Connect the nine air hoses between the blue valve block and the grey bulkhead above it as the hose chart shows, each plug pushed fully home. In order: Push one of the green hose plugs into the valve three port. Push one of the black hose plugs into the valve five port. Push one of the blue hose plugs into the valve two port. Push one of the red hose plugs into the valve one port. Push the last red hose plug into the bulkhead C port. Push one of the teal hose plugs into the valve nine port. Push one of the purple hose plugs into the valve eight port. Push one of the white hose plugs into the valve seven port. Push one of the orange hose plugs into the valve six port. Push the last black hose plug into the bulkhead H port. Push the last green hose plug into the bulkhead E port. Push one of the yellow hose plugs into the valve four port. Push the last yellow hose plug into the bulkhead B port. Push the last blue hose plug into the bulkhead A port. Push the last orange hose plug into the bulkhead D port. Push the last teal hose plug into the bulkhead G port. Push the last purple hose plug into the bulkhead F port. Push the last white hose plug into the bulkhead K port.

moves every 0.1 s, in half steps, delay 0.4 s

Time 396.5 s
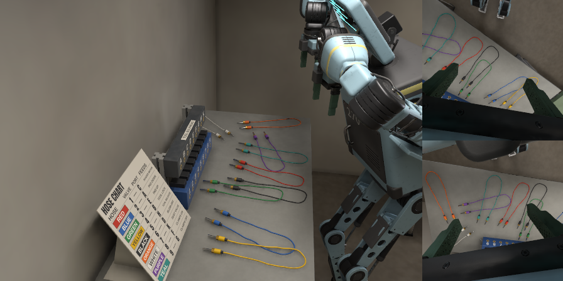C531 R588638595500600500518500402110e607580669 L586644537500600499518499402110e595606461

hold
B502502495
B507507482
B515514465
B522521451
B527525440
B529527434
B529527434
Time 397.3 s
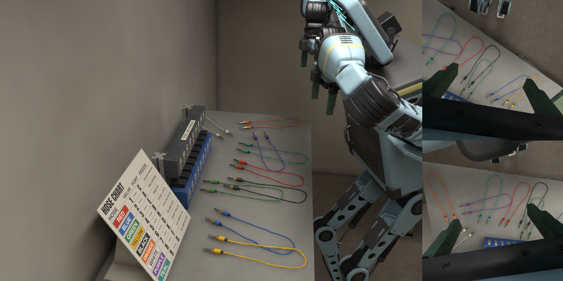C531 R588638596500600500513500401110e610580669 L583644538500600499513499401110e587606461

B526525439
B522520448
B516515462
B509509479
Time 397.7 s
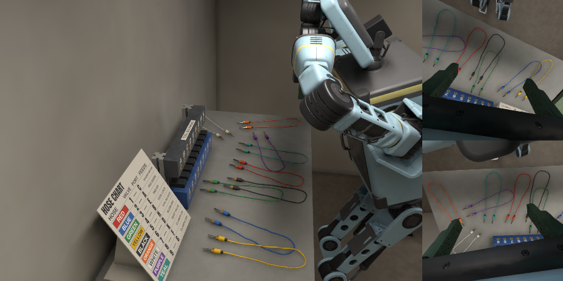C531 R583638595500600500493500400110e621580662 L567644538500600499494499400110e558606463

hold
hold
hold
hold
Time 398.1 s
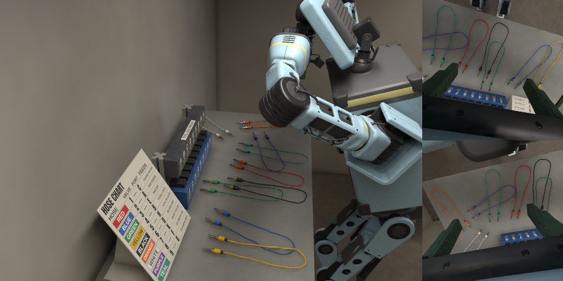C531 R581638595501600500481500402110e626580657 L558644541500600499482499402110e540606467

hold
hold
hold
hold
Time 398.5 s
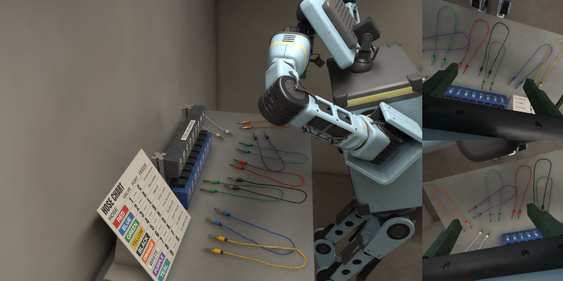C531 R582638595500600500482500402110e626580657 L559644541500600499482499402110e540606467

hold
R499500502500502500500
R496498507499506502500
R494496512500512504500
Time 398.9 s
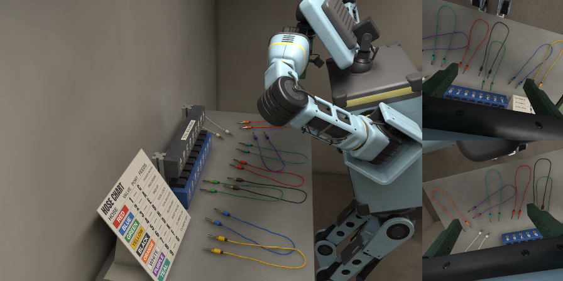C531 R582638595500600500482500402110e626580657 L559644541500600499482499402110e540606467

R493494519499516506500
R493492523497520505500e524506510
R490490529496524507500e530506511
R489490535497530510500e534510513
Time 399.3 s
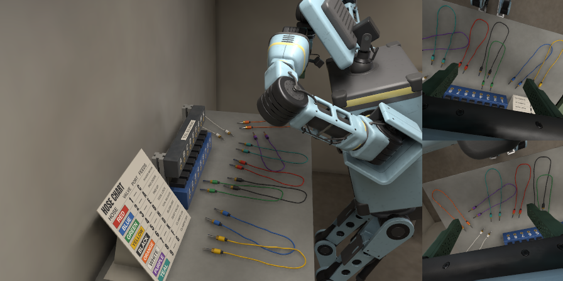C531 R581637597499600500477500403110e628581658 L559644541500600499482499402110e540606467

R489490539497534510500e537514516
R489488544495536511500e540518518
R491486549492540512500e544520520
R491488554490544511500e545524521
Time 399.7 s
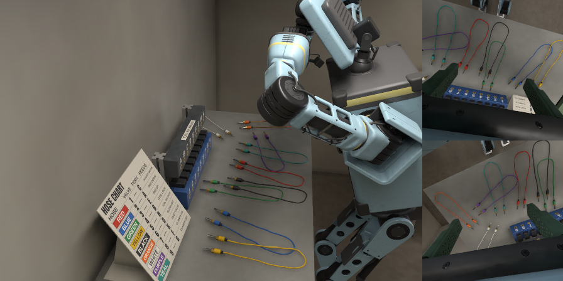C531 R579635603493600498459496409110e634582661 L559644541500600499482499402110e540605467

R491490556489546512500e546530524
R494490560487548512500e545536525
R496492561483550511500e545540525
R497498563481550511500e544544525
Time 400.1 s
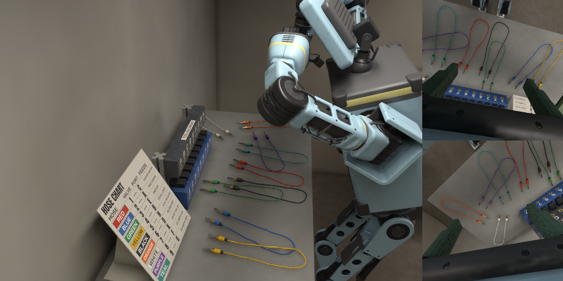C531 R576633613484599496435486426110e643587665 L559644541500600499482499402110e540605467

R498502562481552511500e541550525
R497506559478552509500e534554526
R496510556476550508500e529558526
R494514555475550505500e524560528
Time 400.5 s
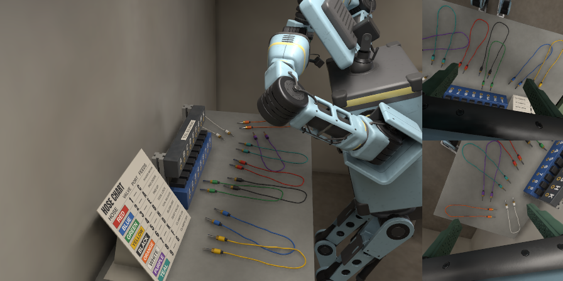C531 R575631626473596491414472457110e653596671 L559644541500600499482499402110e540606467

R492520550471548503500e516564526
R489524544470546502500e510566525
R486528536470544501500e501566525
R481530528471542499500e492564525
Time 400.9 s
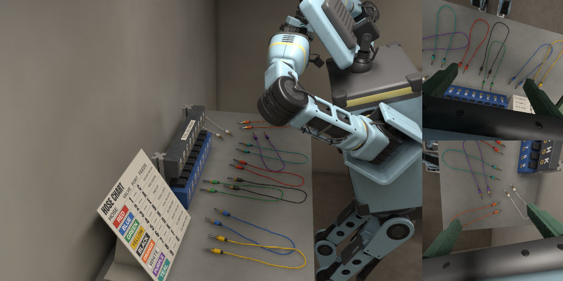C531 R574633639464592486407463499110e660609677 L559644541500600499482499402110e540606467

R477534519471538496500e482560522
R471534512471536494500e474558520
R467534503474534494500e466552519
R464532495475532492500e460548518
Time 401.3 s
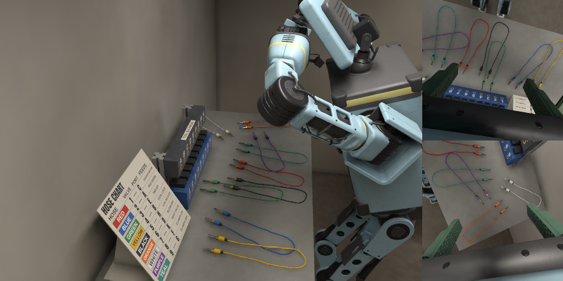C531 R571639647457587478414467538110e660624683 L559644541500600499482499402110e540605467

R463530488478528491500e452542516
R460528482480526490500e446538513
R458526476482526491500e445530510
R458524472485524490500e444522508 Le502498501
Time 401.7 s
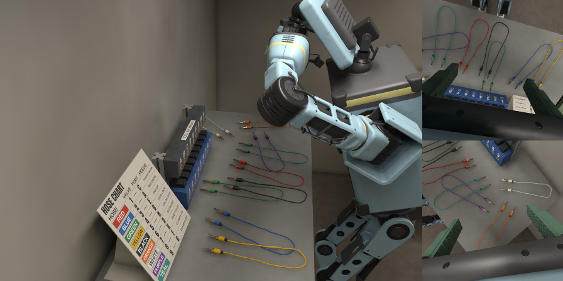C531 R564646648454584471426482565110e653636687 L559644541500600499482499402110e540605467

R460520468488522489500e441514506
R460514468491520491500e443502502
R463514467494520490500e444500500
R465510467496520491500e447490498
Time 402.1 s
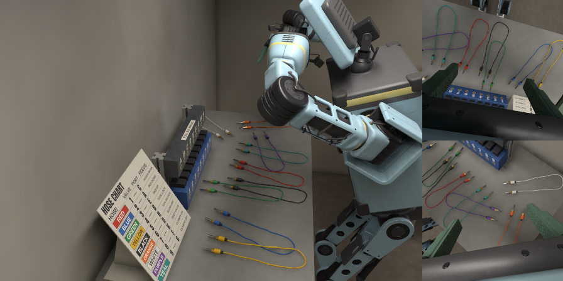C531 R555652643455584468439497579110e641643690 L559644541500600499482499402110e540605467

R467510468497518492500e451484495
R470506471501518494500e454484494
R473506473503518495500e457478492
R474504476503516495500e462476492
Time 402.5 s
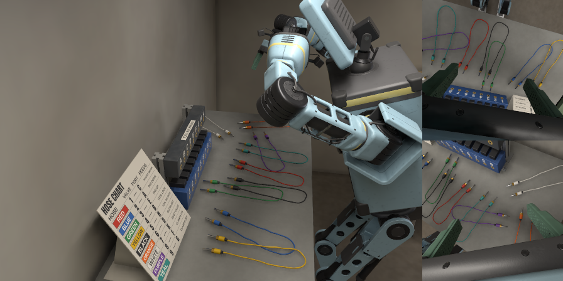C531 R547655636457586471452506588110e628643689 L559644541500600499482499402110e540606467

R477502479504516497500e468478493
R480504481505516498500e469478491
R483500485505514498500e473476491
R486498488504512500500e479474489
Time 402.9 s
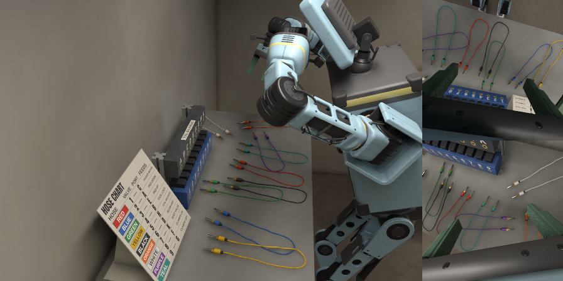C531 R540656630458588478465507593110e618638688 L559644541500600499482499402110e540606467

R487500491504512500500e482476491
R488498492504510500500e484480492
R492502494503508499500e486486493
R493498496502508501500e492484494
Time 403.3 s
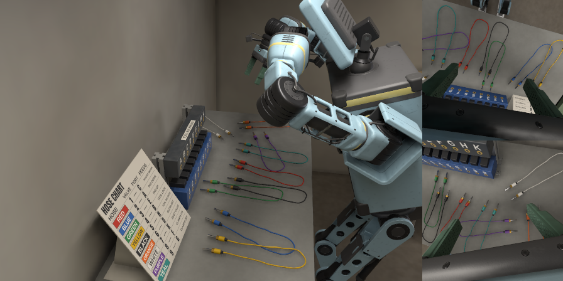C531 R537657626457589486475504597110e612633686 L559644541500600499482499402110e540606467

R495500497502506501500
R496498498502502501500
hold
hold
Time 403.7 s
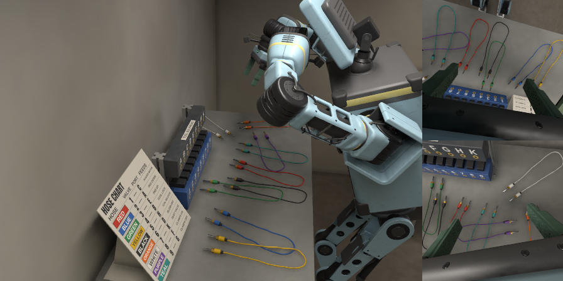C531 R535657625456589491482501598110e610629684 L559644541500600499482499402110e540606467

hold
L495512506496510498460
L489528512492520498460
L481544520490534497460
L476556521489546499460e479530537
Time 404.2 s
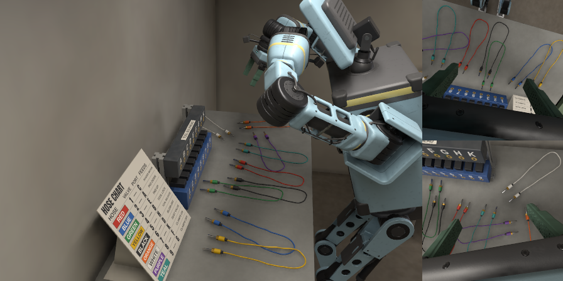C531 R534656625456589492483500599110e609628684 L559644541500600499482499402110e540606467

L468566519488556501460e487518529
L462568517490564502463e488520523
L459568510494568504500
L456564502498570504500
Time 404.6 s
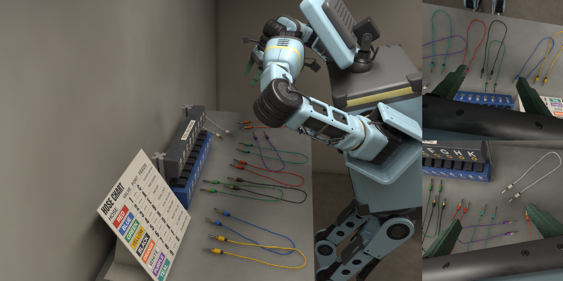C531 R534656625456589492483500599110e609628684 L556651544501600493463494407070e536611474

L456558498501572503500
L456560493503572504500e489548474
L455558491504572502500e493546465
L454554488504572500500e496546460
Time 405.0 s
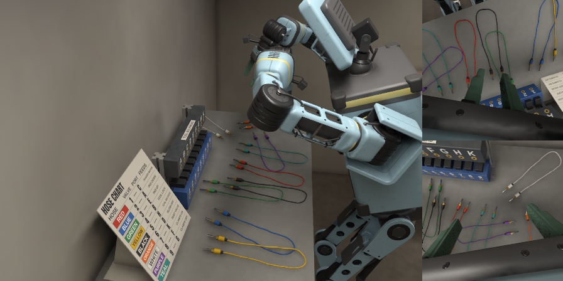C531 R534656625456589492483500599110e609629684 L548666547495599488424488436026e532619477

L455554486504572497500
L456550484502572496500
L456546484499572497500
L456546484497572496500
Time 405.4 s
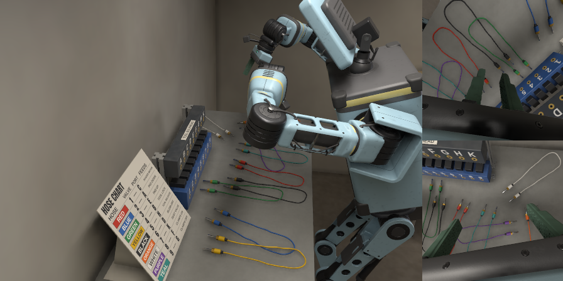C531 R534656625456589492483500599110e609628684 L538679545489599494402488485026e530630470

L457544483495574497500e503524481
L457544483491574500500e503516486
L459542484488572505500
L463540485487572512500e501524498
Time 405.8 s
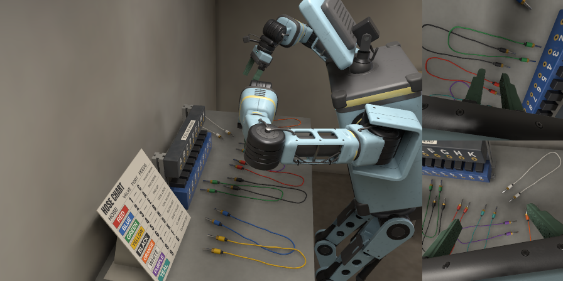C531 R534656625456589492483500599110e609629684 L528690542491600500408492538026e530640463

L464538486486570518500
L463534488486568522500
L466534492487566529500
L470534493492564534500
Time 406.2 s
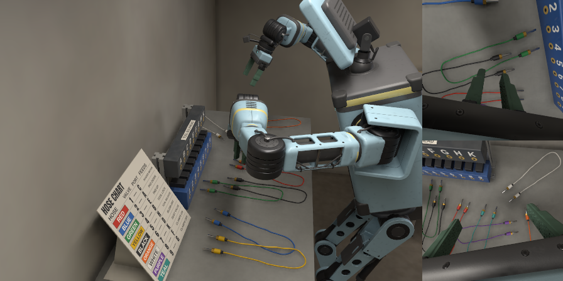C531 R534656625456589492483500599110e609628684 L519700539490599498442496581026e531644461

L473534495495556536500
L474534498501548534500
L477534502503536529500
L480534503504524522500e507516481
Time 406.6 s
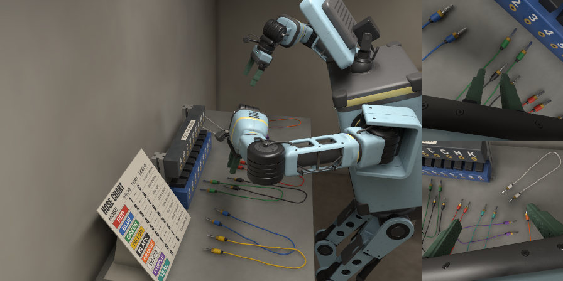C531 R534656625456589492483500599110e609628684 L511707536470595499491498600026e532647458

L485530503503514513500
L490522502502506505500
L496512500
hold
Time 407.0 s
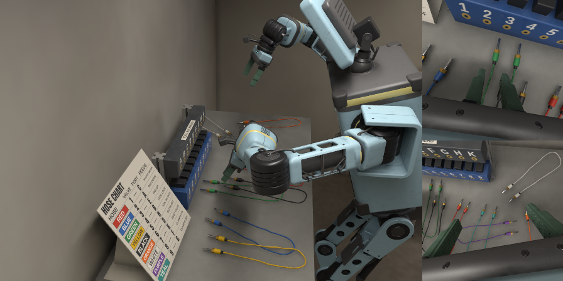C531 R534656625456589492483500599110e609628684 L506715536451586512524500597026e534651453

L500500500500500500500
hold
L497502501
L485514508500492500500
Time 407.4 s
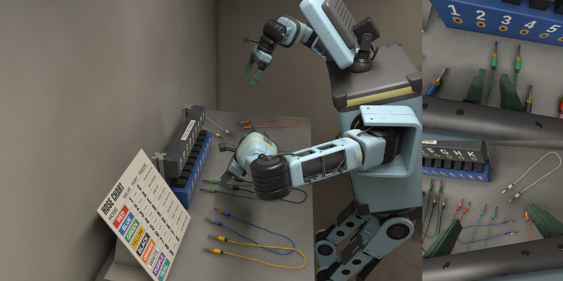C531 R534656625456589492483500599110e609628684 L504719537448584515528500596026e534652452

L472528515500486500500
L469538516500490500500
L469540511
L475536505500498500500
L483528503
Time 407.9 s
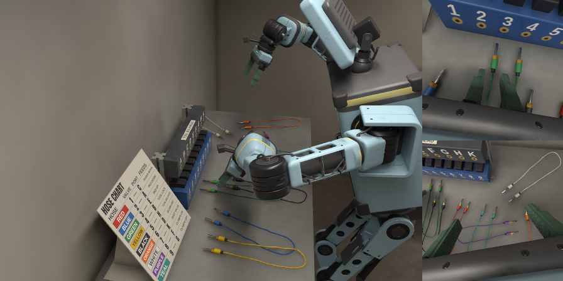C531 R534656625456589492483500599110e609628684 L501722538447584513523500597026e533654456

L488520501
L492512503
hold
hold
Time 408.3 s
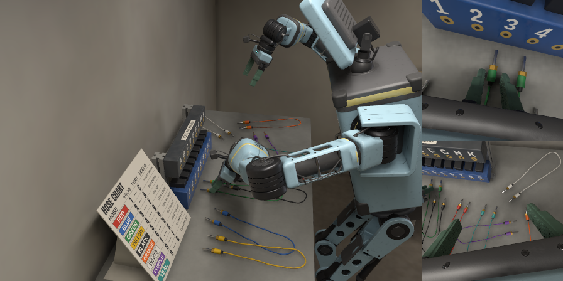C531 R534656625456589492483500599110e609628684 L495730540447584511521500598026e532659460

hold
L498502499500500500474
hold
hold
hold
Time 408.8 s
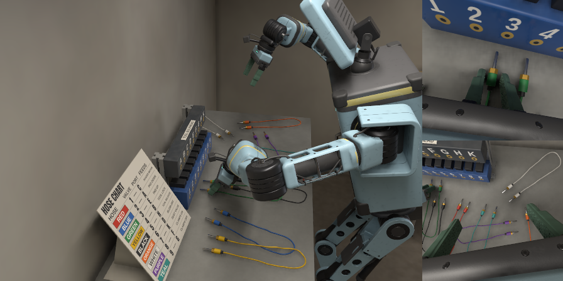C531 R534656625456589492483500599110e609628684 L494731540447584511521500598026e532659460

hold
hold
L499486502
L501468503
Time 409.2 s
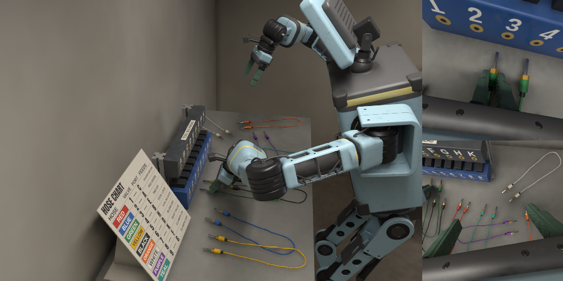C531 R534656625456589492483500599110e609628684 L494731540447584511521500598014e532659460

L503448499497502501500
L507440495496502503500
L520454492499498502500
L528480494501498498500
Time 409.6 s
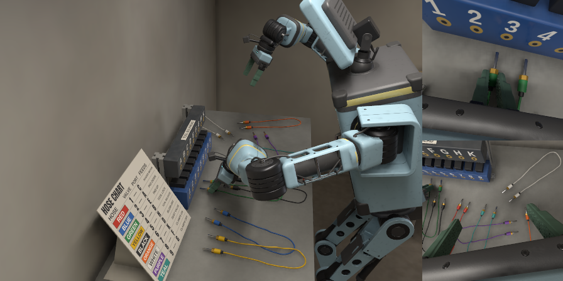C531 R534656625456589492483500599110e609628684 L494728540447584511521500598014e532658460

L512508499504498497500
L489524503
L480526503
L485518503
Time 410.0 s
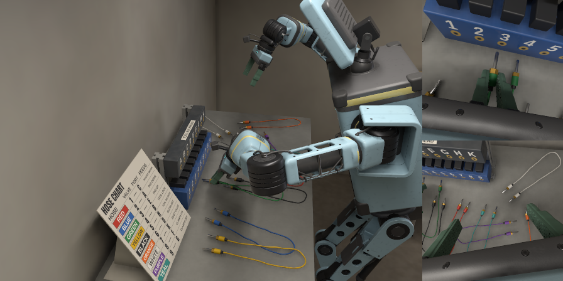C531 R534656625456589492483500599110e609628684 L498719539446584511521501598014e532653457

hold
hold
L500500500
hold
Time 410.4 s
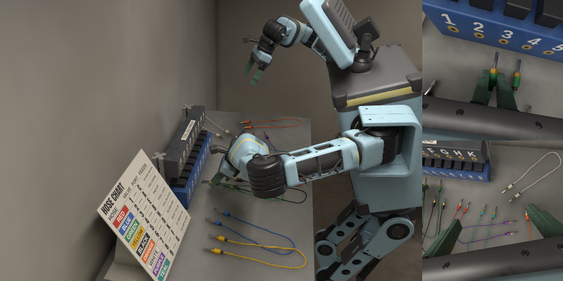C531 R534656625456589492483500599110e609628684 L495724540447584511520500598014e532656458

L497500501
L487502509
L477502518
L479502514
L486500506
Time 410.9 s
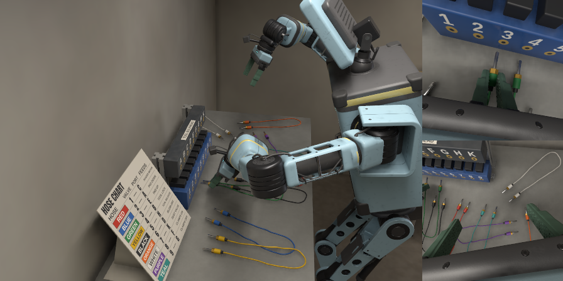C531 R534656625456589492483500599110e609628684 L495724540447584511520500598014e532656459

L488500501
L488500501
L487500503
L486500502
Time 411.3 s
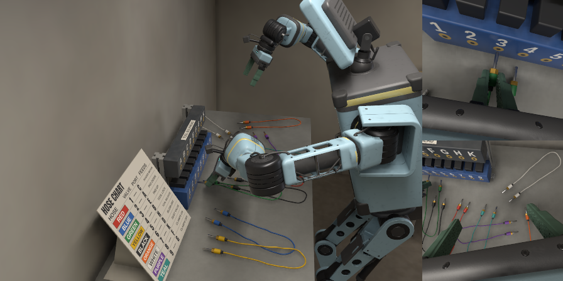C531 R534656625456589492483500599110e609628684 L491724543447584511521500598014e531656462

L490500502
Le497492505
hold
hold
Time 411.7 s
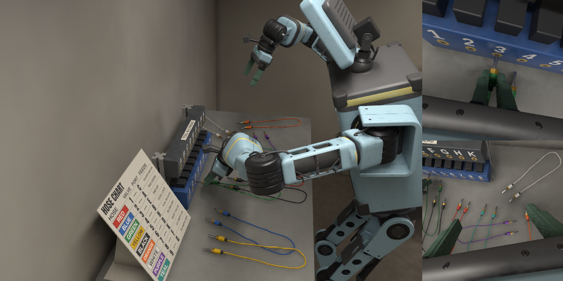C531 R534656625456589492483500599110e609628684 L489724543447584511521500598014e531656463

L490500502
L483500503
L477498502
L477498502501498503500
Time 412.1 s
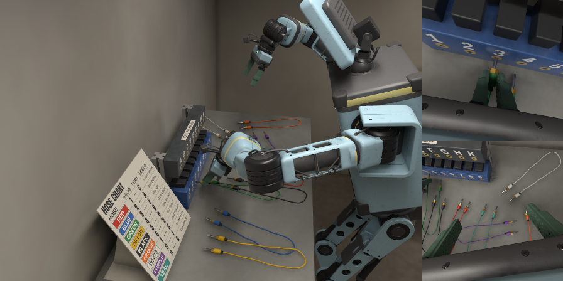C531 R534656625456589492483500599110e609628684 L488724543447584511520500598014e531655463

L474496502500498504500
L468496502
L465496502
L470496502
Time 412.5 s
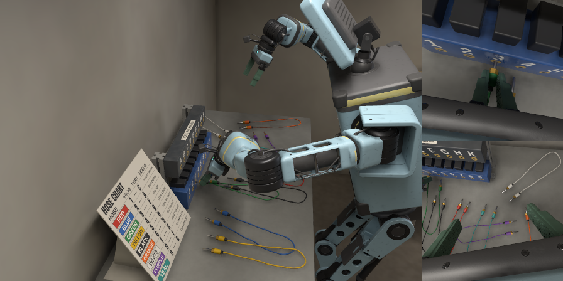C531 R534656625456589492483500599110e609628684 L486724544448584511521500598014e531655464

L478496500
hold
hold
hold
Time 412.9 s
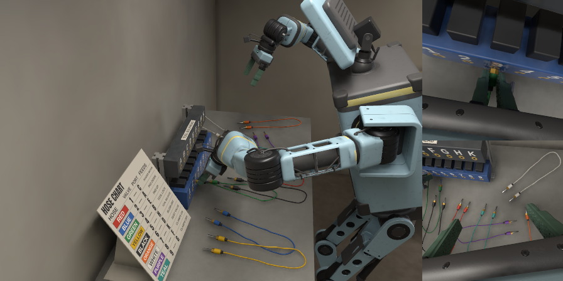C531 R534656625456589492483500599110e609628684 L483724544448584511520500598014e530655465

L487500500501500503510
L496502500500500500512
L504506500
L504502500
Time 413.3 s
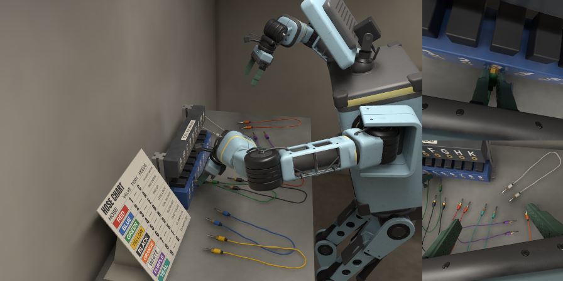C531 R535656625456589492483500599110e609628684 L483724544448585511520500598014e530655465

L510484498
L517468497
L527450496
L540440496
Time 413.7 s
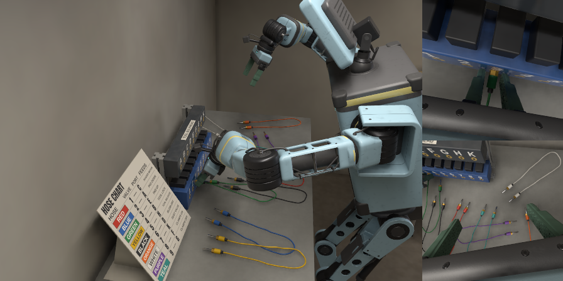C531 R534656625456589492483500599110e609628684 L483724544448585511520500598026e530655465

L557450498502502501500
L571470502502506501500
L580506510504512497500
L585534514504518493500e503516495
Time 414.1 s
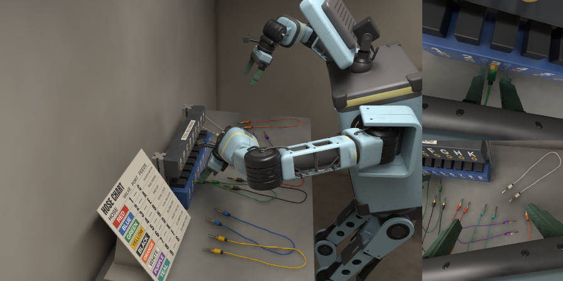C531 R534656625456589492483500599110e609628684 L487716543448584511520500598026e531650462

L592534518502516492500e499514506
L594514523499510493500
L587498527496502495500
L572490526495496497500
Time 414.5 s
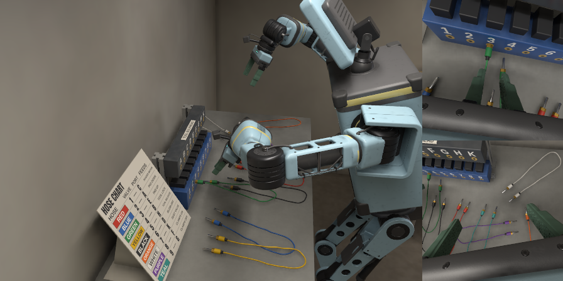C531 R534656625456589492483500599110e609629684 L504713544449585516527498596026e532651458

L551498524495492497500
L530514520494492499500
L512522513
L500520504500498500500
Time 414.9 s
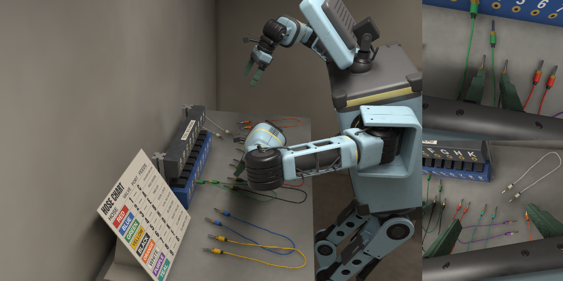C531 R534656625456589492483500599110e609628684 L523715549454587518532498595026e530652466

L497512501
hold
hold
hold
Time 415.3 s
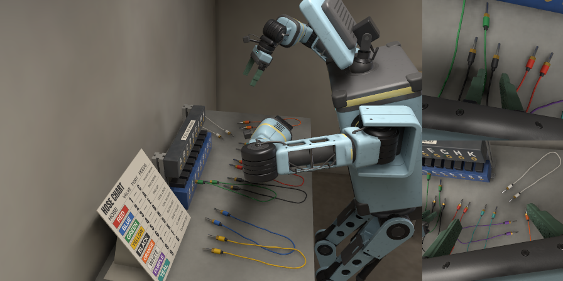C531 R534656625456589492483500599110e609629684 L529718553453587513528500596026e529655473

L486514511500504500500
L470528519500506500500
L469540518498506499500
L473542513
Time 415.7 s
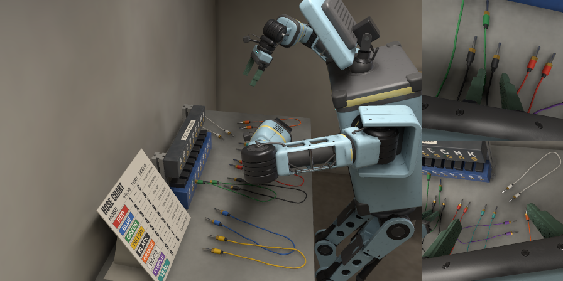C531 R534656625456589492483500599110e609628684 L528719553453587513527500596026e529655473

L478538509
L484530505
L490520502
L495512502
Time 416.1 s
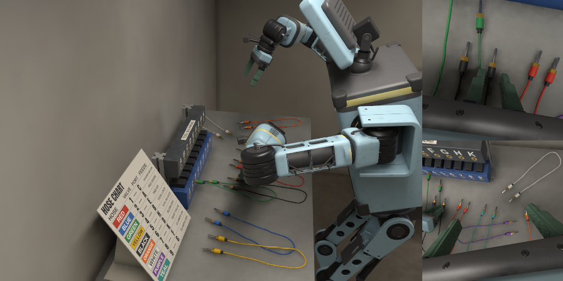C531 R534656625456589492483500599110e609629684 L522727556454588514531501595026e529659475

L497508501
hold
L497508501503500499474
hold
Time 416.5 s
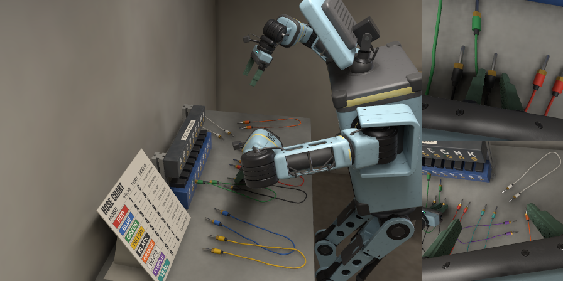C531 R534656625456589492483500599110e609628684 L520731557454588514531501595026e530661476

hold
hold
hold
hold
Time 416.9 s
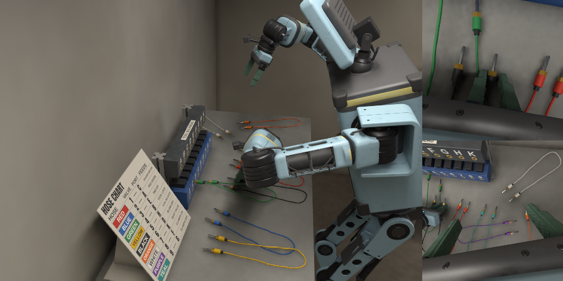C531 R534656625456589492483500599110e609629684 L519731557453587514531501595014e530661475

hold
L501484503501500498500
L498460504
L490434502500496500500
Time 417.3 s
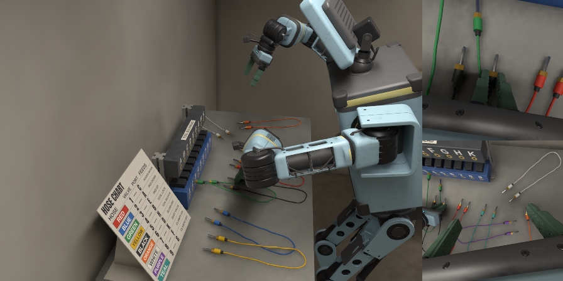C531 R534656625456589492483500599110e609629684 L519731557453587514531501595014e530661475

L484420501501492498500
L457430505505484498500
L431454512507480499500
L431498521502488501500
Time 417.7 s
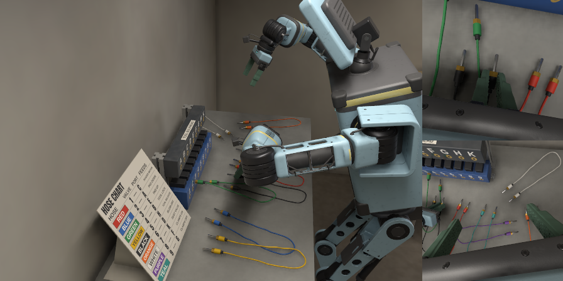C531 R534656625456589492483500599110e609629684 L519723557454588514530500596013e529657475

L443534527495498502500
L457550523495502502500e500516536
L466544514497502501500
L476532508
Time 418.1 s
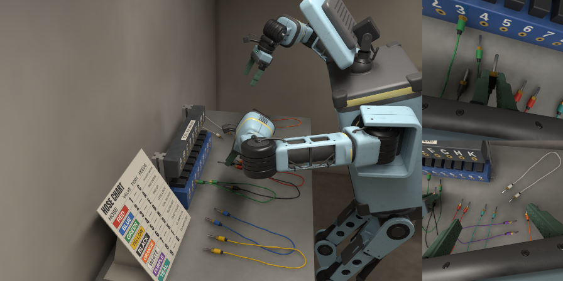C531 R534656625456589492483500599110e609628684 L507713560453588511519497598013e528652476

L485524503
L493512501
L497504501
hold
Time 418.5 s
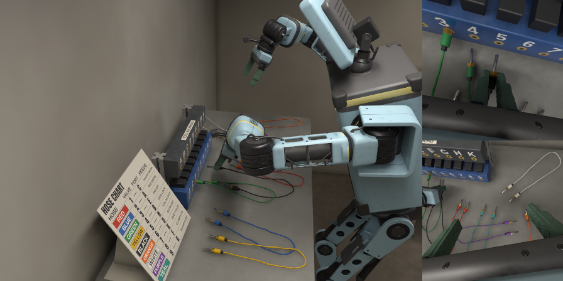C531 R534656625456589492483500599110e609628684 L499723564453588509520500598013e529656482

hold
L498500499
L491500500
L484500501
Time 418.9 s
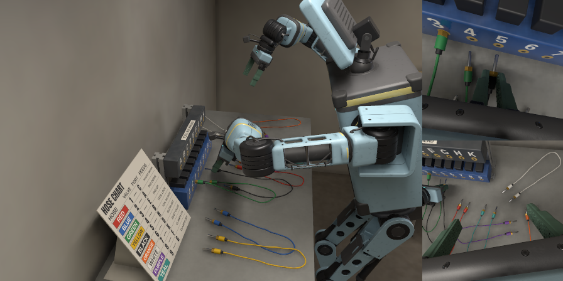C531 R534656625456589492483500599110e609628684 L498724564453588510520500598013e529657483

L486500502
L488500501
L489500503
L487500504
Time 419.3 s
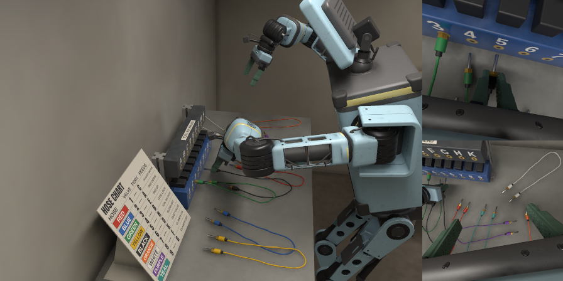C531 R534656625456589492483500599110e609628684 L496724564453588510520500598013e529657483

L486500502
L481500502
L486502502
hold
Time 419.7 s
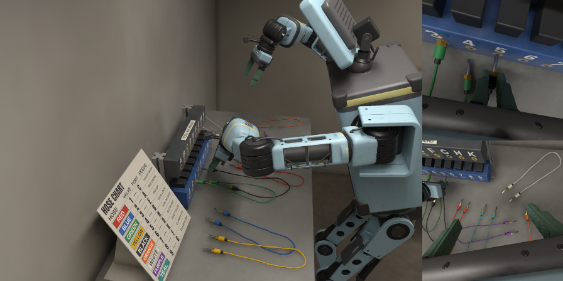C531 R534656625456589492483500599110e609628684 L494724564453588509520500598013e529657484

hold
L490500502
L483500503
L477498502501500503500
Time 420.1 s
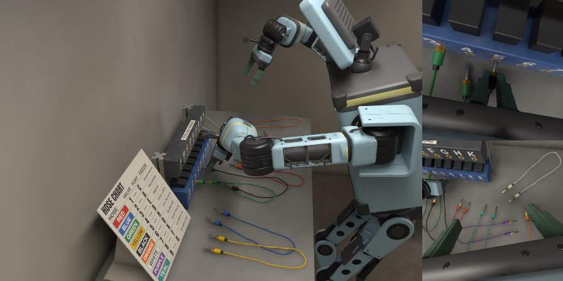C531 R534656625456589492483500599110e609628684 L492724565453588510520500598013e529657484

L471496503502500505500
L472496502
L466496501501500507500
L465498502
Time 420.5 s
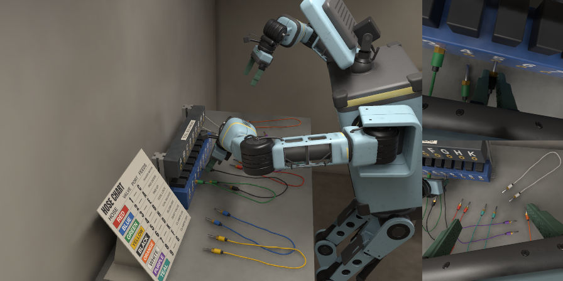C531 R534656625456589492483500599110e609628684 L490724565453588510520500598014e529657485

L470498502500498504500
hold
hold
hold
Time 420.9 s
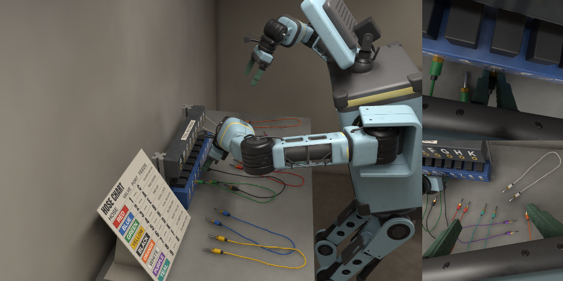C531 R534656625456589492483500599110e609628684 L487724566453588510521500598014e529657486

L488500501501500503510
L497502501500500500513
L499504497
L499502493
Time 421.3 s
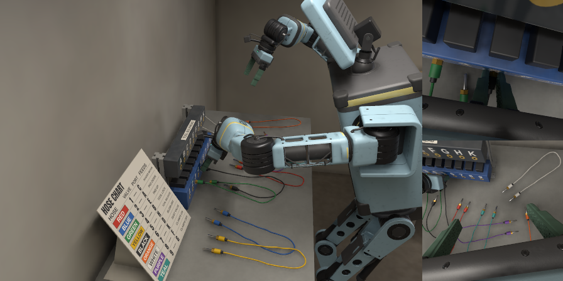C531 R535656624456589492483500599110e609628684 L487724566453588510520500598014e529657486

L505486494
L515464492501500503500
L529444483502500505500
L540436466504500506500
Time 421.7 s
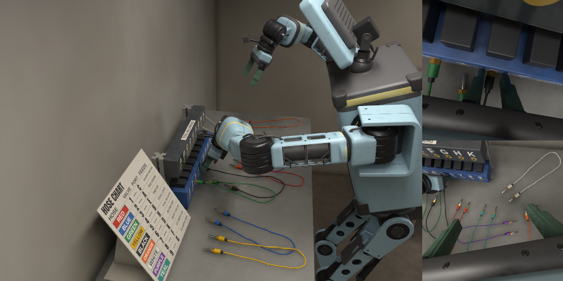C531 R534656625456589492483500599110e609628684 L487724566454588510520500598026e529657486

L543446439506498510500
L541466415508498515500e511476404
L538492403508498515500
L536508399508500515500
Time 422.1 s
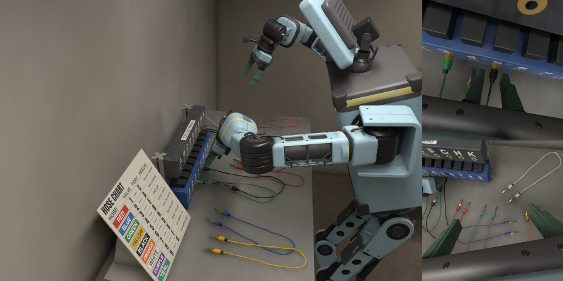C531 R534656625456589492483500599110e609628684 L493713562451586511520499598027e528651479

L538516398507508508500
L542512400504516500500
L545506399497526492500
L542500400491532487500
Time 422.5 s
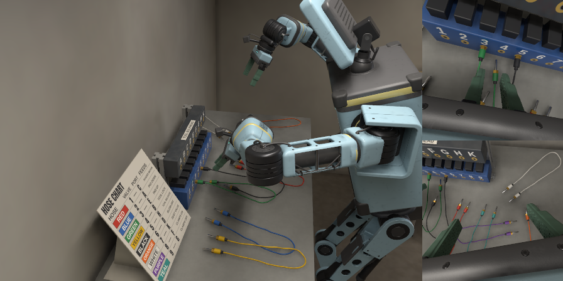C531 R534656625456589492483500599110e609628684 L501710542441579516520495598027e532650456

L534502407488534487500
L524508418488532489500
L510520436488526492500
L503532454489518495500
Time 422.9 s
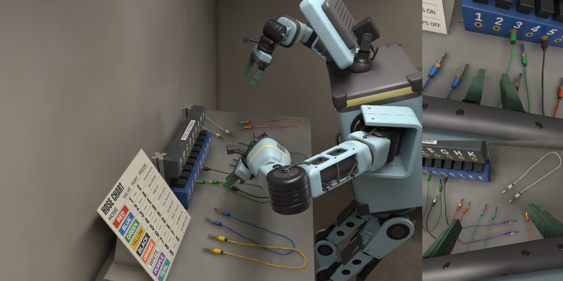C531 R534656625456589492483500599110e609628684 L510711519448582525537495593027e547648430

L497532476495510497500e510502494
L493526492498504499500e496498503
L496514500498502499500e493500505
hold
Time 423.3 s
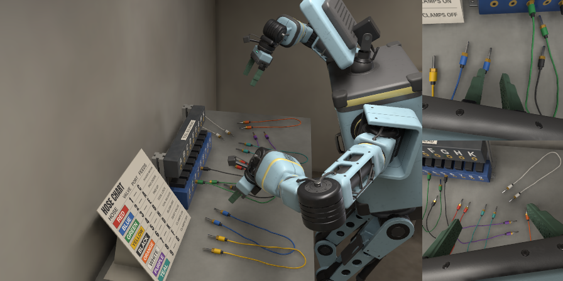C531 R534656625456589492483500599110e609628684 L513715505459587527554500584027e558647418

hold
hold
L490516506500498500500
L479532514
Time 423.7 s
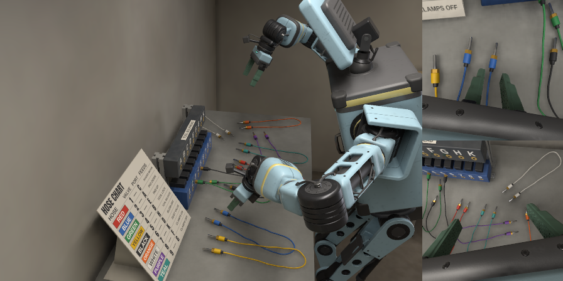C531 R534656625456589492483500599110e609629684 L512719504460588527556500583027e558647418

L477542515502498501500
L478542513
L481536511
L485526508
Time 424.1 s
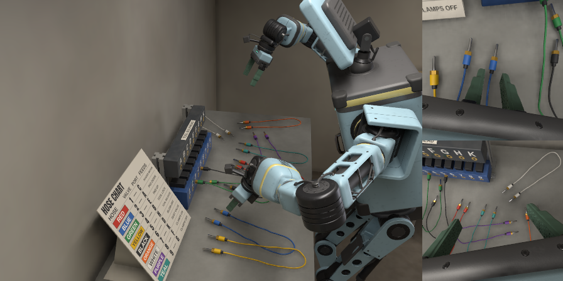C531 R534656625456589492483500599110e609629684 L510722505460588527555500583027e555648421

L491518504
L495512504
L497506501
hold
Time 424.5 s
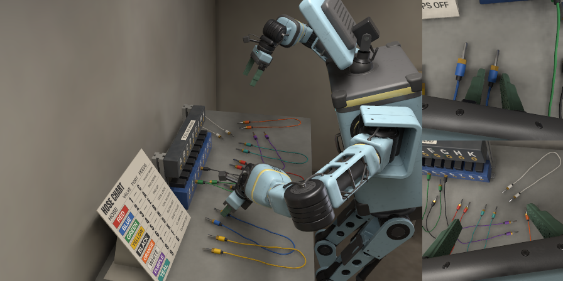C531 R534656625456589492483500599110e609629684 L506730508459587527555500584027e552652424

L500502500500500500474
hold
hold
hold
hold
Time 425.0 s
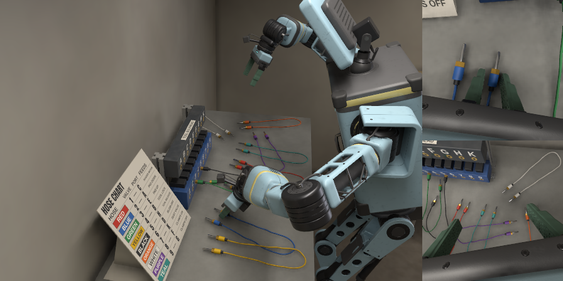C531 R534656625456589492483500599110e609629684 L505732508459587527555500584027e551652425

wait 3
L499484502
L500462504500498500500
L498438508502496501500
L495426515501492503500
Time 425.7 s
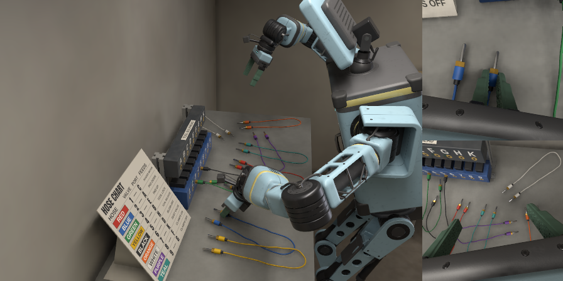C531 R534656625456589492483500599110e609629684 L505732508459587527555500584013e551652425

L485424533501480503500
L478434552501468503500
L469464565499460497500e436480582
L462496570498458495500
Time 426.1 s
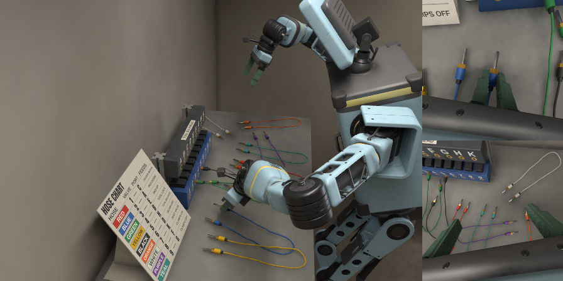C531 R534656625456589492483500599110e609629684 L505722509458587527553500585013e551648425

L468528562497470496500
L478548552499484497500
L477552531
L474544516502500501500
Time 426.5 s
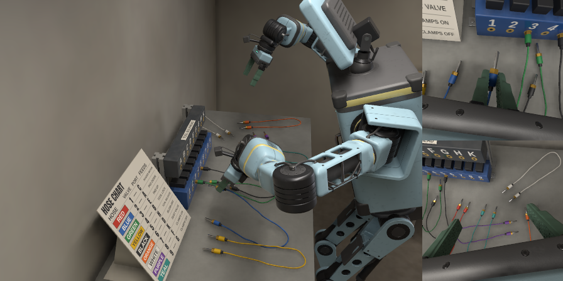C531 R534656625456589492483500599110e609629684 L500711521453587515530500595013e539644441

L478532507
L485520503
L493510501
hold
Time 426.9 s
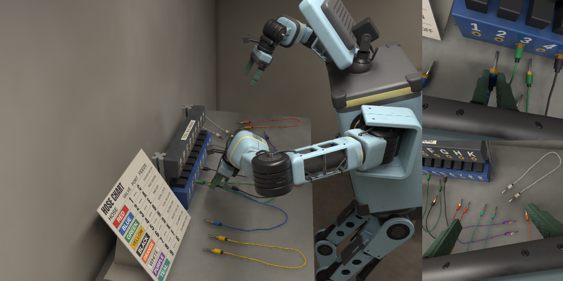C531 R534656625456589492483500599110e609629684 L494720531453588509519500598013e534650452

hold
L488500501
L479500501500502500500
L481500502
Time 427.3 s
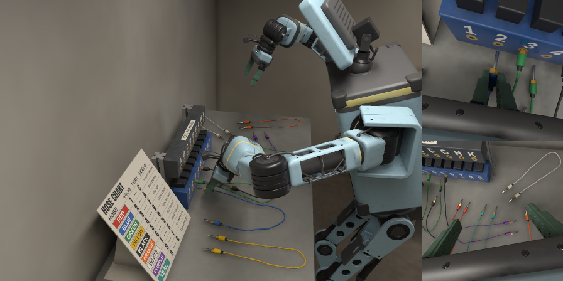C531 R534656625456589492483500599110e609629684 L491724532453587510520500598013e533652453

L483500503
L485498503
L487500503
L493500501
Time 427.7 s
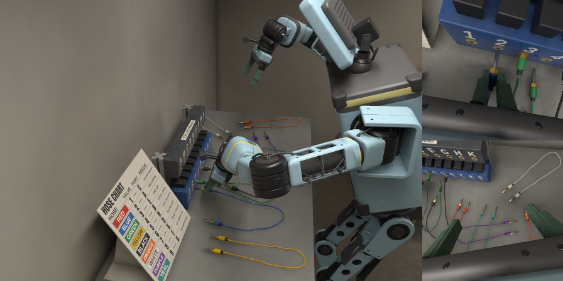C531 R534656625456589492483500599110e609629684 L488724532453588510521500598013e533652454

hold
hold
L490498502
L483498503
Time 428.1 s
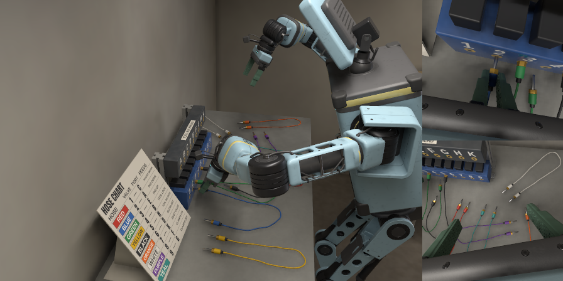C531 R534656625456589492483500599110e609629684 L486724532453588510521500598013e533652455

L477498502501500503500
L474496502500498504500
L472494502499498506500
L465494502501500507500
L462494503
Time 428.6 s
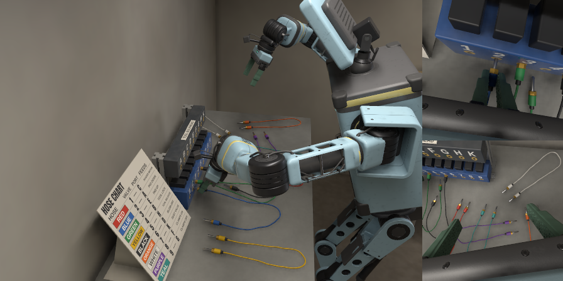C531 R534656625456589492483500599110e609629684 L484724533454588510521499598013e532652456

L460494504
hold
L477494502
hold
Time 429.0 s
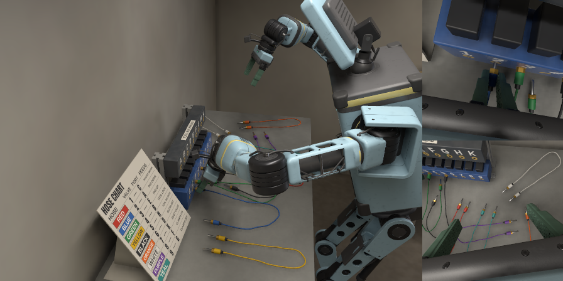C531 R535656624455589492483500599110e609629684 L483724533454588510521500598014e532652457

hold
L488496501501498503510
L496498500499498502513
L504506500500500500500
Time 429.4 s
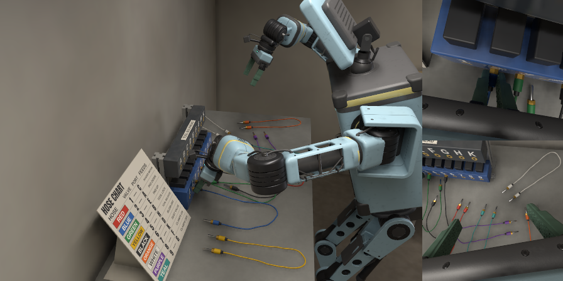C531 R535656625456589492483500599110e609629684 L481724533453588510521500598013e532652458

L506502501
L510484498e501484494
L517466497
L530448499502502501500
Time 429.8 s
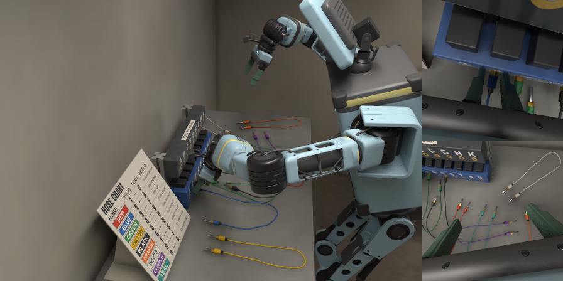C531 R534656625456589492483500599110e609629684 L480724533453588509520500598026e532652458

L542442506502504501500
L559458526504508505500
L570484547505512507500
L572506566503516508500
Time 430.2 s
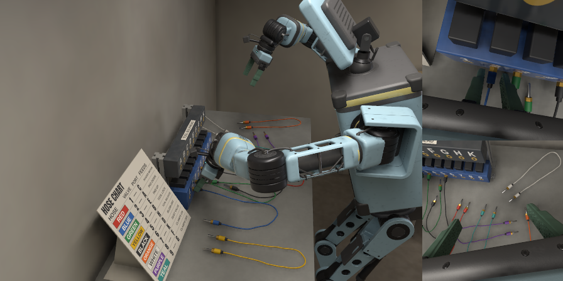C531 R534656625456589492483500599110e609629684 L483719533453588510520499598026e533648455

L566516577499518506500
L565508580494518504500
L568494577492516503500
L573486573493514501500e489486580
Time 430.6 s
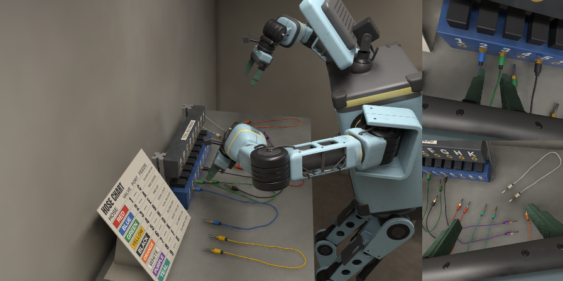C531 R534656625456589492483500599110e609629684 L497712540450585517528497596026e532647457

L577486569495512497500
L575494561498510495500
L568510552499506493500
L547522540502502492500
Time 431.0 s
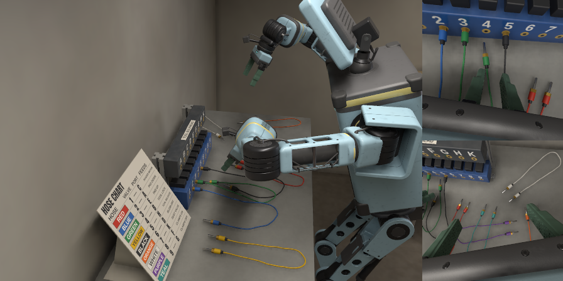C531 R534656625456589492483500599110e609628684 L512713557450584520540502592026e529647473

L527530530501502494500
L510530516502502496500
L500524509
L496514503
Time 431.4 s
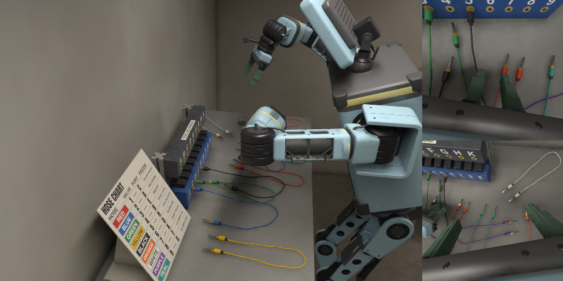C531 R534656625456589492483500599110e609628684 L528713570455587521545502589026e528649486

hold
hold
L491516504500504500500
L481534511500506500500
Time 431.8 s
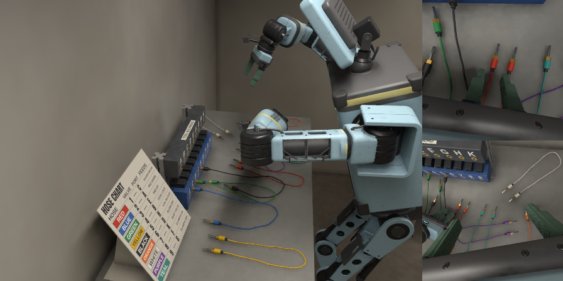C531 R534656625456589492483500599110e609628684 L529719573457587522546500589026e529652488

L478542513
L478542513500502500500
L483538511
L487528509
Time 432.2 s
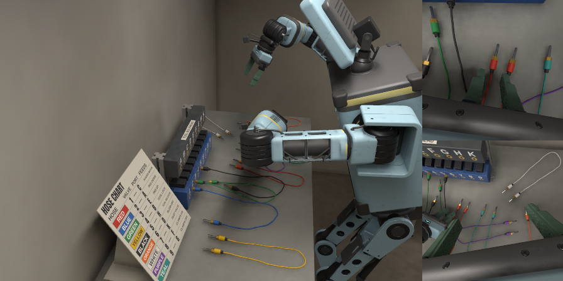C531 R534656625456589492483500599110e609628684 L528721574457587523548500588026e529654489

L490518506
L495512502
L497506501
hold
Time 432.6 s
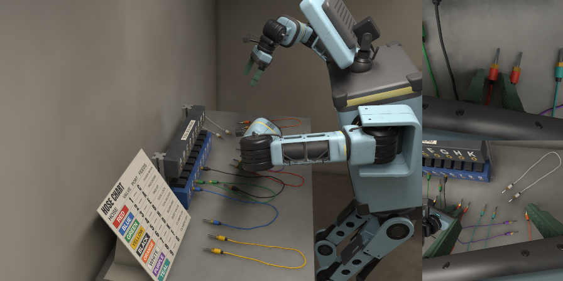C531 R534656625456589492483500599110e609628684 L524730577458588524549500587026e530659491

hold
L497504501500500500474
hold
hold
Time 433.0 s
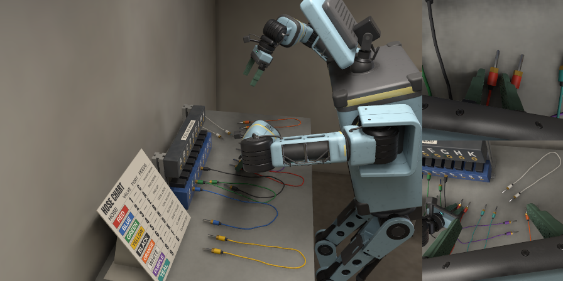C531 R534656625456589492483500599110e609628684 L523731577457587524549500587026e530659491

hold
hold
hold
L498484499
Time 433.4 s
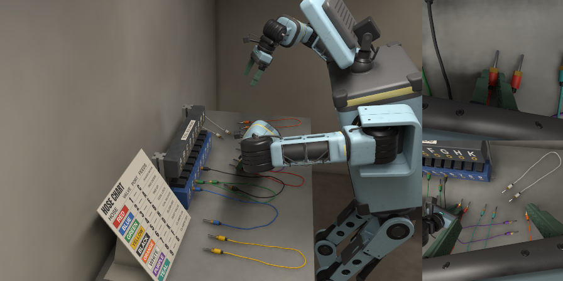C531 R534656625456589492483500599110e609628684 L523731577458587524549500587014e530659491

L500460500
L499434497
L497420487501498498500
L491410473502496496500
L485408459502496496500
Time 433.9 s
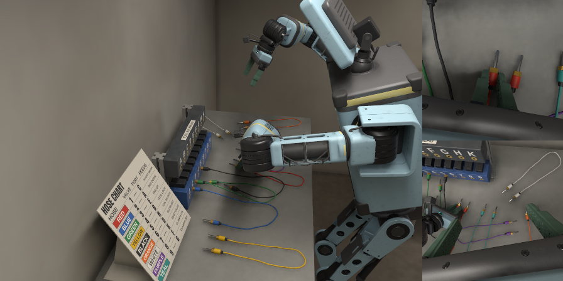C531 R534656625456589492483500599110e609628684 L523727577457587524549500587014e529657491

L479418440502494496500e500444435
L471434425502490496500
L465452415501488494500
L458464407501488494500
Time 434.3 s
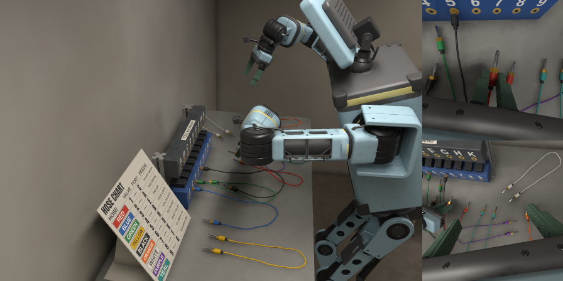C531 R534656625456589492483500599110e609628684 L521709572458588524547498588014e528646483

L454480405502486496500
L451494403501486498500
L450514405498484499500
L452532408496484503500e527512433
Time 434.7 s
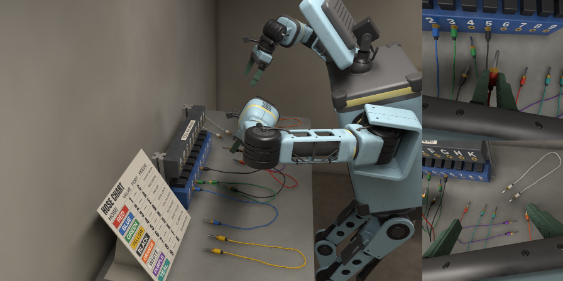C531 R534656625456589492483500599110e609629684 L513697553460589522539495592014e530639464

L458556420495486504500e523520451
L463572432495486504500
L466578451497490505500
L467574468497492505500
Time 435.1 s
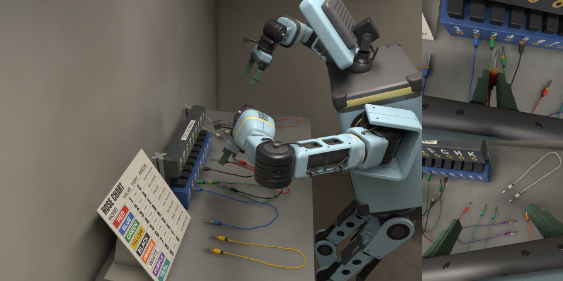C531 R534656625456589492483500599110e609629684 L502699533458589517529496596014e536641446

L471564483
L474550494498498504500
L478534500
L484522501
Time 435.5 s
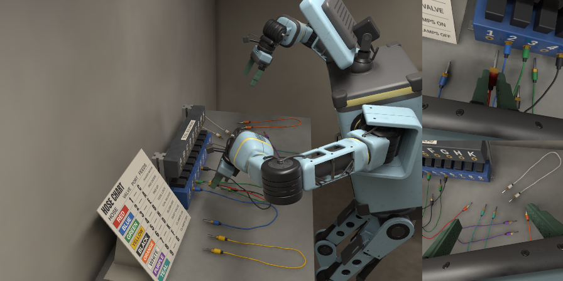C531 R534656625456589492483500599110e609628684 L494715521454588511521499598014e539648441

L491510500
L497502501
hold
hold
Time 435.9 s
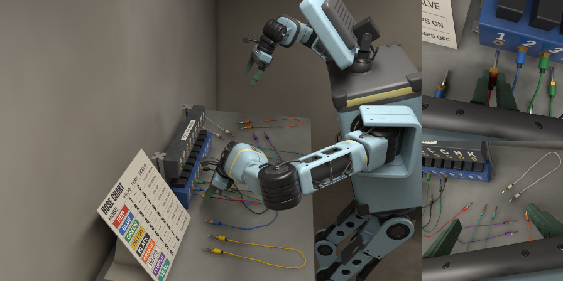C531 R534656625456589492483500599110e609628684 L489724521452587510520500598014e538653443

L492500503
L483500503499500497500
L481500502
L483500503
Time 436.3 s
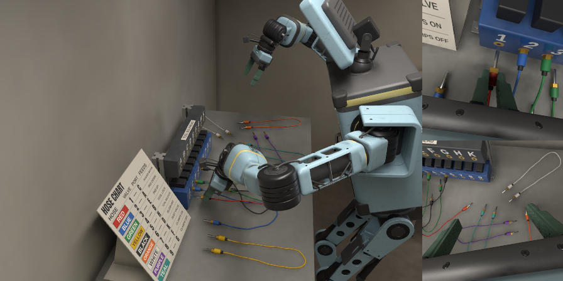C531 R534656625456589492483500599110e609628684 L489724521452587510520500598014e538653444

L486500502
L487498503
L492498503501500503500
hold
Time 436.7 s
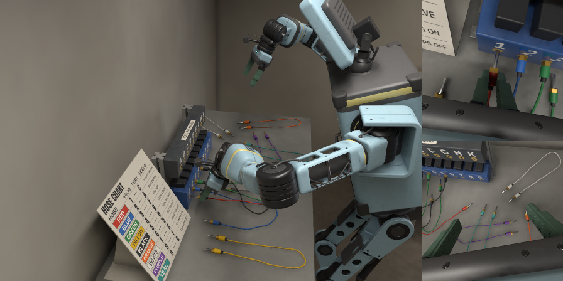C531 R534656625456589492483500599110e609628684 L485724521454588509520500598014e537653446

hold
L493500501
L484500501
L479498503
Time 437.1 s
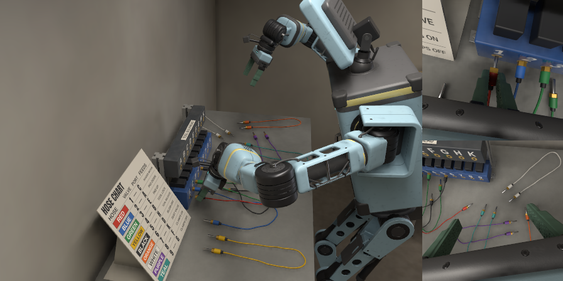C531 R534656625456589492483500599110e609628684 L484724521453588509520500598014e537653446

L476498503
L476496503500500504500
L470496502
L467496503
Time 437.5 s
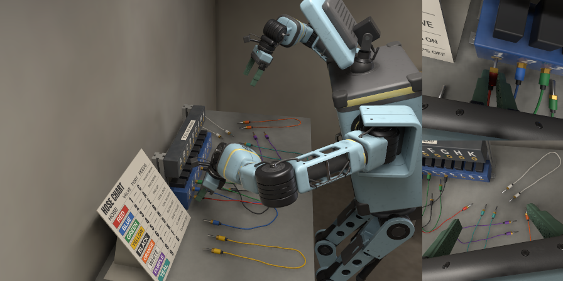C531 R534656625456589492483500599110e609628684 L482724522454588510520500598014e536653447

L471496503
hold
L481496502
hold
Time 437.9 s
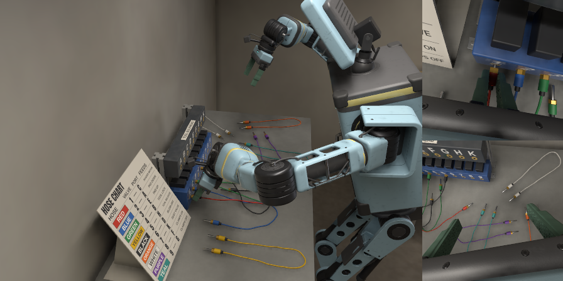C531 R534656625456589492483500599110e609628684 L479724522454588510521500598014e535653449

hold
L491500500501498503510
L497502501500498500512e500494500
L502504501e499494502
L505500498
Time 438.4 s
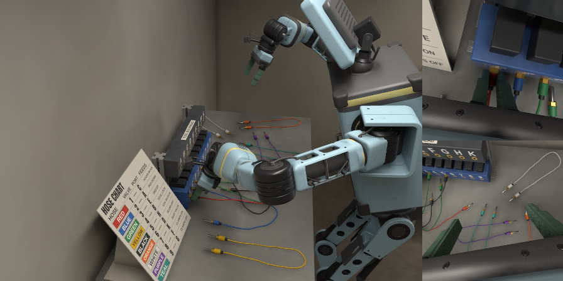C531 R535656625456589492483500599110e609628684 L479724522454588509521500598014e535653449

L511486497
L517468497
L526448502500504500500
L537436512502508501500
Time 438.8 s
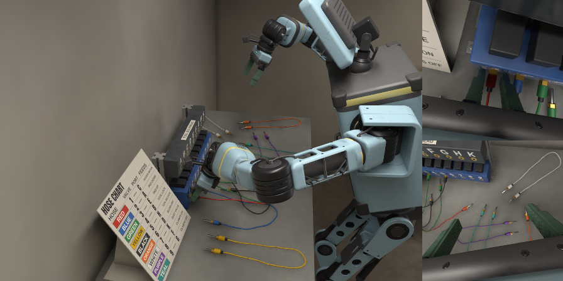C531 R534656625456589492483500599110e609628684 L479724523454588509520500598026e535652449

L549448536502520501500
L559468561502532501500
L559490577501538503500e488492523
L557502585501542507500e485498535
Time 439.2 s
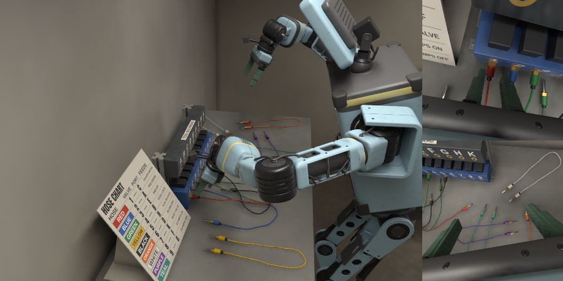C531 R534656625456589492483500599110e609628684 L484714523454588511523500597026e537648446

L559502586500542509500
L563496584501542507500
L567492584501540507500
L568492582501540507500
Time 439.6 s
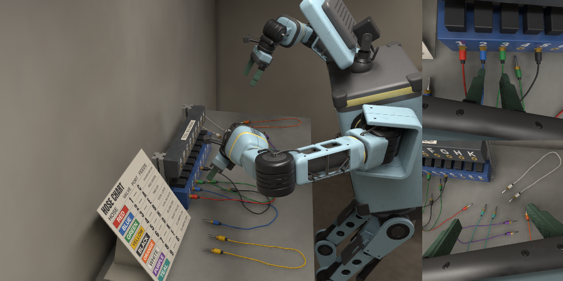C531 R534656625456589492483500599110e609628684 L497711539456586524548500588026e535646450

L571496581501540503500
L573500578501538498500
L566510569498532495500
L557522560497526492500
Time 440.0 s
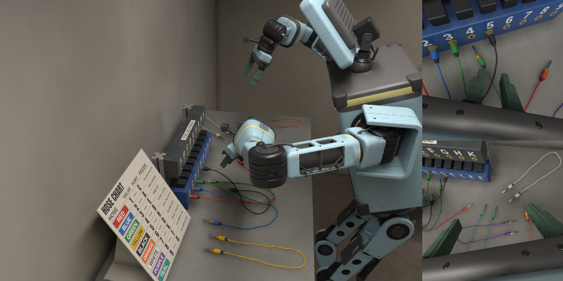C531 R534656625456589492483500599110e609628684 L512709557460584537573504569026e531646460

L539532547497518492500
L521536533498510495500
L507532522499506497500
L501524512
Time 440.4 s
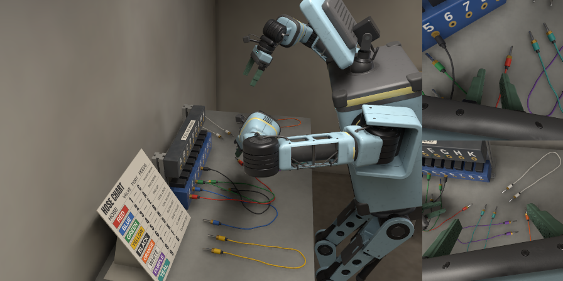C531 R534656625456589492483500599110e609628684 L527712572474586545587502549026e529648472

L498512504
hold
hold
hold
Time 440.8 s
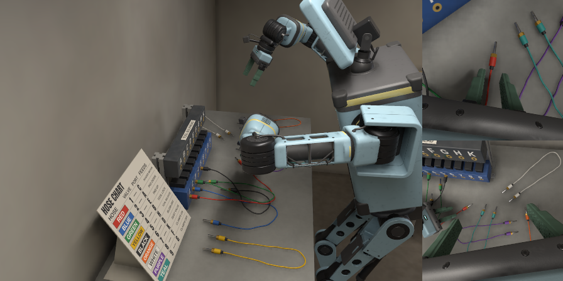C531 R534656625456589492483500599110e609628684 L529718578478587545590500544026e528652478

L494516512500494500500
L487532525500490500500
L485542529500492500500
L485542524500496500500
L488538519
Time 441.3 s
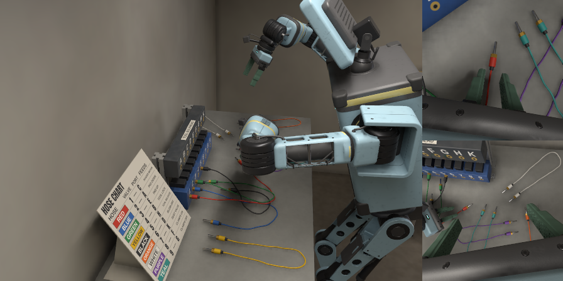C531 R534656625456589492483500599110e609628684 L529719578478587545590500544026e528653479

L490530515
L495520511
L497512505
L499506502
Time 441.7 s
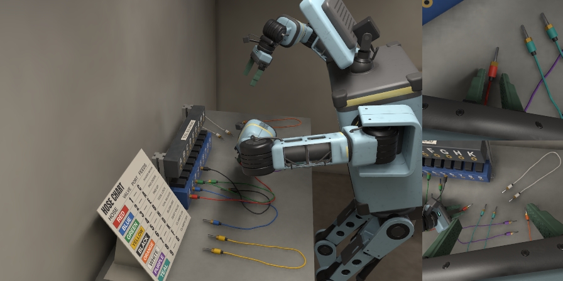C531 R534656625456589492483500599110e609628684 L526728584476587544587500549026e529659486

hold
hold
L499504502500500500475
hold
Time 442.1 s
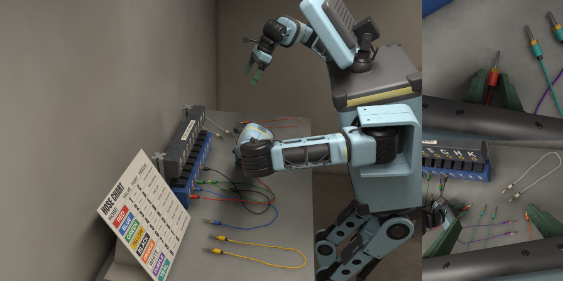C531 R534656625456589492483500599110e609628684 L525731586476587544587500548026e530661487

hold
L498504499
hold
hold
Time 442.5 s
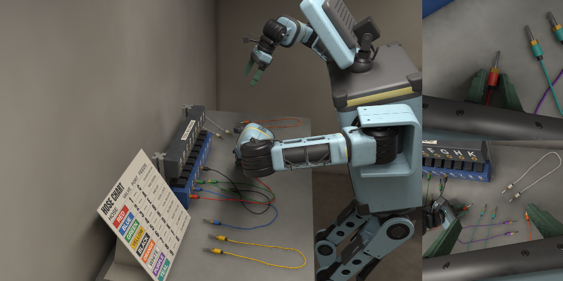C531 R534656625456589492483500599110e609628684 L525731586475586544587500549014e530661487

L500484500
L500460500
L498432495500496500500e493452492
L496418487500494500500
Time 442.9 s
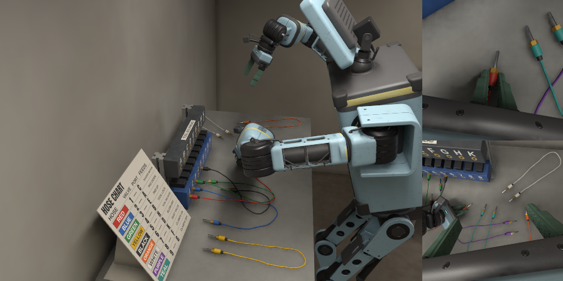C531 R534656625456589492483500599110e609628684 L525731586476586544588500548014e530661487

L486410470499486502500
L475410451498478504500
L461422435499468502500
L446438425499460502500
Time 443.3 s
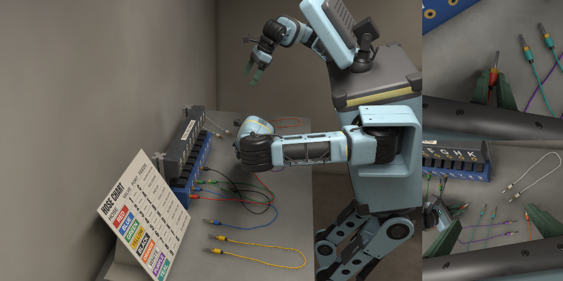C531 R534656625456589492483500599110e609628684 L525719585474586543586500551014e528652485

L436450423498456499500
L431454424499454497500
L428460425501452498500
L429464423501452498500e509478460
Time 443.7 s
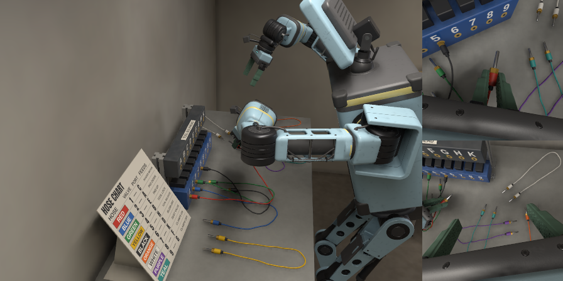C531 R534656625456589492483500599110e609628684 L516702571463586536572502569014e528642475

L443472422501454498500e510480463
L457484426501458498500e510488467
L458502450500470500500
L457514474500482500500
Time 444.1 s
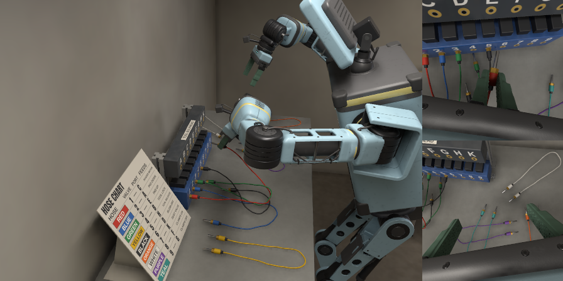C531 R534656625456589492483500599110e609629684 L501692555455587521544500590014e530637465

L463518493
L472510502499498502500
hold
L497500501500500500500
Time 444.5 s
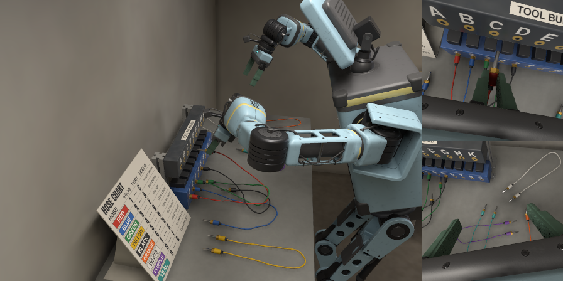C531 R534656625456589492483500599110e609628684 L491692543452587511521500598014e532636460

L500500500
hold
hold
L493500501
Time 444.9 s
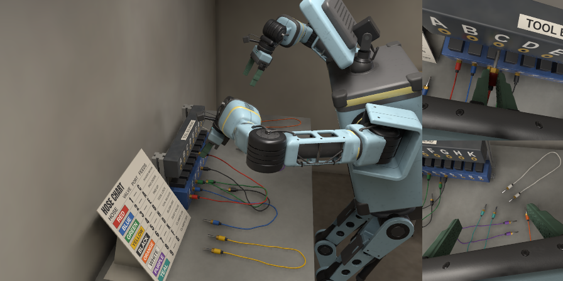C531 R534656625456589492483500599110e609628684 L487693543451587510520500598014e531637462

L486500502
L483502503
L483502503
L486500502
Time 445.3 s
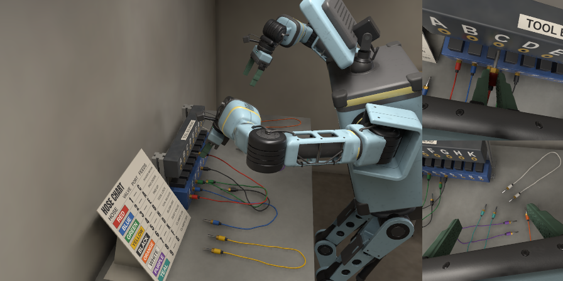C531 R534656625456589492483500599110e609628684 L487693543451587510520500598014e531637462

L483498503
hold
hold
hold
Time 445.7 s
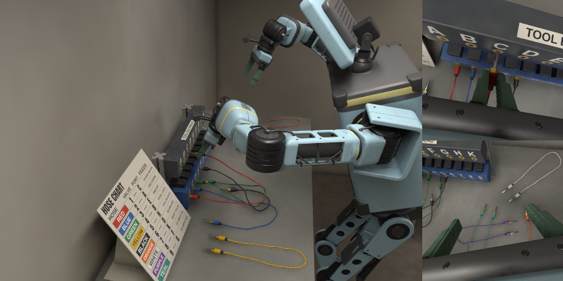C531 R534656625456589492483500599110e609628684 L484693544451587510520500598014e531638463

L490500502
L483500503
L479500503501500503500
L476500503
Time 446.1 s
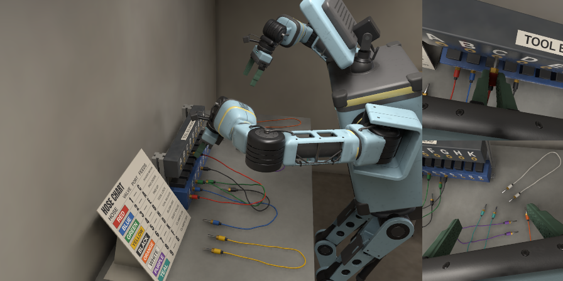C531 R534656625456589492483500599110e609628684 L482693544451587510520500598014e531638464

L474500502
L470500502500498504500
L467500503502498505500
L472500502
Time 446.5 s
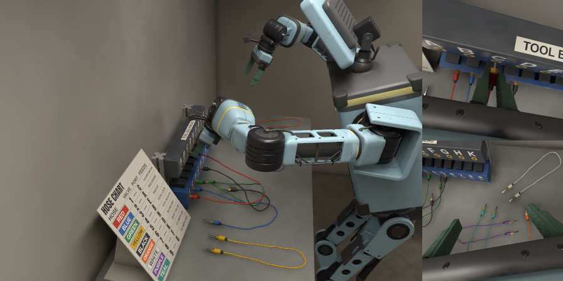C531 R534656625456589492483500599110e609628684 L480693545451587510520500598014e530638465

L479500501
hold
hold
R495518493500508500460 L488500501501500503510
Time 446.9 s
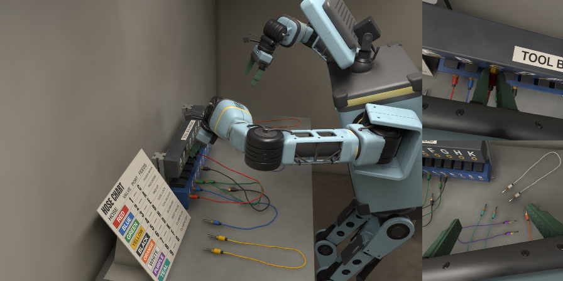C531 R535656625456589492483500599110e609628684 L477693545452587510520500598014e530639466

R497538485499514502460 L497500501500500500512
R498558477498520504460 L503504499
R504572471498524504460 L507500499
R509584464500528504460 L511482497
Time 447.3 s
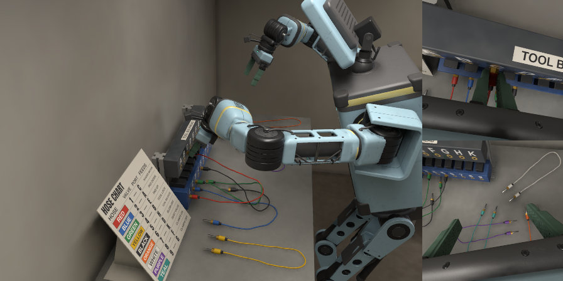C531 R535657624455589493486500599104e609628684 L477693545451587510520500598018e530639466

R510594463502530505465e453518483 L516464495e505476487
R510598463503530504500e443520475 L522446487e508464479
R511598461501530503500e433528468 L530432477501502498500
R512596459501530503500 L533420463504504497500
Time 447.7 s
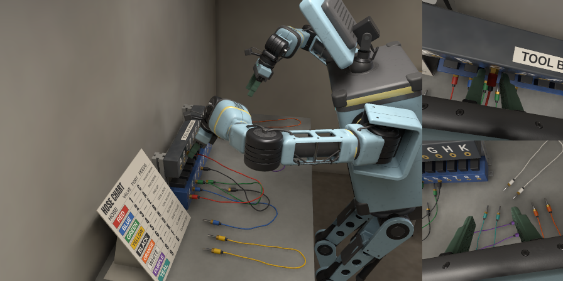C531 R535673618452588501503501600047e603632682 L478692545452587510520500598026e530638466

R514598460500530500500 L534422447505504496500
R509592464501528498500 L528426431504506493500
R506584471501524498500e446546457 L527438422505510491500
R500570482500516500500e466536469 L530446419505514491500
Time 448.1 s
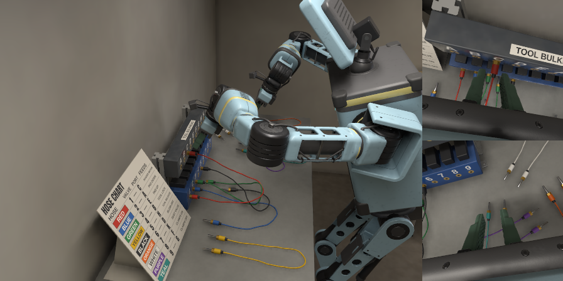C531 R537694610452587513526500597026e589638675 L484678540452587512521498598026e533631458

R495556493500508500500 L537450418502518492500
R493542501498504499500 L550454420500522496500
R495528502 L561466425496524498500
R497512501500500500500 L567480435495522502500e555504436
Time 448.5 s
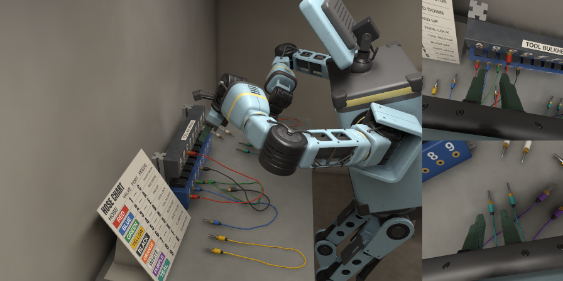C531 R539713603456587521543500591026e577649666 L490664524458589518528494596026e541627442

R500504500 L565494448493520505500e553506444
L555504463493514505500e541508458
L539506477495510504500
L520508488
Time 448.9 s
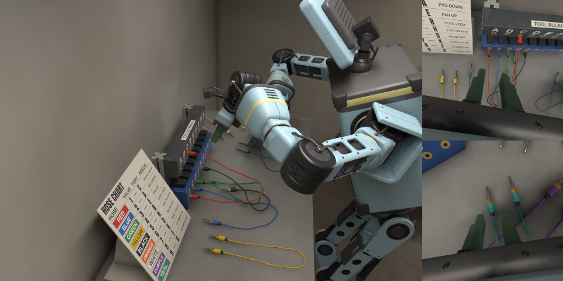C531 R537719603457587521544500590026e576653665 L502656508463590523544495590026e553628426

L505502496497502501500
hold
L499500502500500500500
R497502501
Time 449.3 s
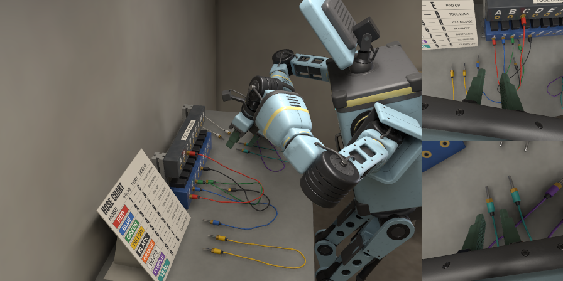C531 R537719603456587521544500590026e576653665 L511656501461589524551499586026e560630419

R491518500
R487534500500502500500
R483540503
R481540506e496514494
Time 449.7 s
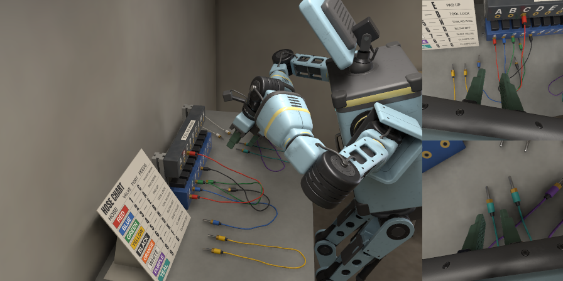C531 R537719603456587521544500590026e576653665 L511656501461589523551500586026e560630419

R485534508
R487526507
R493518505
R495512502
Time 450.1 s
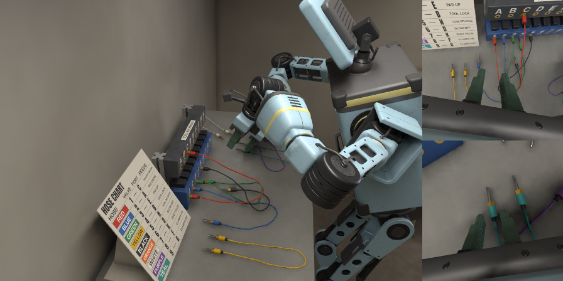C531 R534727604457588522545500589026e575657664 L511656501461589523551500586026e560630419

hold
R496512503501500498474
hold
R497512505
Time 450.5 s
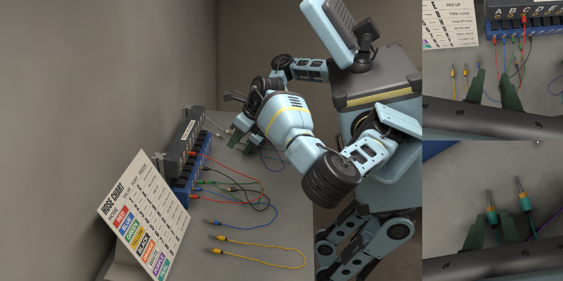C531 R532730605456587522545500589026e576658664 L511656501461589523551500586026e560630419

hold
hold
hold
R498486504
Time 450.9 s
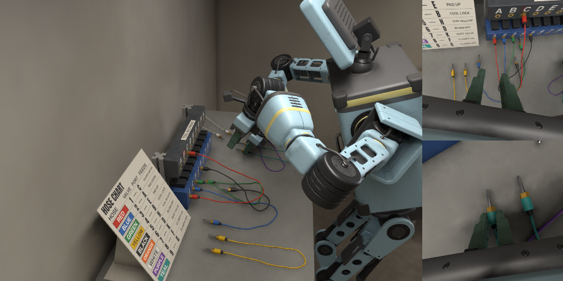C531 R532730604456587521545500589013e575658663 L511657501461589523551500586026e560630419

R495460502501498498500
R484430496500494500500e500456504
R475420496501490498500e498446504
R450426497505478496500e495446497
R428446499505470494500
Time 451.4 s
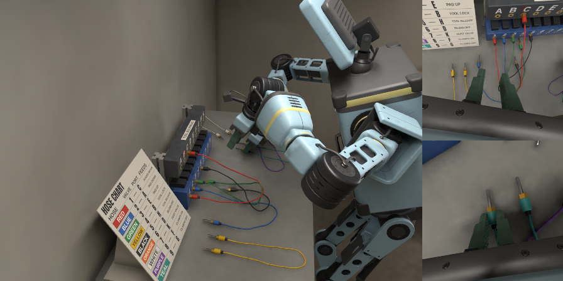C531 R531727605457588521544500590013e576657664 L511657502461589523551500586026e560630419

R428488501501472498500
R442536504495480504500
R456554507495488506500
R465546507
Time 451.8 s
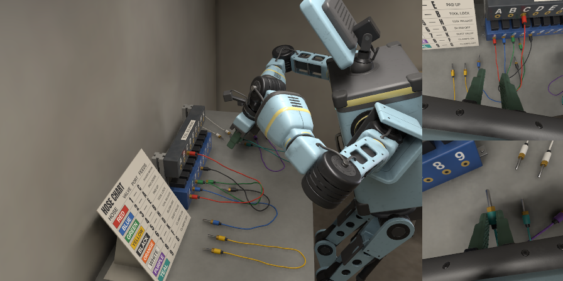C531 R521711604456588517530496595013e575646664 L511656501461589523551500586026e560629419

R475534505
R483524503
R492512503
hold
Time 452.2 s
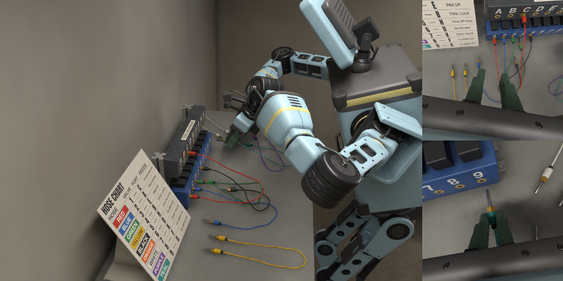C531 R510720605453588510520499598013e574651663 L511656502461589523551500586026e560629419

hold
hold
R495502493
R491504487
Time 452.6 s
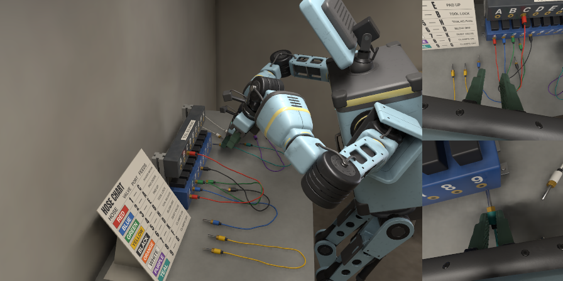C531 R508723605453587510520499598013e574653662 L511656501461589523551500586026e560629419

R489504490e489496490
R489500499
R487498503498498499500
R487498504
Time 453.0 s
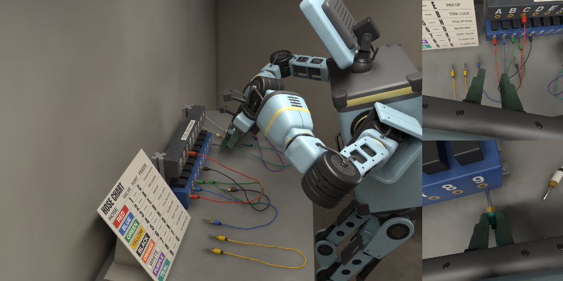C531 R507723604453588510521499598013e573653661 L511656501461589523551500586026e560629419

R487500504500500500500
R487502503
hold
R497500501
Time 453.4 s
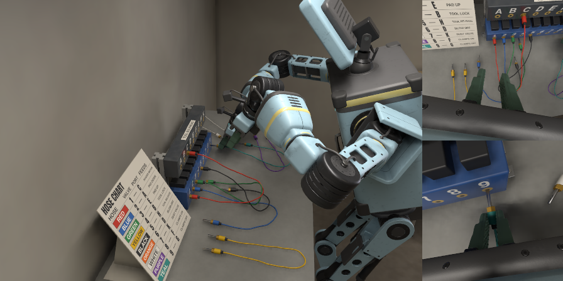C531 R504723604453588509520500598013e572652660 L511656501461589523551500586026e560630419

hold
hold
R492500503
R485498503501500503500
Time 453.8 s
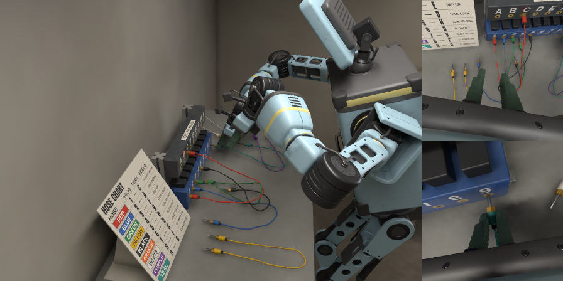C531 R503723604453588510520500598013e571652660 L511656501461589523551500586026e560630419

R478498504
R474496507
R476494508502500505500
R469494509
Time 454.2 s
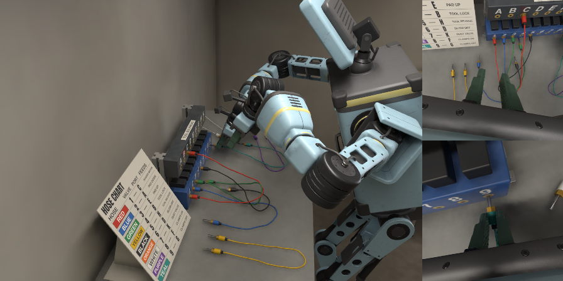C531 R502723605453588510520500598013e571653659 L511656501461589523551500586026e560630419

R466494510
R470494507
R479494505
hold
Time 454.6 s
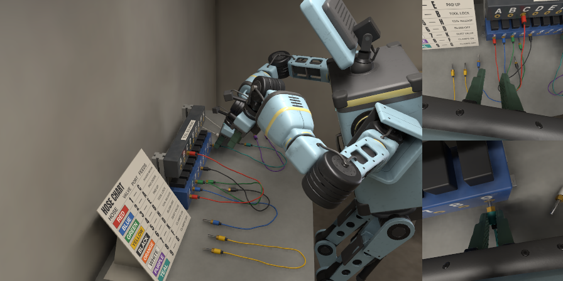C531 R499723605453588510519499598013e570653658 L512656501461589523551500586026e560630419

L497502501
hold
R482496504500502504510
R487498503501502503509
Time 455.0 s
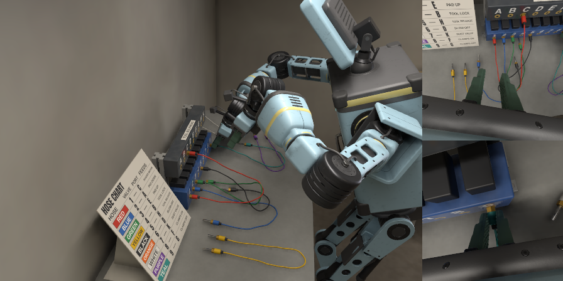C531 R498723605453588510519499598013e570653658 L511656501461589523551500586026e560630419

R505506496498500499506
R509508496
R507498499500500500500
R510484498
R519466498500502500500e506476510
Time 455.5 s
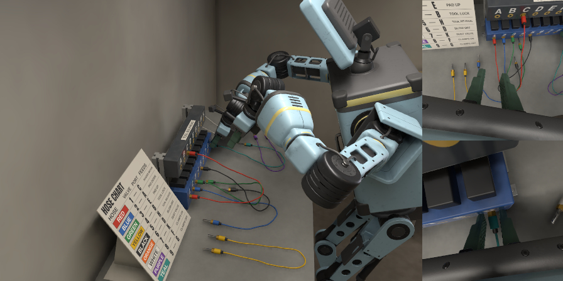C531 R496723606453588510520499598022e569653658 L511656502461589523551500586026e560630419

R538452501498506499500e516468522
R556448509498512499500e525470531
R579470522495524497500e533484537
R592498536493538496500e538500540
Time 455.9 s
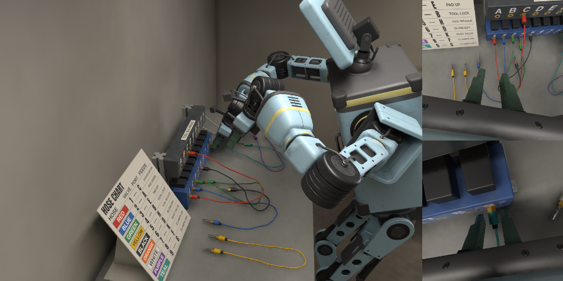C531 R498721605453588510520500598026e570651659 L511656502461589523551500586026e560630419

R595516542493550492500e535510533
R592522545494558490500e528514523
R588516543495562488500e526512520
R587508540495566488500e526510520
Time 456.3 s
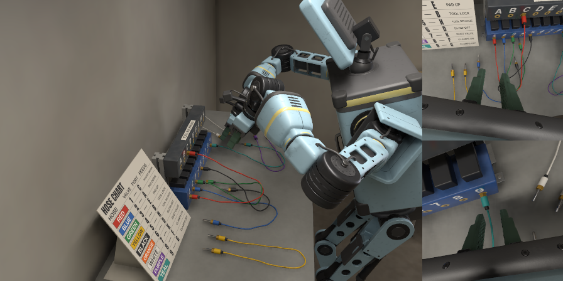C531 R513713609456589513533503594026e577647667 L511657501461589523551500586026e560630419

R586498539496568491500e526508520
R586492539499566493500e528502523
R584486538502558496500e531498523
R574486535507548499500
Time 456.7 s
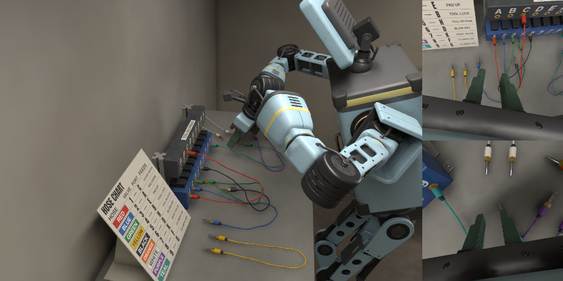C531 R532716618470592525570503571026e584650672 L511656501461589523551500586026e560629419

R558502532509536500500
R540518527509524500500
R521524520506514501500
R508524511
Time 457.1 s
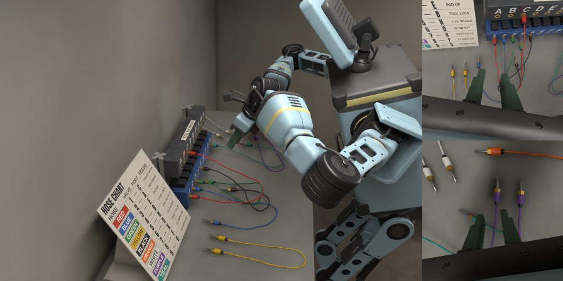C531 R550714626487593535594501533026e590650677 L511656502461589523551500586026e560629419

R502514505
hold
R500500500
hold
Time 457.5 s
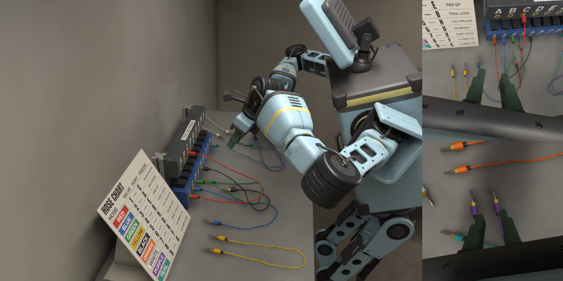C531 R558717632492591541598501517026e593653678 L511656502461589523551500586026e560629419

R500504500
R504518502501500498500
R505534503
R503540508
R502540514
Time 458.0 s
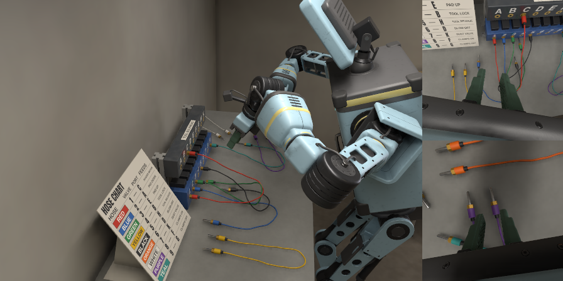C531 R558719632492591541598500518026e593653678 L511656501461589523551500586026e560629419

R500534513502498501500e505506503
R498524513
R498516508500500500500
R502512505
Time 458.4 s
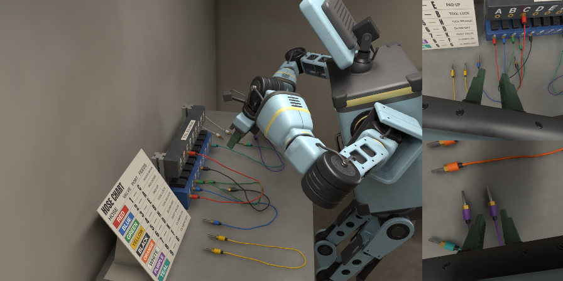C531 R558726633493591541598499517026e594657678 L511656501461589523551500586026e560629419

hold
R499504502500500500474
hold
hold
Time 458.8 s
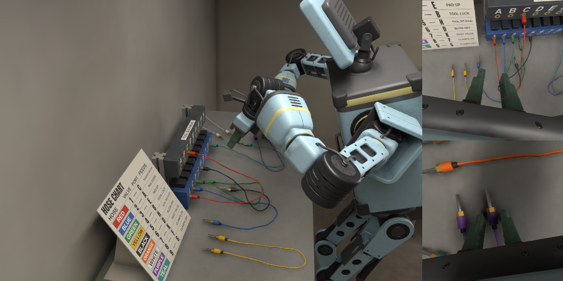C531 R558731635493590542598499518026e595657678 L511656501461589523551500586026e560629419

hold
hold
hold
R515498497499490497500
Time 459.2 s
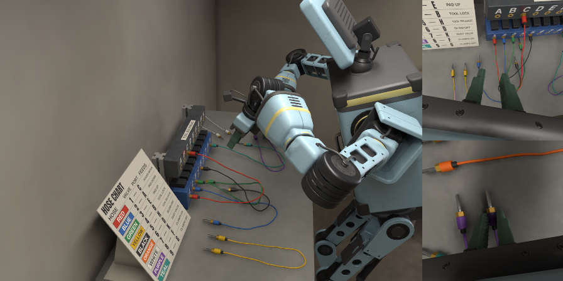C531 R558731635492590542598500518014e595657678 L511656501461589523551500586026e560629419

R531490489499480497500
R548478477494470495500
R558466466487462486500
R550452454478460473500
R534440443472464463500e498460504
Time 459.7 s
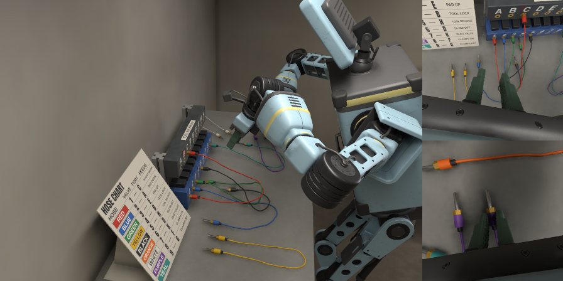C531 R561730634490591541597499525013e596657679 L511657502461589523551500586026e560629419

R507434438473472457500e468460488
R480432438474478458500e449464476
R447436441481478475500
R423448449490476497500
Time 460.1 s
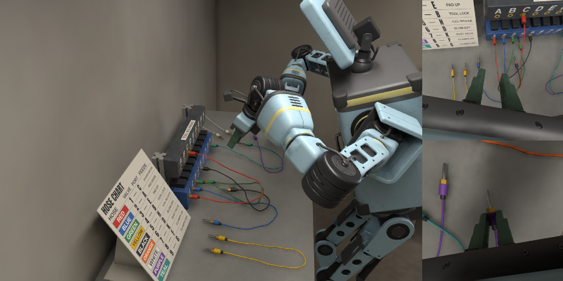C531 R572720625497597525584489552013e600651682 L511656502461589523551500586026e560630419

R410470465502472528500
R406490481509470554500
R407506489509470565500e490502493
R408516487508472567500e494512495
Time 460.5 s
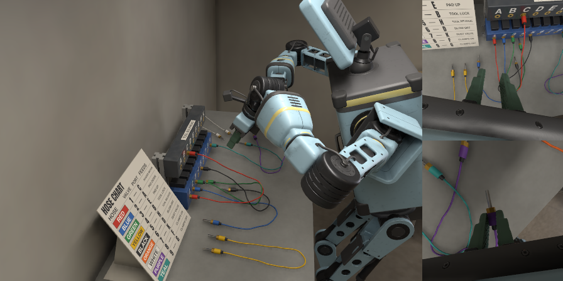C531 R562707613512598513571482569013e588645675 L511656502461589523551500586026e560630419

R404522476507470557500e486522488
R400526463503468542500e475526478
R404532451504466518500e458520463
R409534445508464497500e447510450
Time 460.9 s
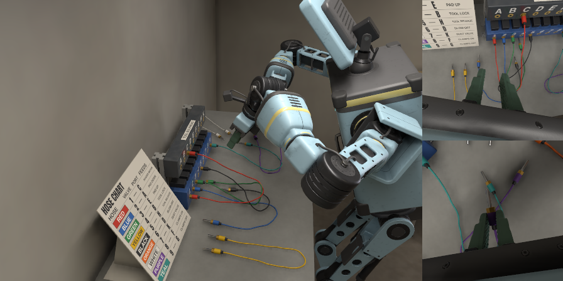C531 R542707609466593517556505582013e584645672 L511656502461589523551500586026e560629419

R418536449509470487500e444504442
R431538460509478482500
R445538476508484484500
R457536487505490489500
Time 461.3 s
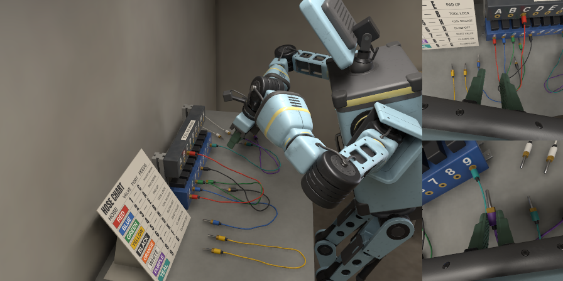C531 R521713599449586510533509594013e575649664 L511656502461589523551500586026e560630419

R469528495
R479520501501498498500
R490512502
hold
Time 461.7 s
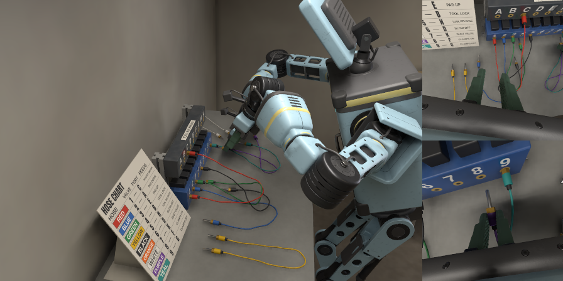C531 R508722593458590509521500598013e566651654 L511656501461589523551500586026e560630419

hold
hold
R492496503
R485494503500502500500
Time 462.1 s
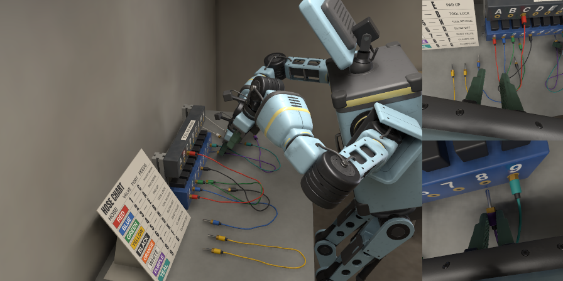C531 R505724593459591509520500598013e565652652 L511656502461589523551500586026e560630419

R483496503
R485498503
R487500503
R485500503
hold
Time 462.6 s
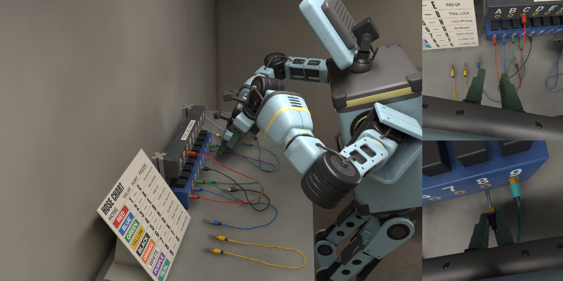C531 R503724593459591509521500598013e565652651 L511656502461589523551500586026e560630419

R497500501
hold
hold
R492500503
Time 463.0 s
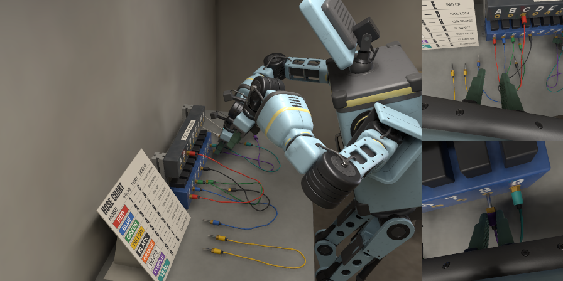C531 R500723594459591509521500598013e564652650 L511656501461589523551500586026e560630419

R484498505
R478498507501500503500
R474498507502500505500
R476496508
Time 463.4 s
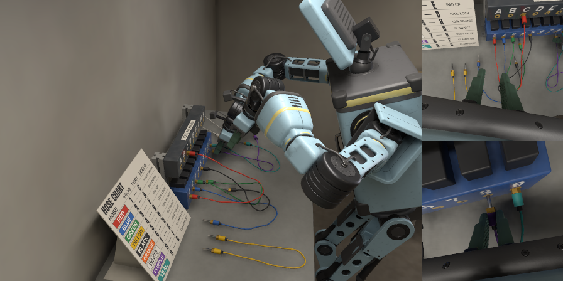C531 R500723594459591509521500598013e564652650 L511656501461589523551500586026e560630419

R470494510502502505500e496492491
R466496510
R463496510501502507500
hold
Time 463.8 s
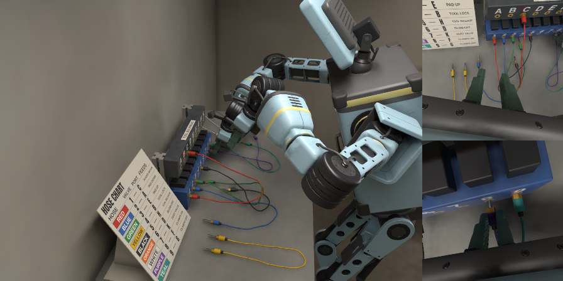C531 R498723594459591509520499598013e564653649 L511656501461589523551500586026e560630419

hold
hold
R489498503501500503510
R497500501500500500512
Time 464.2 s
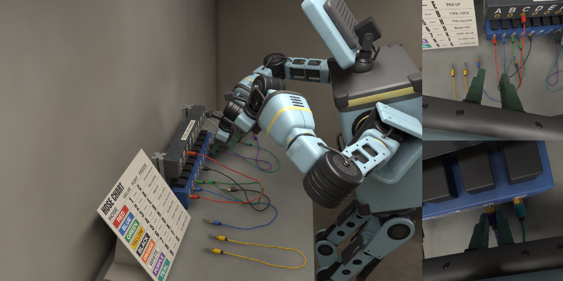C531 R495723595459591509520499598013e563652648 L511656501461589523551500586026e560629419

hold
hold
hold
R503496499
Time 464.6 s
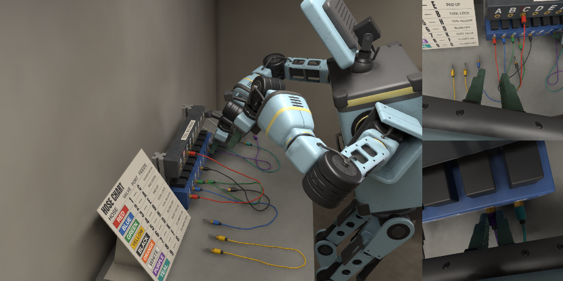C531 R495723595459591509520499598020e563652648 L511656501461589523551500586026e560629419

R507482499
R514464498500498500500
R522444505498490499500
R529432515498478499508
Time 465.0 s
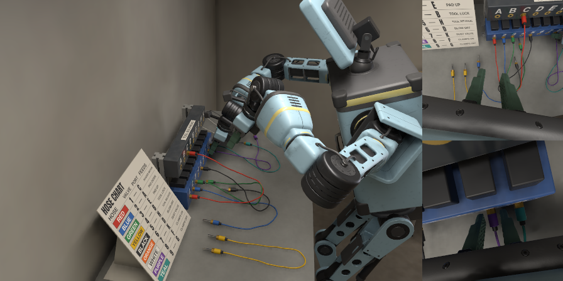C531 R495723595459591509520499598025e563652648 L511656501461589523551500586026e560629419

R527436532496460498500
R524454546496444495500
R516472553496436494500e556482562
R508486556498436495500
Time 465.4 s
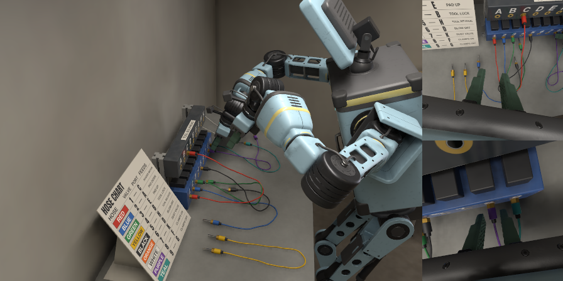C531 R499714596459591506515500599025e567646655 L511656501461589523551500586026e560629419

R504494554501436494500
R500496552502436492500
R499498551504434493500
R496500552503432495500
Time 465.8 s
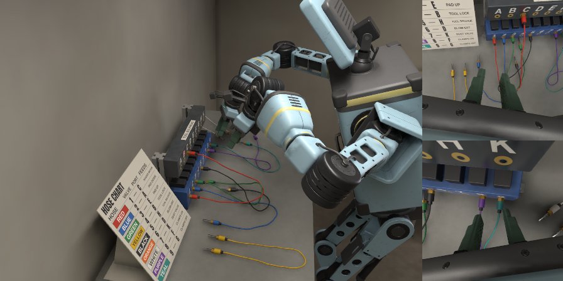C531 R503705605463592487473502596033e579642668 L511657502461589523551500586026e560630419

R495502554505430496500
R494504555504426497500
R492506555503426499500
R492508555502426501500
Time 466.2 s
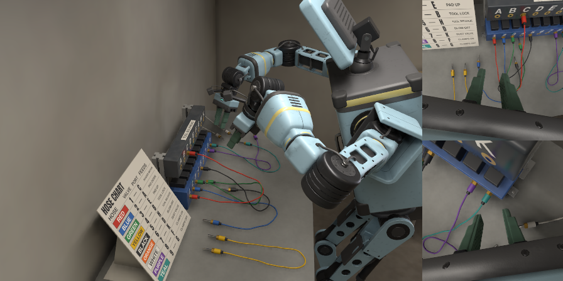C531 R503704617477594474431503572033e582645671 L511656502461589523551500586026e560630419

R493510553499426502500
R494516555495426502500
R495522549493432501500
R498530539491442500500
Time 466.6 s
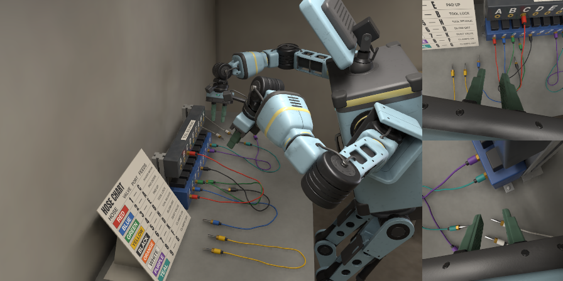C531 R501705629494594468404503526033e578648667 L511656502461589523551500586026e560630419

R501536525489456499500
R502542514491470500500
R502538505496482500500
R503530499500492500500
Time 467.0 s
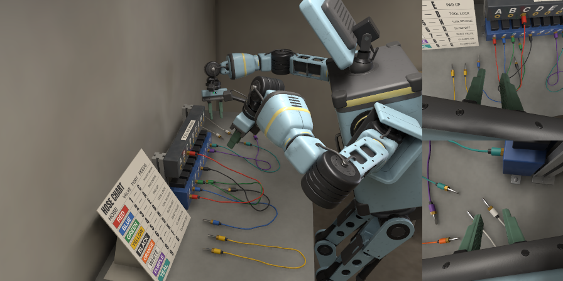C531 R500709640511593464403502474033e570652658 L511656502461589523551500586026e560630419

R504518497
hold
hold
R497516496500488500492
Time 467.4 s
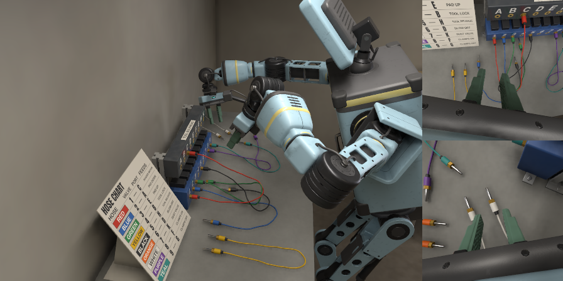C531 R500717643519590462411500455033e565657651 L511656502461589523551500586026e560630419

R496534491500476500500
R501542485500480500500
R505540485500490500500
R508534488500496500500
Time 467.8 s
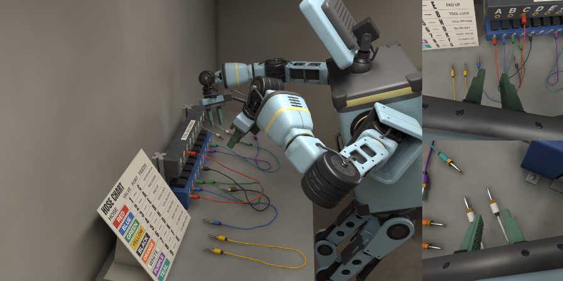C531 R501719642519591463411500454033e564658649 L511656502461589523551500586026e560629419

R507526490
R505518494
R503510495
R501504498
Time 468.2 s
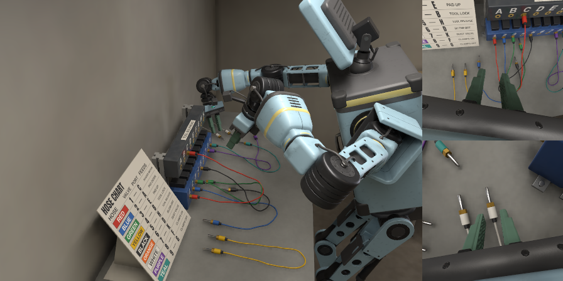C531 R501727639524591465418500443025e562662643 L511656501461589523551500586026e560630419

hold
hold
R501504498500500500475
hold
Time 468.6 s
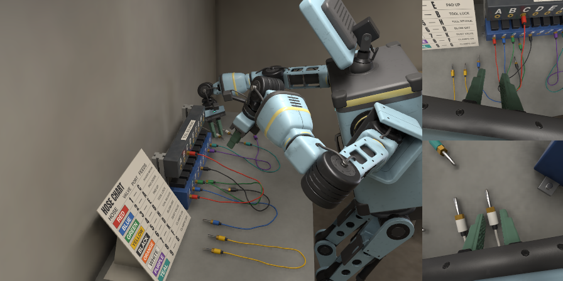C531 R502730638524591465418500443025e563663645 L511656502461589523551500586026e560629419

hold
hold
hold
hold
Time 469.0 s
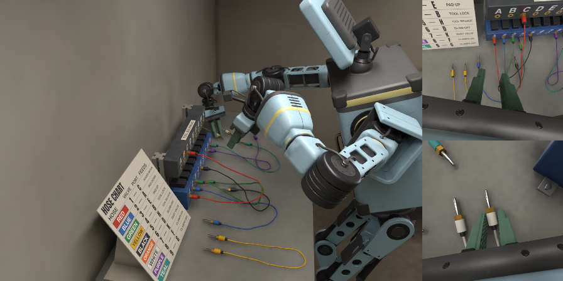C531 R502730638523591465418499443014e563663645 L511657501461589523551500586026e560630419

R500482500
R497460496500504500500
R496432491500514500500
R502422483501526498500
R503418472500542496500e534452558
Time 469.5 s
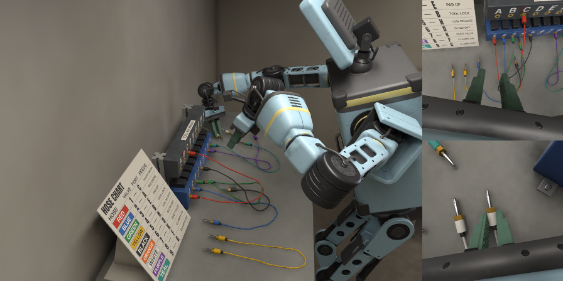C531 R502729638524591465418500443013e564663646 L511657501461589523551500586026e560630419

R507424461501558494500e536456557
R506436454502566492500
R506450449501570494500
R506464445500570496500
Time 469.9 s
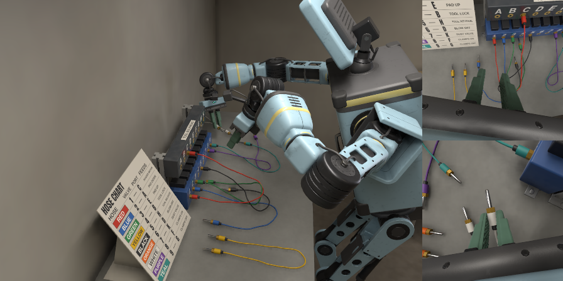C531 R502713634518591462408501461014e569654657 L511656502461589523551500586026e560630419

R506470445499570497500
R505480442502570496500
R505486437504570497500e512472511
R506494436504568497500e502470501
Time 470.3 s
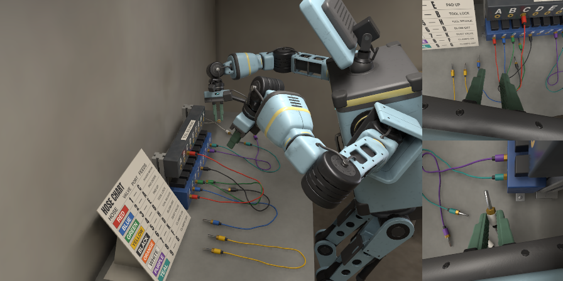C531 R504702623501591459401506511014e577648667 L511656502461589523551500586026e560629419

R505500437504566497500
R505508437505564498500
R506514436504564500500
R507522438504564502500
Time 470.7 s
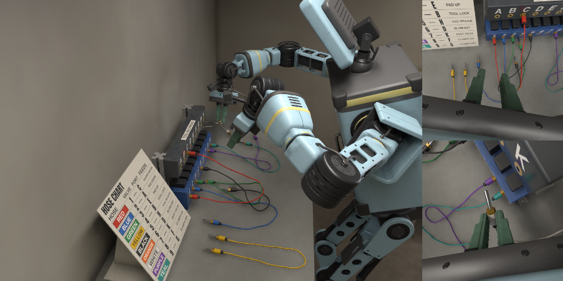C531 R505699610483592465420507559013e581643669 L511656502461589523551500586026e560629419

R508528441504562502500
R509536444503562504500
R507544447504564506500e452506440
R502552456503558508500
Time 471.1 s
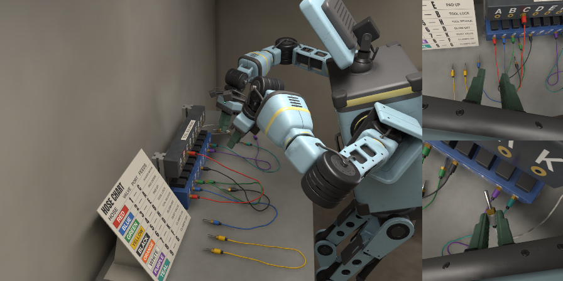C531 R507702596470593480456505590013e575639664 L511656502461589523551500586026e560629419

R494556463503550508500
R487556478504536506500
R480550490503522504500
R480538499501512503500
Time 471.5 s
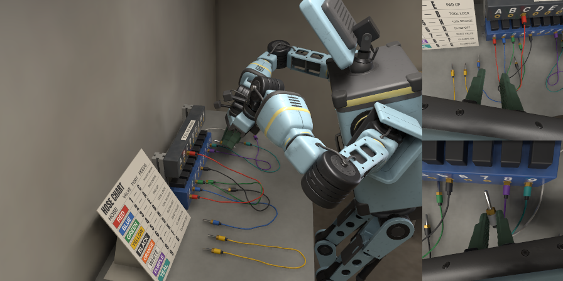C531 R508712585461592498500502600013e565641652 L511656501461589523551500586026e560629419

R484526501
R490512502500502500500
hold
hold
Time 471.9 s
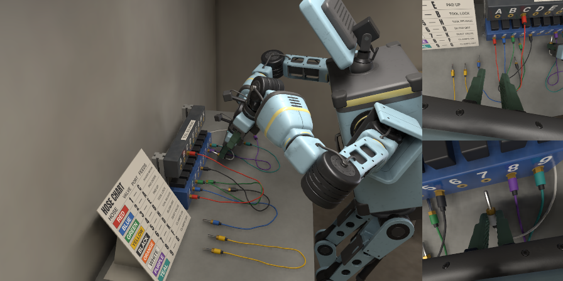C531 R504722582459591508519500598013e560648643 L511656501461589523551500586026e560629419

R504510500
R509522500
R511526501e500508500
R509520500499500502510
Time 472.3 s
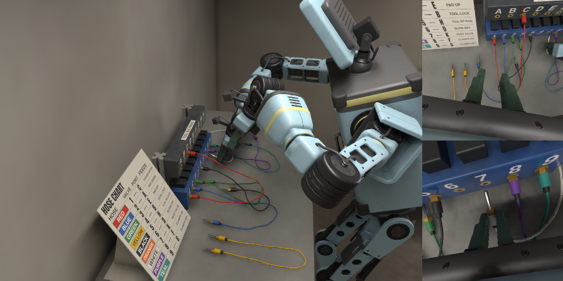C531 R503724582459591509520500598013e560649642 L511656502461589523551500586026e560629419

R504514500501500503505
R502510501500500500500
R500506500
R500508500500500500497
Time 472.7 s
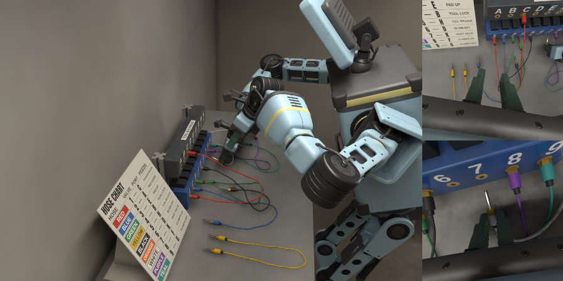C531 R505728582458591508520500598017e560651642 L511656502461589523551500586026e560630419

R499510502
R499508502
hold
R500504500501500498492
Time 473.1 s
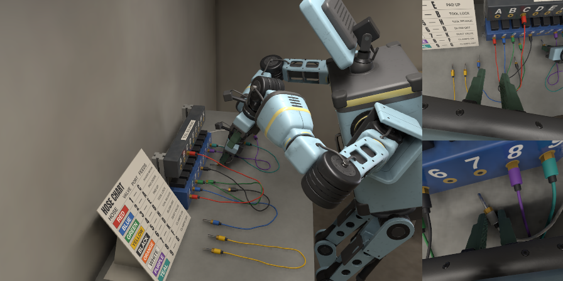C531 R505730582458590508520500598016e560652642 L511656501461589523551500586026e560630419

R500504500501500498492
R500504500500500500493
R502504501500500500493
R501504503500500500493
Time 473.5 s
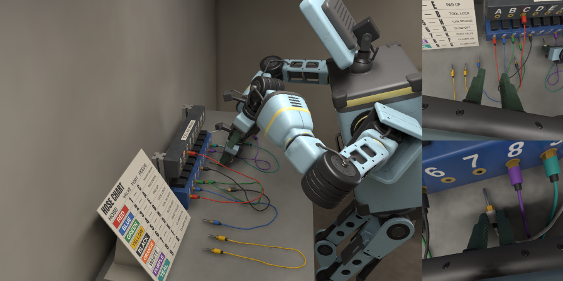C531 R505731582458590508520500598014e560652642 L511656501461589523551500586026e560630419

hold
hold
R499490502
R497478501500498500500
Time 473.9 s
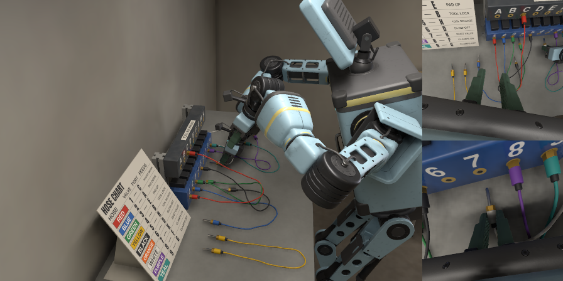C531 R505731582458590508520501598013e560653642 L511656501461589523551500586026e560630419

R495468497500498500500
R497470496501502498500
R494480499
R488492501
hold
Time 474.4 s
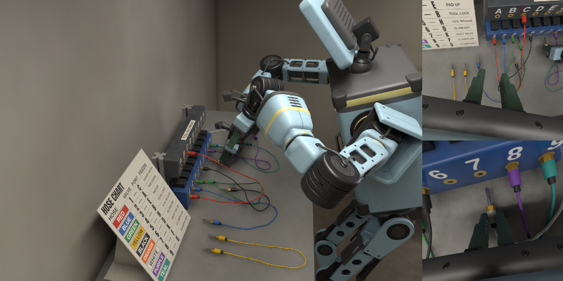C531 R505728582458590508519500598013e560650643 L511656502461589523551500586026e560630419

R498498499
hold
hold
R500500500501500503500
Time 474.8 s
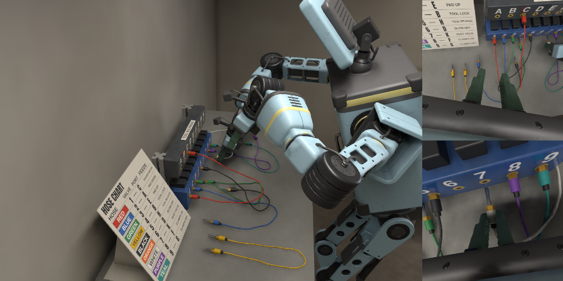C531 R503724582459591509520500598013e560649642 L511656501461589523551500586026e560630419

R499502502503500513500
R497502501503500520500
R495500502502500514500e500498500
R493500501502500505500
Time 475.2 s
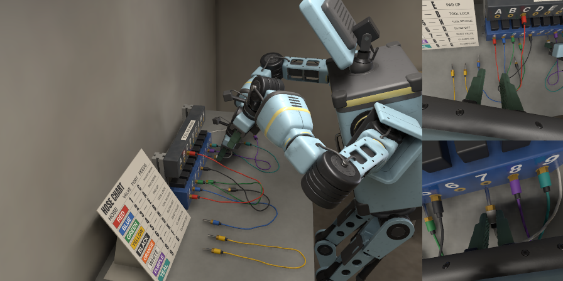C531 R503724582458590509520500598013e560649642 L511656502461589523551500586026e560630419

R488500501
R487502503
R487500504
R481498506
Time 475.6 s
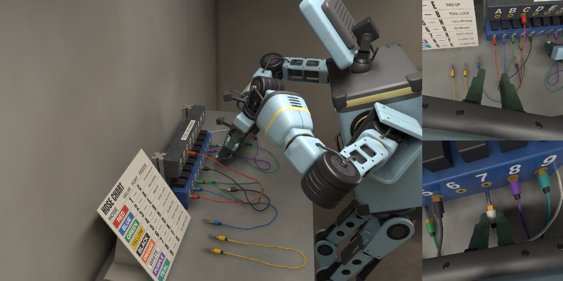C531 R502724582449586510520500598013e560649642 L511656502461589523551500586026e560629419

hold
hold
hold
R491500504499500502500
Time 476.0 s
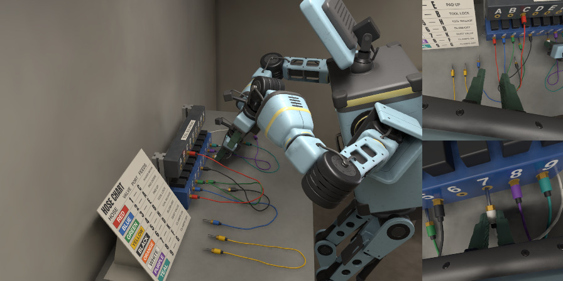C531 R501724582450586510520500598013e560649642 L512656501461589523551500586026e560630419

R501500503500500500500
R506500501
R510500498
hold
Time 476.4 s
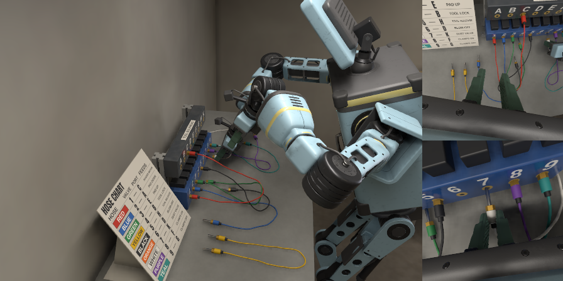C531 R501724582450586510520500598013e560649642 L512656501461589523551500586026e560630419

hold
hold
R500502500
R500500500499500497500
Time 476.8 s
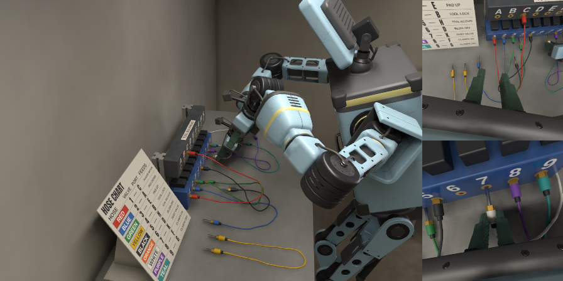C531 R502724582450586510520500598013e560649642 L511656502461589523551500586026e560630419

R502496501497500489500
R502492501496500482500
R497494501497500485500
R493498501
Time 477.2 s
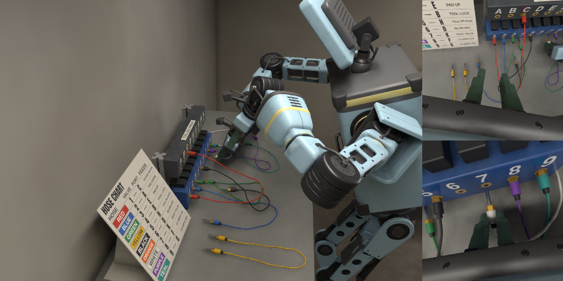C531 R503724582451587510520500598013e560649642 L511656502461589523551500586026e560630419

R490500502
R487500503
R487500503
R482498504
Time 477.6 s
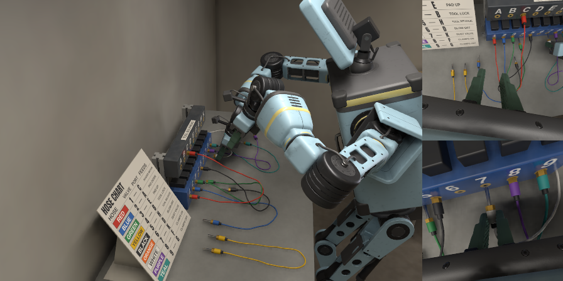C531 R502723582460591508520500598013e560648642 L511656502461589523551500586026e560630419

hold
hold
hold
R489498503
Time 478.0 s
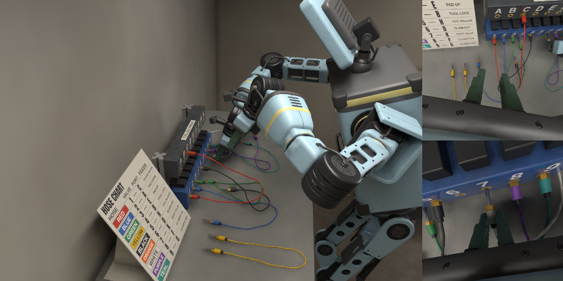C531 R500723583461592508520500598013e559649641 L511656501461589523551500586026e560630419

R481500506
R473500509e497494492
R468498510502502505500e497494492
R460498513503502508500e496498494
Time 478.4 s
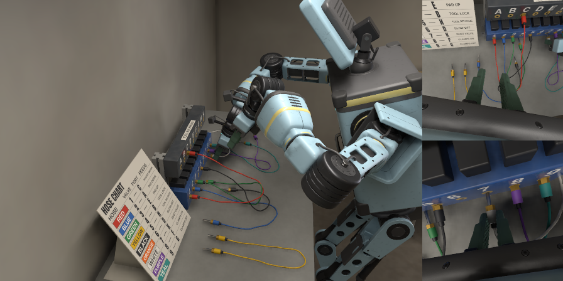C531 R499723583461592508520500598013e559649641 L511656502461589523551500586026e560629419

R452498516
R449496517
R449494517
R449496517
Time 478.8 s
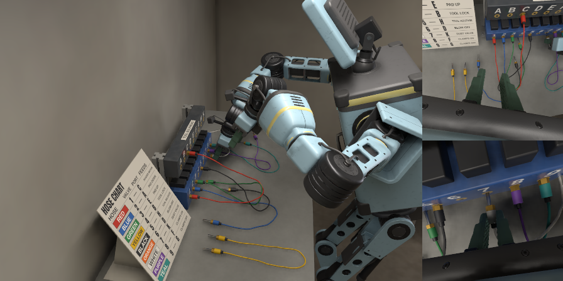C531 R499723583462592508520499598014e559648640 L512656501461589523551500586026e560629419

hold
hold
R462498512502500510500
R469502511501500507500
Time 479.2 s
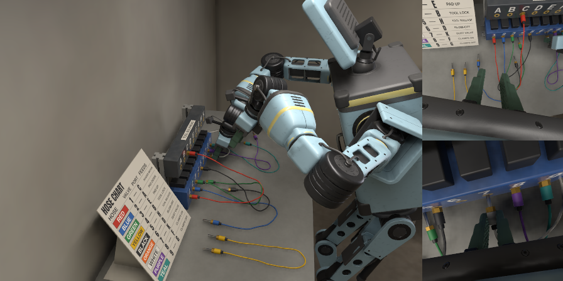C531 R498724583463593508520499598013e558649639 L513656501461589523551500586026e560629419

R458502512
R443502516
R443500516
R463496510500502504500
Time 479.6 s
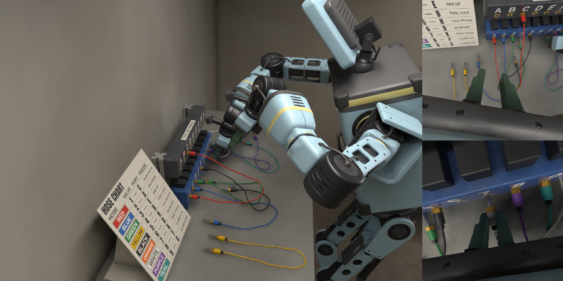C531 R498724583463593508520499598013e558649640 L512656501461589523551500586026e560629419

R478496507
hold
hold
R489500503501500503510
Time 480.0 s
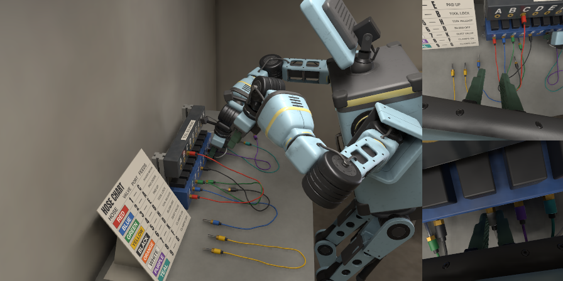C531 R493724584463593508520499598013e558650638 L511656501461589523551500586026e560629419

R496502500500500500512
R504506497498500499500
R505502498
R508480497
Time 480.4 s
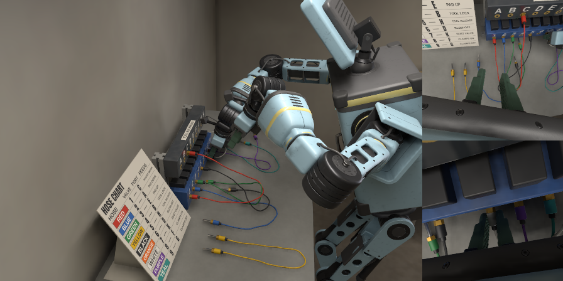C531 R493724584463593508520499598020e558650638 L511656501461589523551500586026e560629419

R513460500
R523440507501496503500
R534430517502490505500
R541444543503480508500e539456569
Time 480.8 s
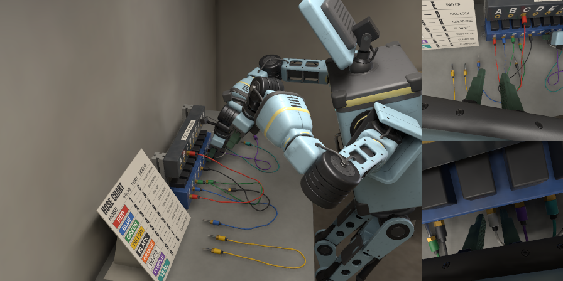C531 R494723584463593507520500598025e558649639 L511656502461589523551500586026e560630419

R545472570503472511500e557472590
R544502590504468513500e573494600
R541522595505468512500e580510595
R543530596505470507500e584514586
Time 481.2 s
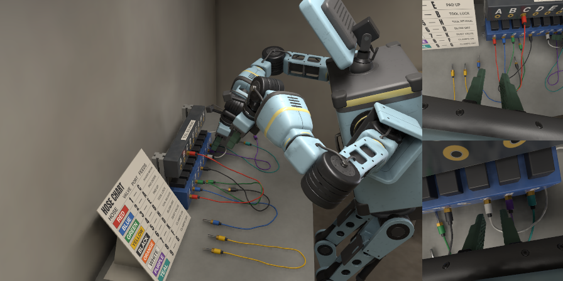C531 R500710588459591505512499599025e563640649 L511656501461589523551500586026e560630419

R545526597504474505500e589508577
R553520599504478500500e593504568
R557512599505482498500e601502563
R562504599506486496500e603500553
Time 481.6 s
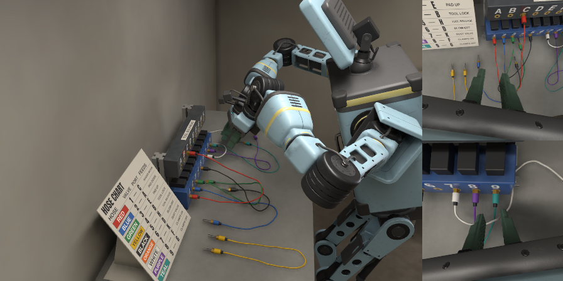C531 R510713609451587498488496599025e580641669 L511656502461589523551500586026e560630419

R567500597505492496500e606504543
R569494594500498496500e617502539
R571492590496504495500
R569490580495508497500
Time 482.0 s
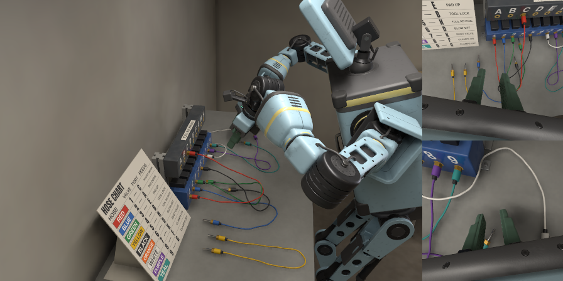C531 R522716630452587494474492596025e602642683 L511656502461589523551500586026e560630419

R564492568494510499500
R549508554492512498500
R531520541491510500500
R513526522496506500500
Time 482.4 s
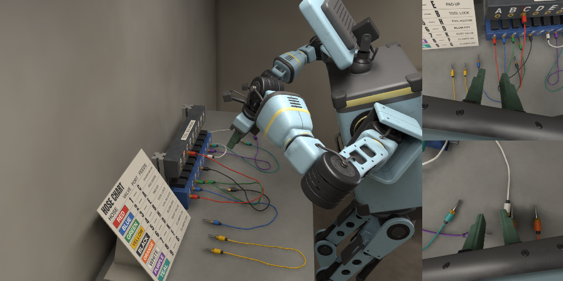C531 R537714650453588493476495597025e628644689 L511656502461589523551500586026e560630419

R500524509
R496514500500502500500
R500506500
hold
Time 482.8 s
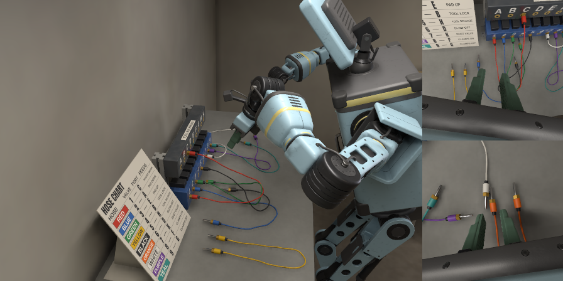C531 R545717659453588491482500598025e640648690 L511656502461589523551500586026e560630419

hold
R492516494500504500495
R484530487500506500500
R480538490502506501500
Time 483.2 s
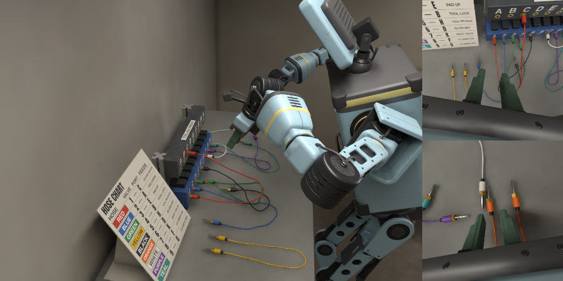C531 R544719659452588492483500599025e639648690 L511656501461589523551500586026e560630419

R480538494
R484532496
R487524498
R492518498
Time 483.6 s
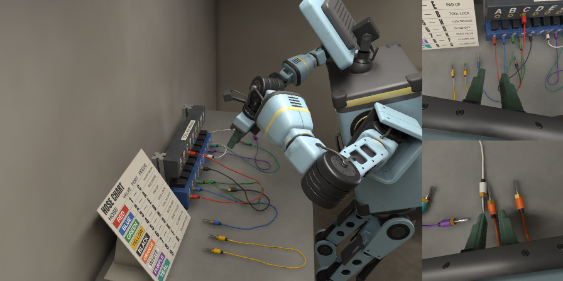C531 R542724657452588494487500599020e634648690 L511656501461589523551500586026e560630419

R494510499
R497506501
hold
R497506501500500500480
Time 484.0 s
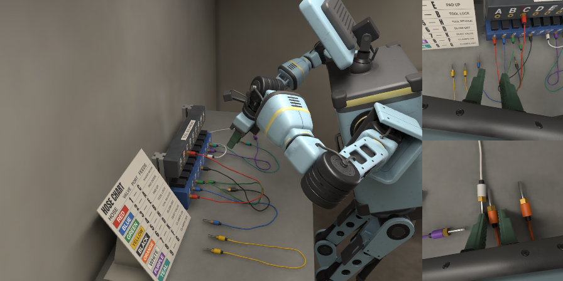C531 R539730656452587494487500599020e628648689 L511656502461589523551500586026e560630419

hold
R499506502
hold
hold
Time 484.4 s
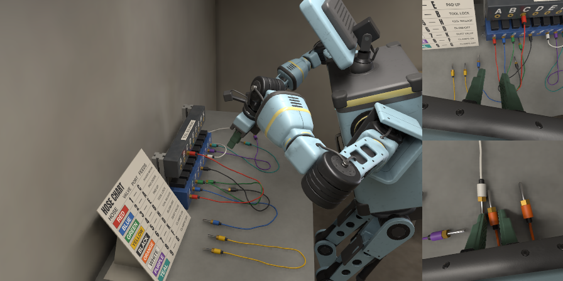C531 R538730656451587493487500599017e628648689 L511656501461589523551500586026e560630419

hold
R498482499
R497456496500500500500
R494428490
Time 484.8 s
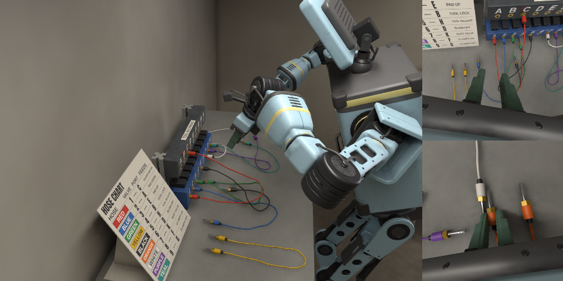C531 R538730656451587493487500599013e628648689 L511656501461589523551500586026e560630419

R492412485
R487402469
R482402452498498499500
R473412434
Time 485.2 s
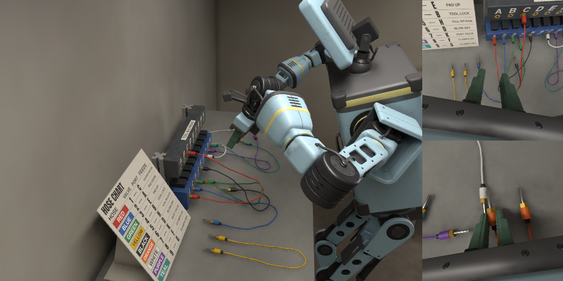C531 R538721655451587493487500599013e630647690 L511656502461589523551500586026e560630419

R464424421e431460490
R459438409500502500500e412456482
R455452403e402458472
R455472399501504498500e394462462
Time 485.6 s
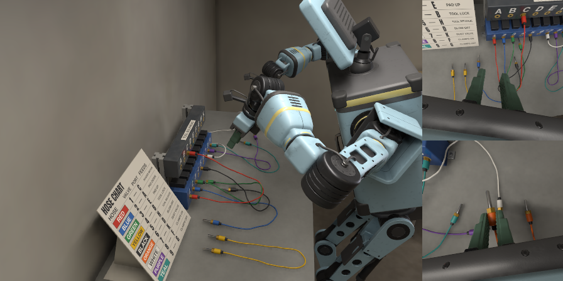C531 R534701646452587493486500599013e626643689 L511656502461589523551500586026e560630419

R452474397503506499500
R453492398503508499500
R453502398503510499500
R456510397501512498500e398484419
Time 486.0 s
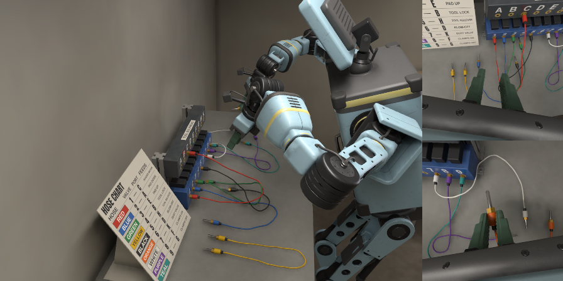C531 R525690625452587494488500599013e605633683 L511656502461589523551500586026e560630419

R460522399500512500500e405488409
R465538401502514501500
R471552407499518502500
R478568415499518502500
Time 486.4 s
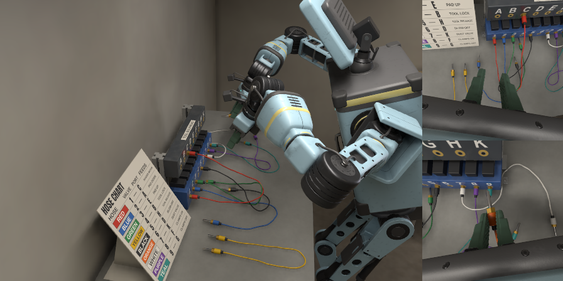C531 R515690602453589500495498600013e581629667 L511656502461589523551500586026e560629419

R483578424498518504500
R483582440496516503500
R482578457496514503500e471548443
R480568474498510504500
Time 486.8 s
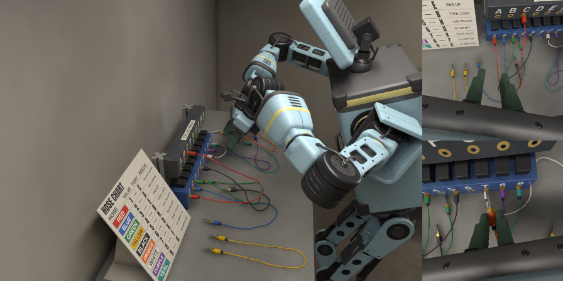C531 R508701582454588506508498600013e564633648 L511656501461589523551500586026e560629419

R478554486
R481540497500502500500
R486524502
R493512501
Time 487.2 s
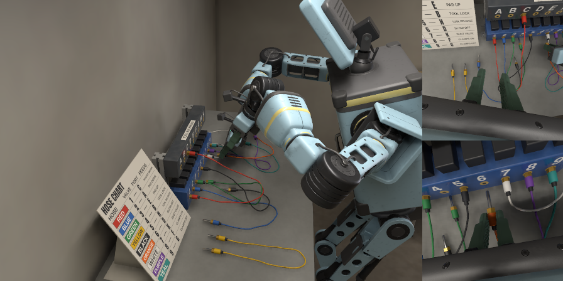C531 R504718572453588510519500598013e556644634 L511656501461589523551500586026e560629419

hold
hold
R492498503
R484496505
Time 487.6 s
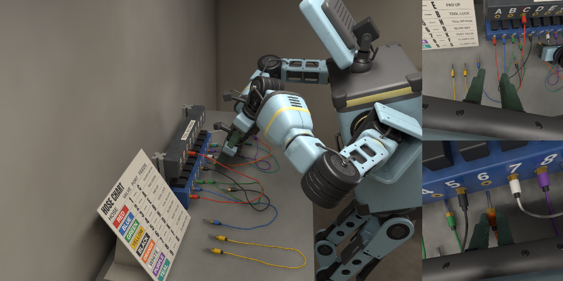C531 R501724571453588510520500598013e556648632 L511656502461589523551500586026e560629419

R484496505
R484498505
R487500504
R487500503
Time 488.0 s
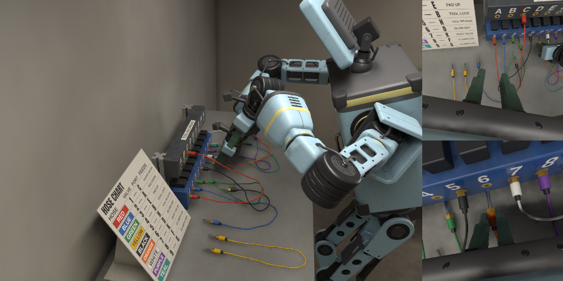C531 R499724572453588510520500598013e556648632 L511656502461589523551500586026e560629419

R492500503
hold
hold
R492498503
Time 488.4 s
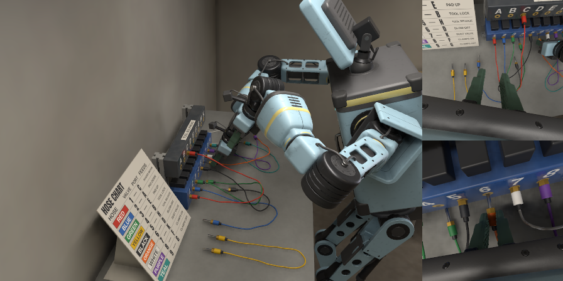C531 R496724572453588510520500598013e555649631 L511656501461589523551500586026e560629419

R484498505
R478498507501502503500
R476496508502502505500
R477496511
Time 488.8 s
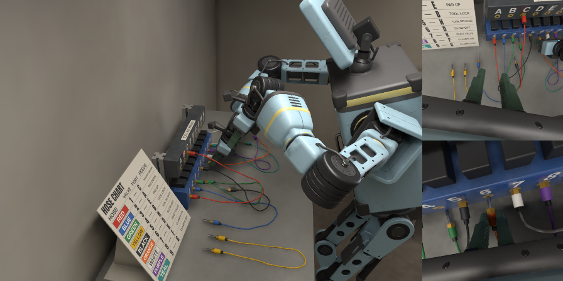C531 R496724572453588510520500598013e555649631 L511656501461589523551500586026e560629419

R471494512
R467496512
R468496510
hold
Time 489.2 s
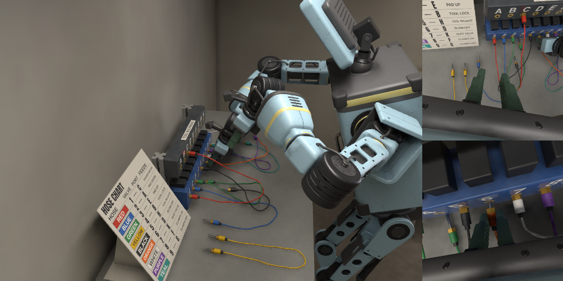C531 R493723573453588510520500598013e555649631 L512656501461589523551500586026e560629419

R482496509
hold
hold
R488498505501502503510 L502516510501496498500
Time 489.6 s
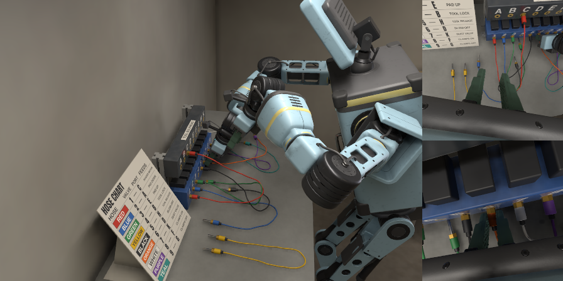C531 R491723573453588510520500598013e555650630 L511656501461589523551500586026e560629419

R495500502499502502513e499492497 L508532520503490499500
R497500501 L512550529504484502500
L515564537504480502500
R510484498 L515574546502478501500
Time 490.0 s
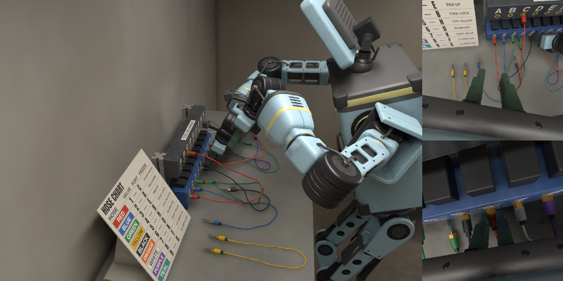C531 R491723573454588510520500598013e555650630 L512657502461589523550500587026e560630419

R516464499 L513578554499476502500
R525442504500498500500 L512580556496476503500e440508564
R533428510501496498500 L510582555496476503500e439512575
R541416521499494497500 L511580557498478504500
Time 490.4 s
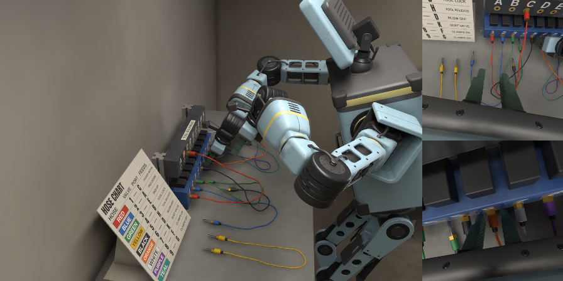C531 R491722573453588510520500598026e555648630 L515671510457588519537498593026e554632424

R545414534499490497500 L514580556498478504500
R547418549499488497500 L517578558499478502500
R547424558499488497500 L522578558499480502500
R546426564499488497500e557456574 L521574551502482501500
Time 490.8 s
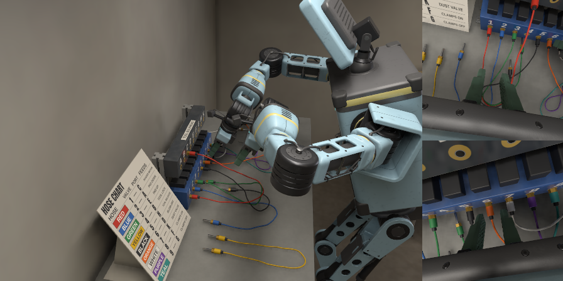C531 R498707576453588508518500598026e558638638 L517689522453588509520501598026e541635439

R545428566499486497500e564460573 L518568543502486501500
R547430567499486497500e571466572 L510560530502490501500
R548432569499488497500 L500552518502494501500
R547432571499488497500 L496538507
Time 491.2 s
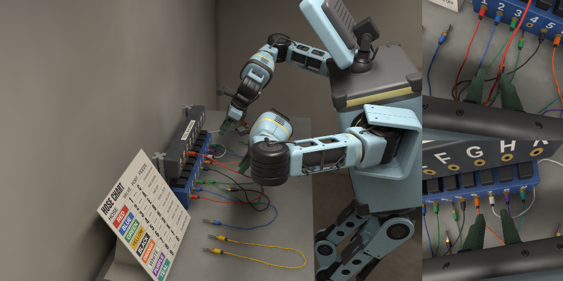C531 R508690588453588504509501600026e569628654 L522706535451587501505501600026e531645459

R547436571501488498500 L495526502
R549436572500488500500 L497512501
R550438573500488500500 L499504502
R548446569501488498500
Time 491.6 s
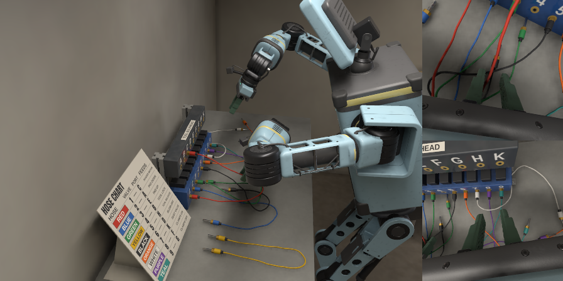C531 R519675603454589498499501600026e585623669 L523717539450587499500501600026e530653466

R543454560501488498500 L500500500
R534466549501490498500
R523478534501492498500
R511490517
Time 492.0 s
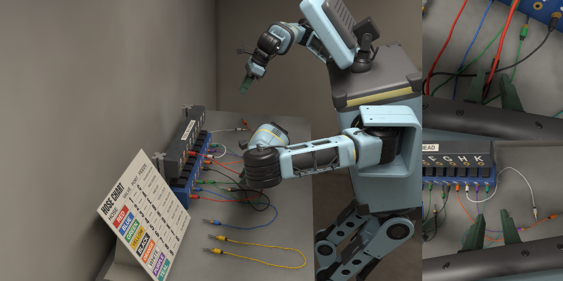C531 R529662618454589494489501599026e603624680 L522719539450587500500500600026e530654466

R504496506
hold
hold
L511476501
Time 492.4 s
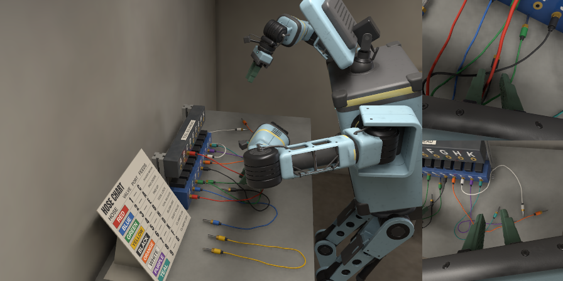C531 R535656626455589492483500599026e612626684 L522719539450587500500500600026e530654466

L522454505500502500500
L529446506
L528452507500502500500
L521470515500504500500
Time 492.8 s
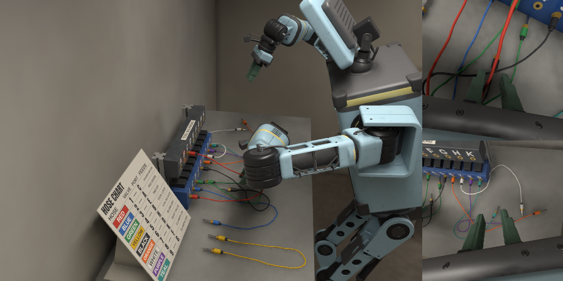C531 R535656626455589492484500599026e612626684 L523717539450587500500500600026e530653466

L511490523
L498514526500502500500
L487532520500502500500e498510517
L478540509500502500500
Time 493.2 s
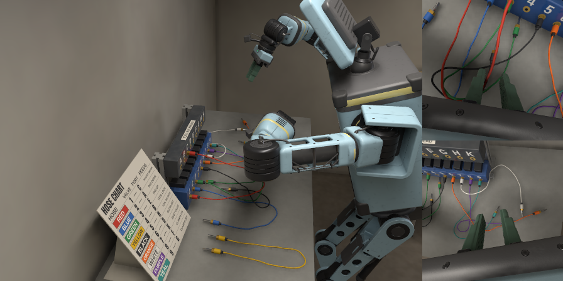C531 R535656626455589492484500599026e612626684 L529707541450587501502500600026e529648468

L472542497500504500500
L474536485
L479522476
L486512475500502500500
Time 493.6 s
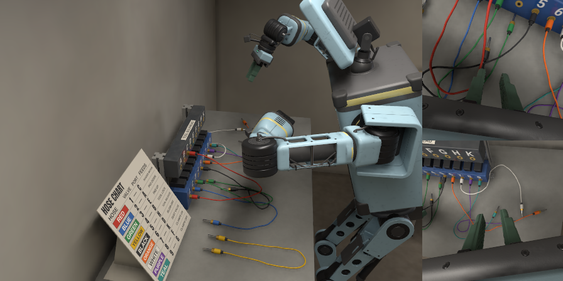C531 R535656626455589492484500599026e612625684 L527713546450587502504500600026e529650472

L490506479500504500500
L495502488
hold
hold
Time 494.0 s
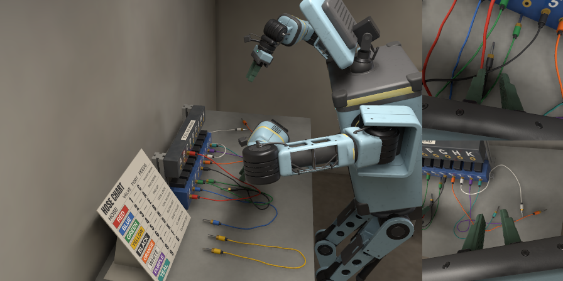C531 R535656626455589492484500599026e612625684 L522719541450587502506501600026e530652466

hold
hold
hold
hold
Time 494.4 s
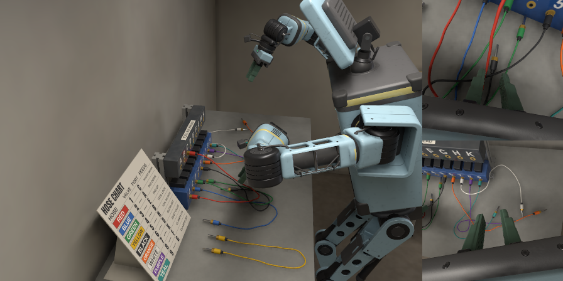C531 R535656626455589492484500599026e612625684 L521719540450587503507501600026e530652464

hold
L502478496
L504454493
L505448496
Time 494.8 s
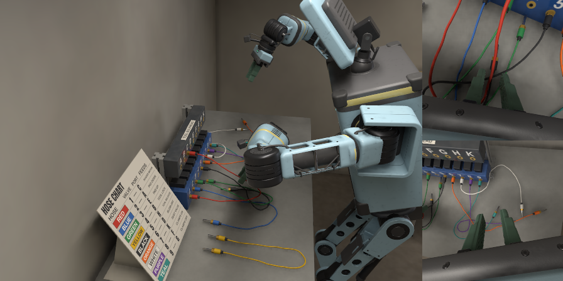C531 R535656626455589492484500599026e612625684 L521719540450587503507501600026e530652464

L508456502
L506472519
L506490532
L502504532
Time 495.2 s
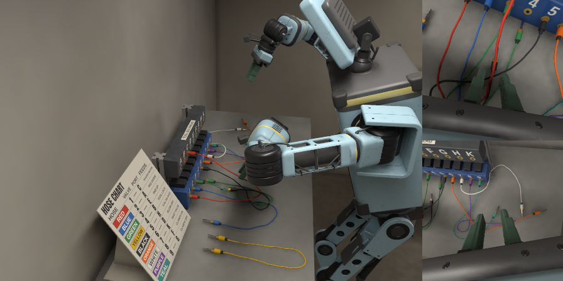C531 R535656626455589492484500599026e612625684 L522711539450587503507500600026e530648463

L498512521
L497512510
hold
hold
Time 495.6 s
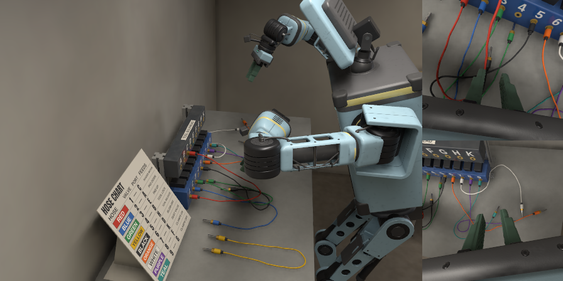C531 R535656626455589492484500599026e612625684 L523708544450587503507501600026e529647468

hold
L494516508502496501500
L488534514503492499500
L485546512501490498500
L480546508500490500500
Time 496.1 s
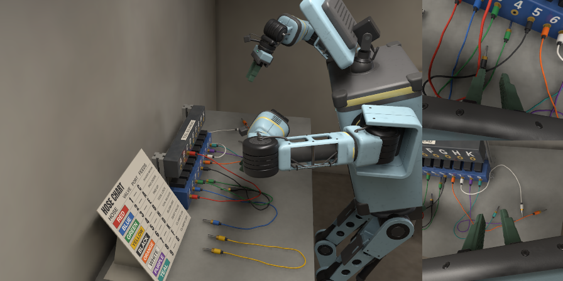C531 R535656626455589492484500599026e612625684 L523709546450587503507501600026e529648470

L482538500500488500500
L488524492500488500500
L492512480500488500500
L493506470500486500500
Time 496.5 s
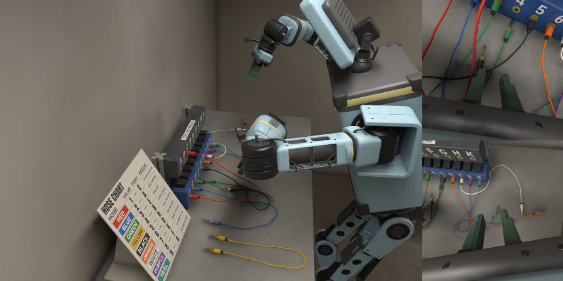C531 R535656626455589492484500599026e612625684 L520717548451587501501500600026e529653474

L496502469500488500500e501494485
Re504494500 L498500474500490500500
L500500487
hold
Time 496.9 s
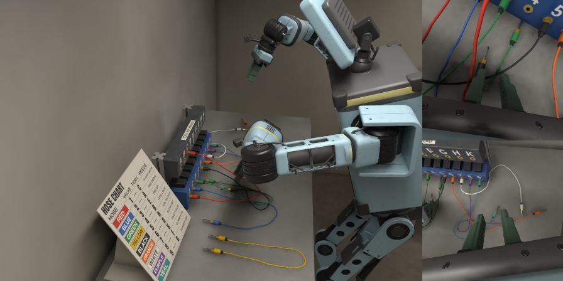C531 R535656626455589492484500599026e612625684 L517722545451587496491500600026e529656472

hold
L500500500
hold
L496504503499504502500
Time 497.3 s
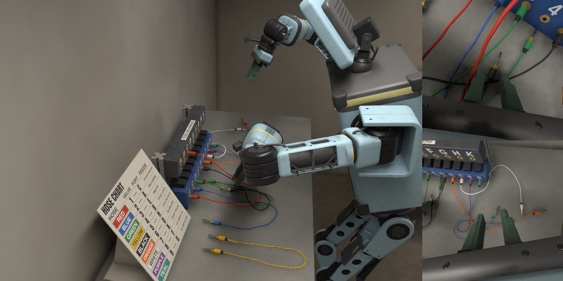C531 R535656626455589492484500599026e613625684 L517722541451587493486500599026e529655470

L493508505499506502500
L485516503
L478520500
L477528497
L479530496
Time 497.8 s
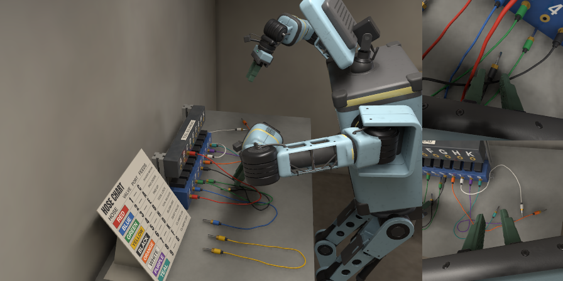C531 R535656626455589492484500599026e612625684 L516723541450587494487500599026e529655470

L484526496
L490518497
L504510500
L514504503
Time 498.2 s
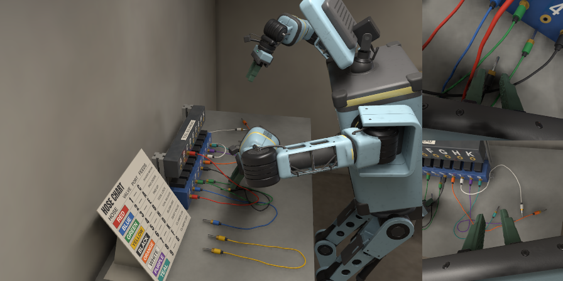C531 R535656626455589492484500599026e612625684 L512728541450587494488500599026e530658470

L513504502
L506506501
hold
hold
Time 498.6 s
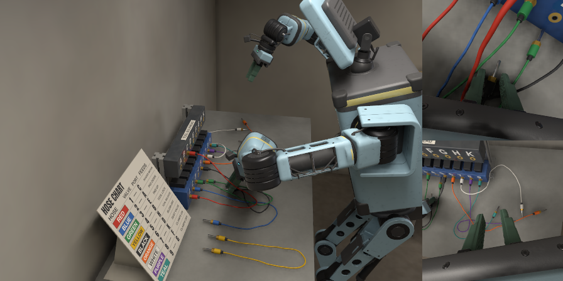C531 R535656626455589492484500599026e612625684 L511731541450587494488500599026e530659470

L502504501498500499475
hold
hold
hold
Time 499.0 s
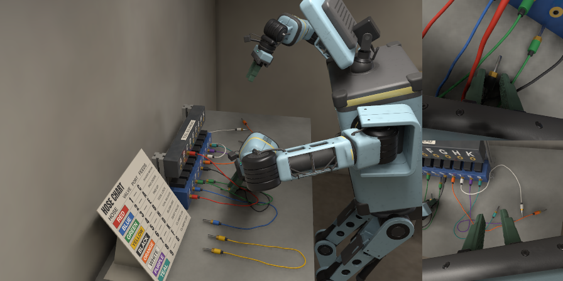C531 R535656626455589492484500599026e612625684 L512731541450586494488500599026e530660470

hold
hold
hold
L500484500
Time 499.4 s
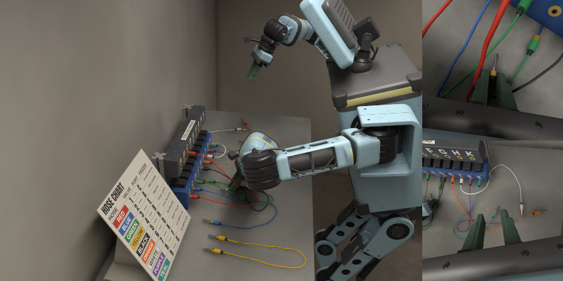C531 R535656626455589492484500599026e612625684 L513731542450586494488500599014e530660471

L500460504500500500500
L497434514501502503500
L499422524499506502500
L496414543500510504500
L491414561501512507500
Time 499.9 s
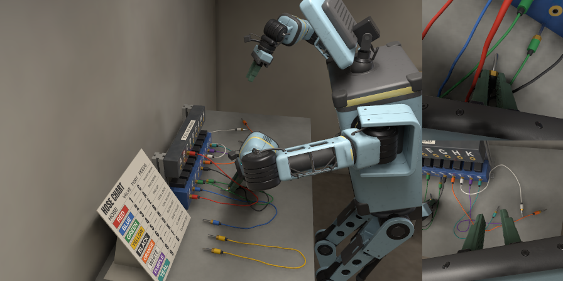C531 R535656626455589492484500599026e612625684 L513729542450586494488501599014e530657471

L487426579500516509500
L487440592500518509500
L484452602501518512500e501470577
L480458604503518513500
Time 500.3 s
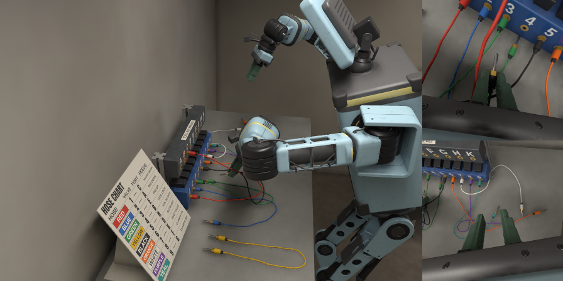C531 R535656626455589492484500599026e612625684 L512712549447585497494500600014e528648476

L479460604504514509500
L479460599504508502500
L483470590501510489500
L488484577497514480500
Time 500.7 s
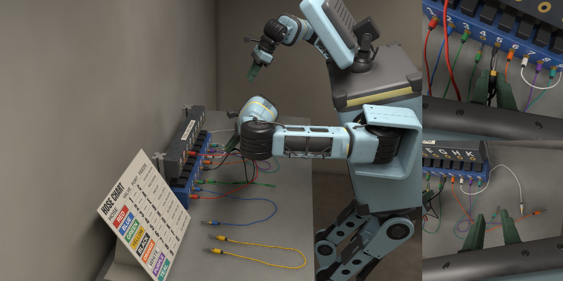C531 R535656626455589492484500599026e612625684 L509699569441581504507500600014e529642493

L476498555496512482500
L467508535497508489500
L469510518
L476508508501502498500
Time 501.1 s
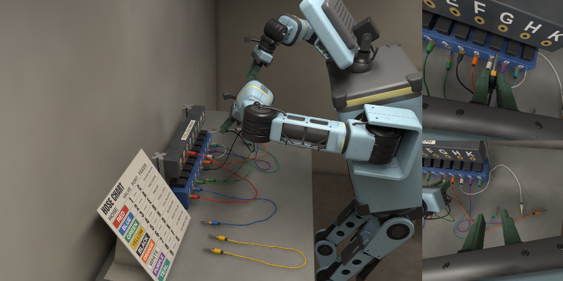C531 R535656626455589492484500599026e612625684 L505692590444582509515499599014e532640509

L487506503
L496502500
hold
hold
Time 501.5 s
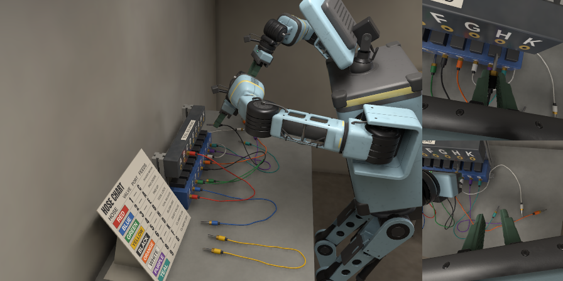C531 R535656626455589492484500599026e612625684 L499693597451587510520500598014e534642514

L488500501
L479498501
L480498503
L485500503
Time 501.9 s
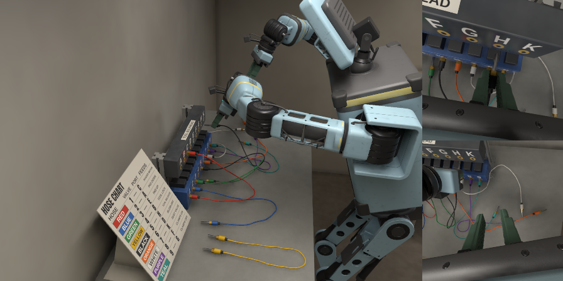C531 R535656626455589492484500599026e612625684 L498693597451587510520500598014e534642514

L487500503
L486502502
hold
L496500498
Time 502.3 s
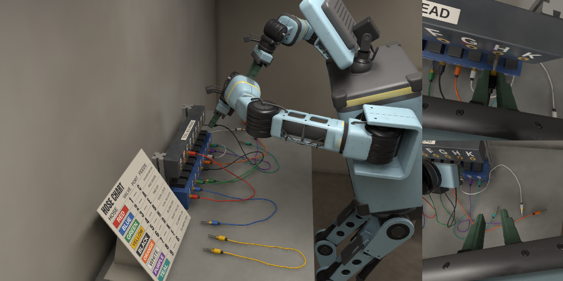C531 R535656626455589492484500599026e612625684 L495693598451587510520500598014e535643515

L496502498
hold
L496502500
L488500501
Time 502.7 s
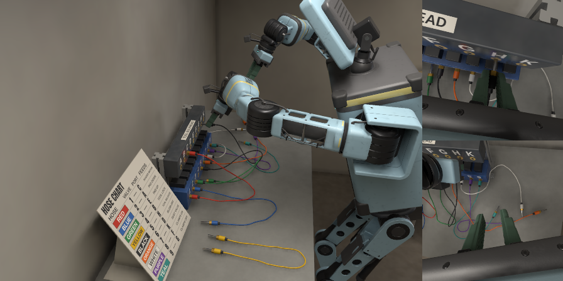C531 R535656626455589492484500599026e612625684 L493693598451587510521500598014e535643516

L481500502
L475500501501498503500
L470500501502498505500
L471500499
L462500499
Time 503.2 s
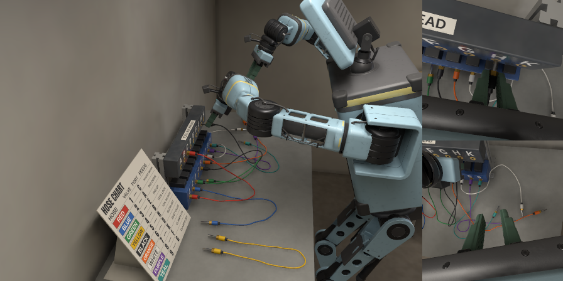C531 R535656626455589492484500599026e612625684 L492693599452587510520500598014e535643517

L457500501
L457498501
L469498500500498509500
hold
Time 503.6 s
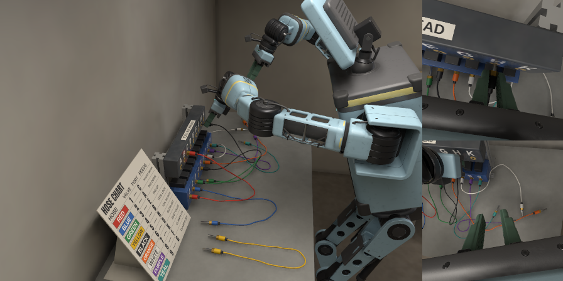C531 R536656626455589492484500599026e613625684 L490693599453588510520500598014e536644518

hold
hold
hold
L487498500500500504510
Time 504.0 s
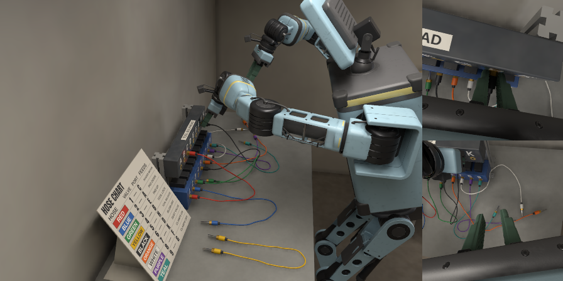C531 R535656626455589492484500599026e612625684 L488693599452587510520500598014e537644519

L496498500501500503512
L496498498
L498496495
L504484493e497484492
L513466493
L527450487
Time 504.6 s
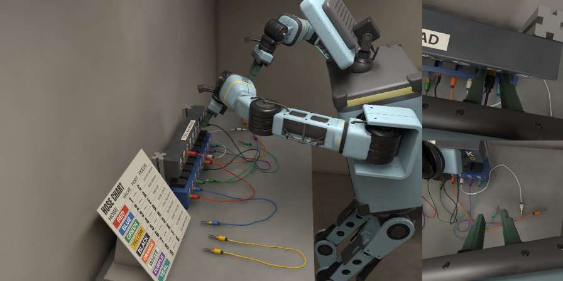C531 R535656626455589492484500599026e612625684 L488693600452587510521500598025e536644519

L536446473498498499500
L534472446497494501500
L528508422496492500500
L516540412496494500500e476506423
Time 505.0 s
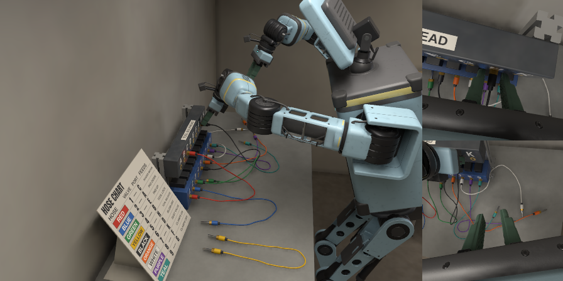C531 R535656626455589492484500599026e612625684 L490688598451587510520500598026e535639516

L509556412496494500500e480516420
L511556412e484524418
L517550410499498497500e488524413
L521550410501500494500e495522412
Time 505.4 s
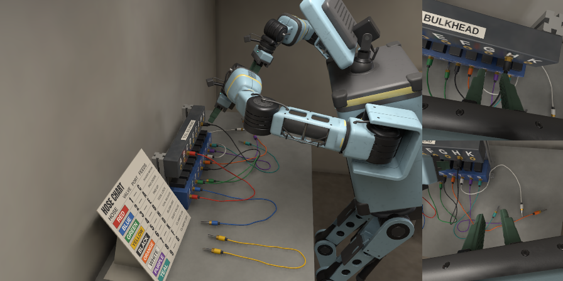C531 R535656626455589492484500599026e612625684 L497684586450586507516502599026e531637502

L522558417501500489500
L515566440500500487500
L504572462500500487500
L494564481
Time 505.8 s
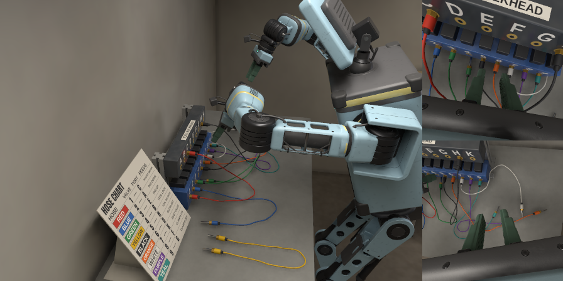C531 R535656626455589492484501599026e612625684 L499696566451587505514503599026e528642483

L491554491502500496500
L492540498
L494526499
L497512501
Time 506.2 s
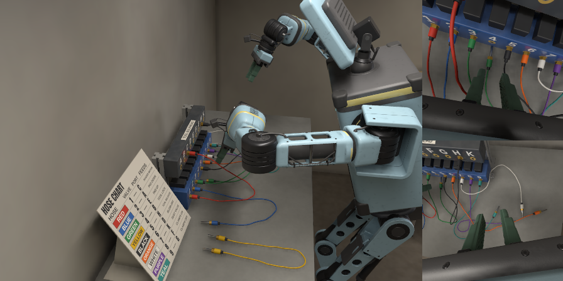C531 R535656626455589492484500599026e612625684 L501711554458591505514501599026e529650473

hold
hold
L500500500
L497502501
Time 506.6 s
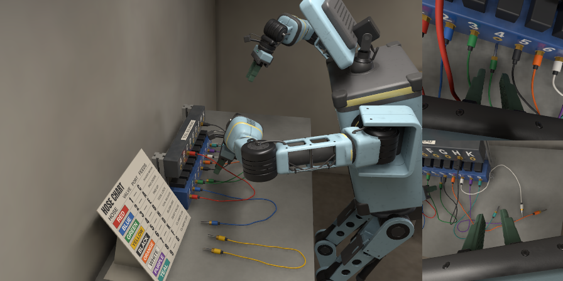C531 R535656626455589492484500599026e612625684 L500718554459591506515500599026e529654473

L492518503498496499500
L484534505498494499500
L479544505500494500500
L479544503
L483538503
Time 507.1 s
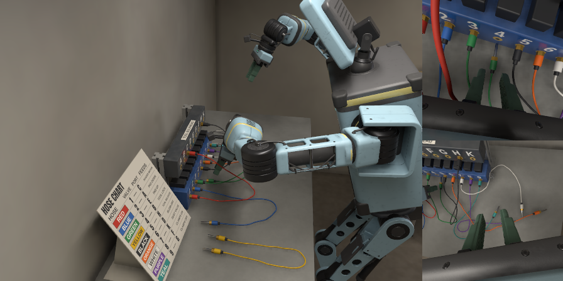C531 R535656626455589492484500599026e612625684 L499719554459591506514500599026e529654474

L486530502500500500500
L491520500
L496512500
L497506501
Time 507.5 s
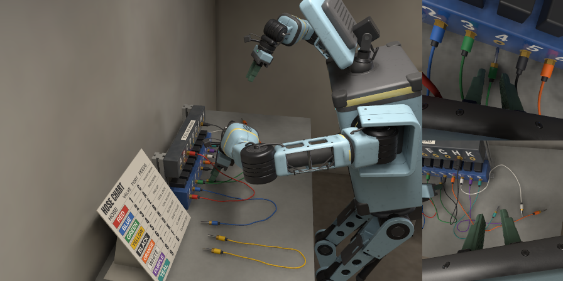C531 R535656626455589492484500599026e612625684 L495728555459591504511500599026e529660477

hold
hold
L498504499500500500475
hold
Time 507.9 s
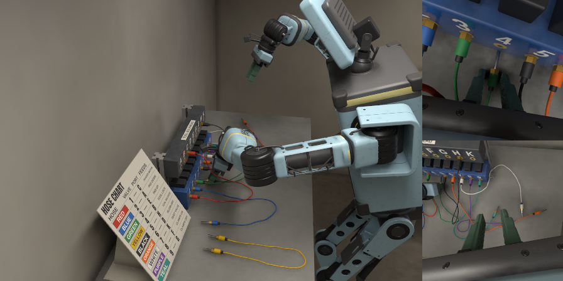C531 R535656626455589492484500599026e612625684 L493732555459591504511500599026e530661478

hold
hold
hold
hold
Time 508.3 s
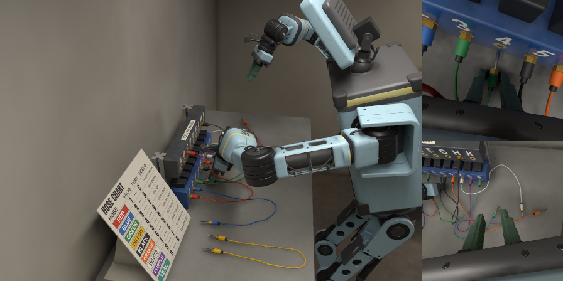C531 R535656626455589492484500599026e612625684 L493732555459591504511500599014e530661478

L510488498
L521466497e496474491
L531442496
L540428496498502499500
L539412498500504500500
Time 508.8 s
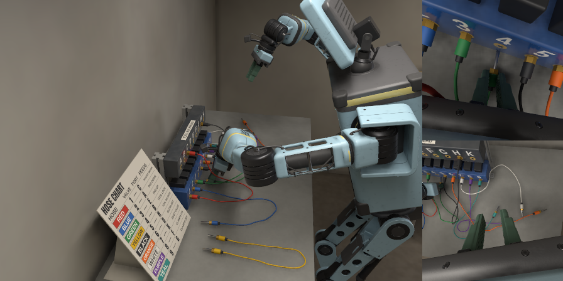C531 R535656626455589492484500599026e612625684 L494731555459591504511500599014e530661478

L530402502500510500500
L508408520500528504500
L488420537500538509500
L479430541500518504500
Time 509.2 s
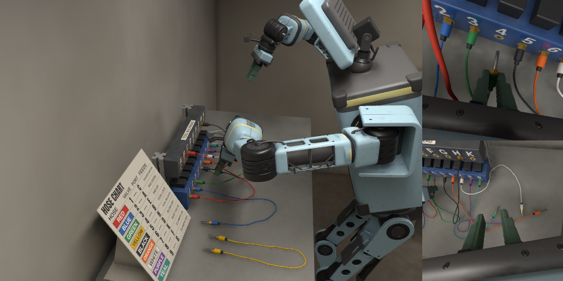C531 R535656626455589492484500599026e612625684 L502715554459591505512500599014e529652474

L476440537500492496500
L468464528499484493500
L459488519500486496500
L462502512501492498500
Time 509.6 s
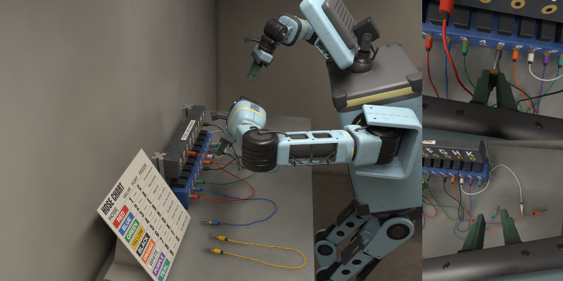C531 R535656626455589492484500599026e612625684 L501697560457590512530501595014e528643475

L474506507501498498500e500498513
L487504503
hold
hold
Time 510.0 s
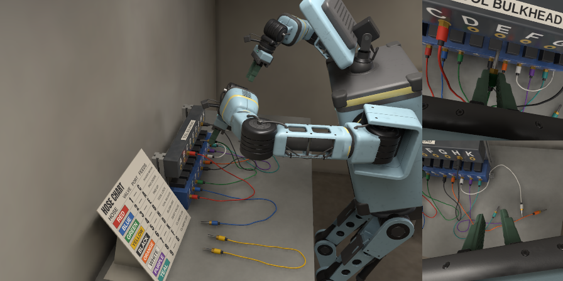C531 R535656626455589492484500599026e612625684 L493693565460591508521500598014e528641483

hold
L491500500
L482500500500498500500
L481500502
L485500503
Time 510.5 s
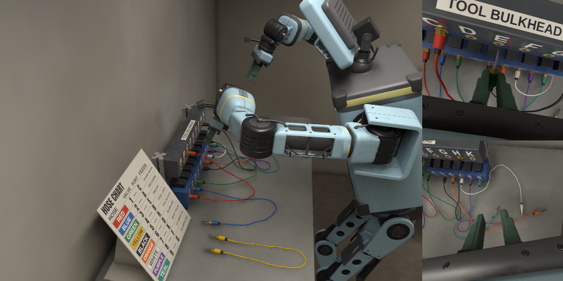C531 R535656626455589492484500599026e612625684 L492693565460591508521500598014e528641484

L487500503
L487500503
L491500500
hold
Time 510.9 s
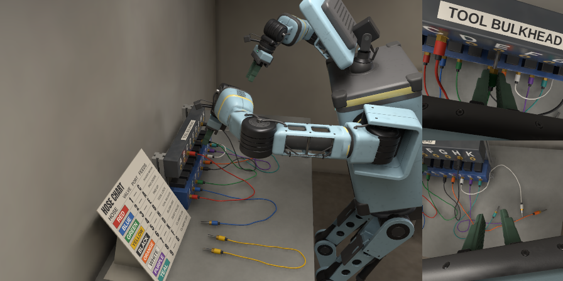C531 R535656626455589492484500599026e612625684 L489693565461592508520500598014e528641485

hold
L490500502
L483500503
L477500502501500503500
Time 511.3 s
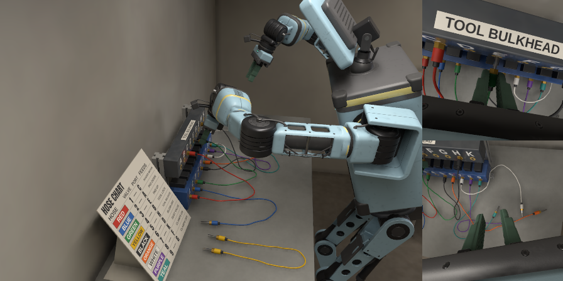C531 R535656626455589492484500599026e612625684 L487693566461592508520500598014e528641486

L475500501
L475500501500498504500
L468502502
L465502502
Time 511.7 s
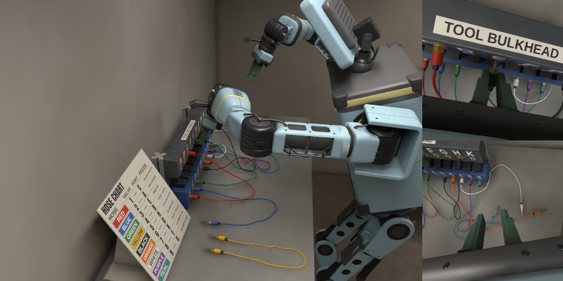C531 R535656626455589492484500599026e612625684 L485693566461592508520500598014e528641487

L472500502
L478500500
hold
hold
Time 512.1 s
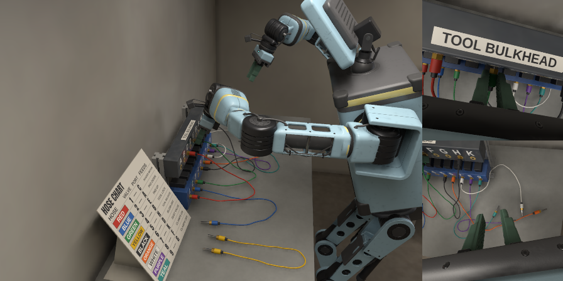C531 R535656626455589492484500599026e612625684 L482693567460592508520500598014e528642488

hold
L488500501501500503510
L497500501502500501513
L502502501
L507500499500500500500
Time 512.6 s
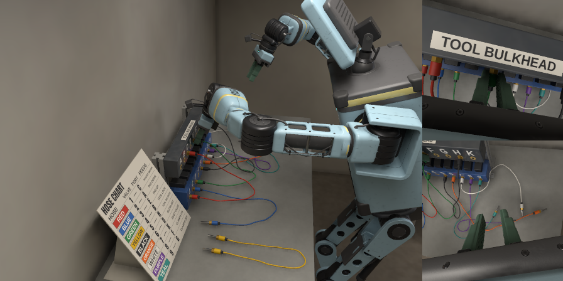C531 R535656626455589492484500599026e612625684 L482693567461592507520501598014e528642489

L511482497
L514464494
L521450477501502498500
L526446457e503466450
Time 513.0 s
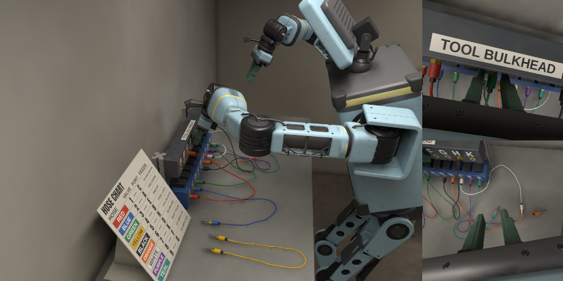C531 R534656626455589492484500599026e612625684 L481694567461592508520500598027e528642488

L526462428499502497500e505474424
L525488407500504496500e509494403
L521514396e514510397
L519524397497502496500e521512401
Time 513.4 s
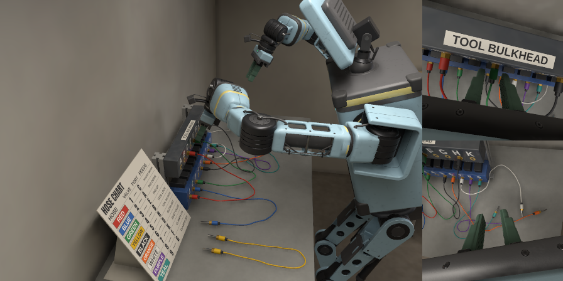C531 R535656626455589492484500599026e612625684 L485685563461592509521499598027e529636481

L521538398496500495500e525518407
L524542400495500497500
L528540402494500499500
L530540401494498499500
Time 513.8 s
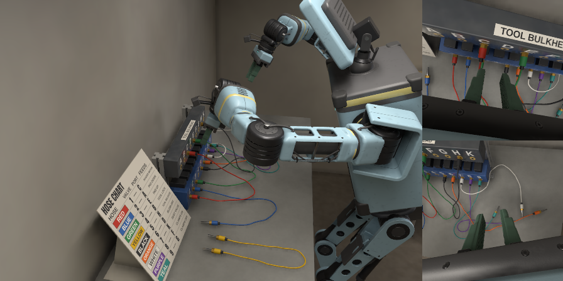C531 R535656626455589492484500599026e613625684 L490683543463592509523499597027e532637460

L532542402
L533540405496498500500
L535540405495500502500
L534540407498502504500e570510424
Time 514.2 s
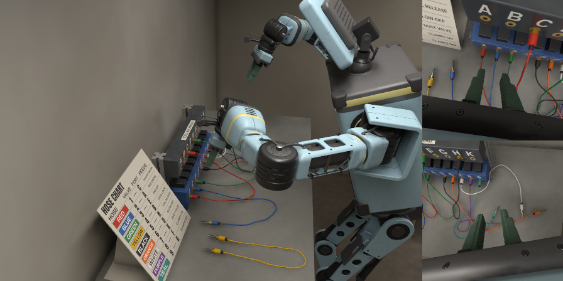C531 R535656626455589492484500599026e612625684 L495692521464593506523502597027e539641441

L534538407501502503500
L535534410504504505500
L529538421506506505500
L521538432506506505500
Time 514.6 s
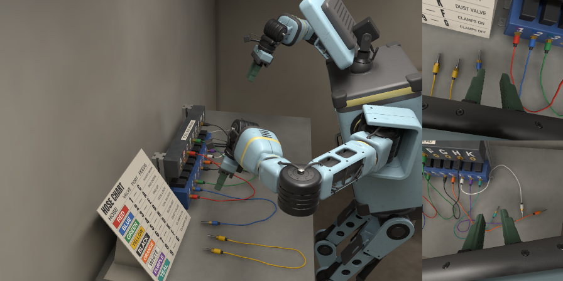C531 R535656626455589492484500599026e613625684 L502701500463593503522505597027e553645423

L511542452505506503500
L504542471504504502500
L497534485
L494524495502500501500
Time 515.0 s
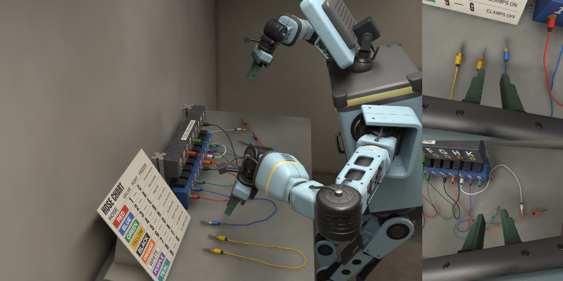C531 R535656626455589492484500599026e613625684 L509709482460591508525502597027e572648409

L496514500
hold
hold
hold
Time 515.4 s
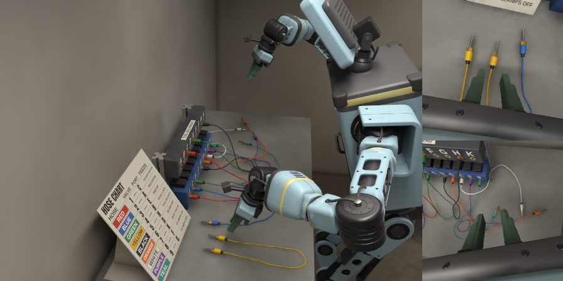C531 R535656626455589492484500599026e613625684 L509717476459591511528500596027e576649407

L488514505500498500500
L474530511500494500500
L471542512
L476544508
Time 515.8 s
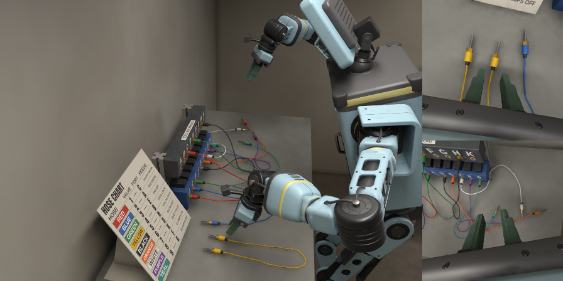C531 R535656626455589492484500599026e613624684 L509719476459591512528500596027e576650407

L480538503
L487530503
L492520503
L495512502
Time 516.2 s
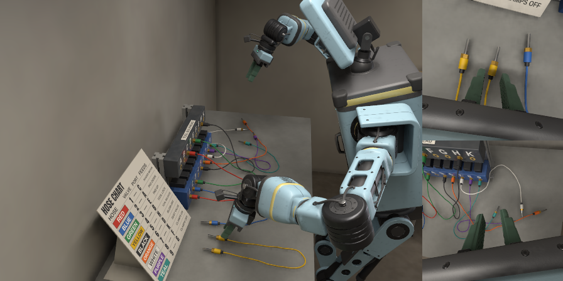C531 R535656626455589492484500599026e613624684 L504727478459591511525500597027e569653411

hold
hold
L500500500500500500474
hold
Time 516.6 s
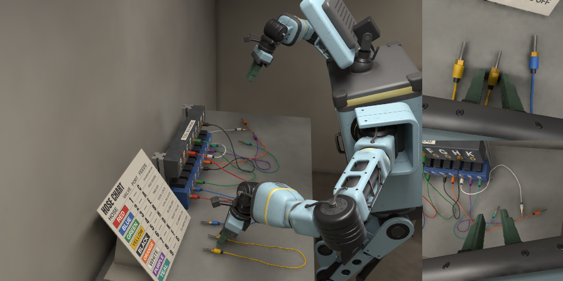C531 R535656626455589492484500599026e613624684 L502732479459591511525500597027e567654413

hold
hold
hold
hold
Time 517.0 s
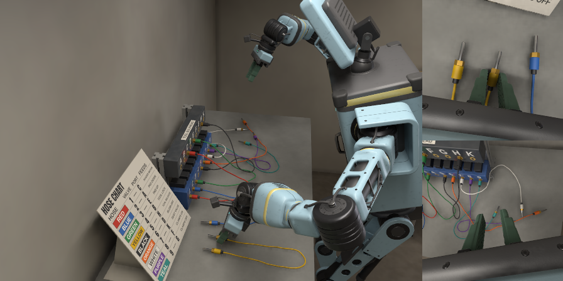C531 R535656626455589492484500599026e613624684 L501732479459591511525500597014e567654413

L501480503
L502456505
L504434513
L505418521501500503500e502474496
L508408538501500507500e492472503
L511408557502498510500
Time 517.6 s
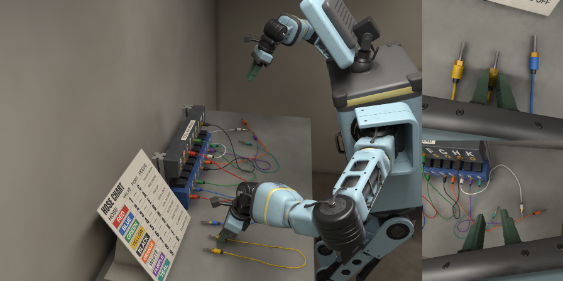C531 R535656626455589492484500599026e613624684 L501729479459590511525500597014e567653412

L514416574501498512500
L515426586500498513500
L514440595502500514500
L513450601502500514500
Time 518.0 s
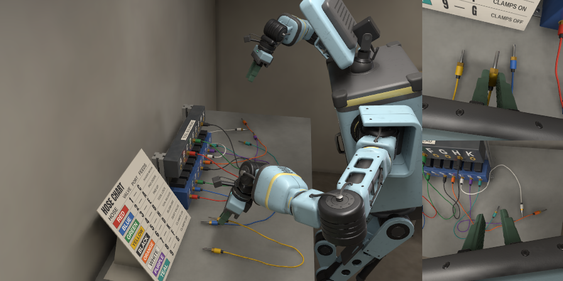C531 R535656626455589492484500599026e612625684 L503710485455589511525500597014e565648413

L513456606501500512500e421478585
L513460607498502508500
L508464607495504504500
L504470607495506497500
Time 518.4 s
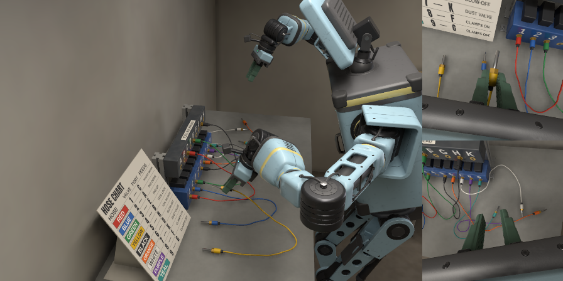C531 R535656626455589492484500599026e612625684 L506695505446584512524502597014e552645424

L500482606493506487500
L503502600490504479500
L508544576496498478500
L509586549504490479500
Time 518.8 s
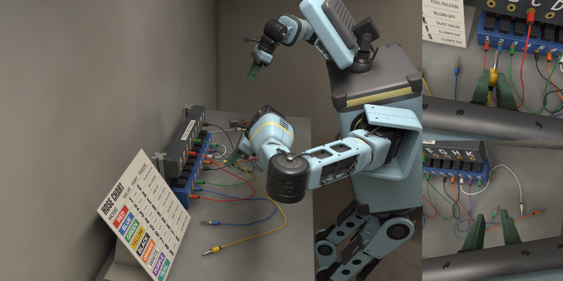C531 R535656626455589492484500599026e612625684 L509687528442581511526505597013e536640447

L491608527509488487500e494556526
L469606516507492495500
L458594512505496498500
L454580510503496499500
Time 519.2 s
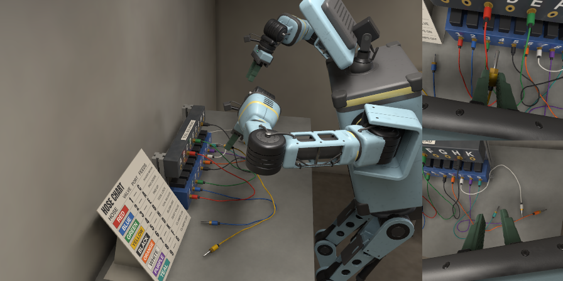C531 R535656626455589492484500599026e612625684 L510692547455589507526506596013e530644466

L455564509
L461550505502500501500
L471534503
L481522502
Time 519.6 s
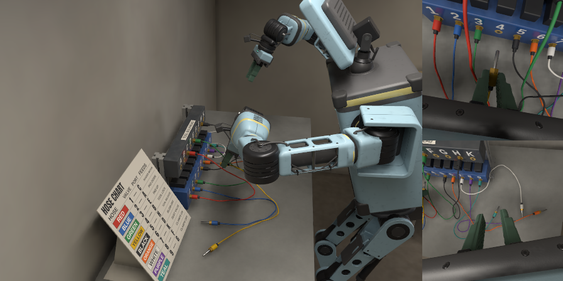C531 R535656626455589492484500599026e612625684 L504714551459591508521501598013e529655470

L490510502
hold
hold
hold
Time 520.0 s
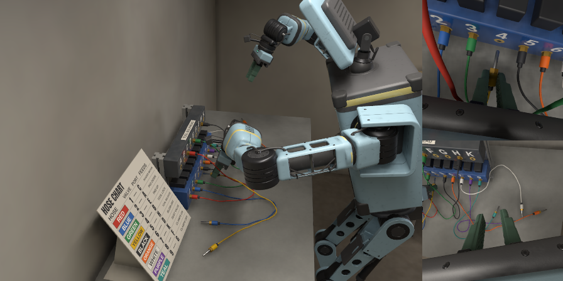C531 R535656626455589492484500599026e612625684 L497723553459591509520500598013e530659472

hold
L491500500
L484498501
L483498503499498497500
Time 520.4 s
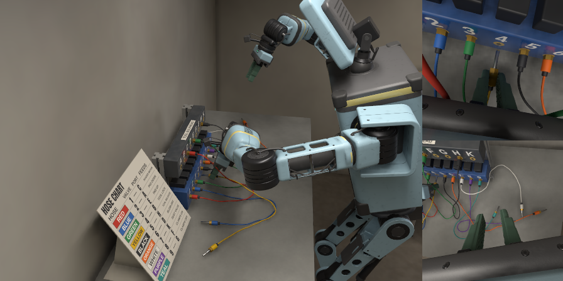C531 R535656626455589492484500599026e612625684 L496724553459591509520500598013e530659472

L485500503
L485500503500500500500
L486498502
L490498502
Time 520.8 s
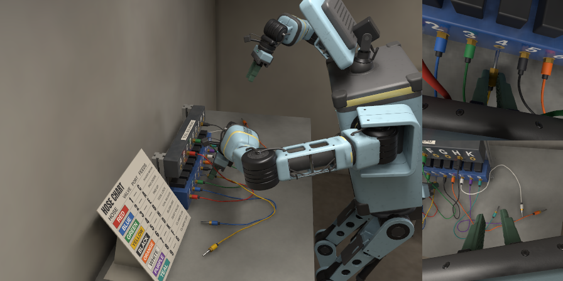C531 R535656626455589492484500599026e612625684 L494724553459591508520500598013e530659473

L496498500
hold
hold
L491500500
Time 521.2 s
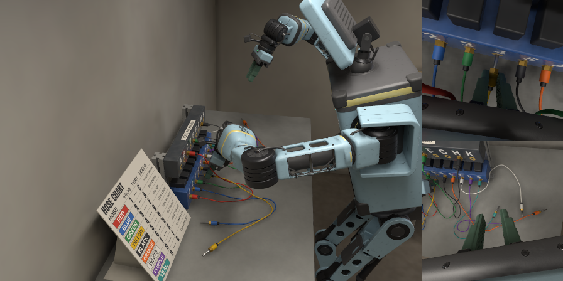C531 R535656626455589492484500599026e612625684 L491724554460591508520500598013e529659474

L483500503
L479500503501500503500
L474500502
L472498502501498503500
L468496502502498505500
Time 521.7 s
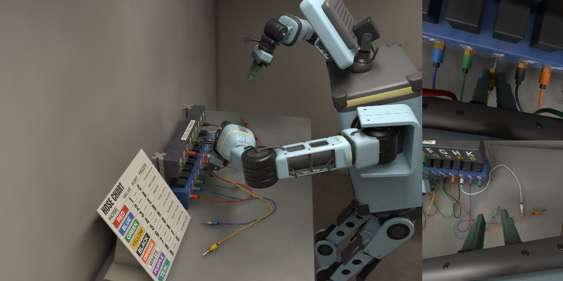C531 R535656626455589492484500599026e612625684 L490724554460591508520500598013e529659475

L462498503
L461498502
L470496502
hold
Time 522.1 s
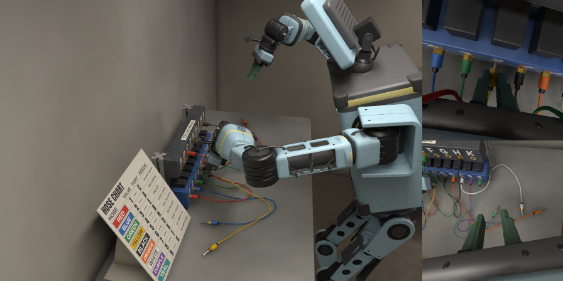C531 R536656626455589492484500599026e612625684 L488724554460591508520500598014e529659476

hold
L488498501499500502510
L497500501500500500513
L500502500
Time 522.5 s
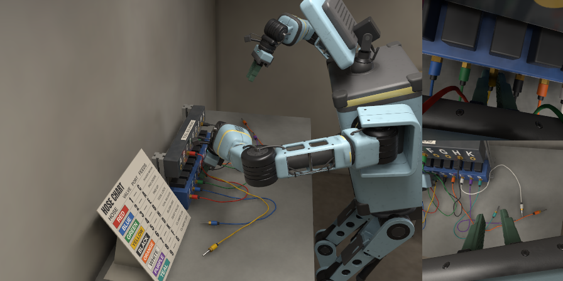C531 R535656626455589492484500599026e612625684 L486724555459591509520500598013e529660476

L507502499
L510482498500500500500
L513464496
L519444485501496498500
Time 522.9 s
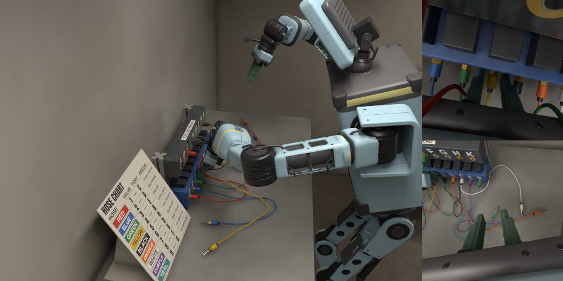C531 R534656626455589492484500599026e612625684 L485725555459591509520500598026e529660476

L526432471501492498500e500458464
L531432448503486499500
L531442426504480500500
L525464407507472499500
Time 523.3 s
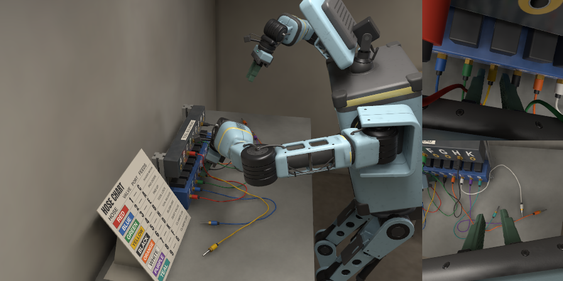C531 R535656626455589492484500599026e612625684 L488717553459591508519500598026e529656473

L517484396508466502500
L510500393508464502500
L510510393508462502500
L510514393507458504500e541504424
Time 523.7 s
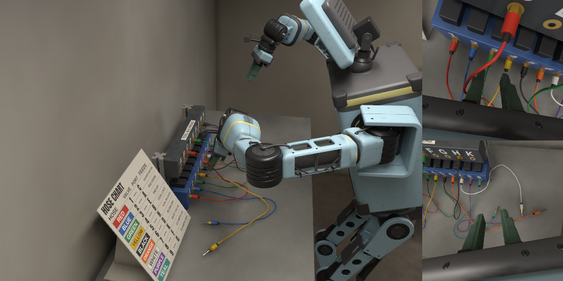C531 R535656626455589492484500599026e613625684 L494705538458591506504496600026e532650458

L509514395507454508500e543502430
L510510397506450510500
L514508397503448508500
L517506396498448508500
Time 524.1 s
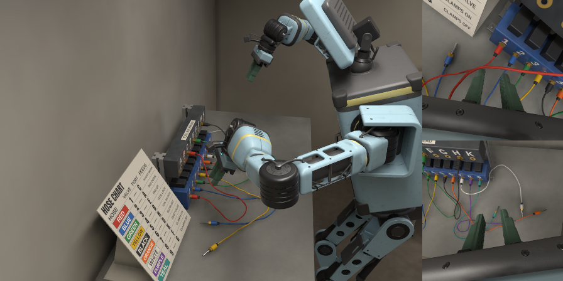C531 R535656626455589492484500599026e613625684 L496706515455590499475489596026e540651439

L521506398494450504500
L522512408486462493500
L520522421480478486500
L511534443483490485500
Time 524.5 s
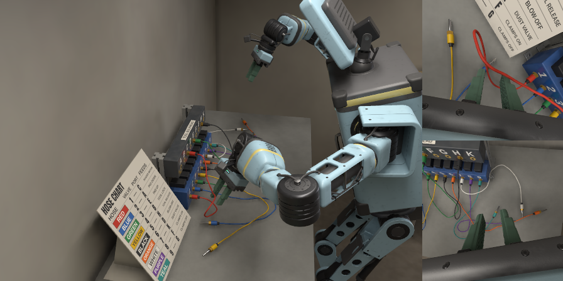C531 R535656626455589492484500599026e612625684 L499708492452586483442483580026e549652427

L500540464490498488500
L496536482495500493500
L496526491
Le496496503
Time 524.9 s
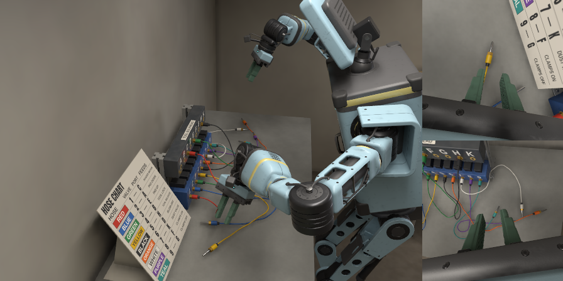C531 R535656626455589492484500599026e612625684 L503713475463586465427496568026e554653423

L500504500
hold
hold
L487516498500510500500
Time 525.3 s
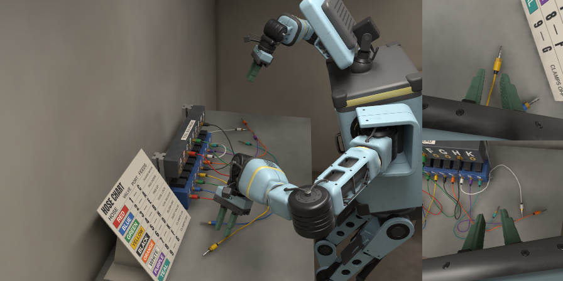C531 R535656626455589492484500599026e612625684 L502719472466587463426500568026e554654423

L475532496500516500500
L473542491500512500500
L477542488500506500500
L482536486
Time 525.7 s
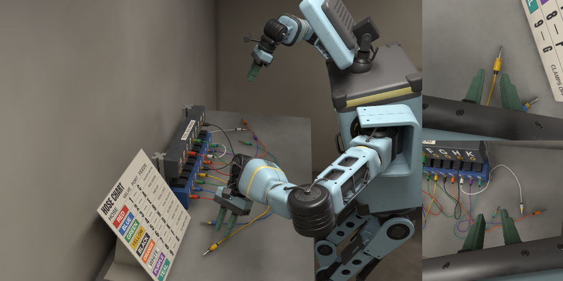C531 R535656626455589492484500599026e612625684 L501720472465587464429500570026e554654423

L488528489
L493518492
L496512495
hold
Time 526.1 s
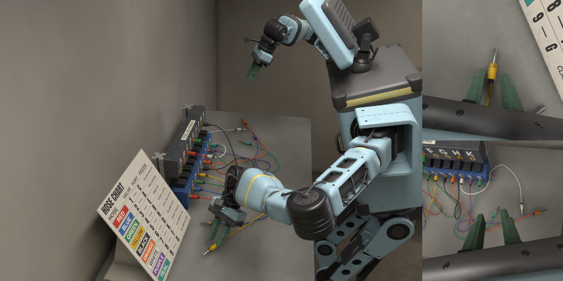C531 R535656626455589492484500599026e612625684 L496729470463587466433501574026e553657423

hold
L498502499
L498502499500502500474
hold
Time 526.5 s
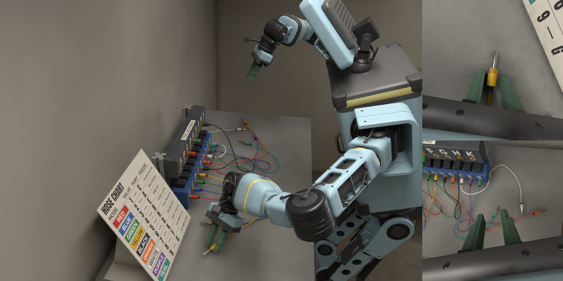C531 R535656626455589492484500599026e612625684 L495732468463587466433500574026e554658424

hold
hold
hold
hold
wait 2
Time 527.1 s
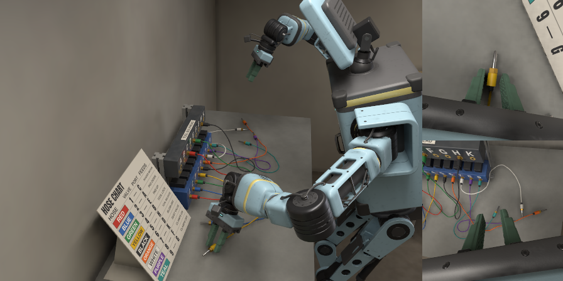C531 R535656626455589492484500599026e612625684 L495732468463587467433500575026e554658423

hold
hold
hold
L500482500500500500500
L500460504
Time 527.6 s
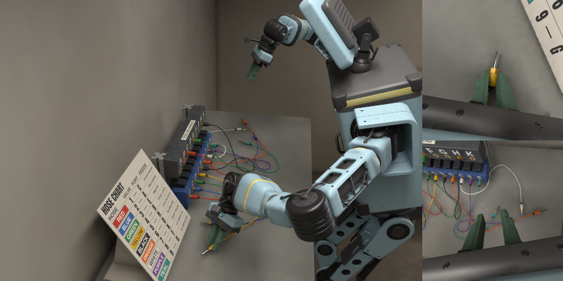C531 R535656626455589492484500599026e612625684 L495732469463587467434500575014e554658423

L499436511502502501500
L499424515501506503500
L498412526500510504500e498466499
L496408543499514506500e490466506
L491420565500522509500e480472517
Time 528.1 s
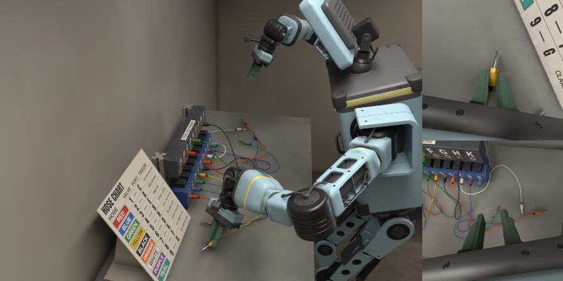C531 R535656626455589492484500599026e612625684 L495724470462587467434499575014e554656422

L489438582501530512500
L484450593501534512500
L480462600501538507500
L479472604498544504500
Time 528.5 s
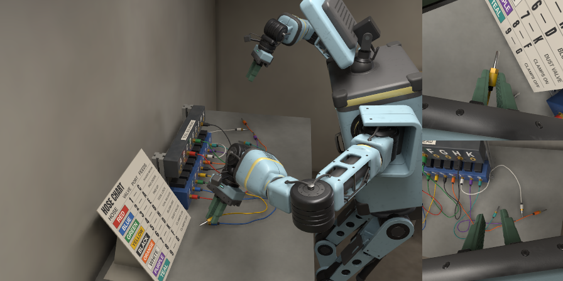C531 R535656626455589492484500599026e613625684 L494705479454585472443496582014e552649424

L479474604497546501500
L487476601495548497500e466482550
L498480600495548493500e468480549
L509486592496546491500e474484547
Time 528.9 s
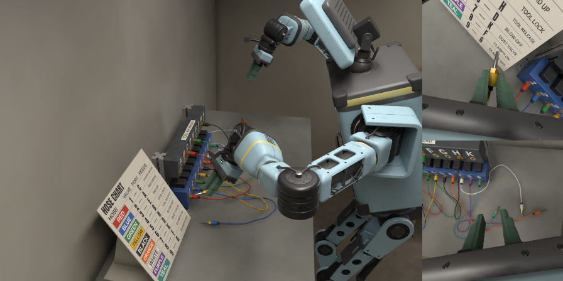C531 R535656626455589492484500599026e612625684 L490696500444582487470494595014e544647433

L510488581496540491500
L498498562497528492500
L483510543499518493500
L477512524499510497500
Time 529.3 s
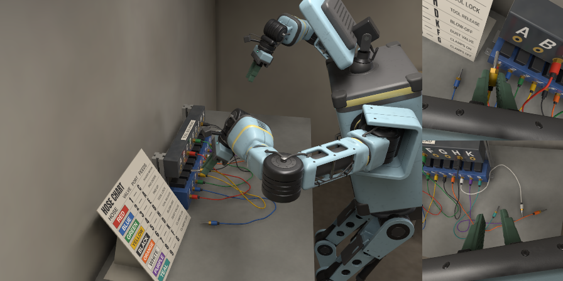C531 R535656626455589492484500599026e612625684 L489692522446584504505499600014e537643444

L478508511
L487504503500500500500
hold
hold
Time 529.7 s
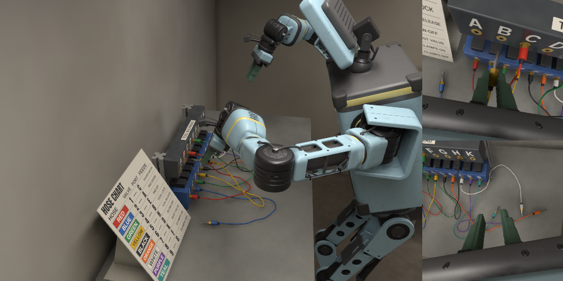C531 R535656626455589492484500599026e612625684 L487692532451587510520500598014e534643451

L491502500
L479502501
L479502503
L485500503
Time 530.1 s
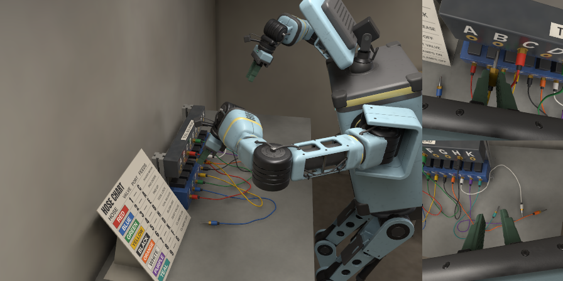C531 R535656626455589492484500599026e612625684 L485693533451587510521500598014e534644452

L487500503
L486498502
L490498502
hold
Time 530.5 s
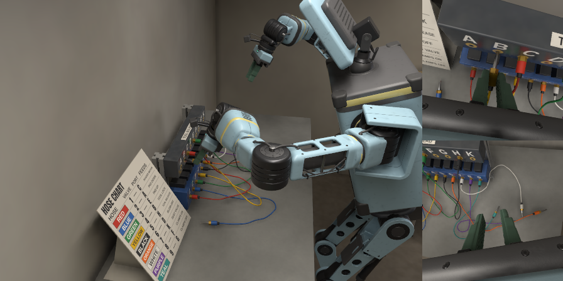C531 R535656626455589492484500599026e612625684 L482693533452587510520500598014e533644453

hold
L490500502
L483502503
L479502503
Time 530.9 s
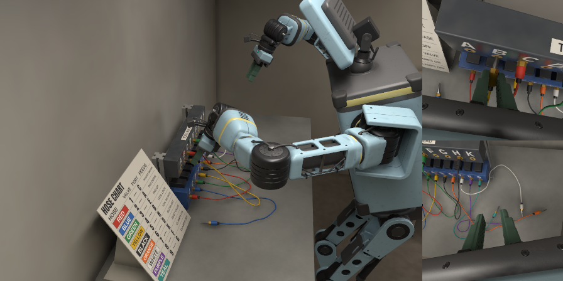C531 R535656626455589492484500599026e612625684 L480694534452587510520500598014e533644454

L477500502
L474500502501498503500
L467500503502498505500
L465500502
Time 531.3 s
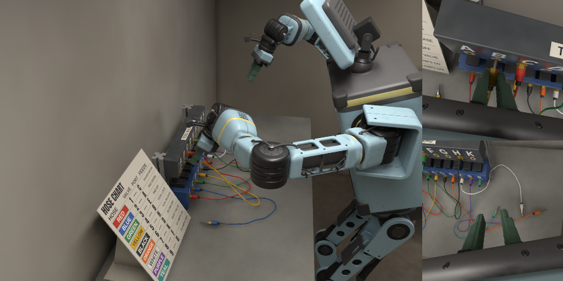C531 R535656626455589492484500599026e612625684 L478694534452587510521500598014e533644455

L467502503
L477502502
hold
hold
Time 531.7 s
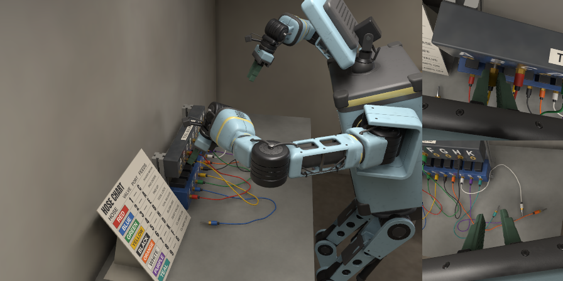C531 R535656626455589492484500599026e612625684 L476693535453587510520500598014e532645457

hold
L491502500501500503510
L498502499500500500512
hold
hold
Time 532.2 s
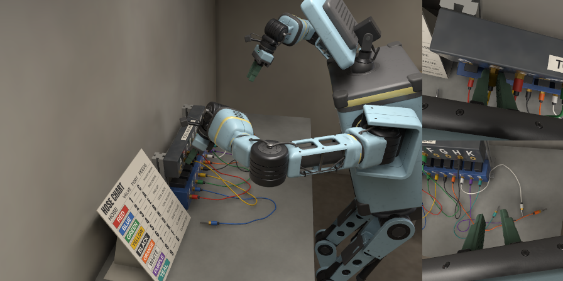C531 R535656626455589492484500599026e612625684 L475693535452587510520500598014e532645457

L504500500
L504498500
L507486499
L514468494499498502500
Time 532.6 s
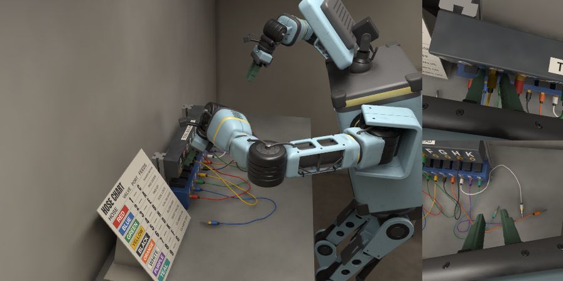C531 R535656626455589492484500599026e612625684 L474694535453587510520500598026e532645457

L529450488499496502500
L540444478500490504500
L550462456498480508500e516472463
L555494436495470509500
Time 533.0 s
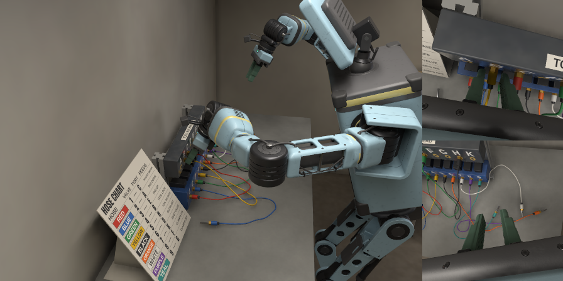C531 R535656626455589492484500599026e612625684 L476690534452587509520500598026e532643456

L552530428496466507500
L545554429500468504500
L544568431504472500500
L547570434506478496500
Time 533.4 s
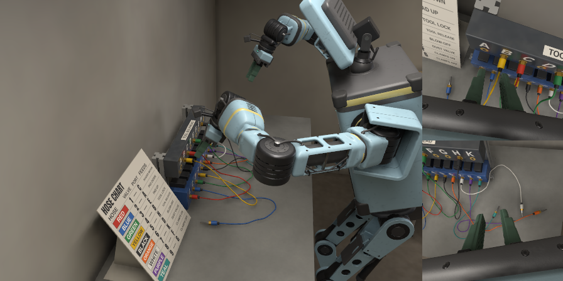C531 R535656626455589492484500599026e612625684 L487683525446584501506502600026e536638448

L549568435508486493500
L547568439509494491500
L539564446504506493500
L528560454497514496500
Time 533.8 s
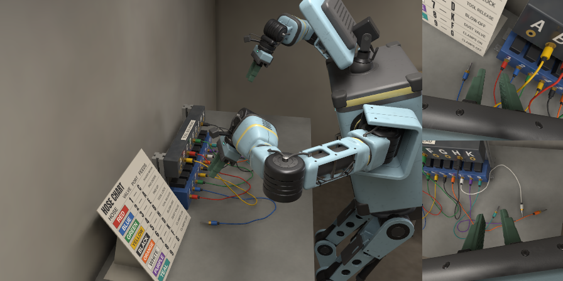C531 R535656626455589492484500599026e612625684 L497696510446584492485499599026e541645437

L512554468495514497500
L497548483494510499500e509510491
L490538493
L491524500500502500500
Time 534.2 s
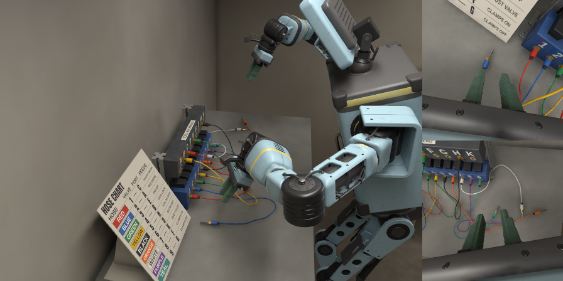C531 R535656626455589492484500599026e612625684 L505710497450587496487497599026e551651425

L496512500
hold
hold
hold
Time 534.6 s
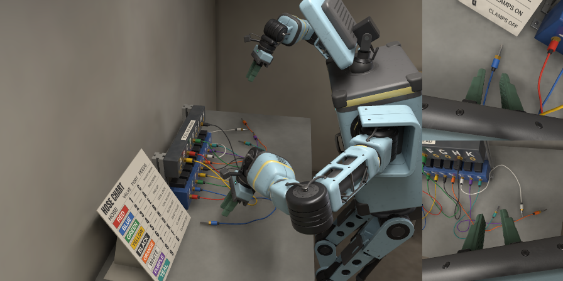C531 R535656626455589492484500599026e612625684 L504718495450587496492500600026e552653424

L487516503500508500500
L475532505500514500500
L471542503500512500500
L472542502
L477536502500502500500
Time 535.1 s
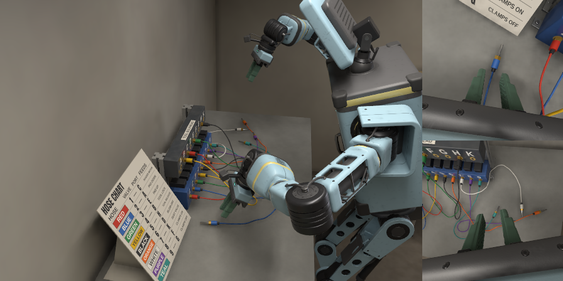C531 R535656626455589492484500599026e612625684 L503719495450587497493500600026e552654424

L482528500
L489520499
L494512499
hold
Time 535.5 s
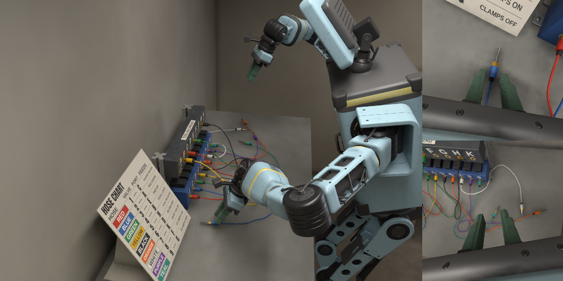C531 R535656626455589492484500599026e612625684 L497728496450587500500500600026e551657426

L498504499500500500475
hold
hold
hold
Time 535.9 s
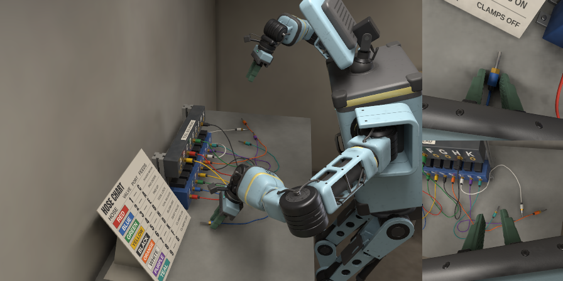C531 R535656626455589492484500599026e612625684 L495732496450587500500500600026e550658427

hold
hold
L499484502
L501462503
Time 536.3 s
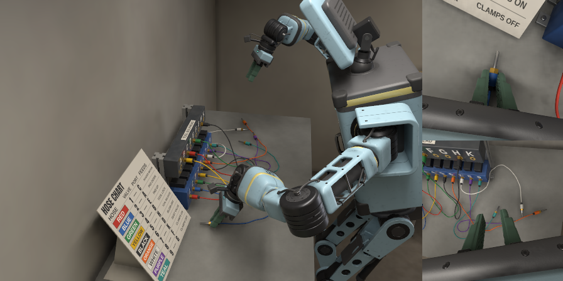C531 R535656626455589492484500599026e612625684 L495732496450587500500500600013e550658427

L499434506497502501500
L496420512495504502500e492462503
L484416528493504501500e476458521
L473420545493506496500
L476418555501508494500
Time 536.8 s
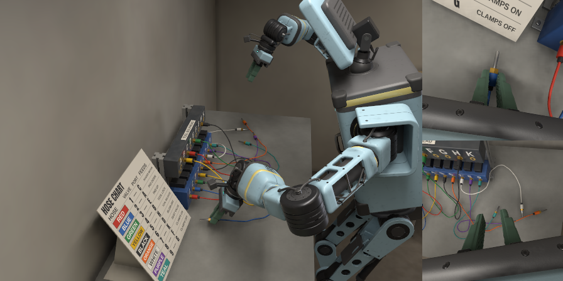C531 R535656626455589492484500599026e612625684 L495724497450587500501501600014e550655426

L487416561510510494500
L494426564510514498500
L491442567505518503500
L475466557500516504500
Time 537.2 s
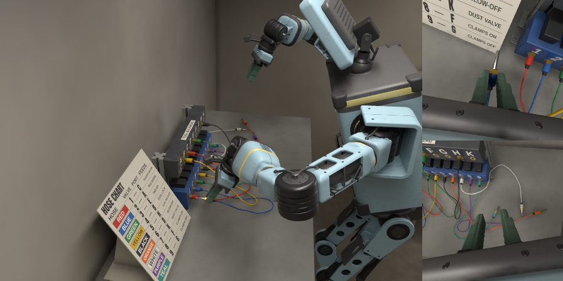C531 R535656626455589492484500599026e612625684 L491705505451587500506504600014e545647432

L466486541498512504500
L468500524501508503500
L475504510
L487504503
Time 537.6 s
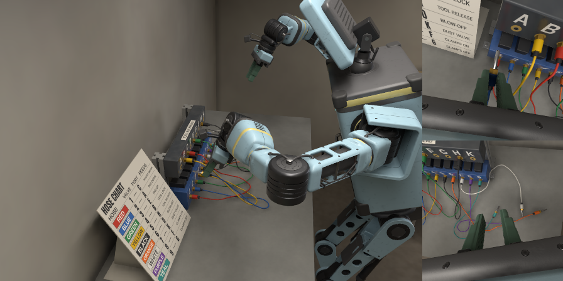C531 R535656626455589492484500599026e612625684 L488693519452587508517500599014e540642440

hold
hold
L489502499
L480502499498500499500
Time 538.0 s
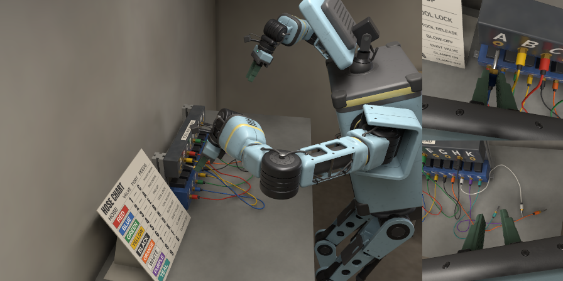C531 R535656626455589492484500599026e612625684 L483693522451587510520500598014e538643443

L479502501
L483500503
L487500504
L482500504
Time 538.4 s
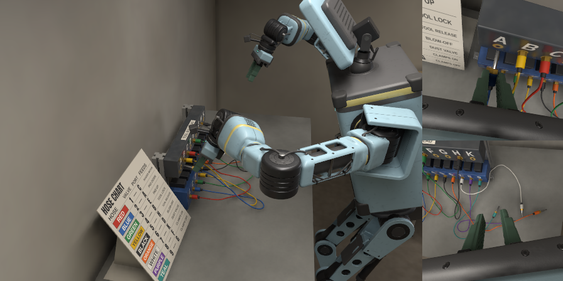C531 R535656626455589492484500599026e612625684 L481693522451587510520500598014e537643444

L480500503
hold
L482496504
hold
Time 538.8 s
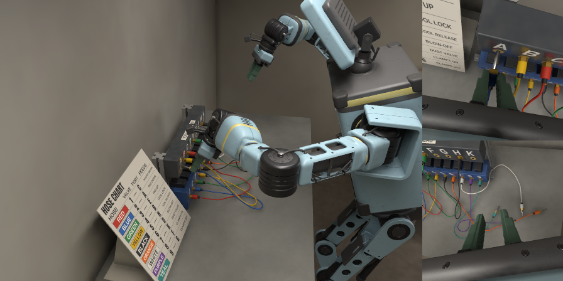C531 R535656626455589492484500599026e612625684 L480694522453588509520501598014e537643446

hold
L492496503501500503500e501490498
L502496501502500501500
L507498499
L510500498500500500500
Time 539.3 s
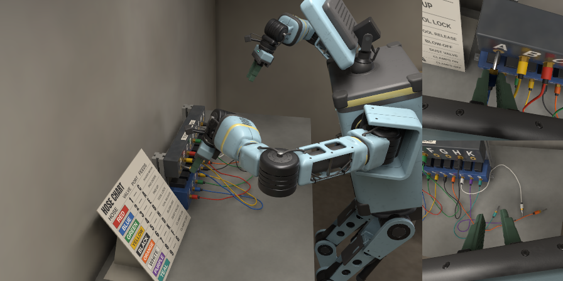C531 R535656626455589492484500599026e612625684 L479694522453588509520501598014e536643446

L508500497
hold
hold
L500500500
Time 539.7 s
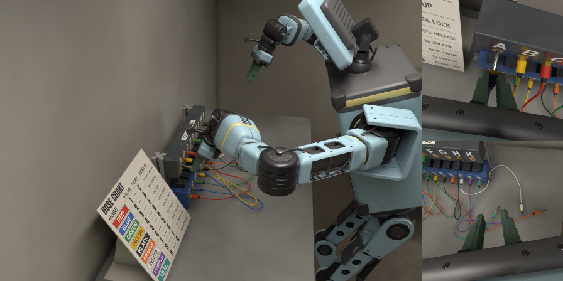C531 R535656626455589492484500599026e612625684 L480694522453588509520500598014e537642445

hold
L497500501501500503500
L495502502500500504500
L490504502
L486502502
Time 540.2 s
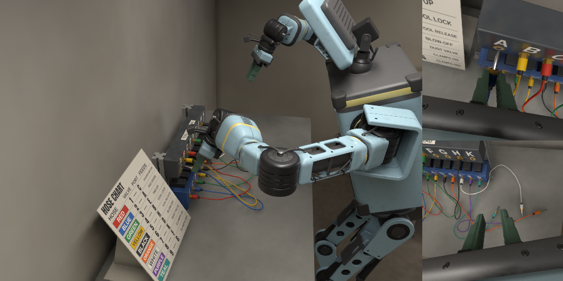C531 R535656626455589492484500599026e612625684 L481694522453588509520500598014e537642445

L485500503502500501500
L483498503
hold
L483500503
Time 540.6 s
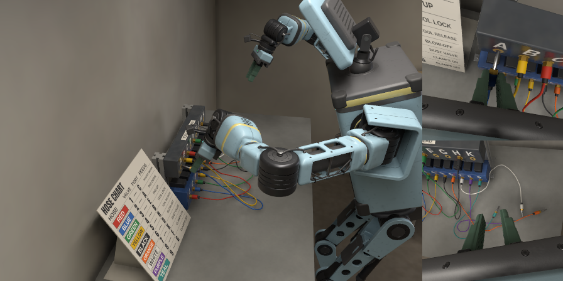C531 R535656626455589492484500599026e612625684 L479694522452587509520501598014e537643445

hold
L483498503
hold
L493498501501500503500
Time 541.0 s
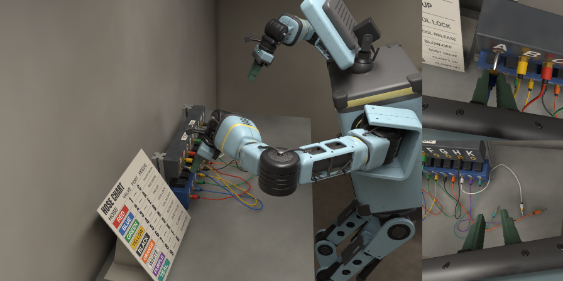C531 R535656626455589492484500599026e612625684 L479694522453588509520500598014e537643446

L503498499500500500500
L510498498
L513500497
hold
L503500499
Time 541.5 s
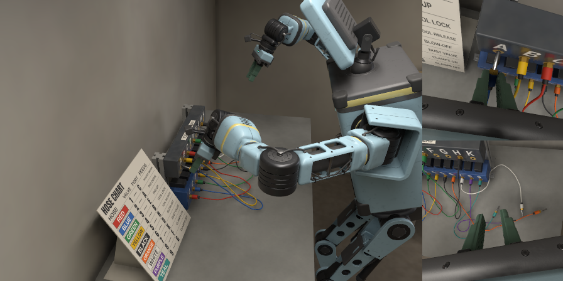C531 R535656626455589492484500599026e612625684 L479694522453588509520500598014e537643445

hold
hold
L504500500498500490500
L509500500496500482500
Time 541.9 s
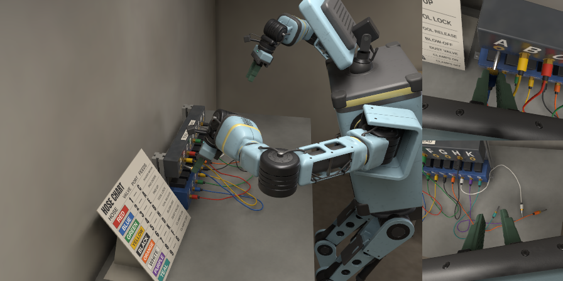C531 R535656626455589492484500599026e612625684 L481694522453588509520500598014e537643444

L509498500495500475500
L509498500494500472500
L506498501496502473500
L502498501497502476500
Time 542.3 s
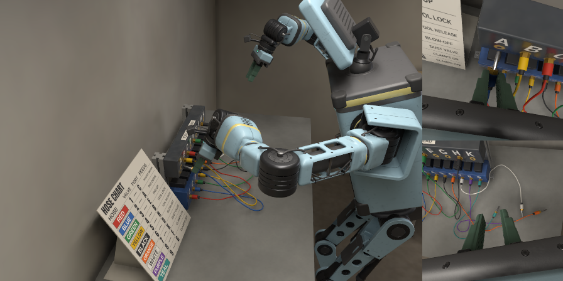C531 R535656626455589492484500599026e612625684 L482694522457590508520500598014e536642446

L502498501496500482500
L502500501497500489500
hold
L500500500501500498500
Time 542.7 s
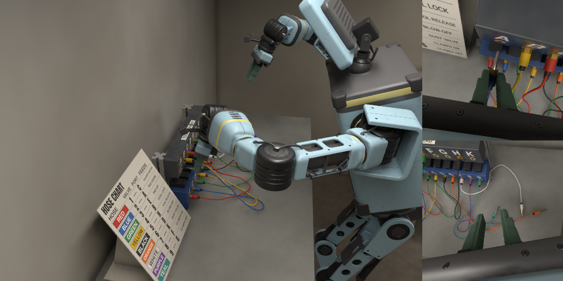C531 R535656626455589492484500599026e612625684 L483694522476597505521500598014e534641451

hold
hold
L491498500
L484496501
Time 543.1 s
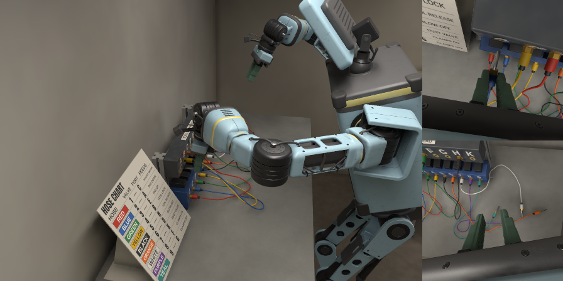C531 R535656626455589492484500599026e612625684 L484694522483598503521501598014e533641453

L486496502
L490496502
hold
hold
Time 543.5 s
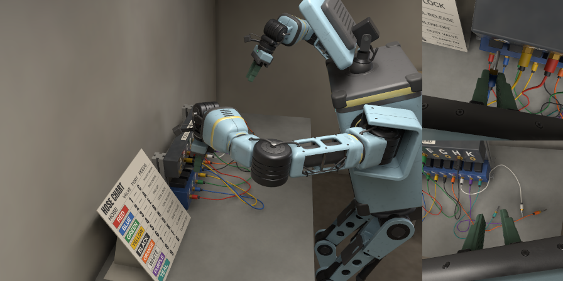C531 R535656626455589492484500599026e612625684 L482694522483599503521500598014e533641454

hold
L494500499
L488500501
L487502504
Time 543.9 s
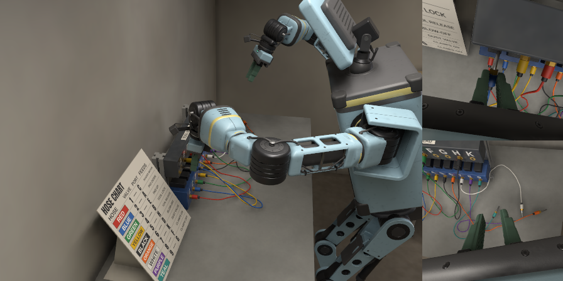C531 R535656626455589492484500599026e612625684 L481693522483598503521500598014e533641455

L487502504
L489502503
hold
hold
hold
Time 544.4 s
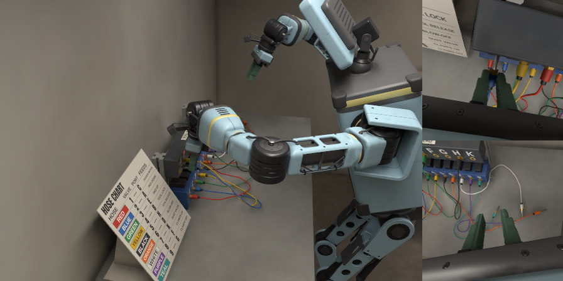C531 R535656626455589492484500599026e612625684 L478693523483598503520500598014e532641457

L490500502e500492504
L483500503501500503500
L478500504
L476500503
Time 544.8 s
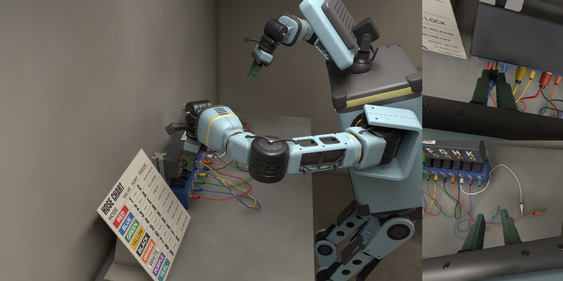C531 R535656626455589492484500599026e612625684 L478693523483599503520500598014e532641457

L474500502500498504500
L469502504
L469502504502500505500
L476502503
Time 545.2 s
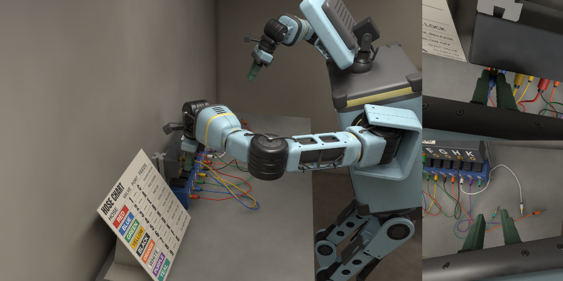C531 R535656626455589492484500599026e612625684 L475693523484599503521500598014e531640459

hold
L479502503
hold
hold
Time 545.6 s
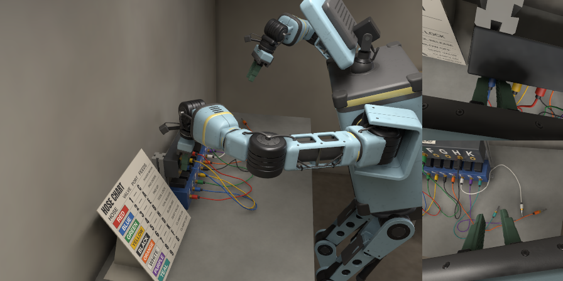C531 R535656626455589492484500599026e612625684 L473693524483599503520500598014e531641462

R494516508500510500500 L488500501501500503510
R491534518502524501500 L496500498501500503512
R493552528502536501500 L498500499501500503500
R496564534500544500500 L498498499
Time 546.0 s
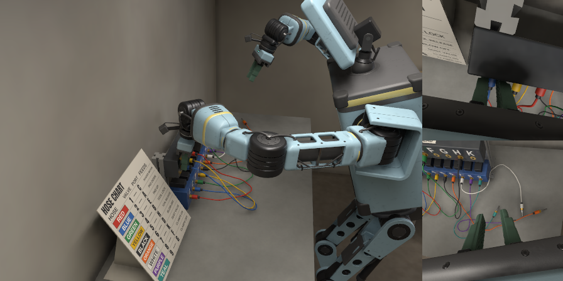C531 R536656626455589492484500599026e612625684 L473693524484599503520501598014e531641462

R499576542499550502500 L502482501
R500586549500554504500e500524504 L509462500499502502500
R500590554499556506500e500526504 L523440498496506500500
R500590554499556506500e495528504 L539428495492510498500
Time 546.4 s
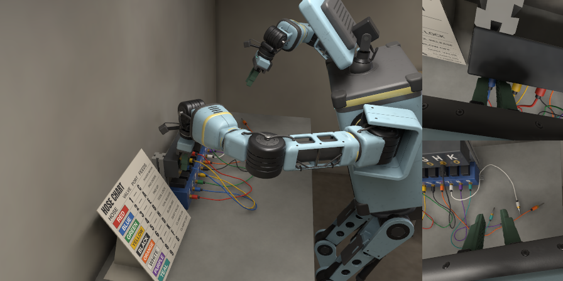C531 R534666631454589504509500600026e612628685 L472693524483599503520500598026e531641461

R504588554502556505500e487526500 L559426490487518500500
R507584553503558504500 L577436485482524500500
R508578551503562504500 L586444481481526506500
R509574552502564501500 L588454477484524514500e525466455
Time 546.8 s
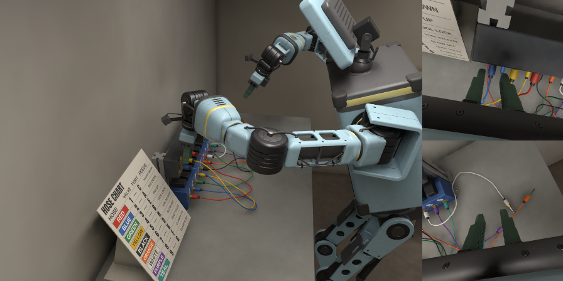C531 R534686643457587522548502587026e612634686 L477681523483599501524503597026e532634459

R511568548501558498500 L583458470493516523500e534472439
R510562541502550496500 L571458462501508530500e541478429
R509556531502536496500 L558460456513504531500
R503546524501524498500 L547460452523504530500
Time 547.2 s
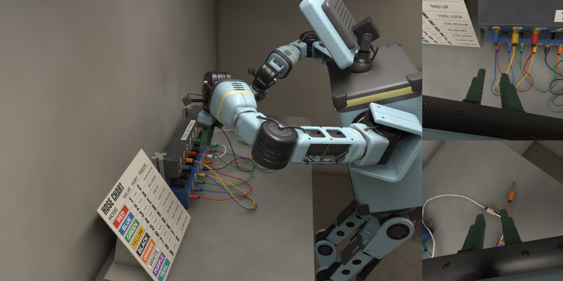C531 R535703654470586541582502557026e606640684 L495668519477597492541517590026e536627451

R500536518500512500500e491508495 L534470450528508516500
R499524511500504500500 L521480455530512499500
R500512504 L510492467523514489500
R499506502 L504498479515514488500
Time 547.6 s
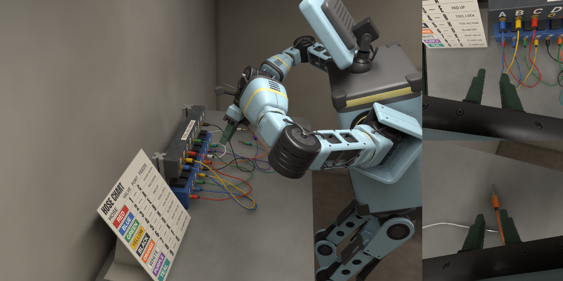C531 R537716662485587548595500530026e601644683 L508659510455589502541519589026e547625433

R499500502500500500500 L502500492509508491500
L501500498
L500500500500500500500
hold
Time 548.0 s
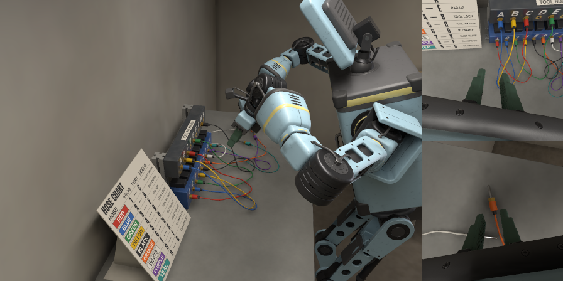C531 R537719663486587548596500528026e601645682 L511656502459589521550502587026e558630420

R500502500
R498516508
R497530514
R497538519
R496538521
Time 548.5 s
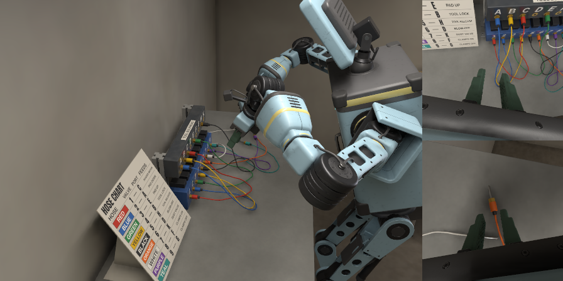C531 R536719663486587548596500528026e601645682 L511656502461589523551500586026e559631419

R495532518
R497524514
R497516510
R499510506
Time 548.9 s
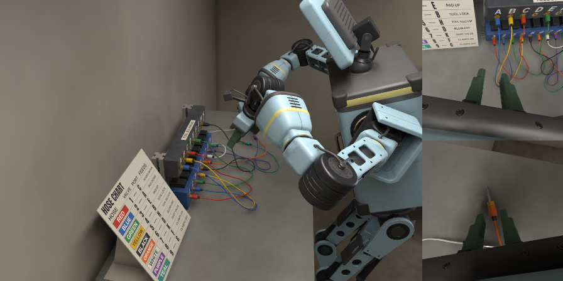C531 R536727667486587548596500528026e601648682 L511656502461589523551500586026e559631419

R499506502
hold
hold
R500502500500500500474
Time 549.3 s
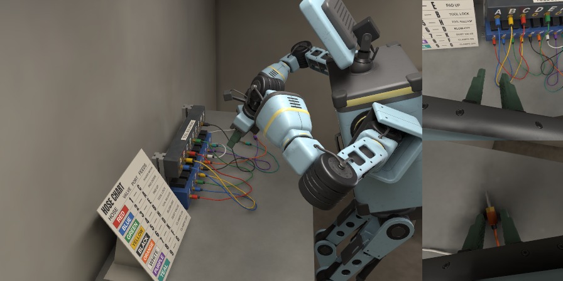C531 R535731669486587548596500528026e601650682 L511656502461589523551500586026e559631419

hold
hold
hold
hold
hold
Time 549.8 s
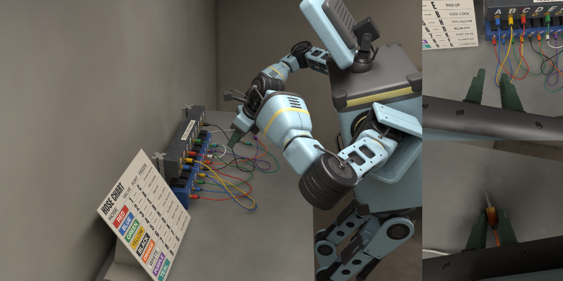C531 R535731669486586548596500528014e601650682 L511656502461589523551500586026e559631419

R500482500
R496460498
R493436492500498500500e507470504
R494420486498496499500e509464505
R489408474497492501500e504462500
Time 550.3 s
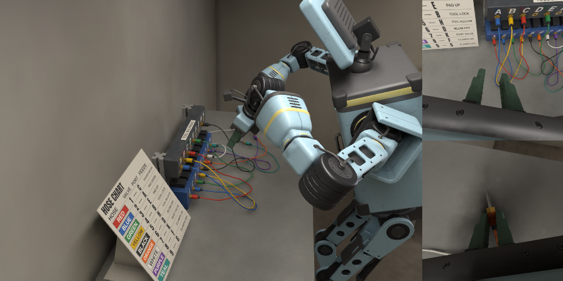C531 R535729669486586548596500528013e601649682 L511656502461589523551500586026e559631419

R481406459496486500500
R471412443495480497500
R467428427495476497500
R460440415496472500500
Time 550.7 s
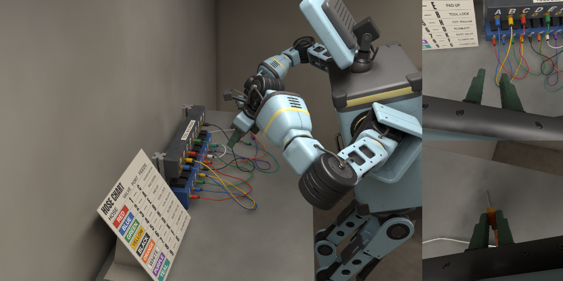C531 R533713666484587547595501532013e603642683 L511656502461589523551500586026e559631419

R458452407495470497500e450470470
R458464402495470497500e443472462
R460468399496472498500e441476457
R461472397498472499500e440480451
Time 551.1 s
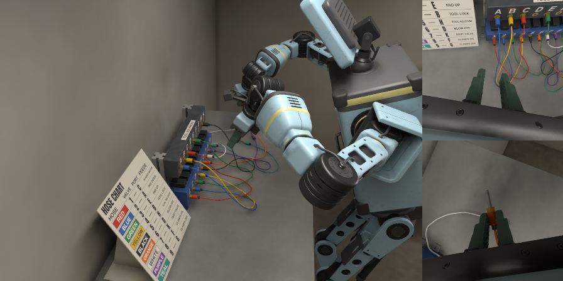C531 R526696651476589540587501548013e597636680 L511656502461589523551500586026e559631419

R461476397500472500500e440484447
R461478395499474502500e443486444
R461478395499476502500e444484438
R464482394501476503500e445488432
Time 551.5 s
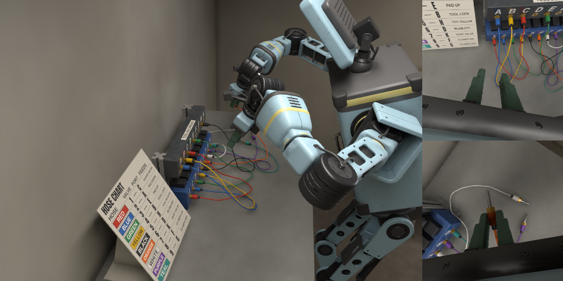C531 R518689629471590532575501566013e583630670 L511656502461589523551500586026e559631419

R467486393501476503500e449490429
R470488392501476503500
R471494393503476504500
R472496392503476504500
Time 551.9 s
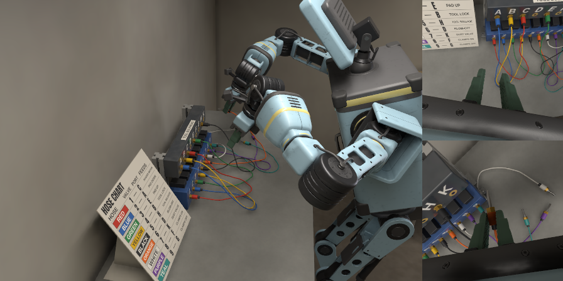C531 R510684606464590526561501579013e571627656 L511656502461589523551500586026e559631419

R476502389503476504500
R479512391503476504500
R482520394501476503500e475510422
R479528404500476504500e480514429
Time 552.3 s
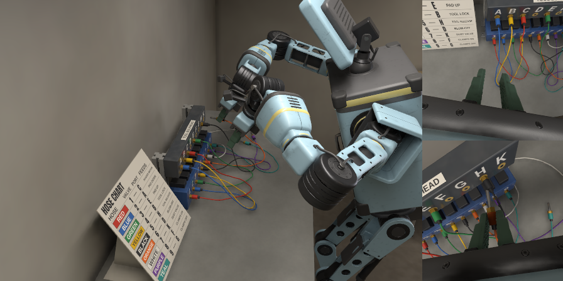C531 R503682582458588521545500589013e561626639 L511656502461589523551500586026e559631419

R476530420500480504500
R468532448501484503500
R464528470499490502500
R468522488499494502500
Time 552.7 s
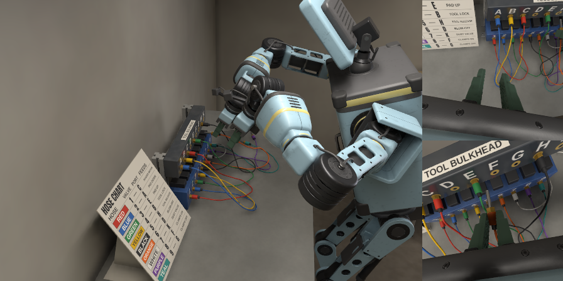C531 R499686559453587514529500596013e555629622 L511656502461589523551500586026e559631419

R476514499
R487504503
hold
hold
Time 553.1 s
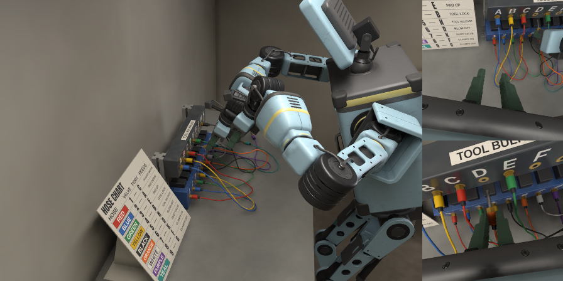C531 R492693551451587510520500598013e553634614 L511656502461589523551500586026e559631419

R494498504
R488498505499502497500
R487498504
R487500504
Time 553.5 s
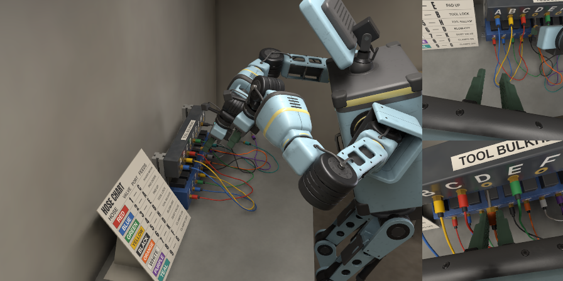C531 R490693551451586510520500598013e553635613 L511656502461589523551500586026e559631419

R485500503
R485500503
R489502503
hold
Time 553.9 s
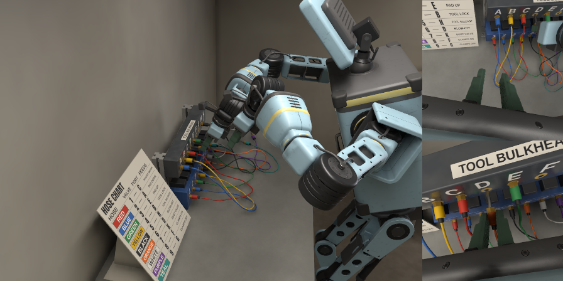C531 R488693552452587510521500598013e552635613 L511656502461589523551500586026e559631419

hold
R491500504502500501500
R484500505
R478500507
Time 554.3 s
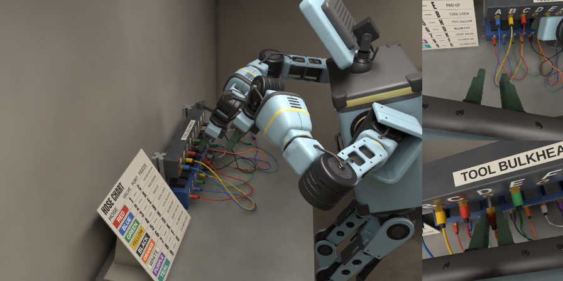C531 R486692552452587510521500598013e552635612 L511656502461589523551500586026e559631419

R475500510501502503500
R475500510500502504500
R470500514
R466500514
R467500512
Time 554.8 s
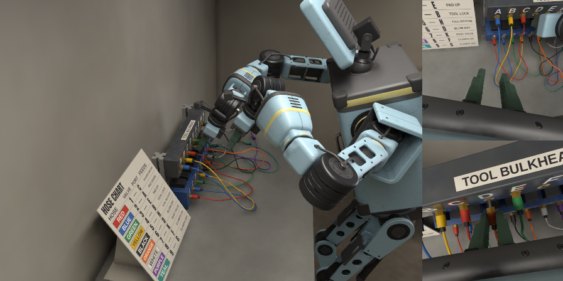C531 R484692552452587510520500598013e552636611 L511656502461589523551500586026e559631419

hold
hold
hold
hold
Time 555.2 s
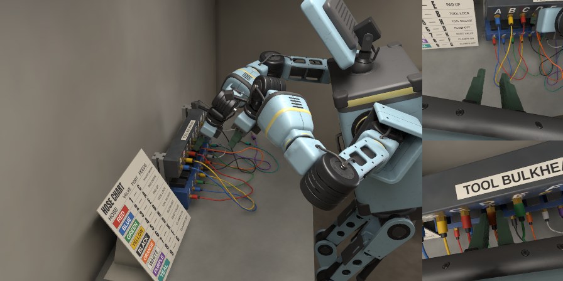C531 R481693553452587510520500598013e552637610 L511656502461589523551500586026e559631419

hold
R488500505501502503510
R495500502500500500513
R505502496
R507496495
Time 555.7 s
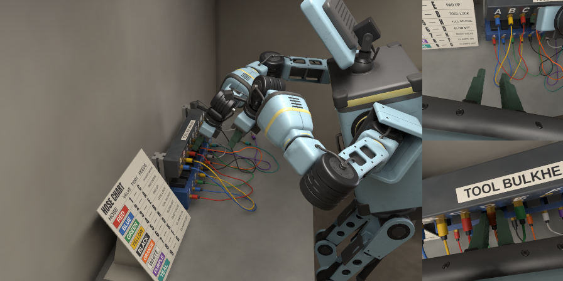C531 R481693553452587510520500598013e552637610 L512656502461589523551500586026e559631419

R511480497
R518466500
R529450513
R542444528504502497500
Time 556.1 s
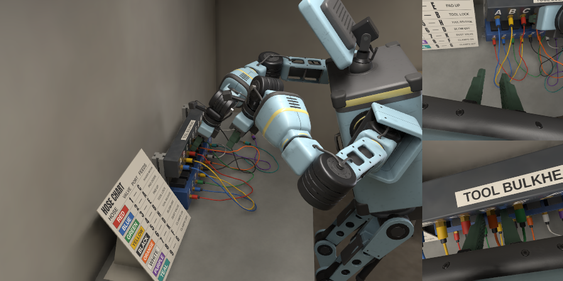C531 R480693553452587510520500598026e552637610 L511656502461589523551500586026e559631419

R551450553505502496500
R559464573505504496500
R560486589505506494500e528472586
R558502593504506493500
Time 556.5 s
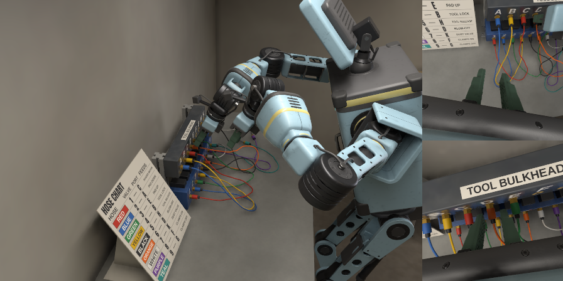C531 R485684555452587510520500598026e554630616 L511656502461589523551500586026e559631419

R561514592502508492500
R565522589501508494500
R566526586500510496500
R568530582500512496500
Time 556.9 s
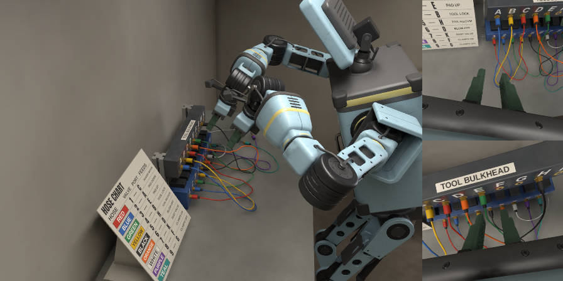C531 R498678571455588515523495597026e559624634 L511656502461589523551500586026e559631419

R570536578498512495500e548512574
R569542576497514496500e551514571
R568548569497514501500e550522564
R568554564499514502500
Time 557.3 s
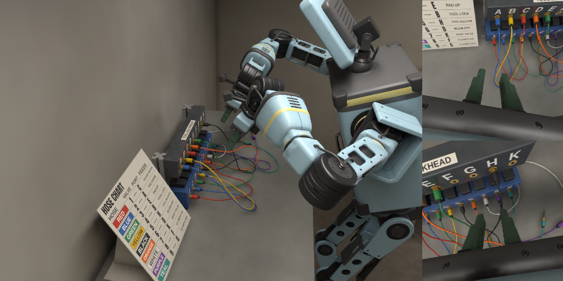C531 R512682590459589518529495595026e568626652 L511656502461589523551500586026e559631419

R564564560498516504500
R557572551499518506500
R544574541501516507500
R531572532503512508500e516538517
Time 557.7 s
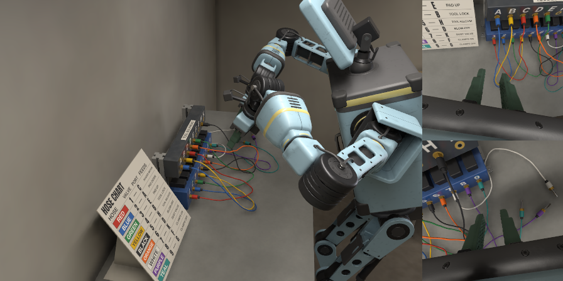C531 R527692606461590520539497592026e580631667 L511656502461589523551500586026e559631419

R518564523502508505500e509532509
R505554516501504503500e504528505
R499540511502502501500
R496526507502502501500
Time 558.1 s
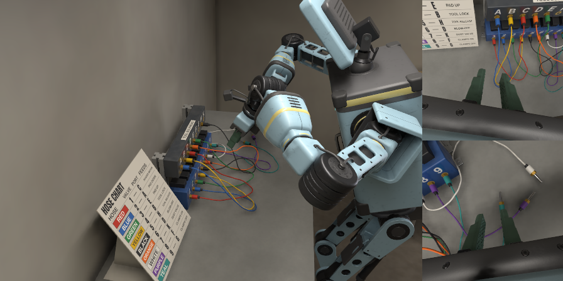C531 R538707616459588524550499587026e586641674 L511656502461589523551500586026e559631419

R496512503
hold
hold
hold
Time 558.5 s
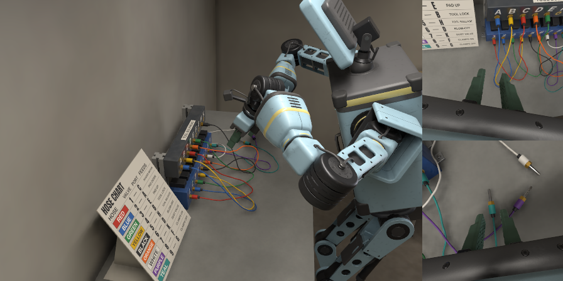C531 R539718620458587527553499585026e587646674 L511656502461589523551500586026e559631419

R495518497500504500500
R490536497500506500500
R487540503500506500500
R486538506
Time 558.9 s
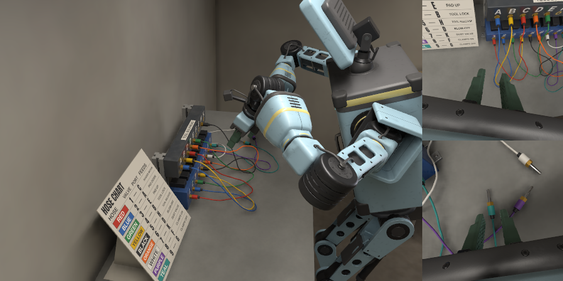C531 R539719620458587527553500585026e587646674 L511656502461589523551500586026e559631419

R487532507
R489524508e498506499
R493516505e498500499
R495508504
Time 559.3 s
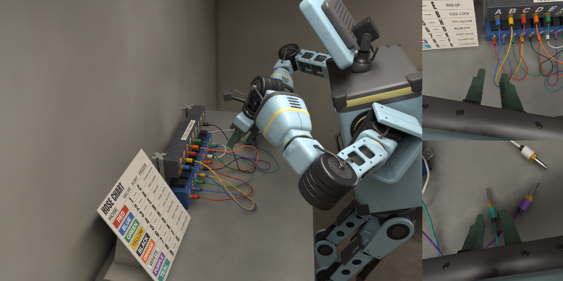C531 R536727620459587528556500583026e584651672 L511656502461589523551500586026e559631419

R499504502
hold
R499504502500500500474
hold
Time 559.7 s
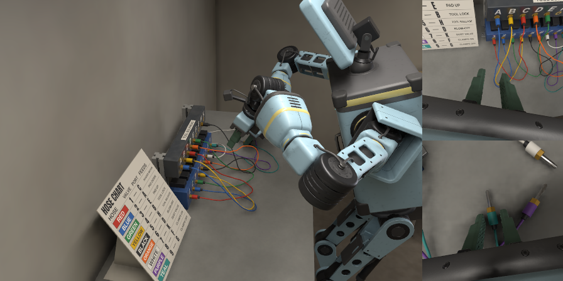C531 R535730621459587528556500583026e584652672 L511656502461589523551500586026e559631419

hold
hold
hold
hold
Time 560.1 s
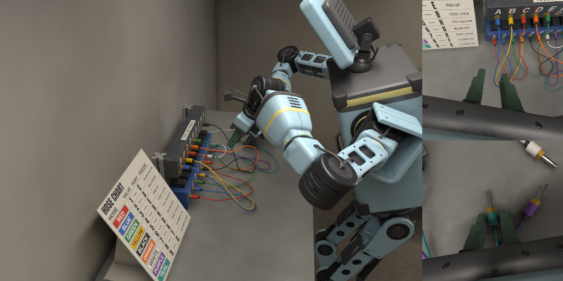C531 R534730621458587528556500583014e584652672 L511656502461589523551500586026e559631419

R498482499500500500500
R496458498
R490430493498496499500
R486414488499494497500e503448504
R477402479499490497500e496440495
R466400469498486495500e491442491
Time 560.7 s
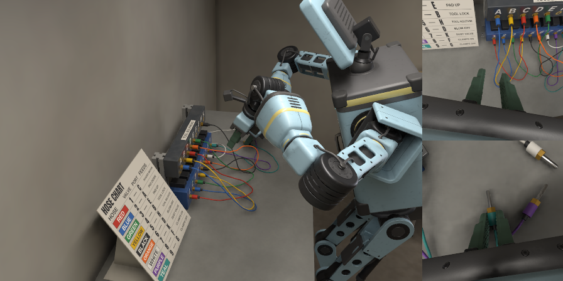C531 R534728621458587528556501583013e584650672 L511656502461589523551500586026e559631419

R455404457498480495500e481448479
R446412448498476495500e472452468
R442424434501476498500e460458455
R438436423503478504500e452466444
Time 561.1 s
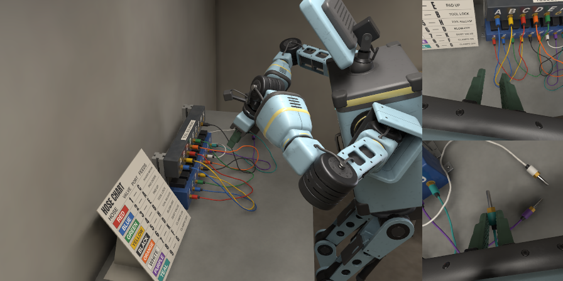C531 R530709618458587524551500586013e584638672 L511656502461589523551500586026e559631419

R443452410503480511500e448474435
R448472404503482513500e445486427
R452502413501486507500e450504432
R454526432497488501500e459518443
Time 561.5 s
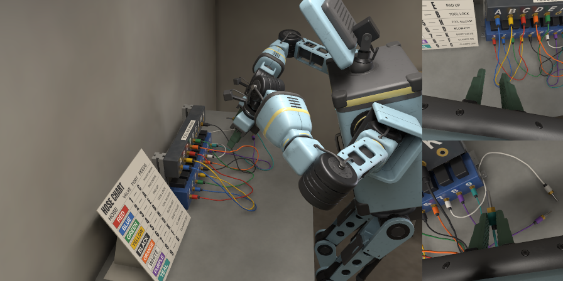C531 R518691605457588517535499594013e575629662 L511656502461589523551500586026e559631419

R452534462496492498500
R453532492497494496500
R462522503
R475514505
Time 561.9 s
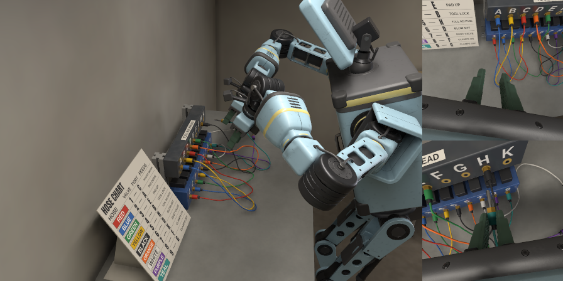C531 R507687586450586513523499597013e565629648 L511656502461589523551500586026e559631419

R487506503
hold
hold
hold
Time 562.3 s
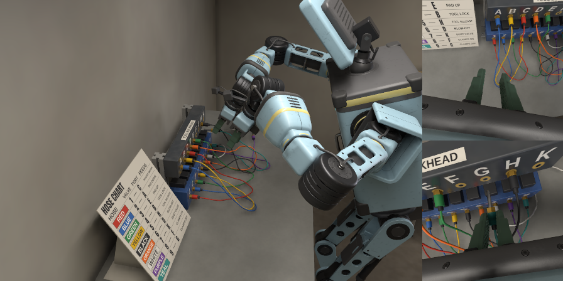C531 R498693583451587510520500598013e562633644 L511656502461589523551500586026e559631419

R492498503
R484496505500502500500
R482496504
R485498503
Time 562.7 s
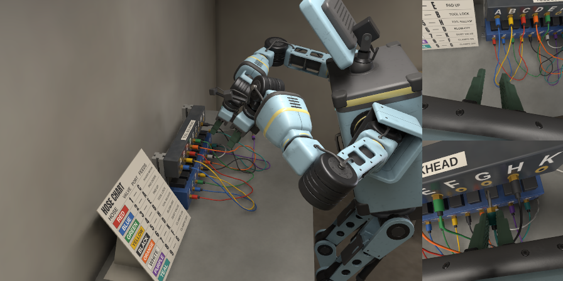C531 R497693583451587510520500598013e562633644 L511656502461589523551500586026e559631419

R485500503
R487502504
hold
R497500501
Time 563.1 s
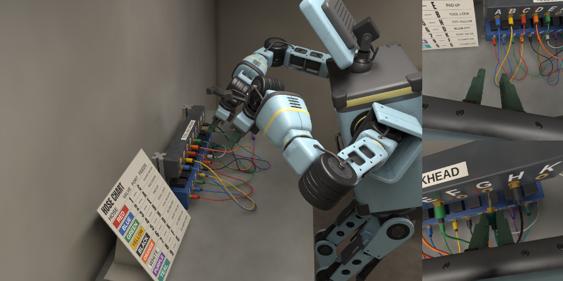C531 R494692584451587510521500598013e561633643 L511656502461589523551500586026e559631419

hold
hold
R491500504
R484498505501500503500
R478498507
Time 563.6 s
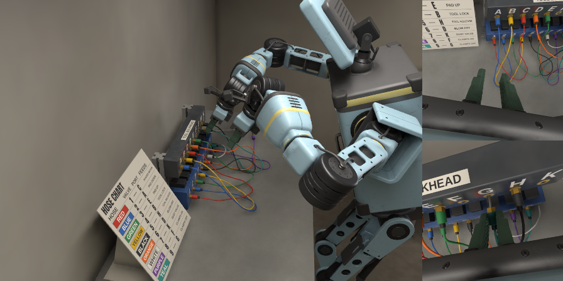C531 R492692584451587510520500598013e561634643 L511656502461589523551500586026e559631419

R473498509
R475498510503502504500
R468498510
R465498511
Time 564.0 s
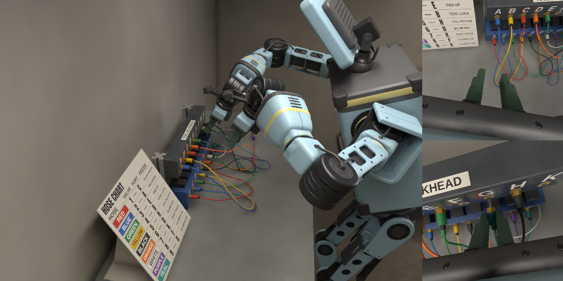C531 R490692585451587510520500598013e561634642 L511656502461589523551500586026e559631419

R462498512
hold
hold
hold
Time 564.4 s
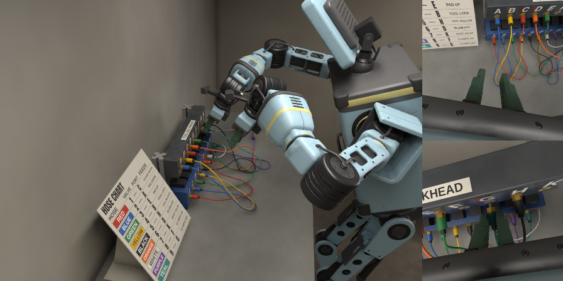C531 R488692585451587510520499598013e560634641 L512656502461589523551500586026e559631419

R489498503500502504510
R495498502499502502513
R501502498
R506498496
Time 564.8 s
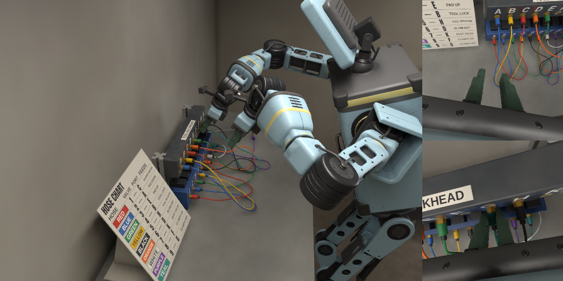C531 R487692585452587510520499598013e560635641 L512656502461589523551500586026e559631419

R513482497
R518464500
R531448509500508500500e516462517
R548446525501516498500e520456522
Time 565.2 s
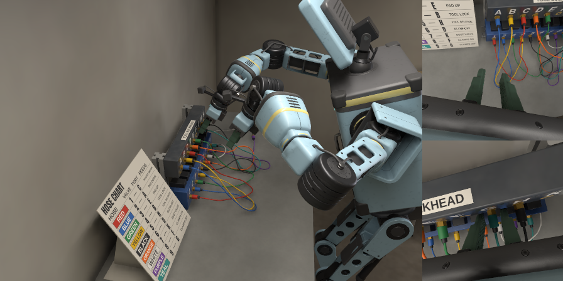C531 R487692585451587510521500598026e560634641 L511656502461589523551500586026e559631419

R560472551503530499500
R564508573504544497500
R562534581502550496500
R560548580497554496500
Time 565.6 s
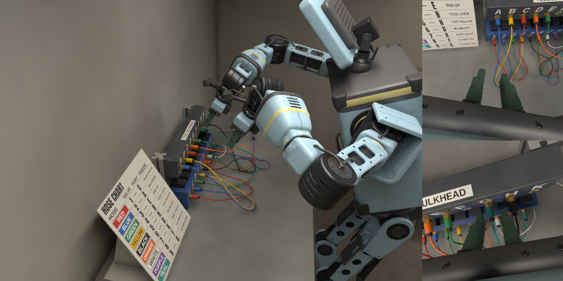C531 R494682588452587513526500596026e563627644 L511656502461589523551500586026e559631419

R566556574496556495500e521520538
R569554567496556495500
R571552559496558498500
R573552555496560500500
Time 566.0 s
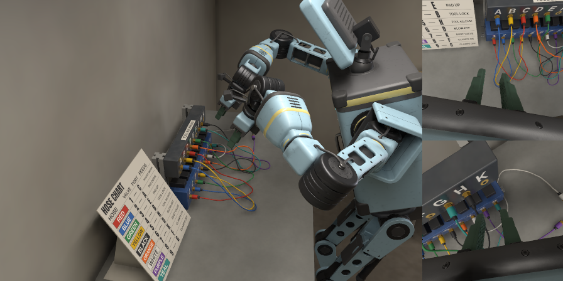C531 R507688604461587529559499581026e568629654 L511656502461589523551500586026e559631419

R576552550497562501500
R577550546502560501500e518526523
R572550539506554501500e512524515
R561548531506548501500e508526511
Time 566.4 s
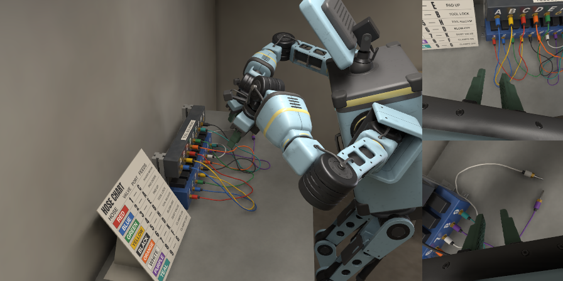C531 R523699618477589540587501548026e573634661 L511656502461589523551500586026e559631419

R543550526505534498500
R527546523505520498500
R512536515503510499500
R506526510
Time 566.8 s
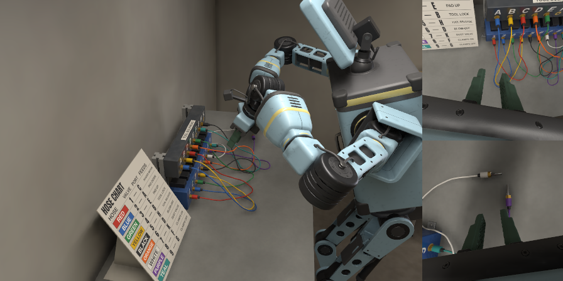C531 R538710626495588548600501509026e576640665 L511656502461589523551500586026e559631419

R502512505
hold
hold
hold
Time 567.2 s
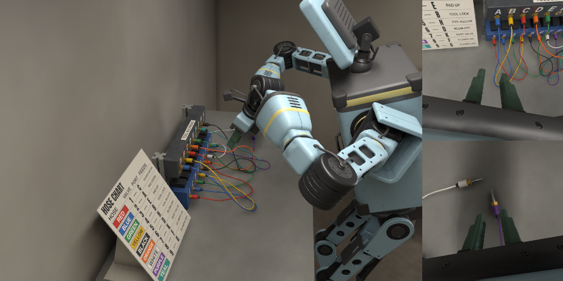C531 R542718630500587550600500499026e577645666 L511656502461589523551500586026e559631419

R502520501502498501500
R505538503502494501500
R507542508501494498500
R504538513
R501532516
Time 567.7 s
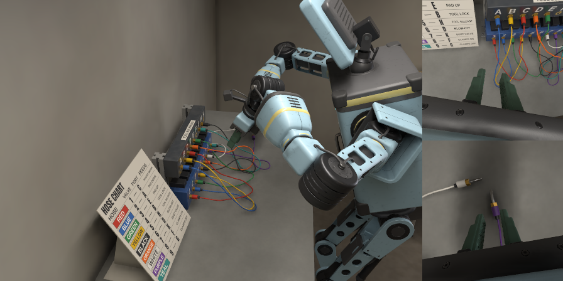C531 R542719630500587550600500499026e577646666 L511656502461589523551500586026e559631419

R500524513
R500514509
R500510504
hold
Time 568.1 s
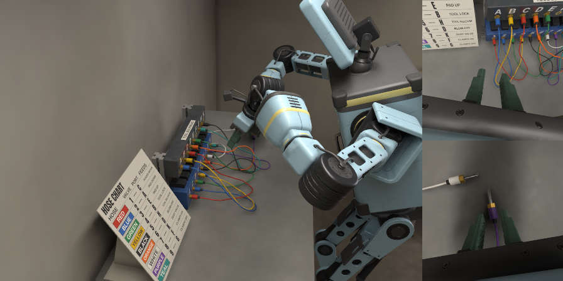C531 R543728633499586551600500502026e578651667 L511656502461589523551500586026e559631419

R499504502500498500474
hold
hold
hold
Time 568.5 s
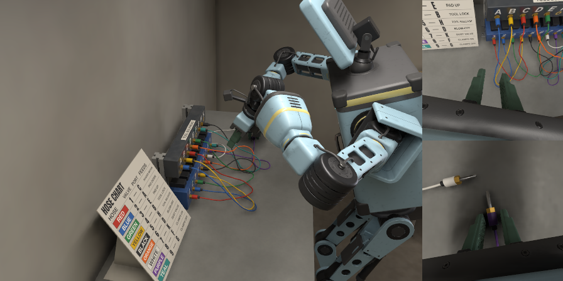C531 R543730634499586551600500502026e579651667 L511656502461589523551500586026e559631419

hold
hold
R500482500e499484502
R496458498e499472502
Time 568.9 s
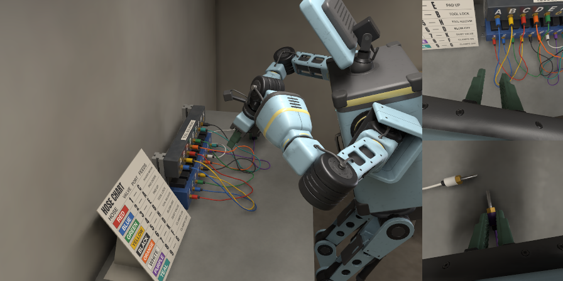C531 R542730634499586551600500503013e579651667 L511656502461589523551500586026e559631419

R489432495502496501500e501462503
R486416488502490501500e502456501
R478408477502480501500e496450494
R466406465502468501500e491448487
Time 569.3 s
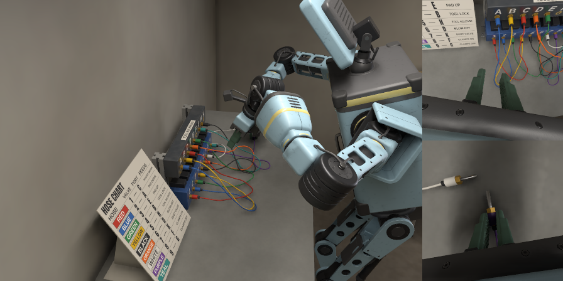C531 R542728634499586551600500503013e579648668 L511657502461589523551500586026e559631419

R453416451504458502500e481452475
R442428441504450502500
R436444432504444502500
R435452424501442503500
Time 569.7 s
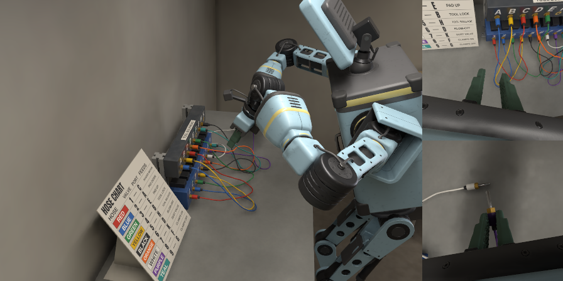C531 R538710631492586551599501515013e578638667 L511656502461589523551500586026e559631419

R438456419502444501500
R443458415500446500500e474472458
R445462409498450499500
R450466405499450497500
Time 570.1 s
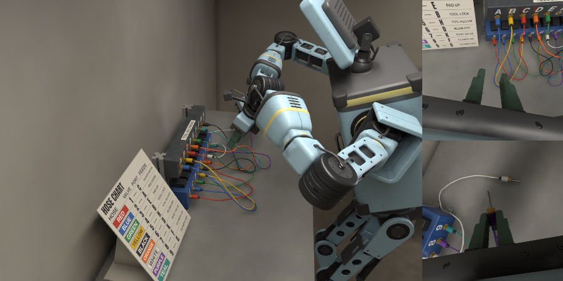C531 R526695617472584546586501552013e572630659 L511656502461589523551500586026e559631419

R455482399499452497500
R458500398497454496500
R457522408498458495500e470514449
R456534428499466497500e474518453
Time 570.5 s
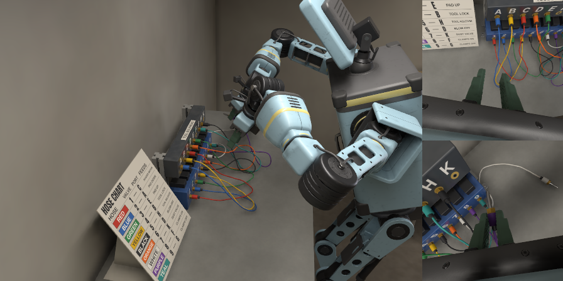C531 R514686598457584531559500581013e566626649 L511656502461589523551500586026e559631419

R456536455498478499500
R456530480498488499500
R465524498500494500500
R476514503
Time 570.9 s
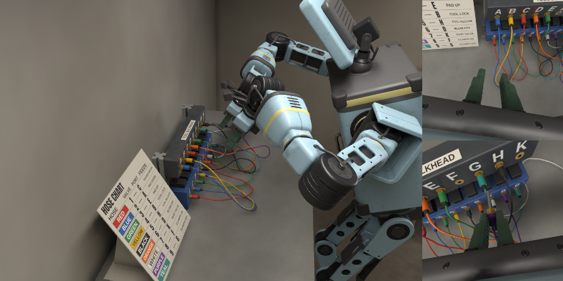C531 R504688577452586516529499596013e560628638 L511656502461589523551500586026e559631419

R487506503
hold
hold
hold
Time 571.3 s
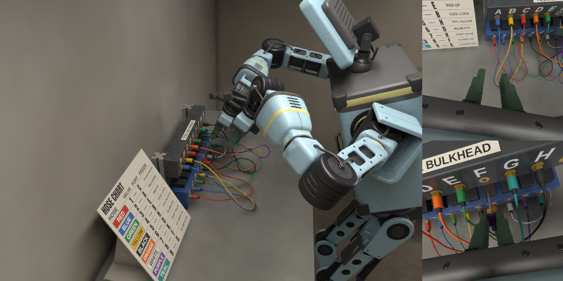C531 R496693573451586511521499598013e558632634 L511656502461589523551500586026e559631419

R496496500499500497500
R491492500
R491494500
R492498503
R489500503
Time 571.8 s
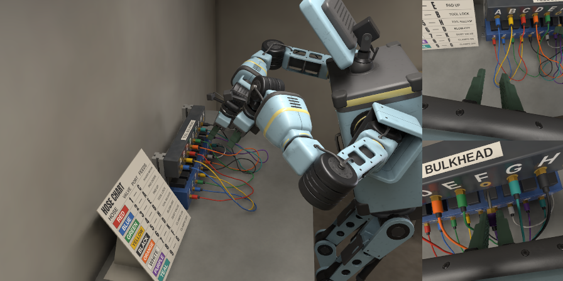C531 R495694573451586511521499598013e557633634 L511656502461589523551500586026e559631419

R487500503
R486500502
R487500503
R493500501
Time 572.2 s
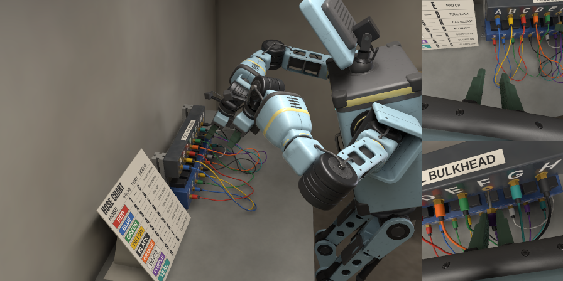C531 R492692573452587511520499598013e557633633 L511656502461589523551500586026e559631419

hold
hold
R492500503
R484500505
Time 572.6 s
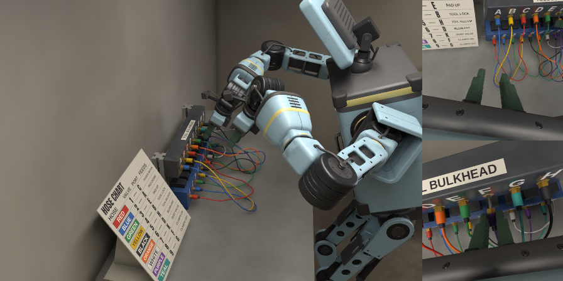C531 R490693574452587511521499598013e557633633 L511656502461589523551500586026e559631419

R478500507501500503500
R475500510
R477500511
R471500512500502504500
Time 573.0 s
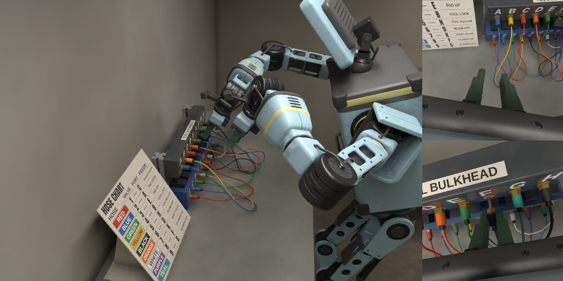C531 R489692574452587510520499598013e557633632 L511656502461589523551500586026e559631419

R467500512
R469500511
hold
R482500509
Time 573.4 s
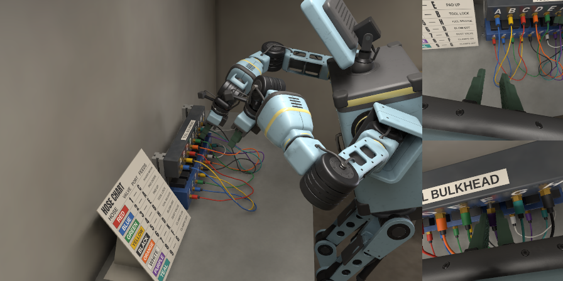C531 R486692574452587510520500598013e556634631 L512656502461589523551500586026e559631419

hold
hold
R490500506501502503510
R496500503500500500513
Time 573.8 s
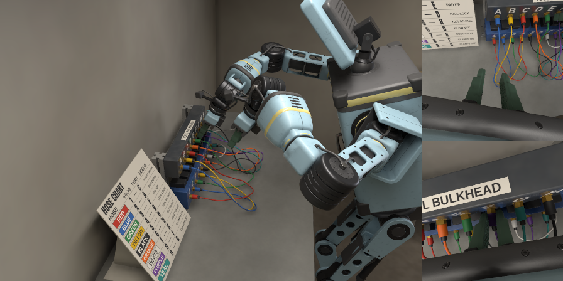C531 R485693575452587510520500598013e556635631 L512656502461589523551500586026e559631419

R504504497
R505498498
R512480499502500501500
R519464503503496499500
R529452517507486495500
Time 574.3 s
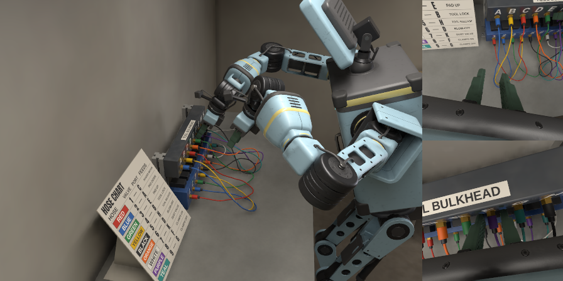C531 R484693575452587510520500598026e556635631 L511656502461589523551500586026e559631419

R540450536513472491507
R542466558521458490500e533468562
R539490574525446490500e540480572
R531510581525438490500e544494576
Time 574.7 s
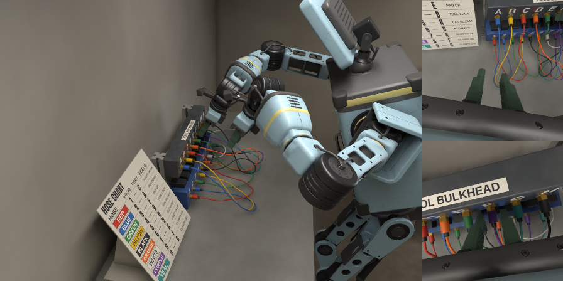C531 R487687575452587510517498598026e558630634 L511656502461589523551500586026e559631419

R524520580523436494500
R522526576520436497500
R521528574517436497500
R518526570513434496500
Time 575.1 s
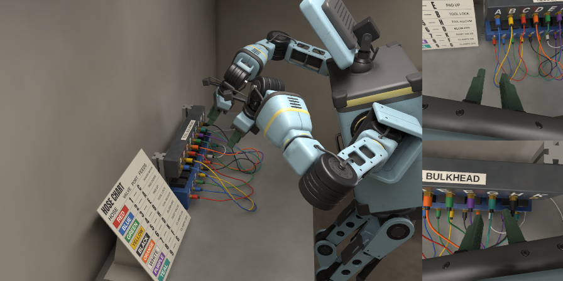C531 R496682589454589509482482597033e566626649 L511656502461589523551500586026e559631419

R516526566512432495500
R515526564509432496500
R515528559506432496500
R514526556505432496500
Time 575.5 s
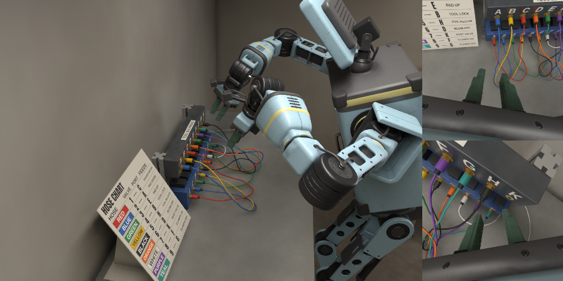C531 R501687605455589499439470573033e578630665 L511656502461589523551500586026e559631419

R515524555504432493500
R517524554504432493500e516516513
R517524554504430493500
R518526552503428490500
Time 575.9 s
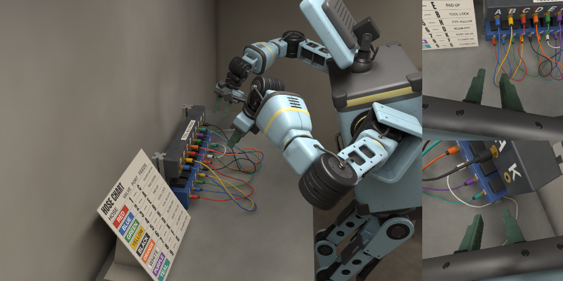C531 R504693619462591482410469532033e588637674 L511656502461589523551500586026e559631419

R520526553502426487500
R522526554502424487500
R525526553503422486500
R529528553505424482500
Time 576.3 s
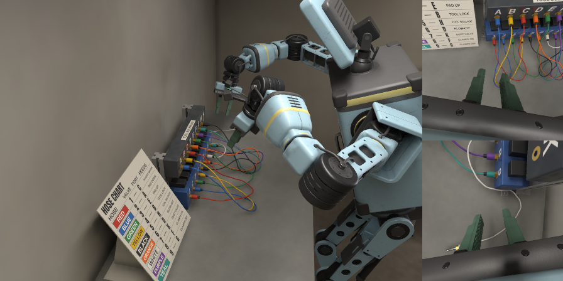C531 R507698631480593469405474482033e589641676 L511656502461589523551500586026e559631419

R530528551507424481500
R531532549510430480500
R529534544510438480500
R527538536510448485500
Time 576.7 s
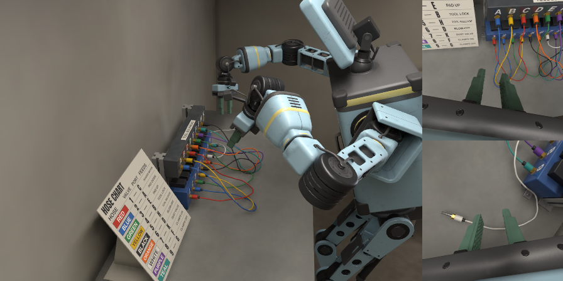C531 R512704643509594467428483433033e582645671 L511656502461589523551500586026e559631419

R523540525510462489500
R519536516507476495500
R512528508504488497500
R507518504e498500499
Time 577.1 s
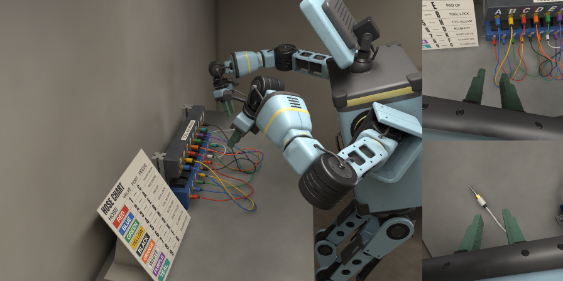C531 R518711653535592483468495406033e575648664 L511656502461589523551500586026e559631419

hold
hold
hold
R499500493500488500493
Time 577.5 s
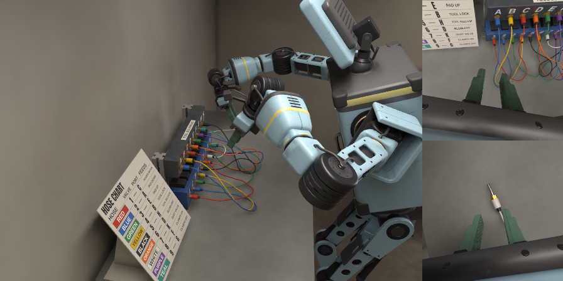C531 R522718656540591493483500402033e575650664 L511656502461589523551500586026e559631419

R500504487500474500500
R506516483500470500500
R514530487500474500500
R517540493500484500500
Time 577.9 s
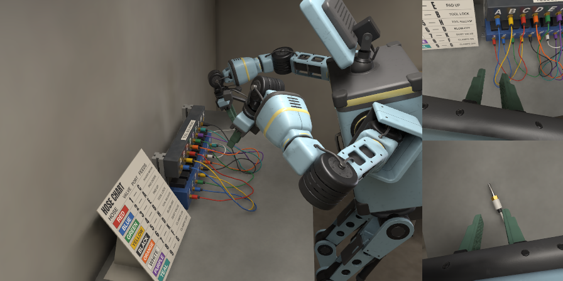C531 R522719656540591493483500401033e575650664 L511656502461589523551500586026e559631419

R517542497500492500500
R516536499
R513526500
R508516502
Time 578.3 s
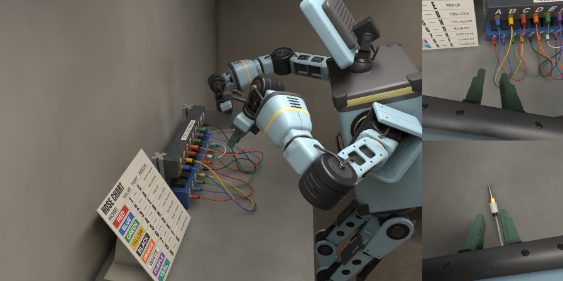C531 R524723652541591501504500400026e575652664 L511656502461589523551500586026e559631419

R504512500
hold
hold
R502504501500500500474
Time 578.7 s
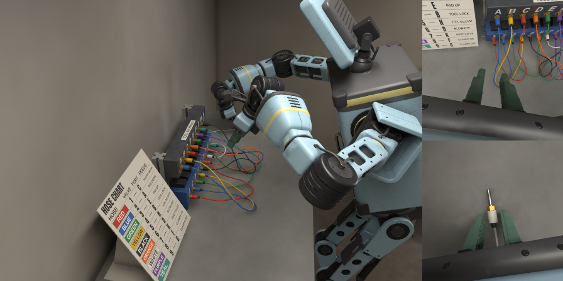C531 R527730652541591502506500400026e577654665 L511656502461589523551500586026e559631419

hold
R501504503
hold
hold
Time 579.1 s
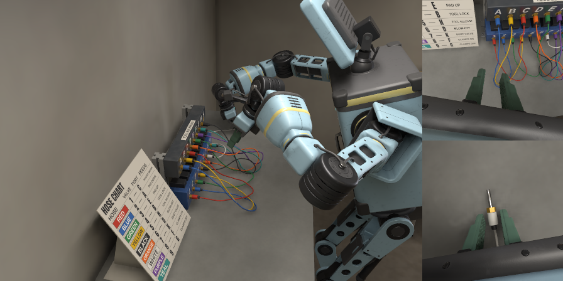C531 R527731652541591502506500400026e577654665 L511656502461589523551500586026e559631419

hold
R500484500500504500500
R496462498500510500500
R492442494502526501500
R490438488502544501500
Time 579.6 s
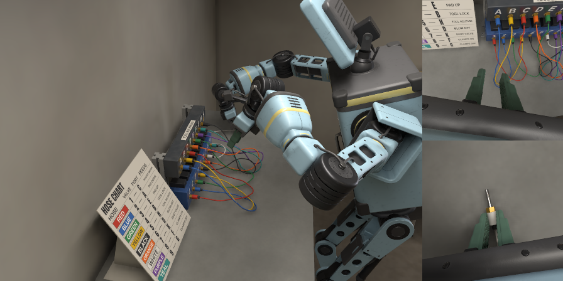C531 R527731652540591502506499400013e577654665 L511656502461589523551500586026e559631419

R487444486501562503500
R485454486501572503500e511478514
R486464484502576501500
R485468481504576502500
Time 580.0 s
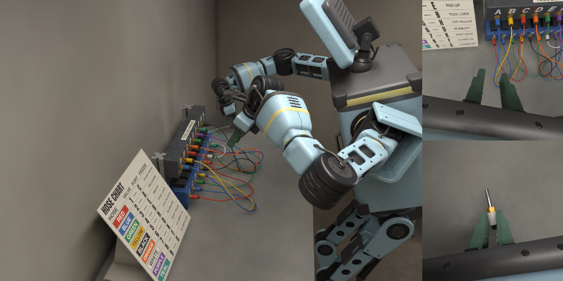C531 R527722651540592497491500400013e578650667 L511656502461589523551500586026e559631419

R483470480503576504500
R486472479503576504500
R487472478504576502500
R486470475504576502500e532478521
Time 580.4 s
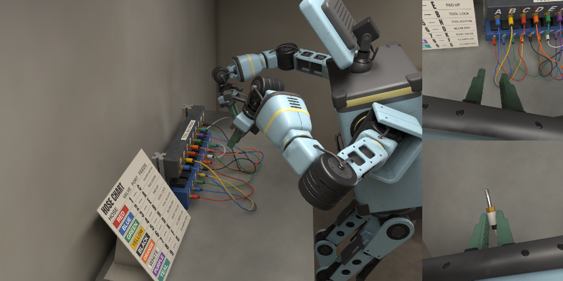C531 R523712648532592479441502419013e582646671 L511656502461589523551500586026e559631419

R487470473504576502500
R488470471504578502500
R489474469503578499500
R486470466502576501500
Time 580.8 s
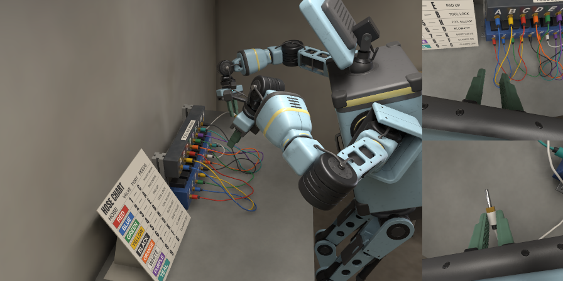C531 R520706643514594468407502465013e589643676 L511656502461589523551500586026e559631419

R488472462502576501500e515472505
R489472461502576501500
R488474458500574500500
R490478454500574500500
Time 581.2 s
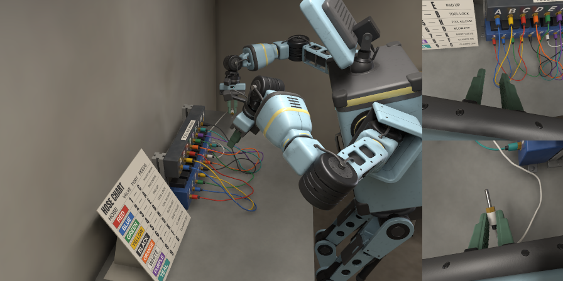C531 R518699636494594468402502522013e594639679 L511656502461589523551500586026e559631419

R488480449499574502500
R488484444498574504500e472468477
R487488442499574506500e461466467
R483492440498572508500e452470458
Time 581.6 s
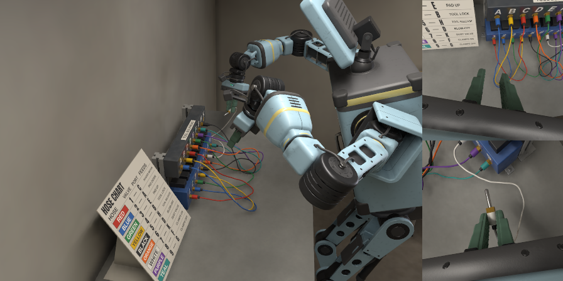C531 R515694627478595477430501571013e594633678 L511656502461589523551500586026e559631419

R477496443498564508500
R472506450499556506500
R465510462501542507500
R464512475502530505500
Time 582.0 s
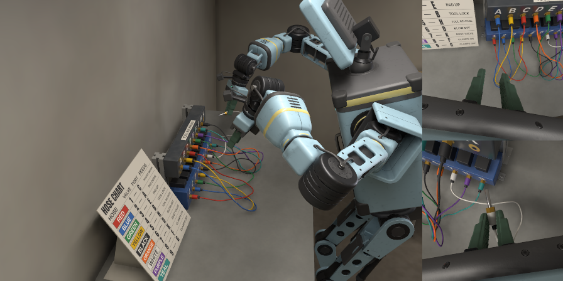C531 R513690615466594492477500597013e586626671 L511656502461589523551500586026e559631419

R467512490501518503500
R476510499
R487506503
R497502501499500502500
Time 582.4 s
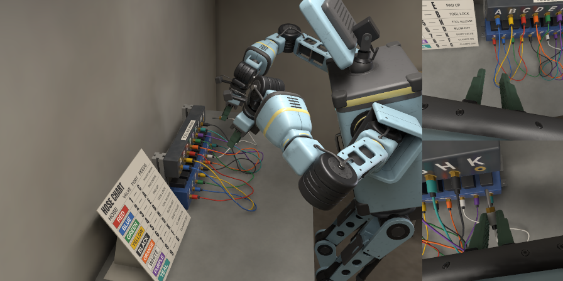C531 R506692605461592506514500599013e574625660 L511656502461589523551500586026e559631419

R500500500
hold
hold
R495496502
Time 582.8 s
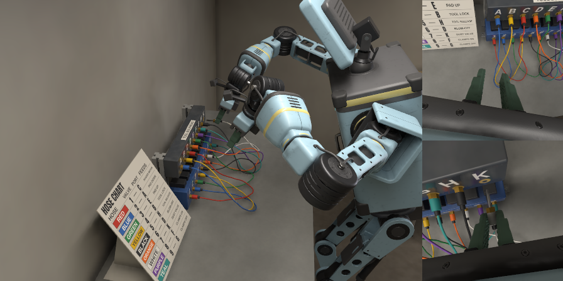C531 R502694605460591508520500598013e572626658 L511656502461589523551500586026e559631419

R490492502499500497500
R490494502
R490498502
R487500503
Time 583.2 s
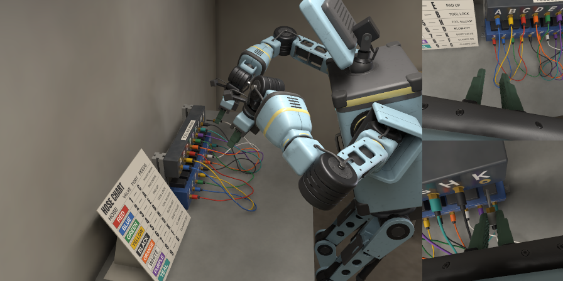C531 R501693605460591508520500598013e572626658 L511656502461589523551500586026e559631419

R487500503
R487500503
R487498503
R490498502
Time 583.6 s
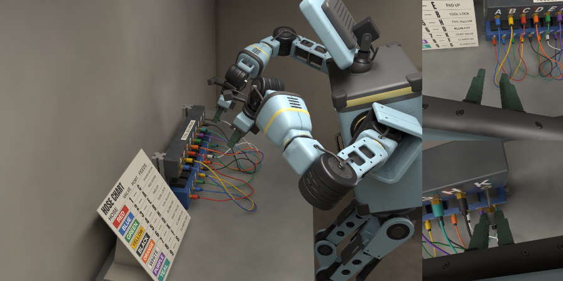C531 R499693605461592508520500598013e572626657 L511656502461589523551500586026e559631419

hold
R498498499501500503500
hold
hold
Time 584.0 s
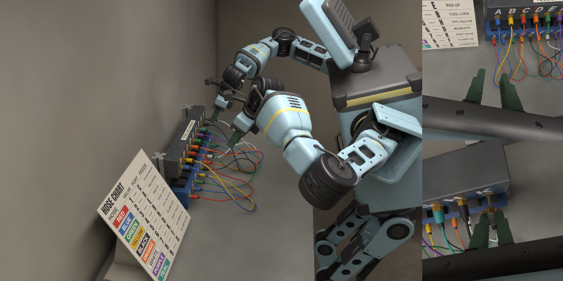C531 R497693606462592508520500598013e571627656 L511656502461589523551500586026e559631419

R492500503e498492495
R484502505e496496494
R478502507
R478500507501502503500
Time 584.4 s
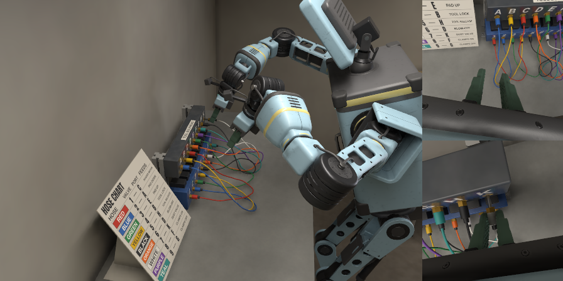C531 R496693606461592508520500598013e571627656 L511656502461589523551500586026e559631419

R478500509
R470500510
R468502510502500505500
R475502510
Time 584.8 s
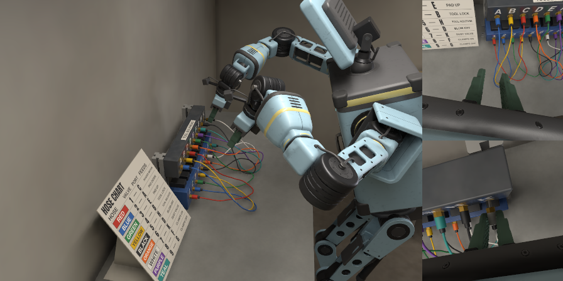C531 R494693606461592508520500598013e570626654 L512656502461589523551500586026e559631419

hold
hold
hold
R488502505501502503510
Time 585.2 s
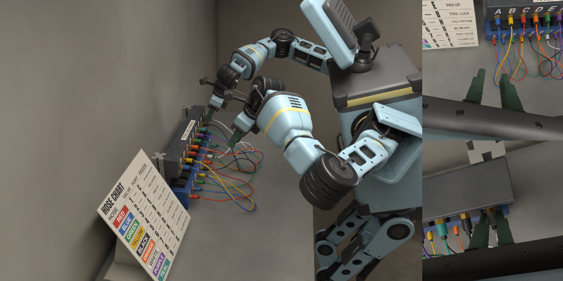C531 R492693607461592508520500598013e569627653 L512656502461589523551500586026e559631419

R496502503500502500512
hold
hold
R496502503
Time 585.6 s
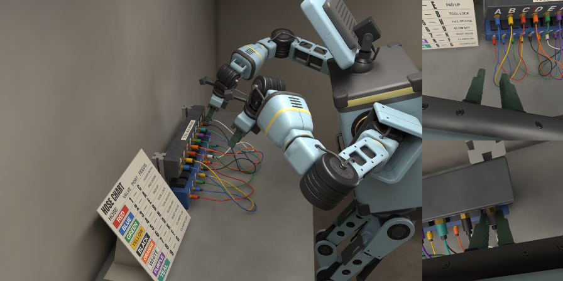C531 R492693607461592508520500598013e569627653 L512656502461589523551500586026e559631419

hold
hold
R503500499
R508484497
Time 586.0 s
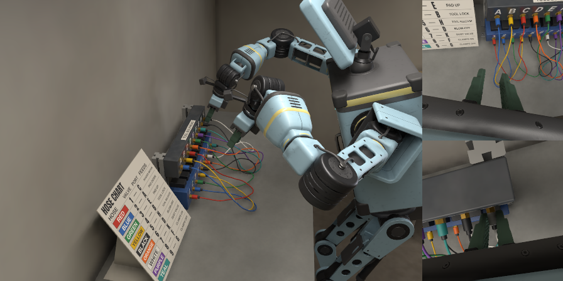C531 R491693607461592508520500598020e569627653 L511656502461589523551500586026e559631419

R513466497
R521448497501498503500
R530436498502494505515
R543432499503486513500
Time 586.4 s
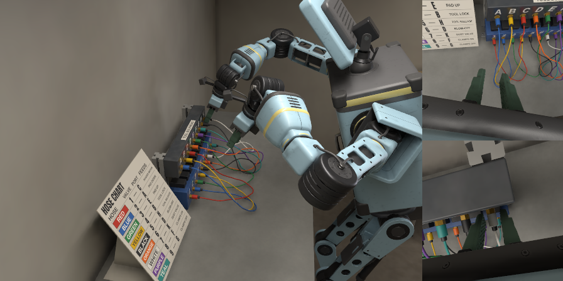C531 R492692607461592508521500598025e569627654 L511656502461589523551500586026e559631419

R557438498503480520500e555468546
R565450495503476524500e562476554
R568456490502472528500e567488554
R572460487498472526500
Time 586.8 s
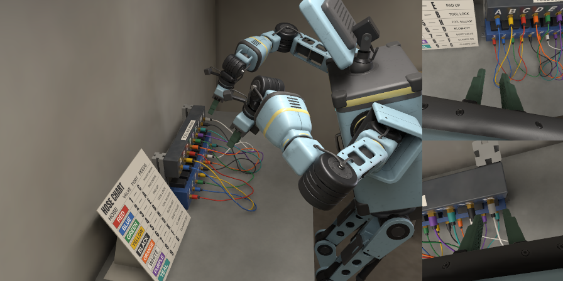C531 R498679606456589507515500599040e575620659 L511656502461589523551500586026e559631419

R573454485496476525500
R572464487496478521500
R565468491497478519500
R552480495497482514500
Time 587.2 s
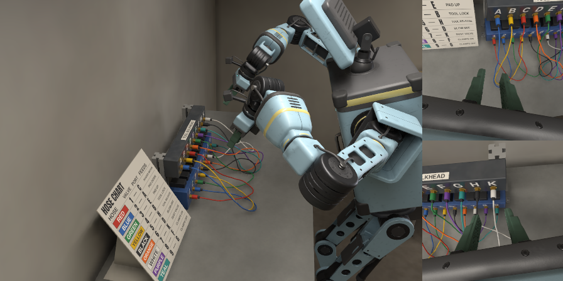C531 R514668605438579497495500600040e590617670 L511656502461589523551500586026e559631419

R535490498497488510500e541506521
R518496500500494504500e522500509
hold
hold
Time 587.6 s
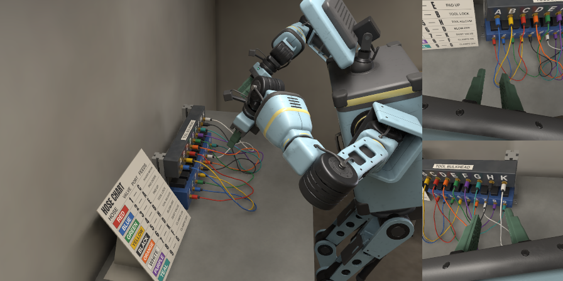C531 R528661603429568485480500598040e603621679 L511656502461589523551500586026e559631419

hold
L500500500
hold
hold
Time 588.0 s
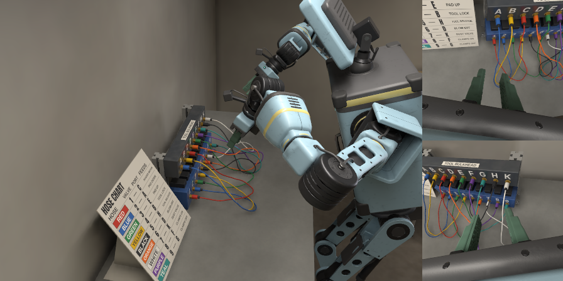C531 R530661603428567483477500597040e606621680 L511656502461589523551500586026e559631419

hold
hold
hold
hold
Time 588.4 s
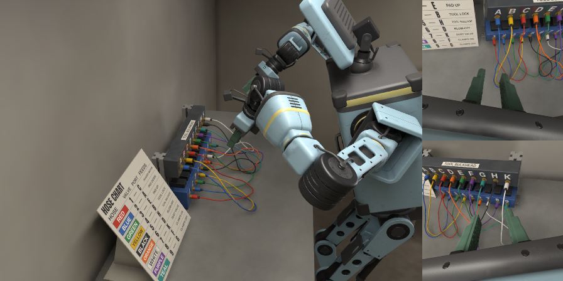C531 R530661603428567483477500597040e606621680 L511656502461589523551500586026e559631419

hold
hold
hold
hold
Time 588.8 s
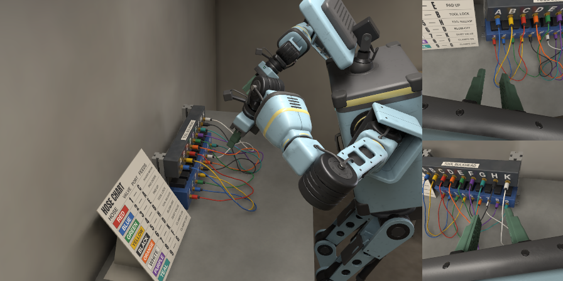C531 R530661603428567483477500597040e606621680 L511656502461589523551500586026e559631419

done
